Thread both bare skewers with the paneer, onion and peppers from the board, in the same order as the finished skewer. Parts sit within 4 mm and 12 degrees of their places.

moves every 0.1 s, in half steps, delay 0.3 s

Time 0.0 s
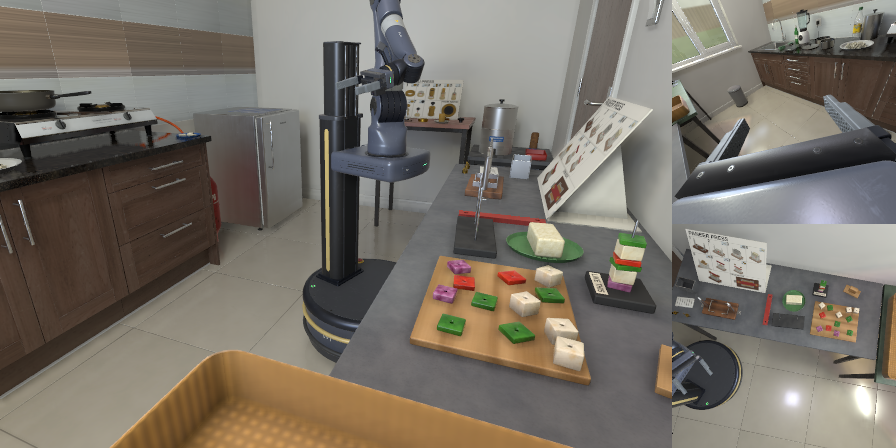C521 R505512556413523456454492588110e540441641

hold
B500498500
B501491500
B503482500
B505472500
B506464500
B507457500
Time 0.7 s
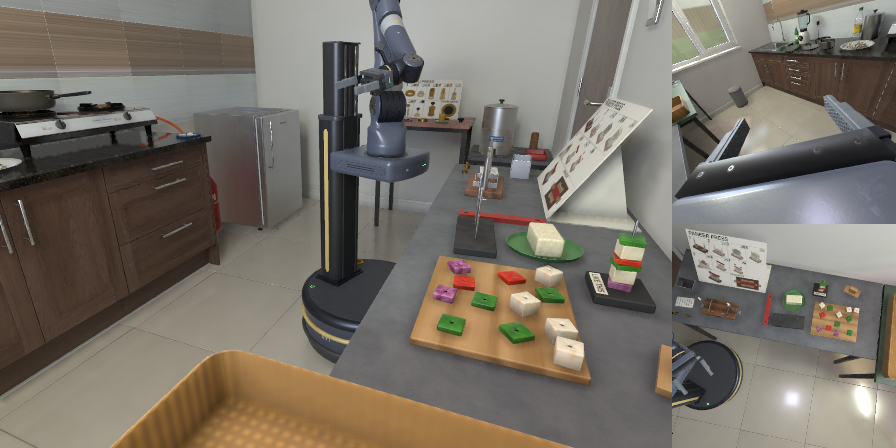C521 R504512554413523456454492588110e539441640

B508450499
B509445499
B510440500
B510437500
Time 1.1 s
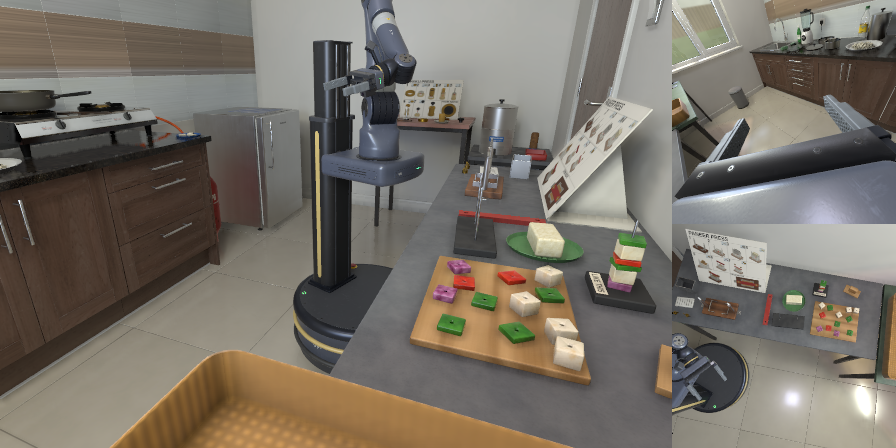C521 R496512542413523456454492588110e531441627

B510433499
B511432499
B511432500
B511433500
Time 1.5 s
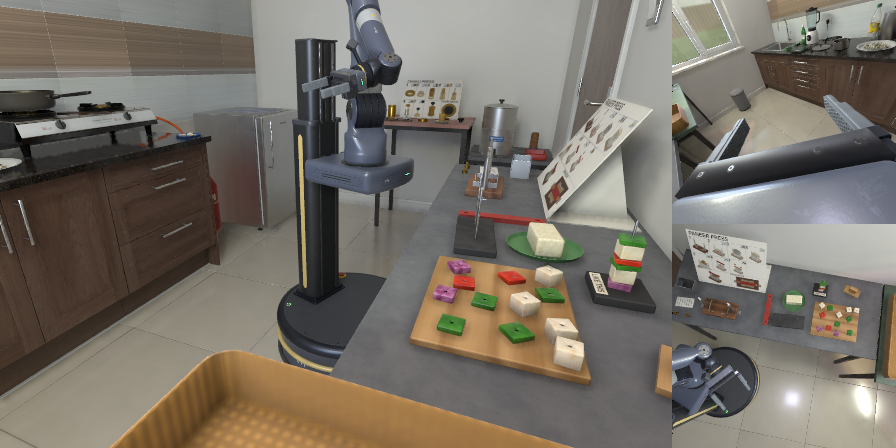C521 R481512516413523456454492588110e517441604

R500500500 B510435500
B510440499
B509444499
B508451500
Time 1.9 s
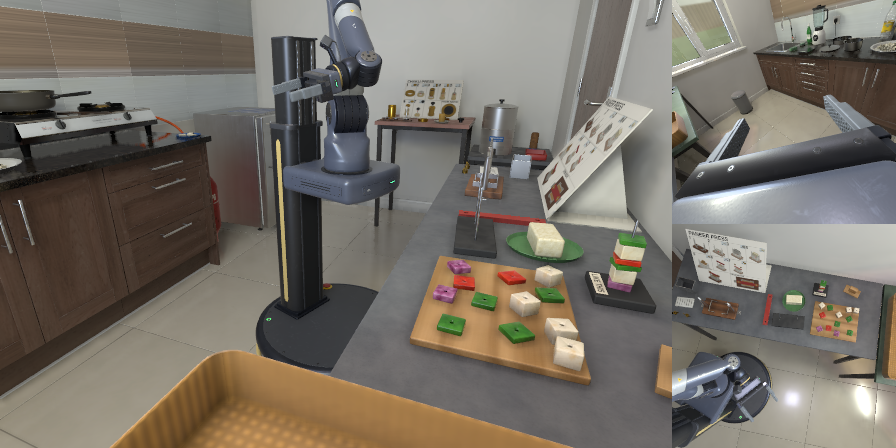C521 R465513490413523457454492588110e501441578

B507457500
B506463500
B504473500
B503481500
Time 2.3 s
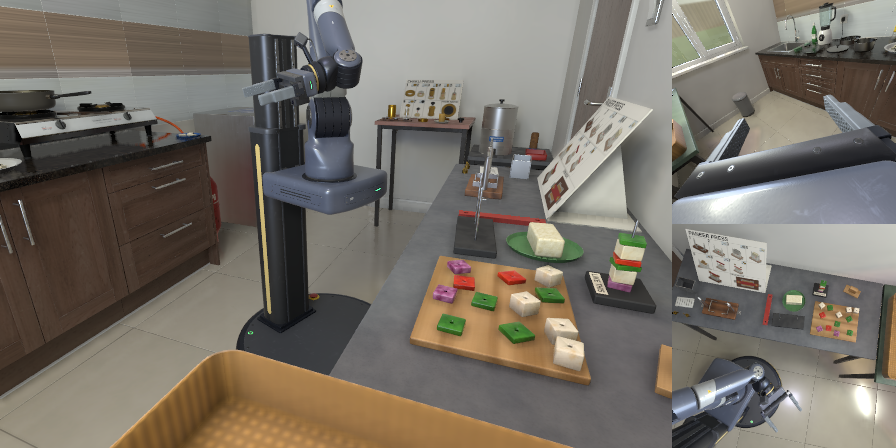C521 R453513472413523457454492588110e488441557

B502490500
hold
hold
hold
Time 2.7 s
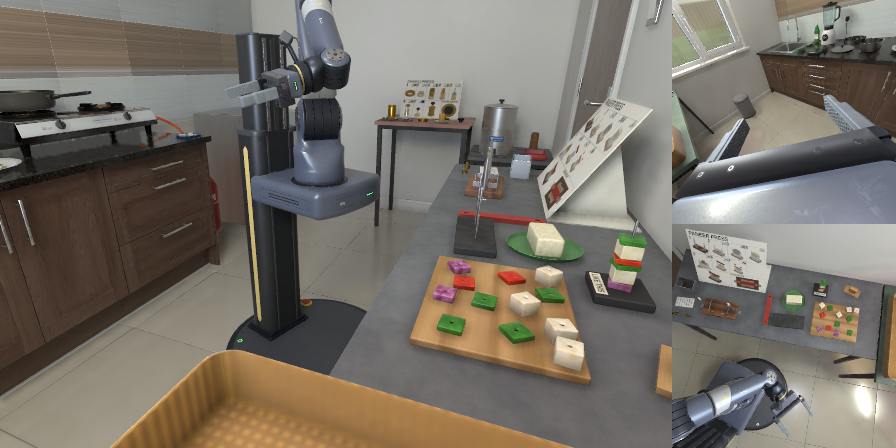C521 R446512460413523457454492588110e481441546

hold
hold
R502504479504496499460
R506510456507490497460
R511516431511482494460
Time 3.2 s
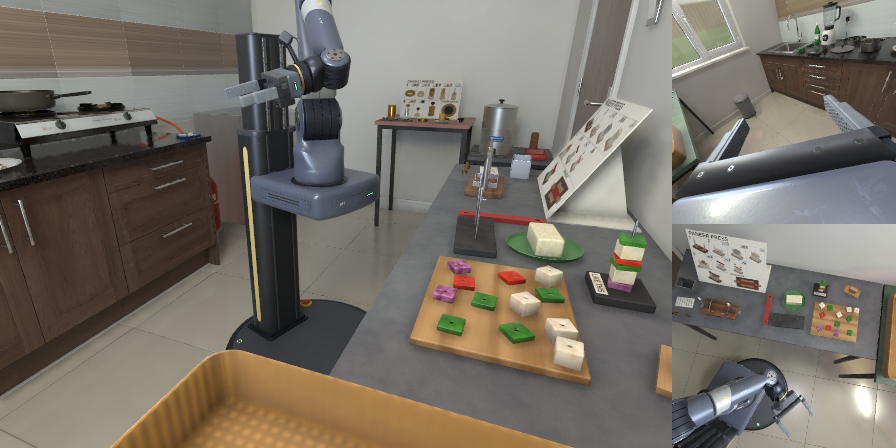C521 R446512460413523457454492588110e481441545

R515520416513474493460
R519522409515470495460
R523522408515466495460
R526522414515466493500
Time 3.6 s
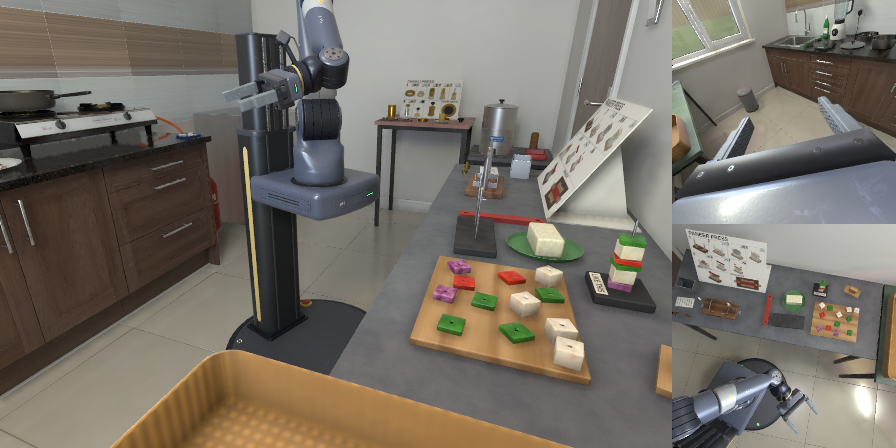C521 R448515451417527452447489584091e483440540

R528520421515466493500
R529520427513464495500
R532522433511464496500
R535522438514464497500
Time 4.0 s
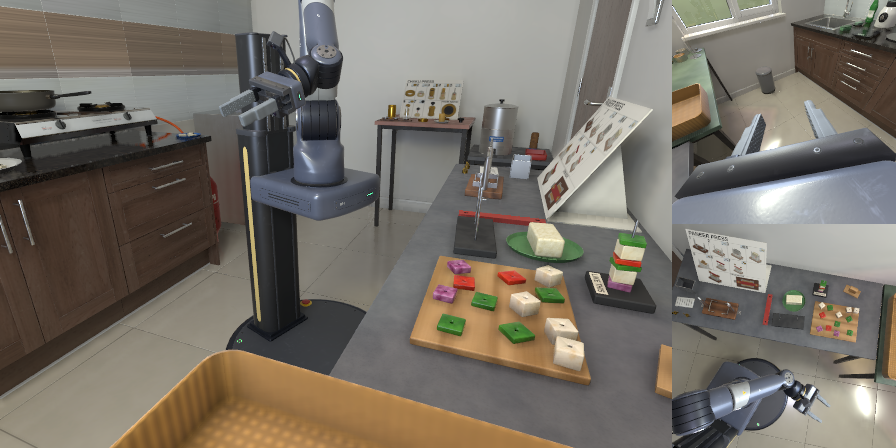C521 R452520432431537438429482568055e486439530

R534518445514464497500
R537520448512464498500
R538520454510464498500
R541520458512464498500
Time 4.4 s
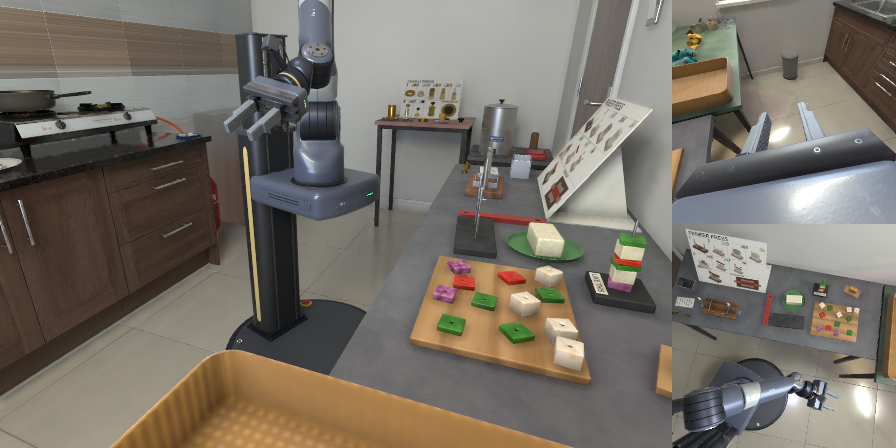C521 R459524417450546427414479546042e486440522

R540518464512466498500
R541516468510466498500
R543516469510464498500
R546518473510464498500
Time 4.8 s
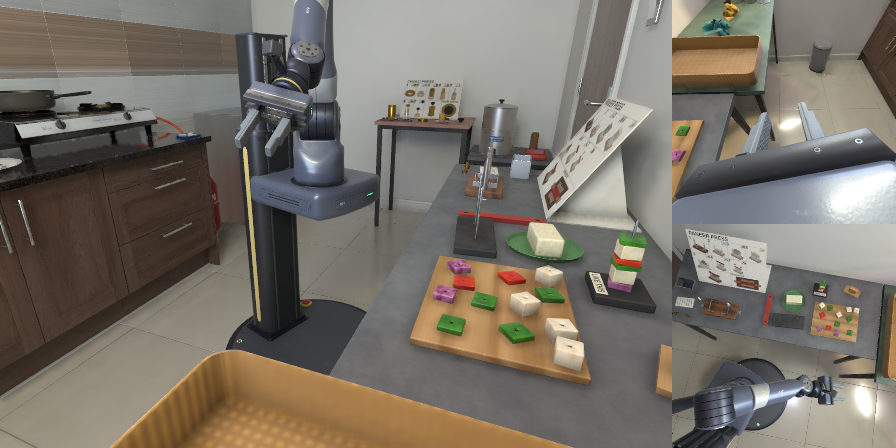C521 R467529406472554420404477518042e485440516

R545516477510464498500
R545516481508464499500
R546516485508464499500
R548514487508464499500
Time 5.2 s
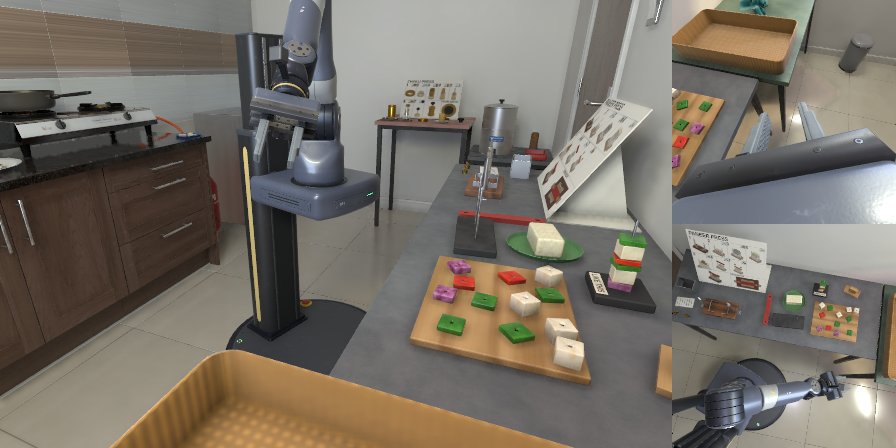C521 R476533400493560420403478491042e484441510

R547516491508464499500
R549516493506464497500
R546514495506468497500
R528508499504480499500
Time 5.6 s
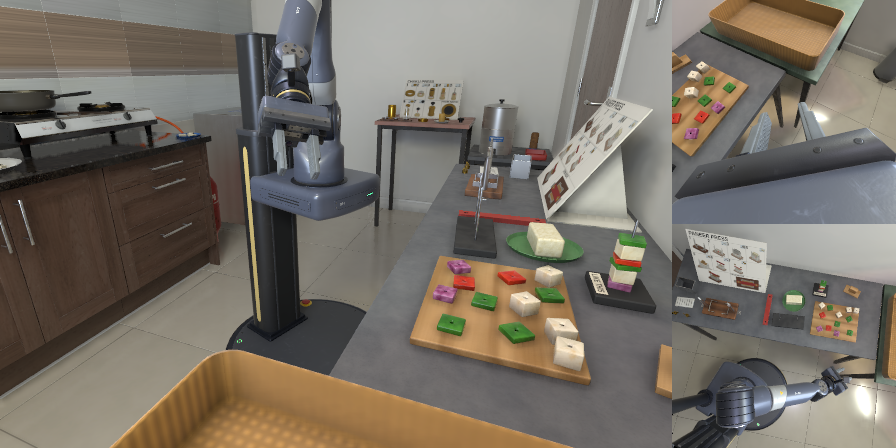C521 R486537396515565426409480464042e483443503

R508502500502492500500
hold
hold
R520506500502486500500
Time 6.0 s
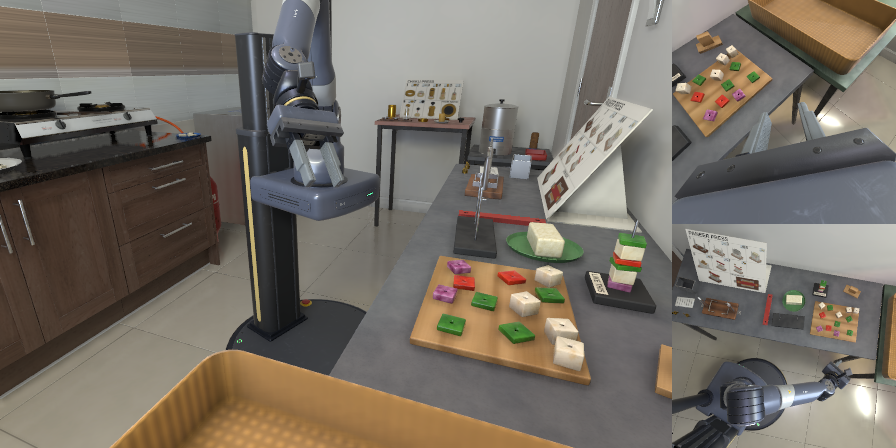C521 R495540395532568434419483444042e483445498

R543512502504470497500
R551516502506464497500
R552514504506462497500
R552514508506462497500
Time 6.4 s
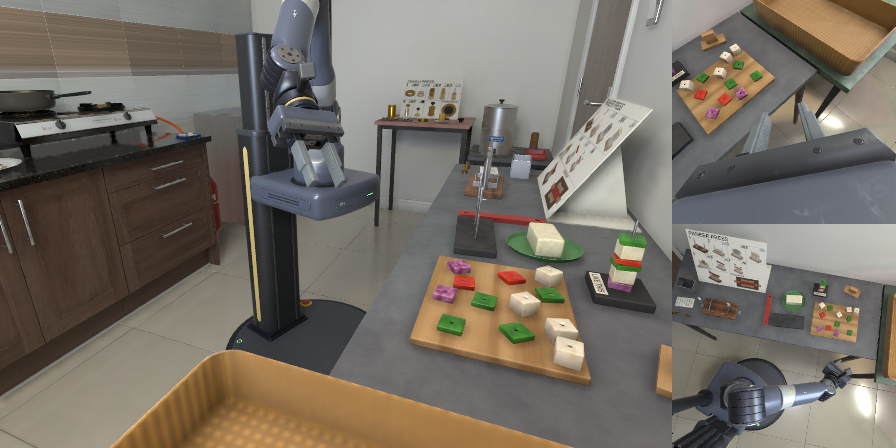C521 R497541395535568436422484439042e483445496

R551514511506464499500
R549514513506466497500
R552512515506464497500
R550512515506464497500
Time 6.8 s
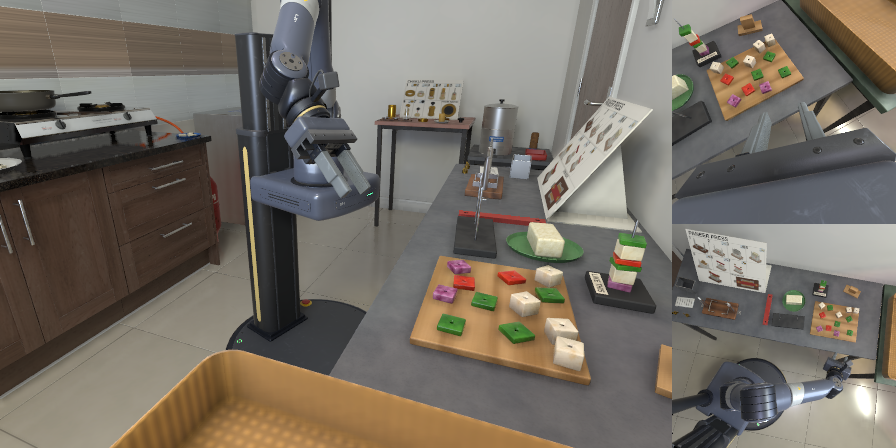C521 R509544396553570452442488420042e483448489

R550512517506464497500
R550512519506464497500
R553512521504464497500
R549512521504464497500
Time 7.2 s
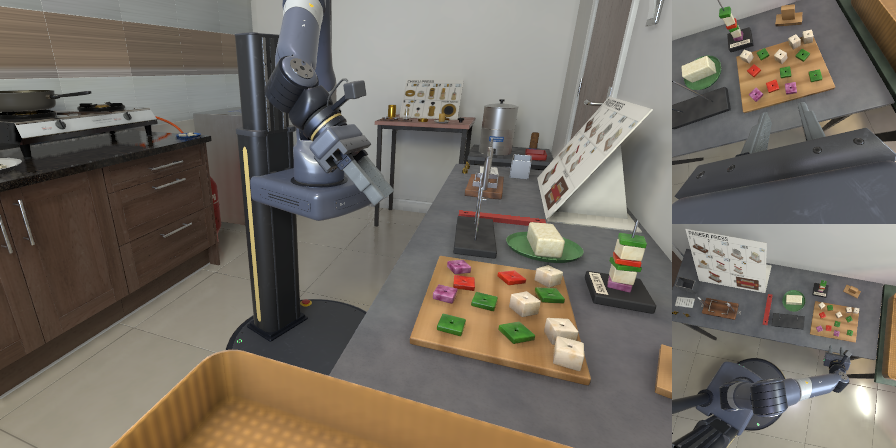C521 R520548399564571471465493406042e484452482

R551512523506464497500
R547510522506466497500
R545508522504468497500
R534508518504474497500
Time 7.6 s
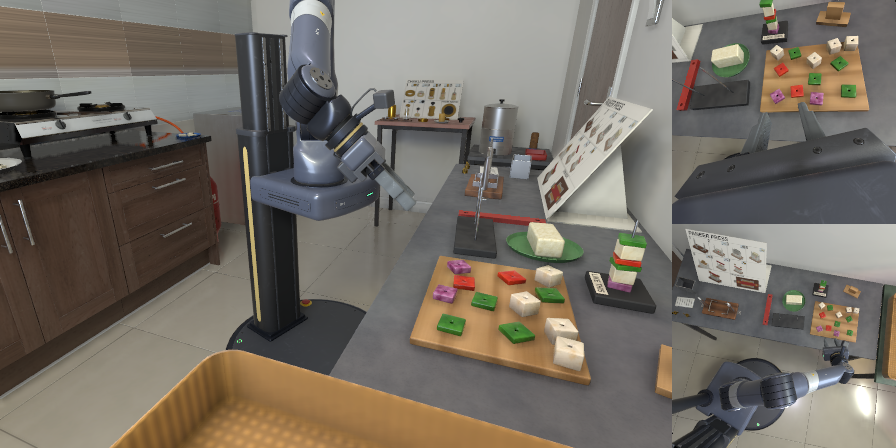C521 R531551403571570492492497400042e487457475

R523504512502484498500
R509500506500492498500
hold
hold
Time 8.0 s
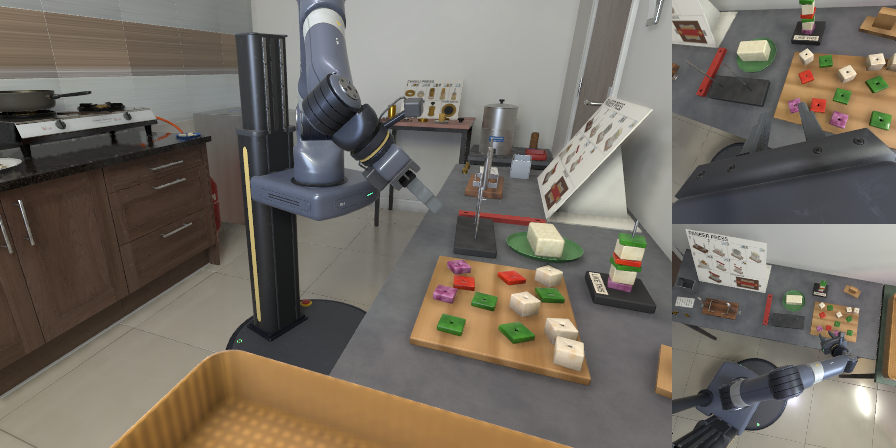C521 R541553407572569512516500401042e492462468

hold
hold
hold
hold
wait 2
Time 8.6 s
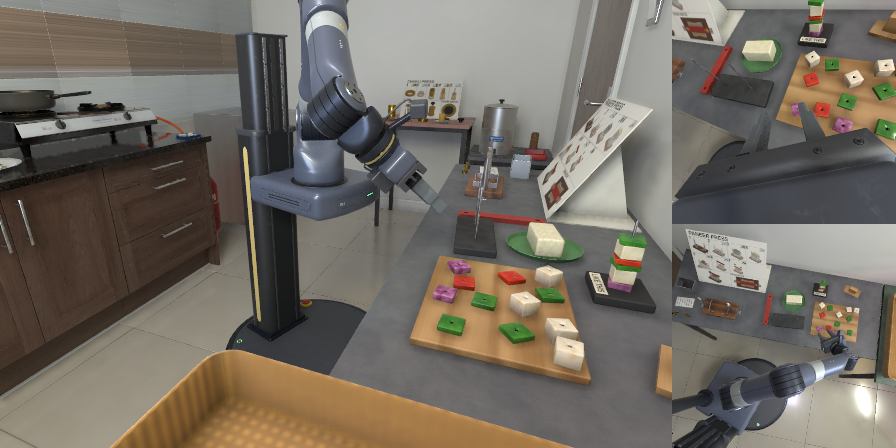C521 R542553408572568514519500402042e492462468

R500498502
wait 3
R514514497
R529532494502500498500
R543548490503500493500
R551556488502500491500
R547550489
R533536492
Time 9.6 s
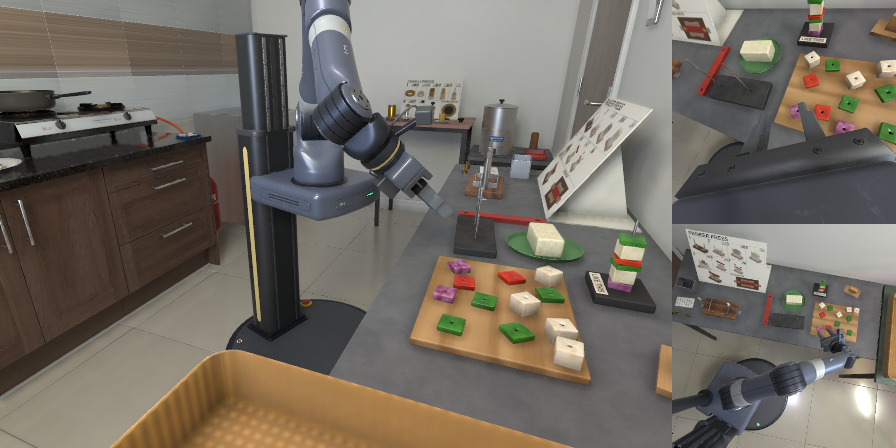C521 R545556407572568514519500402042e494464466

R516518497500500498500
hold
hold
hold
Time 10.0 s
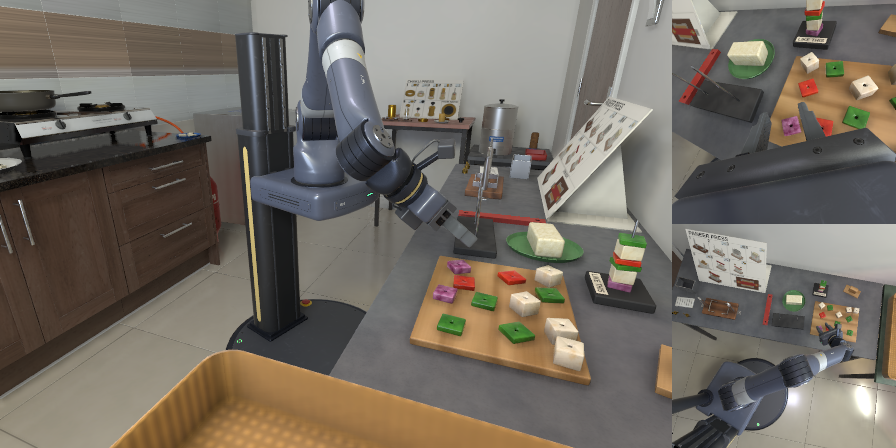C521 R555567405575565515520501402042e499473459

hold
R496512501
R494528501498500500500
R496534503
R498530502
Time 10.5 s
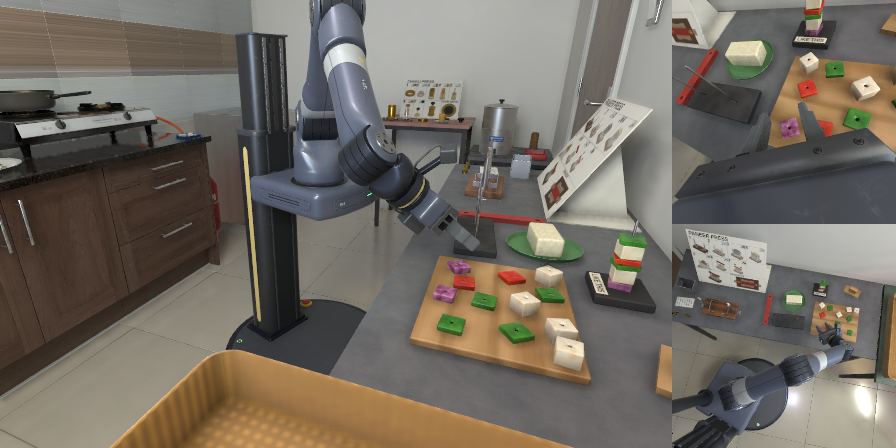C521 R556568405575564515520501402042e499473458

R500522500
R500514500
hold
R498500502
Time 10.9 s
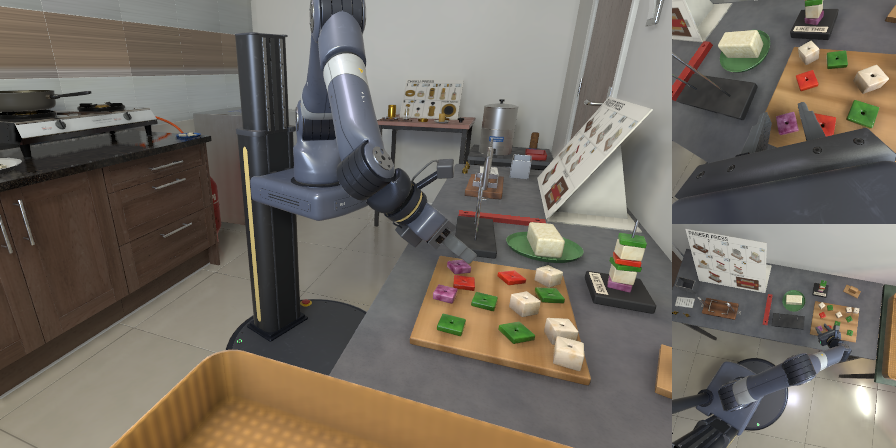C521 R555575405575564515520500402042e499477455

hold
hold
hold
R500502502
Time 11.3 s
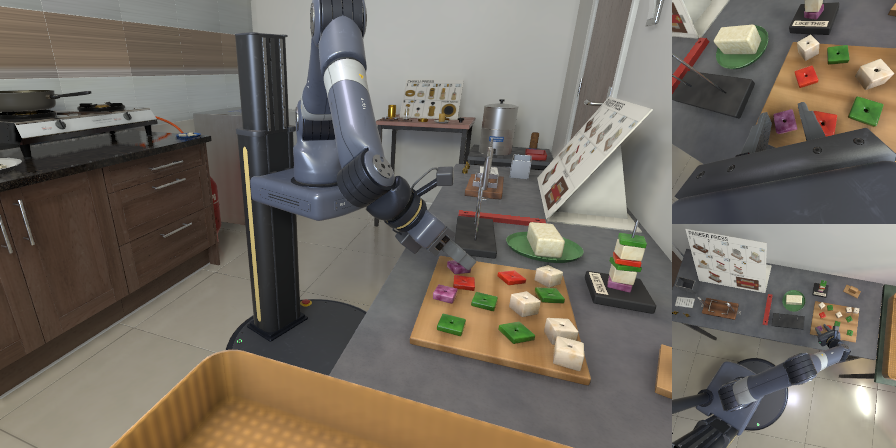C521 R555577405575565515520500402042e499478455

R500506502
R500508502
R498508500
R498508500
R498508502
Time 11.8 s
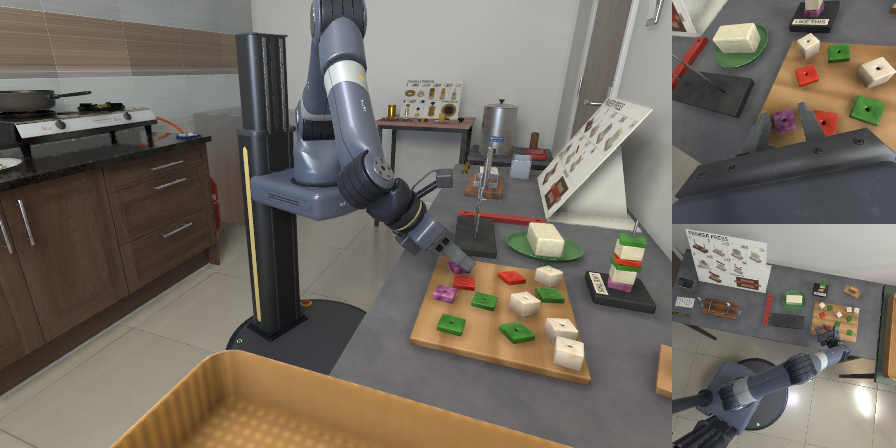C521 R555578405575565515520500402042e500478454

R500508502
R500506500
R500506500
R498506502
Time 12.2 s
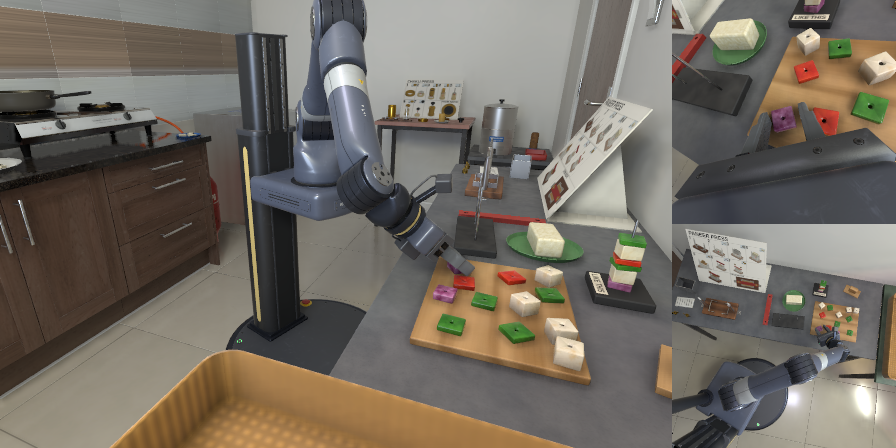C521 R555580405575565515520500402042e500480453

R498498502
hold
hold
hold
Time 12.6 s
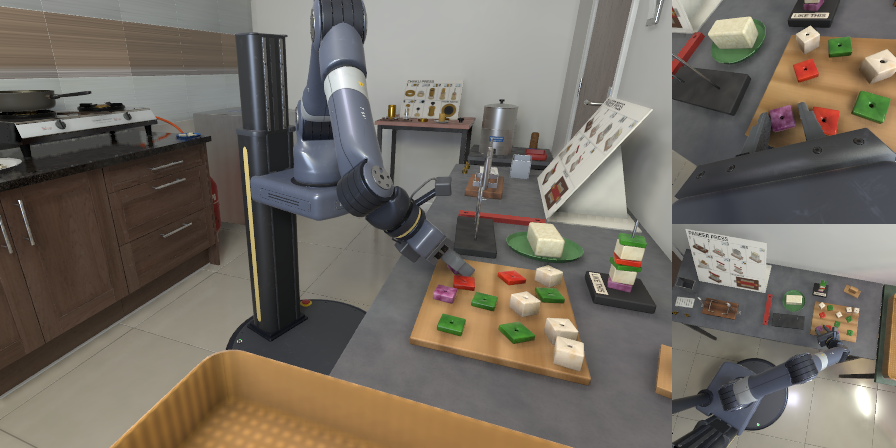C521 R555581404575564515520500402042e500480453

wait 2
R500498502500500500497
hold
R500498502500500500497
hold
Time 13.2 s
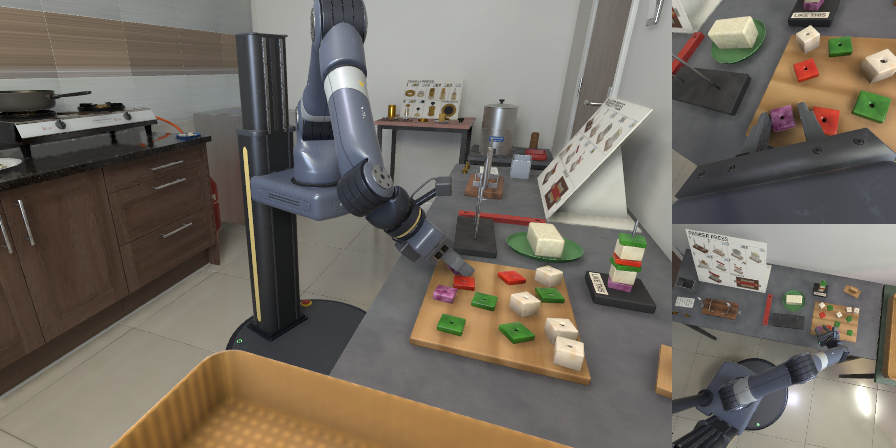C521 R555581405575565515520500402042e500480453

R498498500500500500497
hold
R498500502500500500497
hold
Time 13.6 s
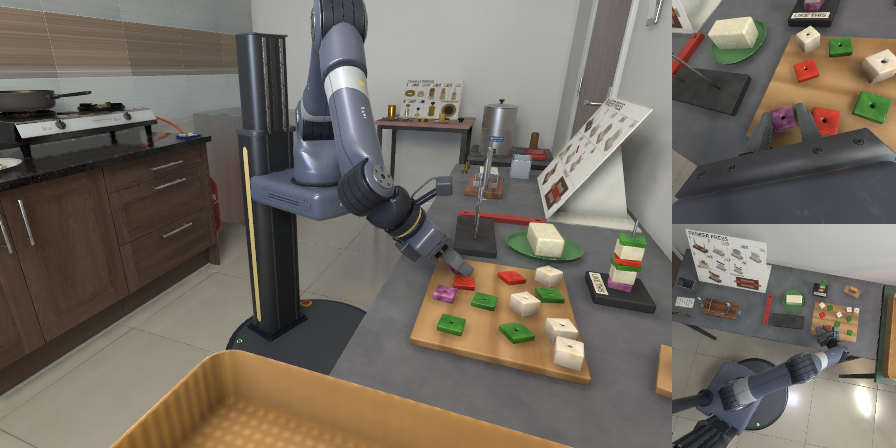C521 R555581405575565515520500402036e500480453

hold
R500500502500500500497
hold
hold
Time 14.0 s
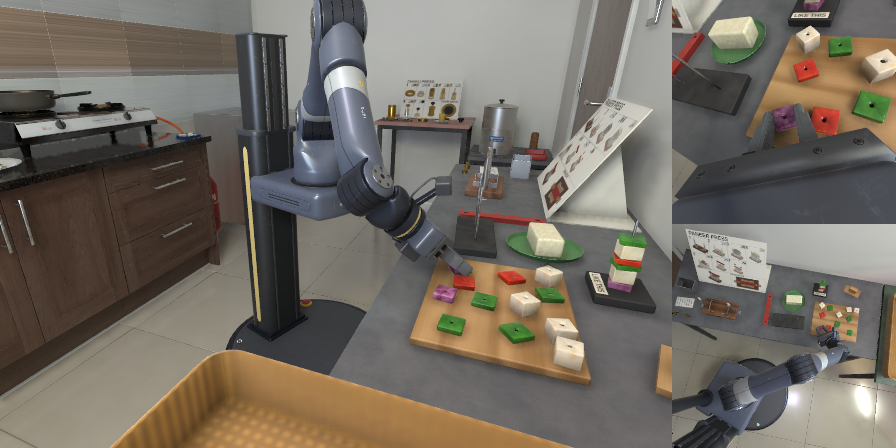C521 R555581405575565515520500402030e500480453

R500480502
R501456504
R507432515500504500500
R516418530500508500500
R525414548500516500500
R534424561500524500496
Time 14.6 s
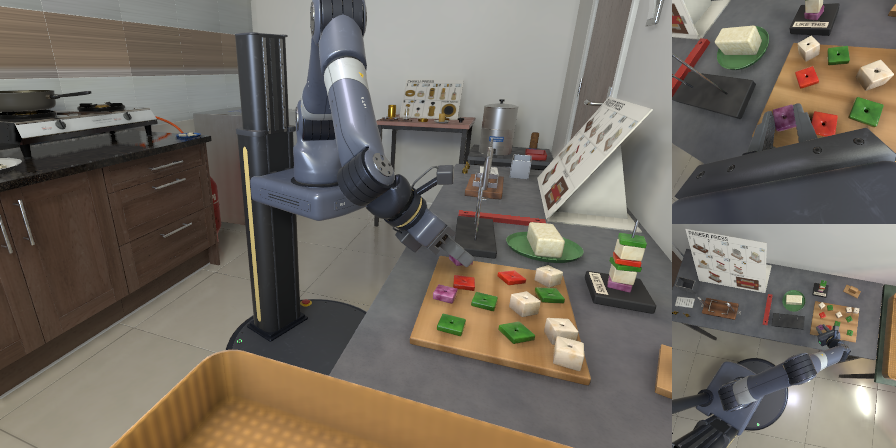C521 R555575405575565515519500402030e500478455

R540432570500526500508
R540442574500526500500
R544454579500528498508
R546466583500528498500
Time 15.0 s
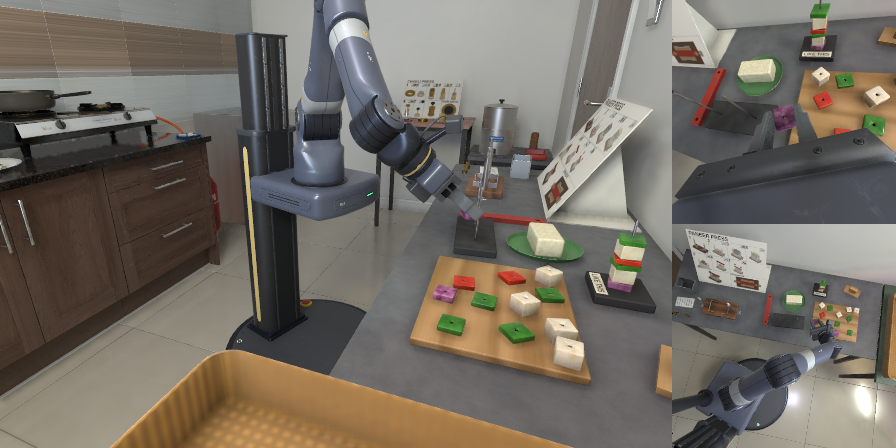C521 R562557416576565504505500400029e500461470

R549480584500526500500
R549490586500524500500
R546498583500520500500
R544502579502514500500
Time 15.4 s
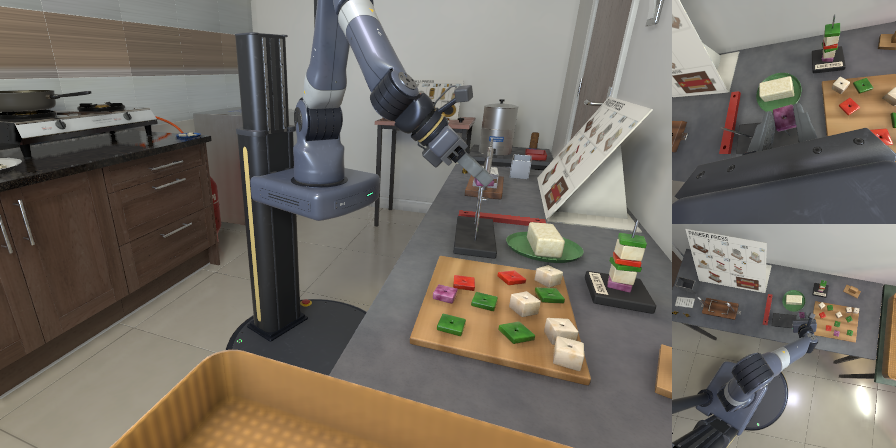C521 R572548433576564487484500401029e502449491

R534504561502506500500
R522504541500502500500
R512500522
hold
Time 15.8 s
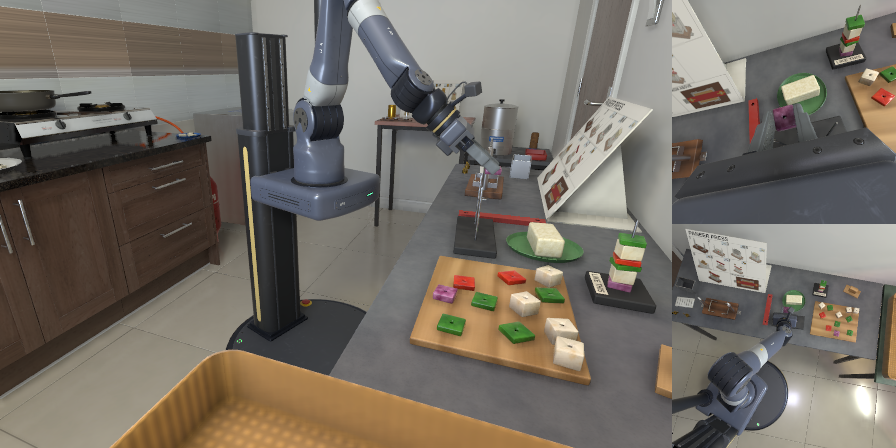C521 R582548451573565478470500404029e504444505

R498500500
hold
hold
hold
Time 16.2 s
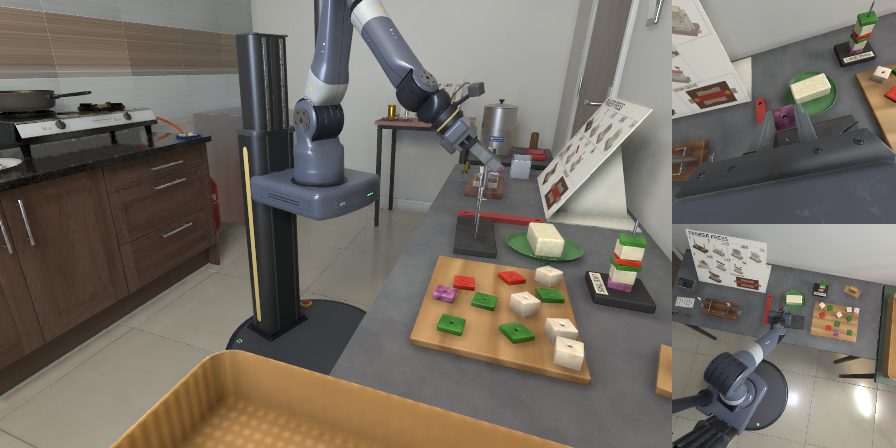C521 R584548455573565477470500405029e505444507

hold
hold
R500498498
hold
hold
R498500500
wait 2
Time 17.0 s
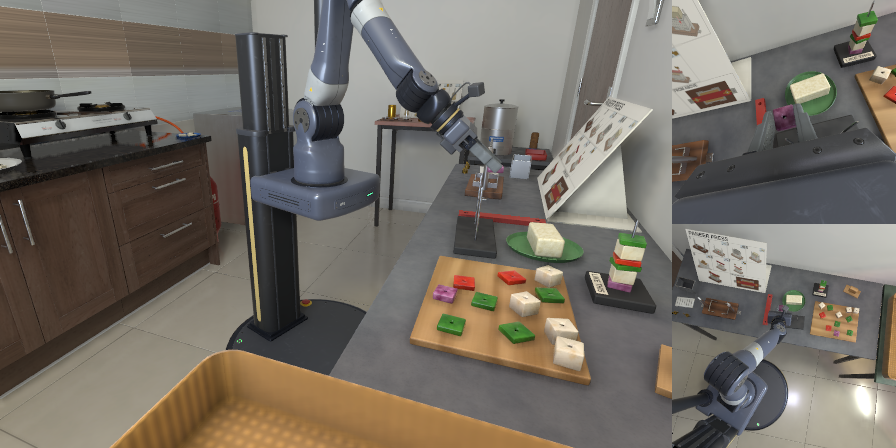C521 R584548455573565477470500405029e505444507

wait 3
R485502509
R475506517
R473510517
R478512512
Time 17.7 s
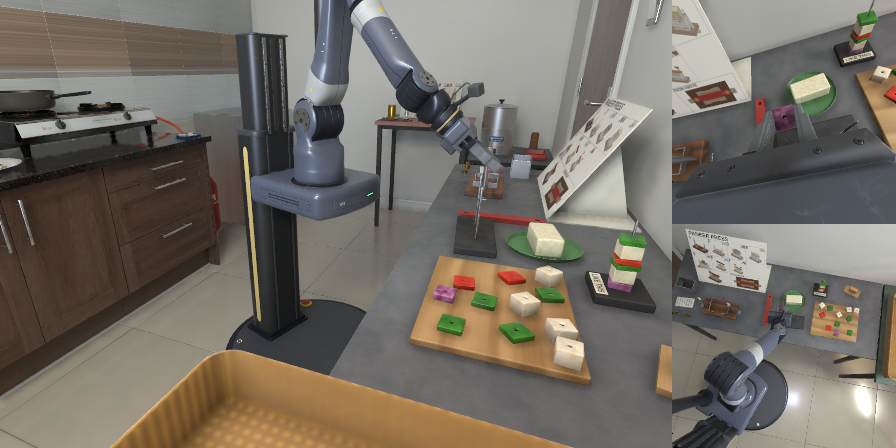C521 R584548455573565477470500405029e505444507

R487508507
hold
hold
hold
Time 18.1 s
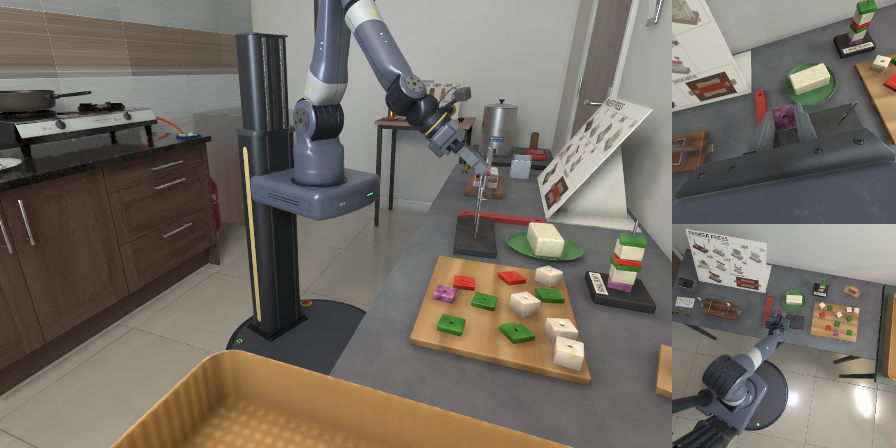C521 R579551458573565477470500405029e503443508

R500502502
R500504502
R498506500
R498508500
R500510500
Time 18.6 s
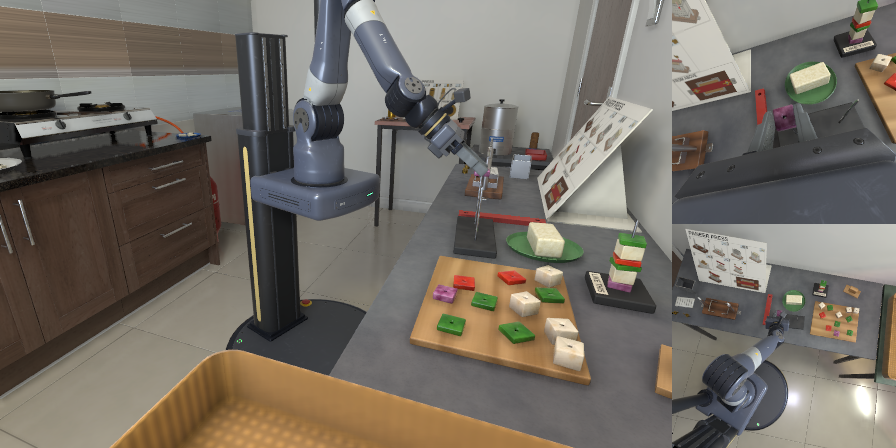C521 R579551459573565477470500405029e503443508

R500510500
R498506500
R498502500
hold
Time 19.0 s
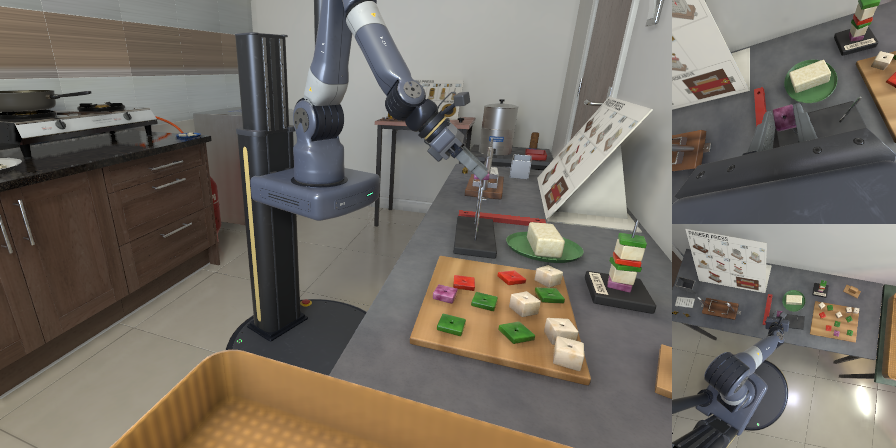C521 R579553459573565477470500405029e505444507

hold
R500524500
R500550500
R500566498
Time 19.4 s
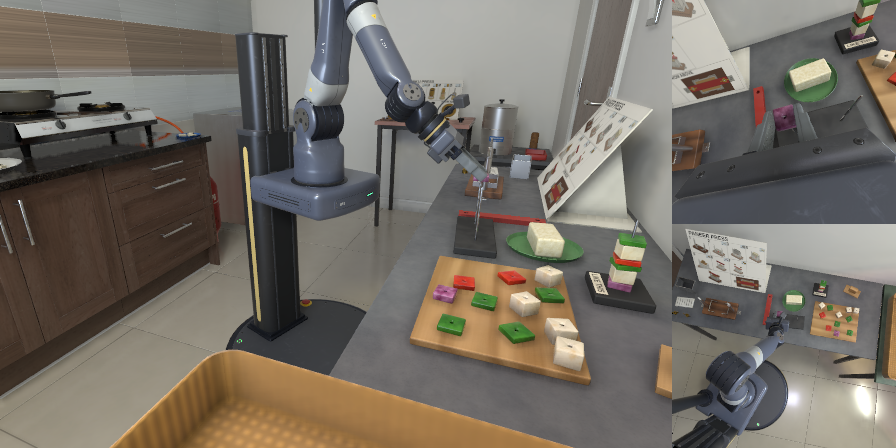C521 R579554459573565477470500405029e505444506

R498572498
R498570498
R498562500
R498548500
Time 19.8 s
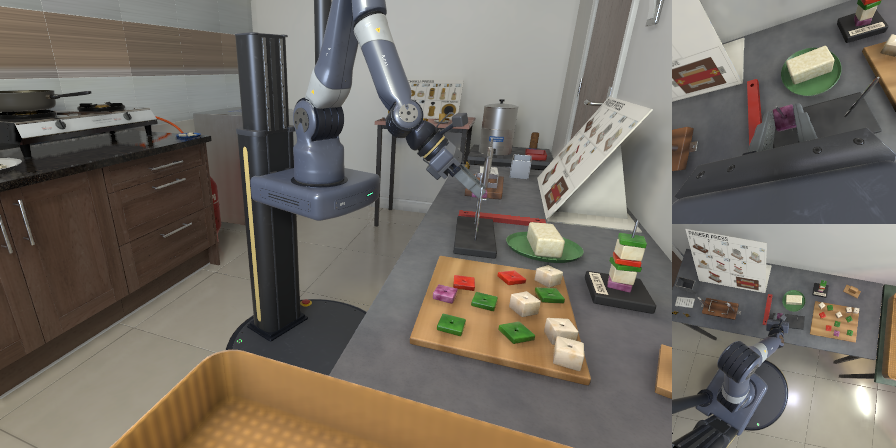C521 R579565459573565478470500405029e512448499

R500534500
R500520500
R500510500
R498504500
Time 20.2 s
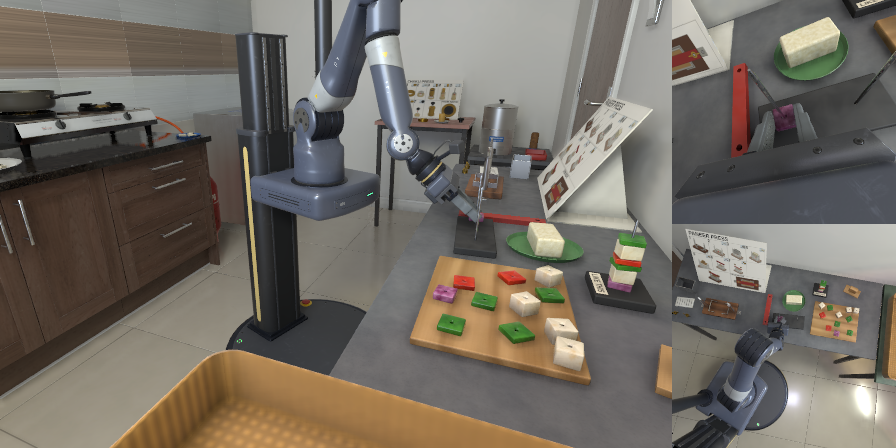C521 R579578459573565478470500405029e521457488

hold
hold
R500500500500500500500
hold
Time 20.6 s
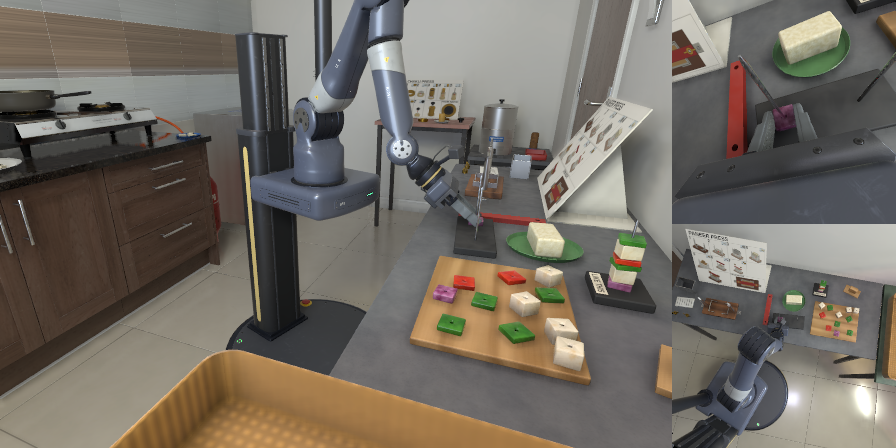C521 R579580459573564477470500405029e523459486

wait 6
R500500500500500500511
hold
hold
hold
hold
hold
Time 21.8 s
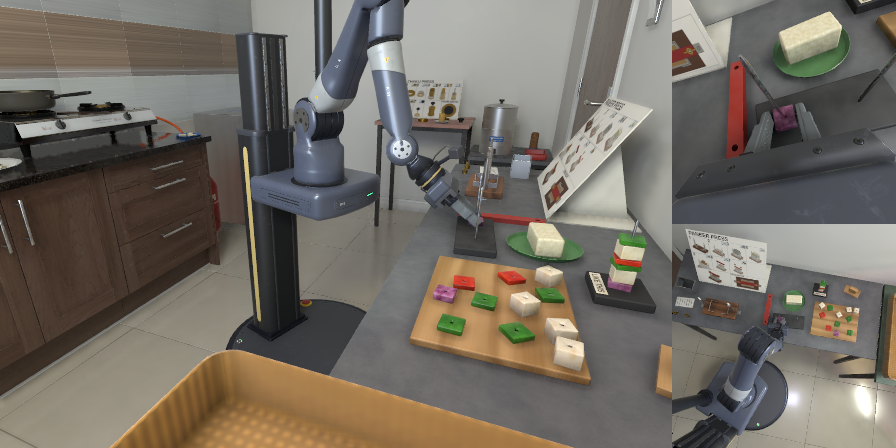C521 R579580459573564477470500405040e523459486

R483488505
R465474511
R449452512500498500500
R445434508500496500500
R456424494502490498500
R474420479502484498500
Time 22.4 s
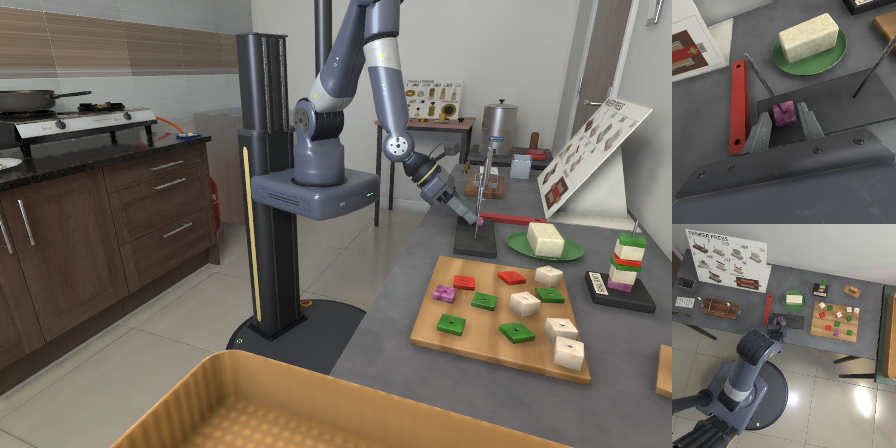C521 R576577460573564477470500404040e520456487

R496424458500480500500
R513428442500476500500
R525440426500474498500
R529456417500474498500
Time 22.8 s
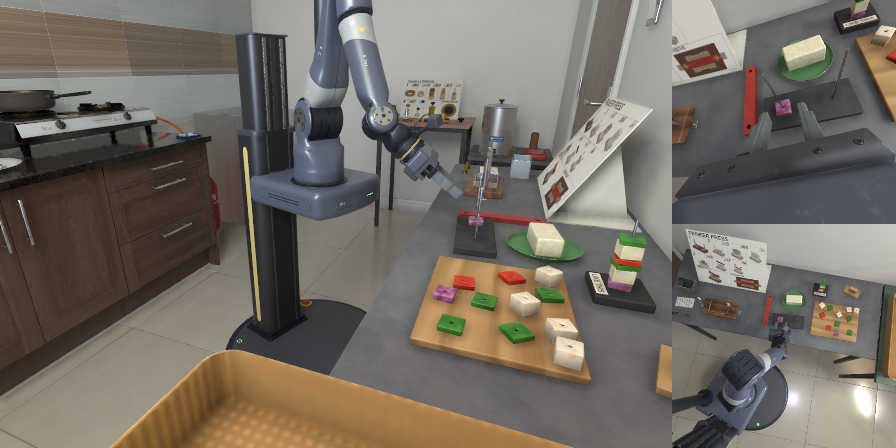C521 R566561458575563483477501403040e504446498

R531476409500474498500
R533490404500476498500
R535498404500476498500
R535500404500476498500
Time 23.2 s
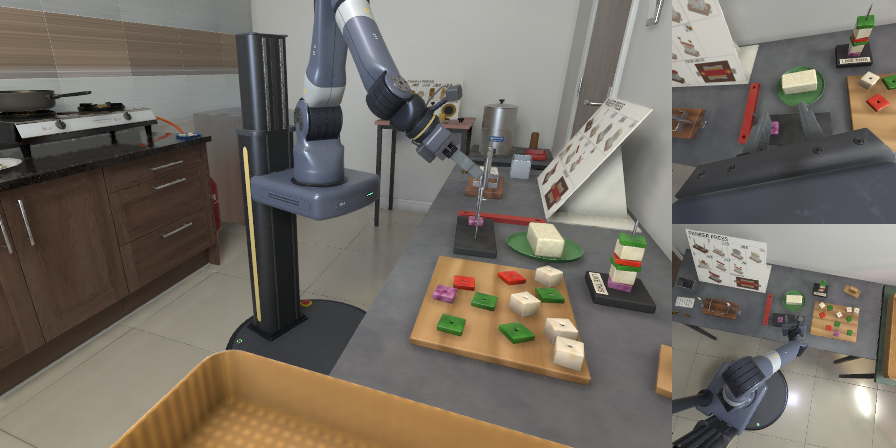C521 R571548443578563497496500400040e501447495

R535510404500476498500
R533522408499476496500
R529542417499476496500
R527560426499478496500
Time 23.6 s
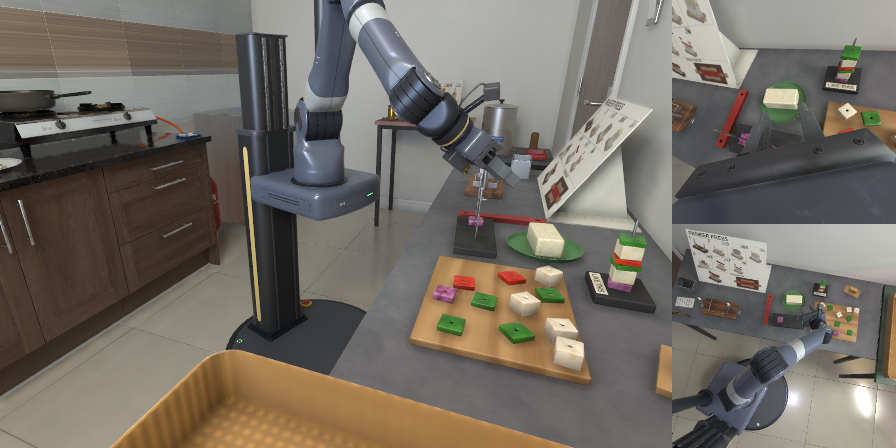C521 R579547422578562512515501401040e507458477

R521572439499484496500
R515574452500490498500
R512560467
R508542478
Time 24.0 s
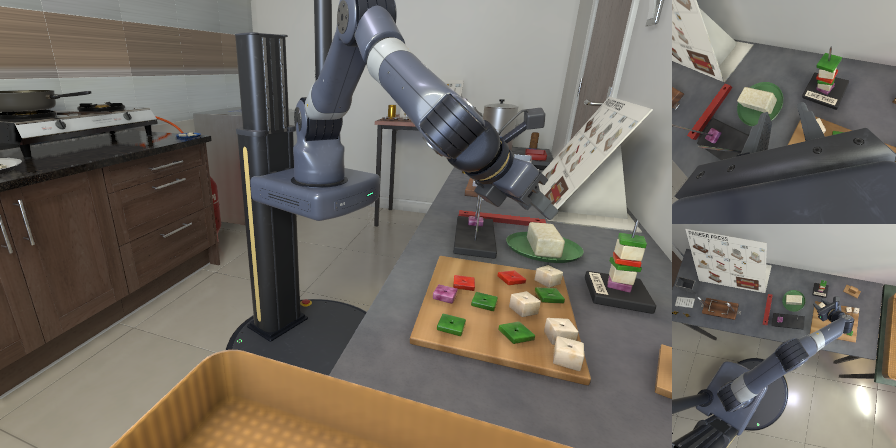C521 R585557403575561527533501406040e513480457

R504518491498500498500
R500504498
hold
hold
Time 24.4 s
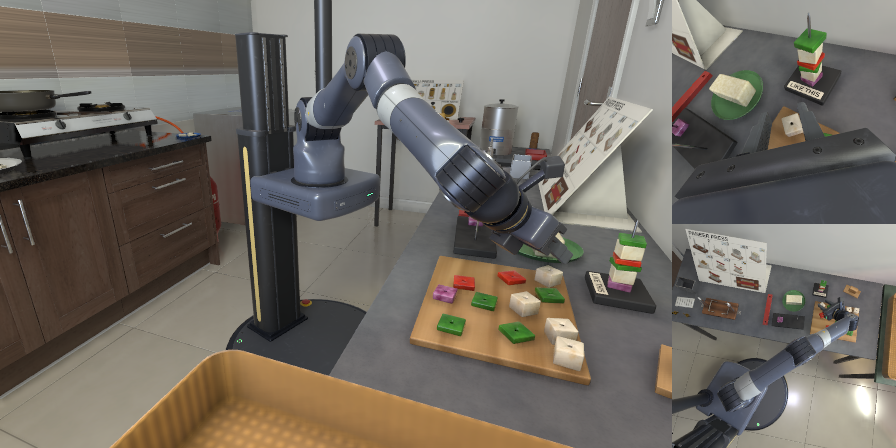C521 R588570395574560531538501407040e516497449

hold
hold
hold
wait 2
R501510504500502500500
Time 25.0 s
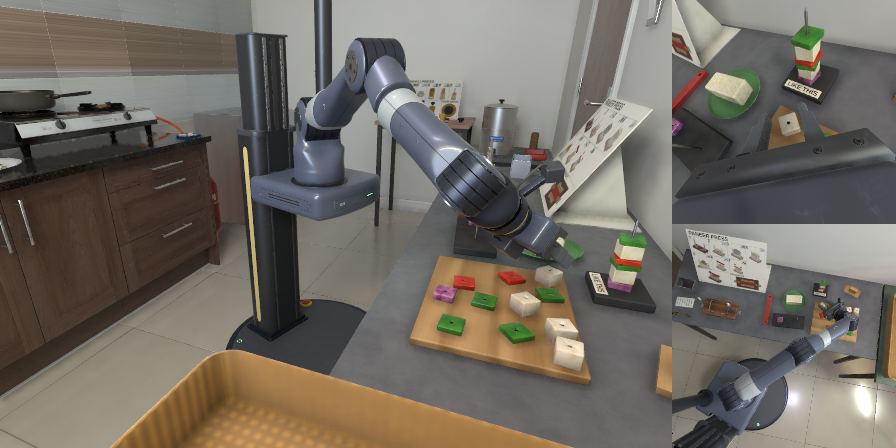C521 R588571395574560530538500407040e517498448

R503524504500504500500
R503532504
R500532502
R498522502
R498512500
hold
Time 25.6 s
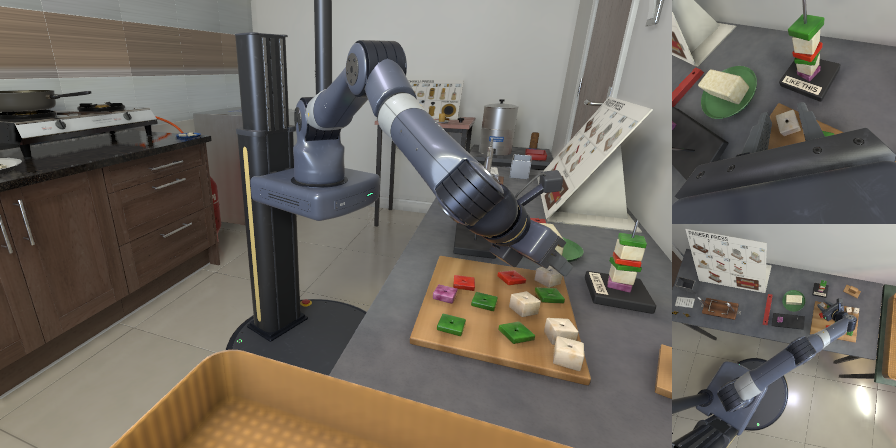C521 R589575395575560529536500407040e517500448

hold
hold
hold
hold
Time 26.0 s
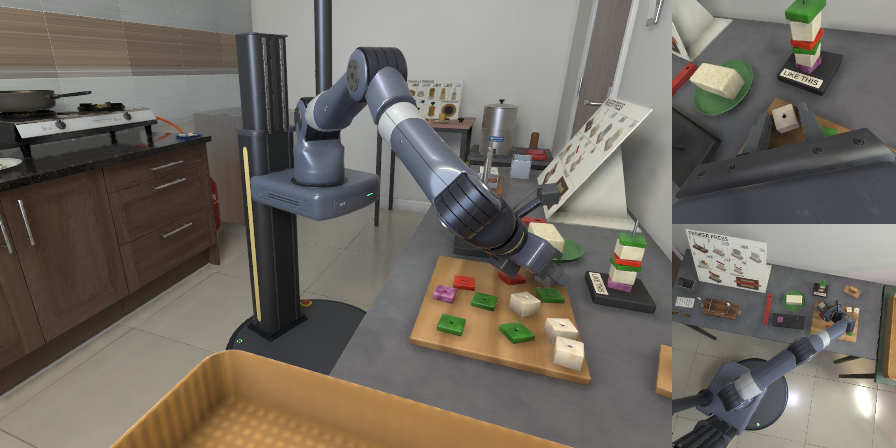C521 R589579395575560529536500407040e517502447

R500500502500500500497
R500500502500500500496
hold
R498498502500500500497
hold
R498498500500500500497
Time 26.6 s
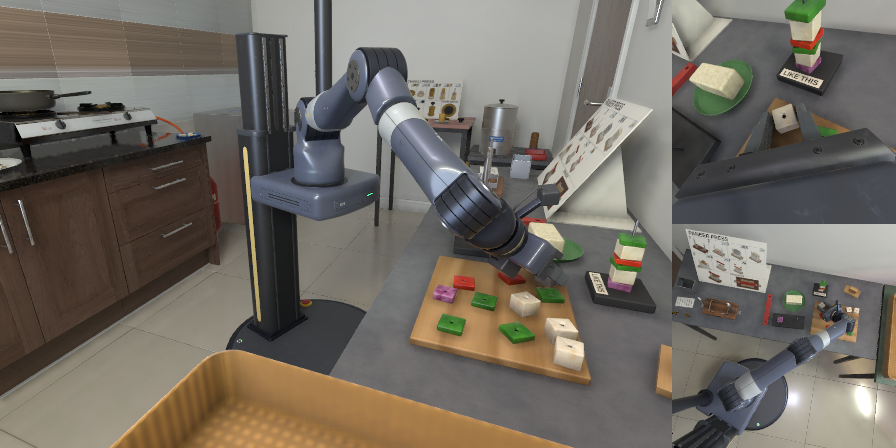C521 R589579395575560529536500407036e517502447

hold
R498498502500500500497
hold
hold
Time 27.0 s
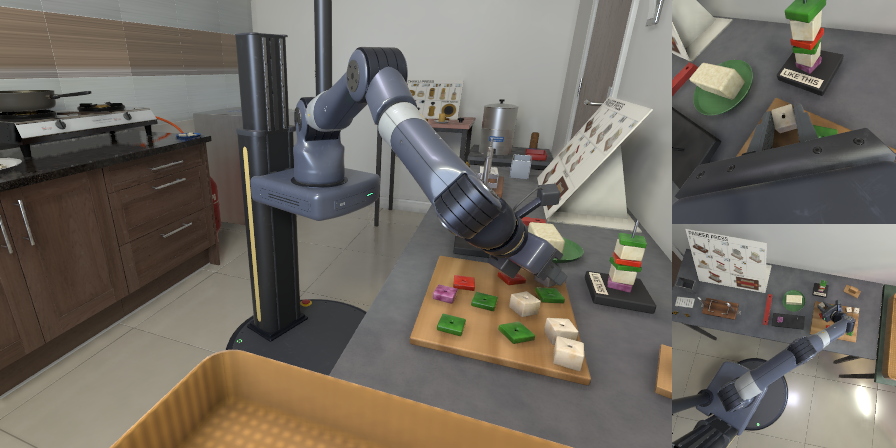C521 R589579395575560529536500407030e517502447

R500498500500500500497
hold
hold
R498478502
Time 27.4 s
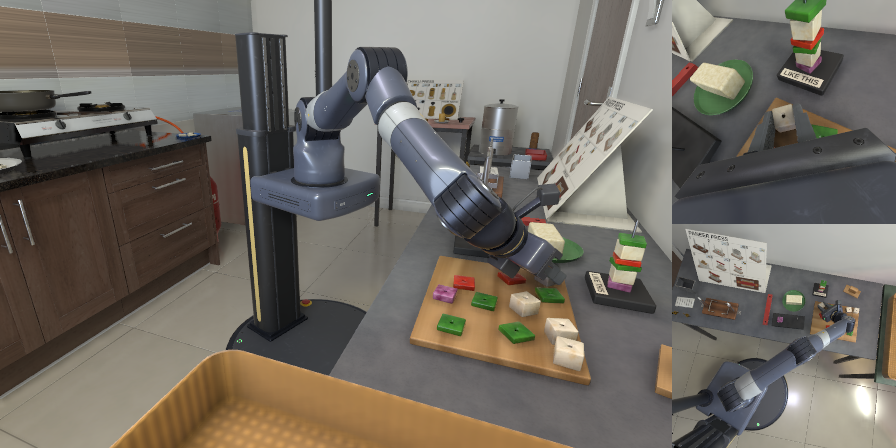C521 R589579395575560529536500407028e517502447

R498454509
R495434527500506500500
R492428552500512500500
R490434575498522500500
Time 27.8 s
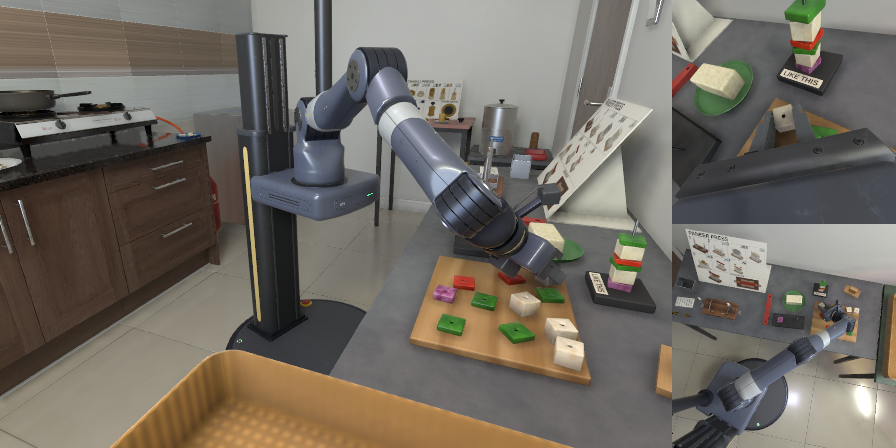C521 R589578395575560529536500407027e517501447

R487450590500530500500
R486460596500534500500
R484462597500534500500
R485460601502534500500
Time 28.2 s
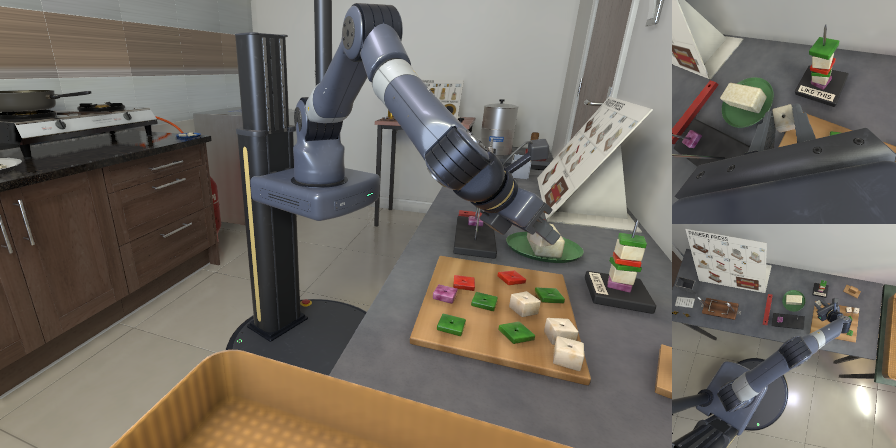C521 R587564405577560521527500404027e515480458

R482460599502534500500
R484462597500534502500
R484466599500534502500
R484476599502526500500
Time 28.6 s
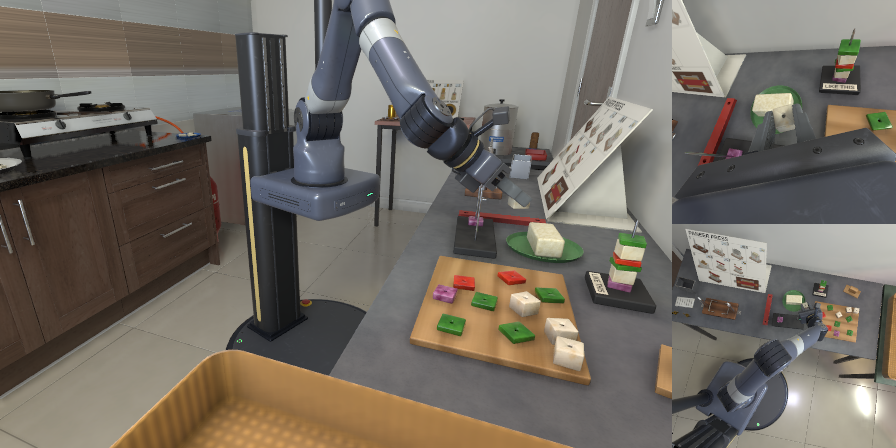C521 R585554426580559500500500400027e510458478

R483490593502518500500
R487502572500510500500
R491506551
R494504523
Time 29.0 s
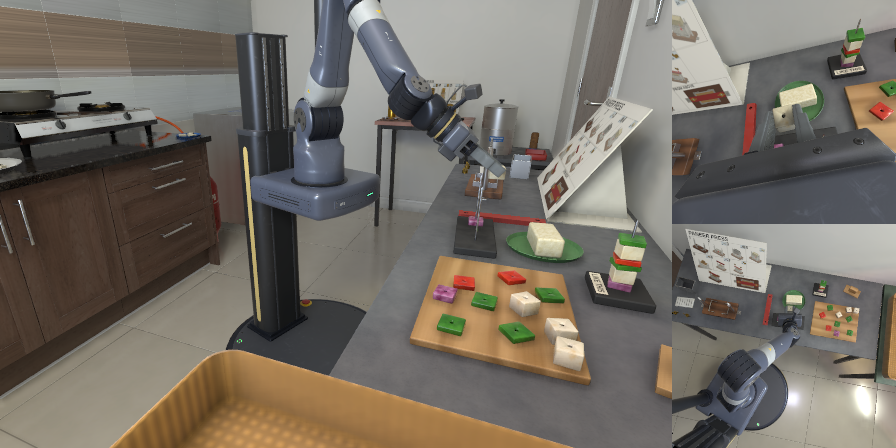C521 R581547447578560481476500403027e505445501

R497502507
hold
hold
hold
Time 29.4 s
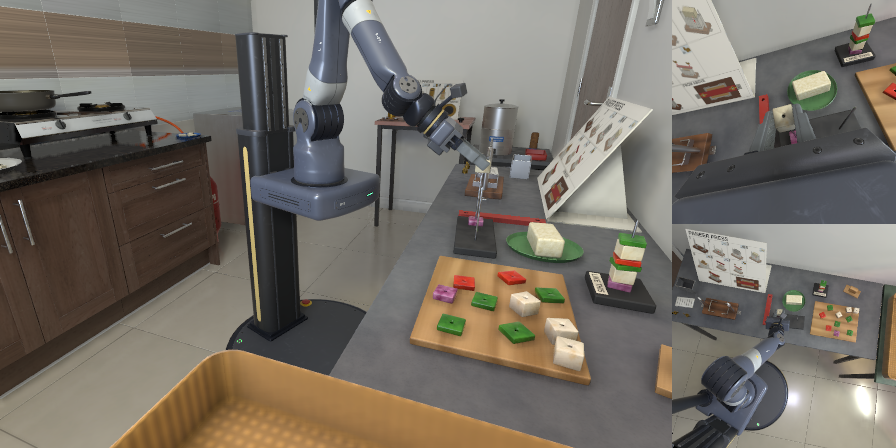C521 R579548459577560477472500404027e502443509

hold
R500500500
hold
R500500498
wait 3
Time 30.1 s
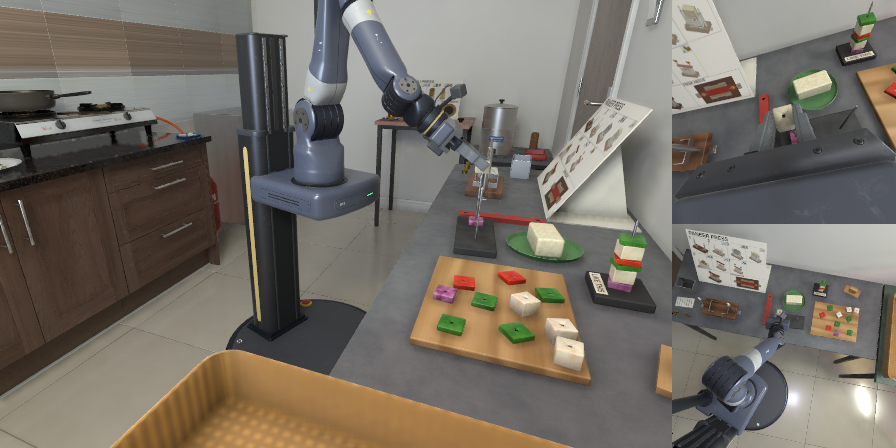C521 R579548459577560478472500404027e502443509

R500500502
R498504502
R498508500
R498508498
R498508500
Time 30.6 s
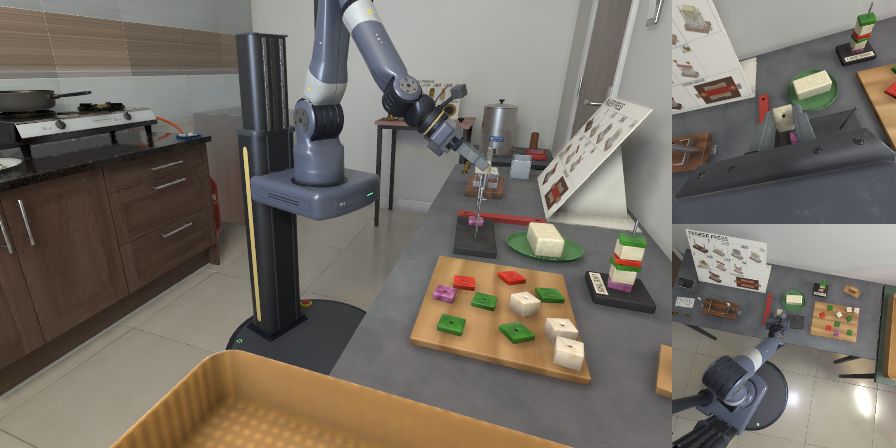C521 R579548459577560478472500404027e502443508

R498508500
R500508500
R500506500
hold
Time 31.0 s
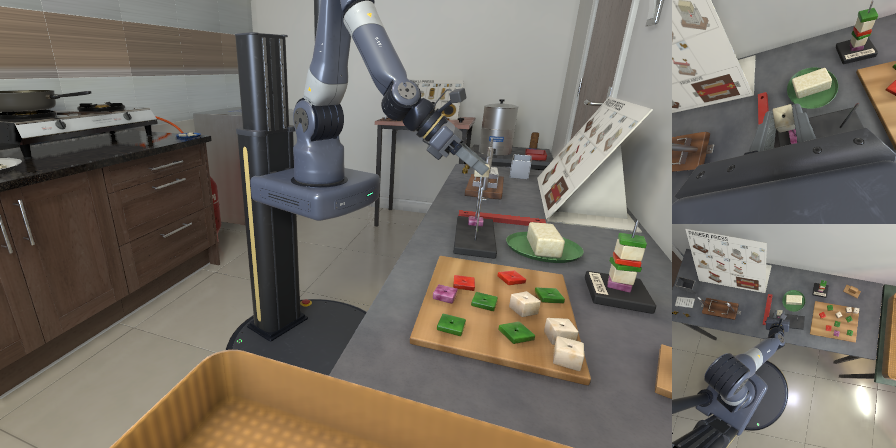C521 R579550459577560478472500404027e504444507

hold
R498502500
R498520500
R500544500
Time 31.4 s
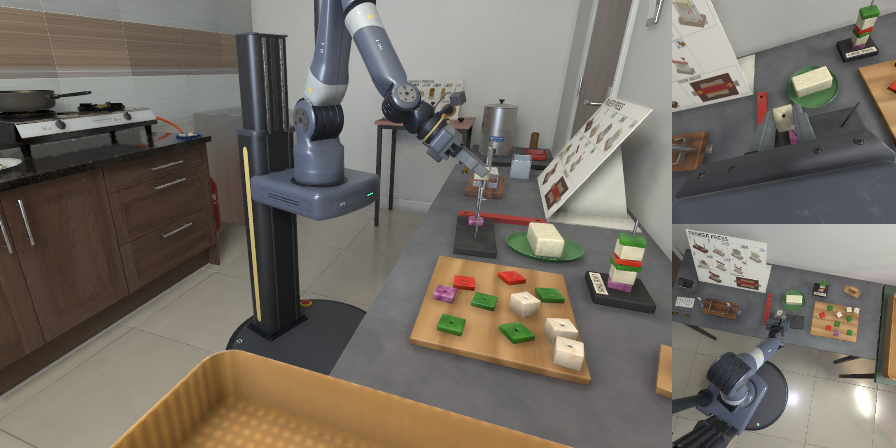C521 R579552459577560478472500404027e505444506

R500560498
R500564498
R498560498
R498554498
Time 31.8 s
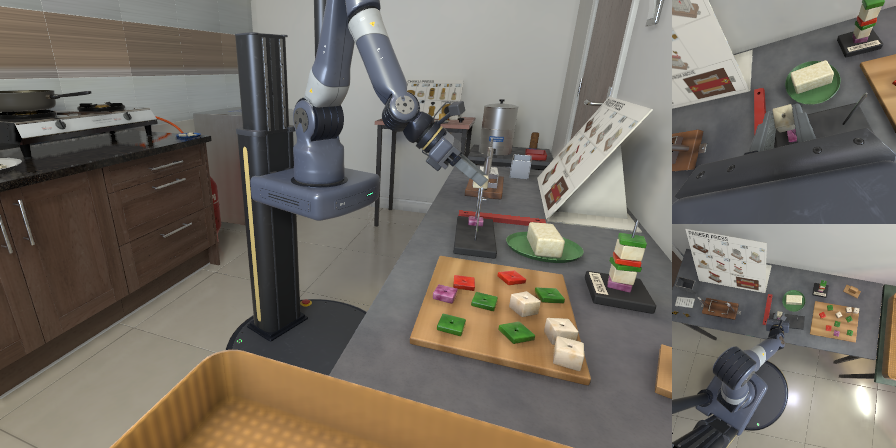C521 R579558459577560478472500404027e508446502

R498544498
R498530498
R498518498
R500510498
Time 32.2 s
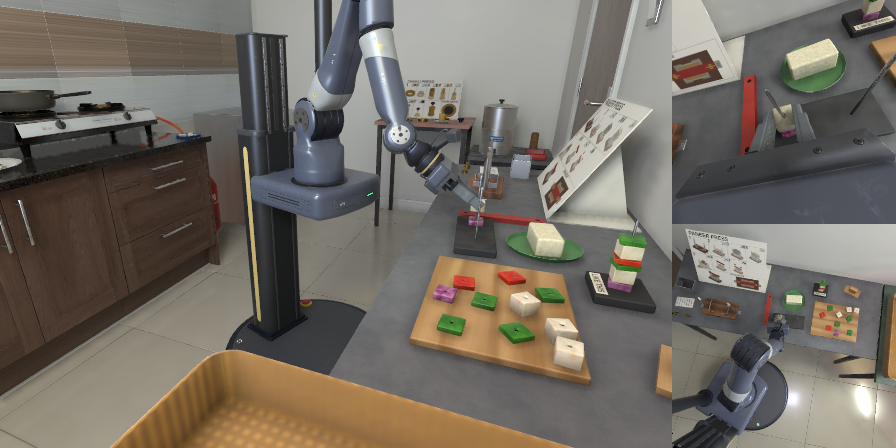C521 R579571459577560478472500404027e517454491

hold
hold
hold
R498498498500500500516
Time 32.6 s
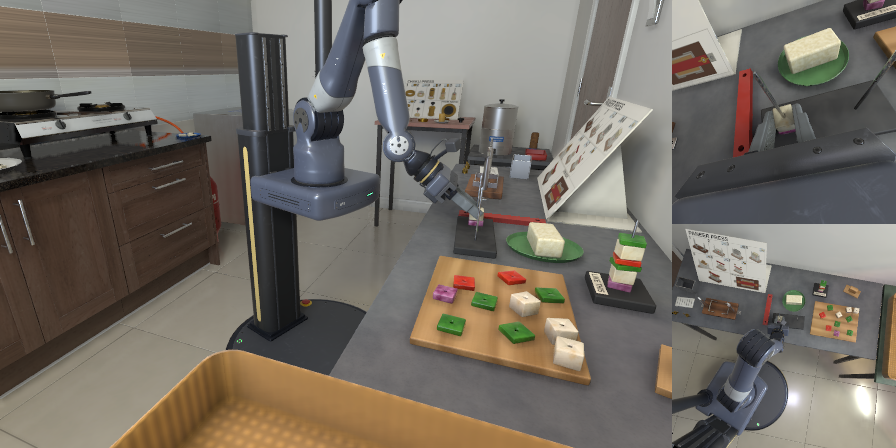C521 R579575459577560478473500404027e521457487

hold
hold
R500498500
hold
hold
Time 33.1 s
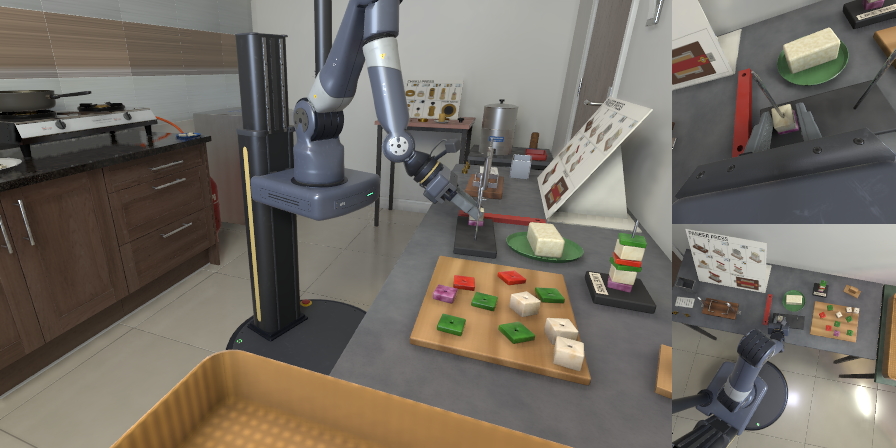C521 R579575458577560478473500404041e521457486

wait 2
R491480504
R479460506
R467438508500502500500
R460420504
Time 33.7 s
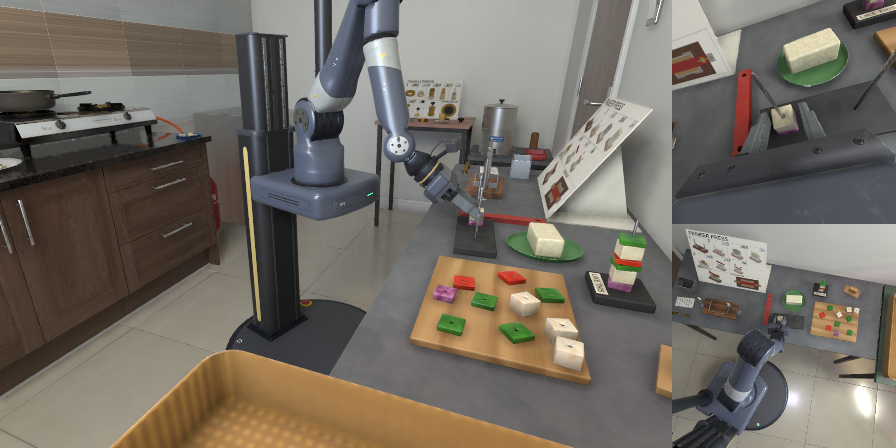C521 R579575458577560478473500404043e521457486

R456412492500504500500
R454416472500506500500
R464446440500506500500
R477474409500506498500
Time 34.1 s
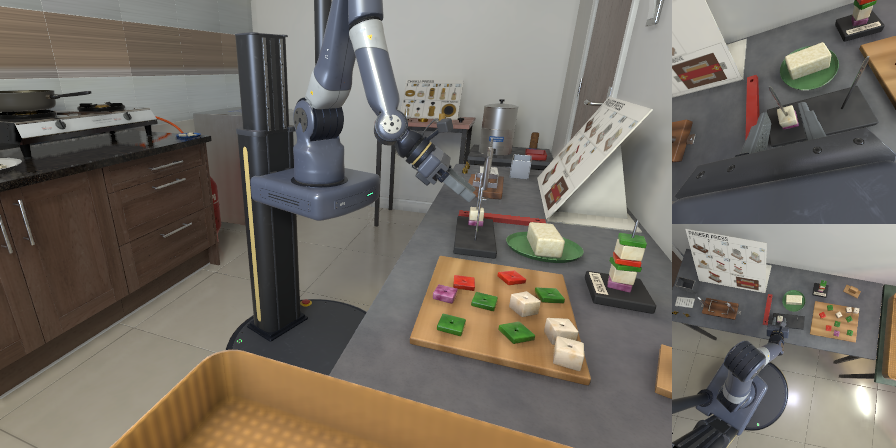C521 R573563460577560477472500404043e509448497

R486496395500508498500
R488506392500508498500
R488508392500508500500
R488508392500508500500
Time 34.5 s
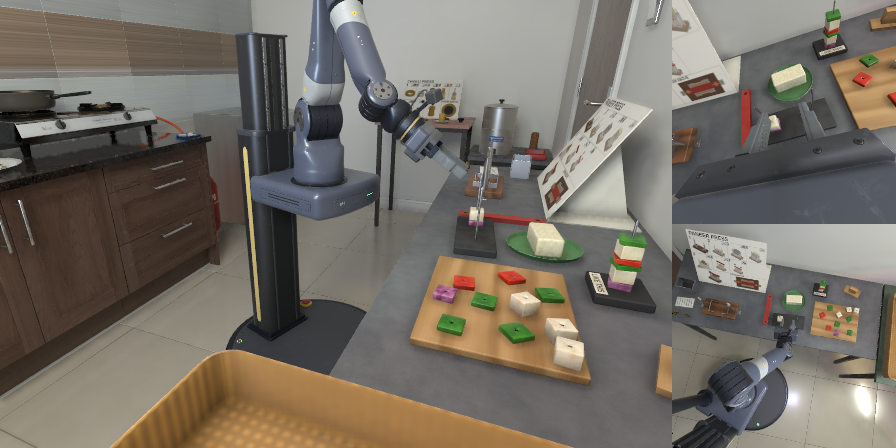C521 R565550450576560474468500405043e499444503

R488508392500508498500
R488510392498510498500
R488510394498510498500
R488514394500508498500
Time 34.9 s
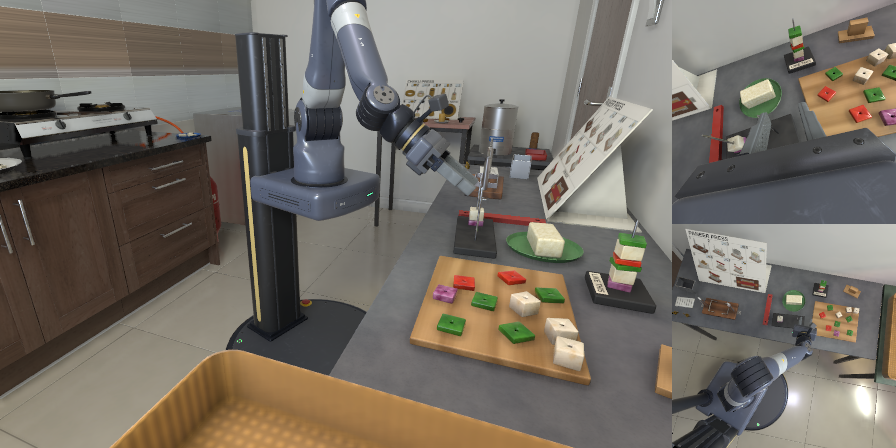C521 R563551423575559469462500408043e500449490

R489526398500508498500
R490540404498508500500
R490554416498506500500
R491560432
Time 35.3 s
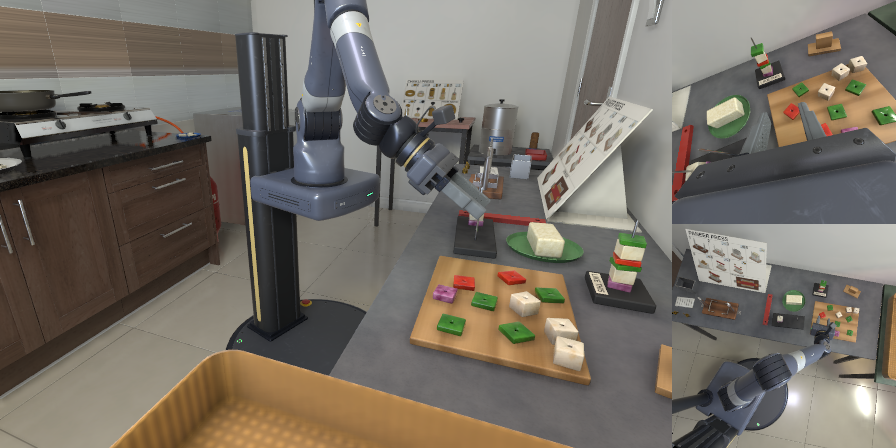C521 R560554400574558465456501410043e501457476

R495550452
R496536470
R497518486
R500504498500502500500
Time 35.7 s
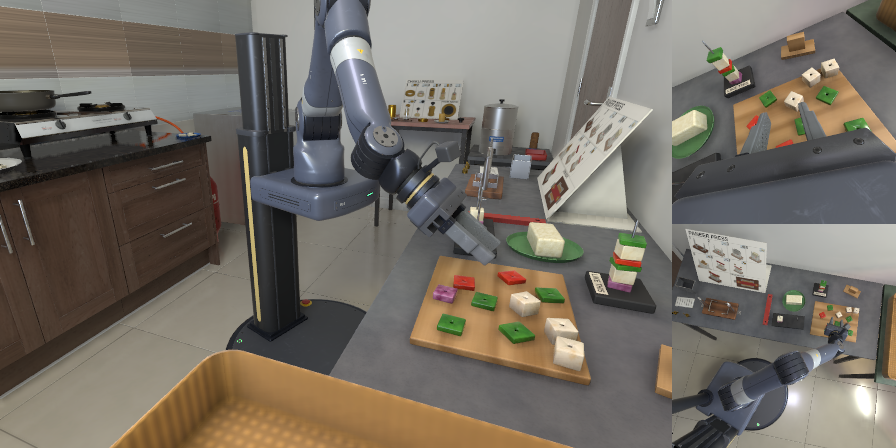C521 R558566381572558462453501412043e501470461

hold
hold
hold
hold
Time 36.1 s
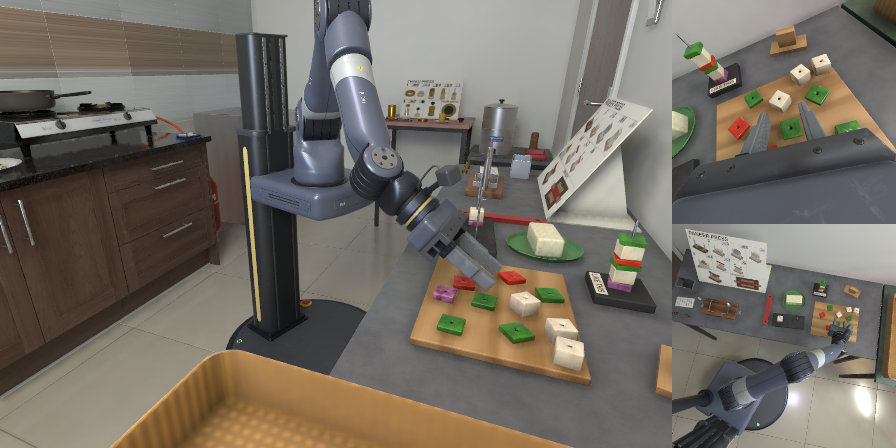C521 R557571377572558462453500412043e502475457

hold
R498498502
hold
R498498502
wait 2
R498514502
R496528501
R496536501
R498534500
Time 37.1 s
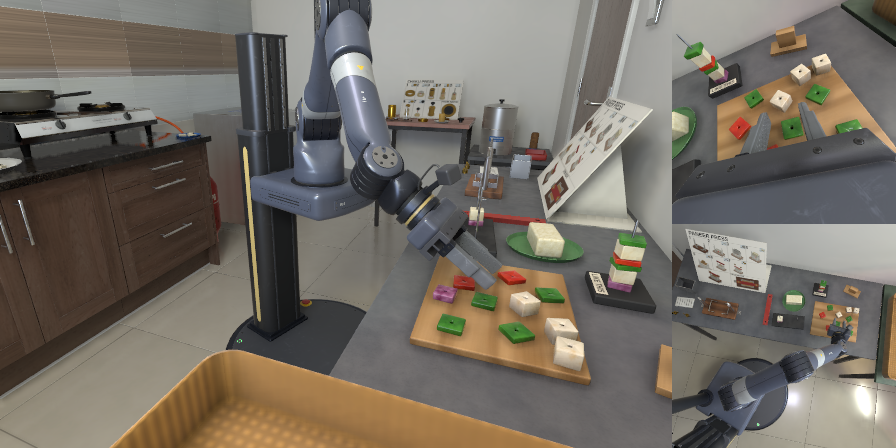C521 R558571377572558461452500412043e502475457

R498524500
R498514502
R498506502
hold
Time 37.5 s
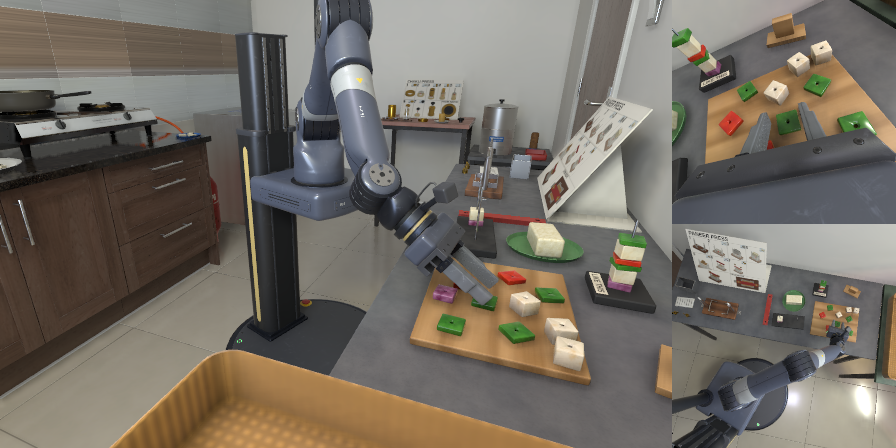C521 R557578377572558461452500412043e502479454

hold
hold
hold
R500498502498500500497
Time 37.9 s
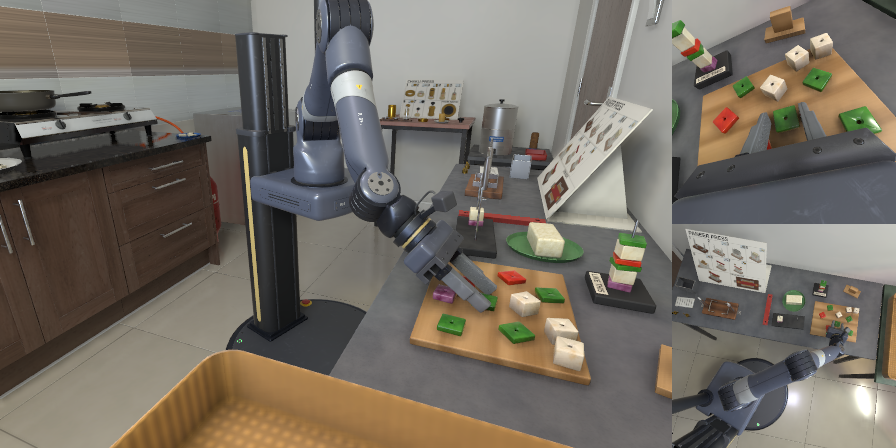C521 R557580377572558461452500412043e502481453

R500498502498500498496
hold
R498498500500500500497
hold
R500498502500500500497
hold
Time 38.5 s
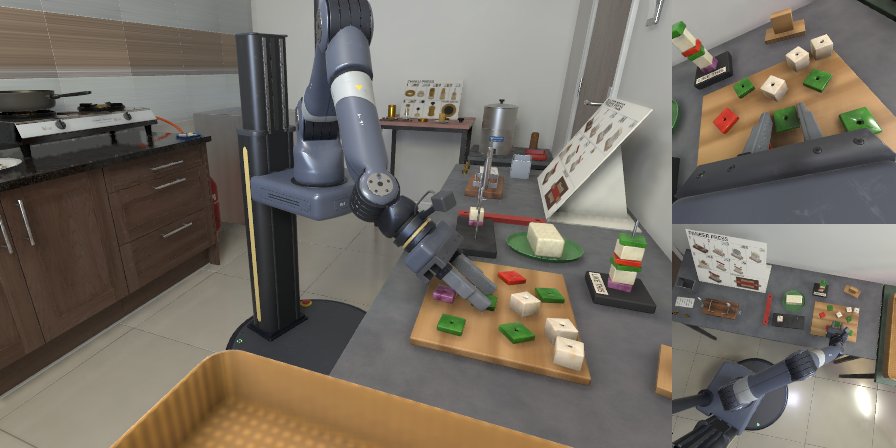C521 R557580377572557461452500412039e502481453

R500498502500500500497
R498498500
hold
hold
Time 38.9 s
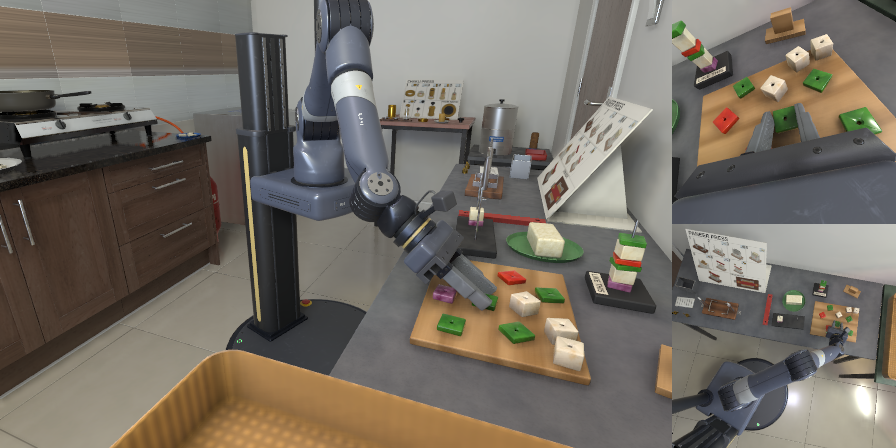C521 R557580377572557461452500412033e502481453

hold
R500480502
R501458506
R504438524500498500500
R511430545
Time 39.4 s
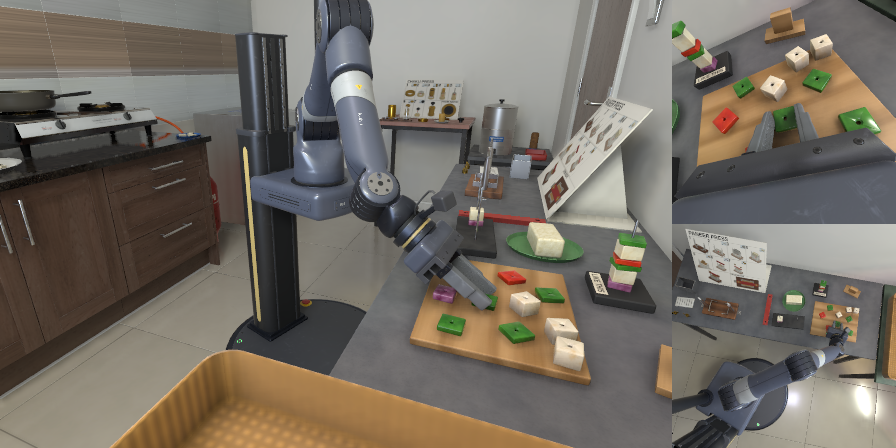C521 R557580377572557461452500412031e502481453

R517436568500496500500
R523448587500492500500
R524456593500492500500
R525456597500490500500
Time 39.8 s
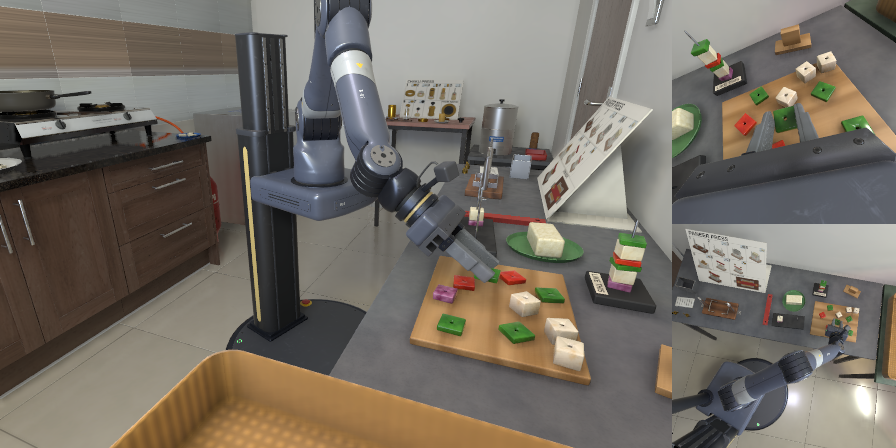C521 R558569382572557461453500412031e502472460

R524458593500490500500
R524458593500490500500
R524458593502490500500
R524458593502490500500
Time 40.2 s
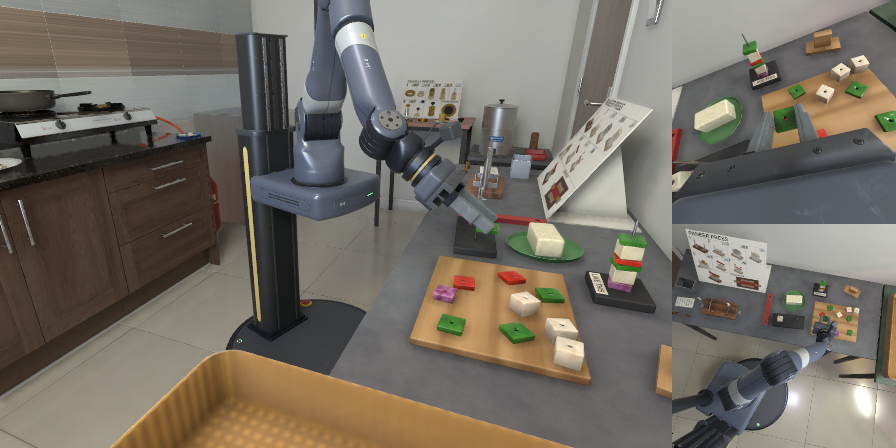C521 R563558401574557465458500409031e503459474

R524464595500492500500
R525472599500492500500
R527484599500490500500
R527498597500490498500
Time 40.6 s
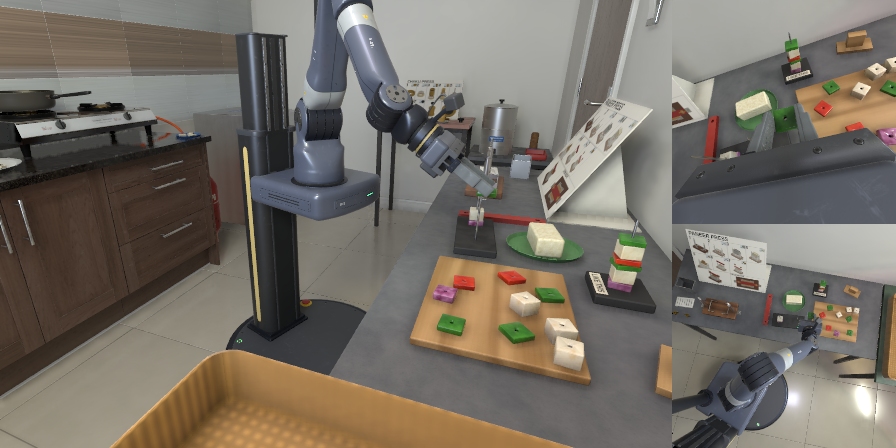C521 R569549421576558471464500407031e502450489

R524510595
R520520586502496500500
R517520566
R510514543
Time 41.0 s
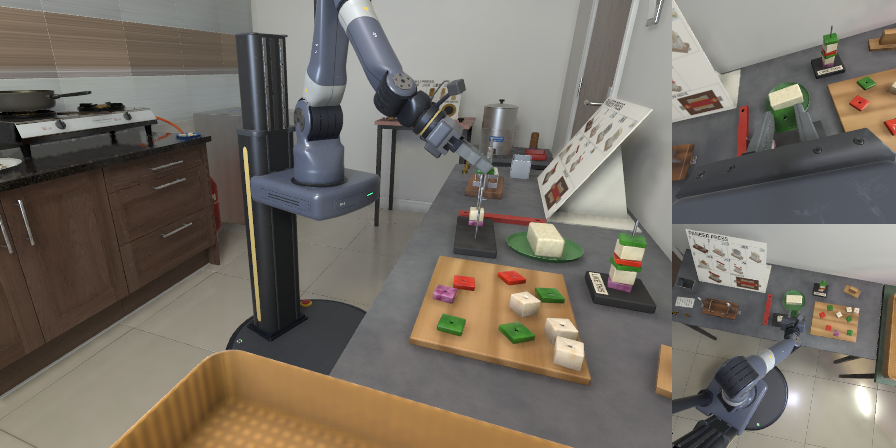C521 R574545440578557475469499405031e501444502

R504508522
hold
hold
hold
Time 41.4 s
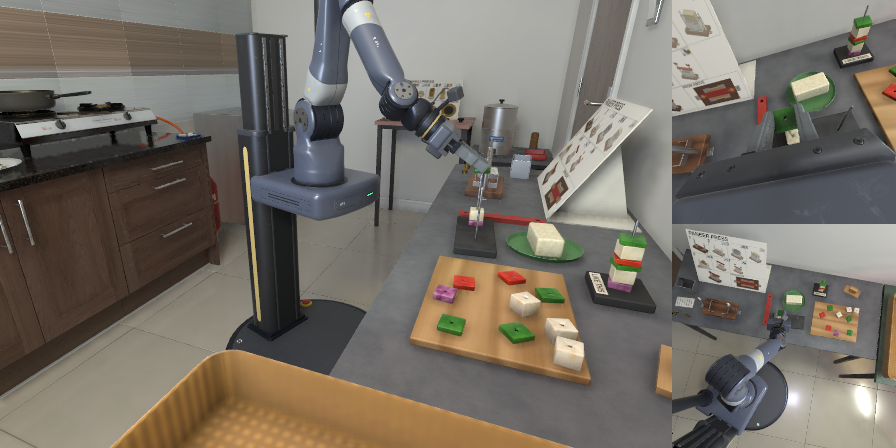C521 R579549458579557477472500404031e503444507

hold
hold
R500498498
hold
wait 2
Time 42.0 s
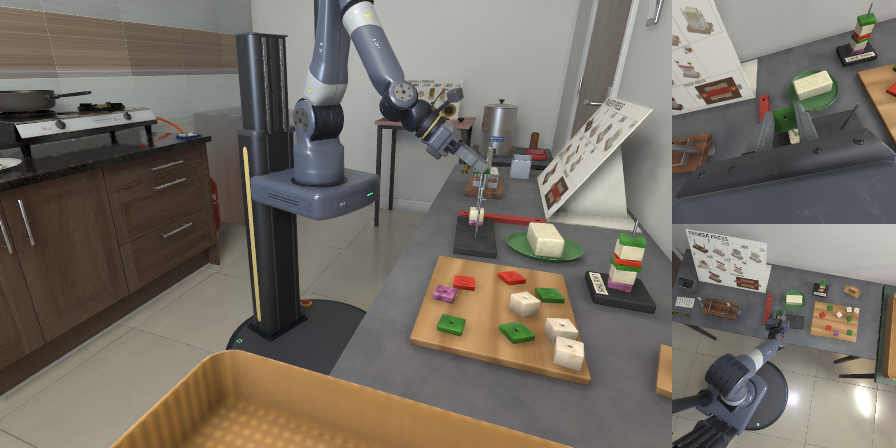C521 R579549459579557477472500404031e503444507

R500502500
R500506500
R498508500
R498508500
R498508498
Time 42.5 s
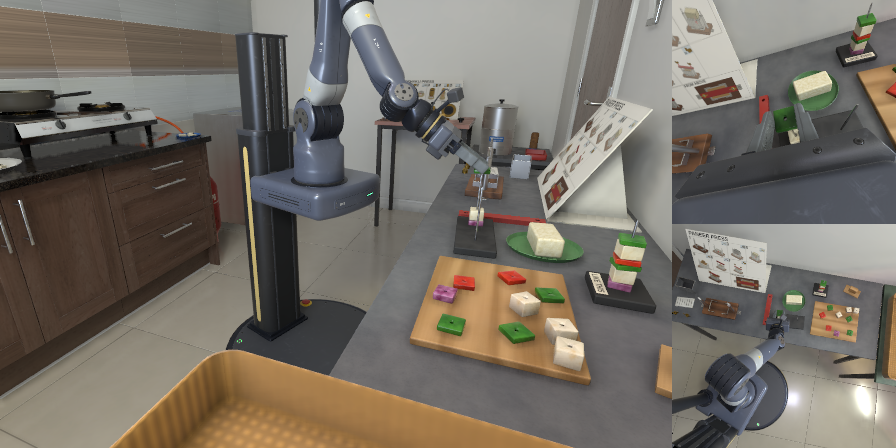C521 R579549459579557477472500404031e504444506

R500510500
R500510500
hold
R498502498
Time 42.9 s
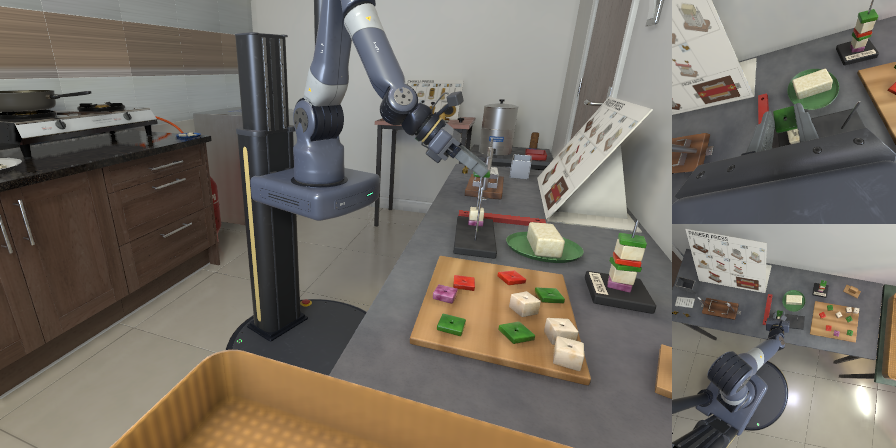C521 R579551458579557477472500404031e505444505

hold
hold
R500520500
R500544500
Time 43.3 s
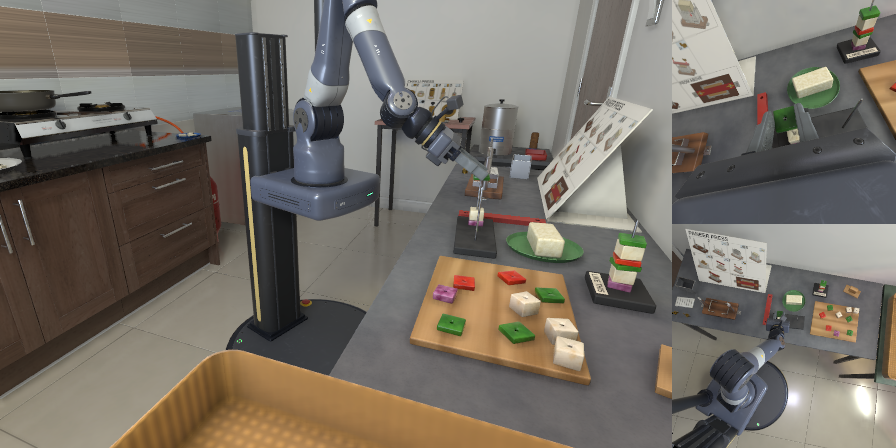C521 R579553459579557478472500404031e506445504

R500558500
R500560500
R500548500
R500538500498500500500
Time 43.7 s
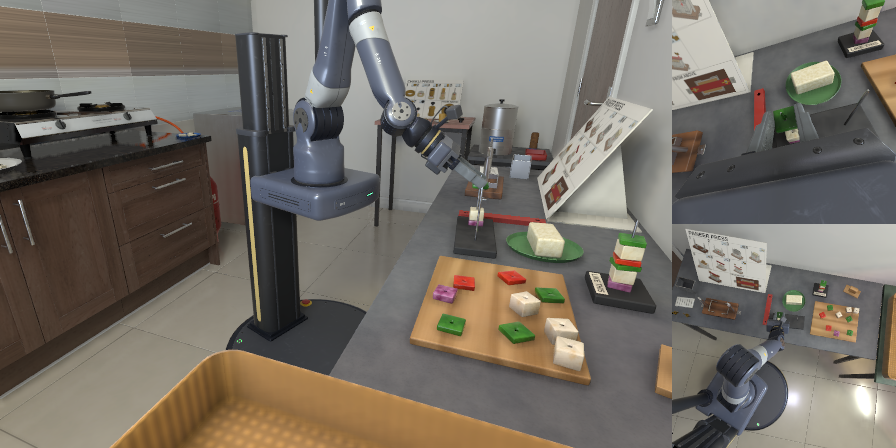C521 R579559459579557478472501404031e509447500

R498524500
R498512500
R498504500
hold
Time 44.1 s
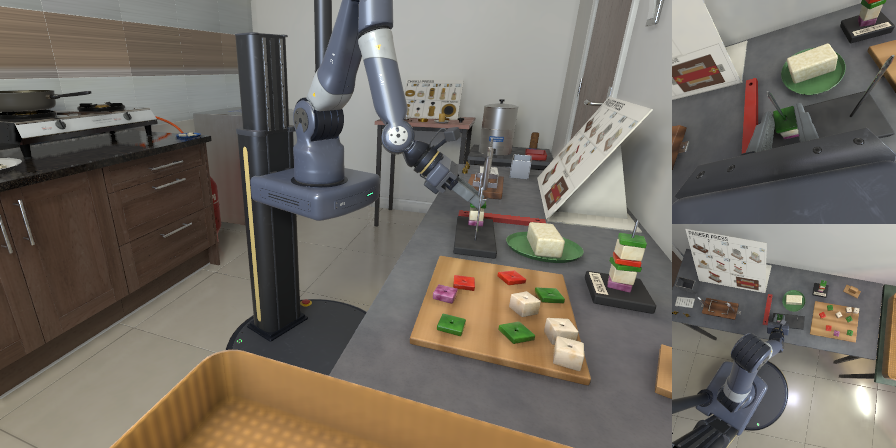C521 R579569459579557477472500404032e517454490

hold
hold
R500500500500500500510
hold
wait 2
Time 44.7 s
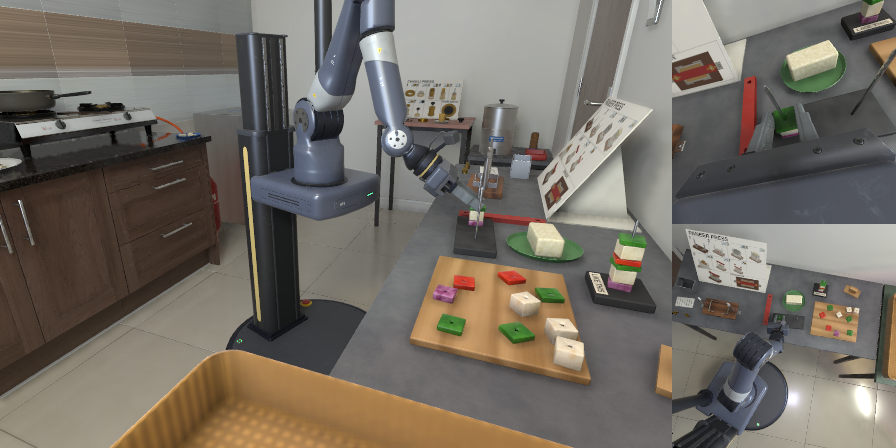C521 R579571459579557477472500404031e518455489

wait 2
R483486505
R464476505
R452472483
R450474452
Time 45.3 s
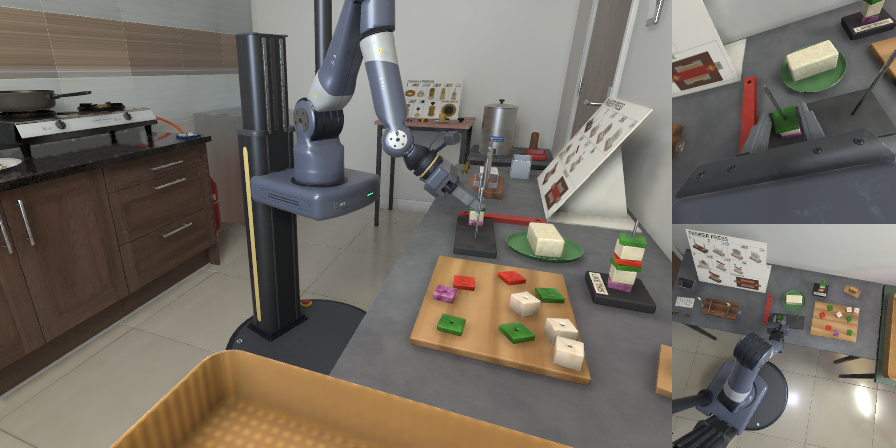C521 R579571459579557477472500404041e519455489

R459486422
R469496402
R474502395
R474504393
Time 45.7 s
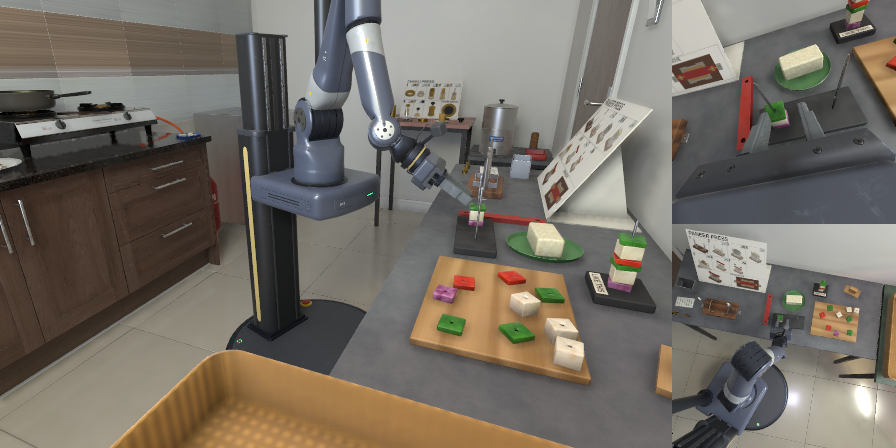C521 R570565454579557477472500404041e509451490

R474504395
R474506393
R474508393
R474510395
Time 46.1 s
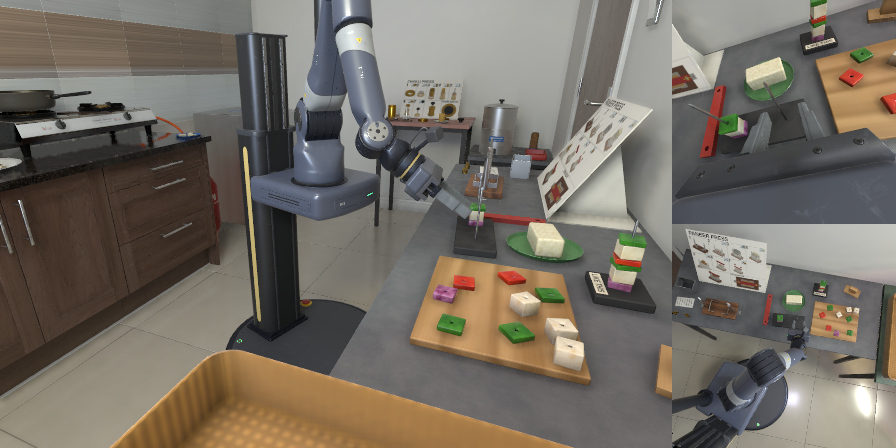C521 R564565432579557477472500404041e504455480

R475512399
R476514405
R483514430
R487512452
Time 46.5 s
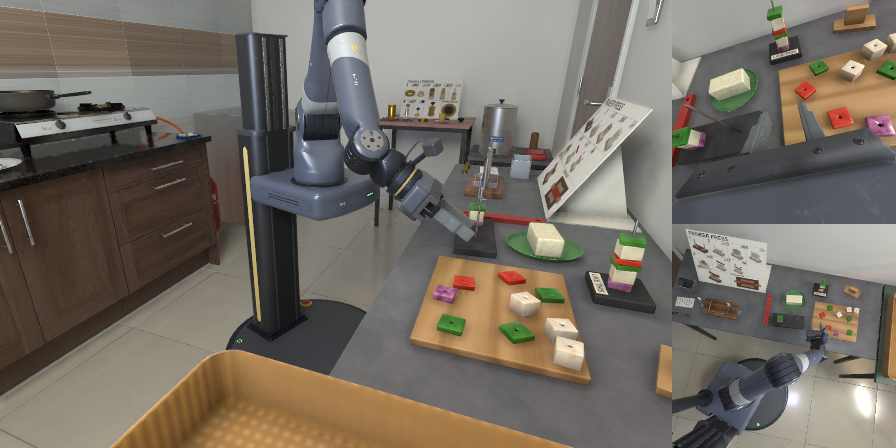C521 R559567411579557477472500404041e500463468

R494504477
hold
hold
hold
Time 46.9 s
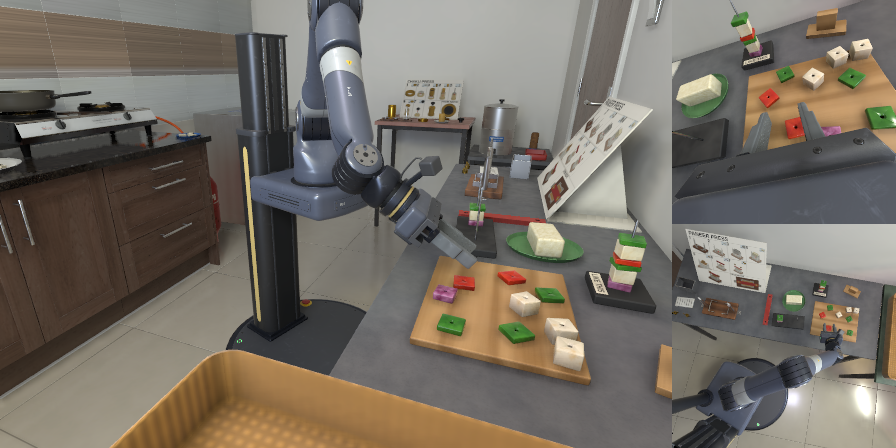C521 R554571393579557477472500404041e498472459

hold
hold
hold
hold
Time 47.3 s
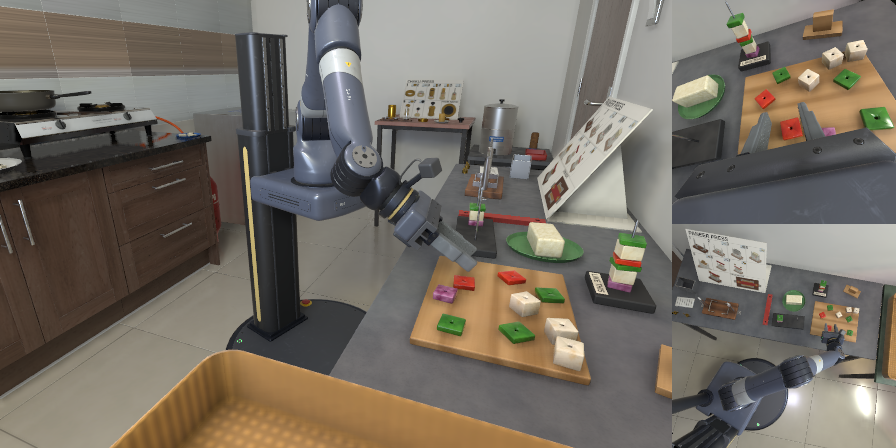C521 R554571391579557477472500404041e498472459

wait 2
R498514502
R496530503
R498536502
R500532500
R500526502
R498514502
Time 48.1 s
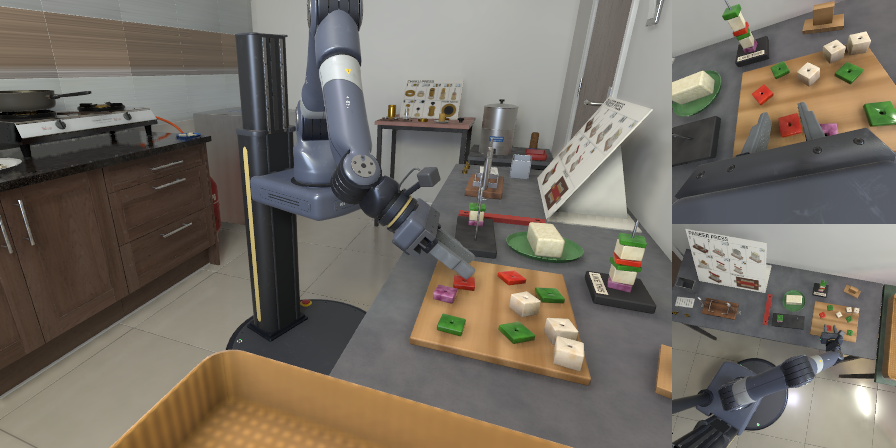C521 R554575391579557477472500404041e498474457

R498506502
hold
hold
hold
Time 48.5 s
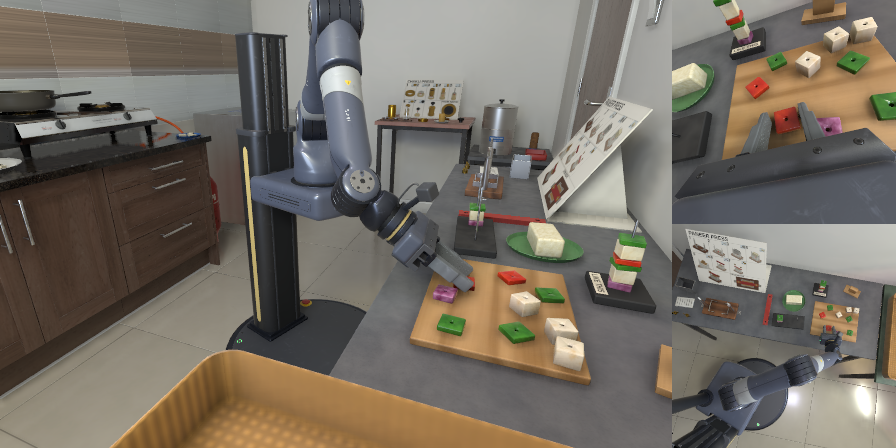C521 R554580391579557477472500404041e498478455

hold
R500498500500500500497
R500498500500500500496
R498498502500500500497
hold
R500498502500500500497
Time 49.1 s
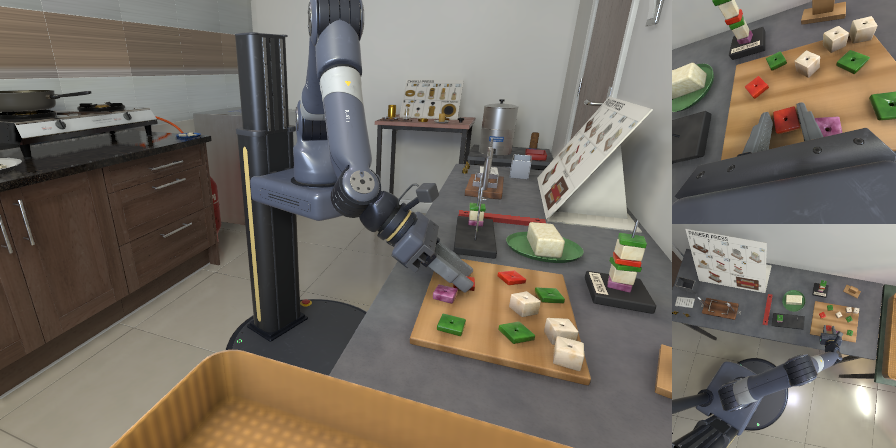C521 R554580391579557477472500404037e498478454

hold
R500498500500500500497
hold
R498500502
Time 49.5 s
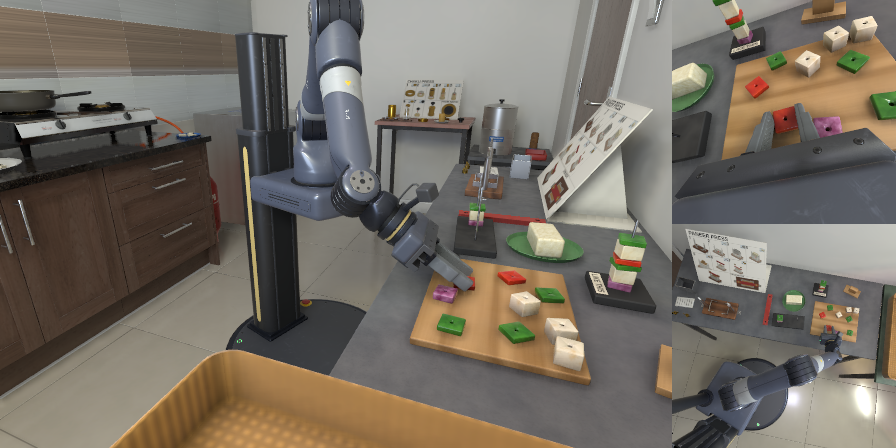C521 R554580391579557477472500404033e498478455

hold
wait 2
R500480502
R501458506
R506436521
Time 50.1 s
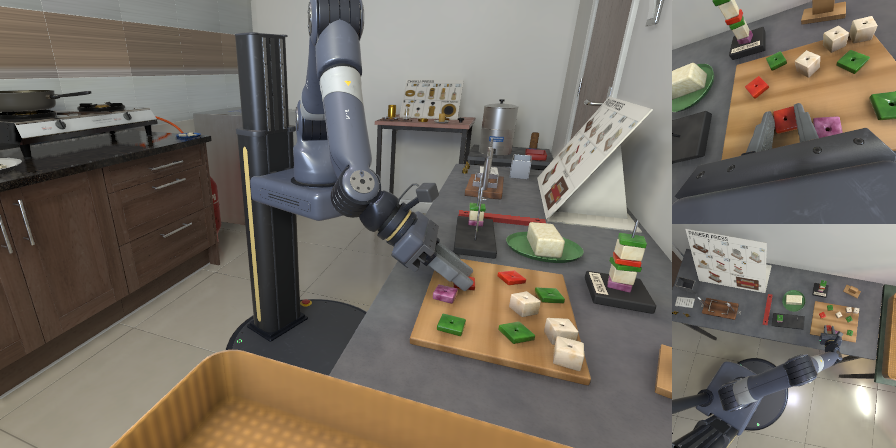C521 R554580391579557477472500404031e498478455

R514426540
R522430563
R529442578
R533448585
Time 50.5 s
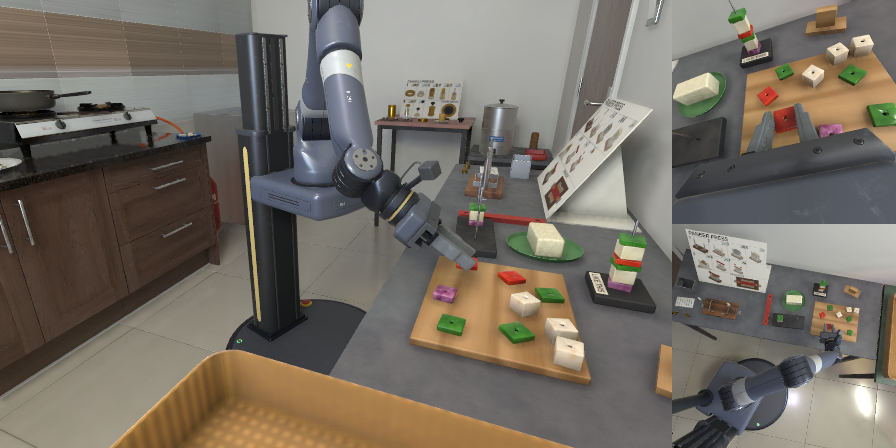C521 R555570394579557477472500404031e498472459

R533450587
R531450588
R531450588
R533456589
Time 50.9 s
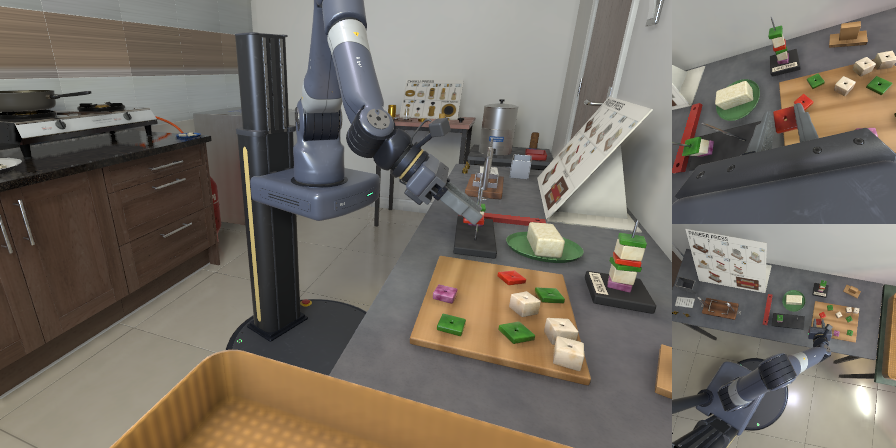C521 R561557411579557477472500404031e500458474

R534462591
R534478593
R535492597
R534508591
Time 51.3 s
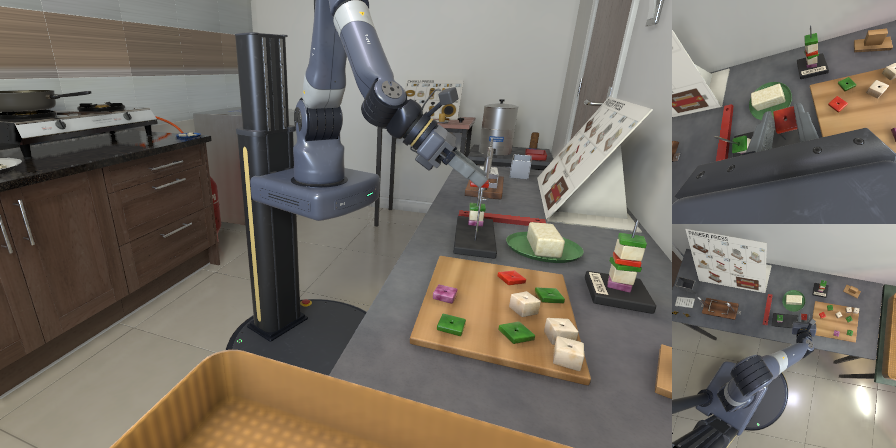C521 R569547431578557477472500404031e501448492

R530518582
R522520561
R514516544
R506508521
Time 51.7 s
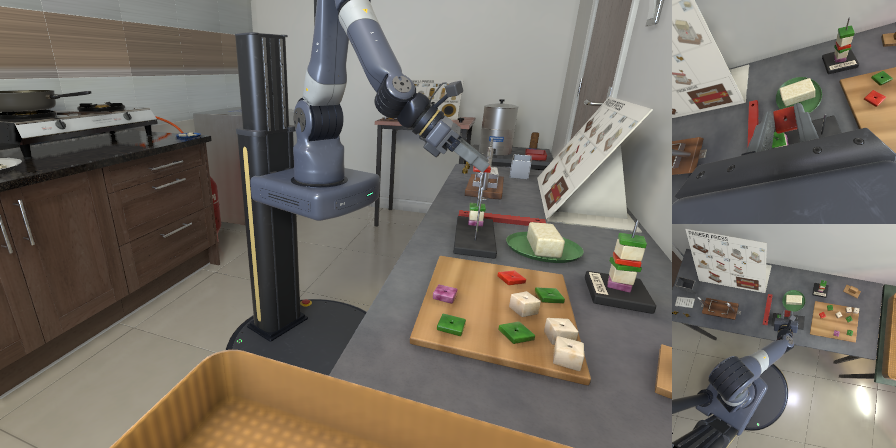C521 R576547451578557477472500404031e501444504

R501502506
hold
R500498500
hold
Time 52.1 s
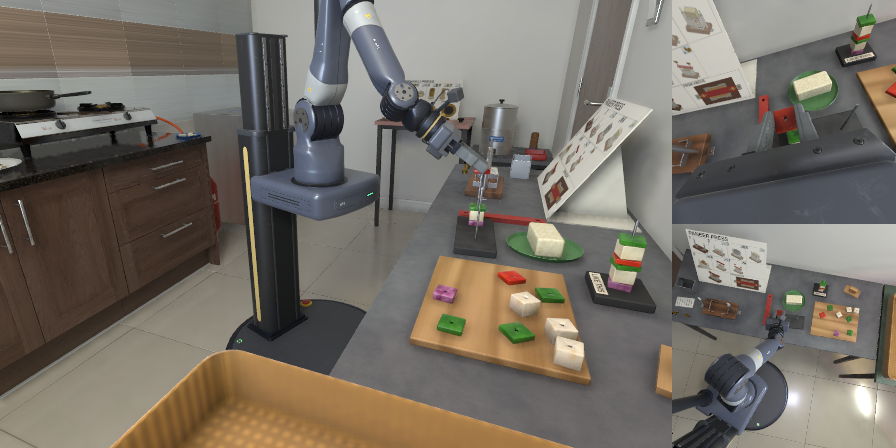C521 R579549459579557477472500404031e504444507

hold
R500502498
R502506498
R500508498
R500508500
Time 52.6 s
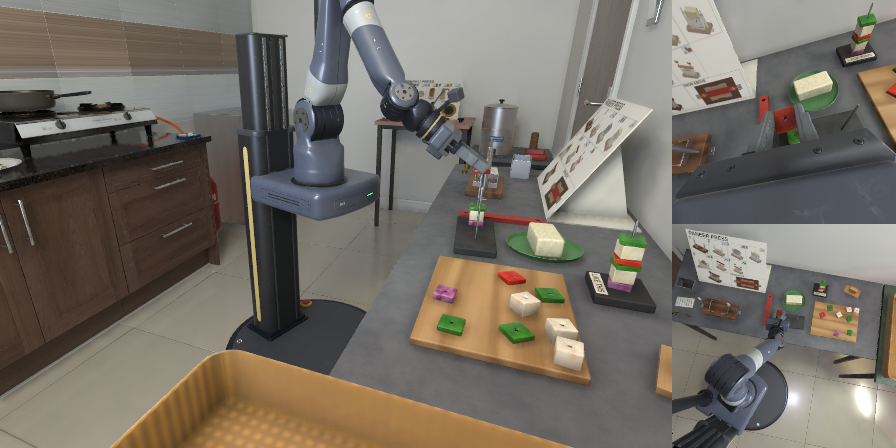C521 R579549459579557477472500404031e504444507

R498510500
R498510500
R498508498
hold
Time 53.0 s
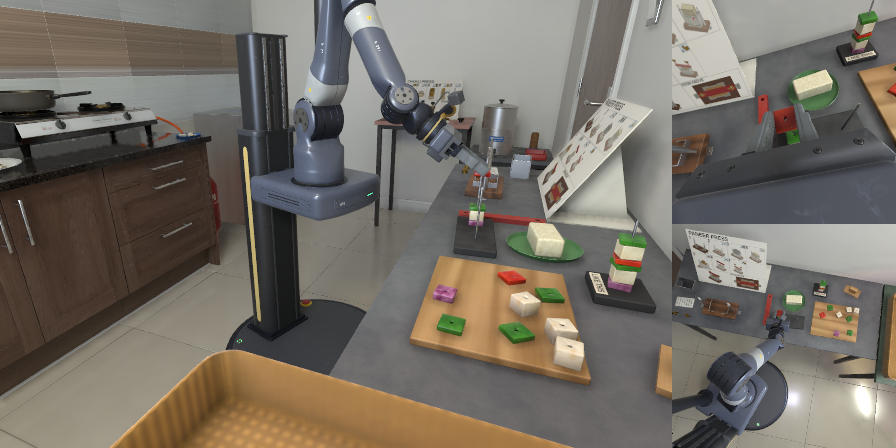C521 R580551458579557477472500404031e505444505

hold
R500500500
hold
hold
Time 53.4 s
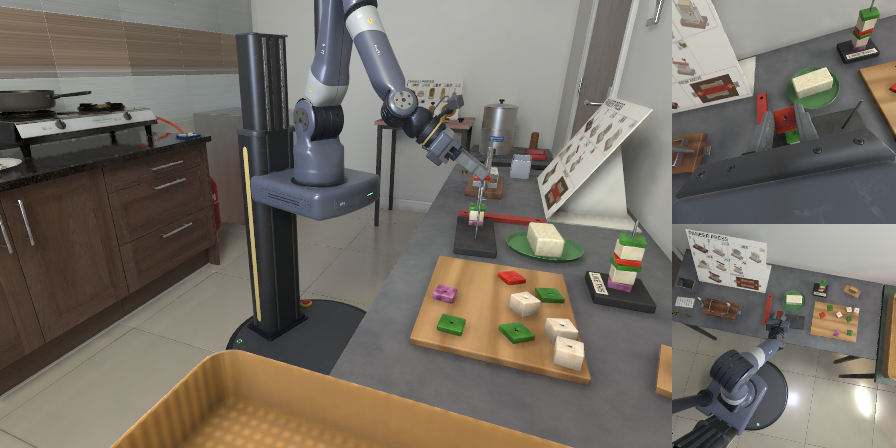C521 R579553458579557477472500404031e506445504

R498518500
R498538500
R498550500
R498550500
R498546500
R500534500
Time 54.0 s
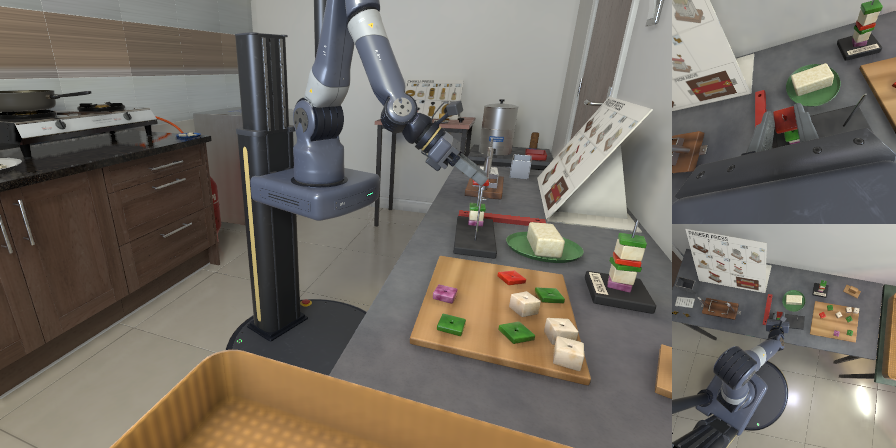C521 R579556459579557477472500404031e509447500

R500520500
R498510500
R498504500
hold
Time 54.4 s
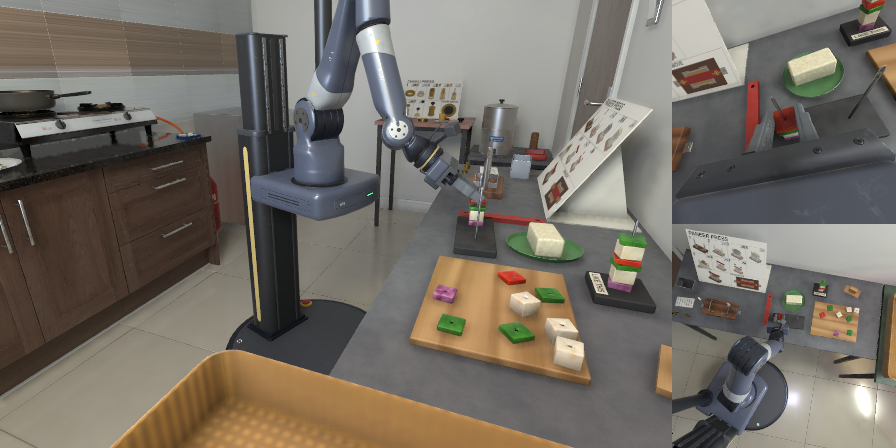C521 R579567459579557477472500404031e516452492

hold
R500500500500500500500
hold
hold
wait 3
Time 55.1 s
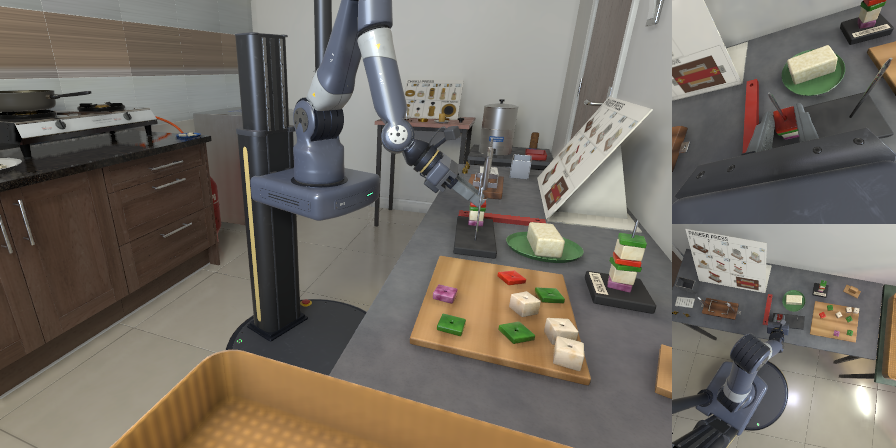C521 R579568459579557477472500404031e517453491

hold
hold
R498500500500500500510
hold
hold
R500498500
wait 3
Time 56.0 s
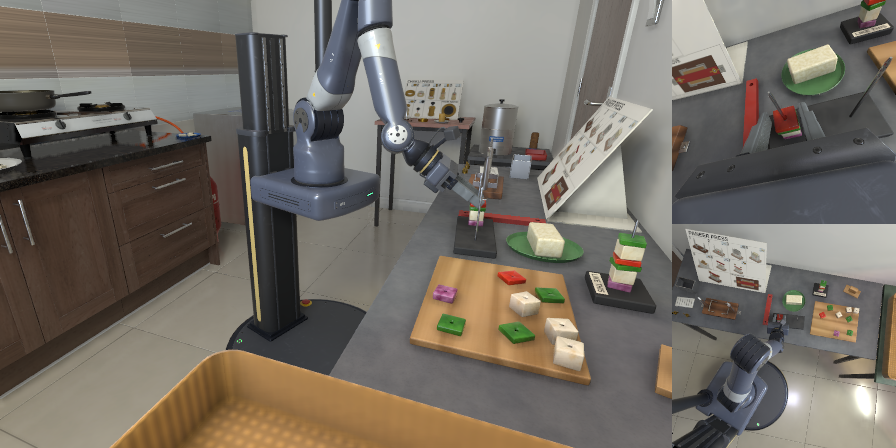C521 R579568459579557477472500404041e517453491

hold
hold
R498500498
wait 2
R496498501
R485490505
R469478508
R452460505500506498500
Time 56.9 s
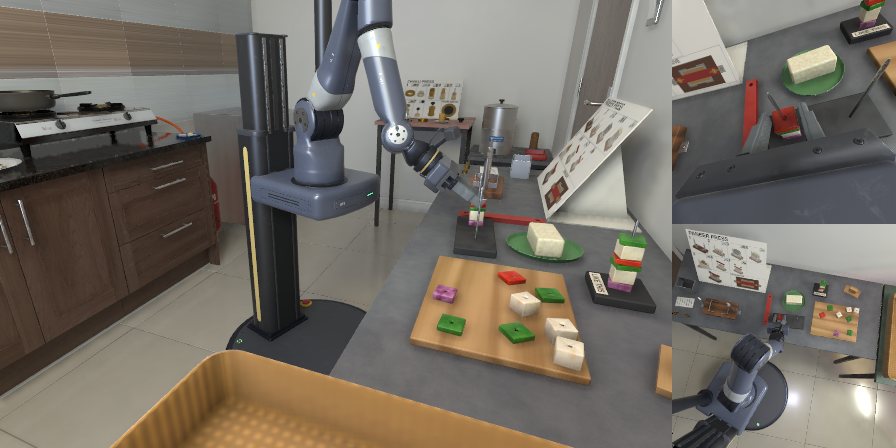C521 R579568458579557477472500404041e517453491

R444444494500512498500
R459436467500516498500
R482436436502518500500
R496446415505520503500
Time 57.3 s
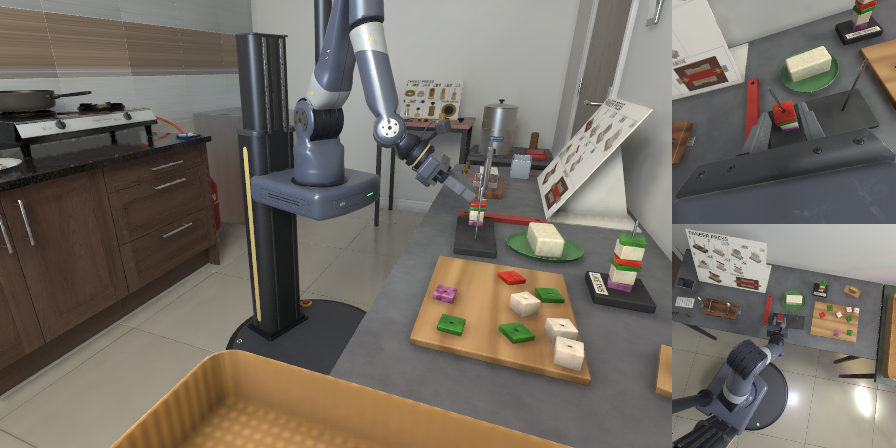C521 R573563459579557476471500404041e511449495

R501458406508522509500
R503474400508526511500
R503486398506530511500
R503494396504532509500
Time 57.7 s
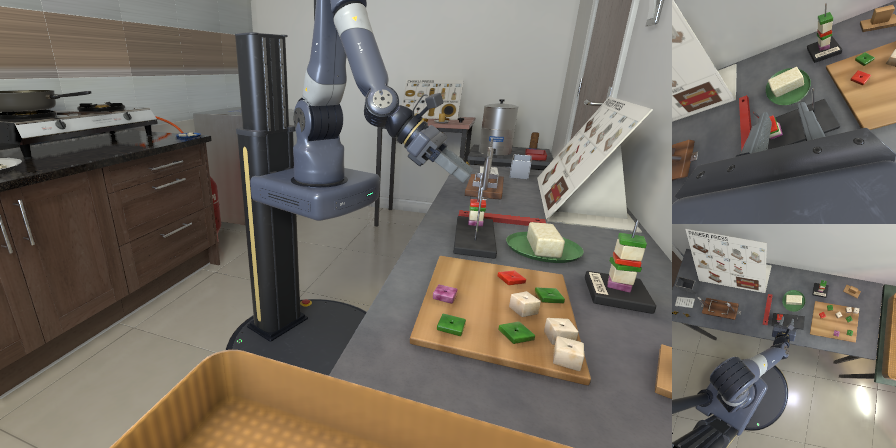C521 R568551450576557468460501408041e500444504

R503498398501534508500
R503502400499536504500
R502502402496536501500
R500502404494536499500
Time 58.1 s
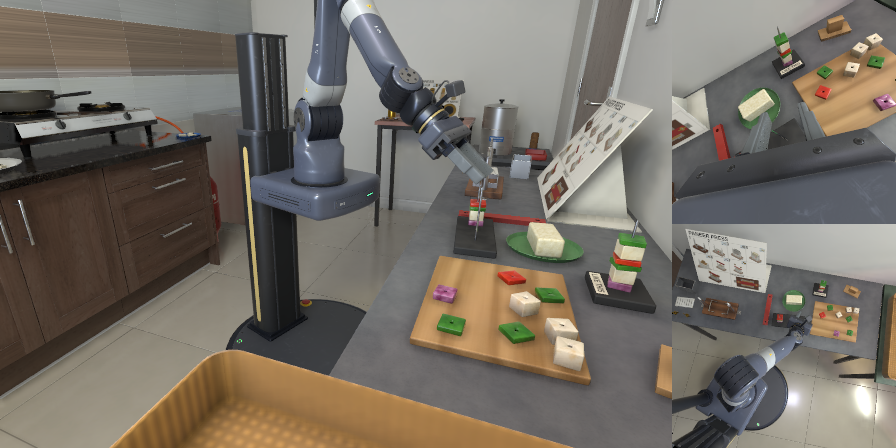C521 R568546428563564456442501418041e502445500

R501502408491534498500
R503512408491534496500
R501524410491534496500
R501544418491530494500
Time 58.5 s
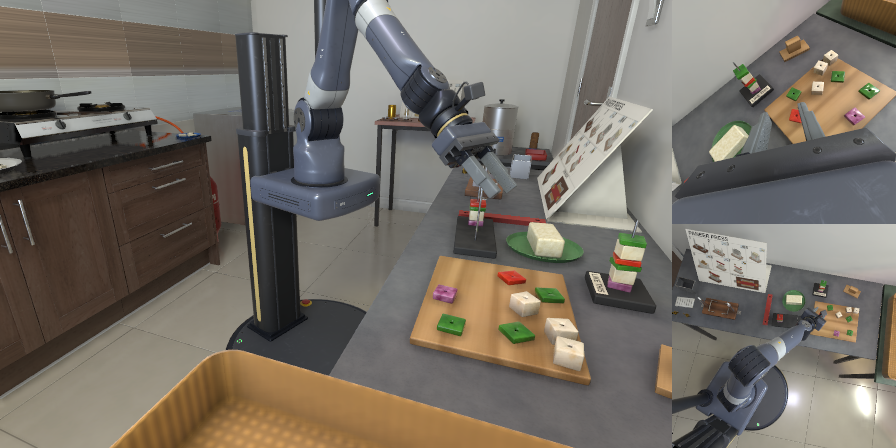C521 R569547403547564439421498438041e508450491

R503562428490526492500
R501574441493520493500
R502578455497514496500
R500564469
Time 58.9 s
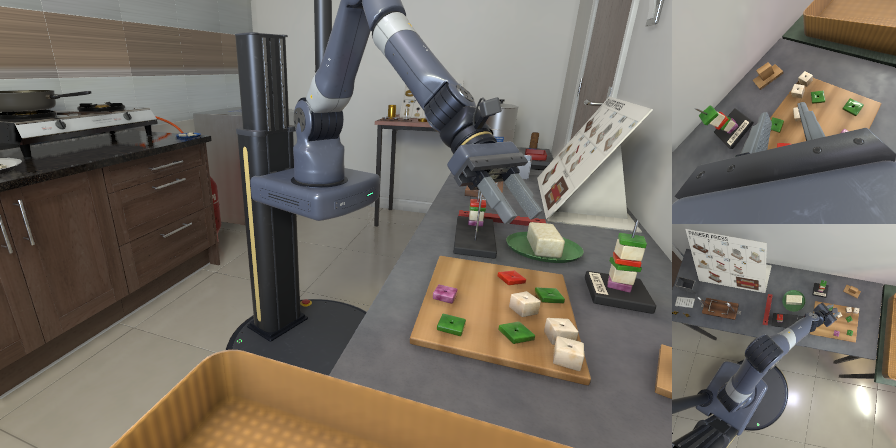C521 R569552384532558425409498460041e517460480

R498544480500502500500
R498524490500502500500
hold
hold
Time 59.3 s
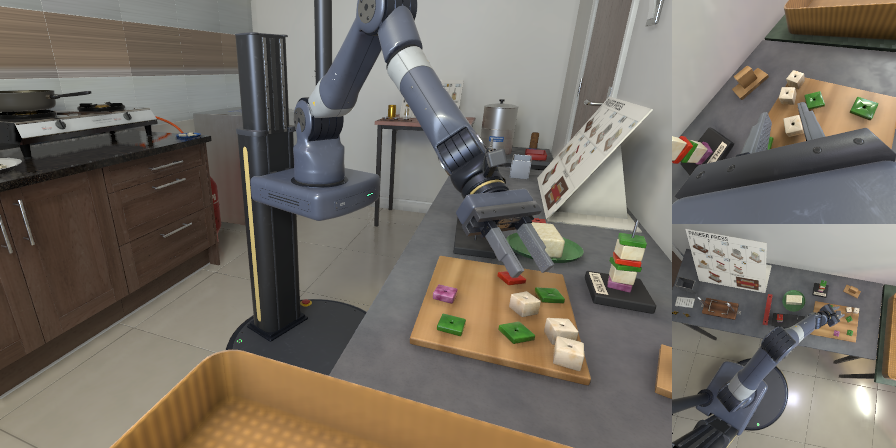C521 R570568373526554420405500470041e523473468

hold
hold
hold
R496512503500500500497
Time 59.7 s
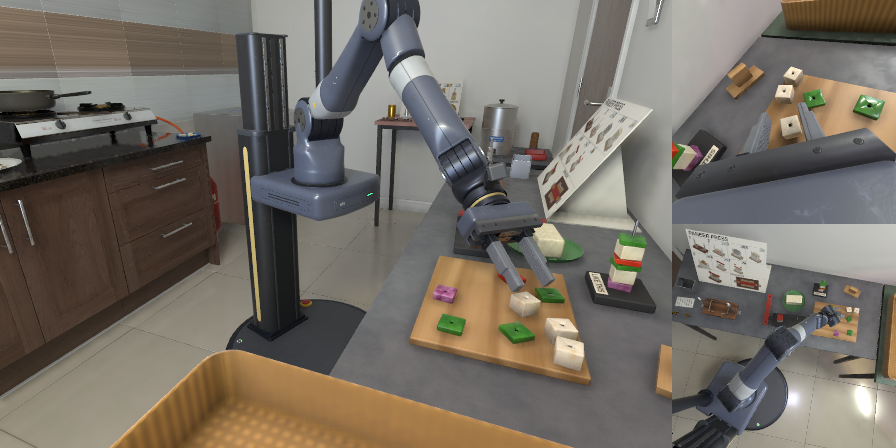C521 R569571371525554420404500470041e524475466

R494526503500502500497
R496532501
R498530500
R498520502
R498512502
hold
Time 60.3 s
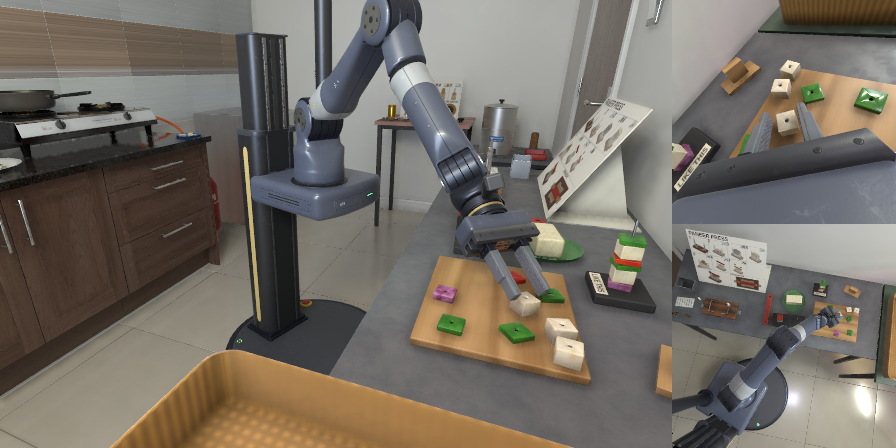C521 R569576371524555420404500471038e525478465

R498500500
hold
hold
hold
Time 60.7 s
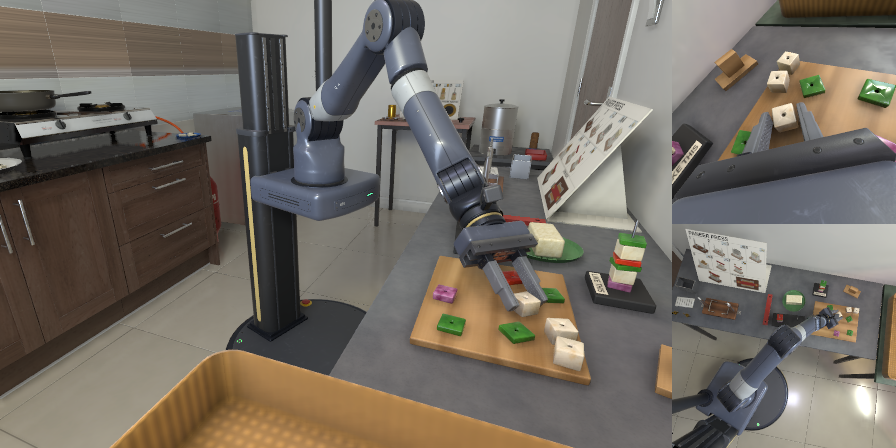C521 R569579372524555420404500471038e526480463

R498498500500500500497
R498498500500500500496
hold
R500498502500500500497
hold
R498498502500500500497
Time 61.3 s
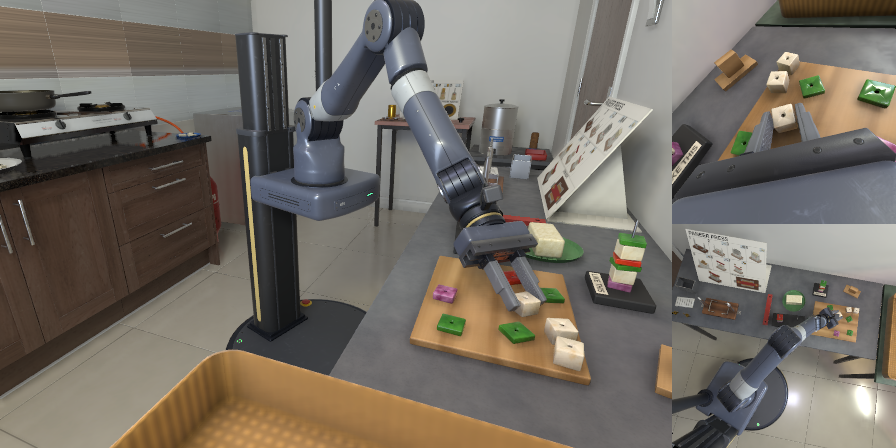C521 R569579371524555420404500471034e526480463

hold
R498498500500500500497
hold
hold
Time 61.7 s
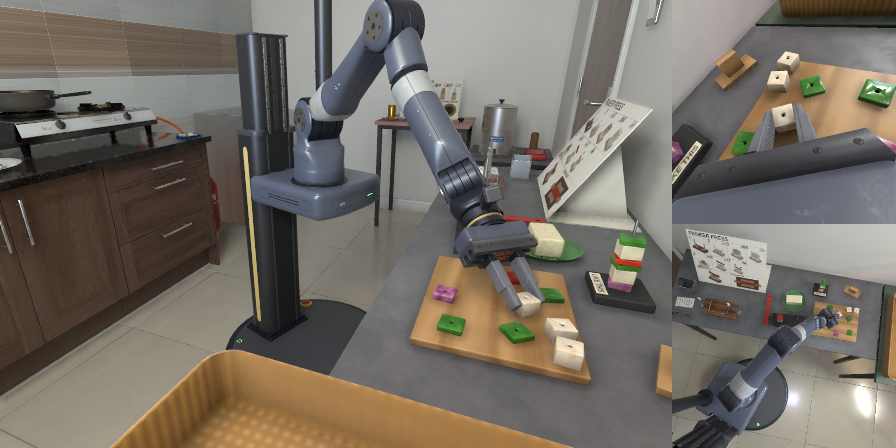C521 R569579372524555420404500471029e526480463

hold
hold
R498478502
R499458506
R501440524500496500500
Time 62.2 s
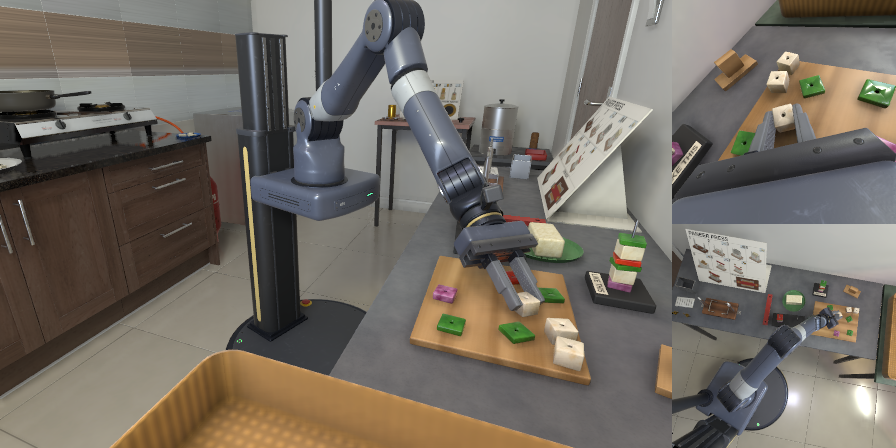C521 R569579371524555420404500471027e526480463

R504432544503490504500
R508436566507482507500
R509452582514474510500
R510462586514470510500
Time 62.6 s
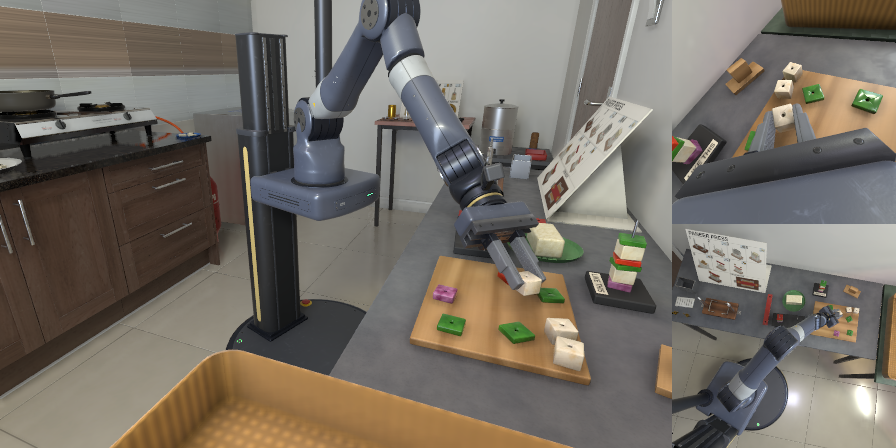C521 R569570375525555420405499469027e524474467

R509466582511468506500
R507468582511466504500
R506466584509464502500
R508468586506464499500
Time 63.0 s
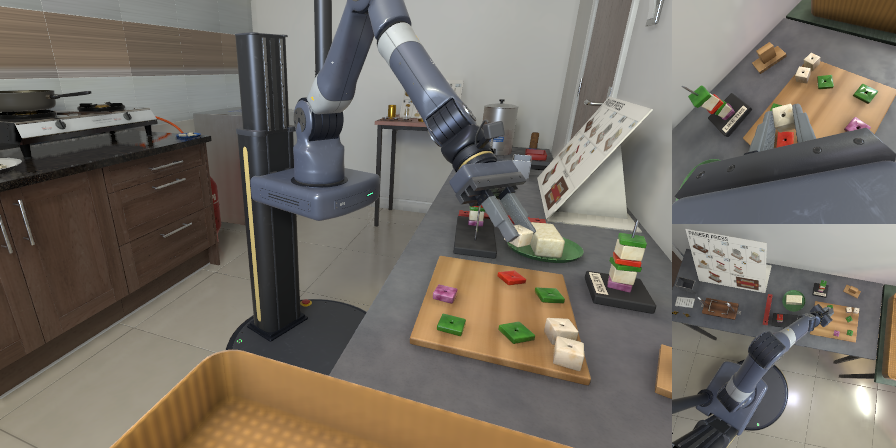C521 R572559392536563431413497451027e518461479

R508470586504464497500
R508474586501464494500
R508480586500464492500
R509482590498464490500
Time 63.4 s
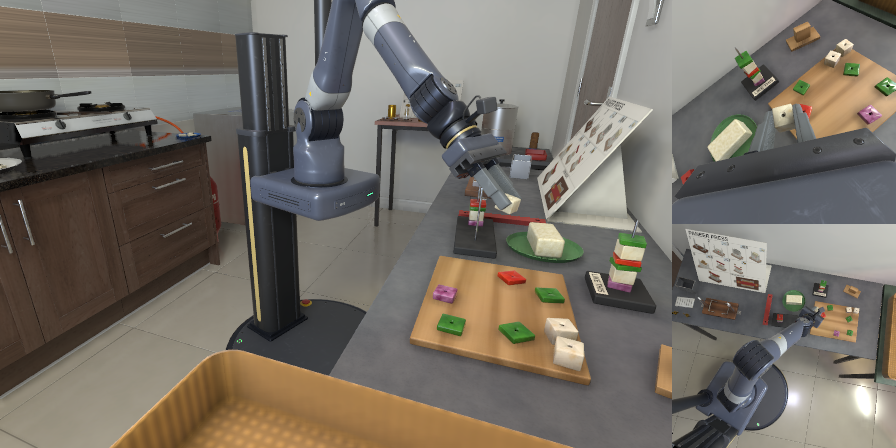C521 R574552410551567447429499430027e511452489

R509486592493466487500
R510494596491468485500
R508498598491470485500
R508502596494474489500
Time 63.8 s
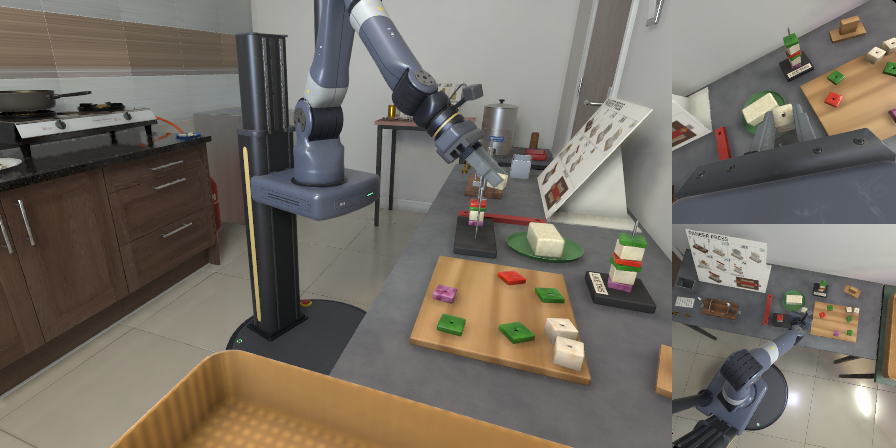C521 R575548426565564460447501415027e506447498

R509504590495478495500
R507506570498486498500
R503504548
R501502524
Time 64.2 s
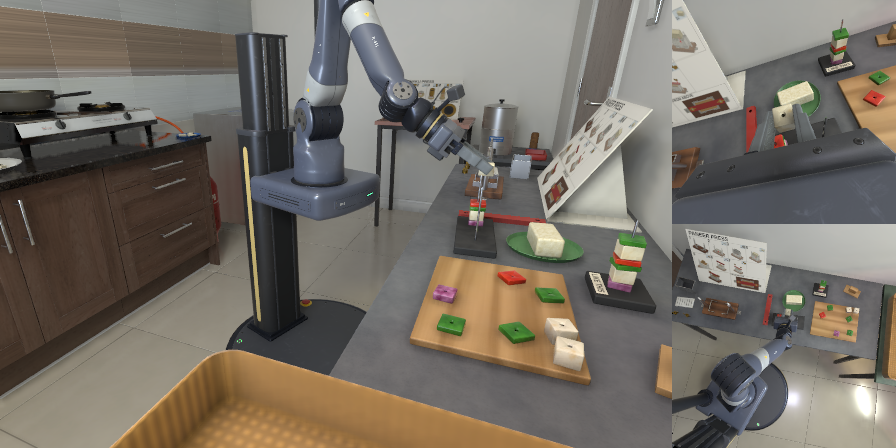C521 R578547450579555473468500405027e503445503

hold
hold
hold
hold
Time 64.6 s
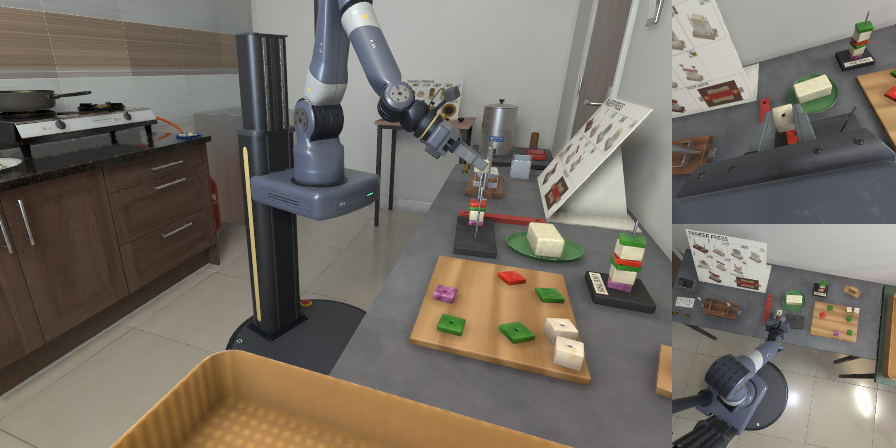C521 R579548459581554476472500404027e503444507

hold
R500502500
R502506500
R502508500
R500508500
R498508500
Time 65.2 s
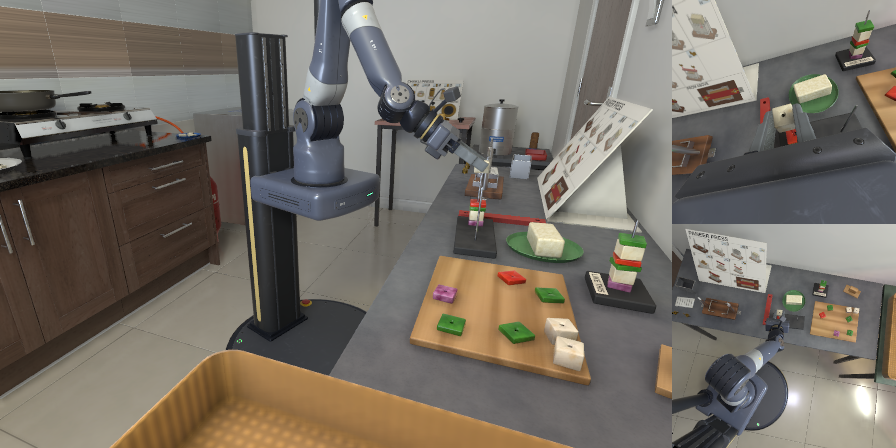C521 R579549459581554476472500404027e503444506

R498510500
R498508500
R500504500
hold
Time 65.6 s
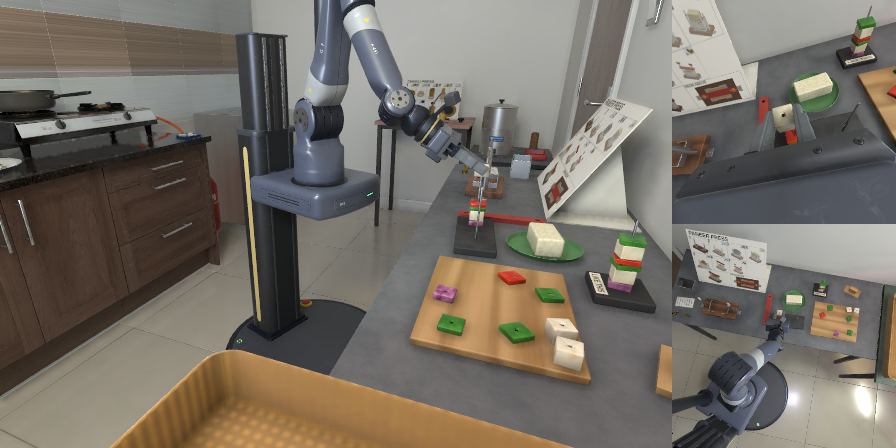C521 R579551459581554476472500404027e505444505

hold
hold
R498514500
R498532500
R500544498
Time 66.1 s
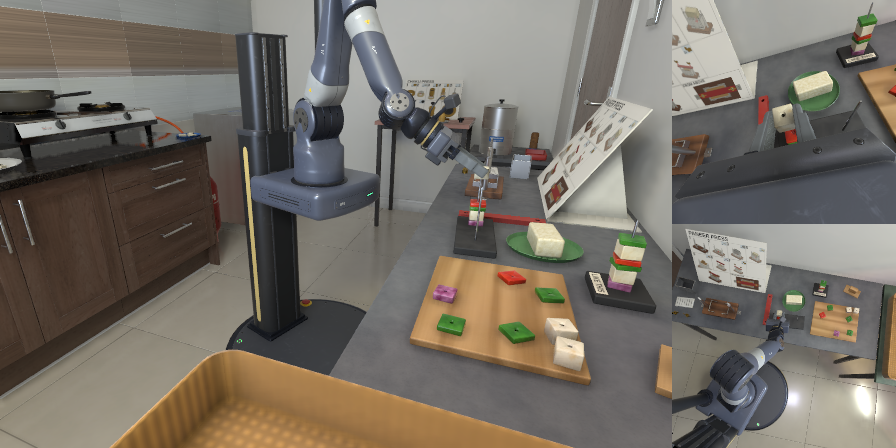C521 R579552459581554476472500404027e506445504

R498544498
R498538500
R498528500
R498518500
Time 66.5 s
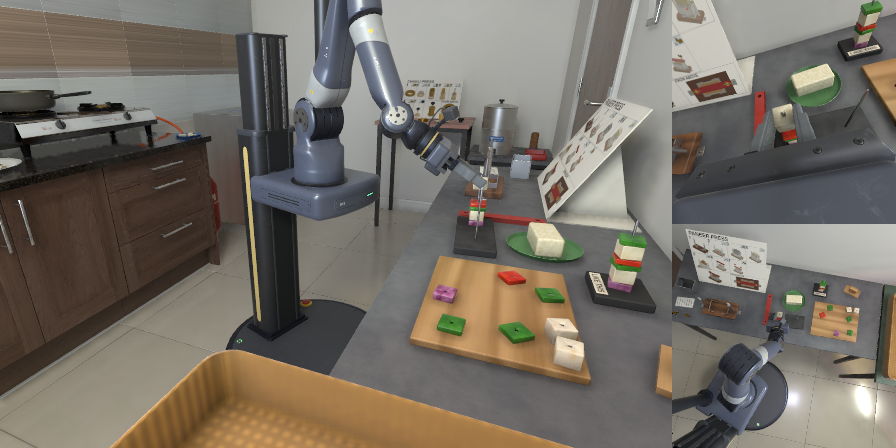C521 R579559459581554477472500404027e510448498

R498508500
R500504500
hold
hold
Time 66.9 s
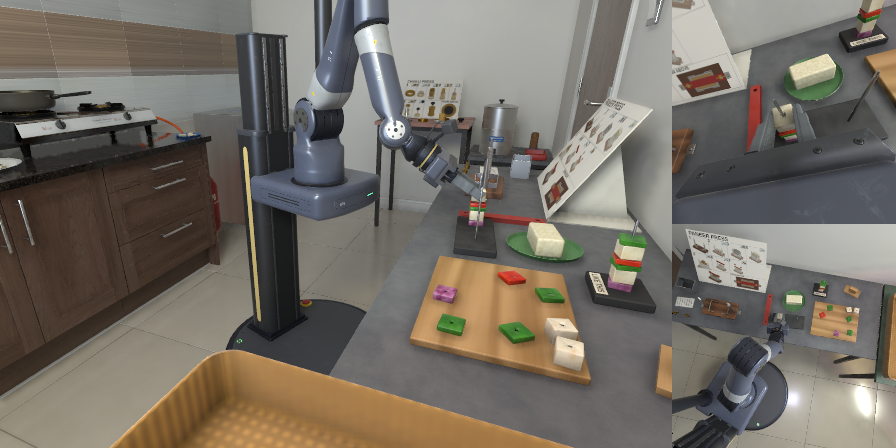C521 R579564459581554477472500404027e515452493

R498498500
R498498500500500500516
hold
hold
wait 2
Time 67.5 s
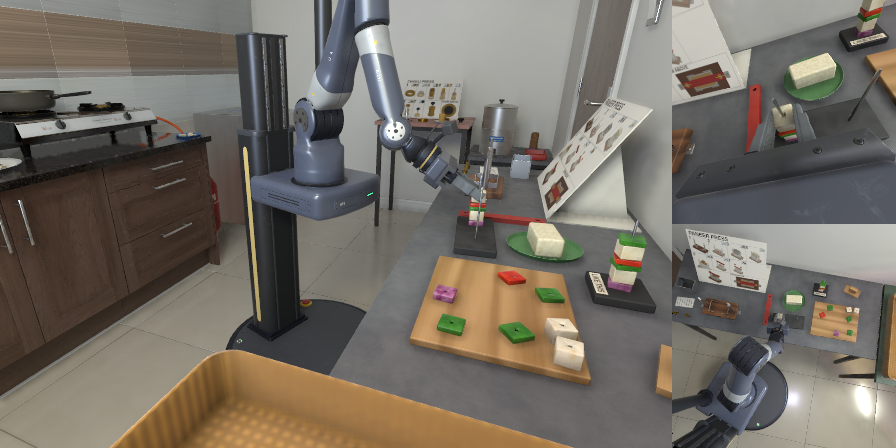C521 R579565459581554477472500404027e515452492

hold
R498480500
R498458498
R497432494495502495500
R495420483493504493500
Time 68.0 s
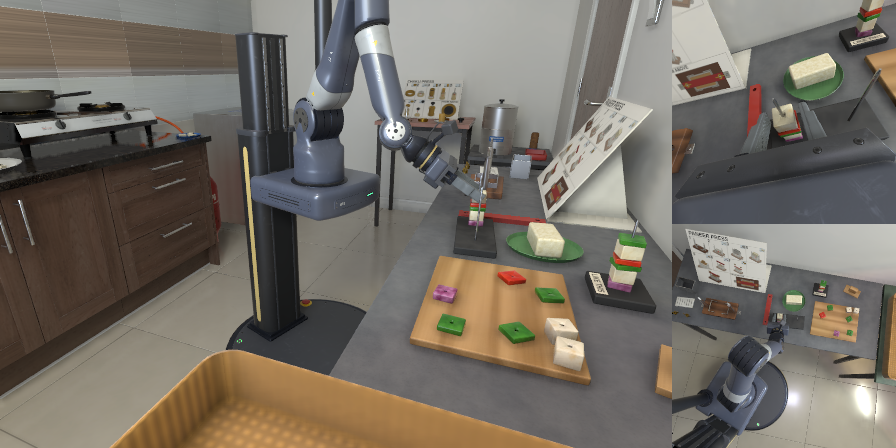C521 R579565459581554477472500404043e515452492

R491434453497510496500
R487458421504518501500
R484486403509524506500
R483504399514526512500
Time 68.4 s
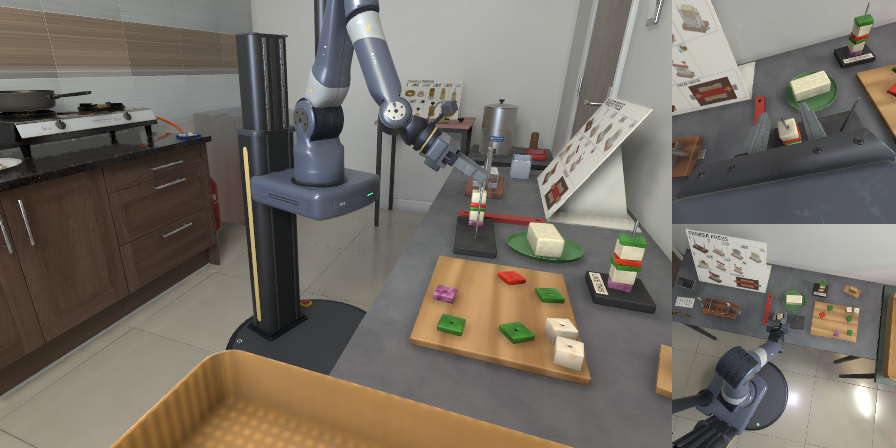C521 R579554458581552475471498404043e507446502

R482514395515530513500
R482518395510532512500
R483520397508534511500
R481520398506534511500
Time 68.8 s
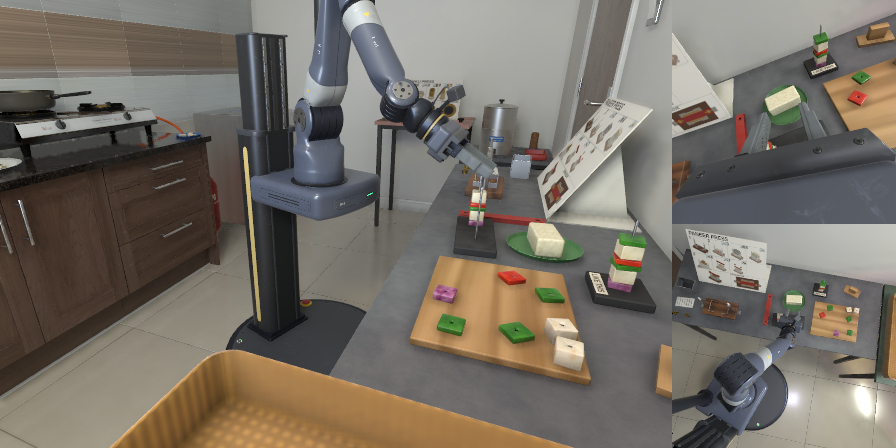C521 R576547440576555466458501409043e504445500

R481520400501534508500
R481520398499536504500
R481518400496536503500
R481518400494536501500
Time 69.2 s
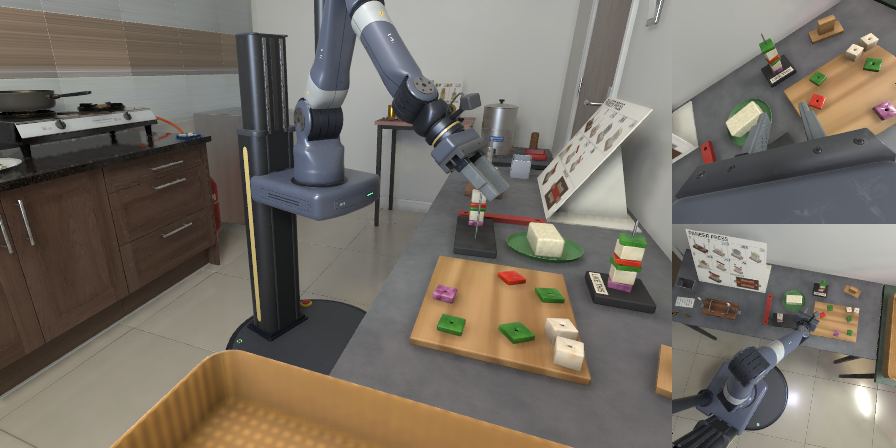C521 R572552415559566453435503424043e508450491

R482518404492536500500
R483518410491534498500
R483522412489530496500
R482530408487530494500
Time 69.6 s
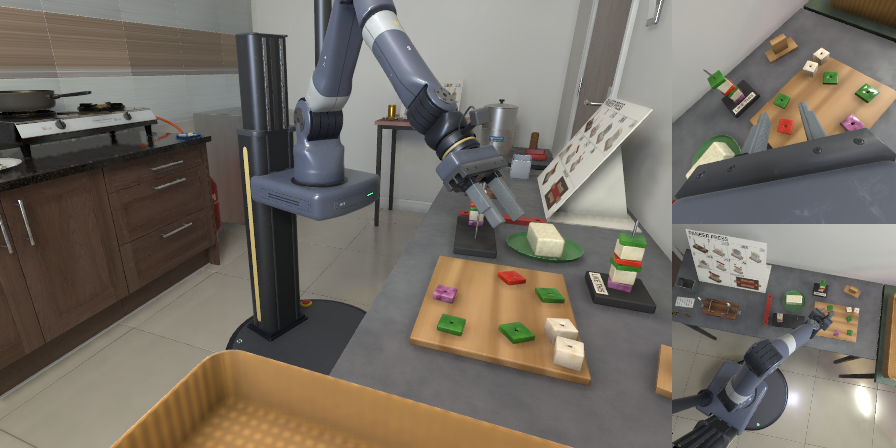C521 R567556392543565437417500444043e512457481

R483538410489524494500
R485540421491518494500
R488538439493512495500
R494528460
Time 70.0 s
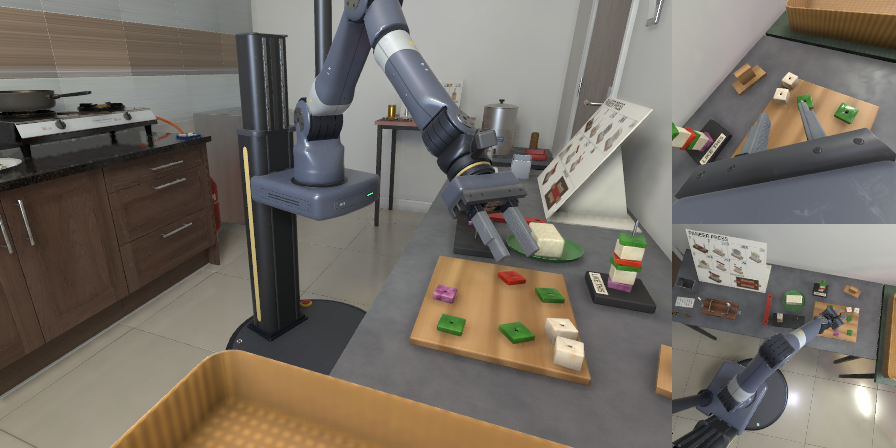C521 R563562372527559424406499465043e518468470

R496514480
R497506494
hold
hold
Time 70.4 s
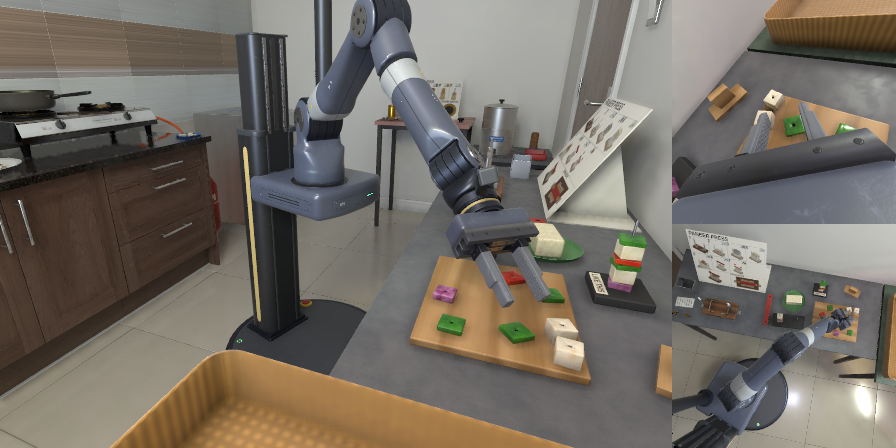C521 R561570358522555419404500474043e520479461

hold
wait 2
R499496504
hold
hold
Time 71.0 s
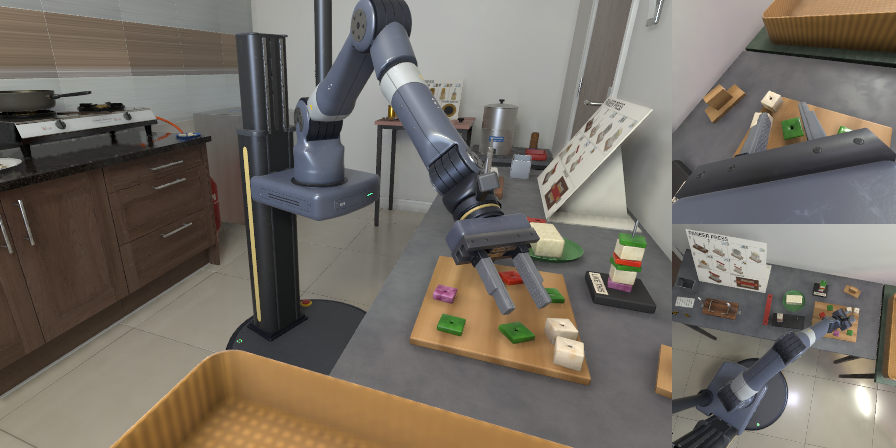C521 R561571357522555419404500474043e520480460

hold
R498514498500502500500
R498530498
R498536500
R498534500
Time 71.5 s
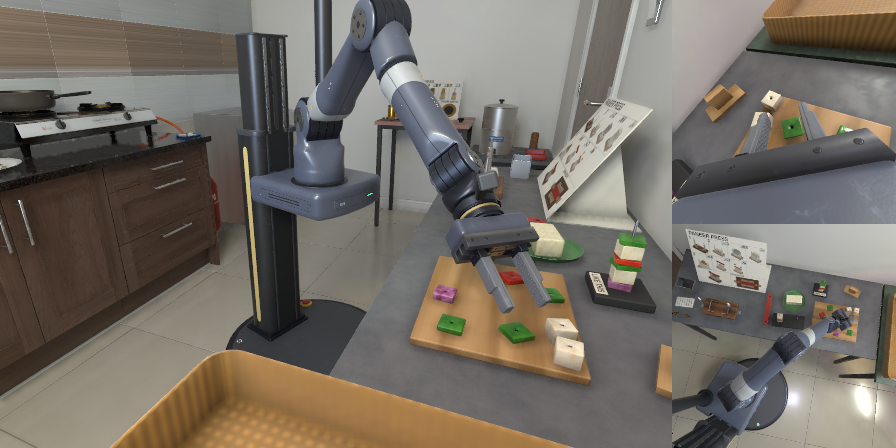C521 R561571357522555419403500474043e520480460

R498526500
R498514500
R498504502
R498500502
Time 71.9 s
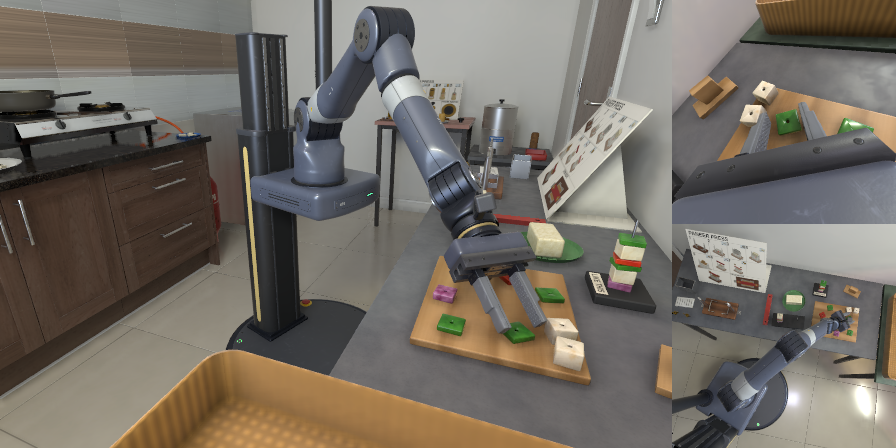C521 R561579357521555419403500474043e521485457

hold
hold
hold
R498498500500500500497
hold
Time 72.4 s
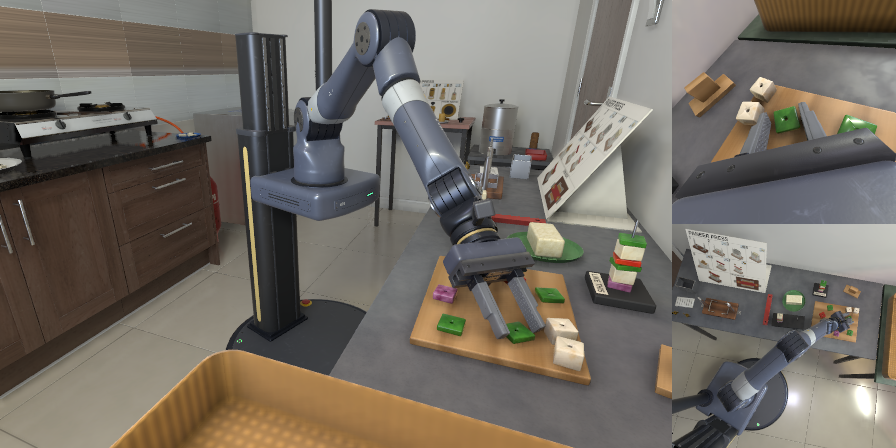C521 R561580357522555419403500474043e521486457

hold
R500498502500500500497
hold
R500498502500500500497
hold
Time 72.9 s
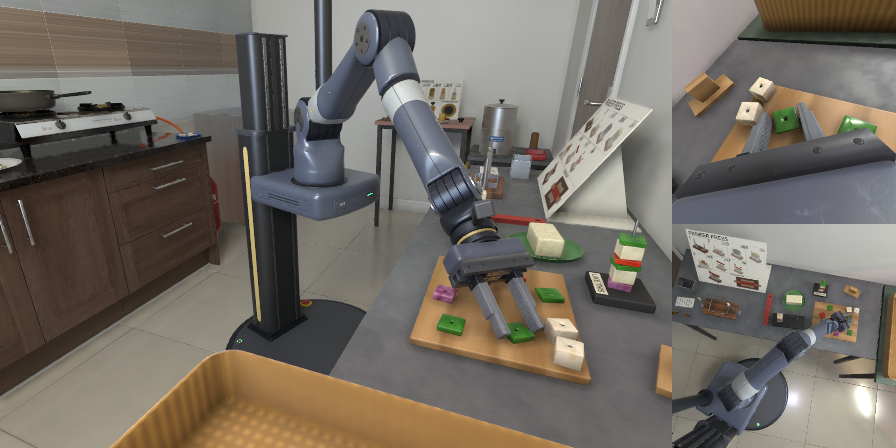C521 R560580357521555419403500474037e521486457

R498498500500500500497
hold
hold
R498498502498500500497
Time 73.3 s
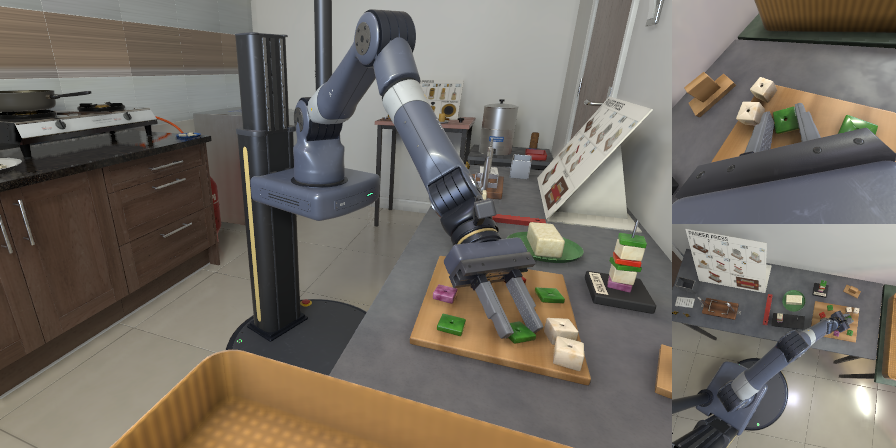C521 R561580357521555419403500474034e521486457

hold
hold
hold
R498478502
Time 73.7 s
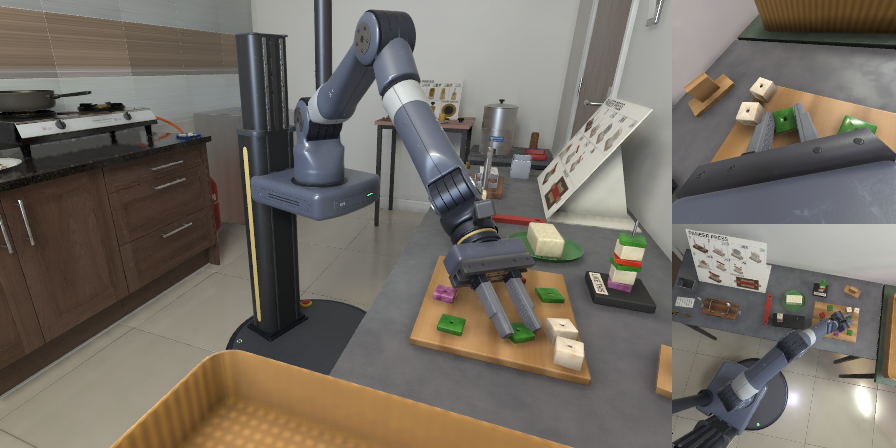C521 R561580357521554419403499474031e521486457

R499456506
R503436528502496500500
R508432553504490501500
R515442579509482506500
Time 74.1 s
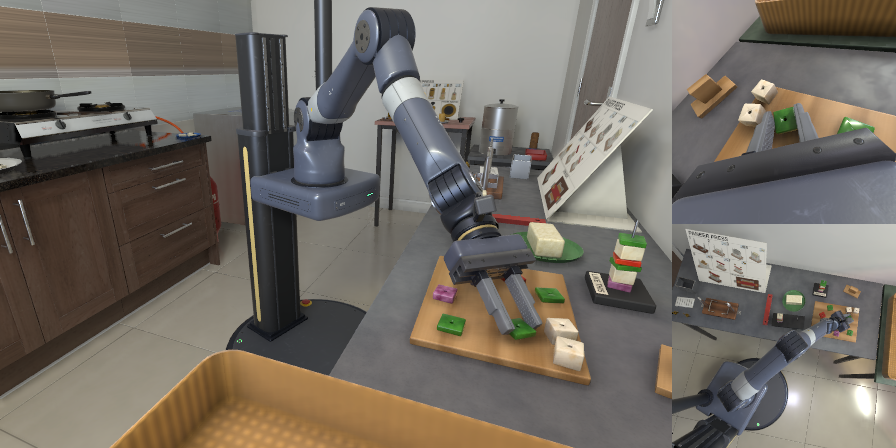C521 R561577357521554419403499474031e521485457

R518458596514474508500
R519468600514470508500
R517470601511466506500
R517468603511464504500
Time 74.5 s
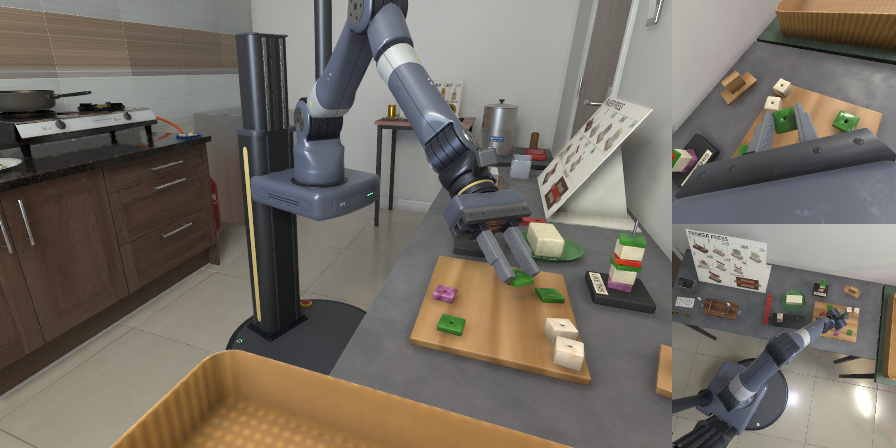C521 R563564370527559424406498465031e518472466

R518468606508462500500
R518470605506462499500
R518468606501462496500
R518470606499462494500
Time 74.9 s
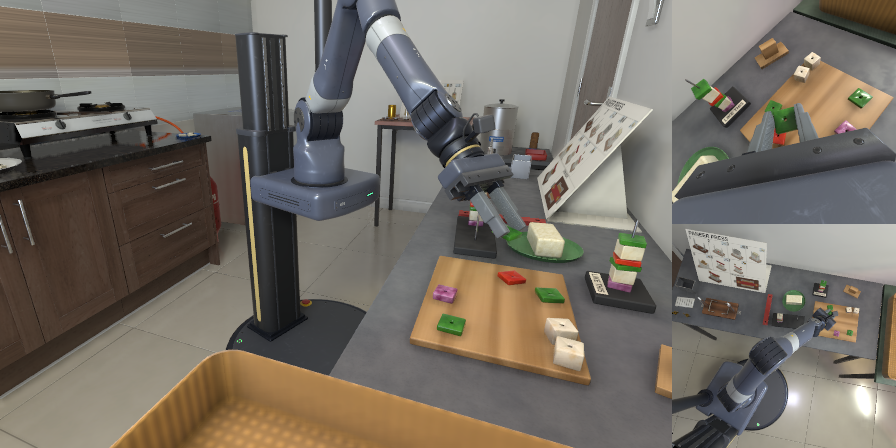C521 R567558389540566436417498445031e513459479

R518474606499462492500
R519480608496464489500
R519488608493466487500
R519494608491466487500
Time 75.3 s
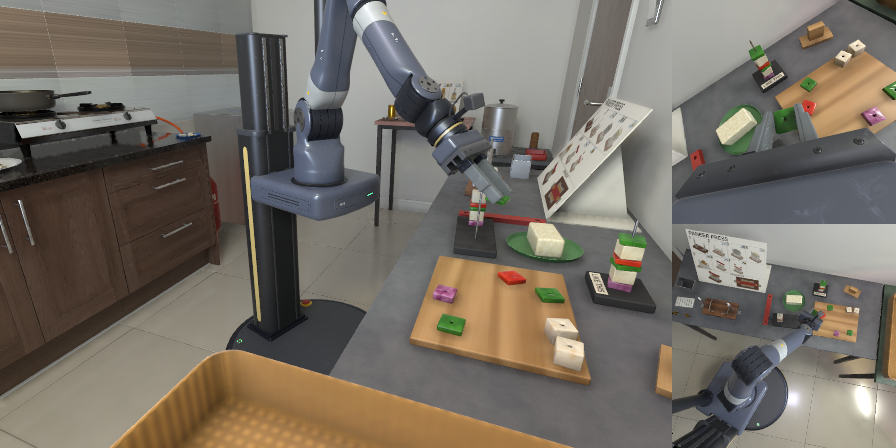C521 R572550415560565453438501422031e508450490

R517498609492468489500
R516502605495474493500
R516506595497478496500
R514504575500486498500
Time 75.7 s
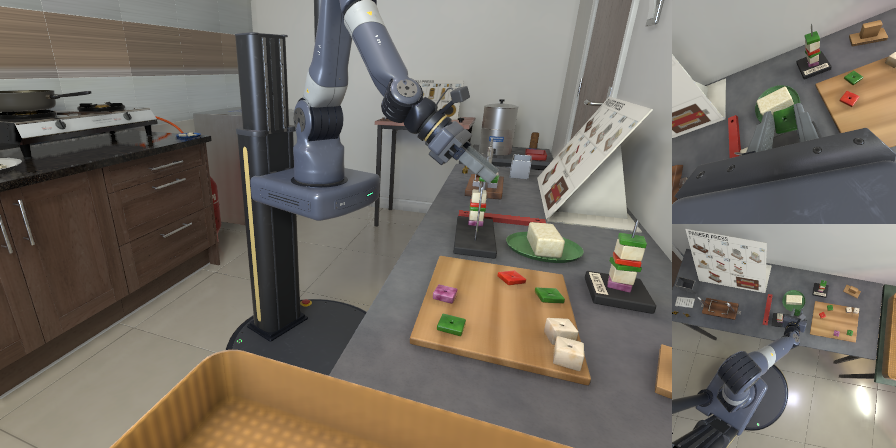C521 R575548435574558465457501410031e504446499

R508504551
R503502526
hold
hold
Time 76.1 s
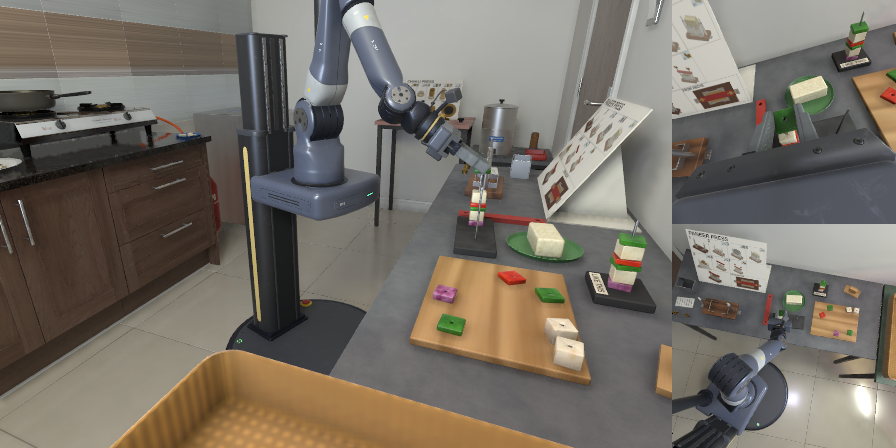C521 R579549457580554476472500404031e504444505

R500500500500498500500
hold
hold
hold
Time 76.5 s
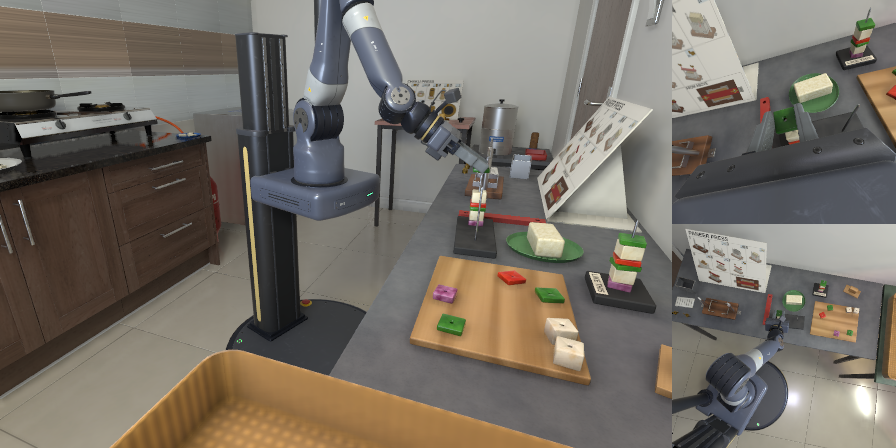C521 R579549459580554476472500404031e504444506

hold
R498500498
hold
R500500498
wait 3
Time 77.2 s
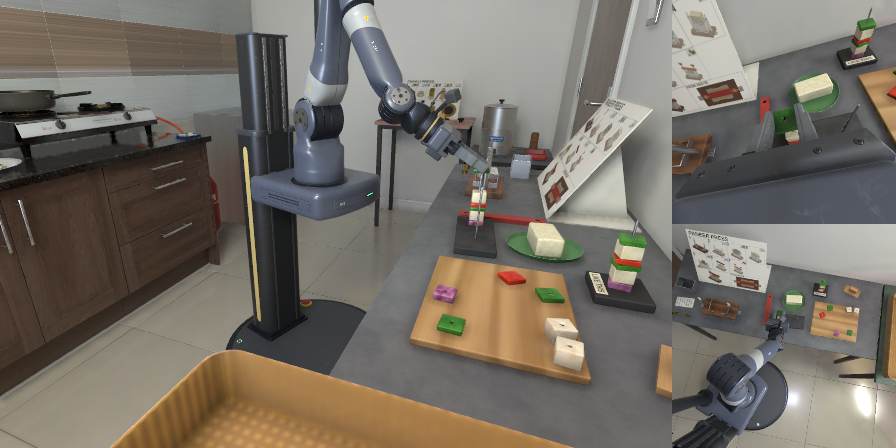C521 R579549459581555477472500404031e504444506

hold
R500504498
R500506498
R500508498
R498508500
R498510500
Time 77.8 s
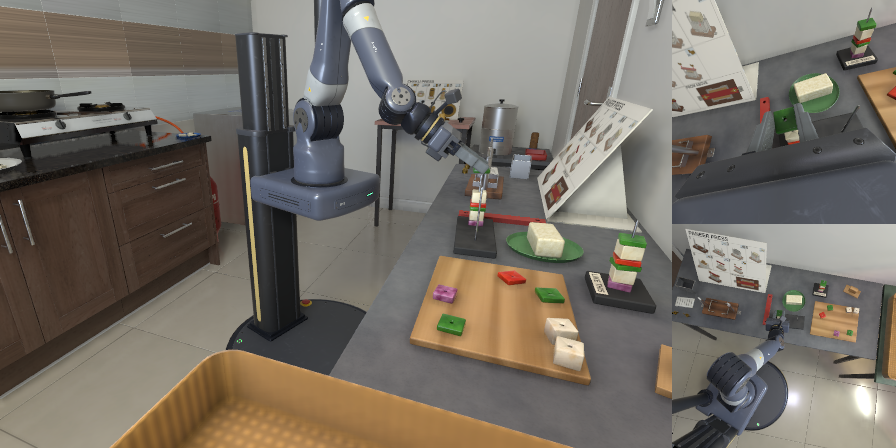C521 R579549459581555477472500404031e504444505

R498510500
hold
hold
R500502500
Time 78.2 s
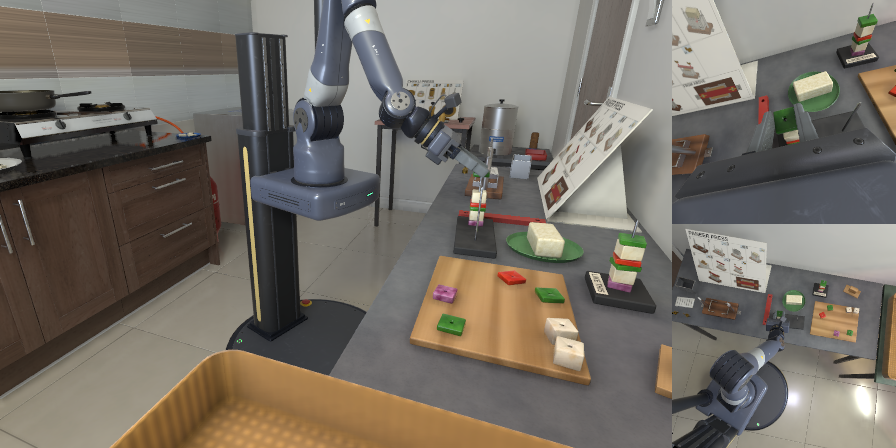C521 R579552459581555477472500404031e506445503

R500516500
R500530500
R500534500
R500526500
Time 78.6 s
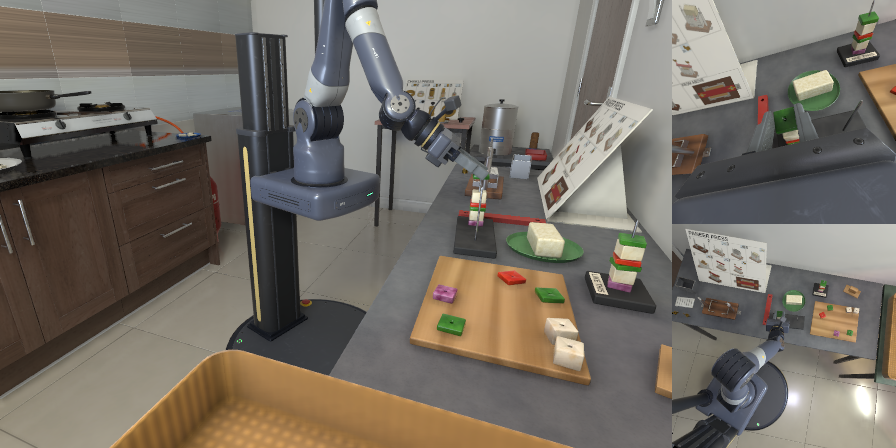C521 R579553459581554477472500404031e507445503

R498516500
R498508500
hold
hold
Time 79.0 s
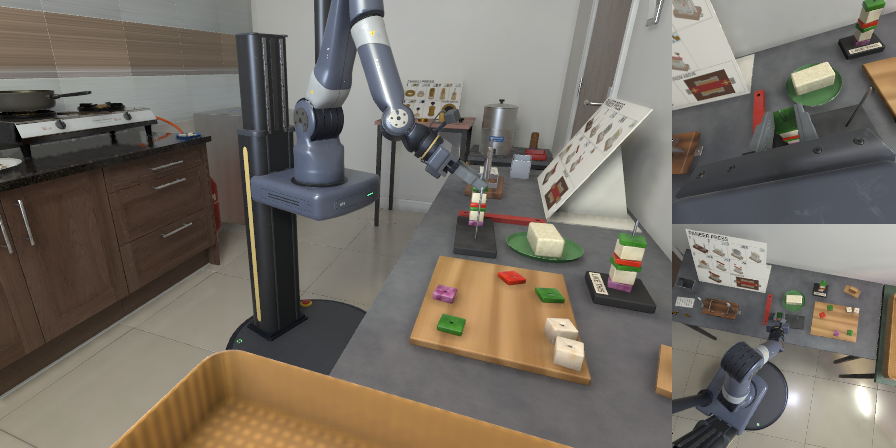C521 R580560459580555477473500404031e511449497

hold
R500500500500500500511
hold
hold
hold
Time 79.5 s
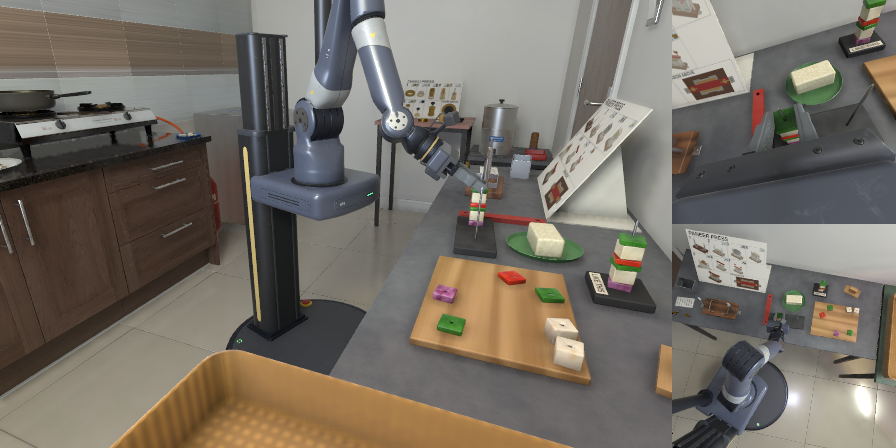C521 R579560459581555477473500404031e512449496

hold
hold
R481488506
R463476507
R448472483500502500500
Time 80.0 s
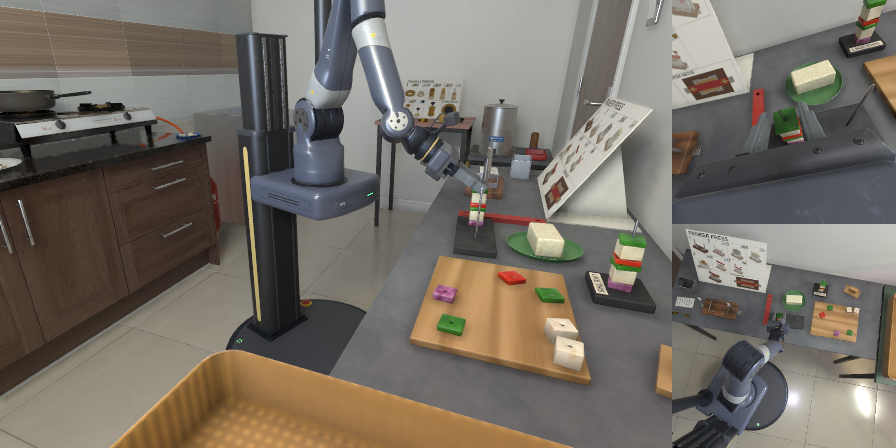C521 R580560459581555477473500404042e512449496

R444478452500504500500
R451492424502506500500
R459502404500508502500
R464512395500510502500
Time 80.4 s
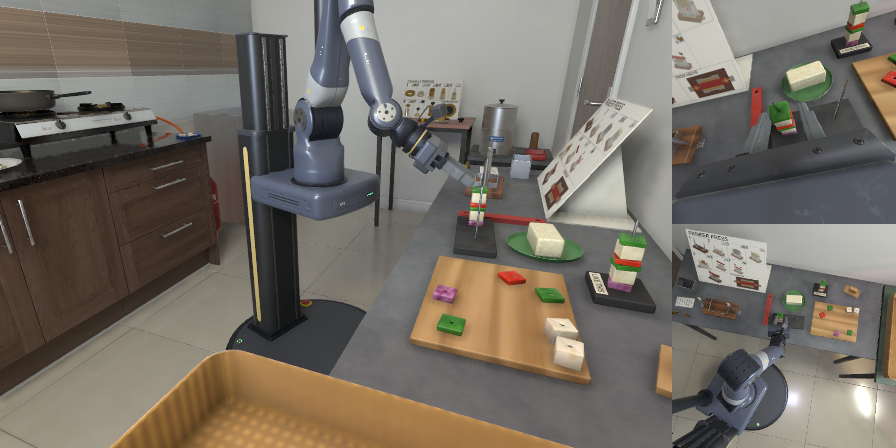C521 R573556458580555476472500404042e506446499

R466518397500510502500
R466522395500510502500
R464522397500510502500
R464524397500510502500
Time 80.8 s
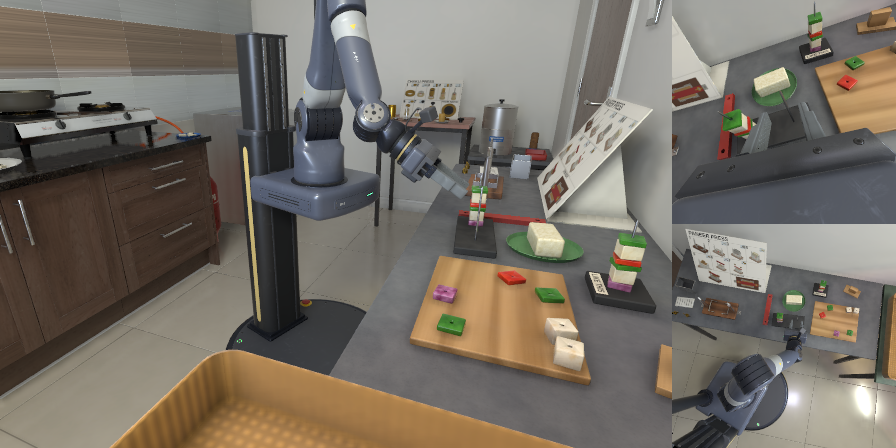C521 R563556438579555472467500406042e501449491

R464524399500510502500
R464522399500510502500
R465522401500510500500
R467524402500508500500
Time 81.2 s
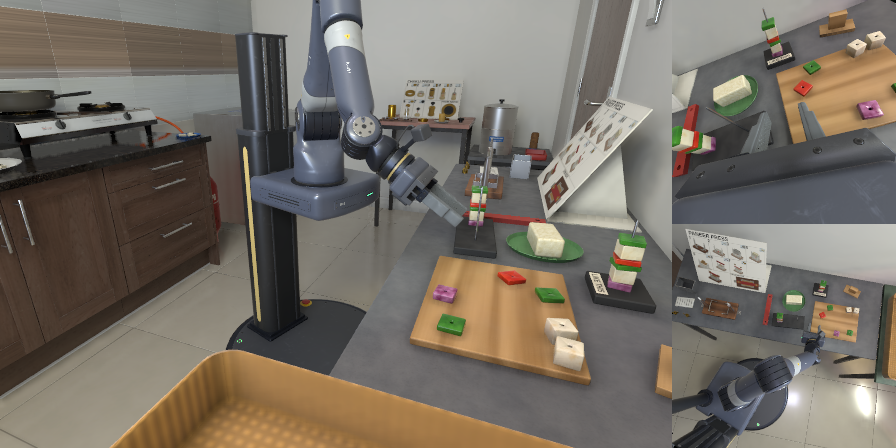C521 R554563412575557467459500409042e499456477

R468524408498506502500
R474520430498504502500
R483514452
R492504477
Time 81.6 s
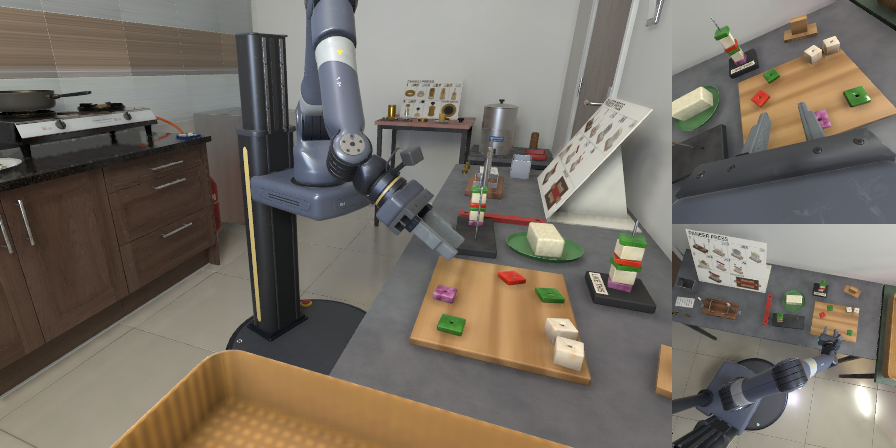C521 R547568391573557463454501411042e496465465

hold
hold
hold
hold
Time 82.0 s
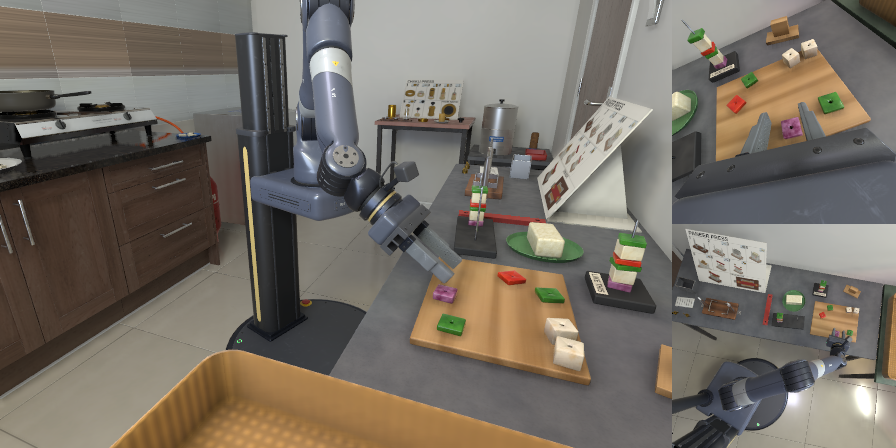C521 R544571381572558462453500412042e494472459

hold
hold
R501498504
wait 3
R498514500
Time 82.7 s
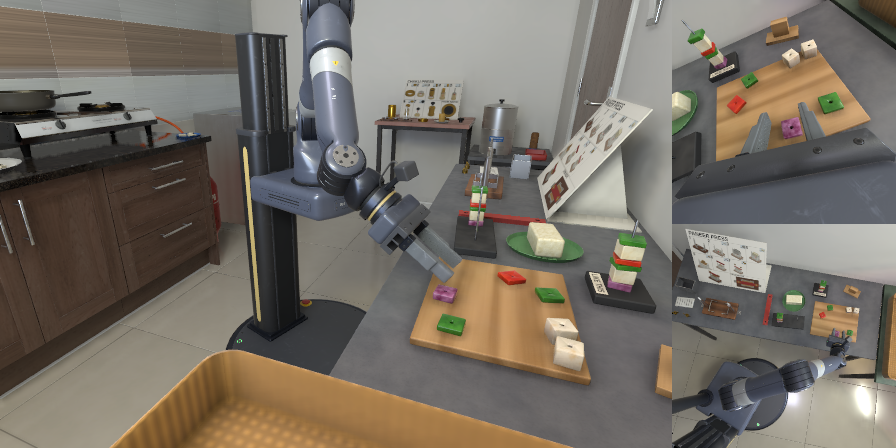C521 R544571382572558461453500412042e494471459

R496530501500502498500
R498538500
R498534500500500500500
R500526500
R500514500
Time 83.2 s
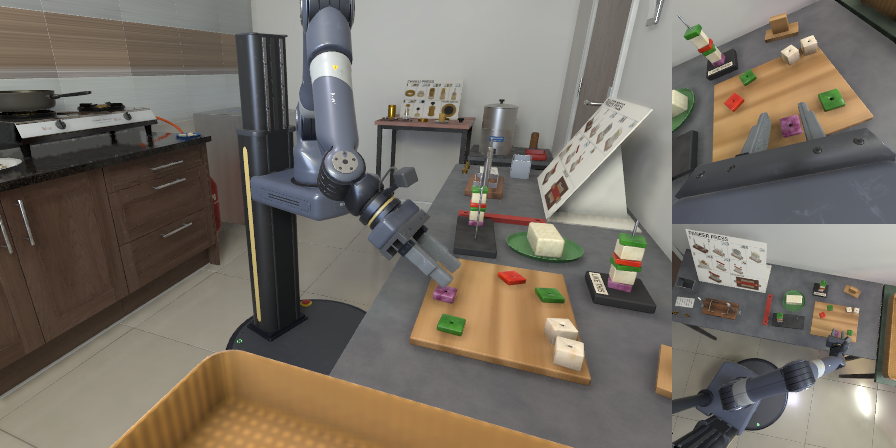C521 R544574382572557461452500412042e494474457

R498506502
hold
hold
R500498502
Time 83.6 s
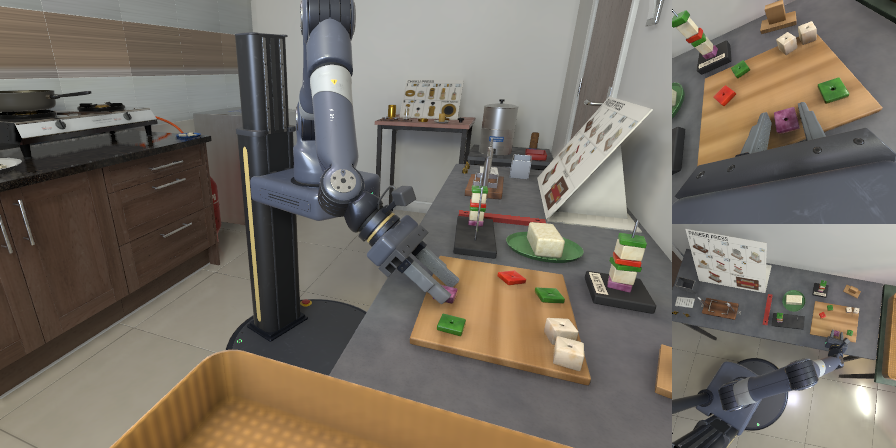C521 R544580382572557461453500412042e495477454

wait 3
R500498502500500500497
hold
hold
R498500500500500500497
hold
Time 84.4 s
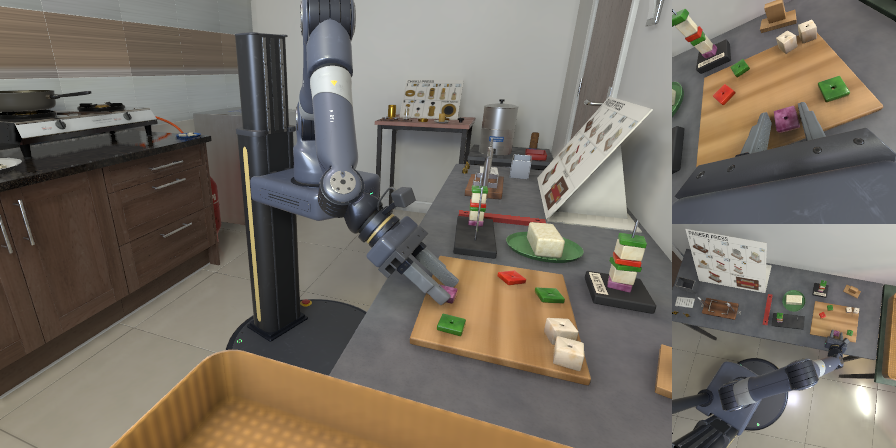C521 R544580382572557461452500412042e495477454

R500498500500500500497
R500498502
R500498502500500500497
hold
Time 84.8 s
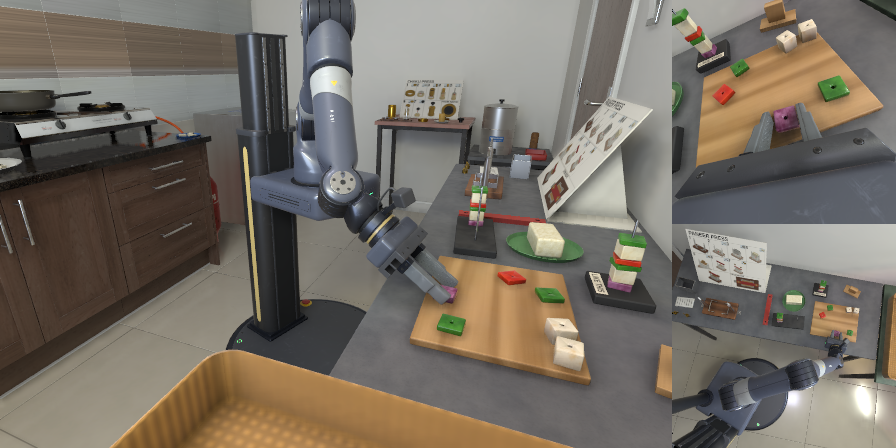C521 R544580382572557461452500412036e495478454

R498498502498500500497
hold
hold
R500498500
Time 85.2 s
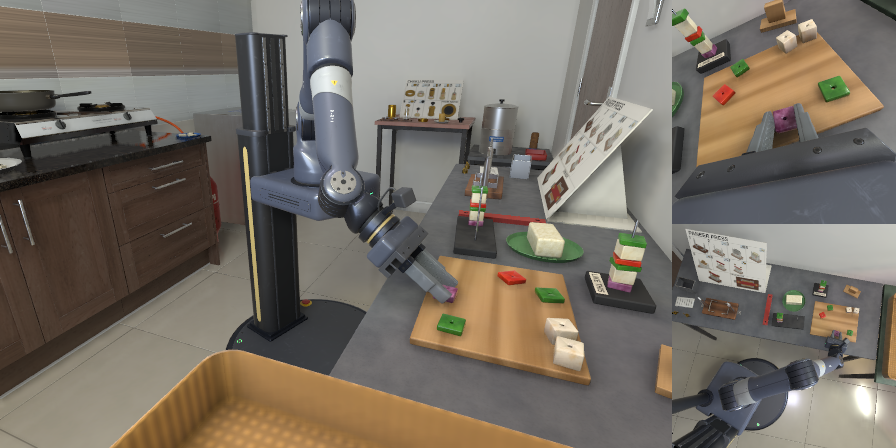C521 R544580382572558461452501412031e495478454

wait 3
R500480502
R501460506
R510440519
R521430535500496500500
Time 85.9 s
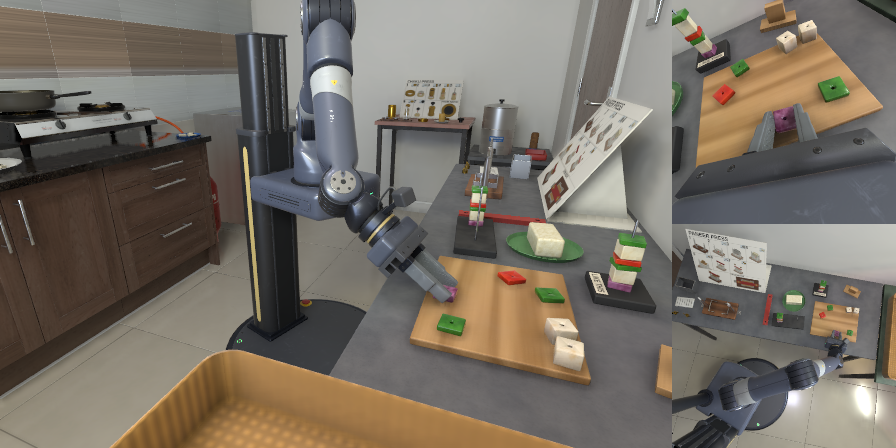C521 R544580382572557461452500412030e495477454

R535436556500492500500
R546450573502490500500
R551456578502488500500
R552454580500488500500
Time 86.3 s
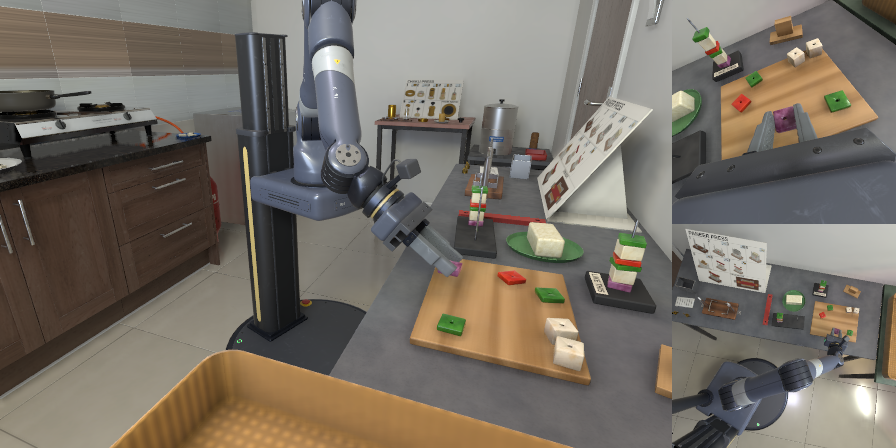C521 R546568385572557462453500412030e495469461

R550456580500488500500
R550458580500486498500
R550458580500486498500
R550462580500488500500
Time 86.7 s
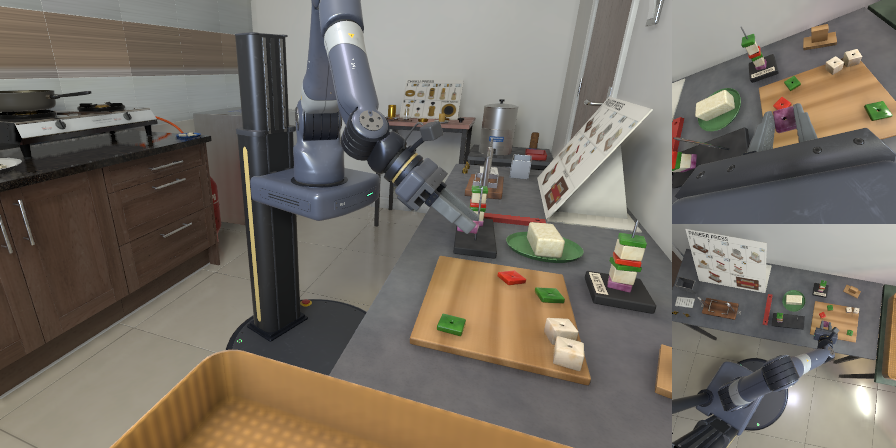C521 R557558402575558468460500408030e499459474

R549476578500490500500
R546490573
R535500556502496500500
R524504540
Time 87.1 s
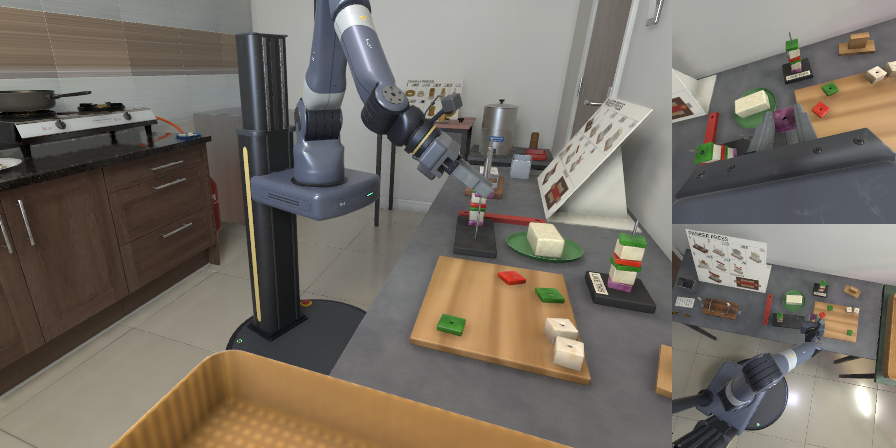C521 R568549419578557475469500405030e502451486

R512504520500500500500
hold
hold
hold
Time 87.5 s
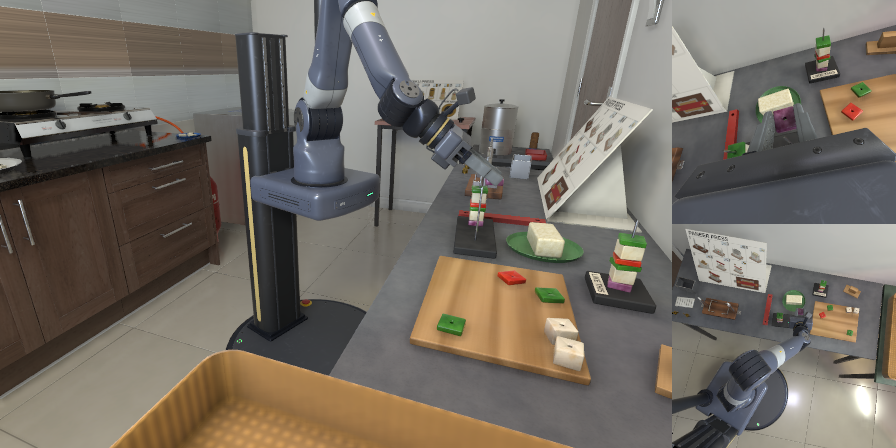C521 R576548432579557478472500404030e505449492

hold
hold
R498500498
hold
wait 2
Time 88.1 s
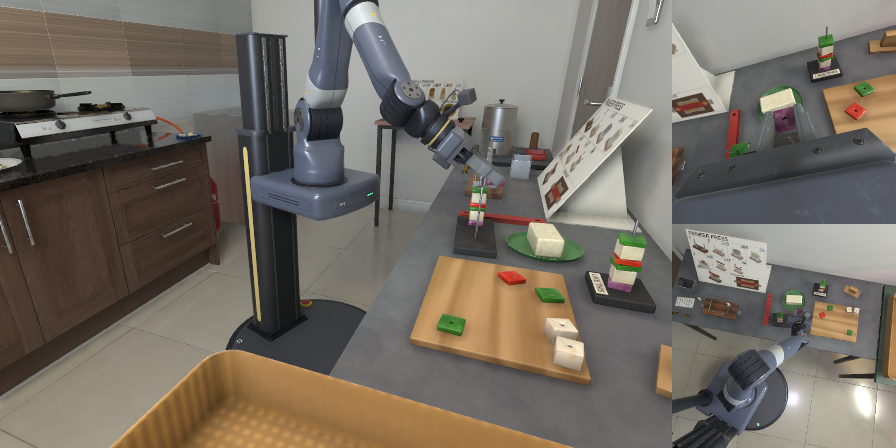C521 R577549433579557477472500404030e505449493

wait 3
R489500506
R480502510
R478502512
R482504512
R489502506
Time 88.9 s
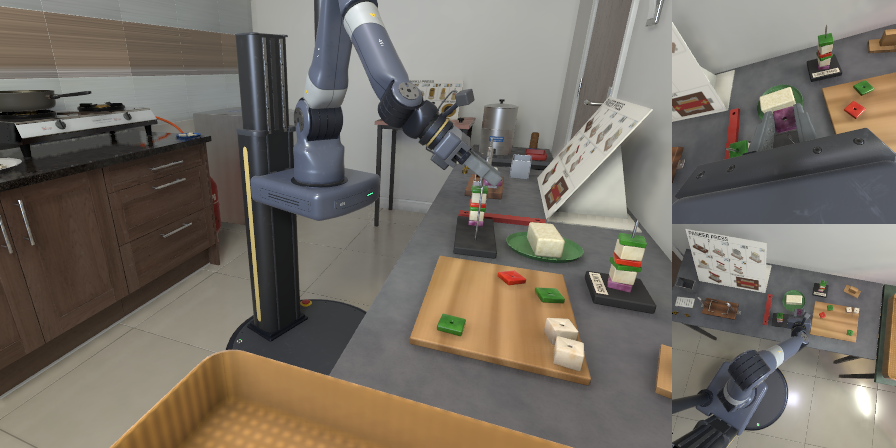C521 R575549433579557477472500404030e504448493

hold
hold
R498500500
R498504500
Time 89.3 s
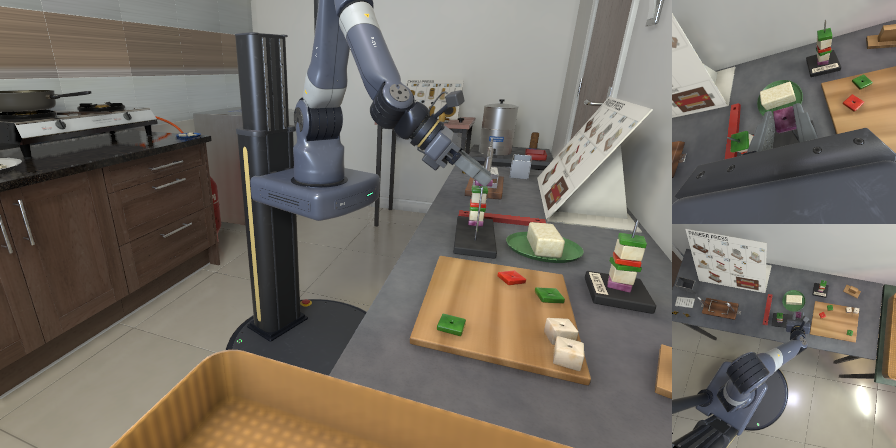C521 R572550435579557477472500404030e503448494

R500506500
R500506500
R500508500
R498510500
R498510500
R498506500
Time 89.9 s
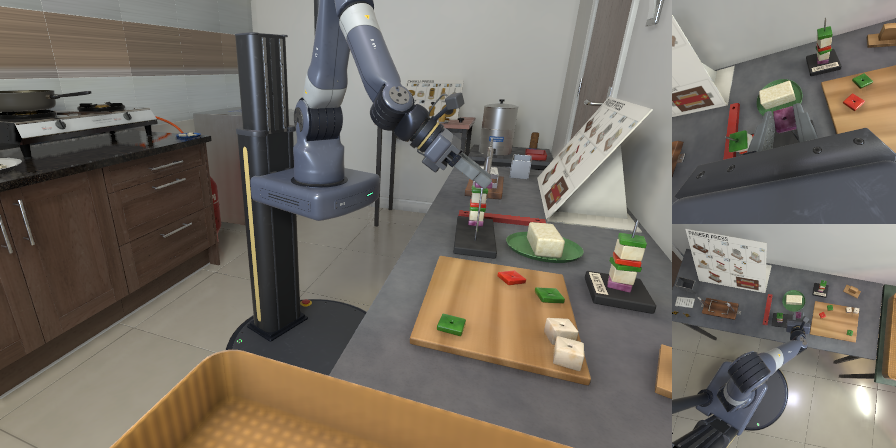C521 R572551435579557477472500404030e503448493

hold
hold
R500504500
R500524500
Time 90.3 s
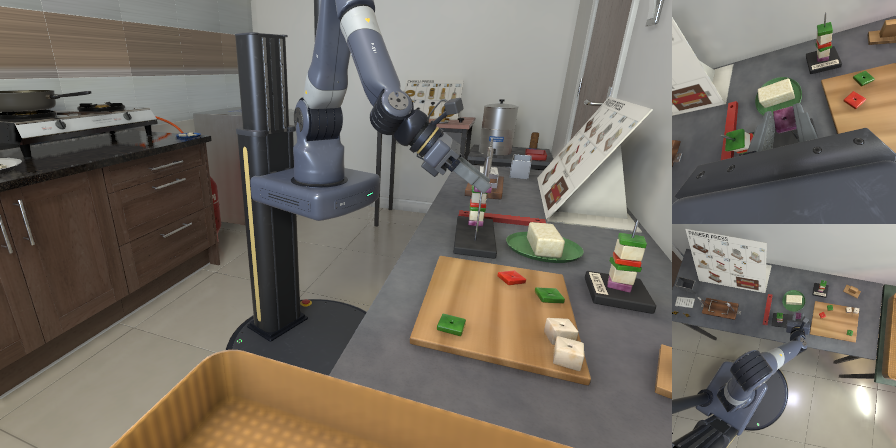C521 R572553435579558477472500404030e504449491

R500548500
R500566500
R498574500
R498568500
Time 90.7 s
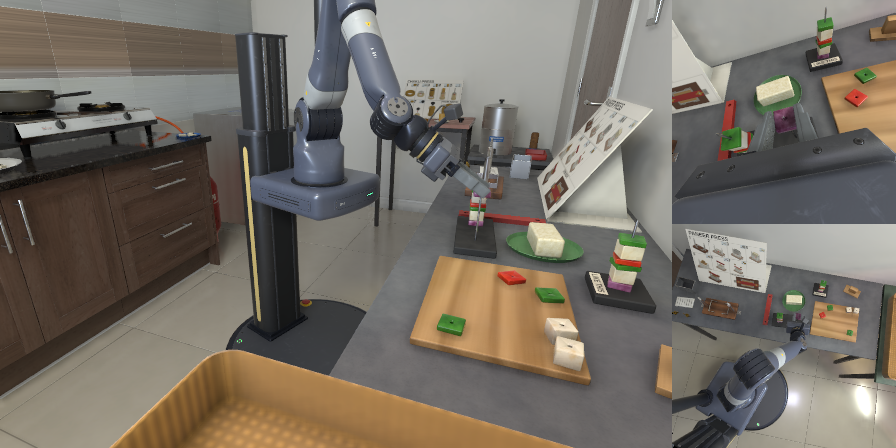C521 R572557435579558477472500404030e505450489

R498562500
R500548500
R500536500
R498520500
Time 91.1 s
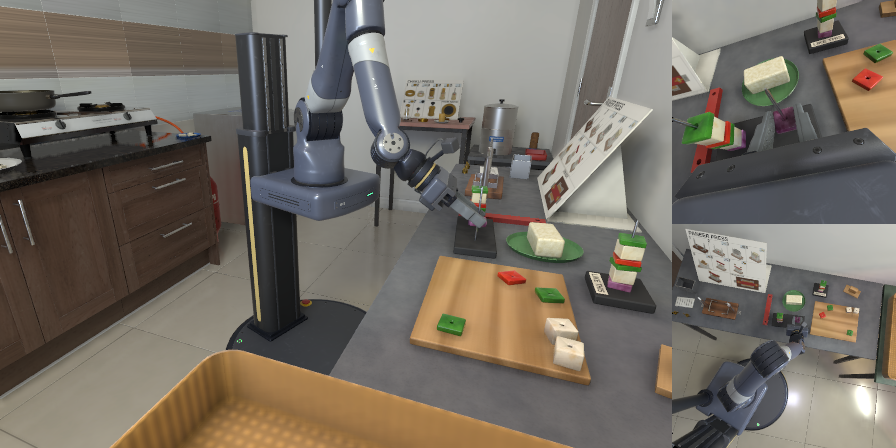C521 R572572435579558477472500404030e511458478

R498510500
R498504500
hold
hold
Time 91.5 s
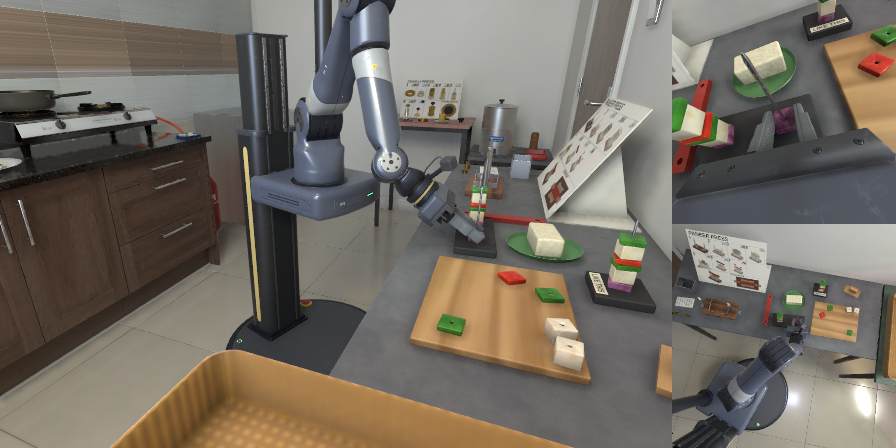C521 R572579435579558477472500404030e514464472

R500500500500500500510
hold
hold
R498500502
hold
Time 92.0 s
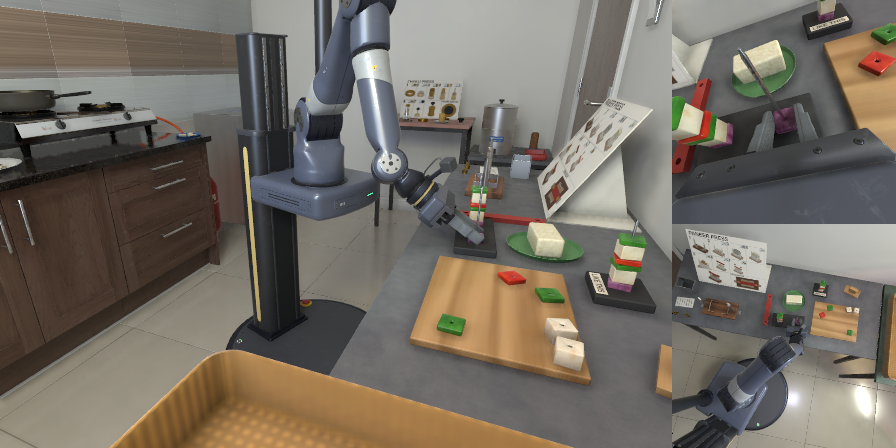C521 R572580435579557477472500404035e514465471

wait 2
R491482504
R479460506
R467434508498506500500
R461418507494514501500
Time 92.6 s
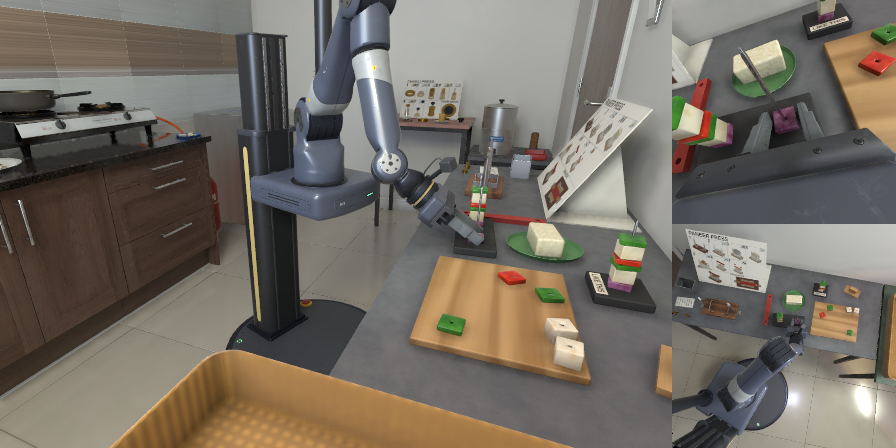C521 R572579435579558477472500404040e514465471

R457408500493522505500
R459412487496528509500
R474430462498532511500
R490452435500536510500
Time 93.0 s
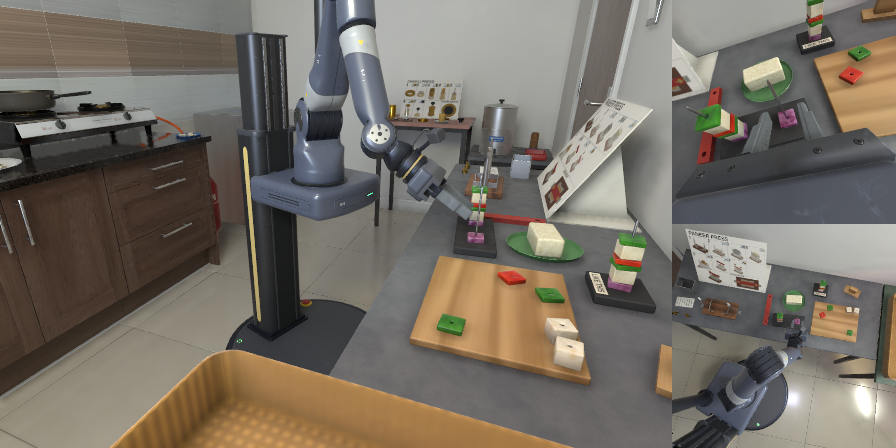C521 R566566436577557472467498405040e507454482

R505484420504536509500
R514506412506536509500
R516518415505536507500
R515520416505538507500
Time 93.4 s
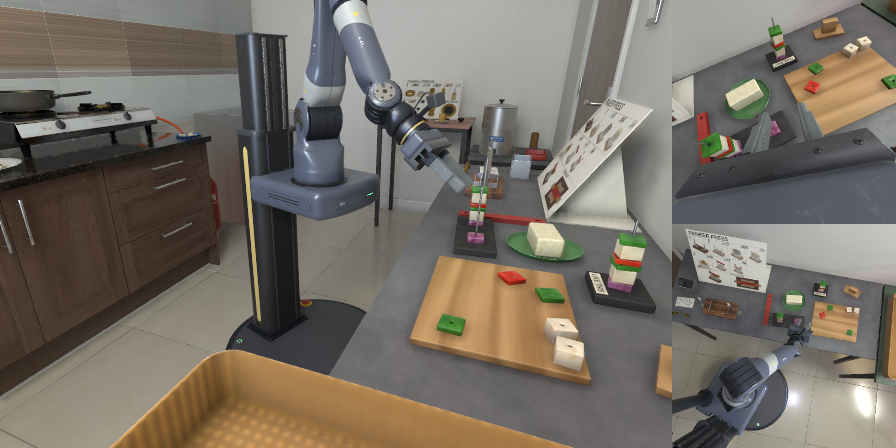C521 R560551425562562452443493418040e500445498

R515522420503538506500
R514522422503536504500
R514522424500538502500
R512520424498538502500
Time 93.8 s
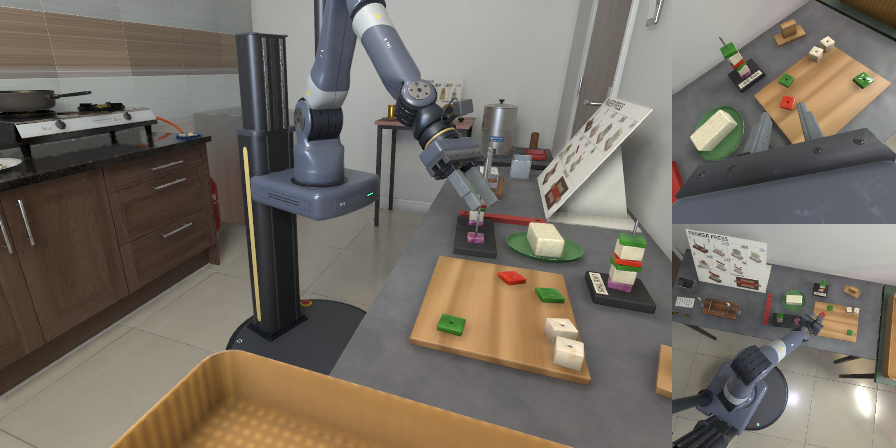C521 R564555407543568440423492436040e508450491

R512518426496538501500
R513520428494538499500
R512518433491536498500
R510518435491536496500
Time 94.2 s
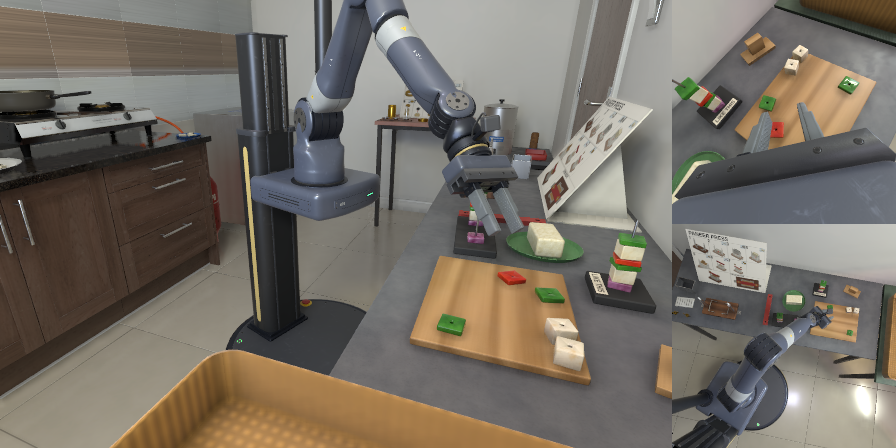C521 R567560390523569431409491460040e517458482

R512520435489534494500
R514520432486534492500
R514522422484530491500
R513522420486524488500
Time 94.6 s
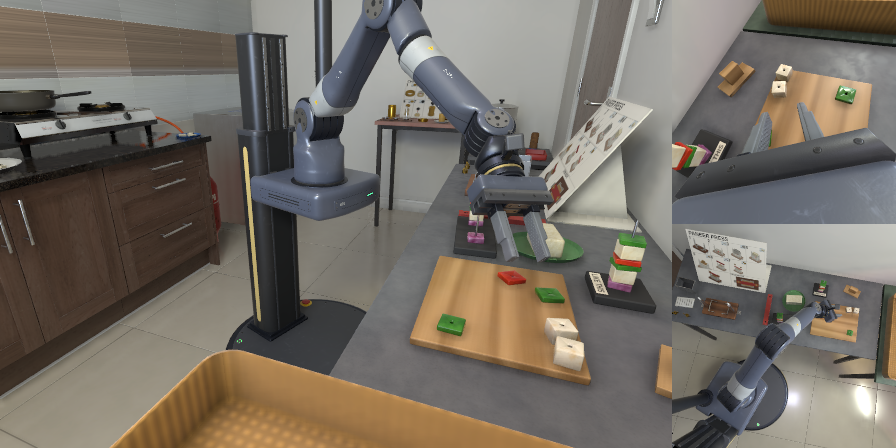C521 R569564376505564423401492487040e526469473

R510518433488514492500
R506510454493506495500
R504504477
R501500494
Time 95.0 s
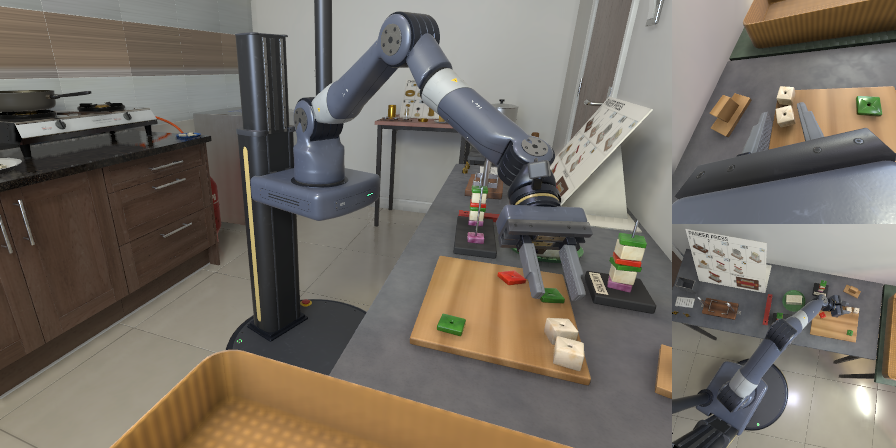C521 R573570359492556418400499509040e534486464

hold
hold
hold
R498512502500498500500
R497526505500496500500
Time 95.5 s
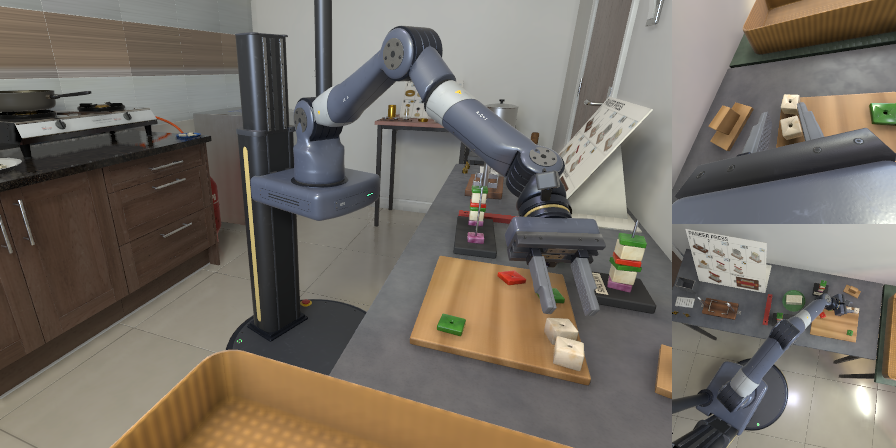C521 R573571355492555417401500510040e535492461

R496532503
R498530502
R498524502
R498512500
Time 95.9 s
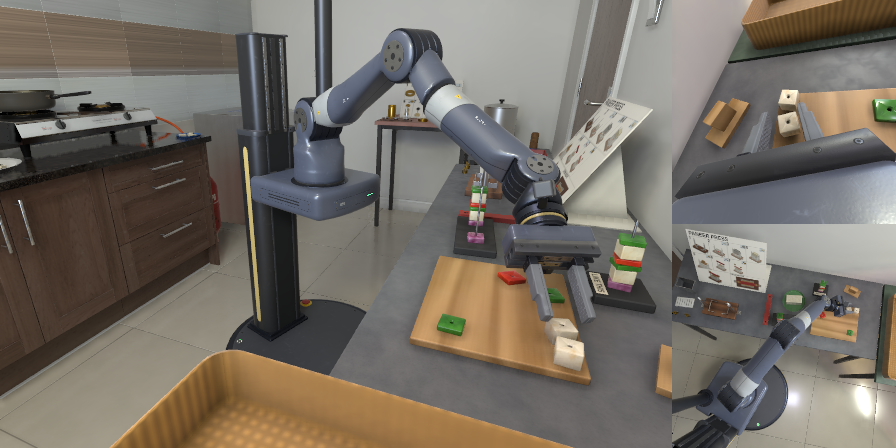C521 R573575355493555417400500508040e535493461

R498504500
hold
hold
hold
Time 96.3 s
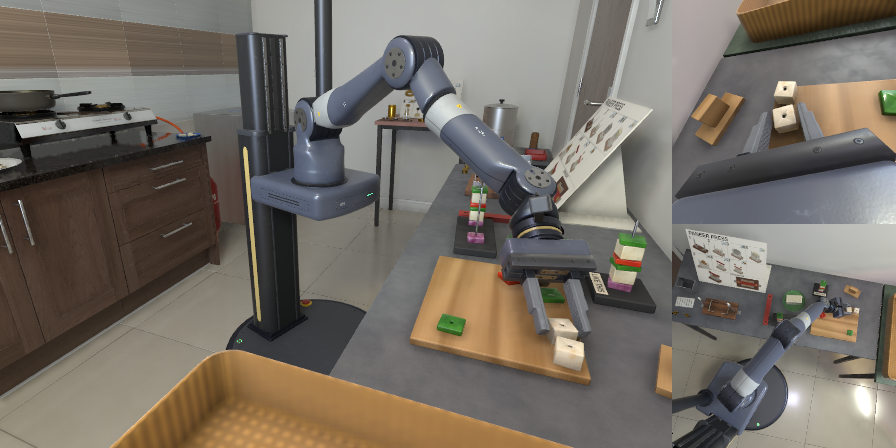C521 R573579355493555416400500508040e536496460

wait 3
R498498502
hold
hold
R498498502500500500497
R498498502500500500496
hold
R500498500500500500497
hold
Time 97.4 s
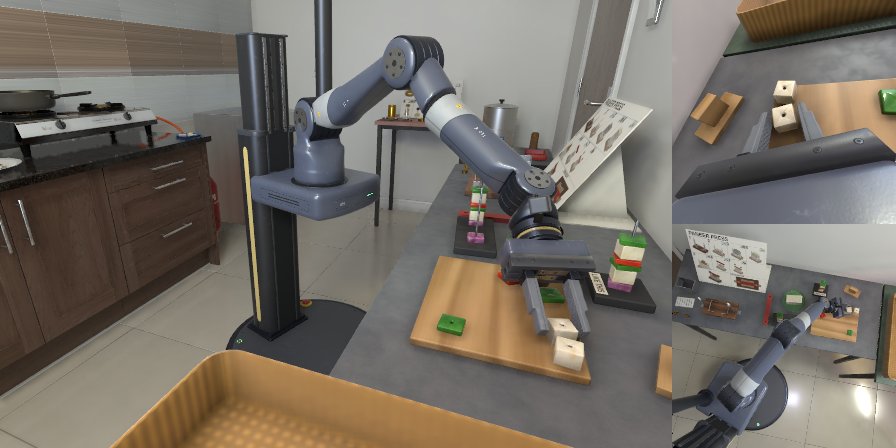C521 R573579355493555417400500508038e536496460

R498500500500500500497
hold
R498498502498500500497
hold
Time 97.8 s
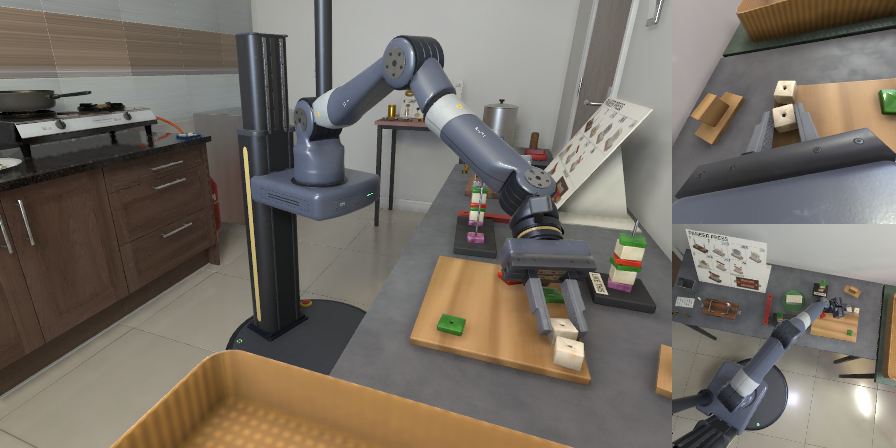C521 R573579355493555417400500508033e536497460

hold
hold
hold
R498478500500500500497
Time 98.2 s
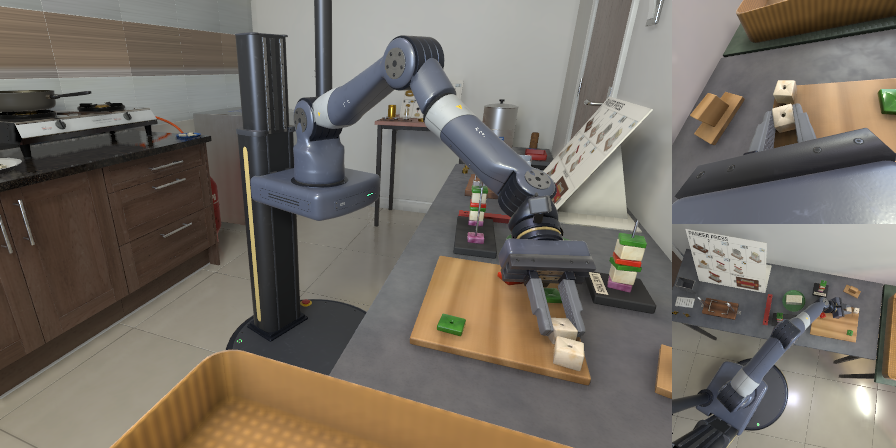C521 R573579355493554416400500508028e536497460

R499458504502498500496
R499440525502492502508
R498436543503486504500
R498448555507476505500
R499468559509468506500
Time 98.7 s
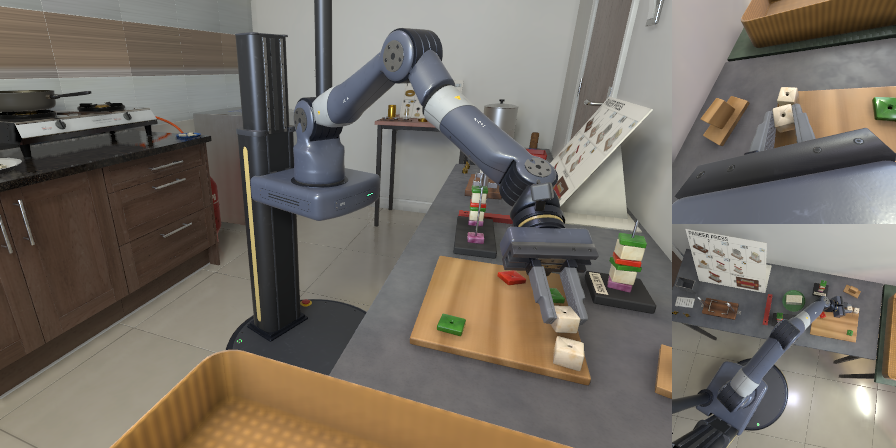C521 R573574356494555417400500507026e535493461

R498480555507466507500
R498482555507466505500
R499482557507466503500
R499482557507464503500
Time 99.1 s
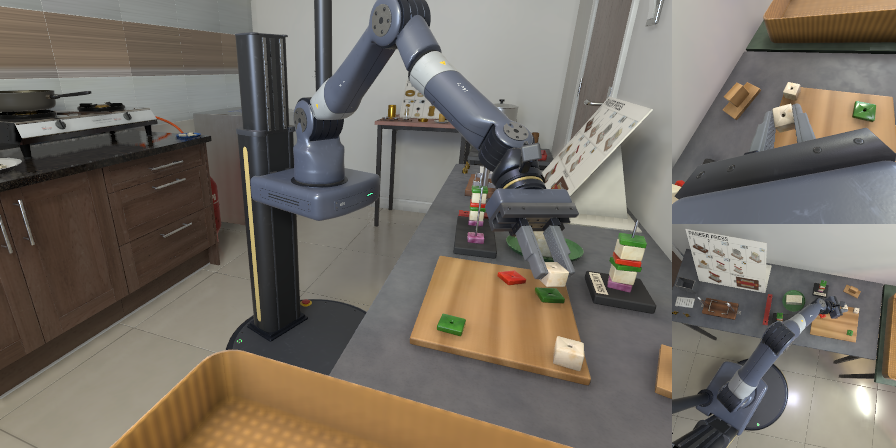C521 R573564368508558419401495487027e530478468

R497482560505464503500
R497482560504464501500
R499480559504464499500
R499480559502464498500
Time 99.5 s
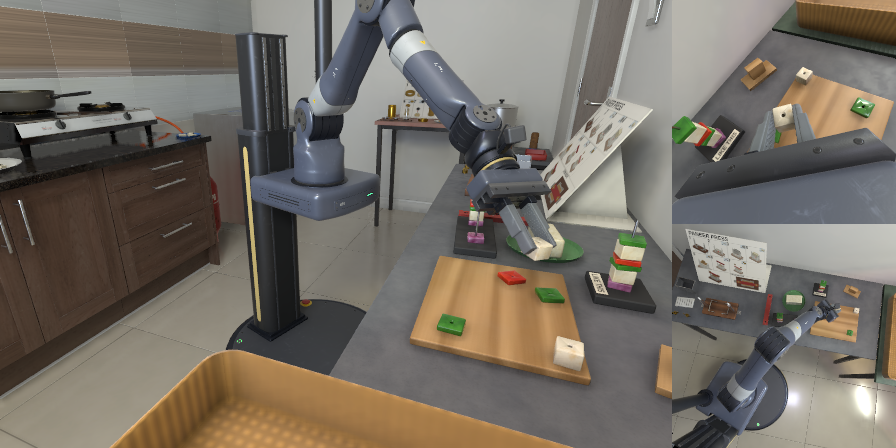C521 R573561378524562426407494464027e523467474

R497482562501464496500
R496482564499464496500
R498480564497466494500
R498480564497464494500
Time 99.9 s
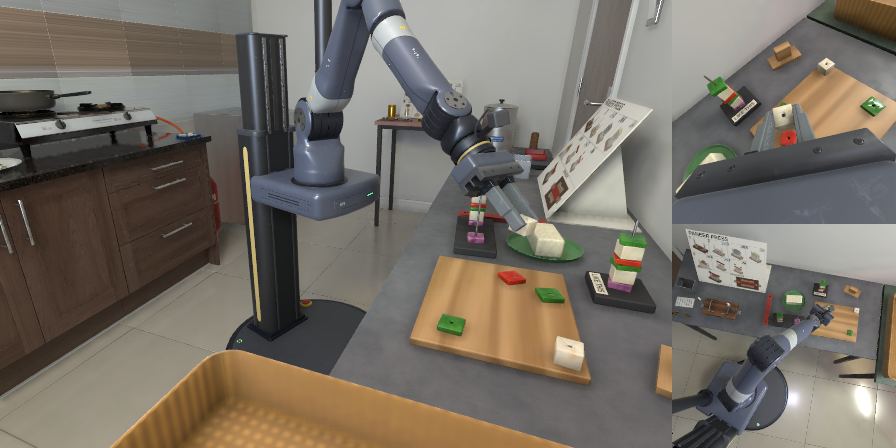C521 R573556391543564436420495440027e515459480

R498480564499464492500
R498480564499464492500
R498478565496464491500
R497482570498466490500
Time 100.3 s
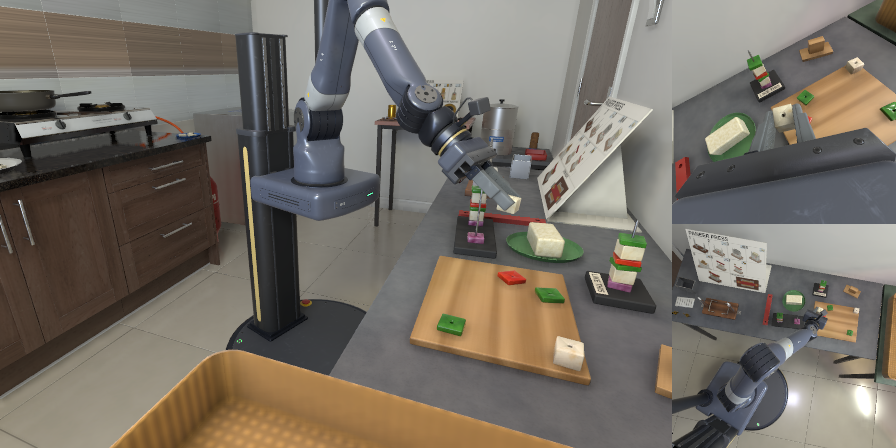C521 R573551407563560451441496419027e509453485

R497488578500470492500
R498496584503476495500
R497502570504486497500
R497506547
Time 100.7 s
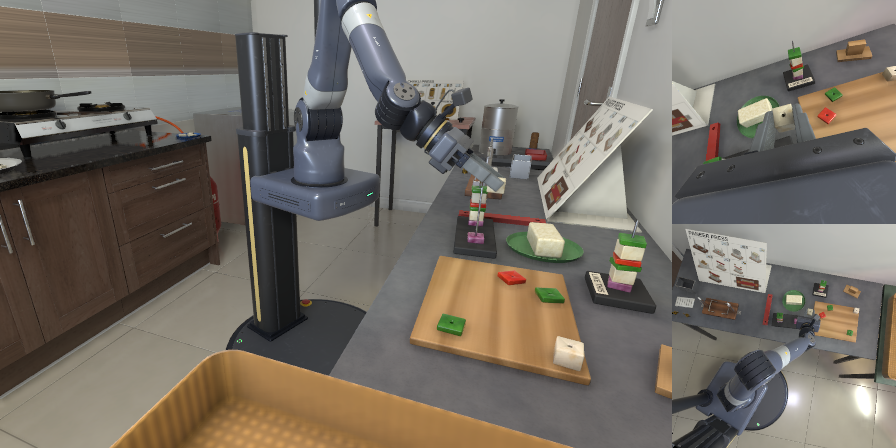C521 R572548422578555469464498407027e504450489

R499506525
hold
hold
hold
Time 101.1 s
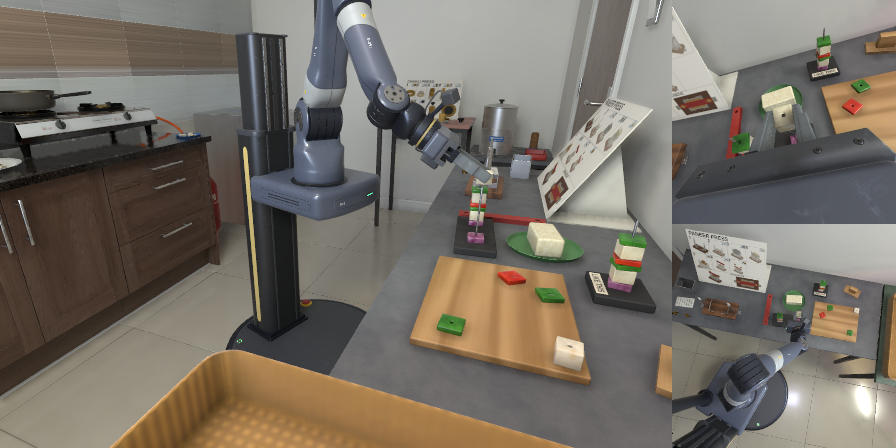C521 R572548435581554477472500404027e502448494

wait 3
R500498498
hold
R500500500
hold
hold
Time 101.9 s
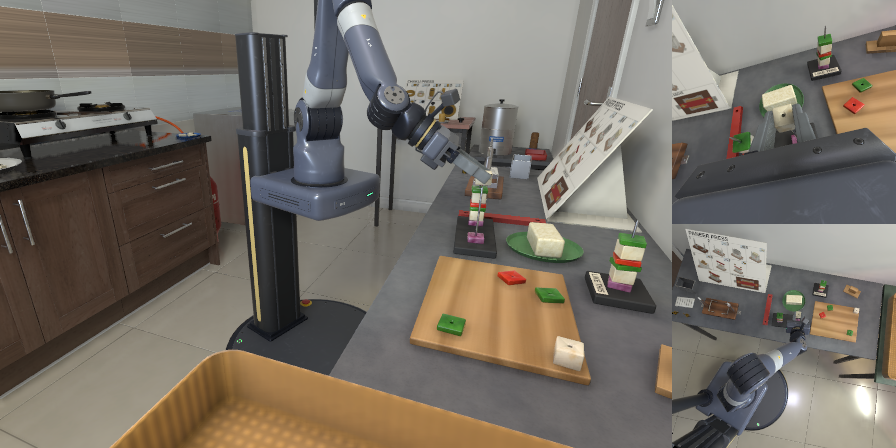C521 R572548435581554477472500404027e502448494

R498500500
R498504500
R498506500
R498508500
R498508500
R498510500
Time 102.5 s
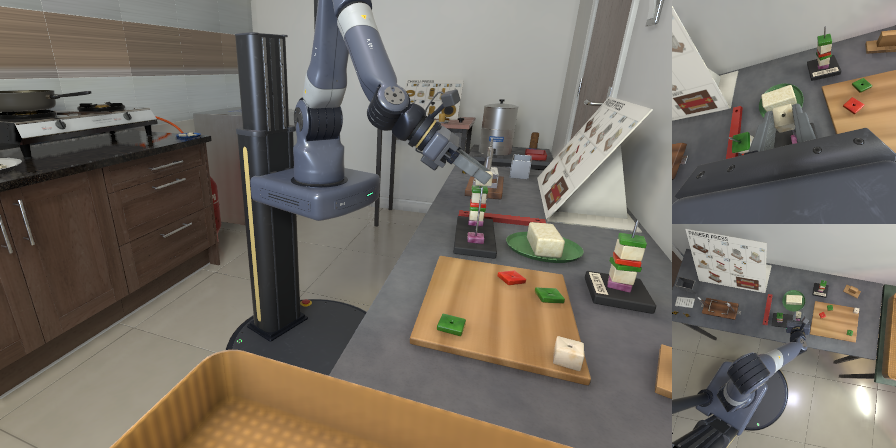C521 R572549435581554477472500404027e503448493

R498510500
hold
hold
R500502502
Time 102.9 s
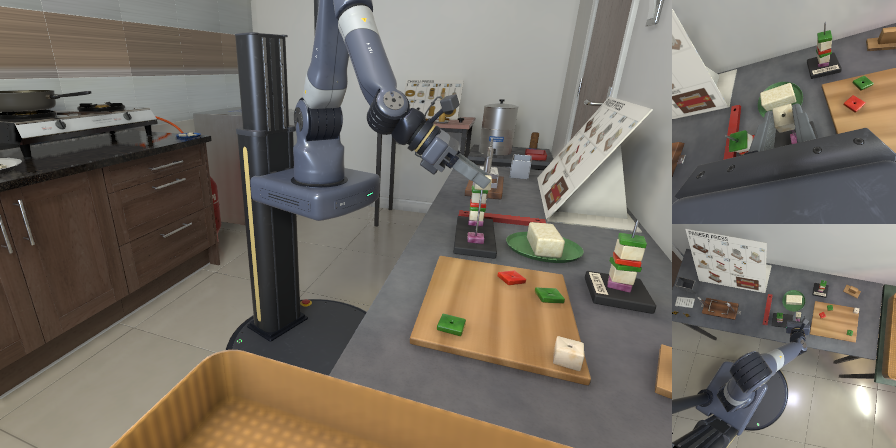C521 R572551435581554477472500404027e503449492

R500522500
R500544500
R500560500
R498564500
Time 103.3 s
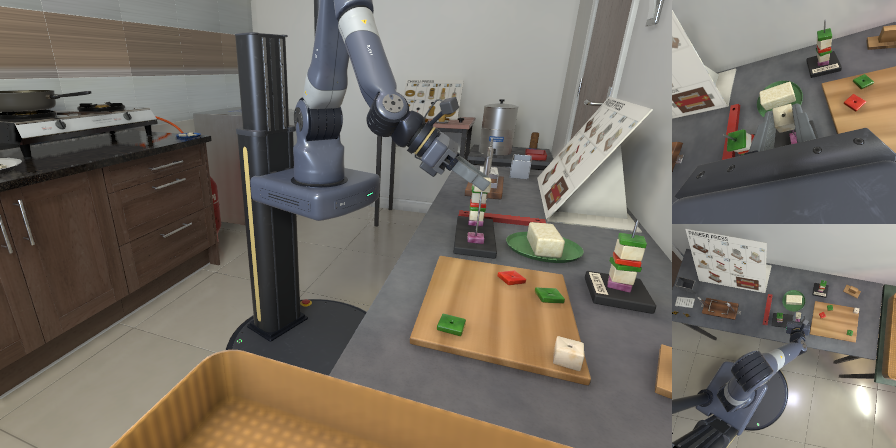C521 R572552435581554477472500404027e504449491

R498562500
R498556500
R500542500
R500530500
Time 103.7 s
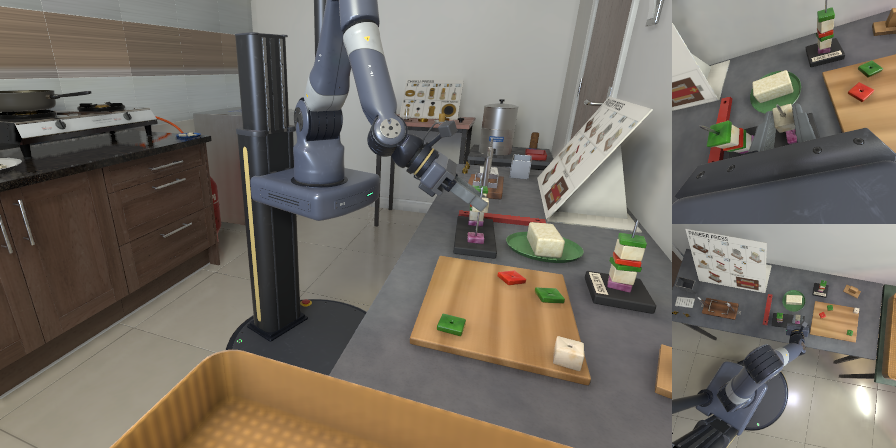C521 R572564435581554477472500404027e508455481

R498518502
R498510502
hold
R500500500
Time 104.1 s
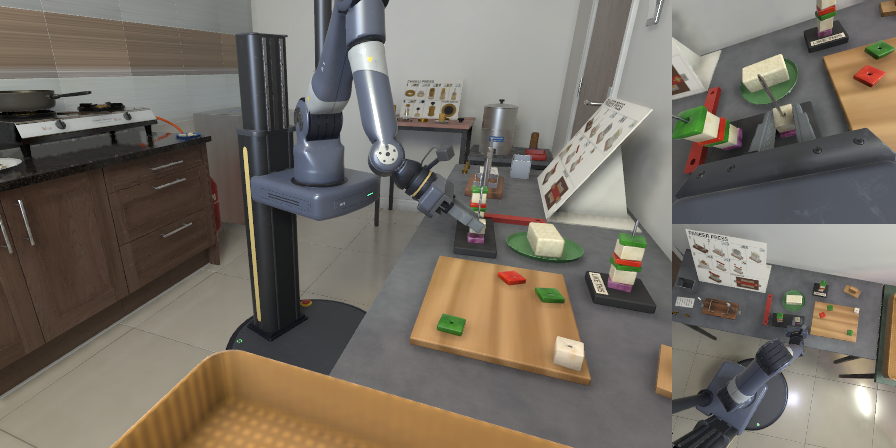C521 R572574435581554477472500404027e512462474

hold
hold
R500498500500500500516
hold
hold
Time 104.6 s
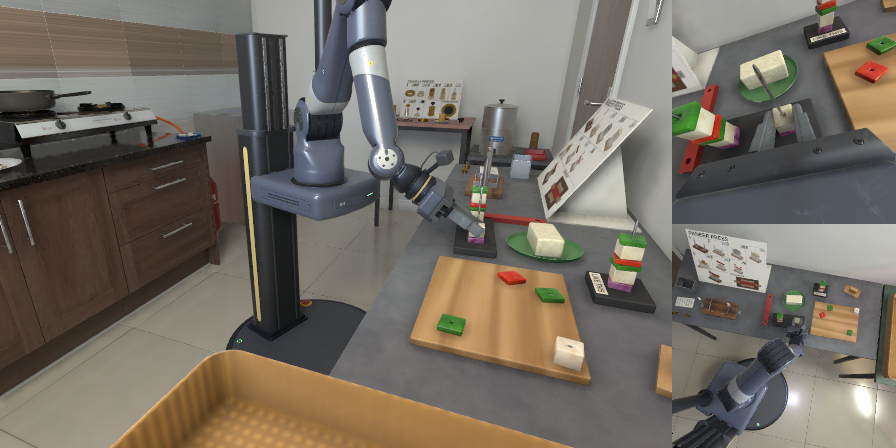C521 R572575435581554477472500404027e512463473

hold
hold
hold
R489482504
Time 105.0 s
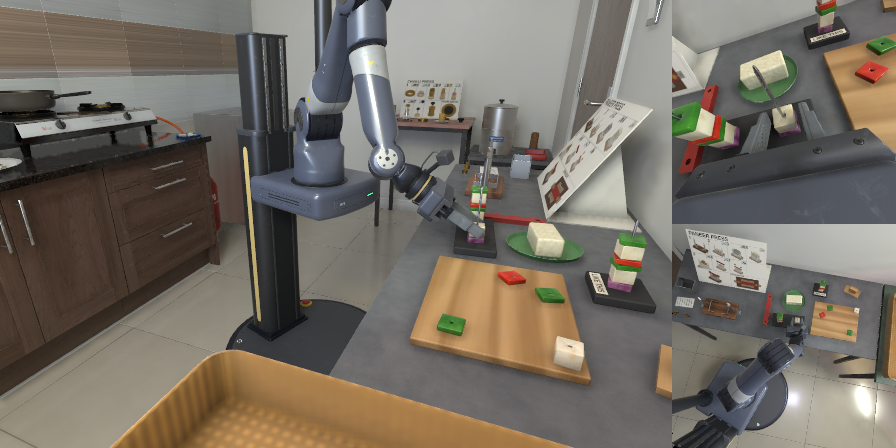C521 R572575435581554477472500404043e512463473

R479462508
R469440508500498500500
R460422506
R460412495500496500500
R471416477500492500500
R498444445500492500500
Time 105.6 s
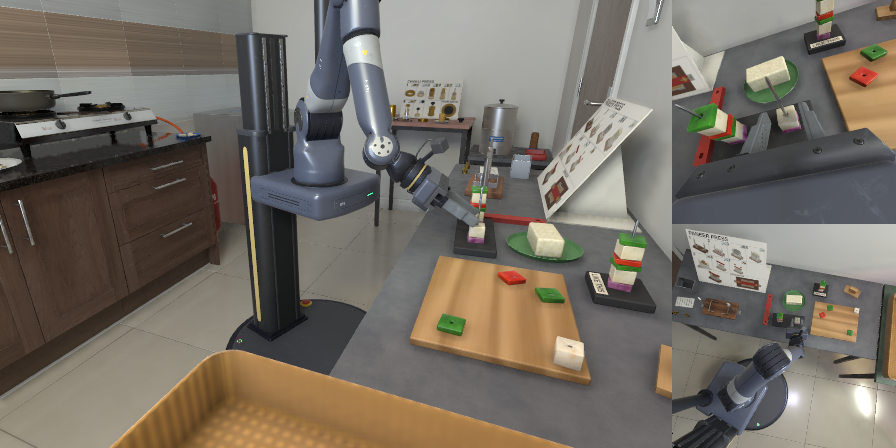C521 R568568436581554477473500404043e507457478

R524482420500492502500
R536514412500492500500
R538532409500492500500
R537542414500492500500
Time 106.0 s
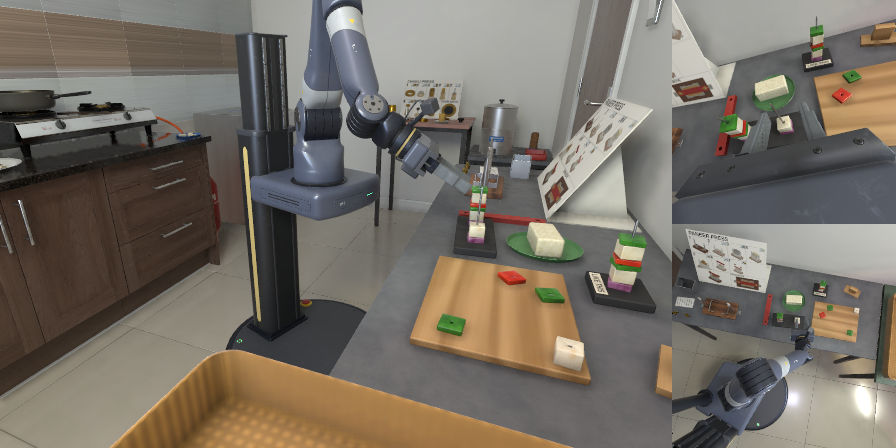C521 R563551430582554480477500403043e499450488

R537544416500492498500
R537546418500492498500
R537544418498492500500
R537538418498494500500
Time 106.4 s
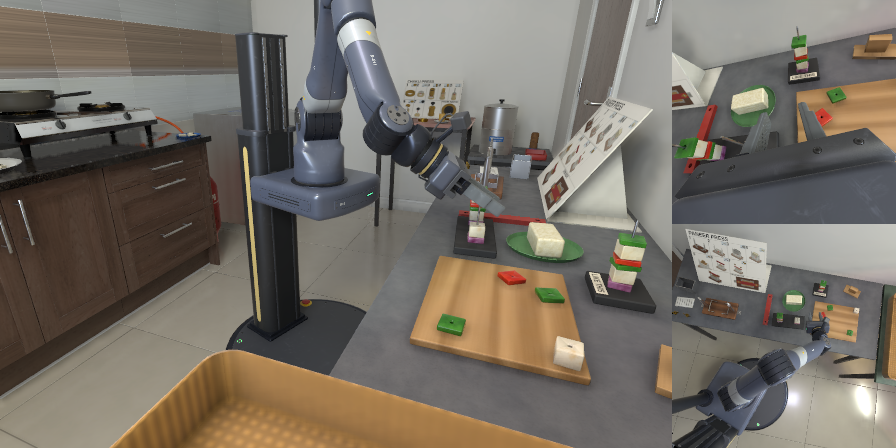C521 R571557410582555486483500401043e504461472

R534532424
R525524440
R517514460
R508504480
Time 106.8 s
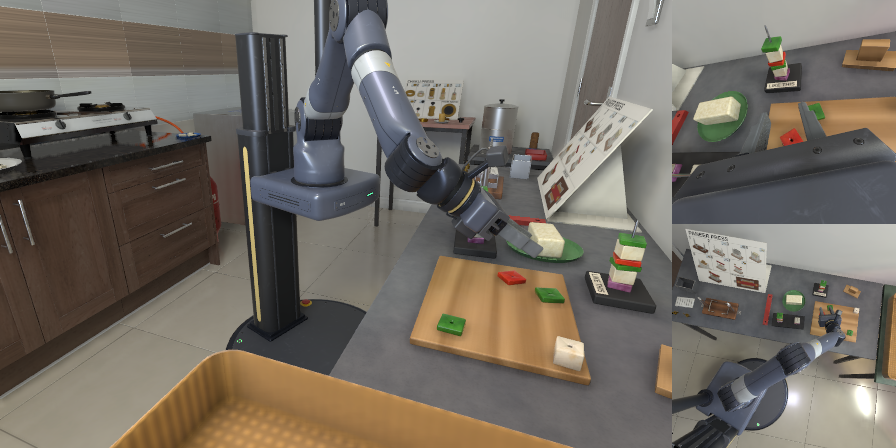C521 R578566394583555491489500401043e509478457

hold
hold
hold
hold
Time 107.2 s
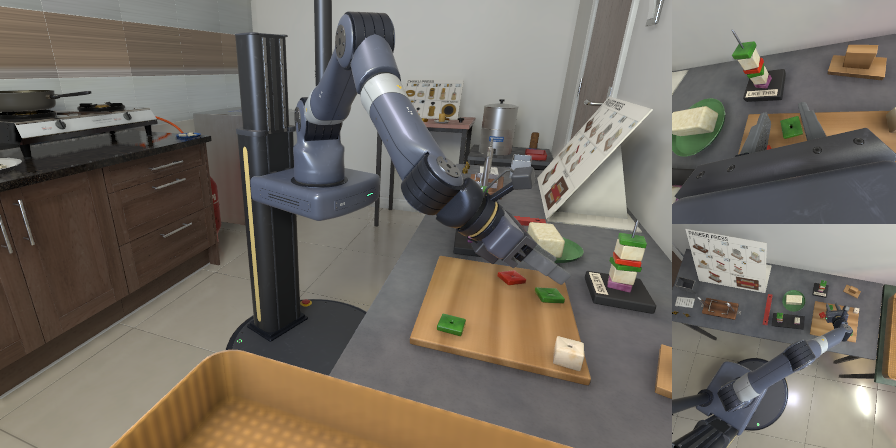C521 R583571382583555491490500401043e512487452

R500514500500498500500
R502528500
R500536500500498500500
R498534502
R498526502
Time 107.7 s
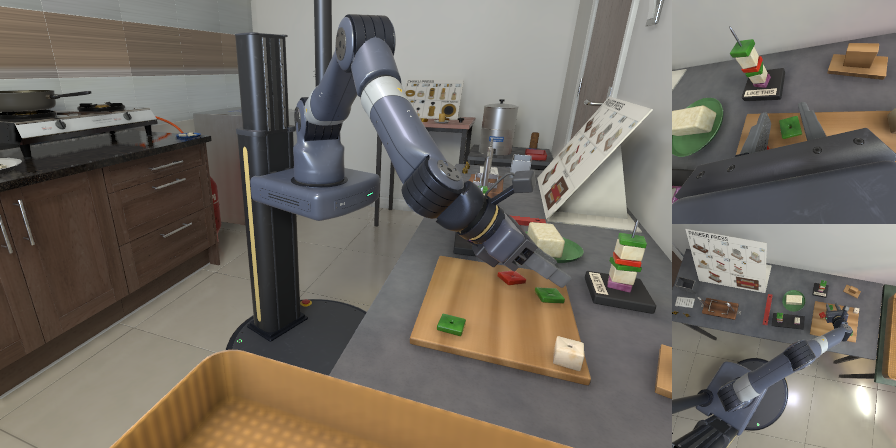C521 R584573382583555492490500400043e512488451

R500514502
hold
hold
hold
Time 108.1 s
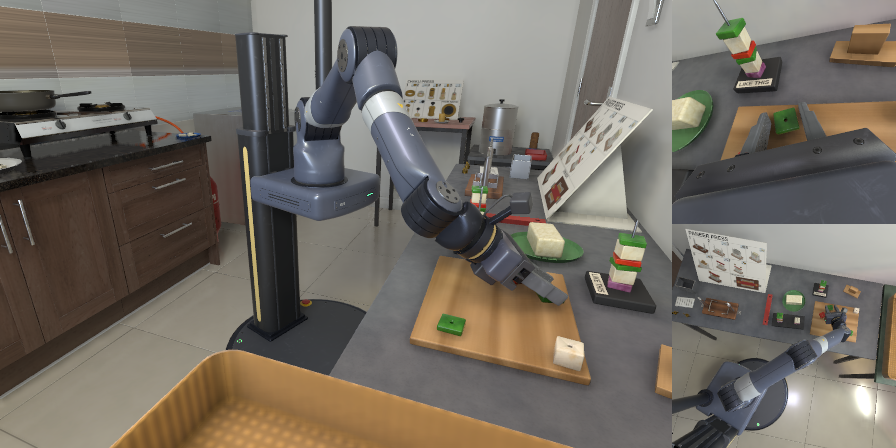C521 R584580382583555492491500400043e513493449

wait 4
R496498503
hold
hold
hold
R500498502500500500497
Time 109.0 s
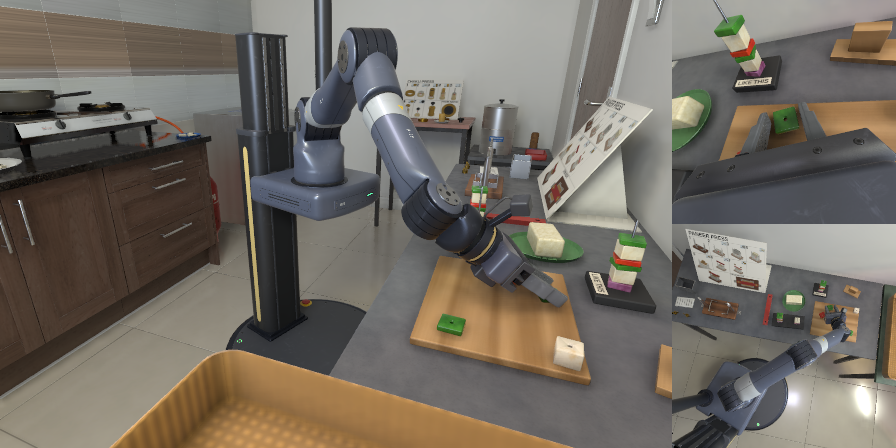C521 R584580382583555492491500400043e513494449

hold
R498498502500500500497
hold
R498496500500500498497
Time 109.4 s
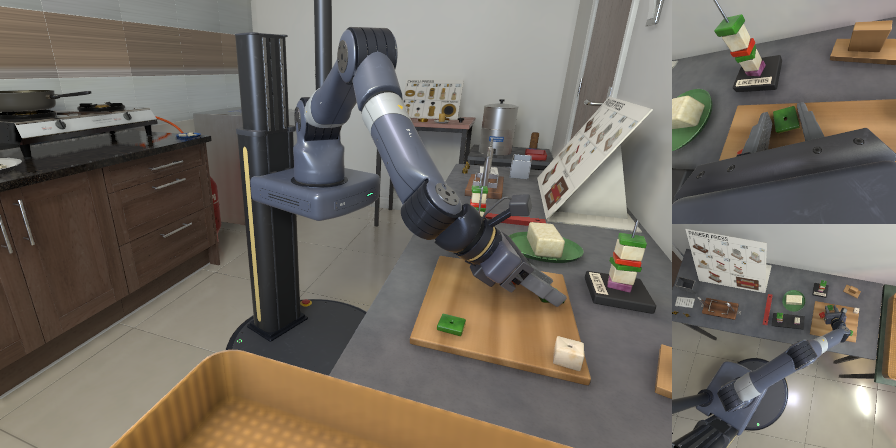C521 R584580382583555492491500400040e513494449

hold
R500498502500500500497
hold
hold
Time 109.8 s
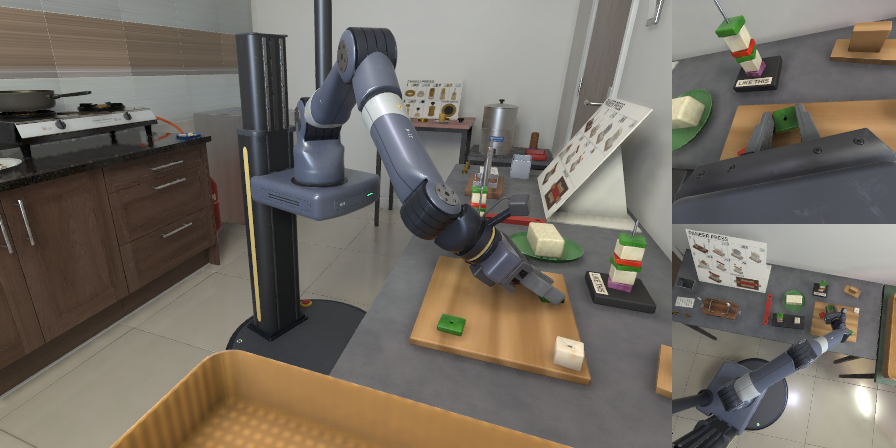C521 R584580382584554492491500400034e513494449

hold
R498498500500500500497
R498498500500500500496
R498498502500500500508
hold
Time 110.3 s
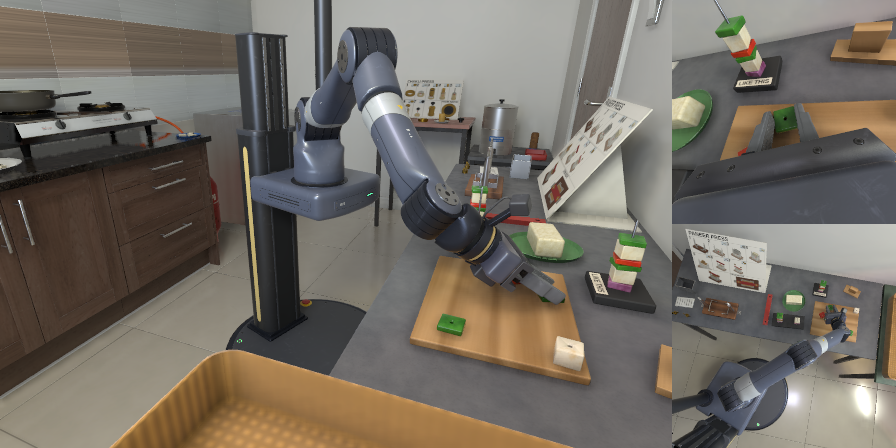C521 R584580382584554492491500400032e513494449

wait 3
R498478502
R497454507
R493434526498502500500
R489426549500504500500
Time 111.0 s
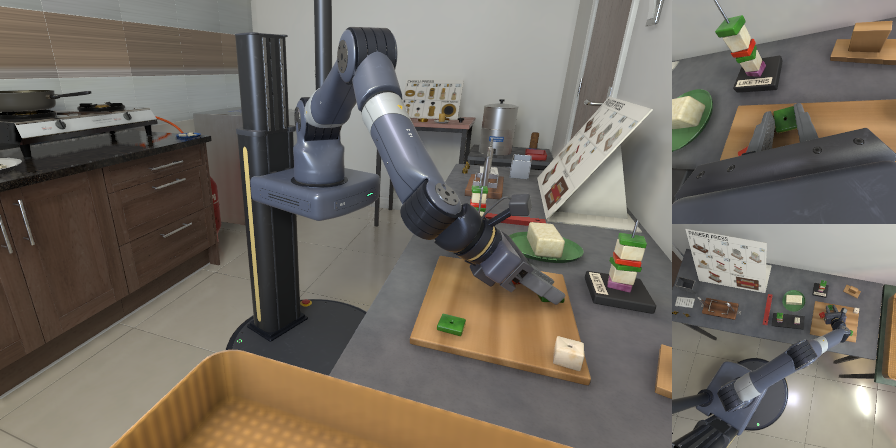C521 R584580382584554493491500400031e513494449

R486430574500508500500
R480442589500510500500
R479450596500512500500
R480450597500512500500
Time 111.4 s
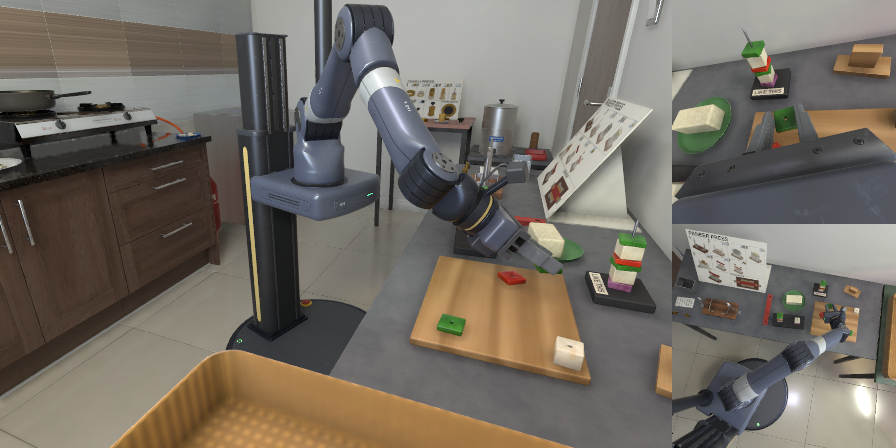C521 R582568387583554491489500401031e511481455

R478450600500512500500
R478454598502510500500
R479470596502508500500
R479484594500506500500
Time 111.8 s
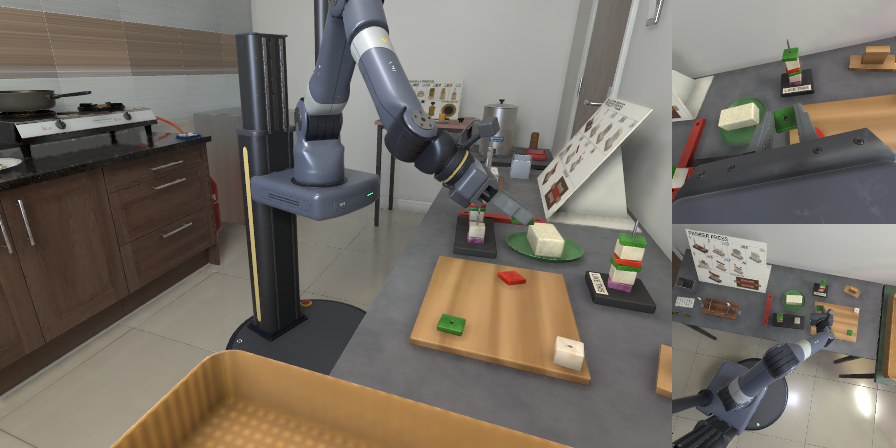C521 R578556407582554483480499402031e508462472

R483498572500504500500
R489504549
R495504525
hold
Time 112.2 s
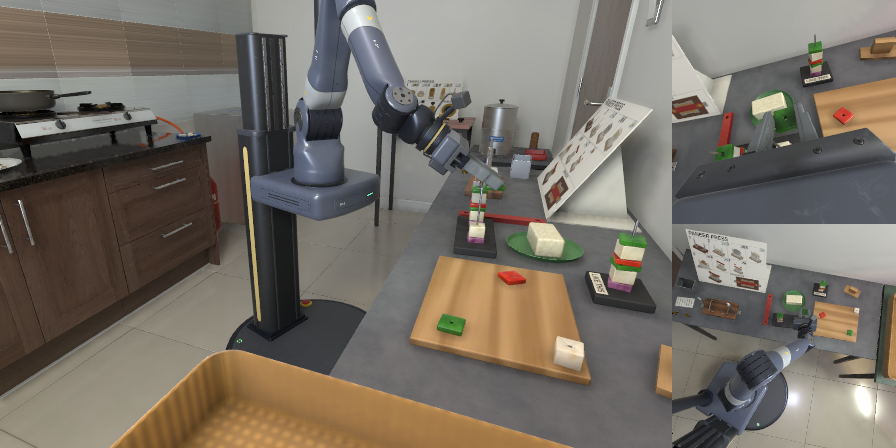C521 R574549428581554477473500404031e504450489

hold
hold
hold
hold
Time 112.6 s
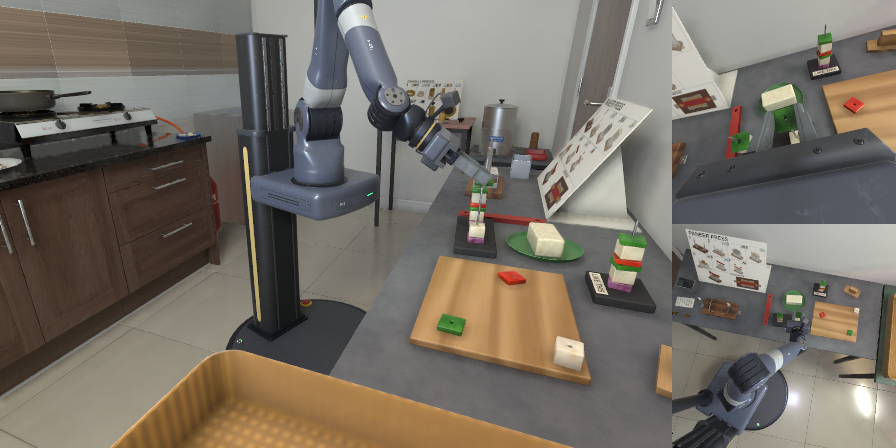C521 R572549435581554477472500404031e503448493

R500500500
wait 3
R498502500
R498504498
R498506498
R498508500
R498510502
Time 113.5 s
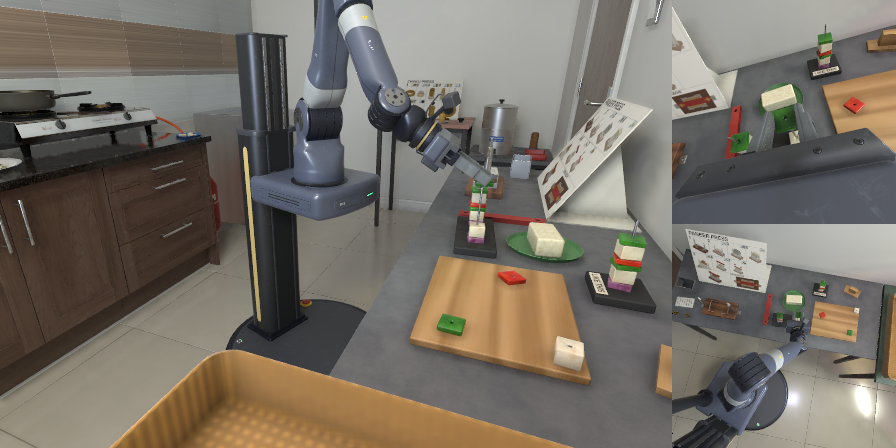C521 R572549435581554477472500404031e503448493

R498510500
R500510500
R500506500
hold
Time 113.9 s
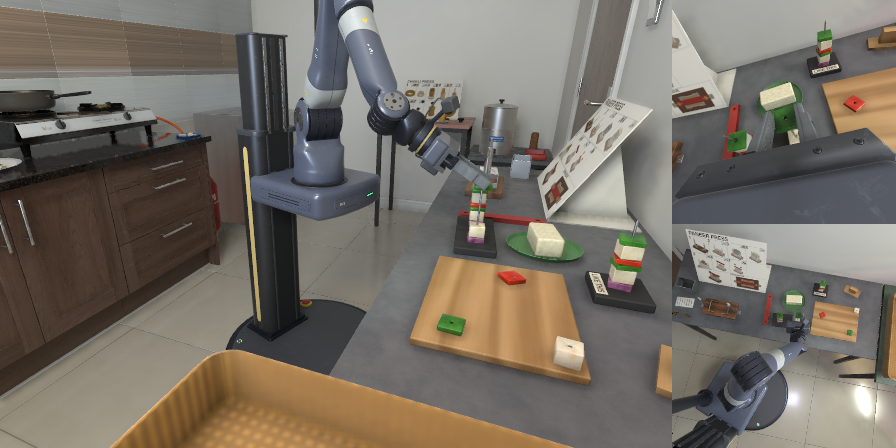C521 R572551435581554477472500404031e504449491

hold
R500522500
R500544500
R500556500
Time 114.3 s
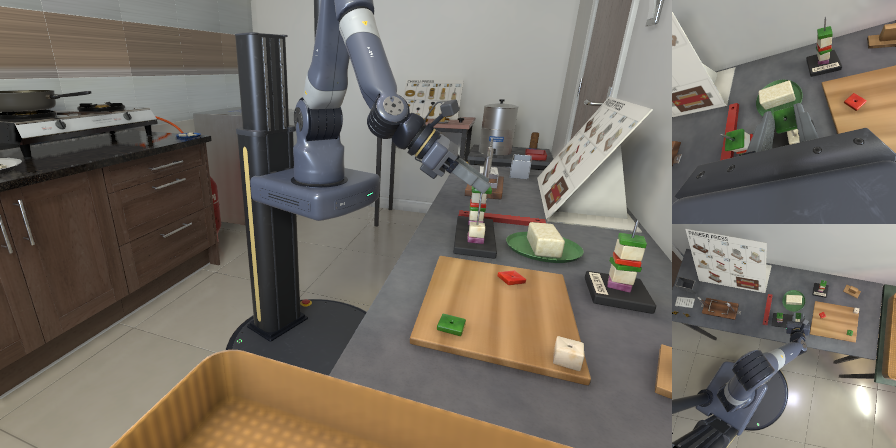C521 R572553435581554477472500404031e504450490

R500560500
R500552500
R498538500
R498522500
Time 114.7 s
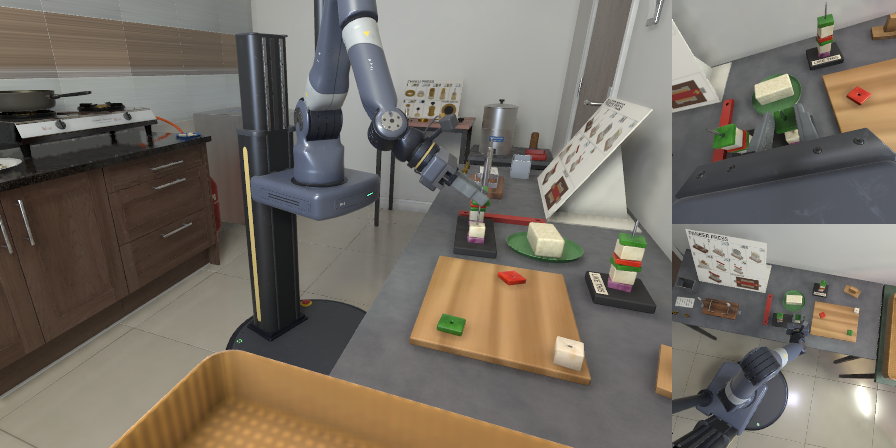C521 R572561435581554477472500404031e507454484

R498512500
hold
hold
hold
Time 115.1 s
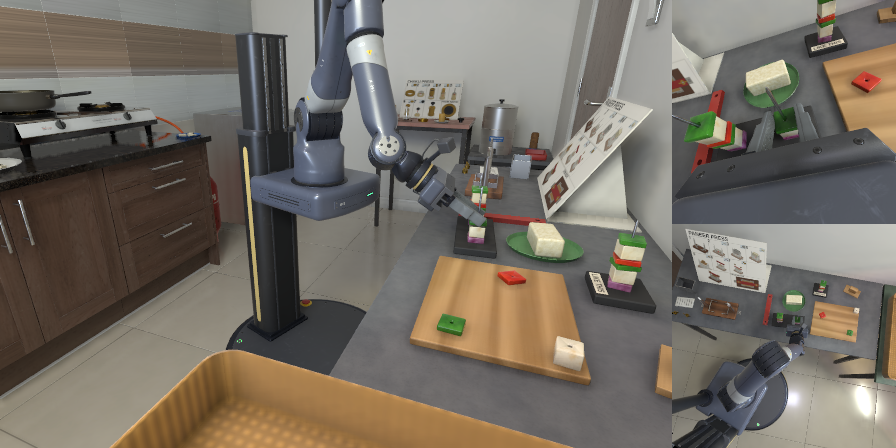C521 R572570435581554477472500404031e510459477

R500500500500500500512
hold
hold
hold
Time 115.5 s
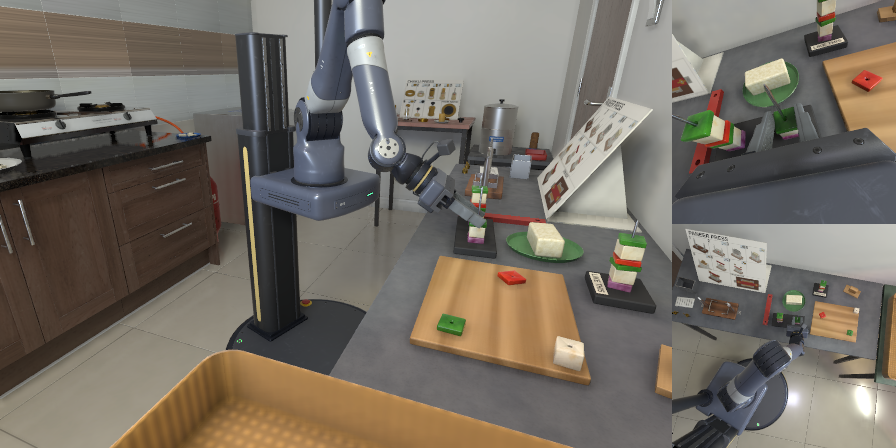C521 R572571435581554477472500404031e511460476

hold
hold
R498478502
R498454502
R498426500500494502500
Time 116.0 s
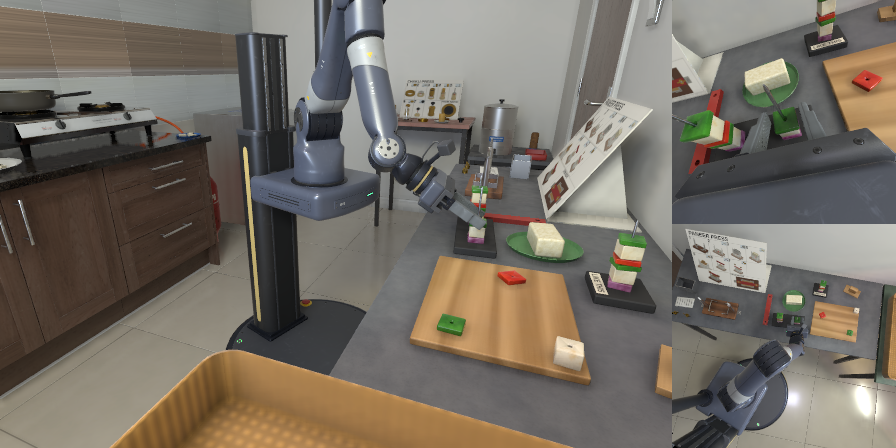C521 R572571435581554477472500404043e511460476

R500408492500486502500
R502410469500478500500
R504432444500472502500
R504482424501468504500
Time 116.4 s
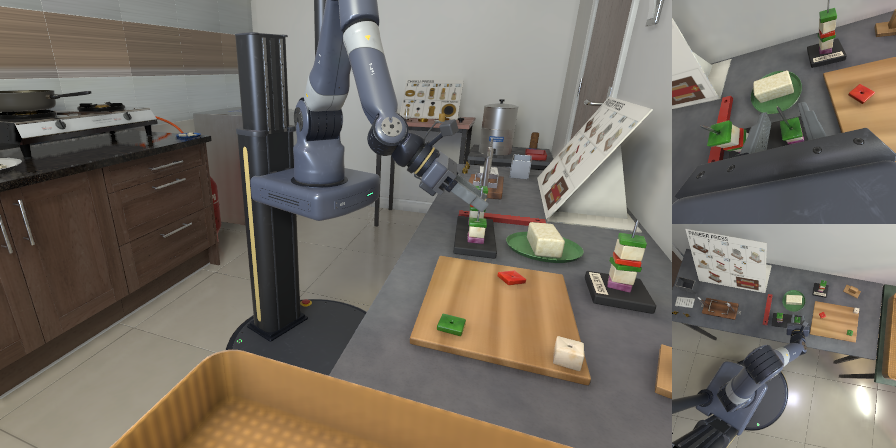C521 R572559434581555479475500403043e507454483

R504532416500468502500
R504562414500468502500
R503570420500470502500
R504568424498474500500
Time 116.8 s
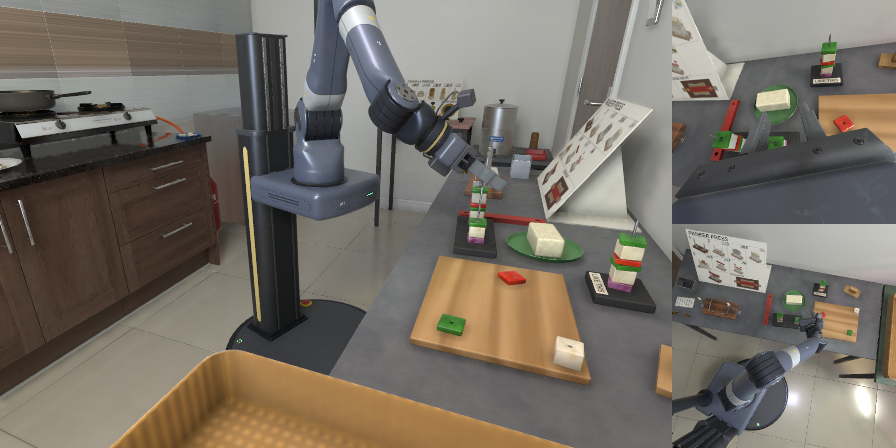C521 R573549421583556497496500400043e503454482

R505562428498480500500
R503548442498488500500
R501532461
R501514482
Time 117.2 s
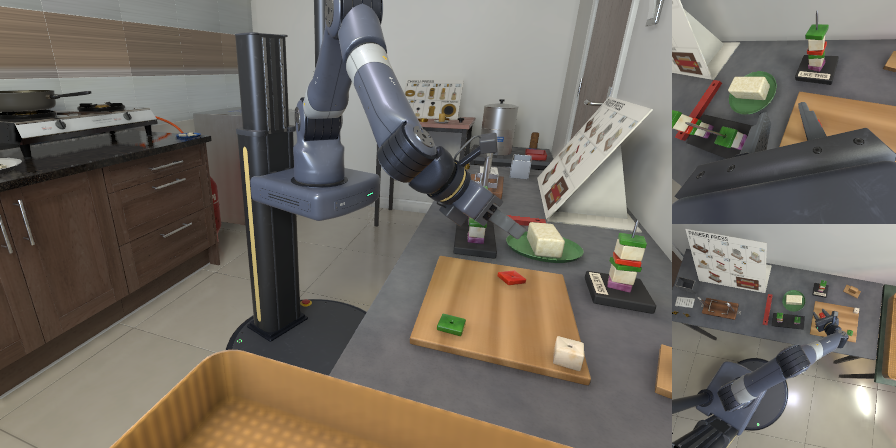C521 R574565404581557515518500402043e507474460

hold
R500498500
hold
hold
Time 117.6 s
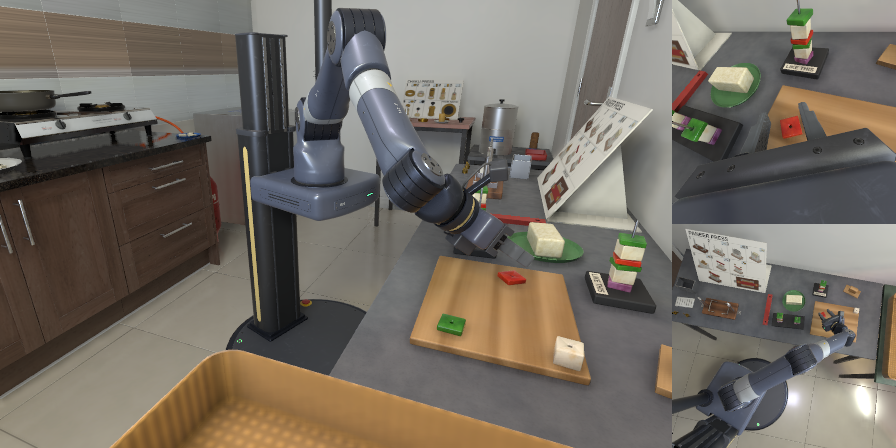C521 R574571396580557518522500402043e508486451

hold
hold
hold
R498496502
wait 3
R501514504
R501530504500502500500
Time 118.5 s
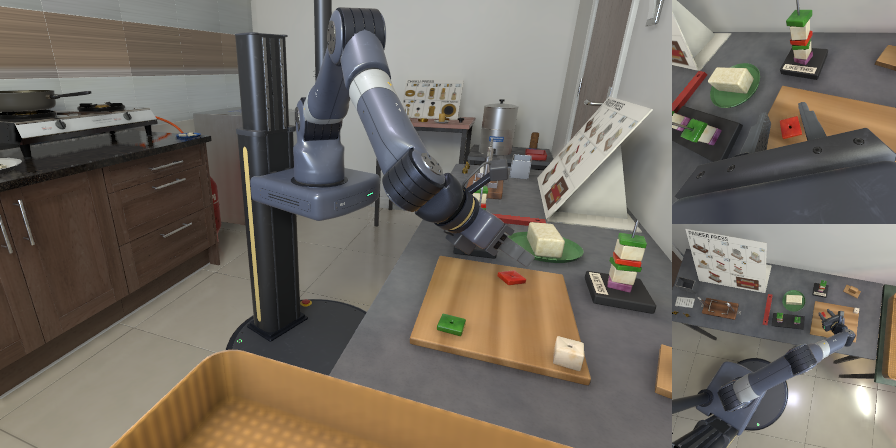C521 R574571396580557517521500402043e508486452

R500536502
R500532500
R498524500
R498516502
hold
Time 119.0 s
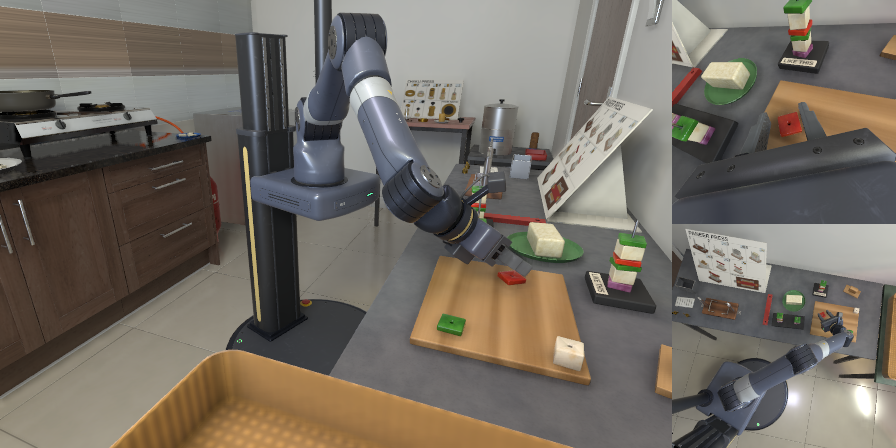C521 R575576397580557517521500402043e508488450

hold
hold
hold
hold
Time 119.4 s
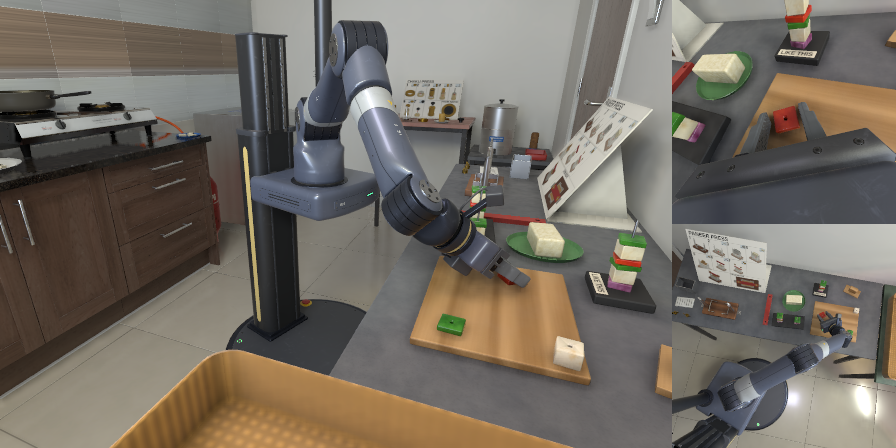C521 R575580397580557517521500402043e509491449

R498498502500500500497
R498498502500500500496
hold
R500498500500500500497
hold
R498500502500500500497
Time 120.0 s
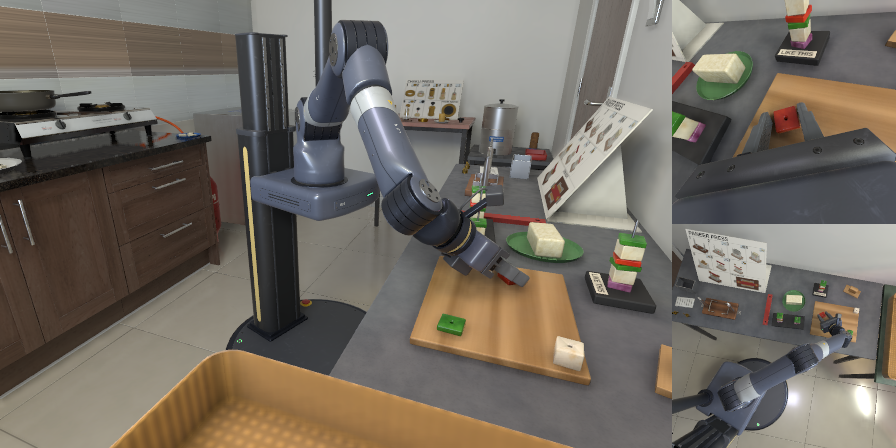C521 R575580397580557517521500402039e509491449

hold
R498498502500500500497
hold
hold
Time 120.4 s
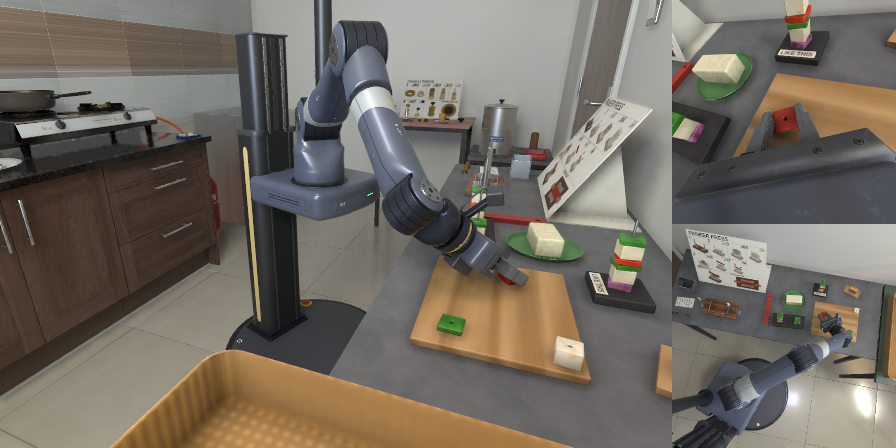C521 R575580397580557517521500402033e509491449

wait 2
R500482502
R499462504
R499440515500504500500
R497428527500512500500
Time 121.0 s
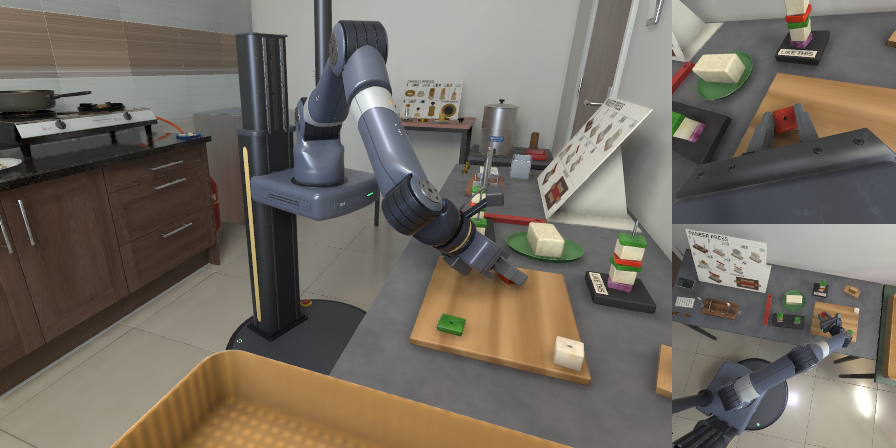C521 R575580397580557517521500402031e509491449

R496426545500520500500
R495434560500528500500
R497440570500532500500
R495444570500534500500
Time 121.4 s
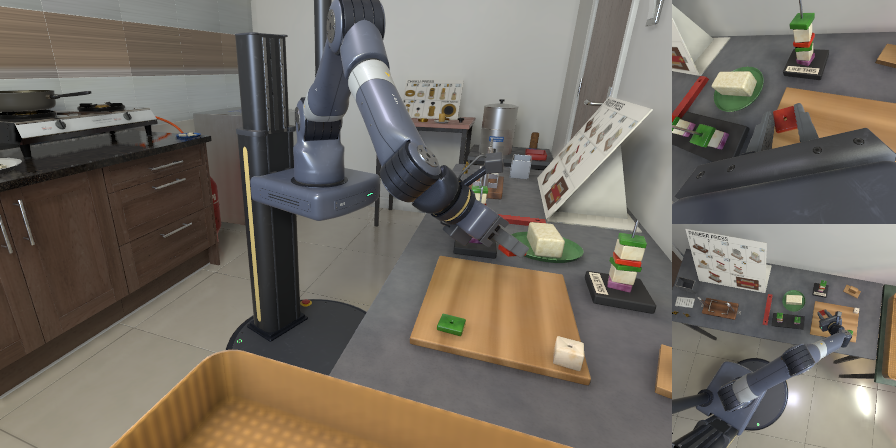C521 R574567401581557512514500401031e508481455

R493446573500532500500
R492452575500532500500
R494470576500526500500
R494488574500516500500
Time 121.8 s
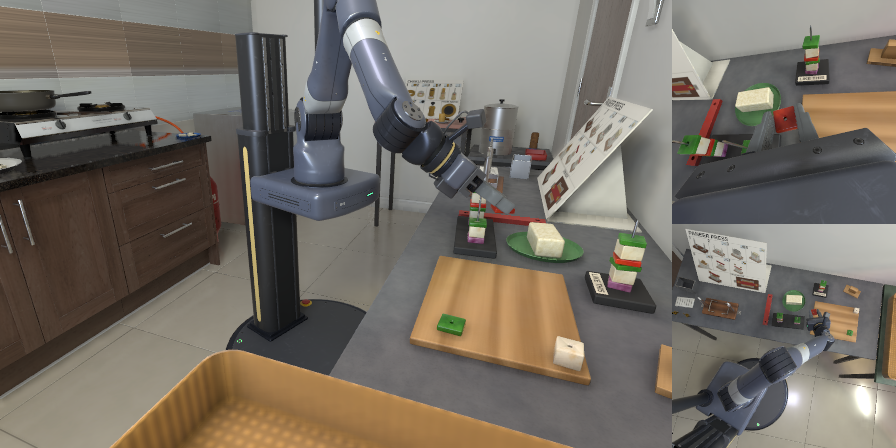C521 R574554415581557491490500401031e505461473

R495500560502508500500
R495504540
R498504521500500500500
hold
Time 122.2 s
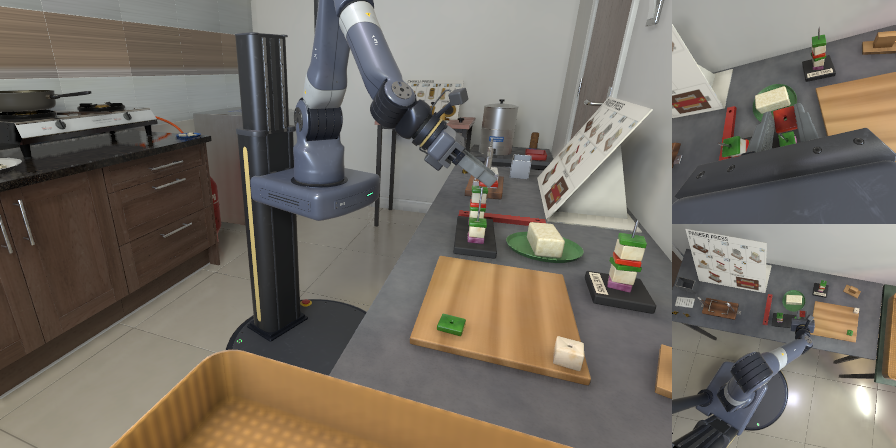C521 R572548431579557478473500404031e503449491

hold
hold
hold
hold
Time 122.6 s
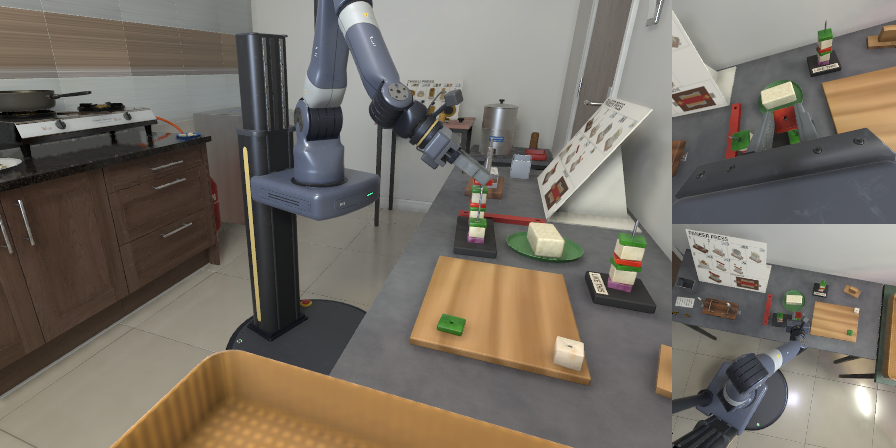C521 R572549435579557477472500404031e502447494

R500500498
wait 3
R498502500
R498504500
R498506500
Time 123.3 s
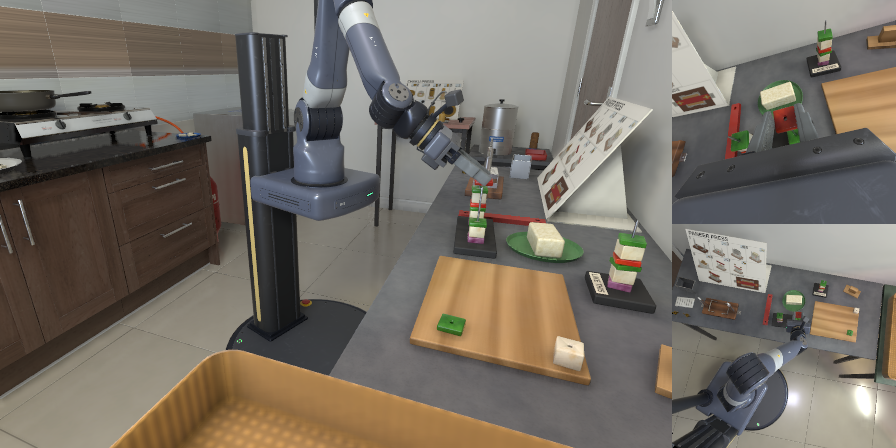C521 R572549435579557477472500404031e503448494

R498508500
R498510500
R500510500
R500510502
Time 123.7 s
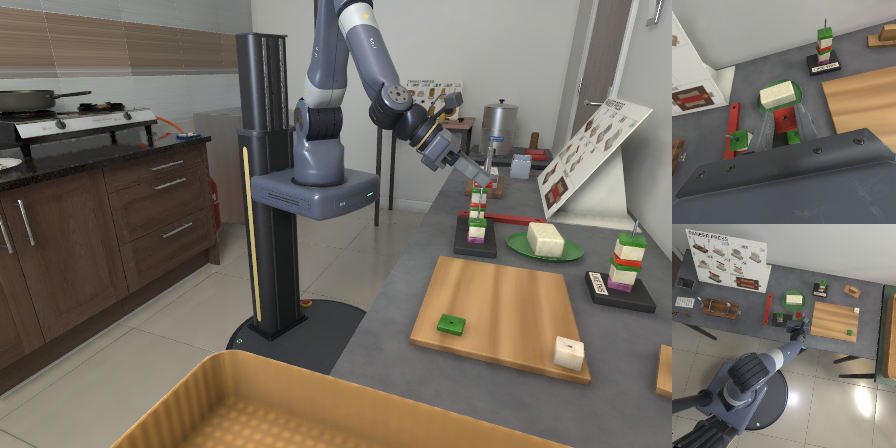C521 R572550435579557477473500404031e503448493

hold
hold
R498500500
hold
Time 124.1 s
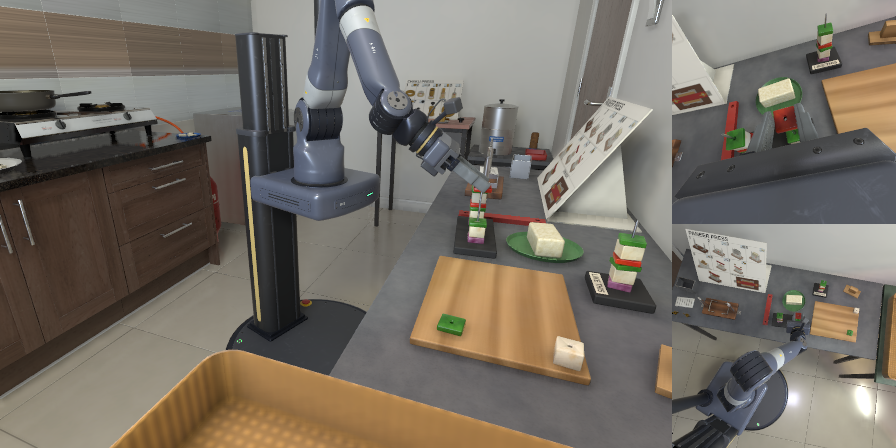C521 R572553435579557477472500404031e504449491

R498502500
R500516500
R500534500
R500548500
R500552500
R500544500
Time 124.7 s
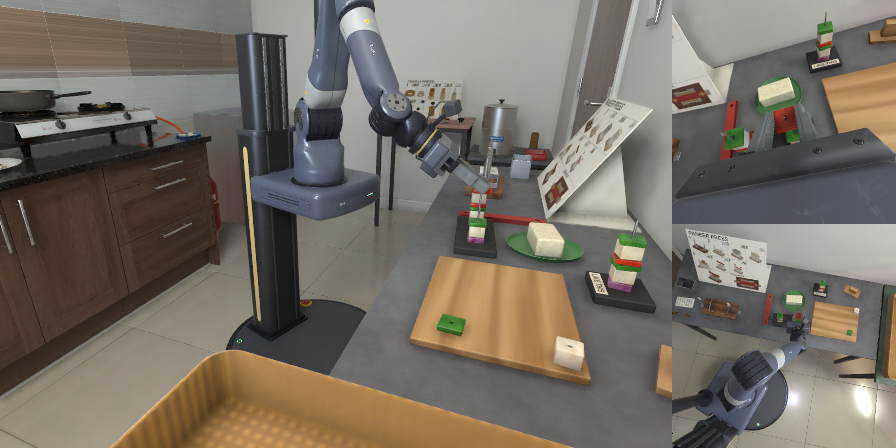C521 R572554435579557477473500404031e504450490

R498536500
R498522500
R498512500
hold
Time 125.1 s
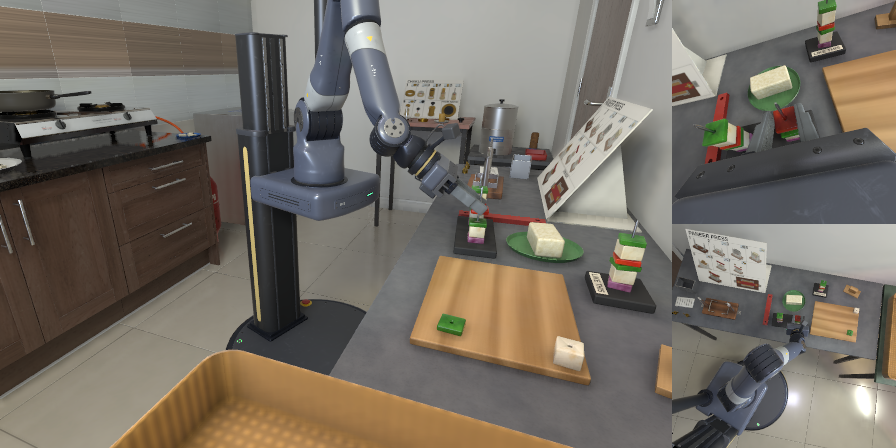C521 R572565435579557478473500404032e508455482

hold
R500500500500500500510
hold
hold
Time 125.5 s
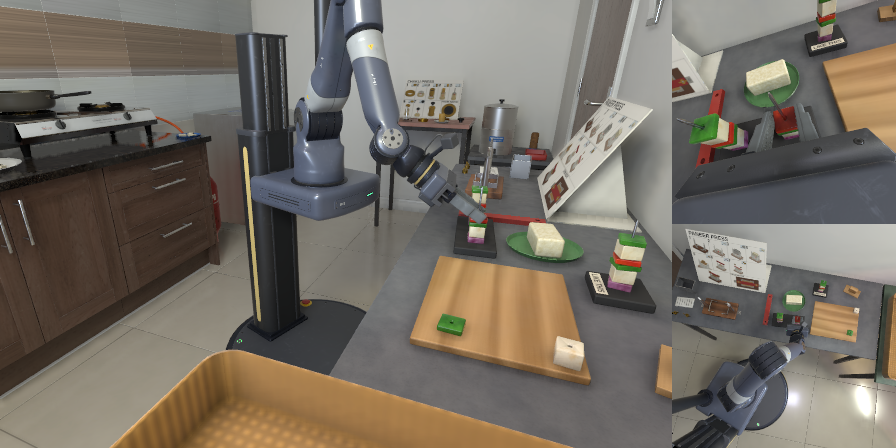C521 R572568435579557478473500404032e510457479

hold
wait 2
R483488505
R465474509
R448460496
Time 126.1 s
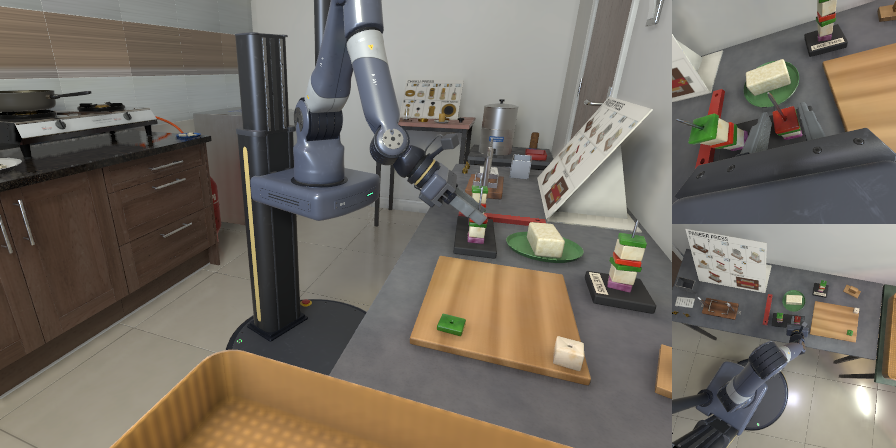C521 R572569435579557478473500404042e510457479

R446456474500502500500
R470474439500504500500
R499494407500506500500
R512506390500506498500
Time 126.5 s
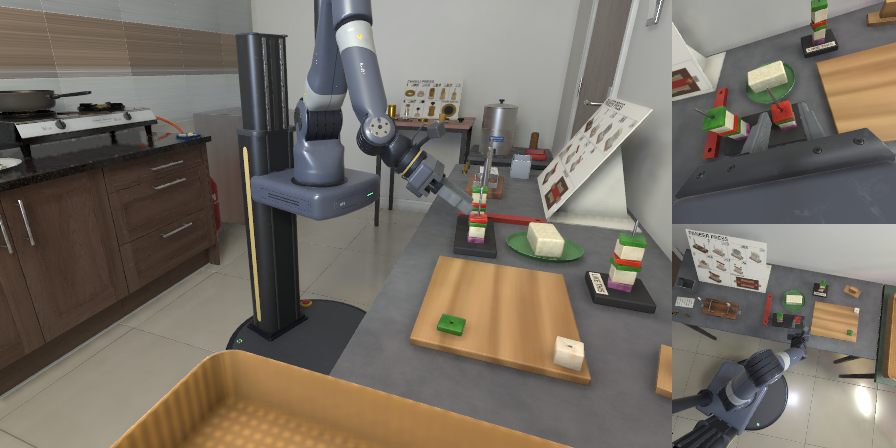C521 R564562434579557477472500404042e504453483

R514506391500506498500
R512508394500506498500
R512510394498508498500
R512510394498508498500
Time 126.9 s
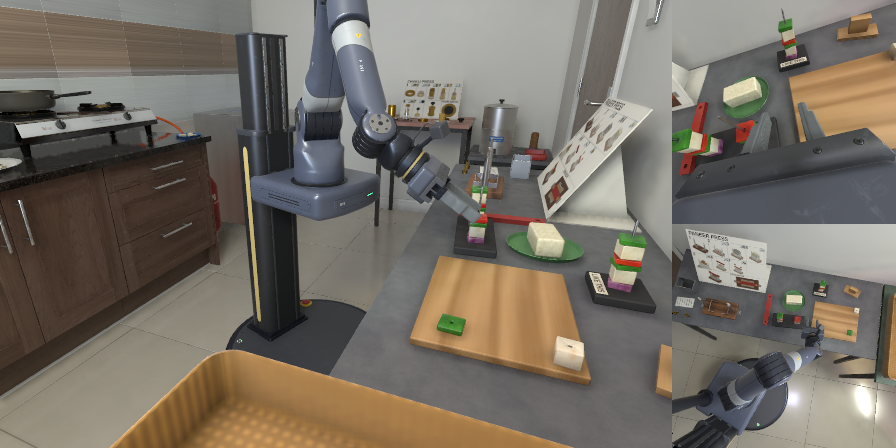C521 R563561417578557475469500405042e502457477

R514510391500508498500
R512512392500508498500
R512512392498508498500
R514512391498506498500
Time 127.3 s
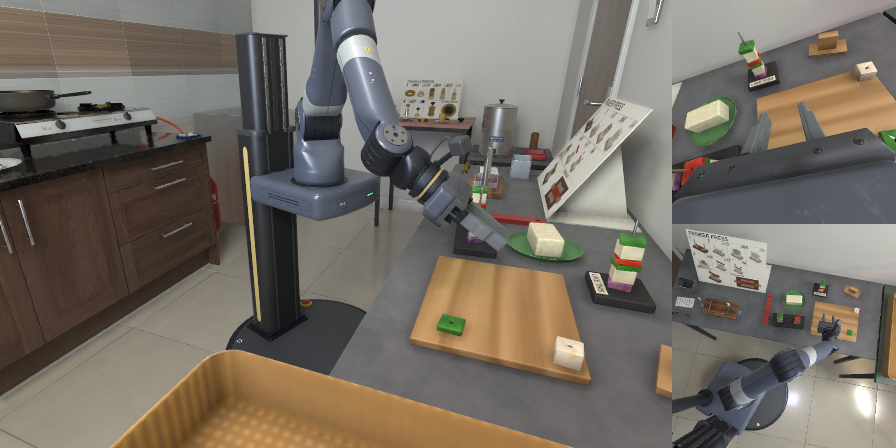C521 R566563390578556470464500407042e504467465

R514512391500506498500
R513516396500506500500
R511518406498504500500
R509514429
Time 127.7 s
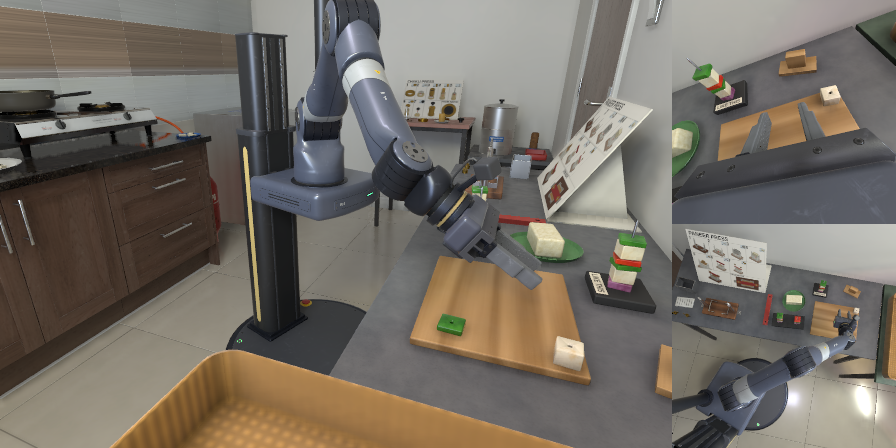C521 R568566369577555467460500408042e506481454

R507510452
R504504477
hold
hold
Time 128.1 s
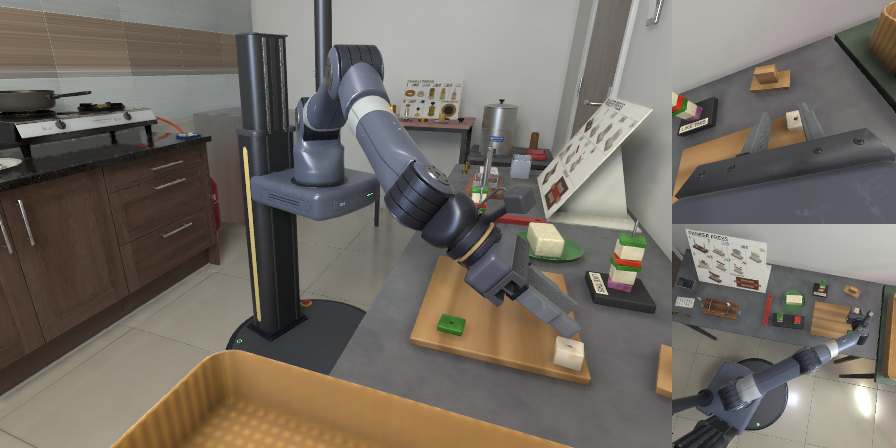C521 R571570348576555465458500409042e507501444

hold
hold
hold
hold
hold
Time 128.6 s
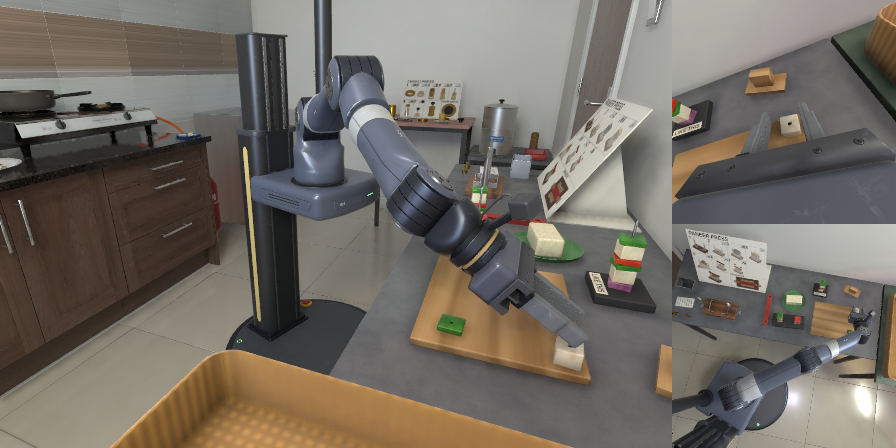C521 R571571346576555464458500409042e507506443

R501496504
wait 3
R498514500500506500497
R500526498500510500496
R500532498
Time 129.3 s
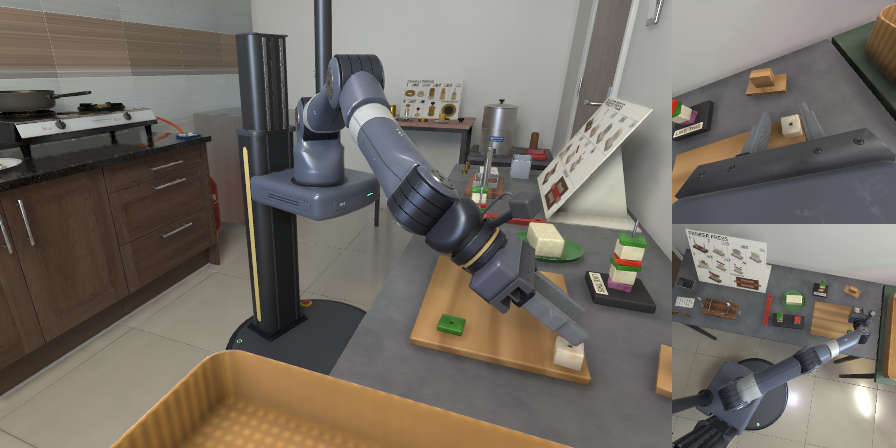C521 R572571346576555464458500409042e507505443

R500530500
R498524502500502498500
R500512502
R498504502
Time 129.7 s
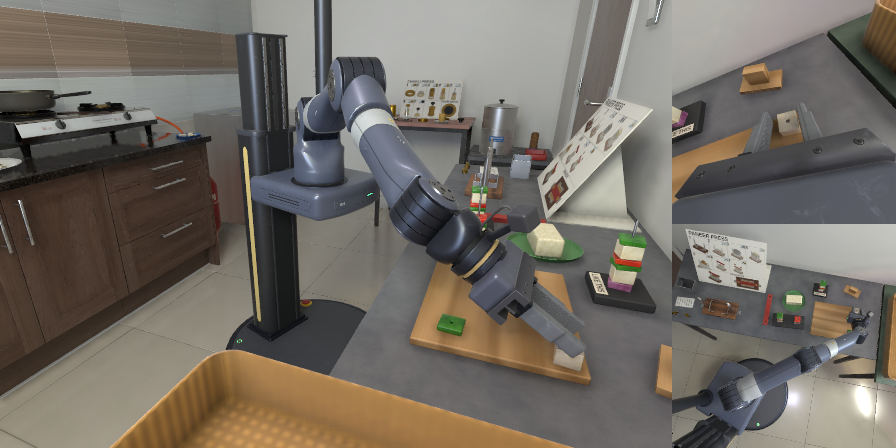C521 R572576346574555461454500411038e508507443

hold
hold
hold
hold
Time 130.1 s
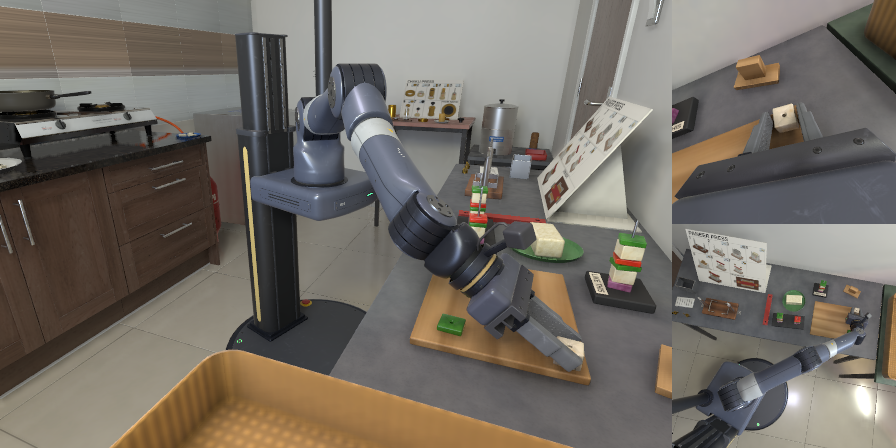C521 R572580346574554461453500412038e508509442

R500498500500500500497
R500498500500500500496
hold
R498496502500500500497
hold
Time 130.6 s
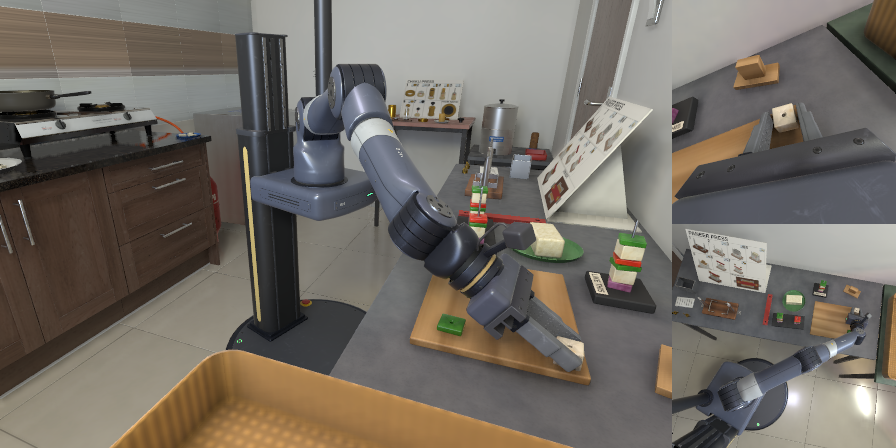C521 R572580345574554461453500412034e508509442

R500498502498500500497
R500498502
hold
R498498502500500500497
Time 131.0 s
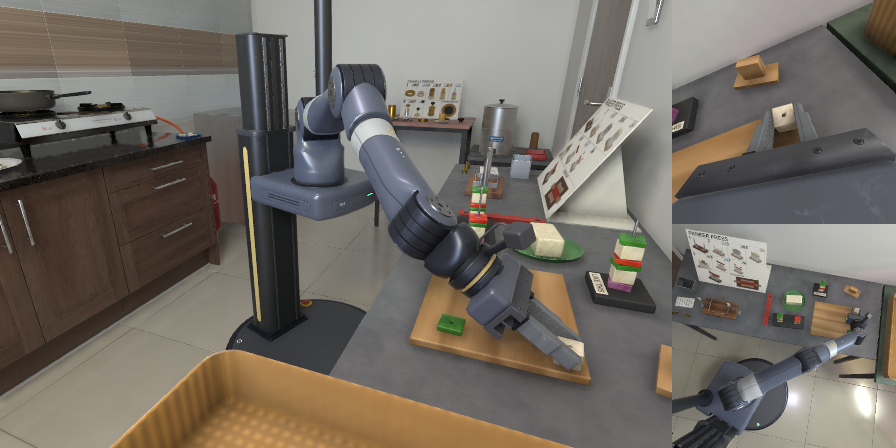C521 R571579346574554461453500412029e508509442

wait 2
R498478502
R500456508
R499438529500498500500
R500432553
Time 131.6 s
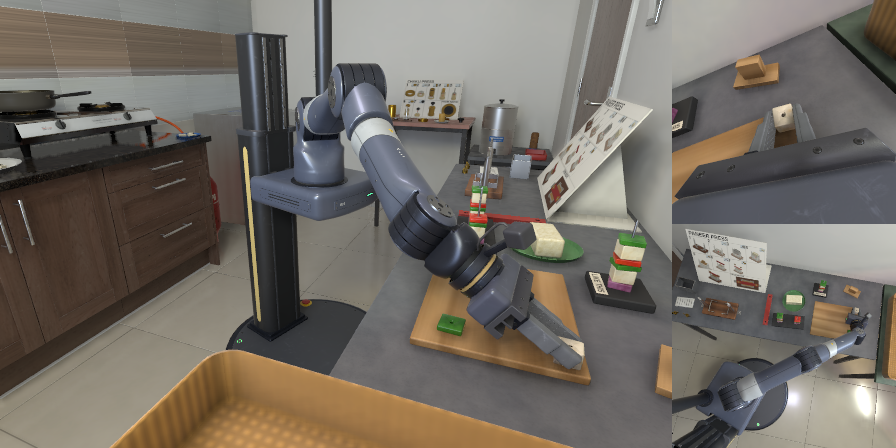C521 R572580346574554460453500412027e508509442

R500444577500496500500
R500462598500492500500
R500470606500492500500
R500470606500492500500
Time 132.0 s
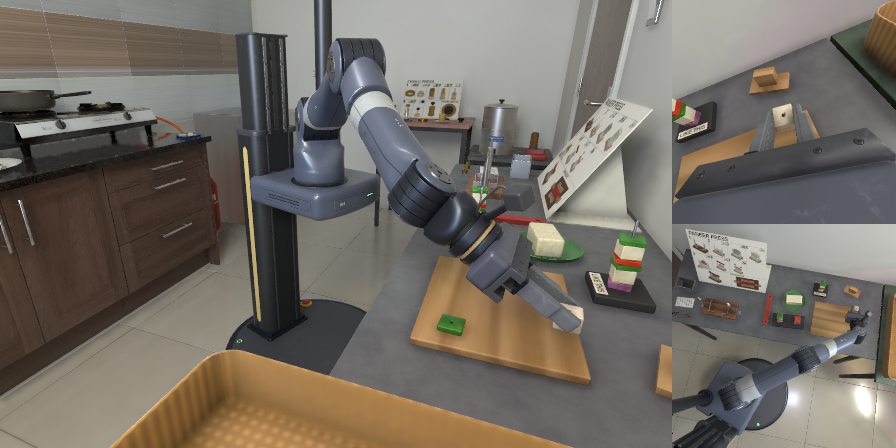C521 R571568351574554461454500411027e508495447

R500470606502490500500
R500470606502490500500
R499470604500490500500
R500470606500490500500
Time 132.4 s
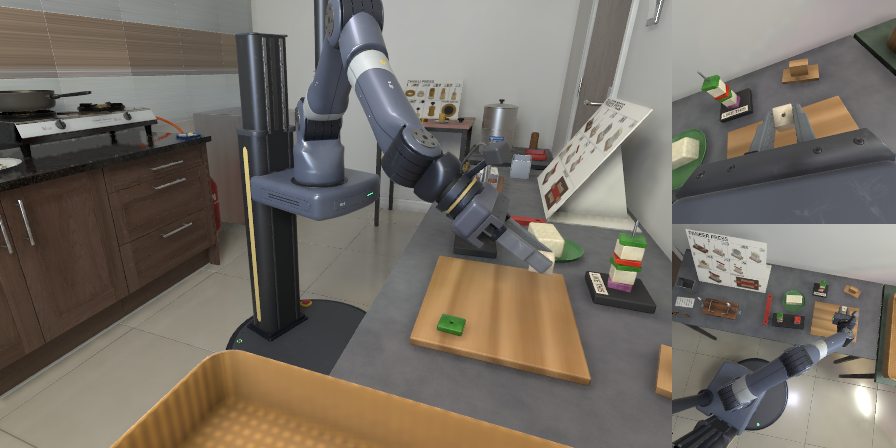C521 R572561373576554465458500409027e507476458

R501472604500490500500
R501472604500490500500
R499472602500492500500
R501474604502492500500
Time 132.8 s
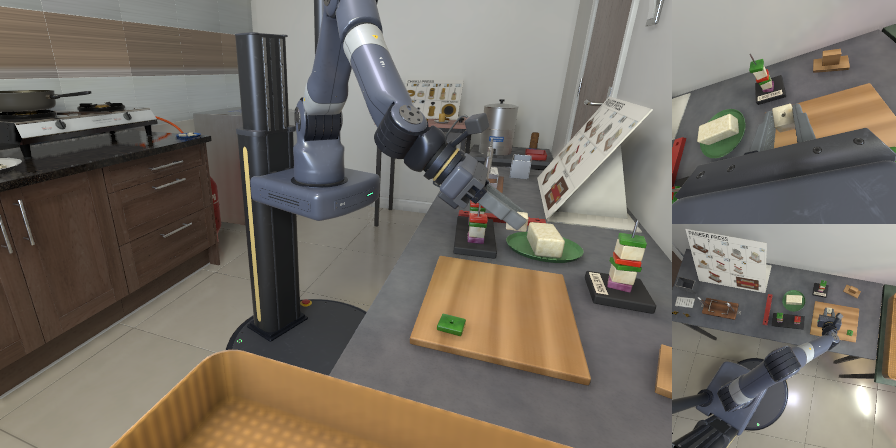C521 R572554395578554470464500407027e505462471

R501484602502492500500
R499496594
R500504573
R499506549
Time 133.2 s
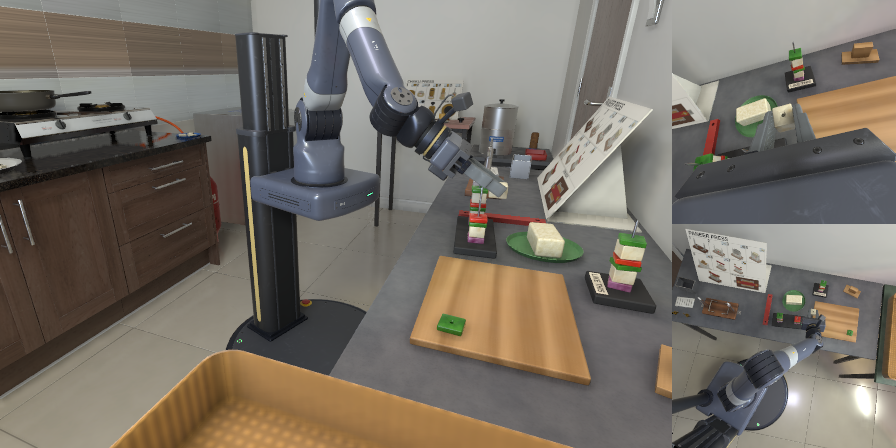C521 R572548418580554475470500405027e503452485

R500504522
hold
hold
R498498500
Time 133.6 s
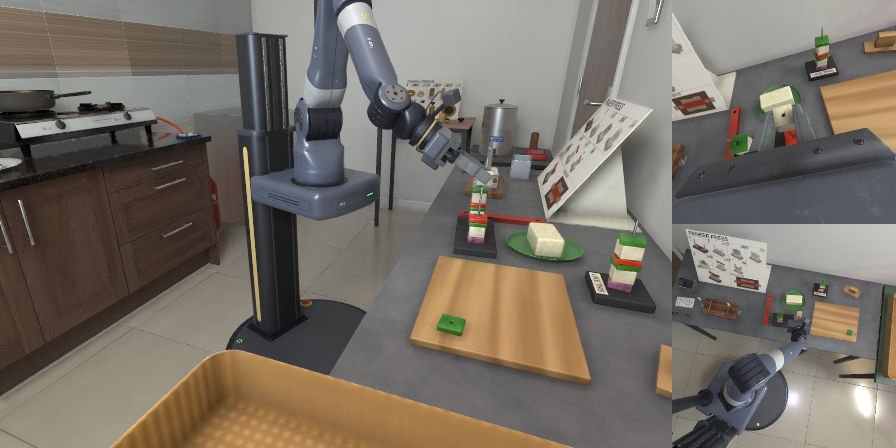C521 R572548434580554476472500404027e502448494

R498500500
R498502500
R498506498
R498508498
R500508500
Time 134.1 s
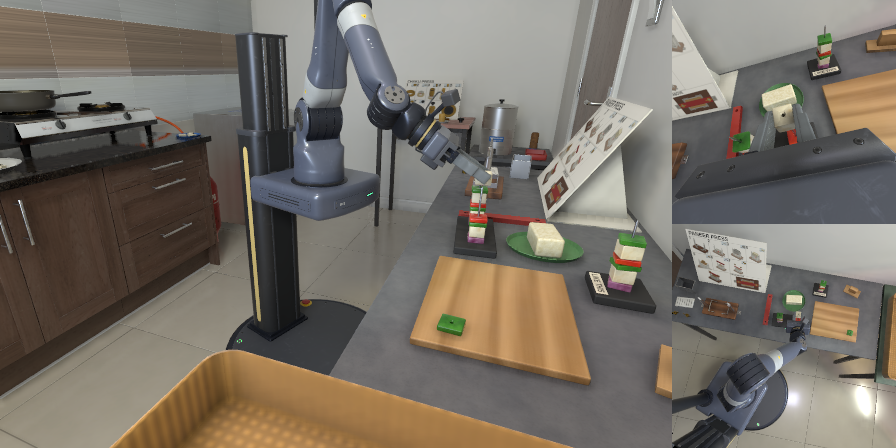C521 R572549435581554477472500404027e502448494

R500508500
R500510500
R498508500
hold
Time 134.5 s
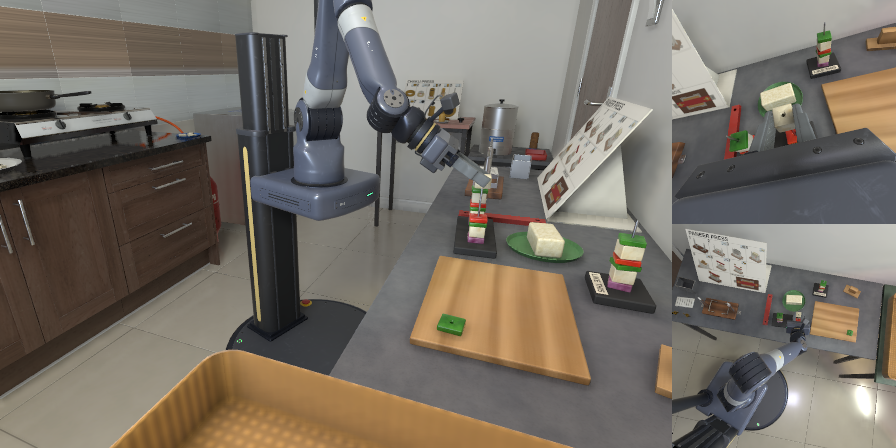C521 R572550435581554477472500404027e503448492

hold
hold
hold
hold
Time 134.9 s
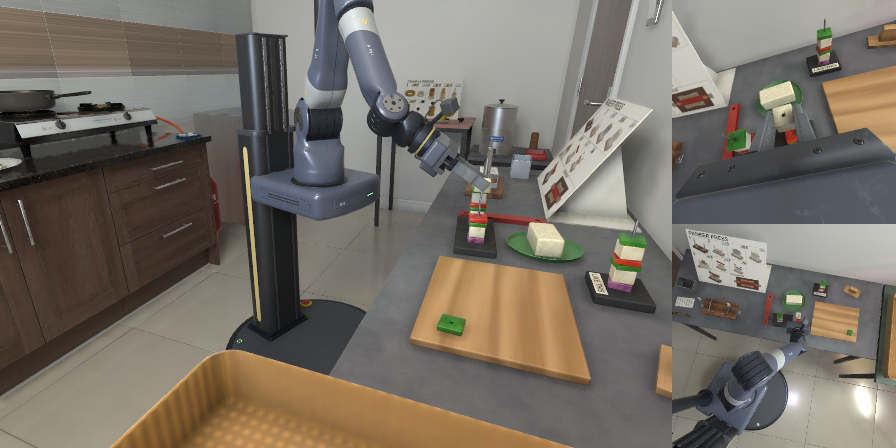C521 R572552435581554477472500404027e504449491

R500500500
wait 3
R498516500
R498534500
R500542498
R500544500
R498538500
R498528500
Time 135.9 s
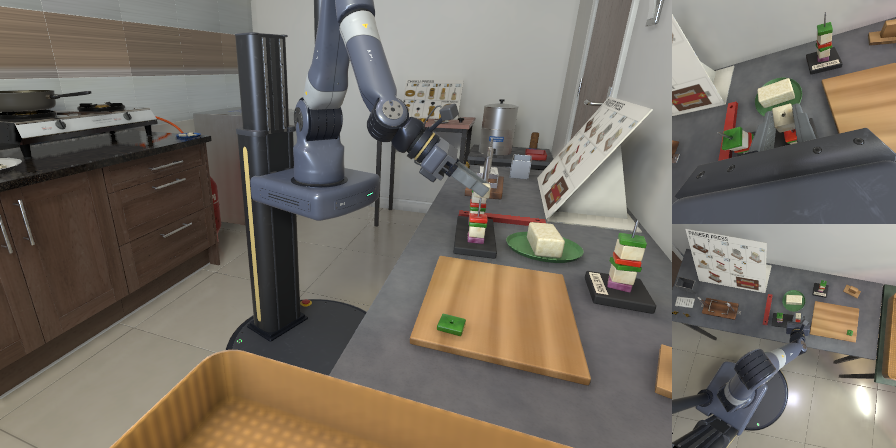C521 R572555435581554477472500404027e505451488

R498518500
R500510500
hold
hold
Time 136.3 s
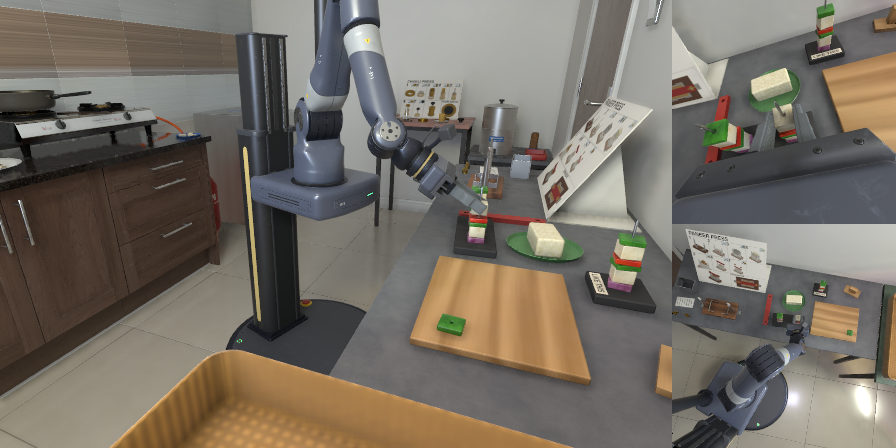C521 R572564435581554477472500404027e508455481

R500500500
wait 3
R498500500500500500516
hold
hold
R500498500
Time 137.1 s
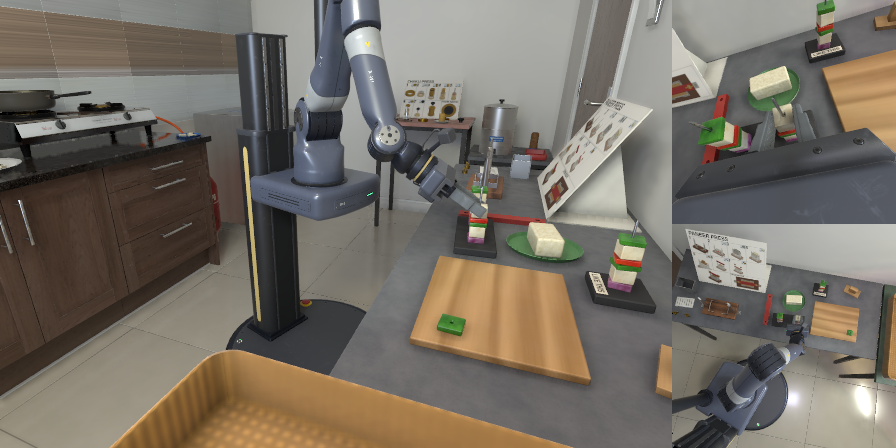C521 R572565435581554477472500404027e509456480

hold
hold
R498482502
R498460500
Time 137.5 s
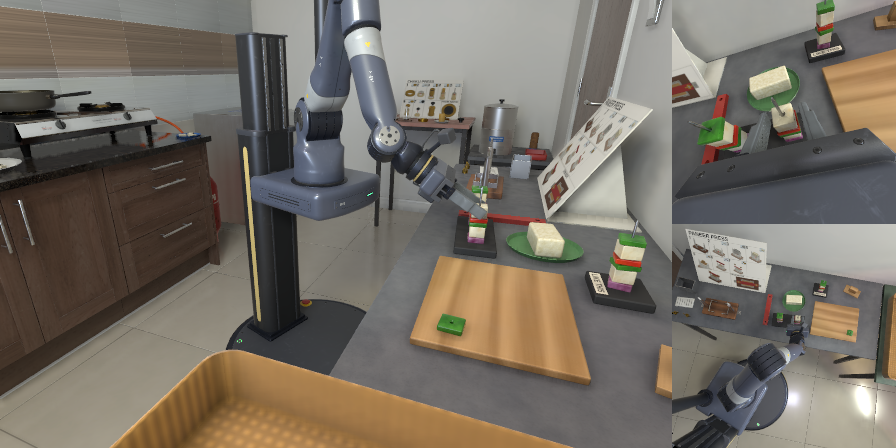C521 R572565435581554477472500404043e509456480

R497436496
R493422485500502500500
R480432461500504500500
R469452433500506500500
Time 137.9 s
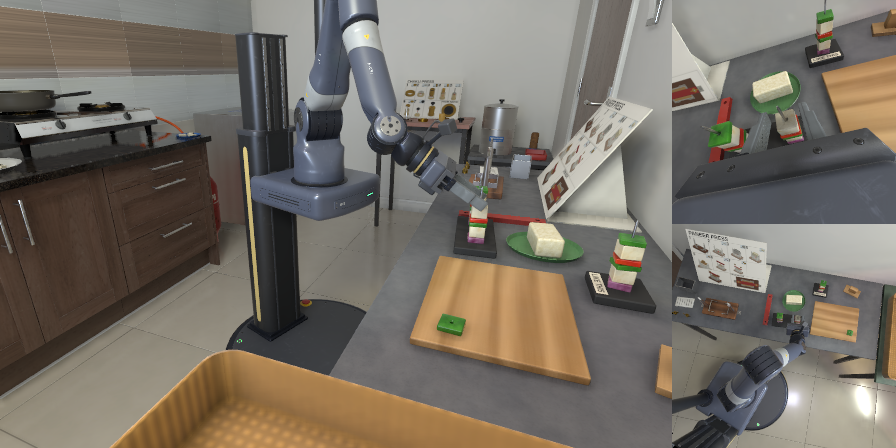C521 R572559434581554477472500404043e507454484

R463486413500506500500
R462512409500506500500
R462528407500508500500
R463532411500508500500
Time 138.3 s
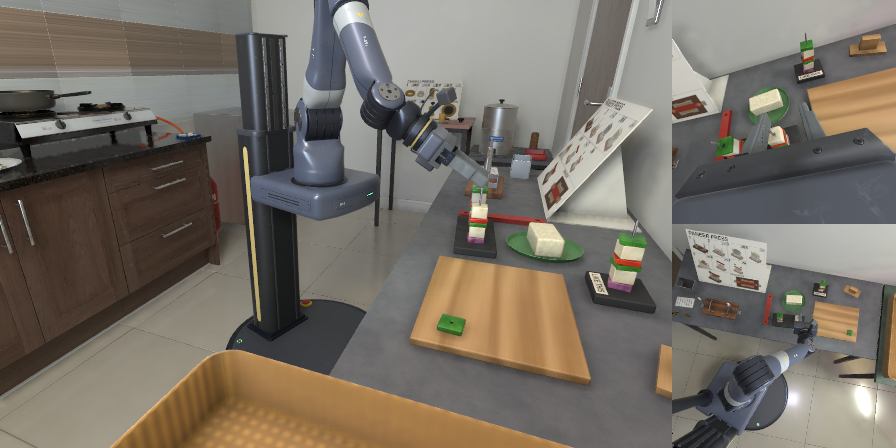C521 R567547424580554474469500405043e501449490

R463538411500508500500
R463540411498508500500
R461540412498508500500
R462538416500508500500
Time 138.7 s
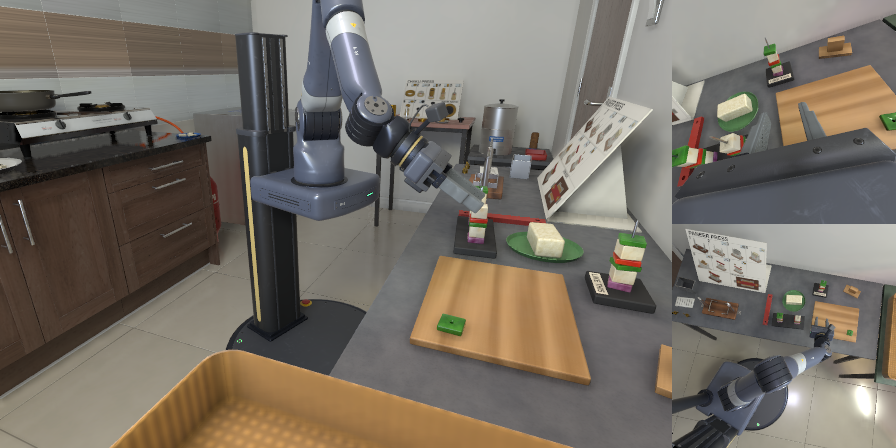C521 R559553404578555470464501407043e499456477

R463538413500508500500
R463536413498506500500
R464532415498506500500
R467528423
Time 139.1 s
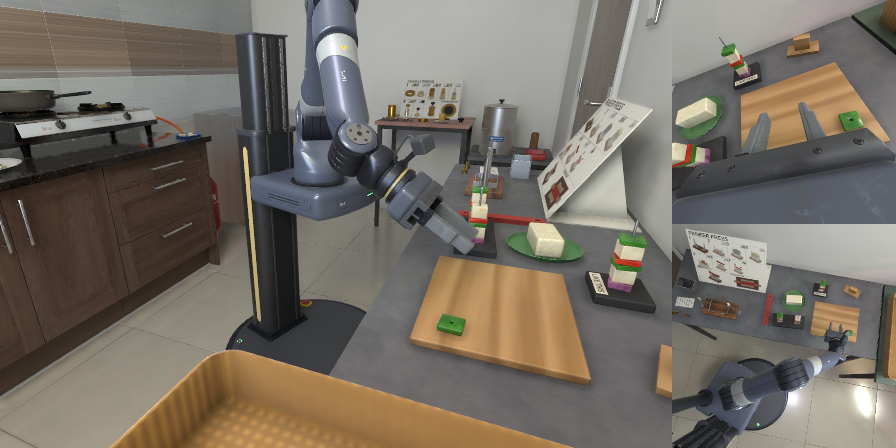C521 R550562384577555466459501409043e496467464

R472520440
R480514459500502500500
R490504481
hold
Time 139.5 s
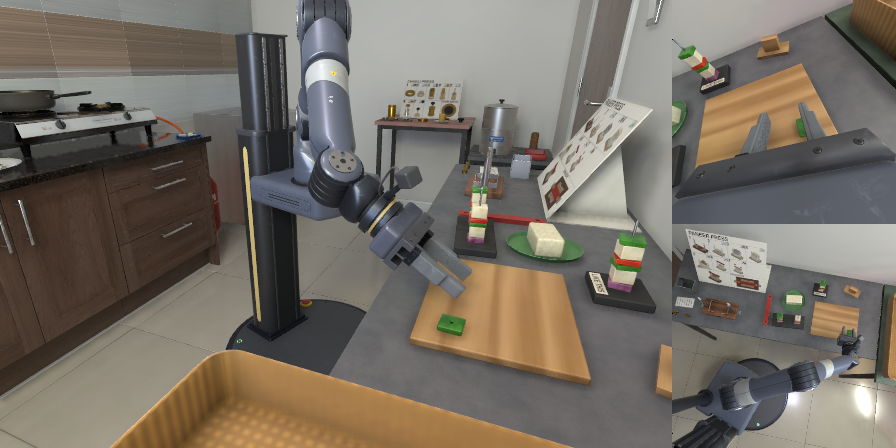C521 R543570366575555463456500410043e493479453

hold
hold
hold
hold
hold
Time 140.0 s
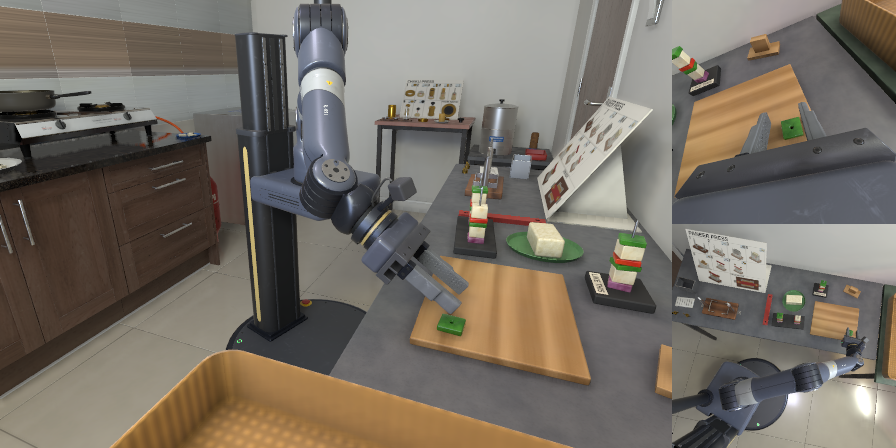C521 R541571362575555463456500410043e492484450

R501498504
hold
R500496502
hold
R500498502
R500502502
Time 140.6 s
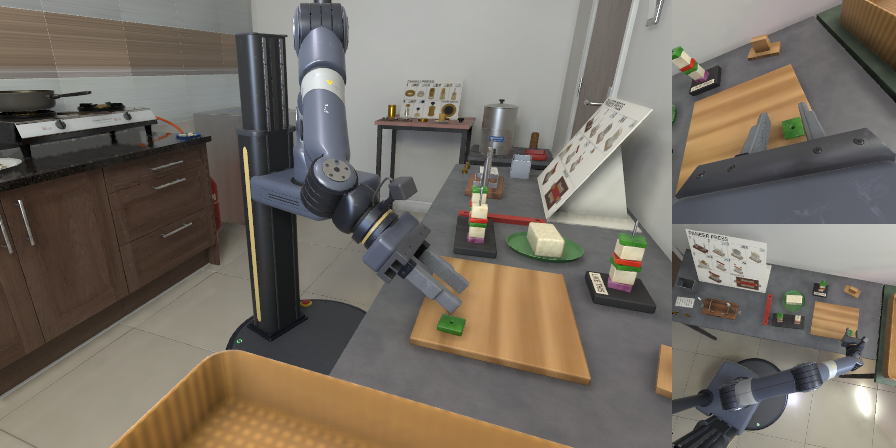C521 R541571363575555463456500410043e492484450

R498514498
R497528496
R498536498
R498534500
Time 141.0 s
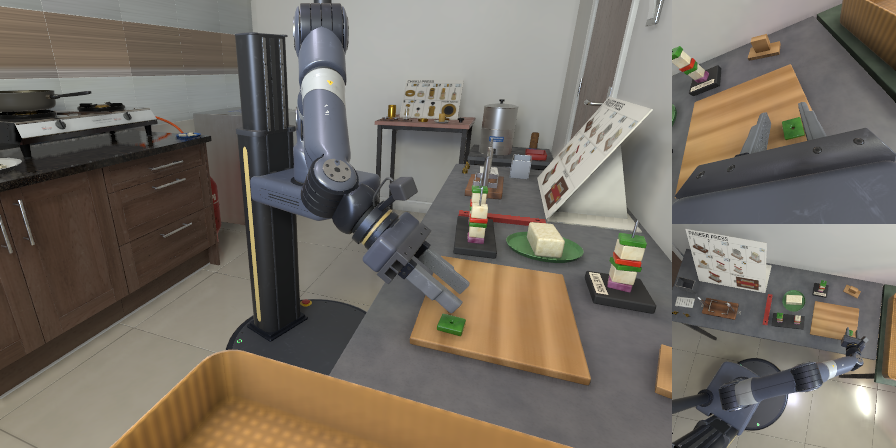C521 R541571363575555463456500410043e492484450

R498524502
R500516502
R500506502
hold
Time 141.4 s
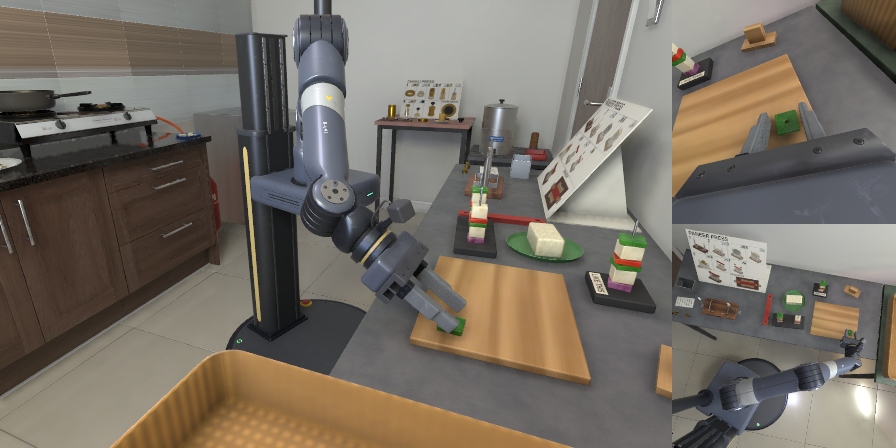C521 R541579362575555463456500410043e492489447

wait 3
R500498502500500500497
hold
hold
R498498502500500500497
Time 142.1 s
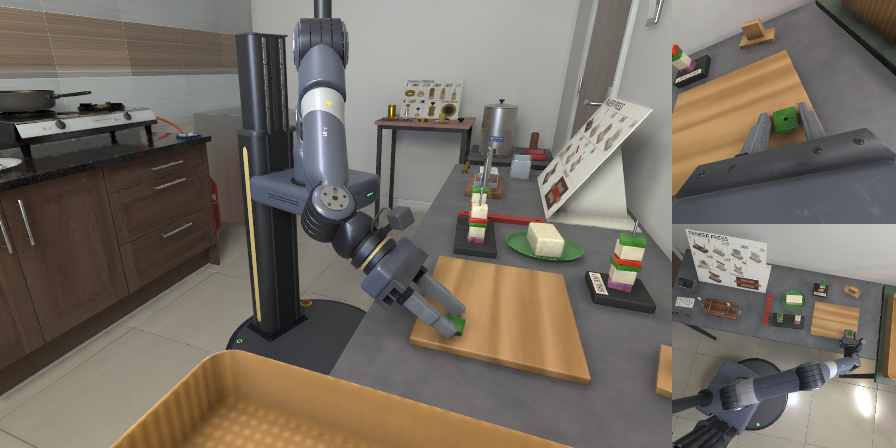C521 R541580362575555463456500410043e492490446

hold
R500498500500500500497
hold
R500498502498500498497
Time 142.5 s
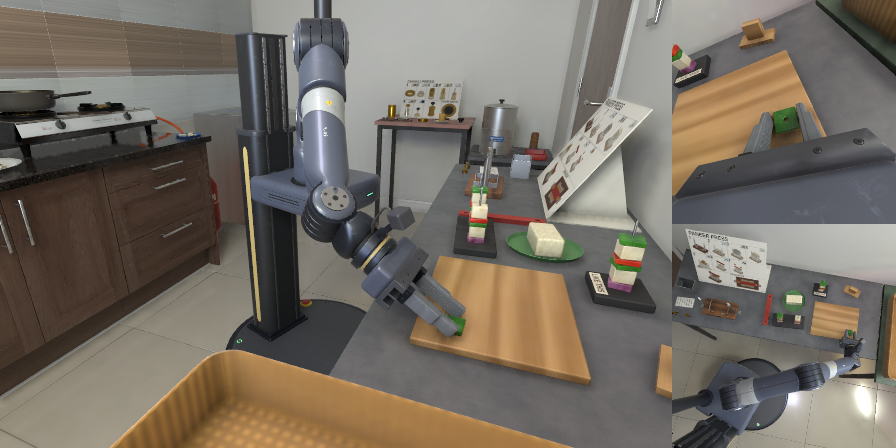C521 R541580362575555463456500410037e492490446

hold
R498498502500500500500
hold
R500498502500500500497
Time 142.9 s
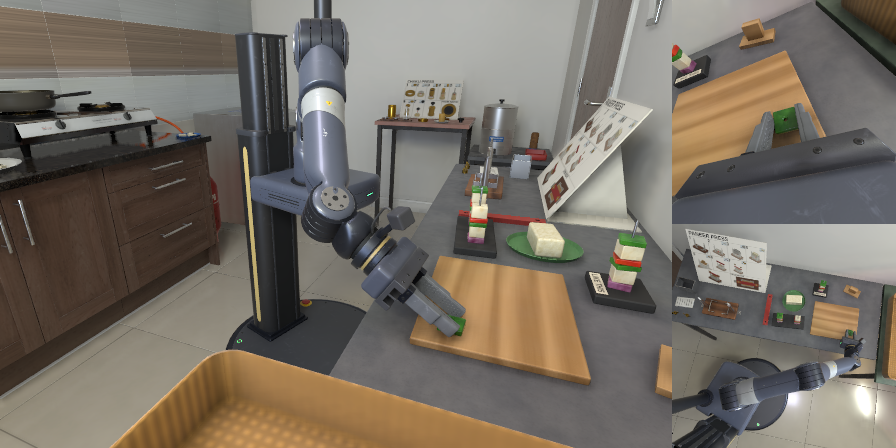C521 R541580362575554463456500410032e492490446

R500498502500500500496
R500498502500500500508
hold
hold
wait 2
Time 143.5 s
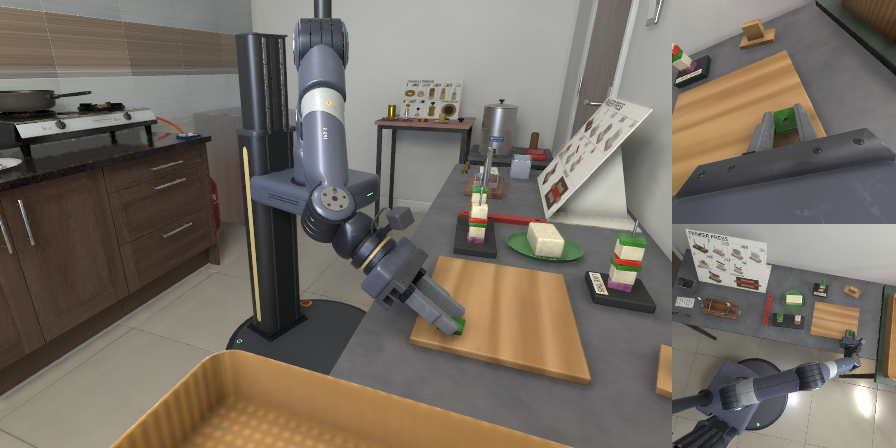C521 R541580362575554463456500410031e492490446

R498478502
R501456506
R509438527
R520434551500498500500
R531442576500494500500
R538458591500492500500
R541464598500492500500
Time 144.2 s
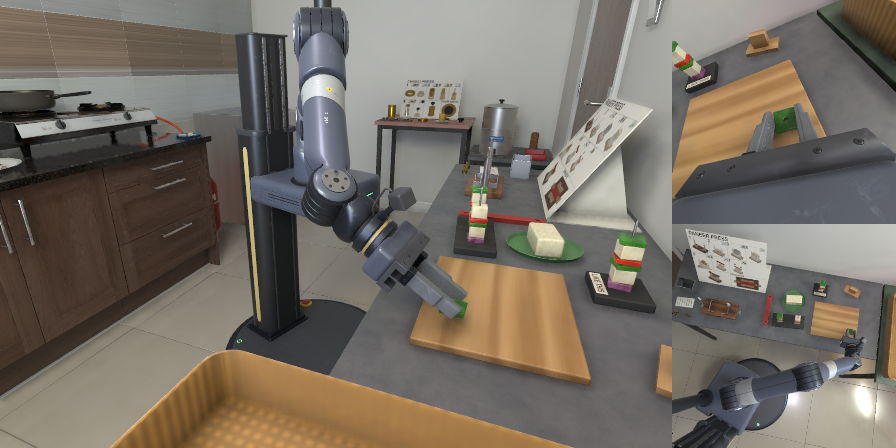C521 R542572364575554463455500410031e492484450

R538466595500492500500
R541466596500490500500
R541466596500490500500
R541466596502490500500
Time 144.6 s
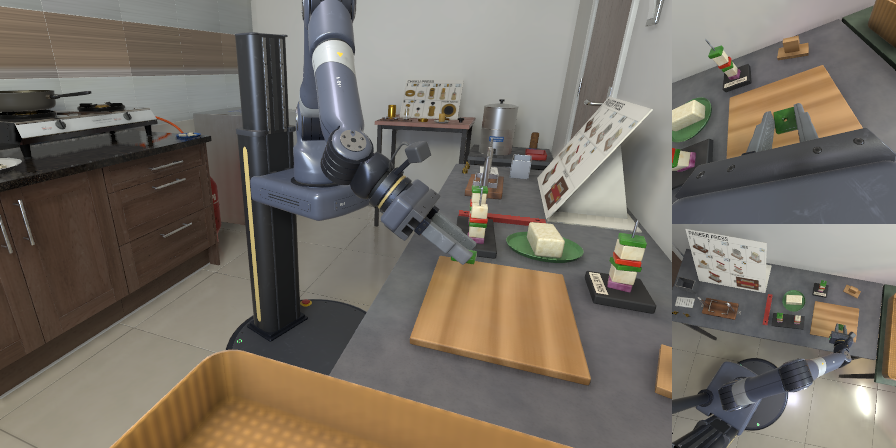C521 R550562382577554466459500409031e496469461

R539466596502490500500
R539466596500490500500
R538470595500492500500
R540480594500494500500
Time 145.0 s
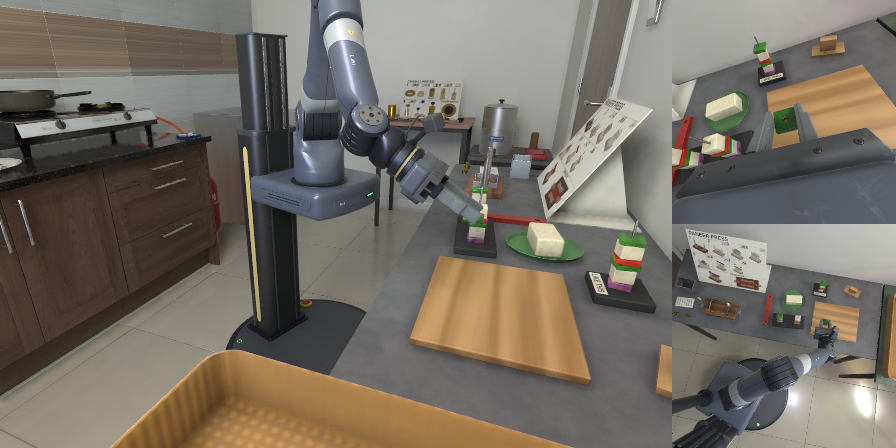C521 R558555401578554470465499406031e499458474

R538492591
R528502570
R519506547502498498500
R508504523
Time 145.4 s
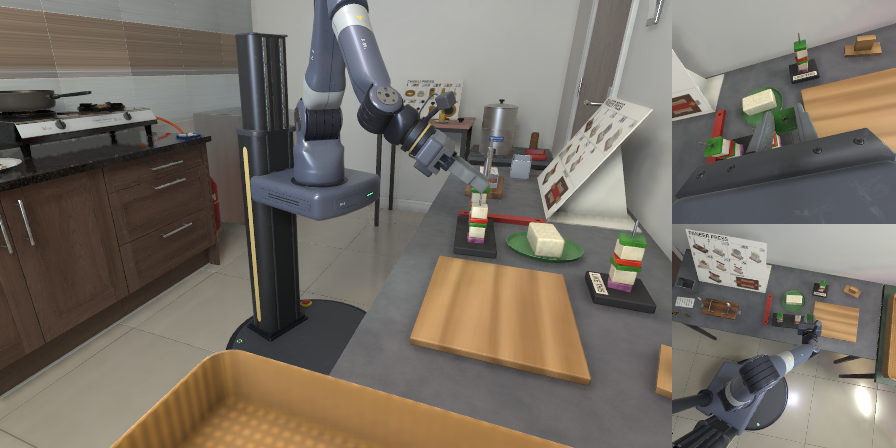C521 R567548424580555475471500404031e501450488

R501502508500498500500
hold
hold
hold
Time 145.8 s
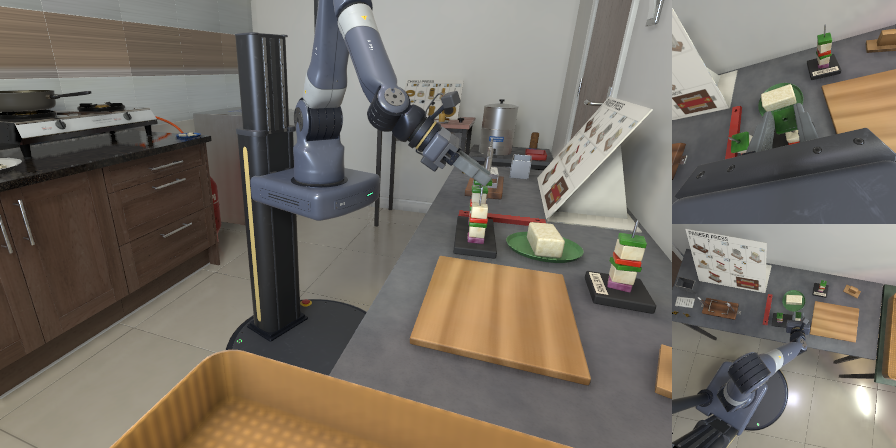C521 R572549435581554476472500404031e503448493

hold
R500498498
R500500498
hold
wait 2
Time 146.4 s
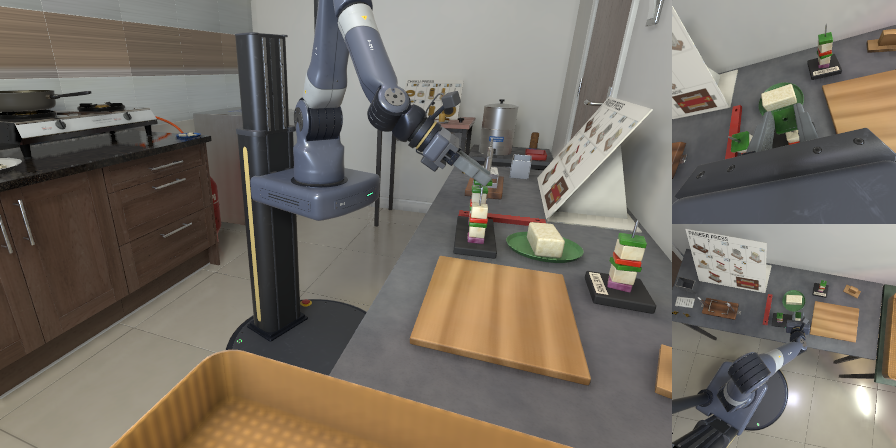C521 R572549435581554477473500404031e503448493

hold
R500502498
R500506498
R500508500
R498508500
R498510500
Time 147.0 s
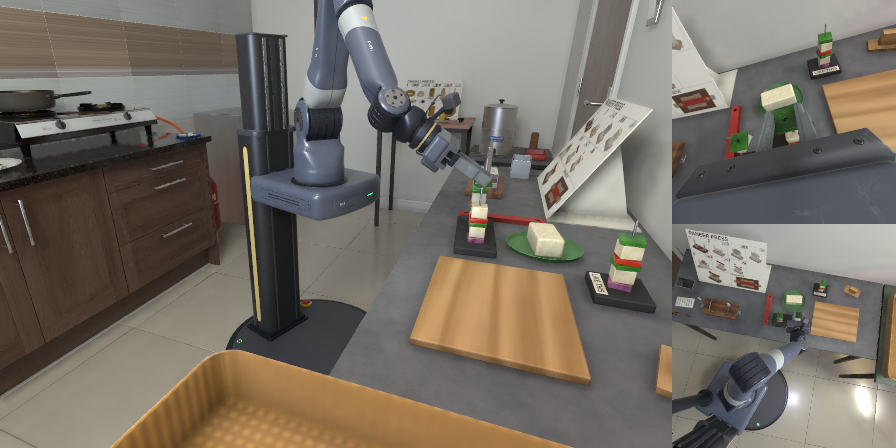C521 R572550435581554477473500404031e503448492

R500508500
R500504500
hold
hold
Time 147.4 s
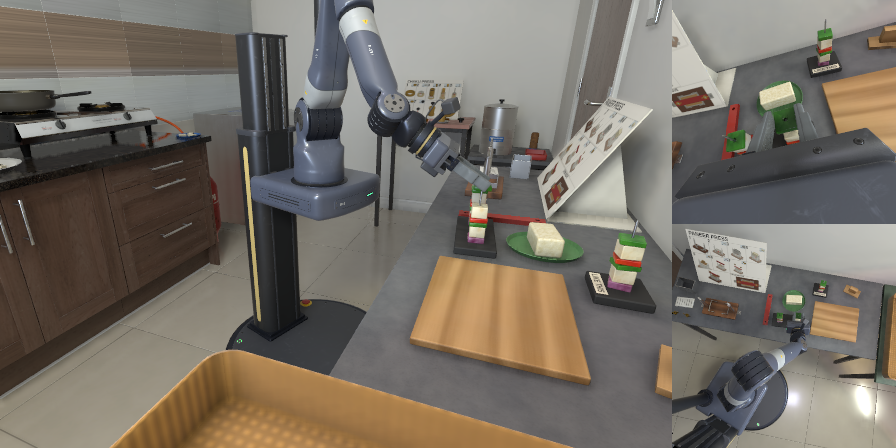C521 R572552435581554477472500404031e504449491

R498516502
R498532502
R500534500
R500526500
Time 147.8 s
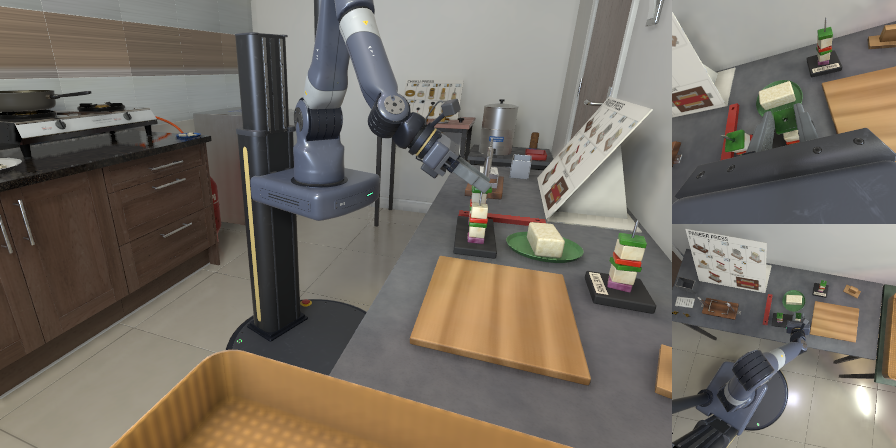C521 R572553434581554477472500404031e504450490

R498516500
R498508500
hold
hold
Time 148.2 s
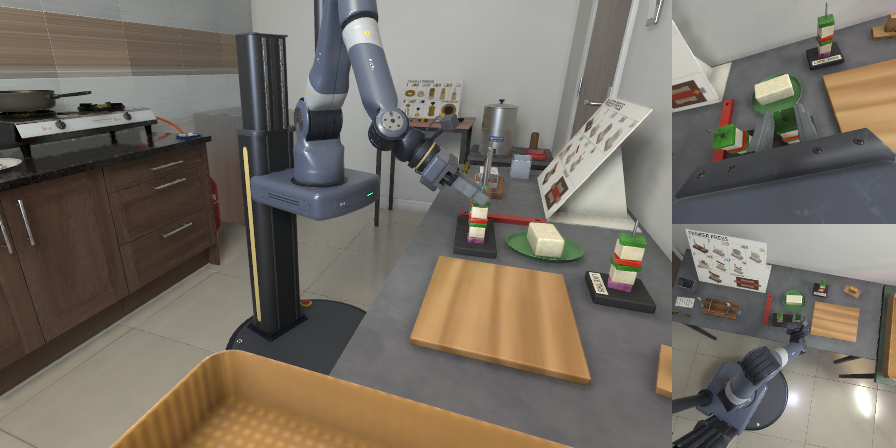C521 R572559435581554477473500404031e507453485

R500500500500500500511
hold
hold
hold
hold
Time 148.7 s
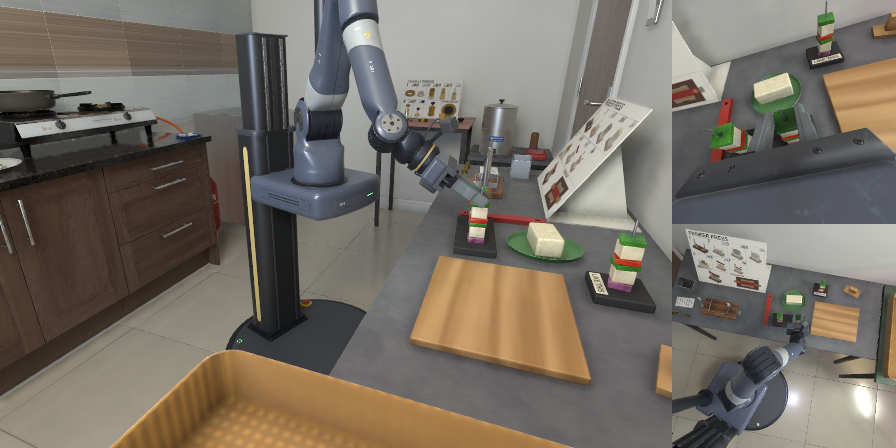C521 R572560435581554477473500404032e507453484

hold
R483490507500500500529
R465476511
R450458516
R440444517
R444430517
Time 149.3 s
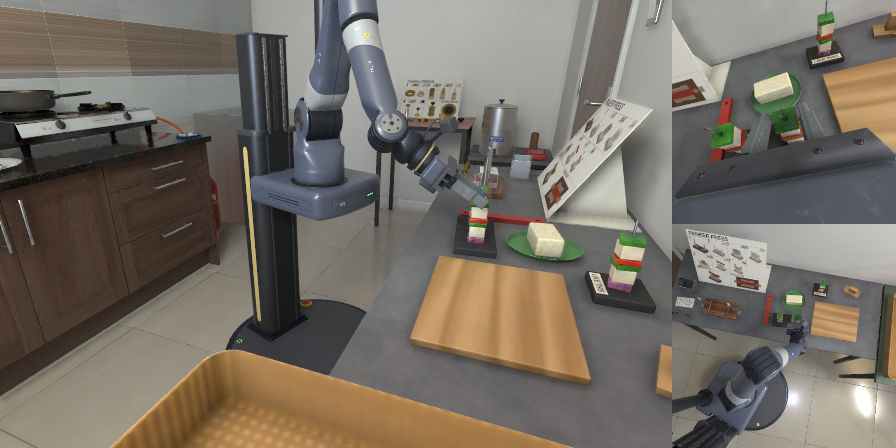C521 R571560435581554477473500404046e506453485

R452426515
R467442510
R479460506
R490480502
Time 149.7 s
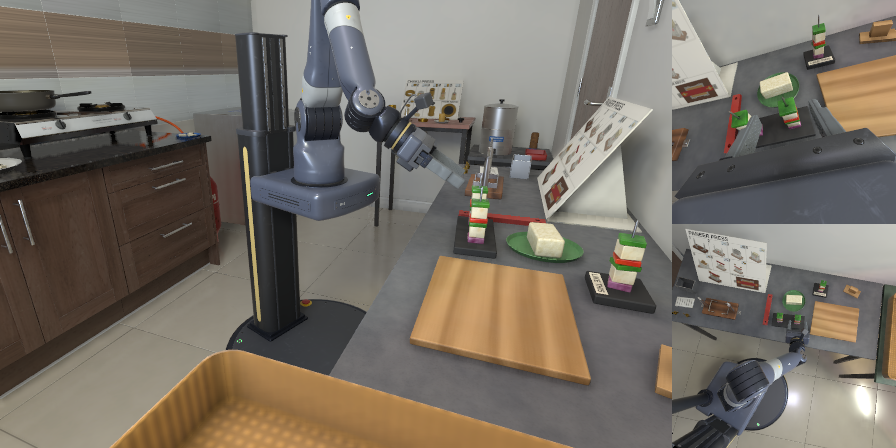C521 R559548438581554477472500404071e496445497

hold
R500498500
hold
hold
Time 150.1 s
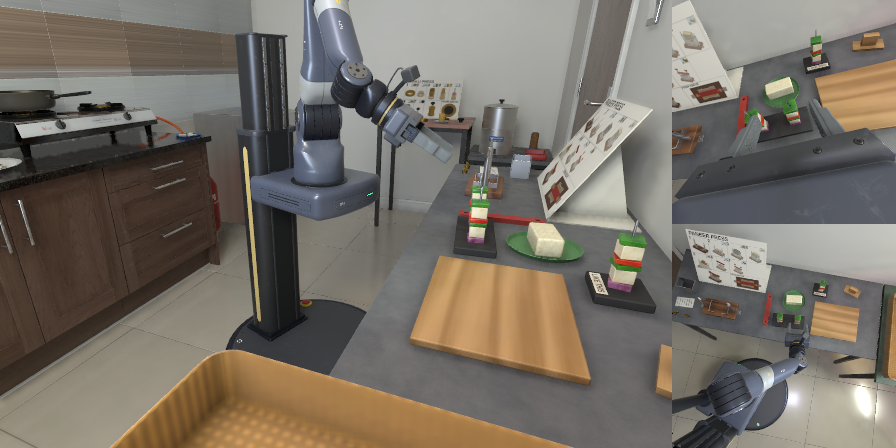C521 R554538440581554477472500404071e492442507

hold
hold
hold
hold
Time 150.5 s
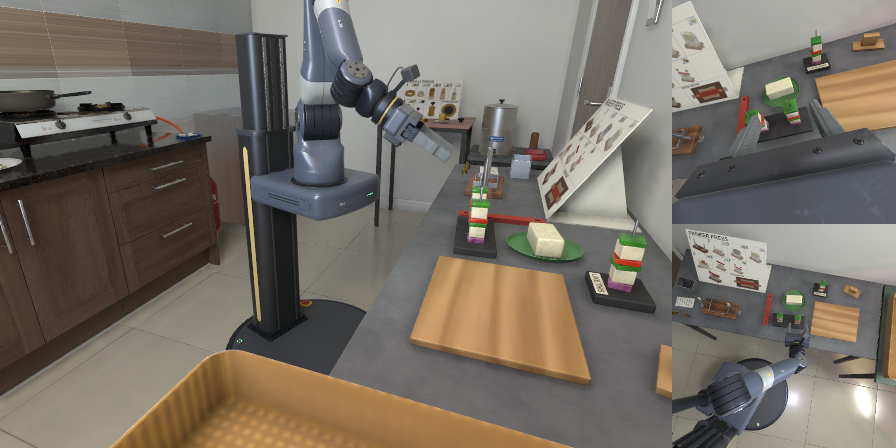C521 R554538440581554477472500404071e491442507

hold
hold
hold
hold
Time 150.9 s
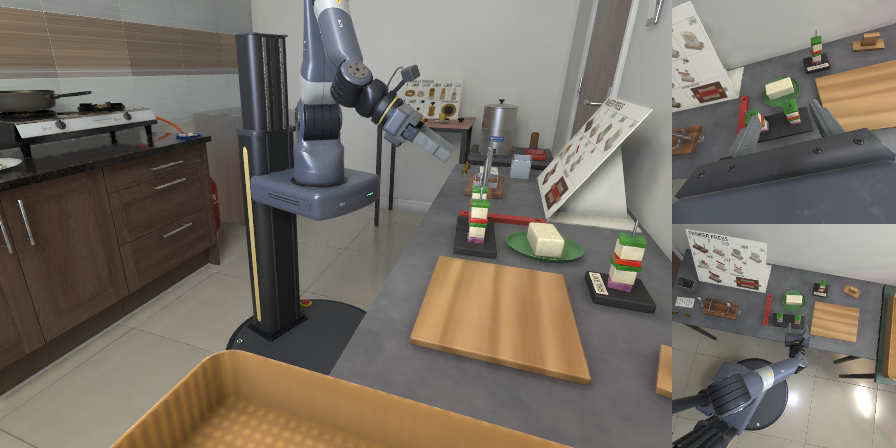C521 R554538440581554477472500404071e491442507

hold
hold
hold
hold
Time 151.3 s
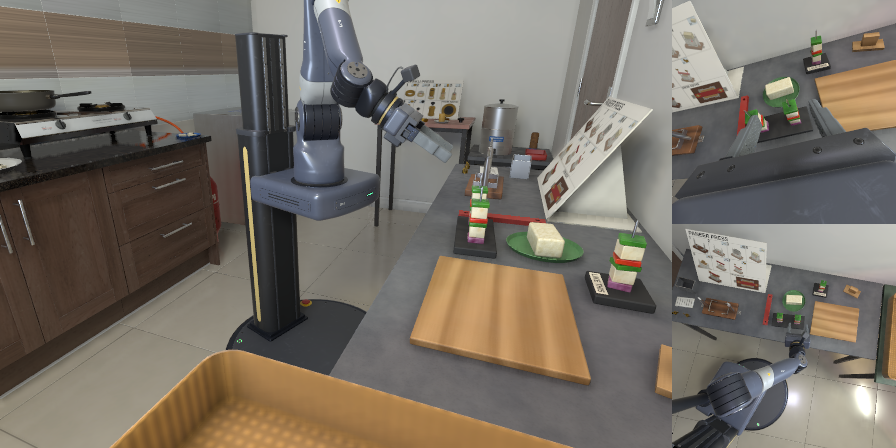C521 R554538440581554477472500404071e491442507

done
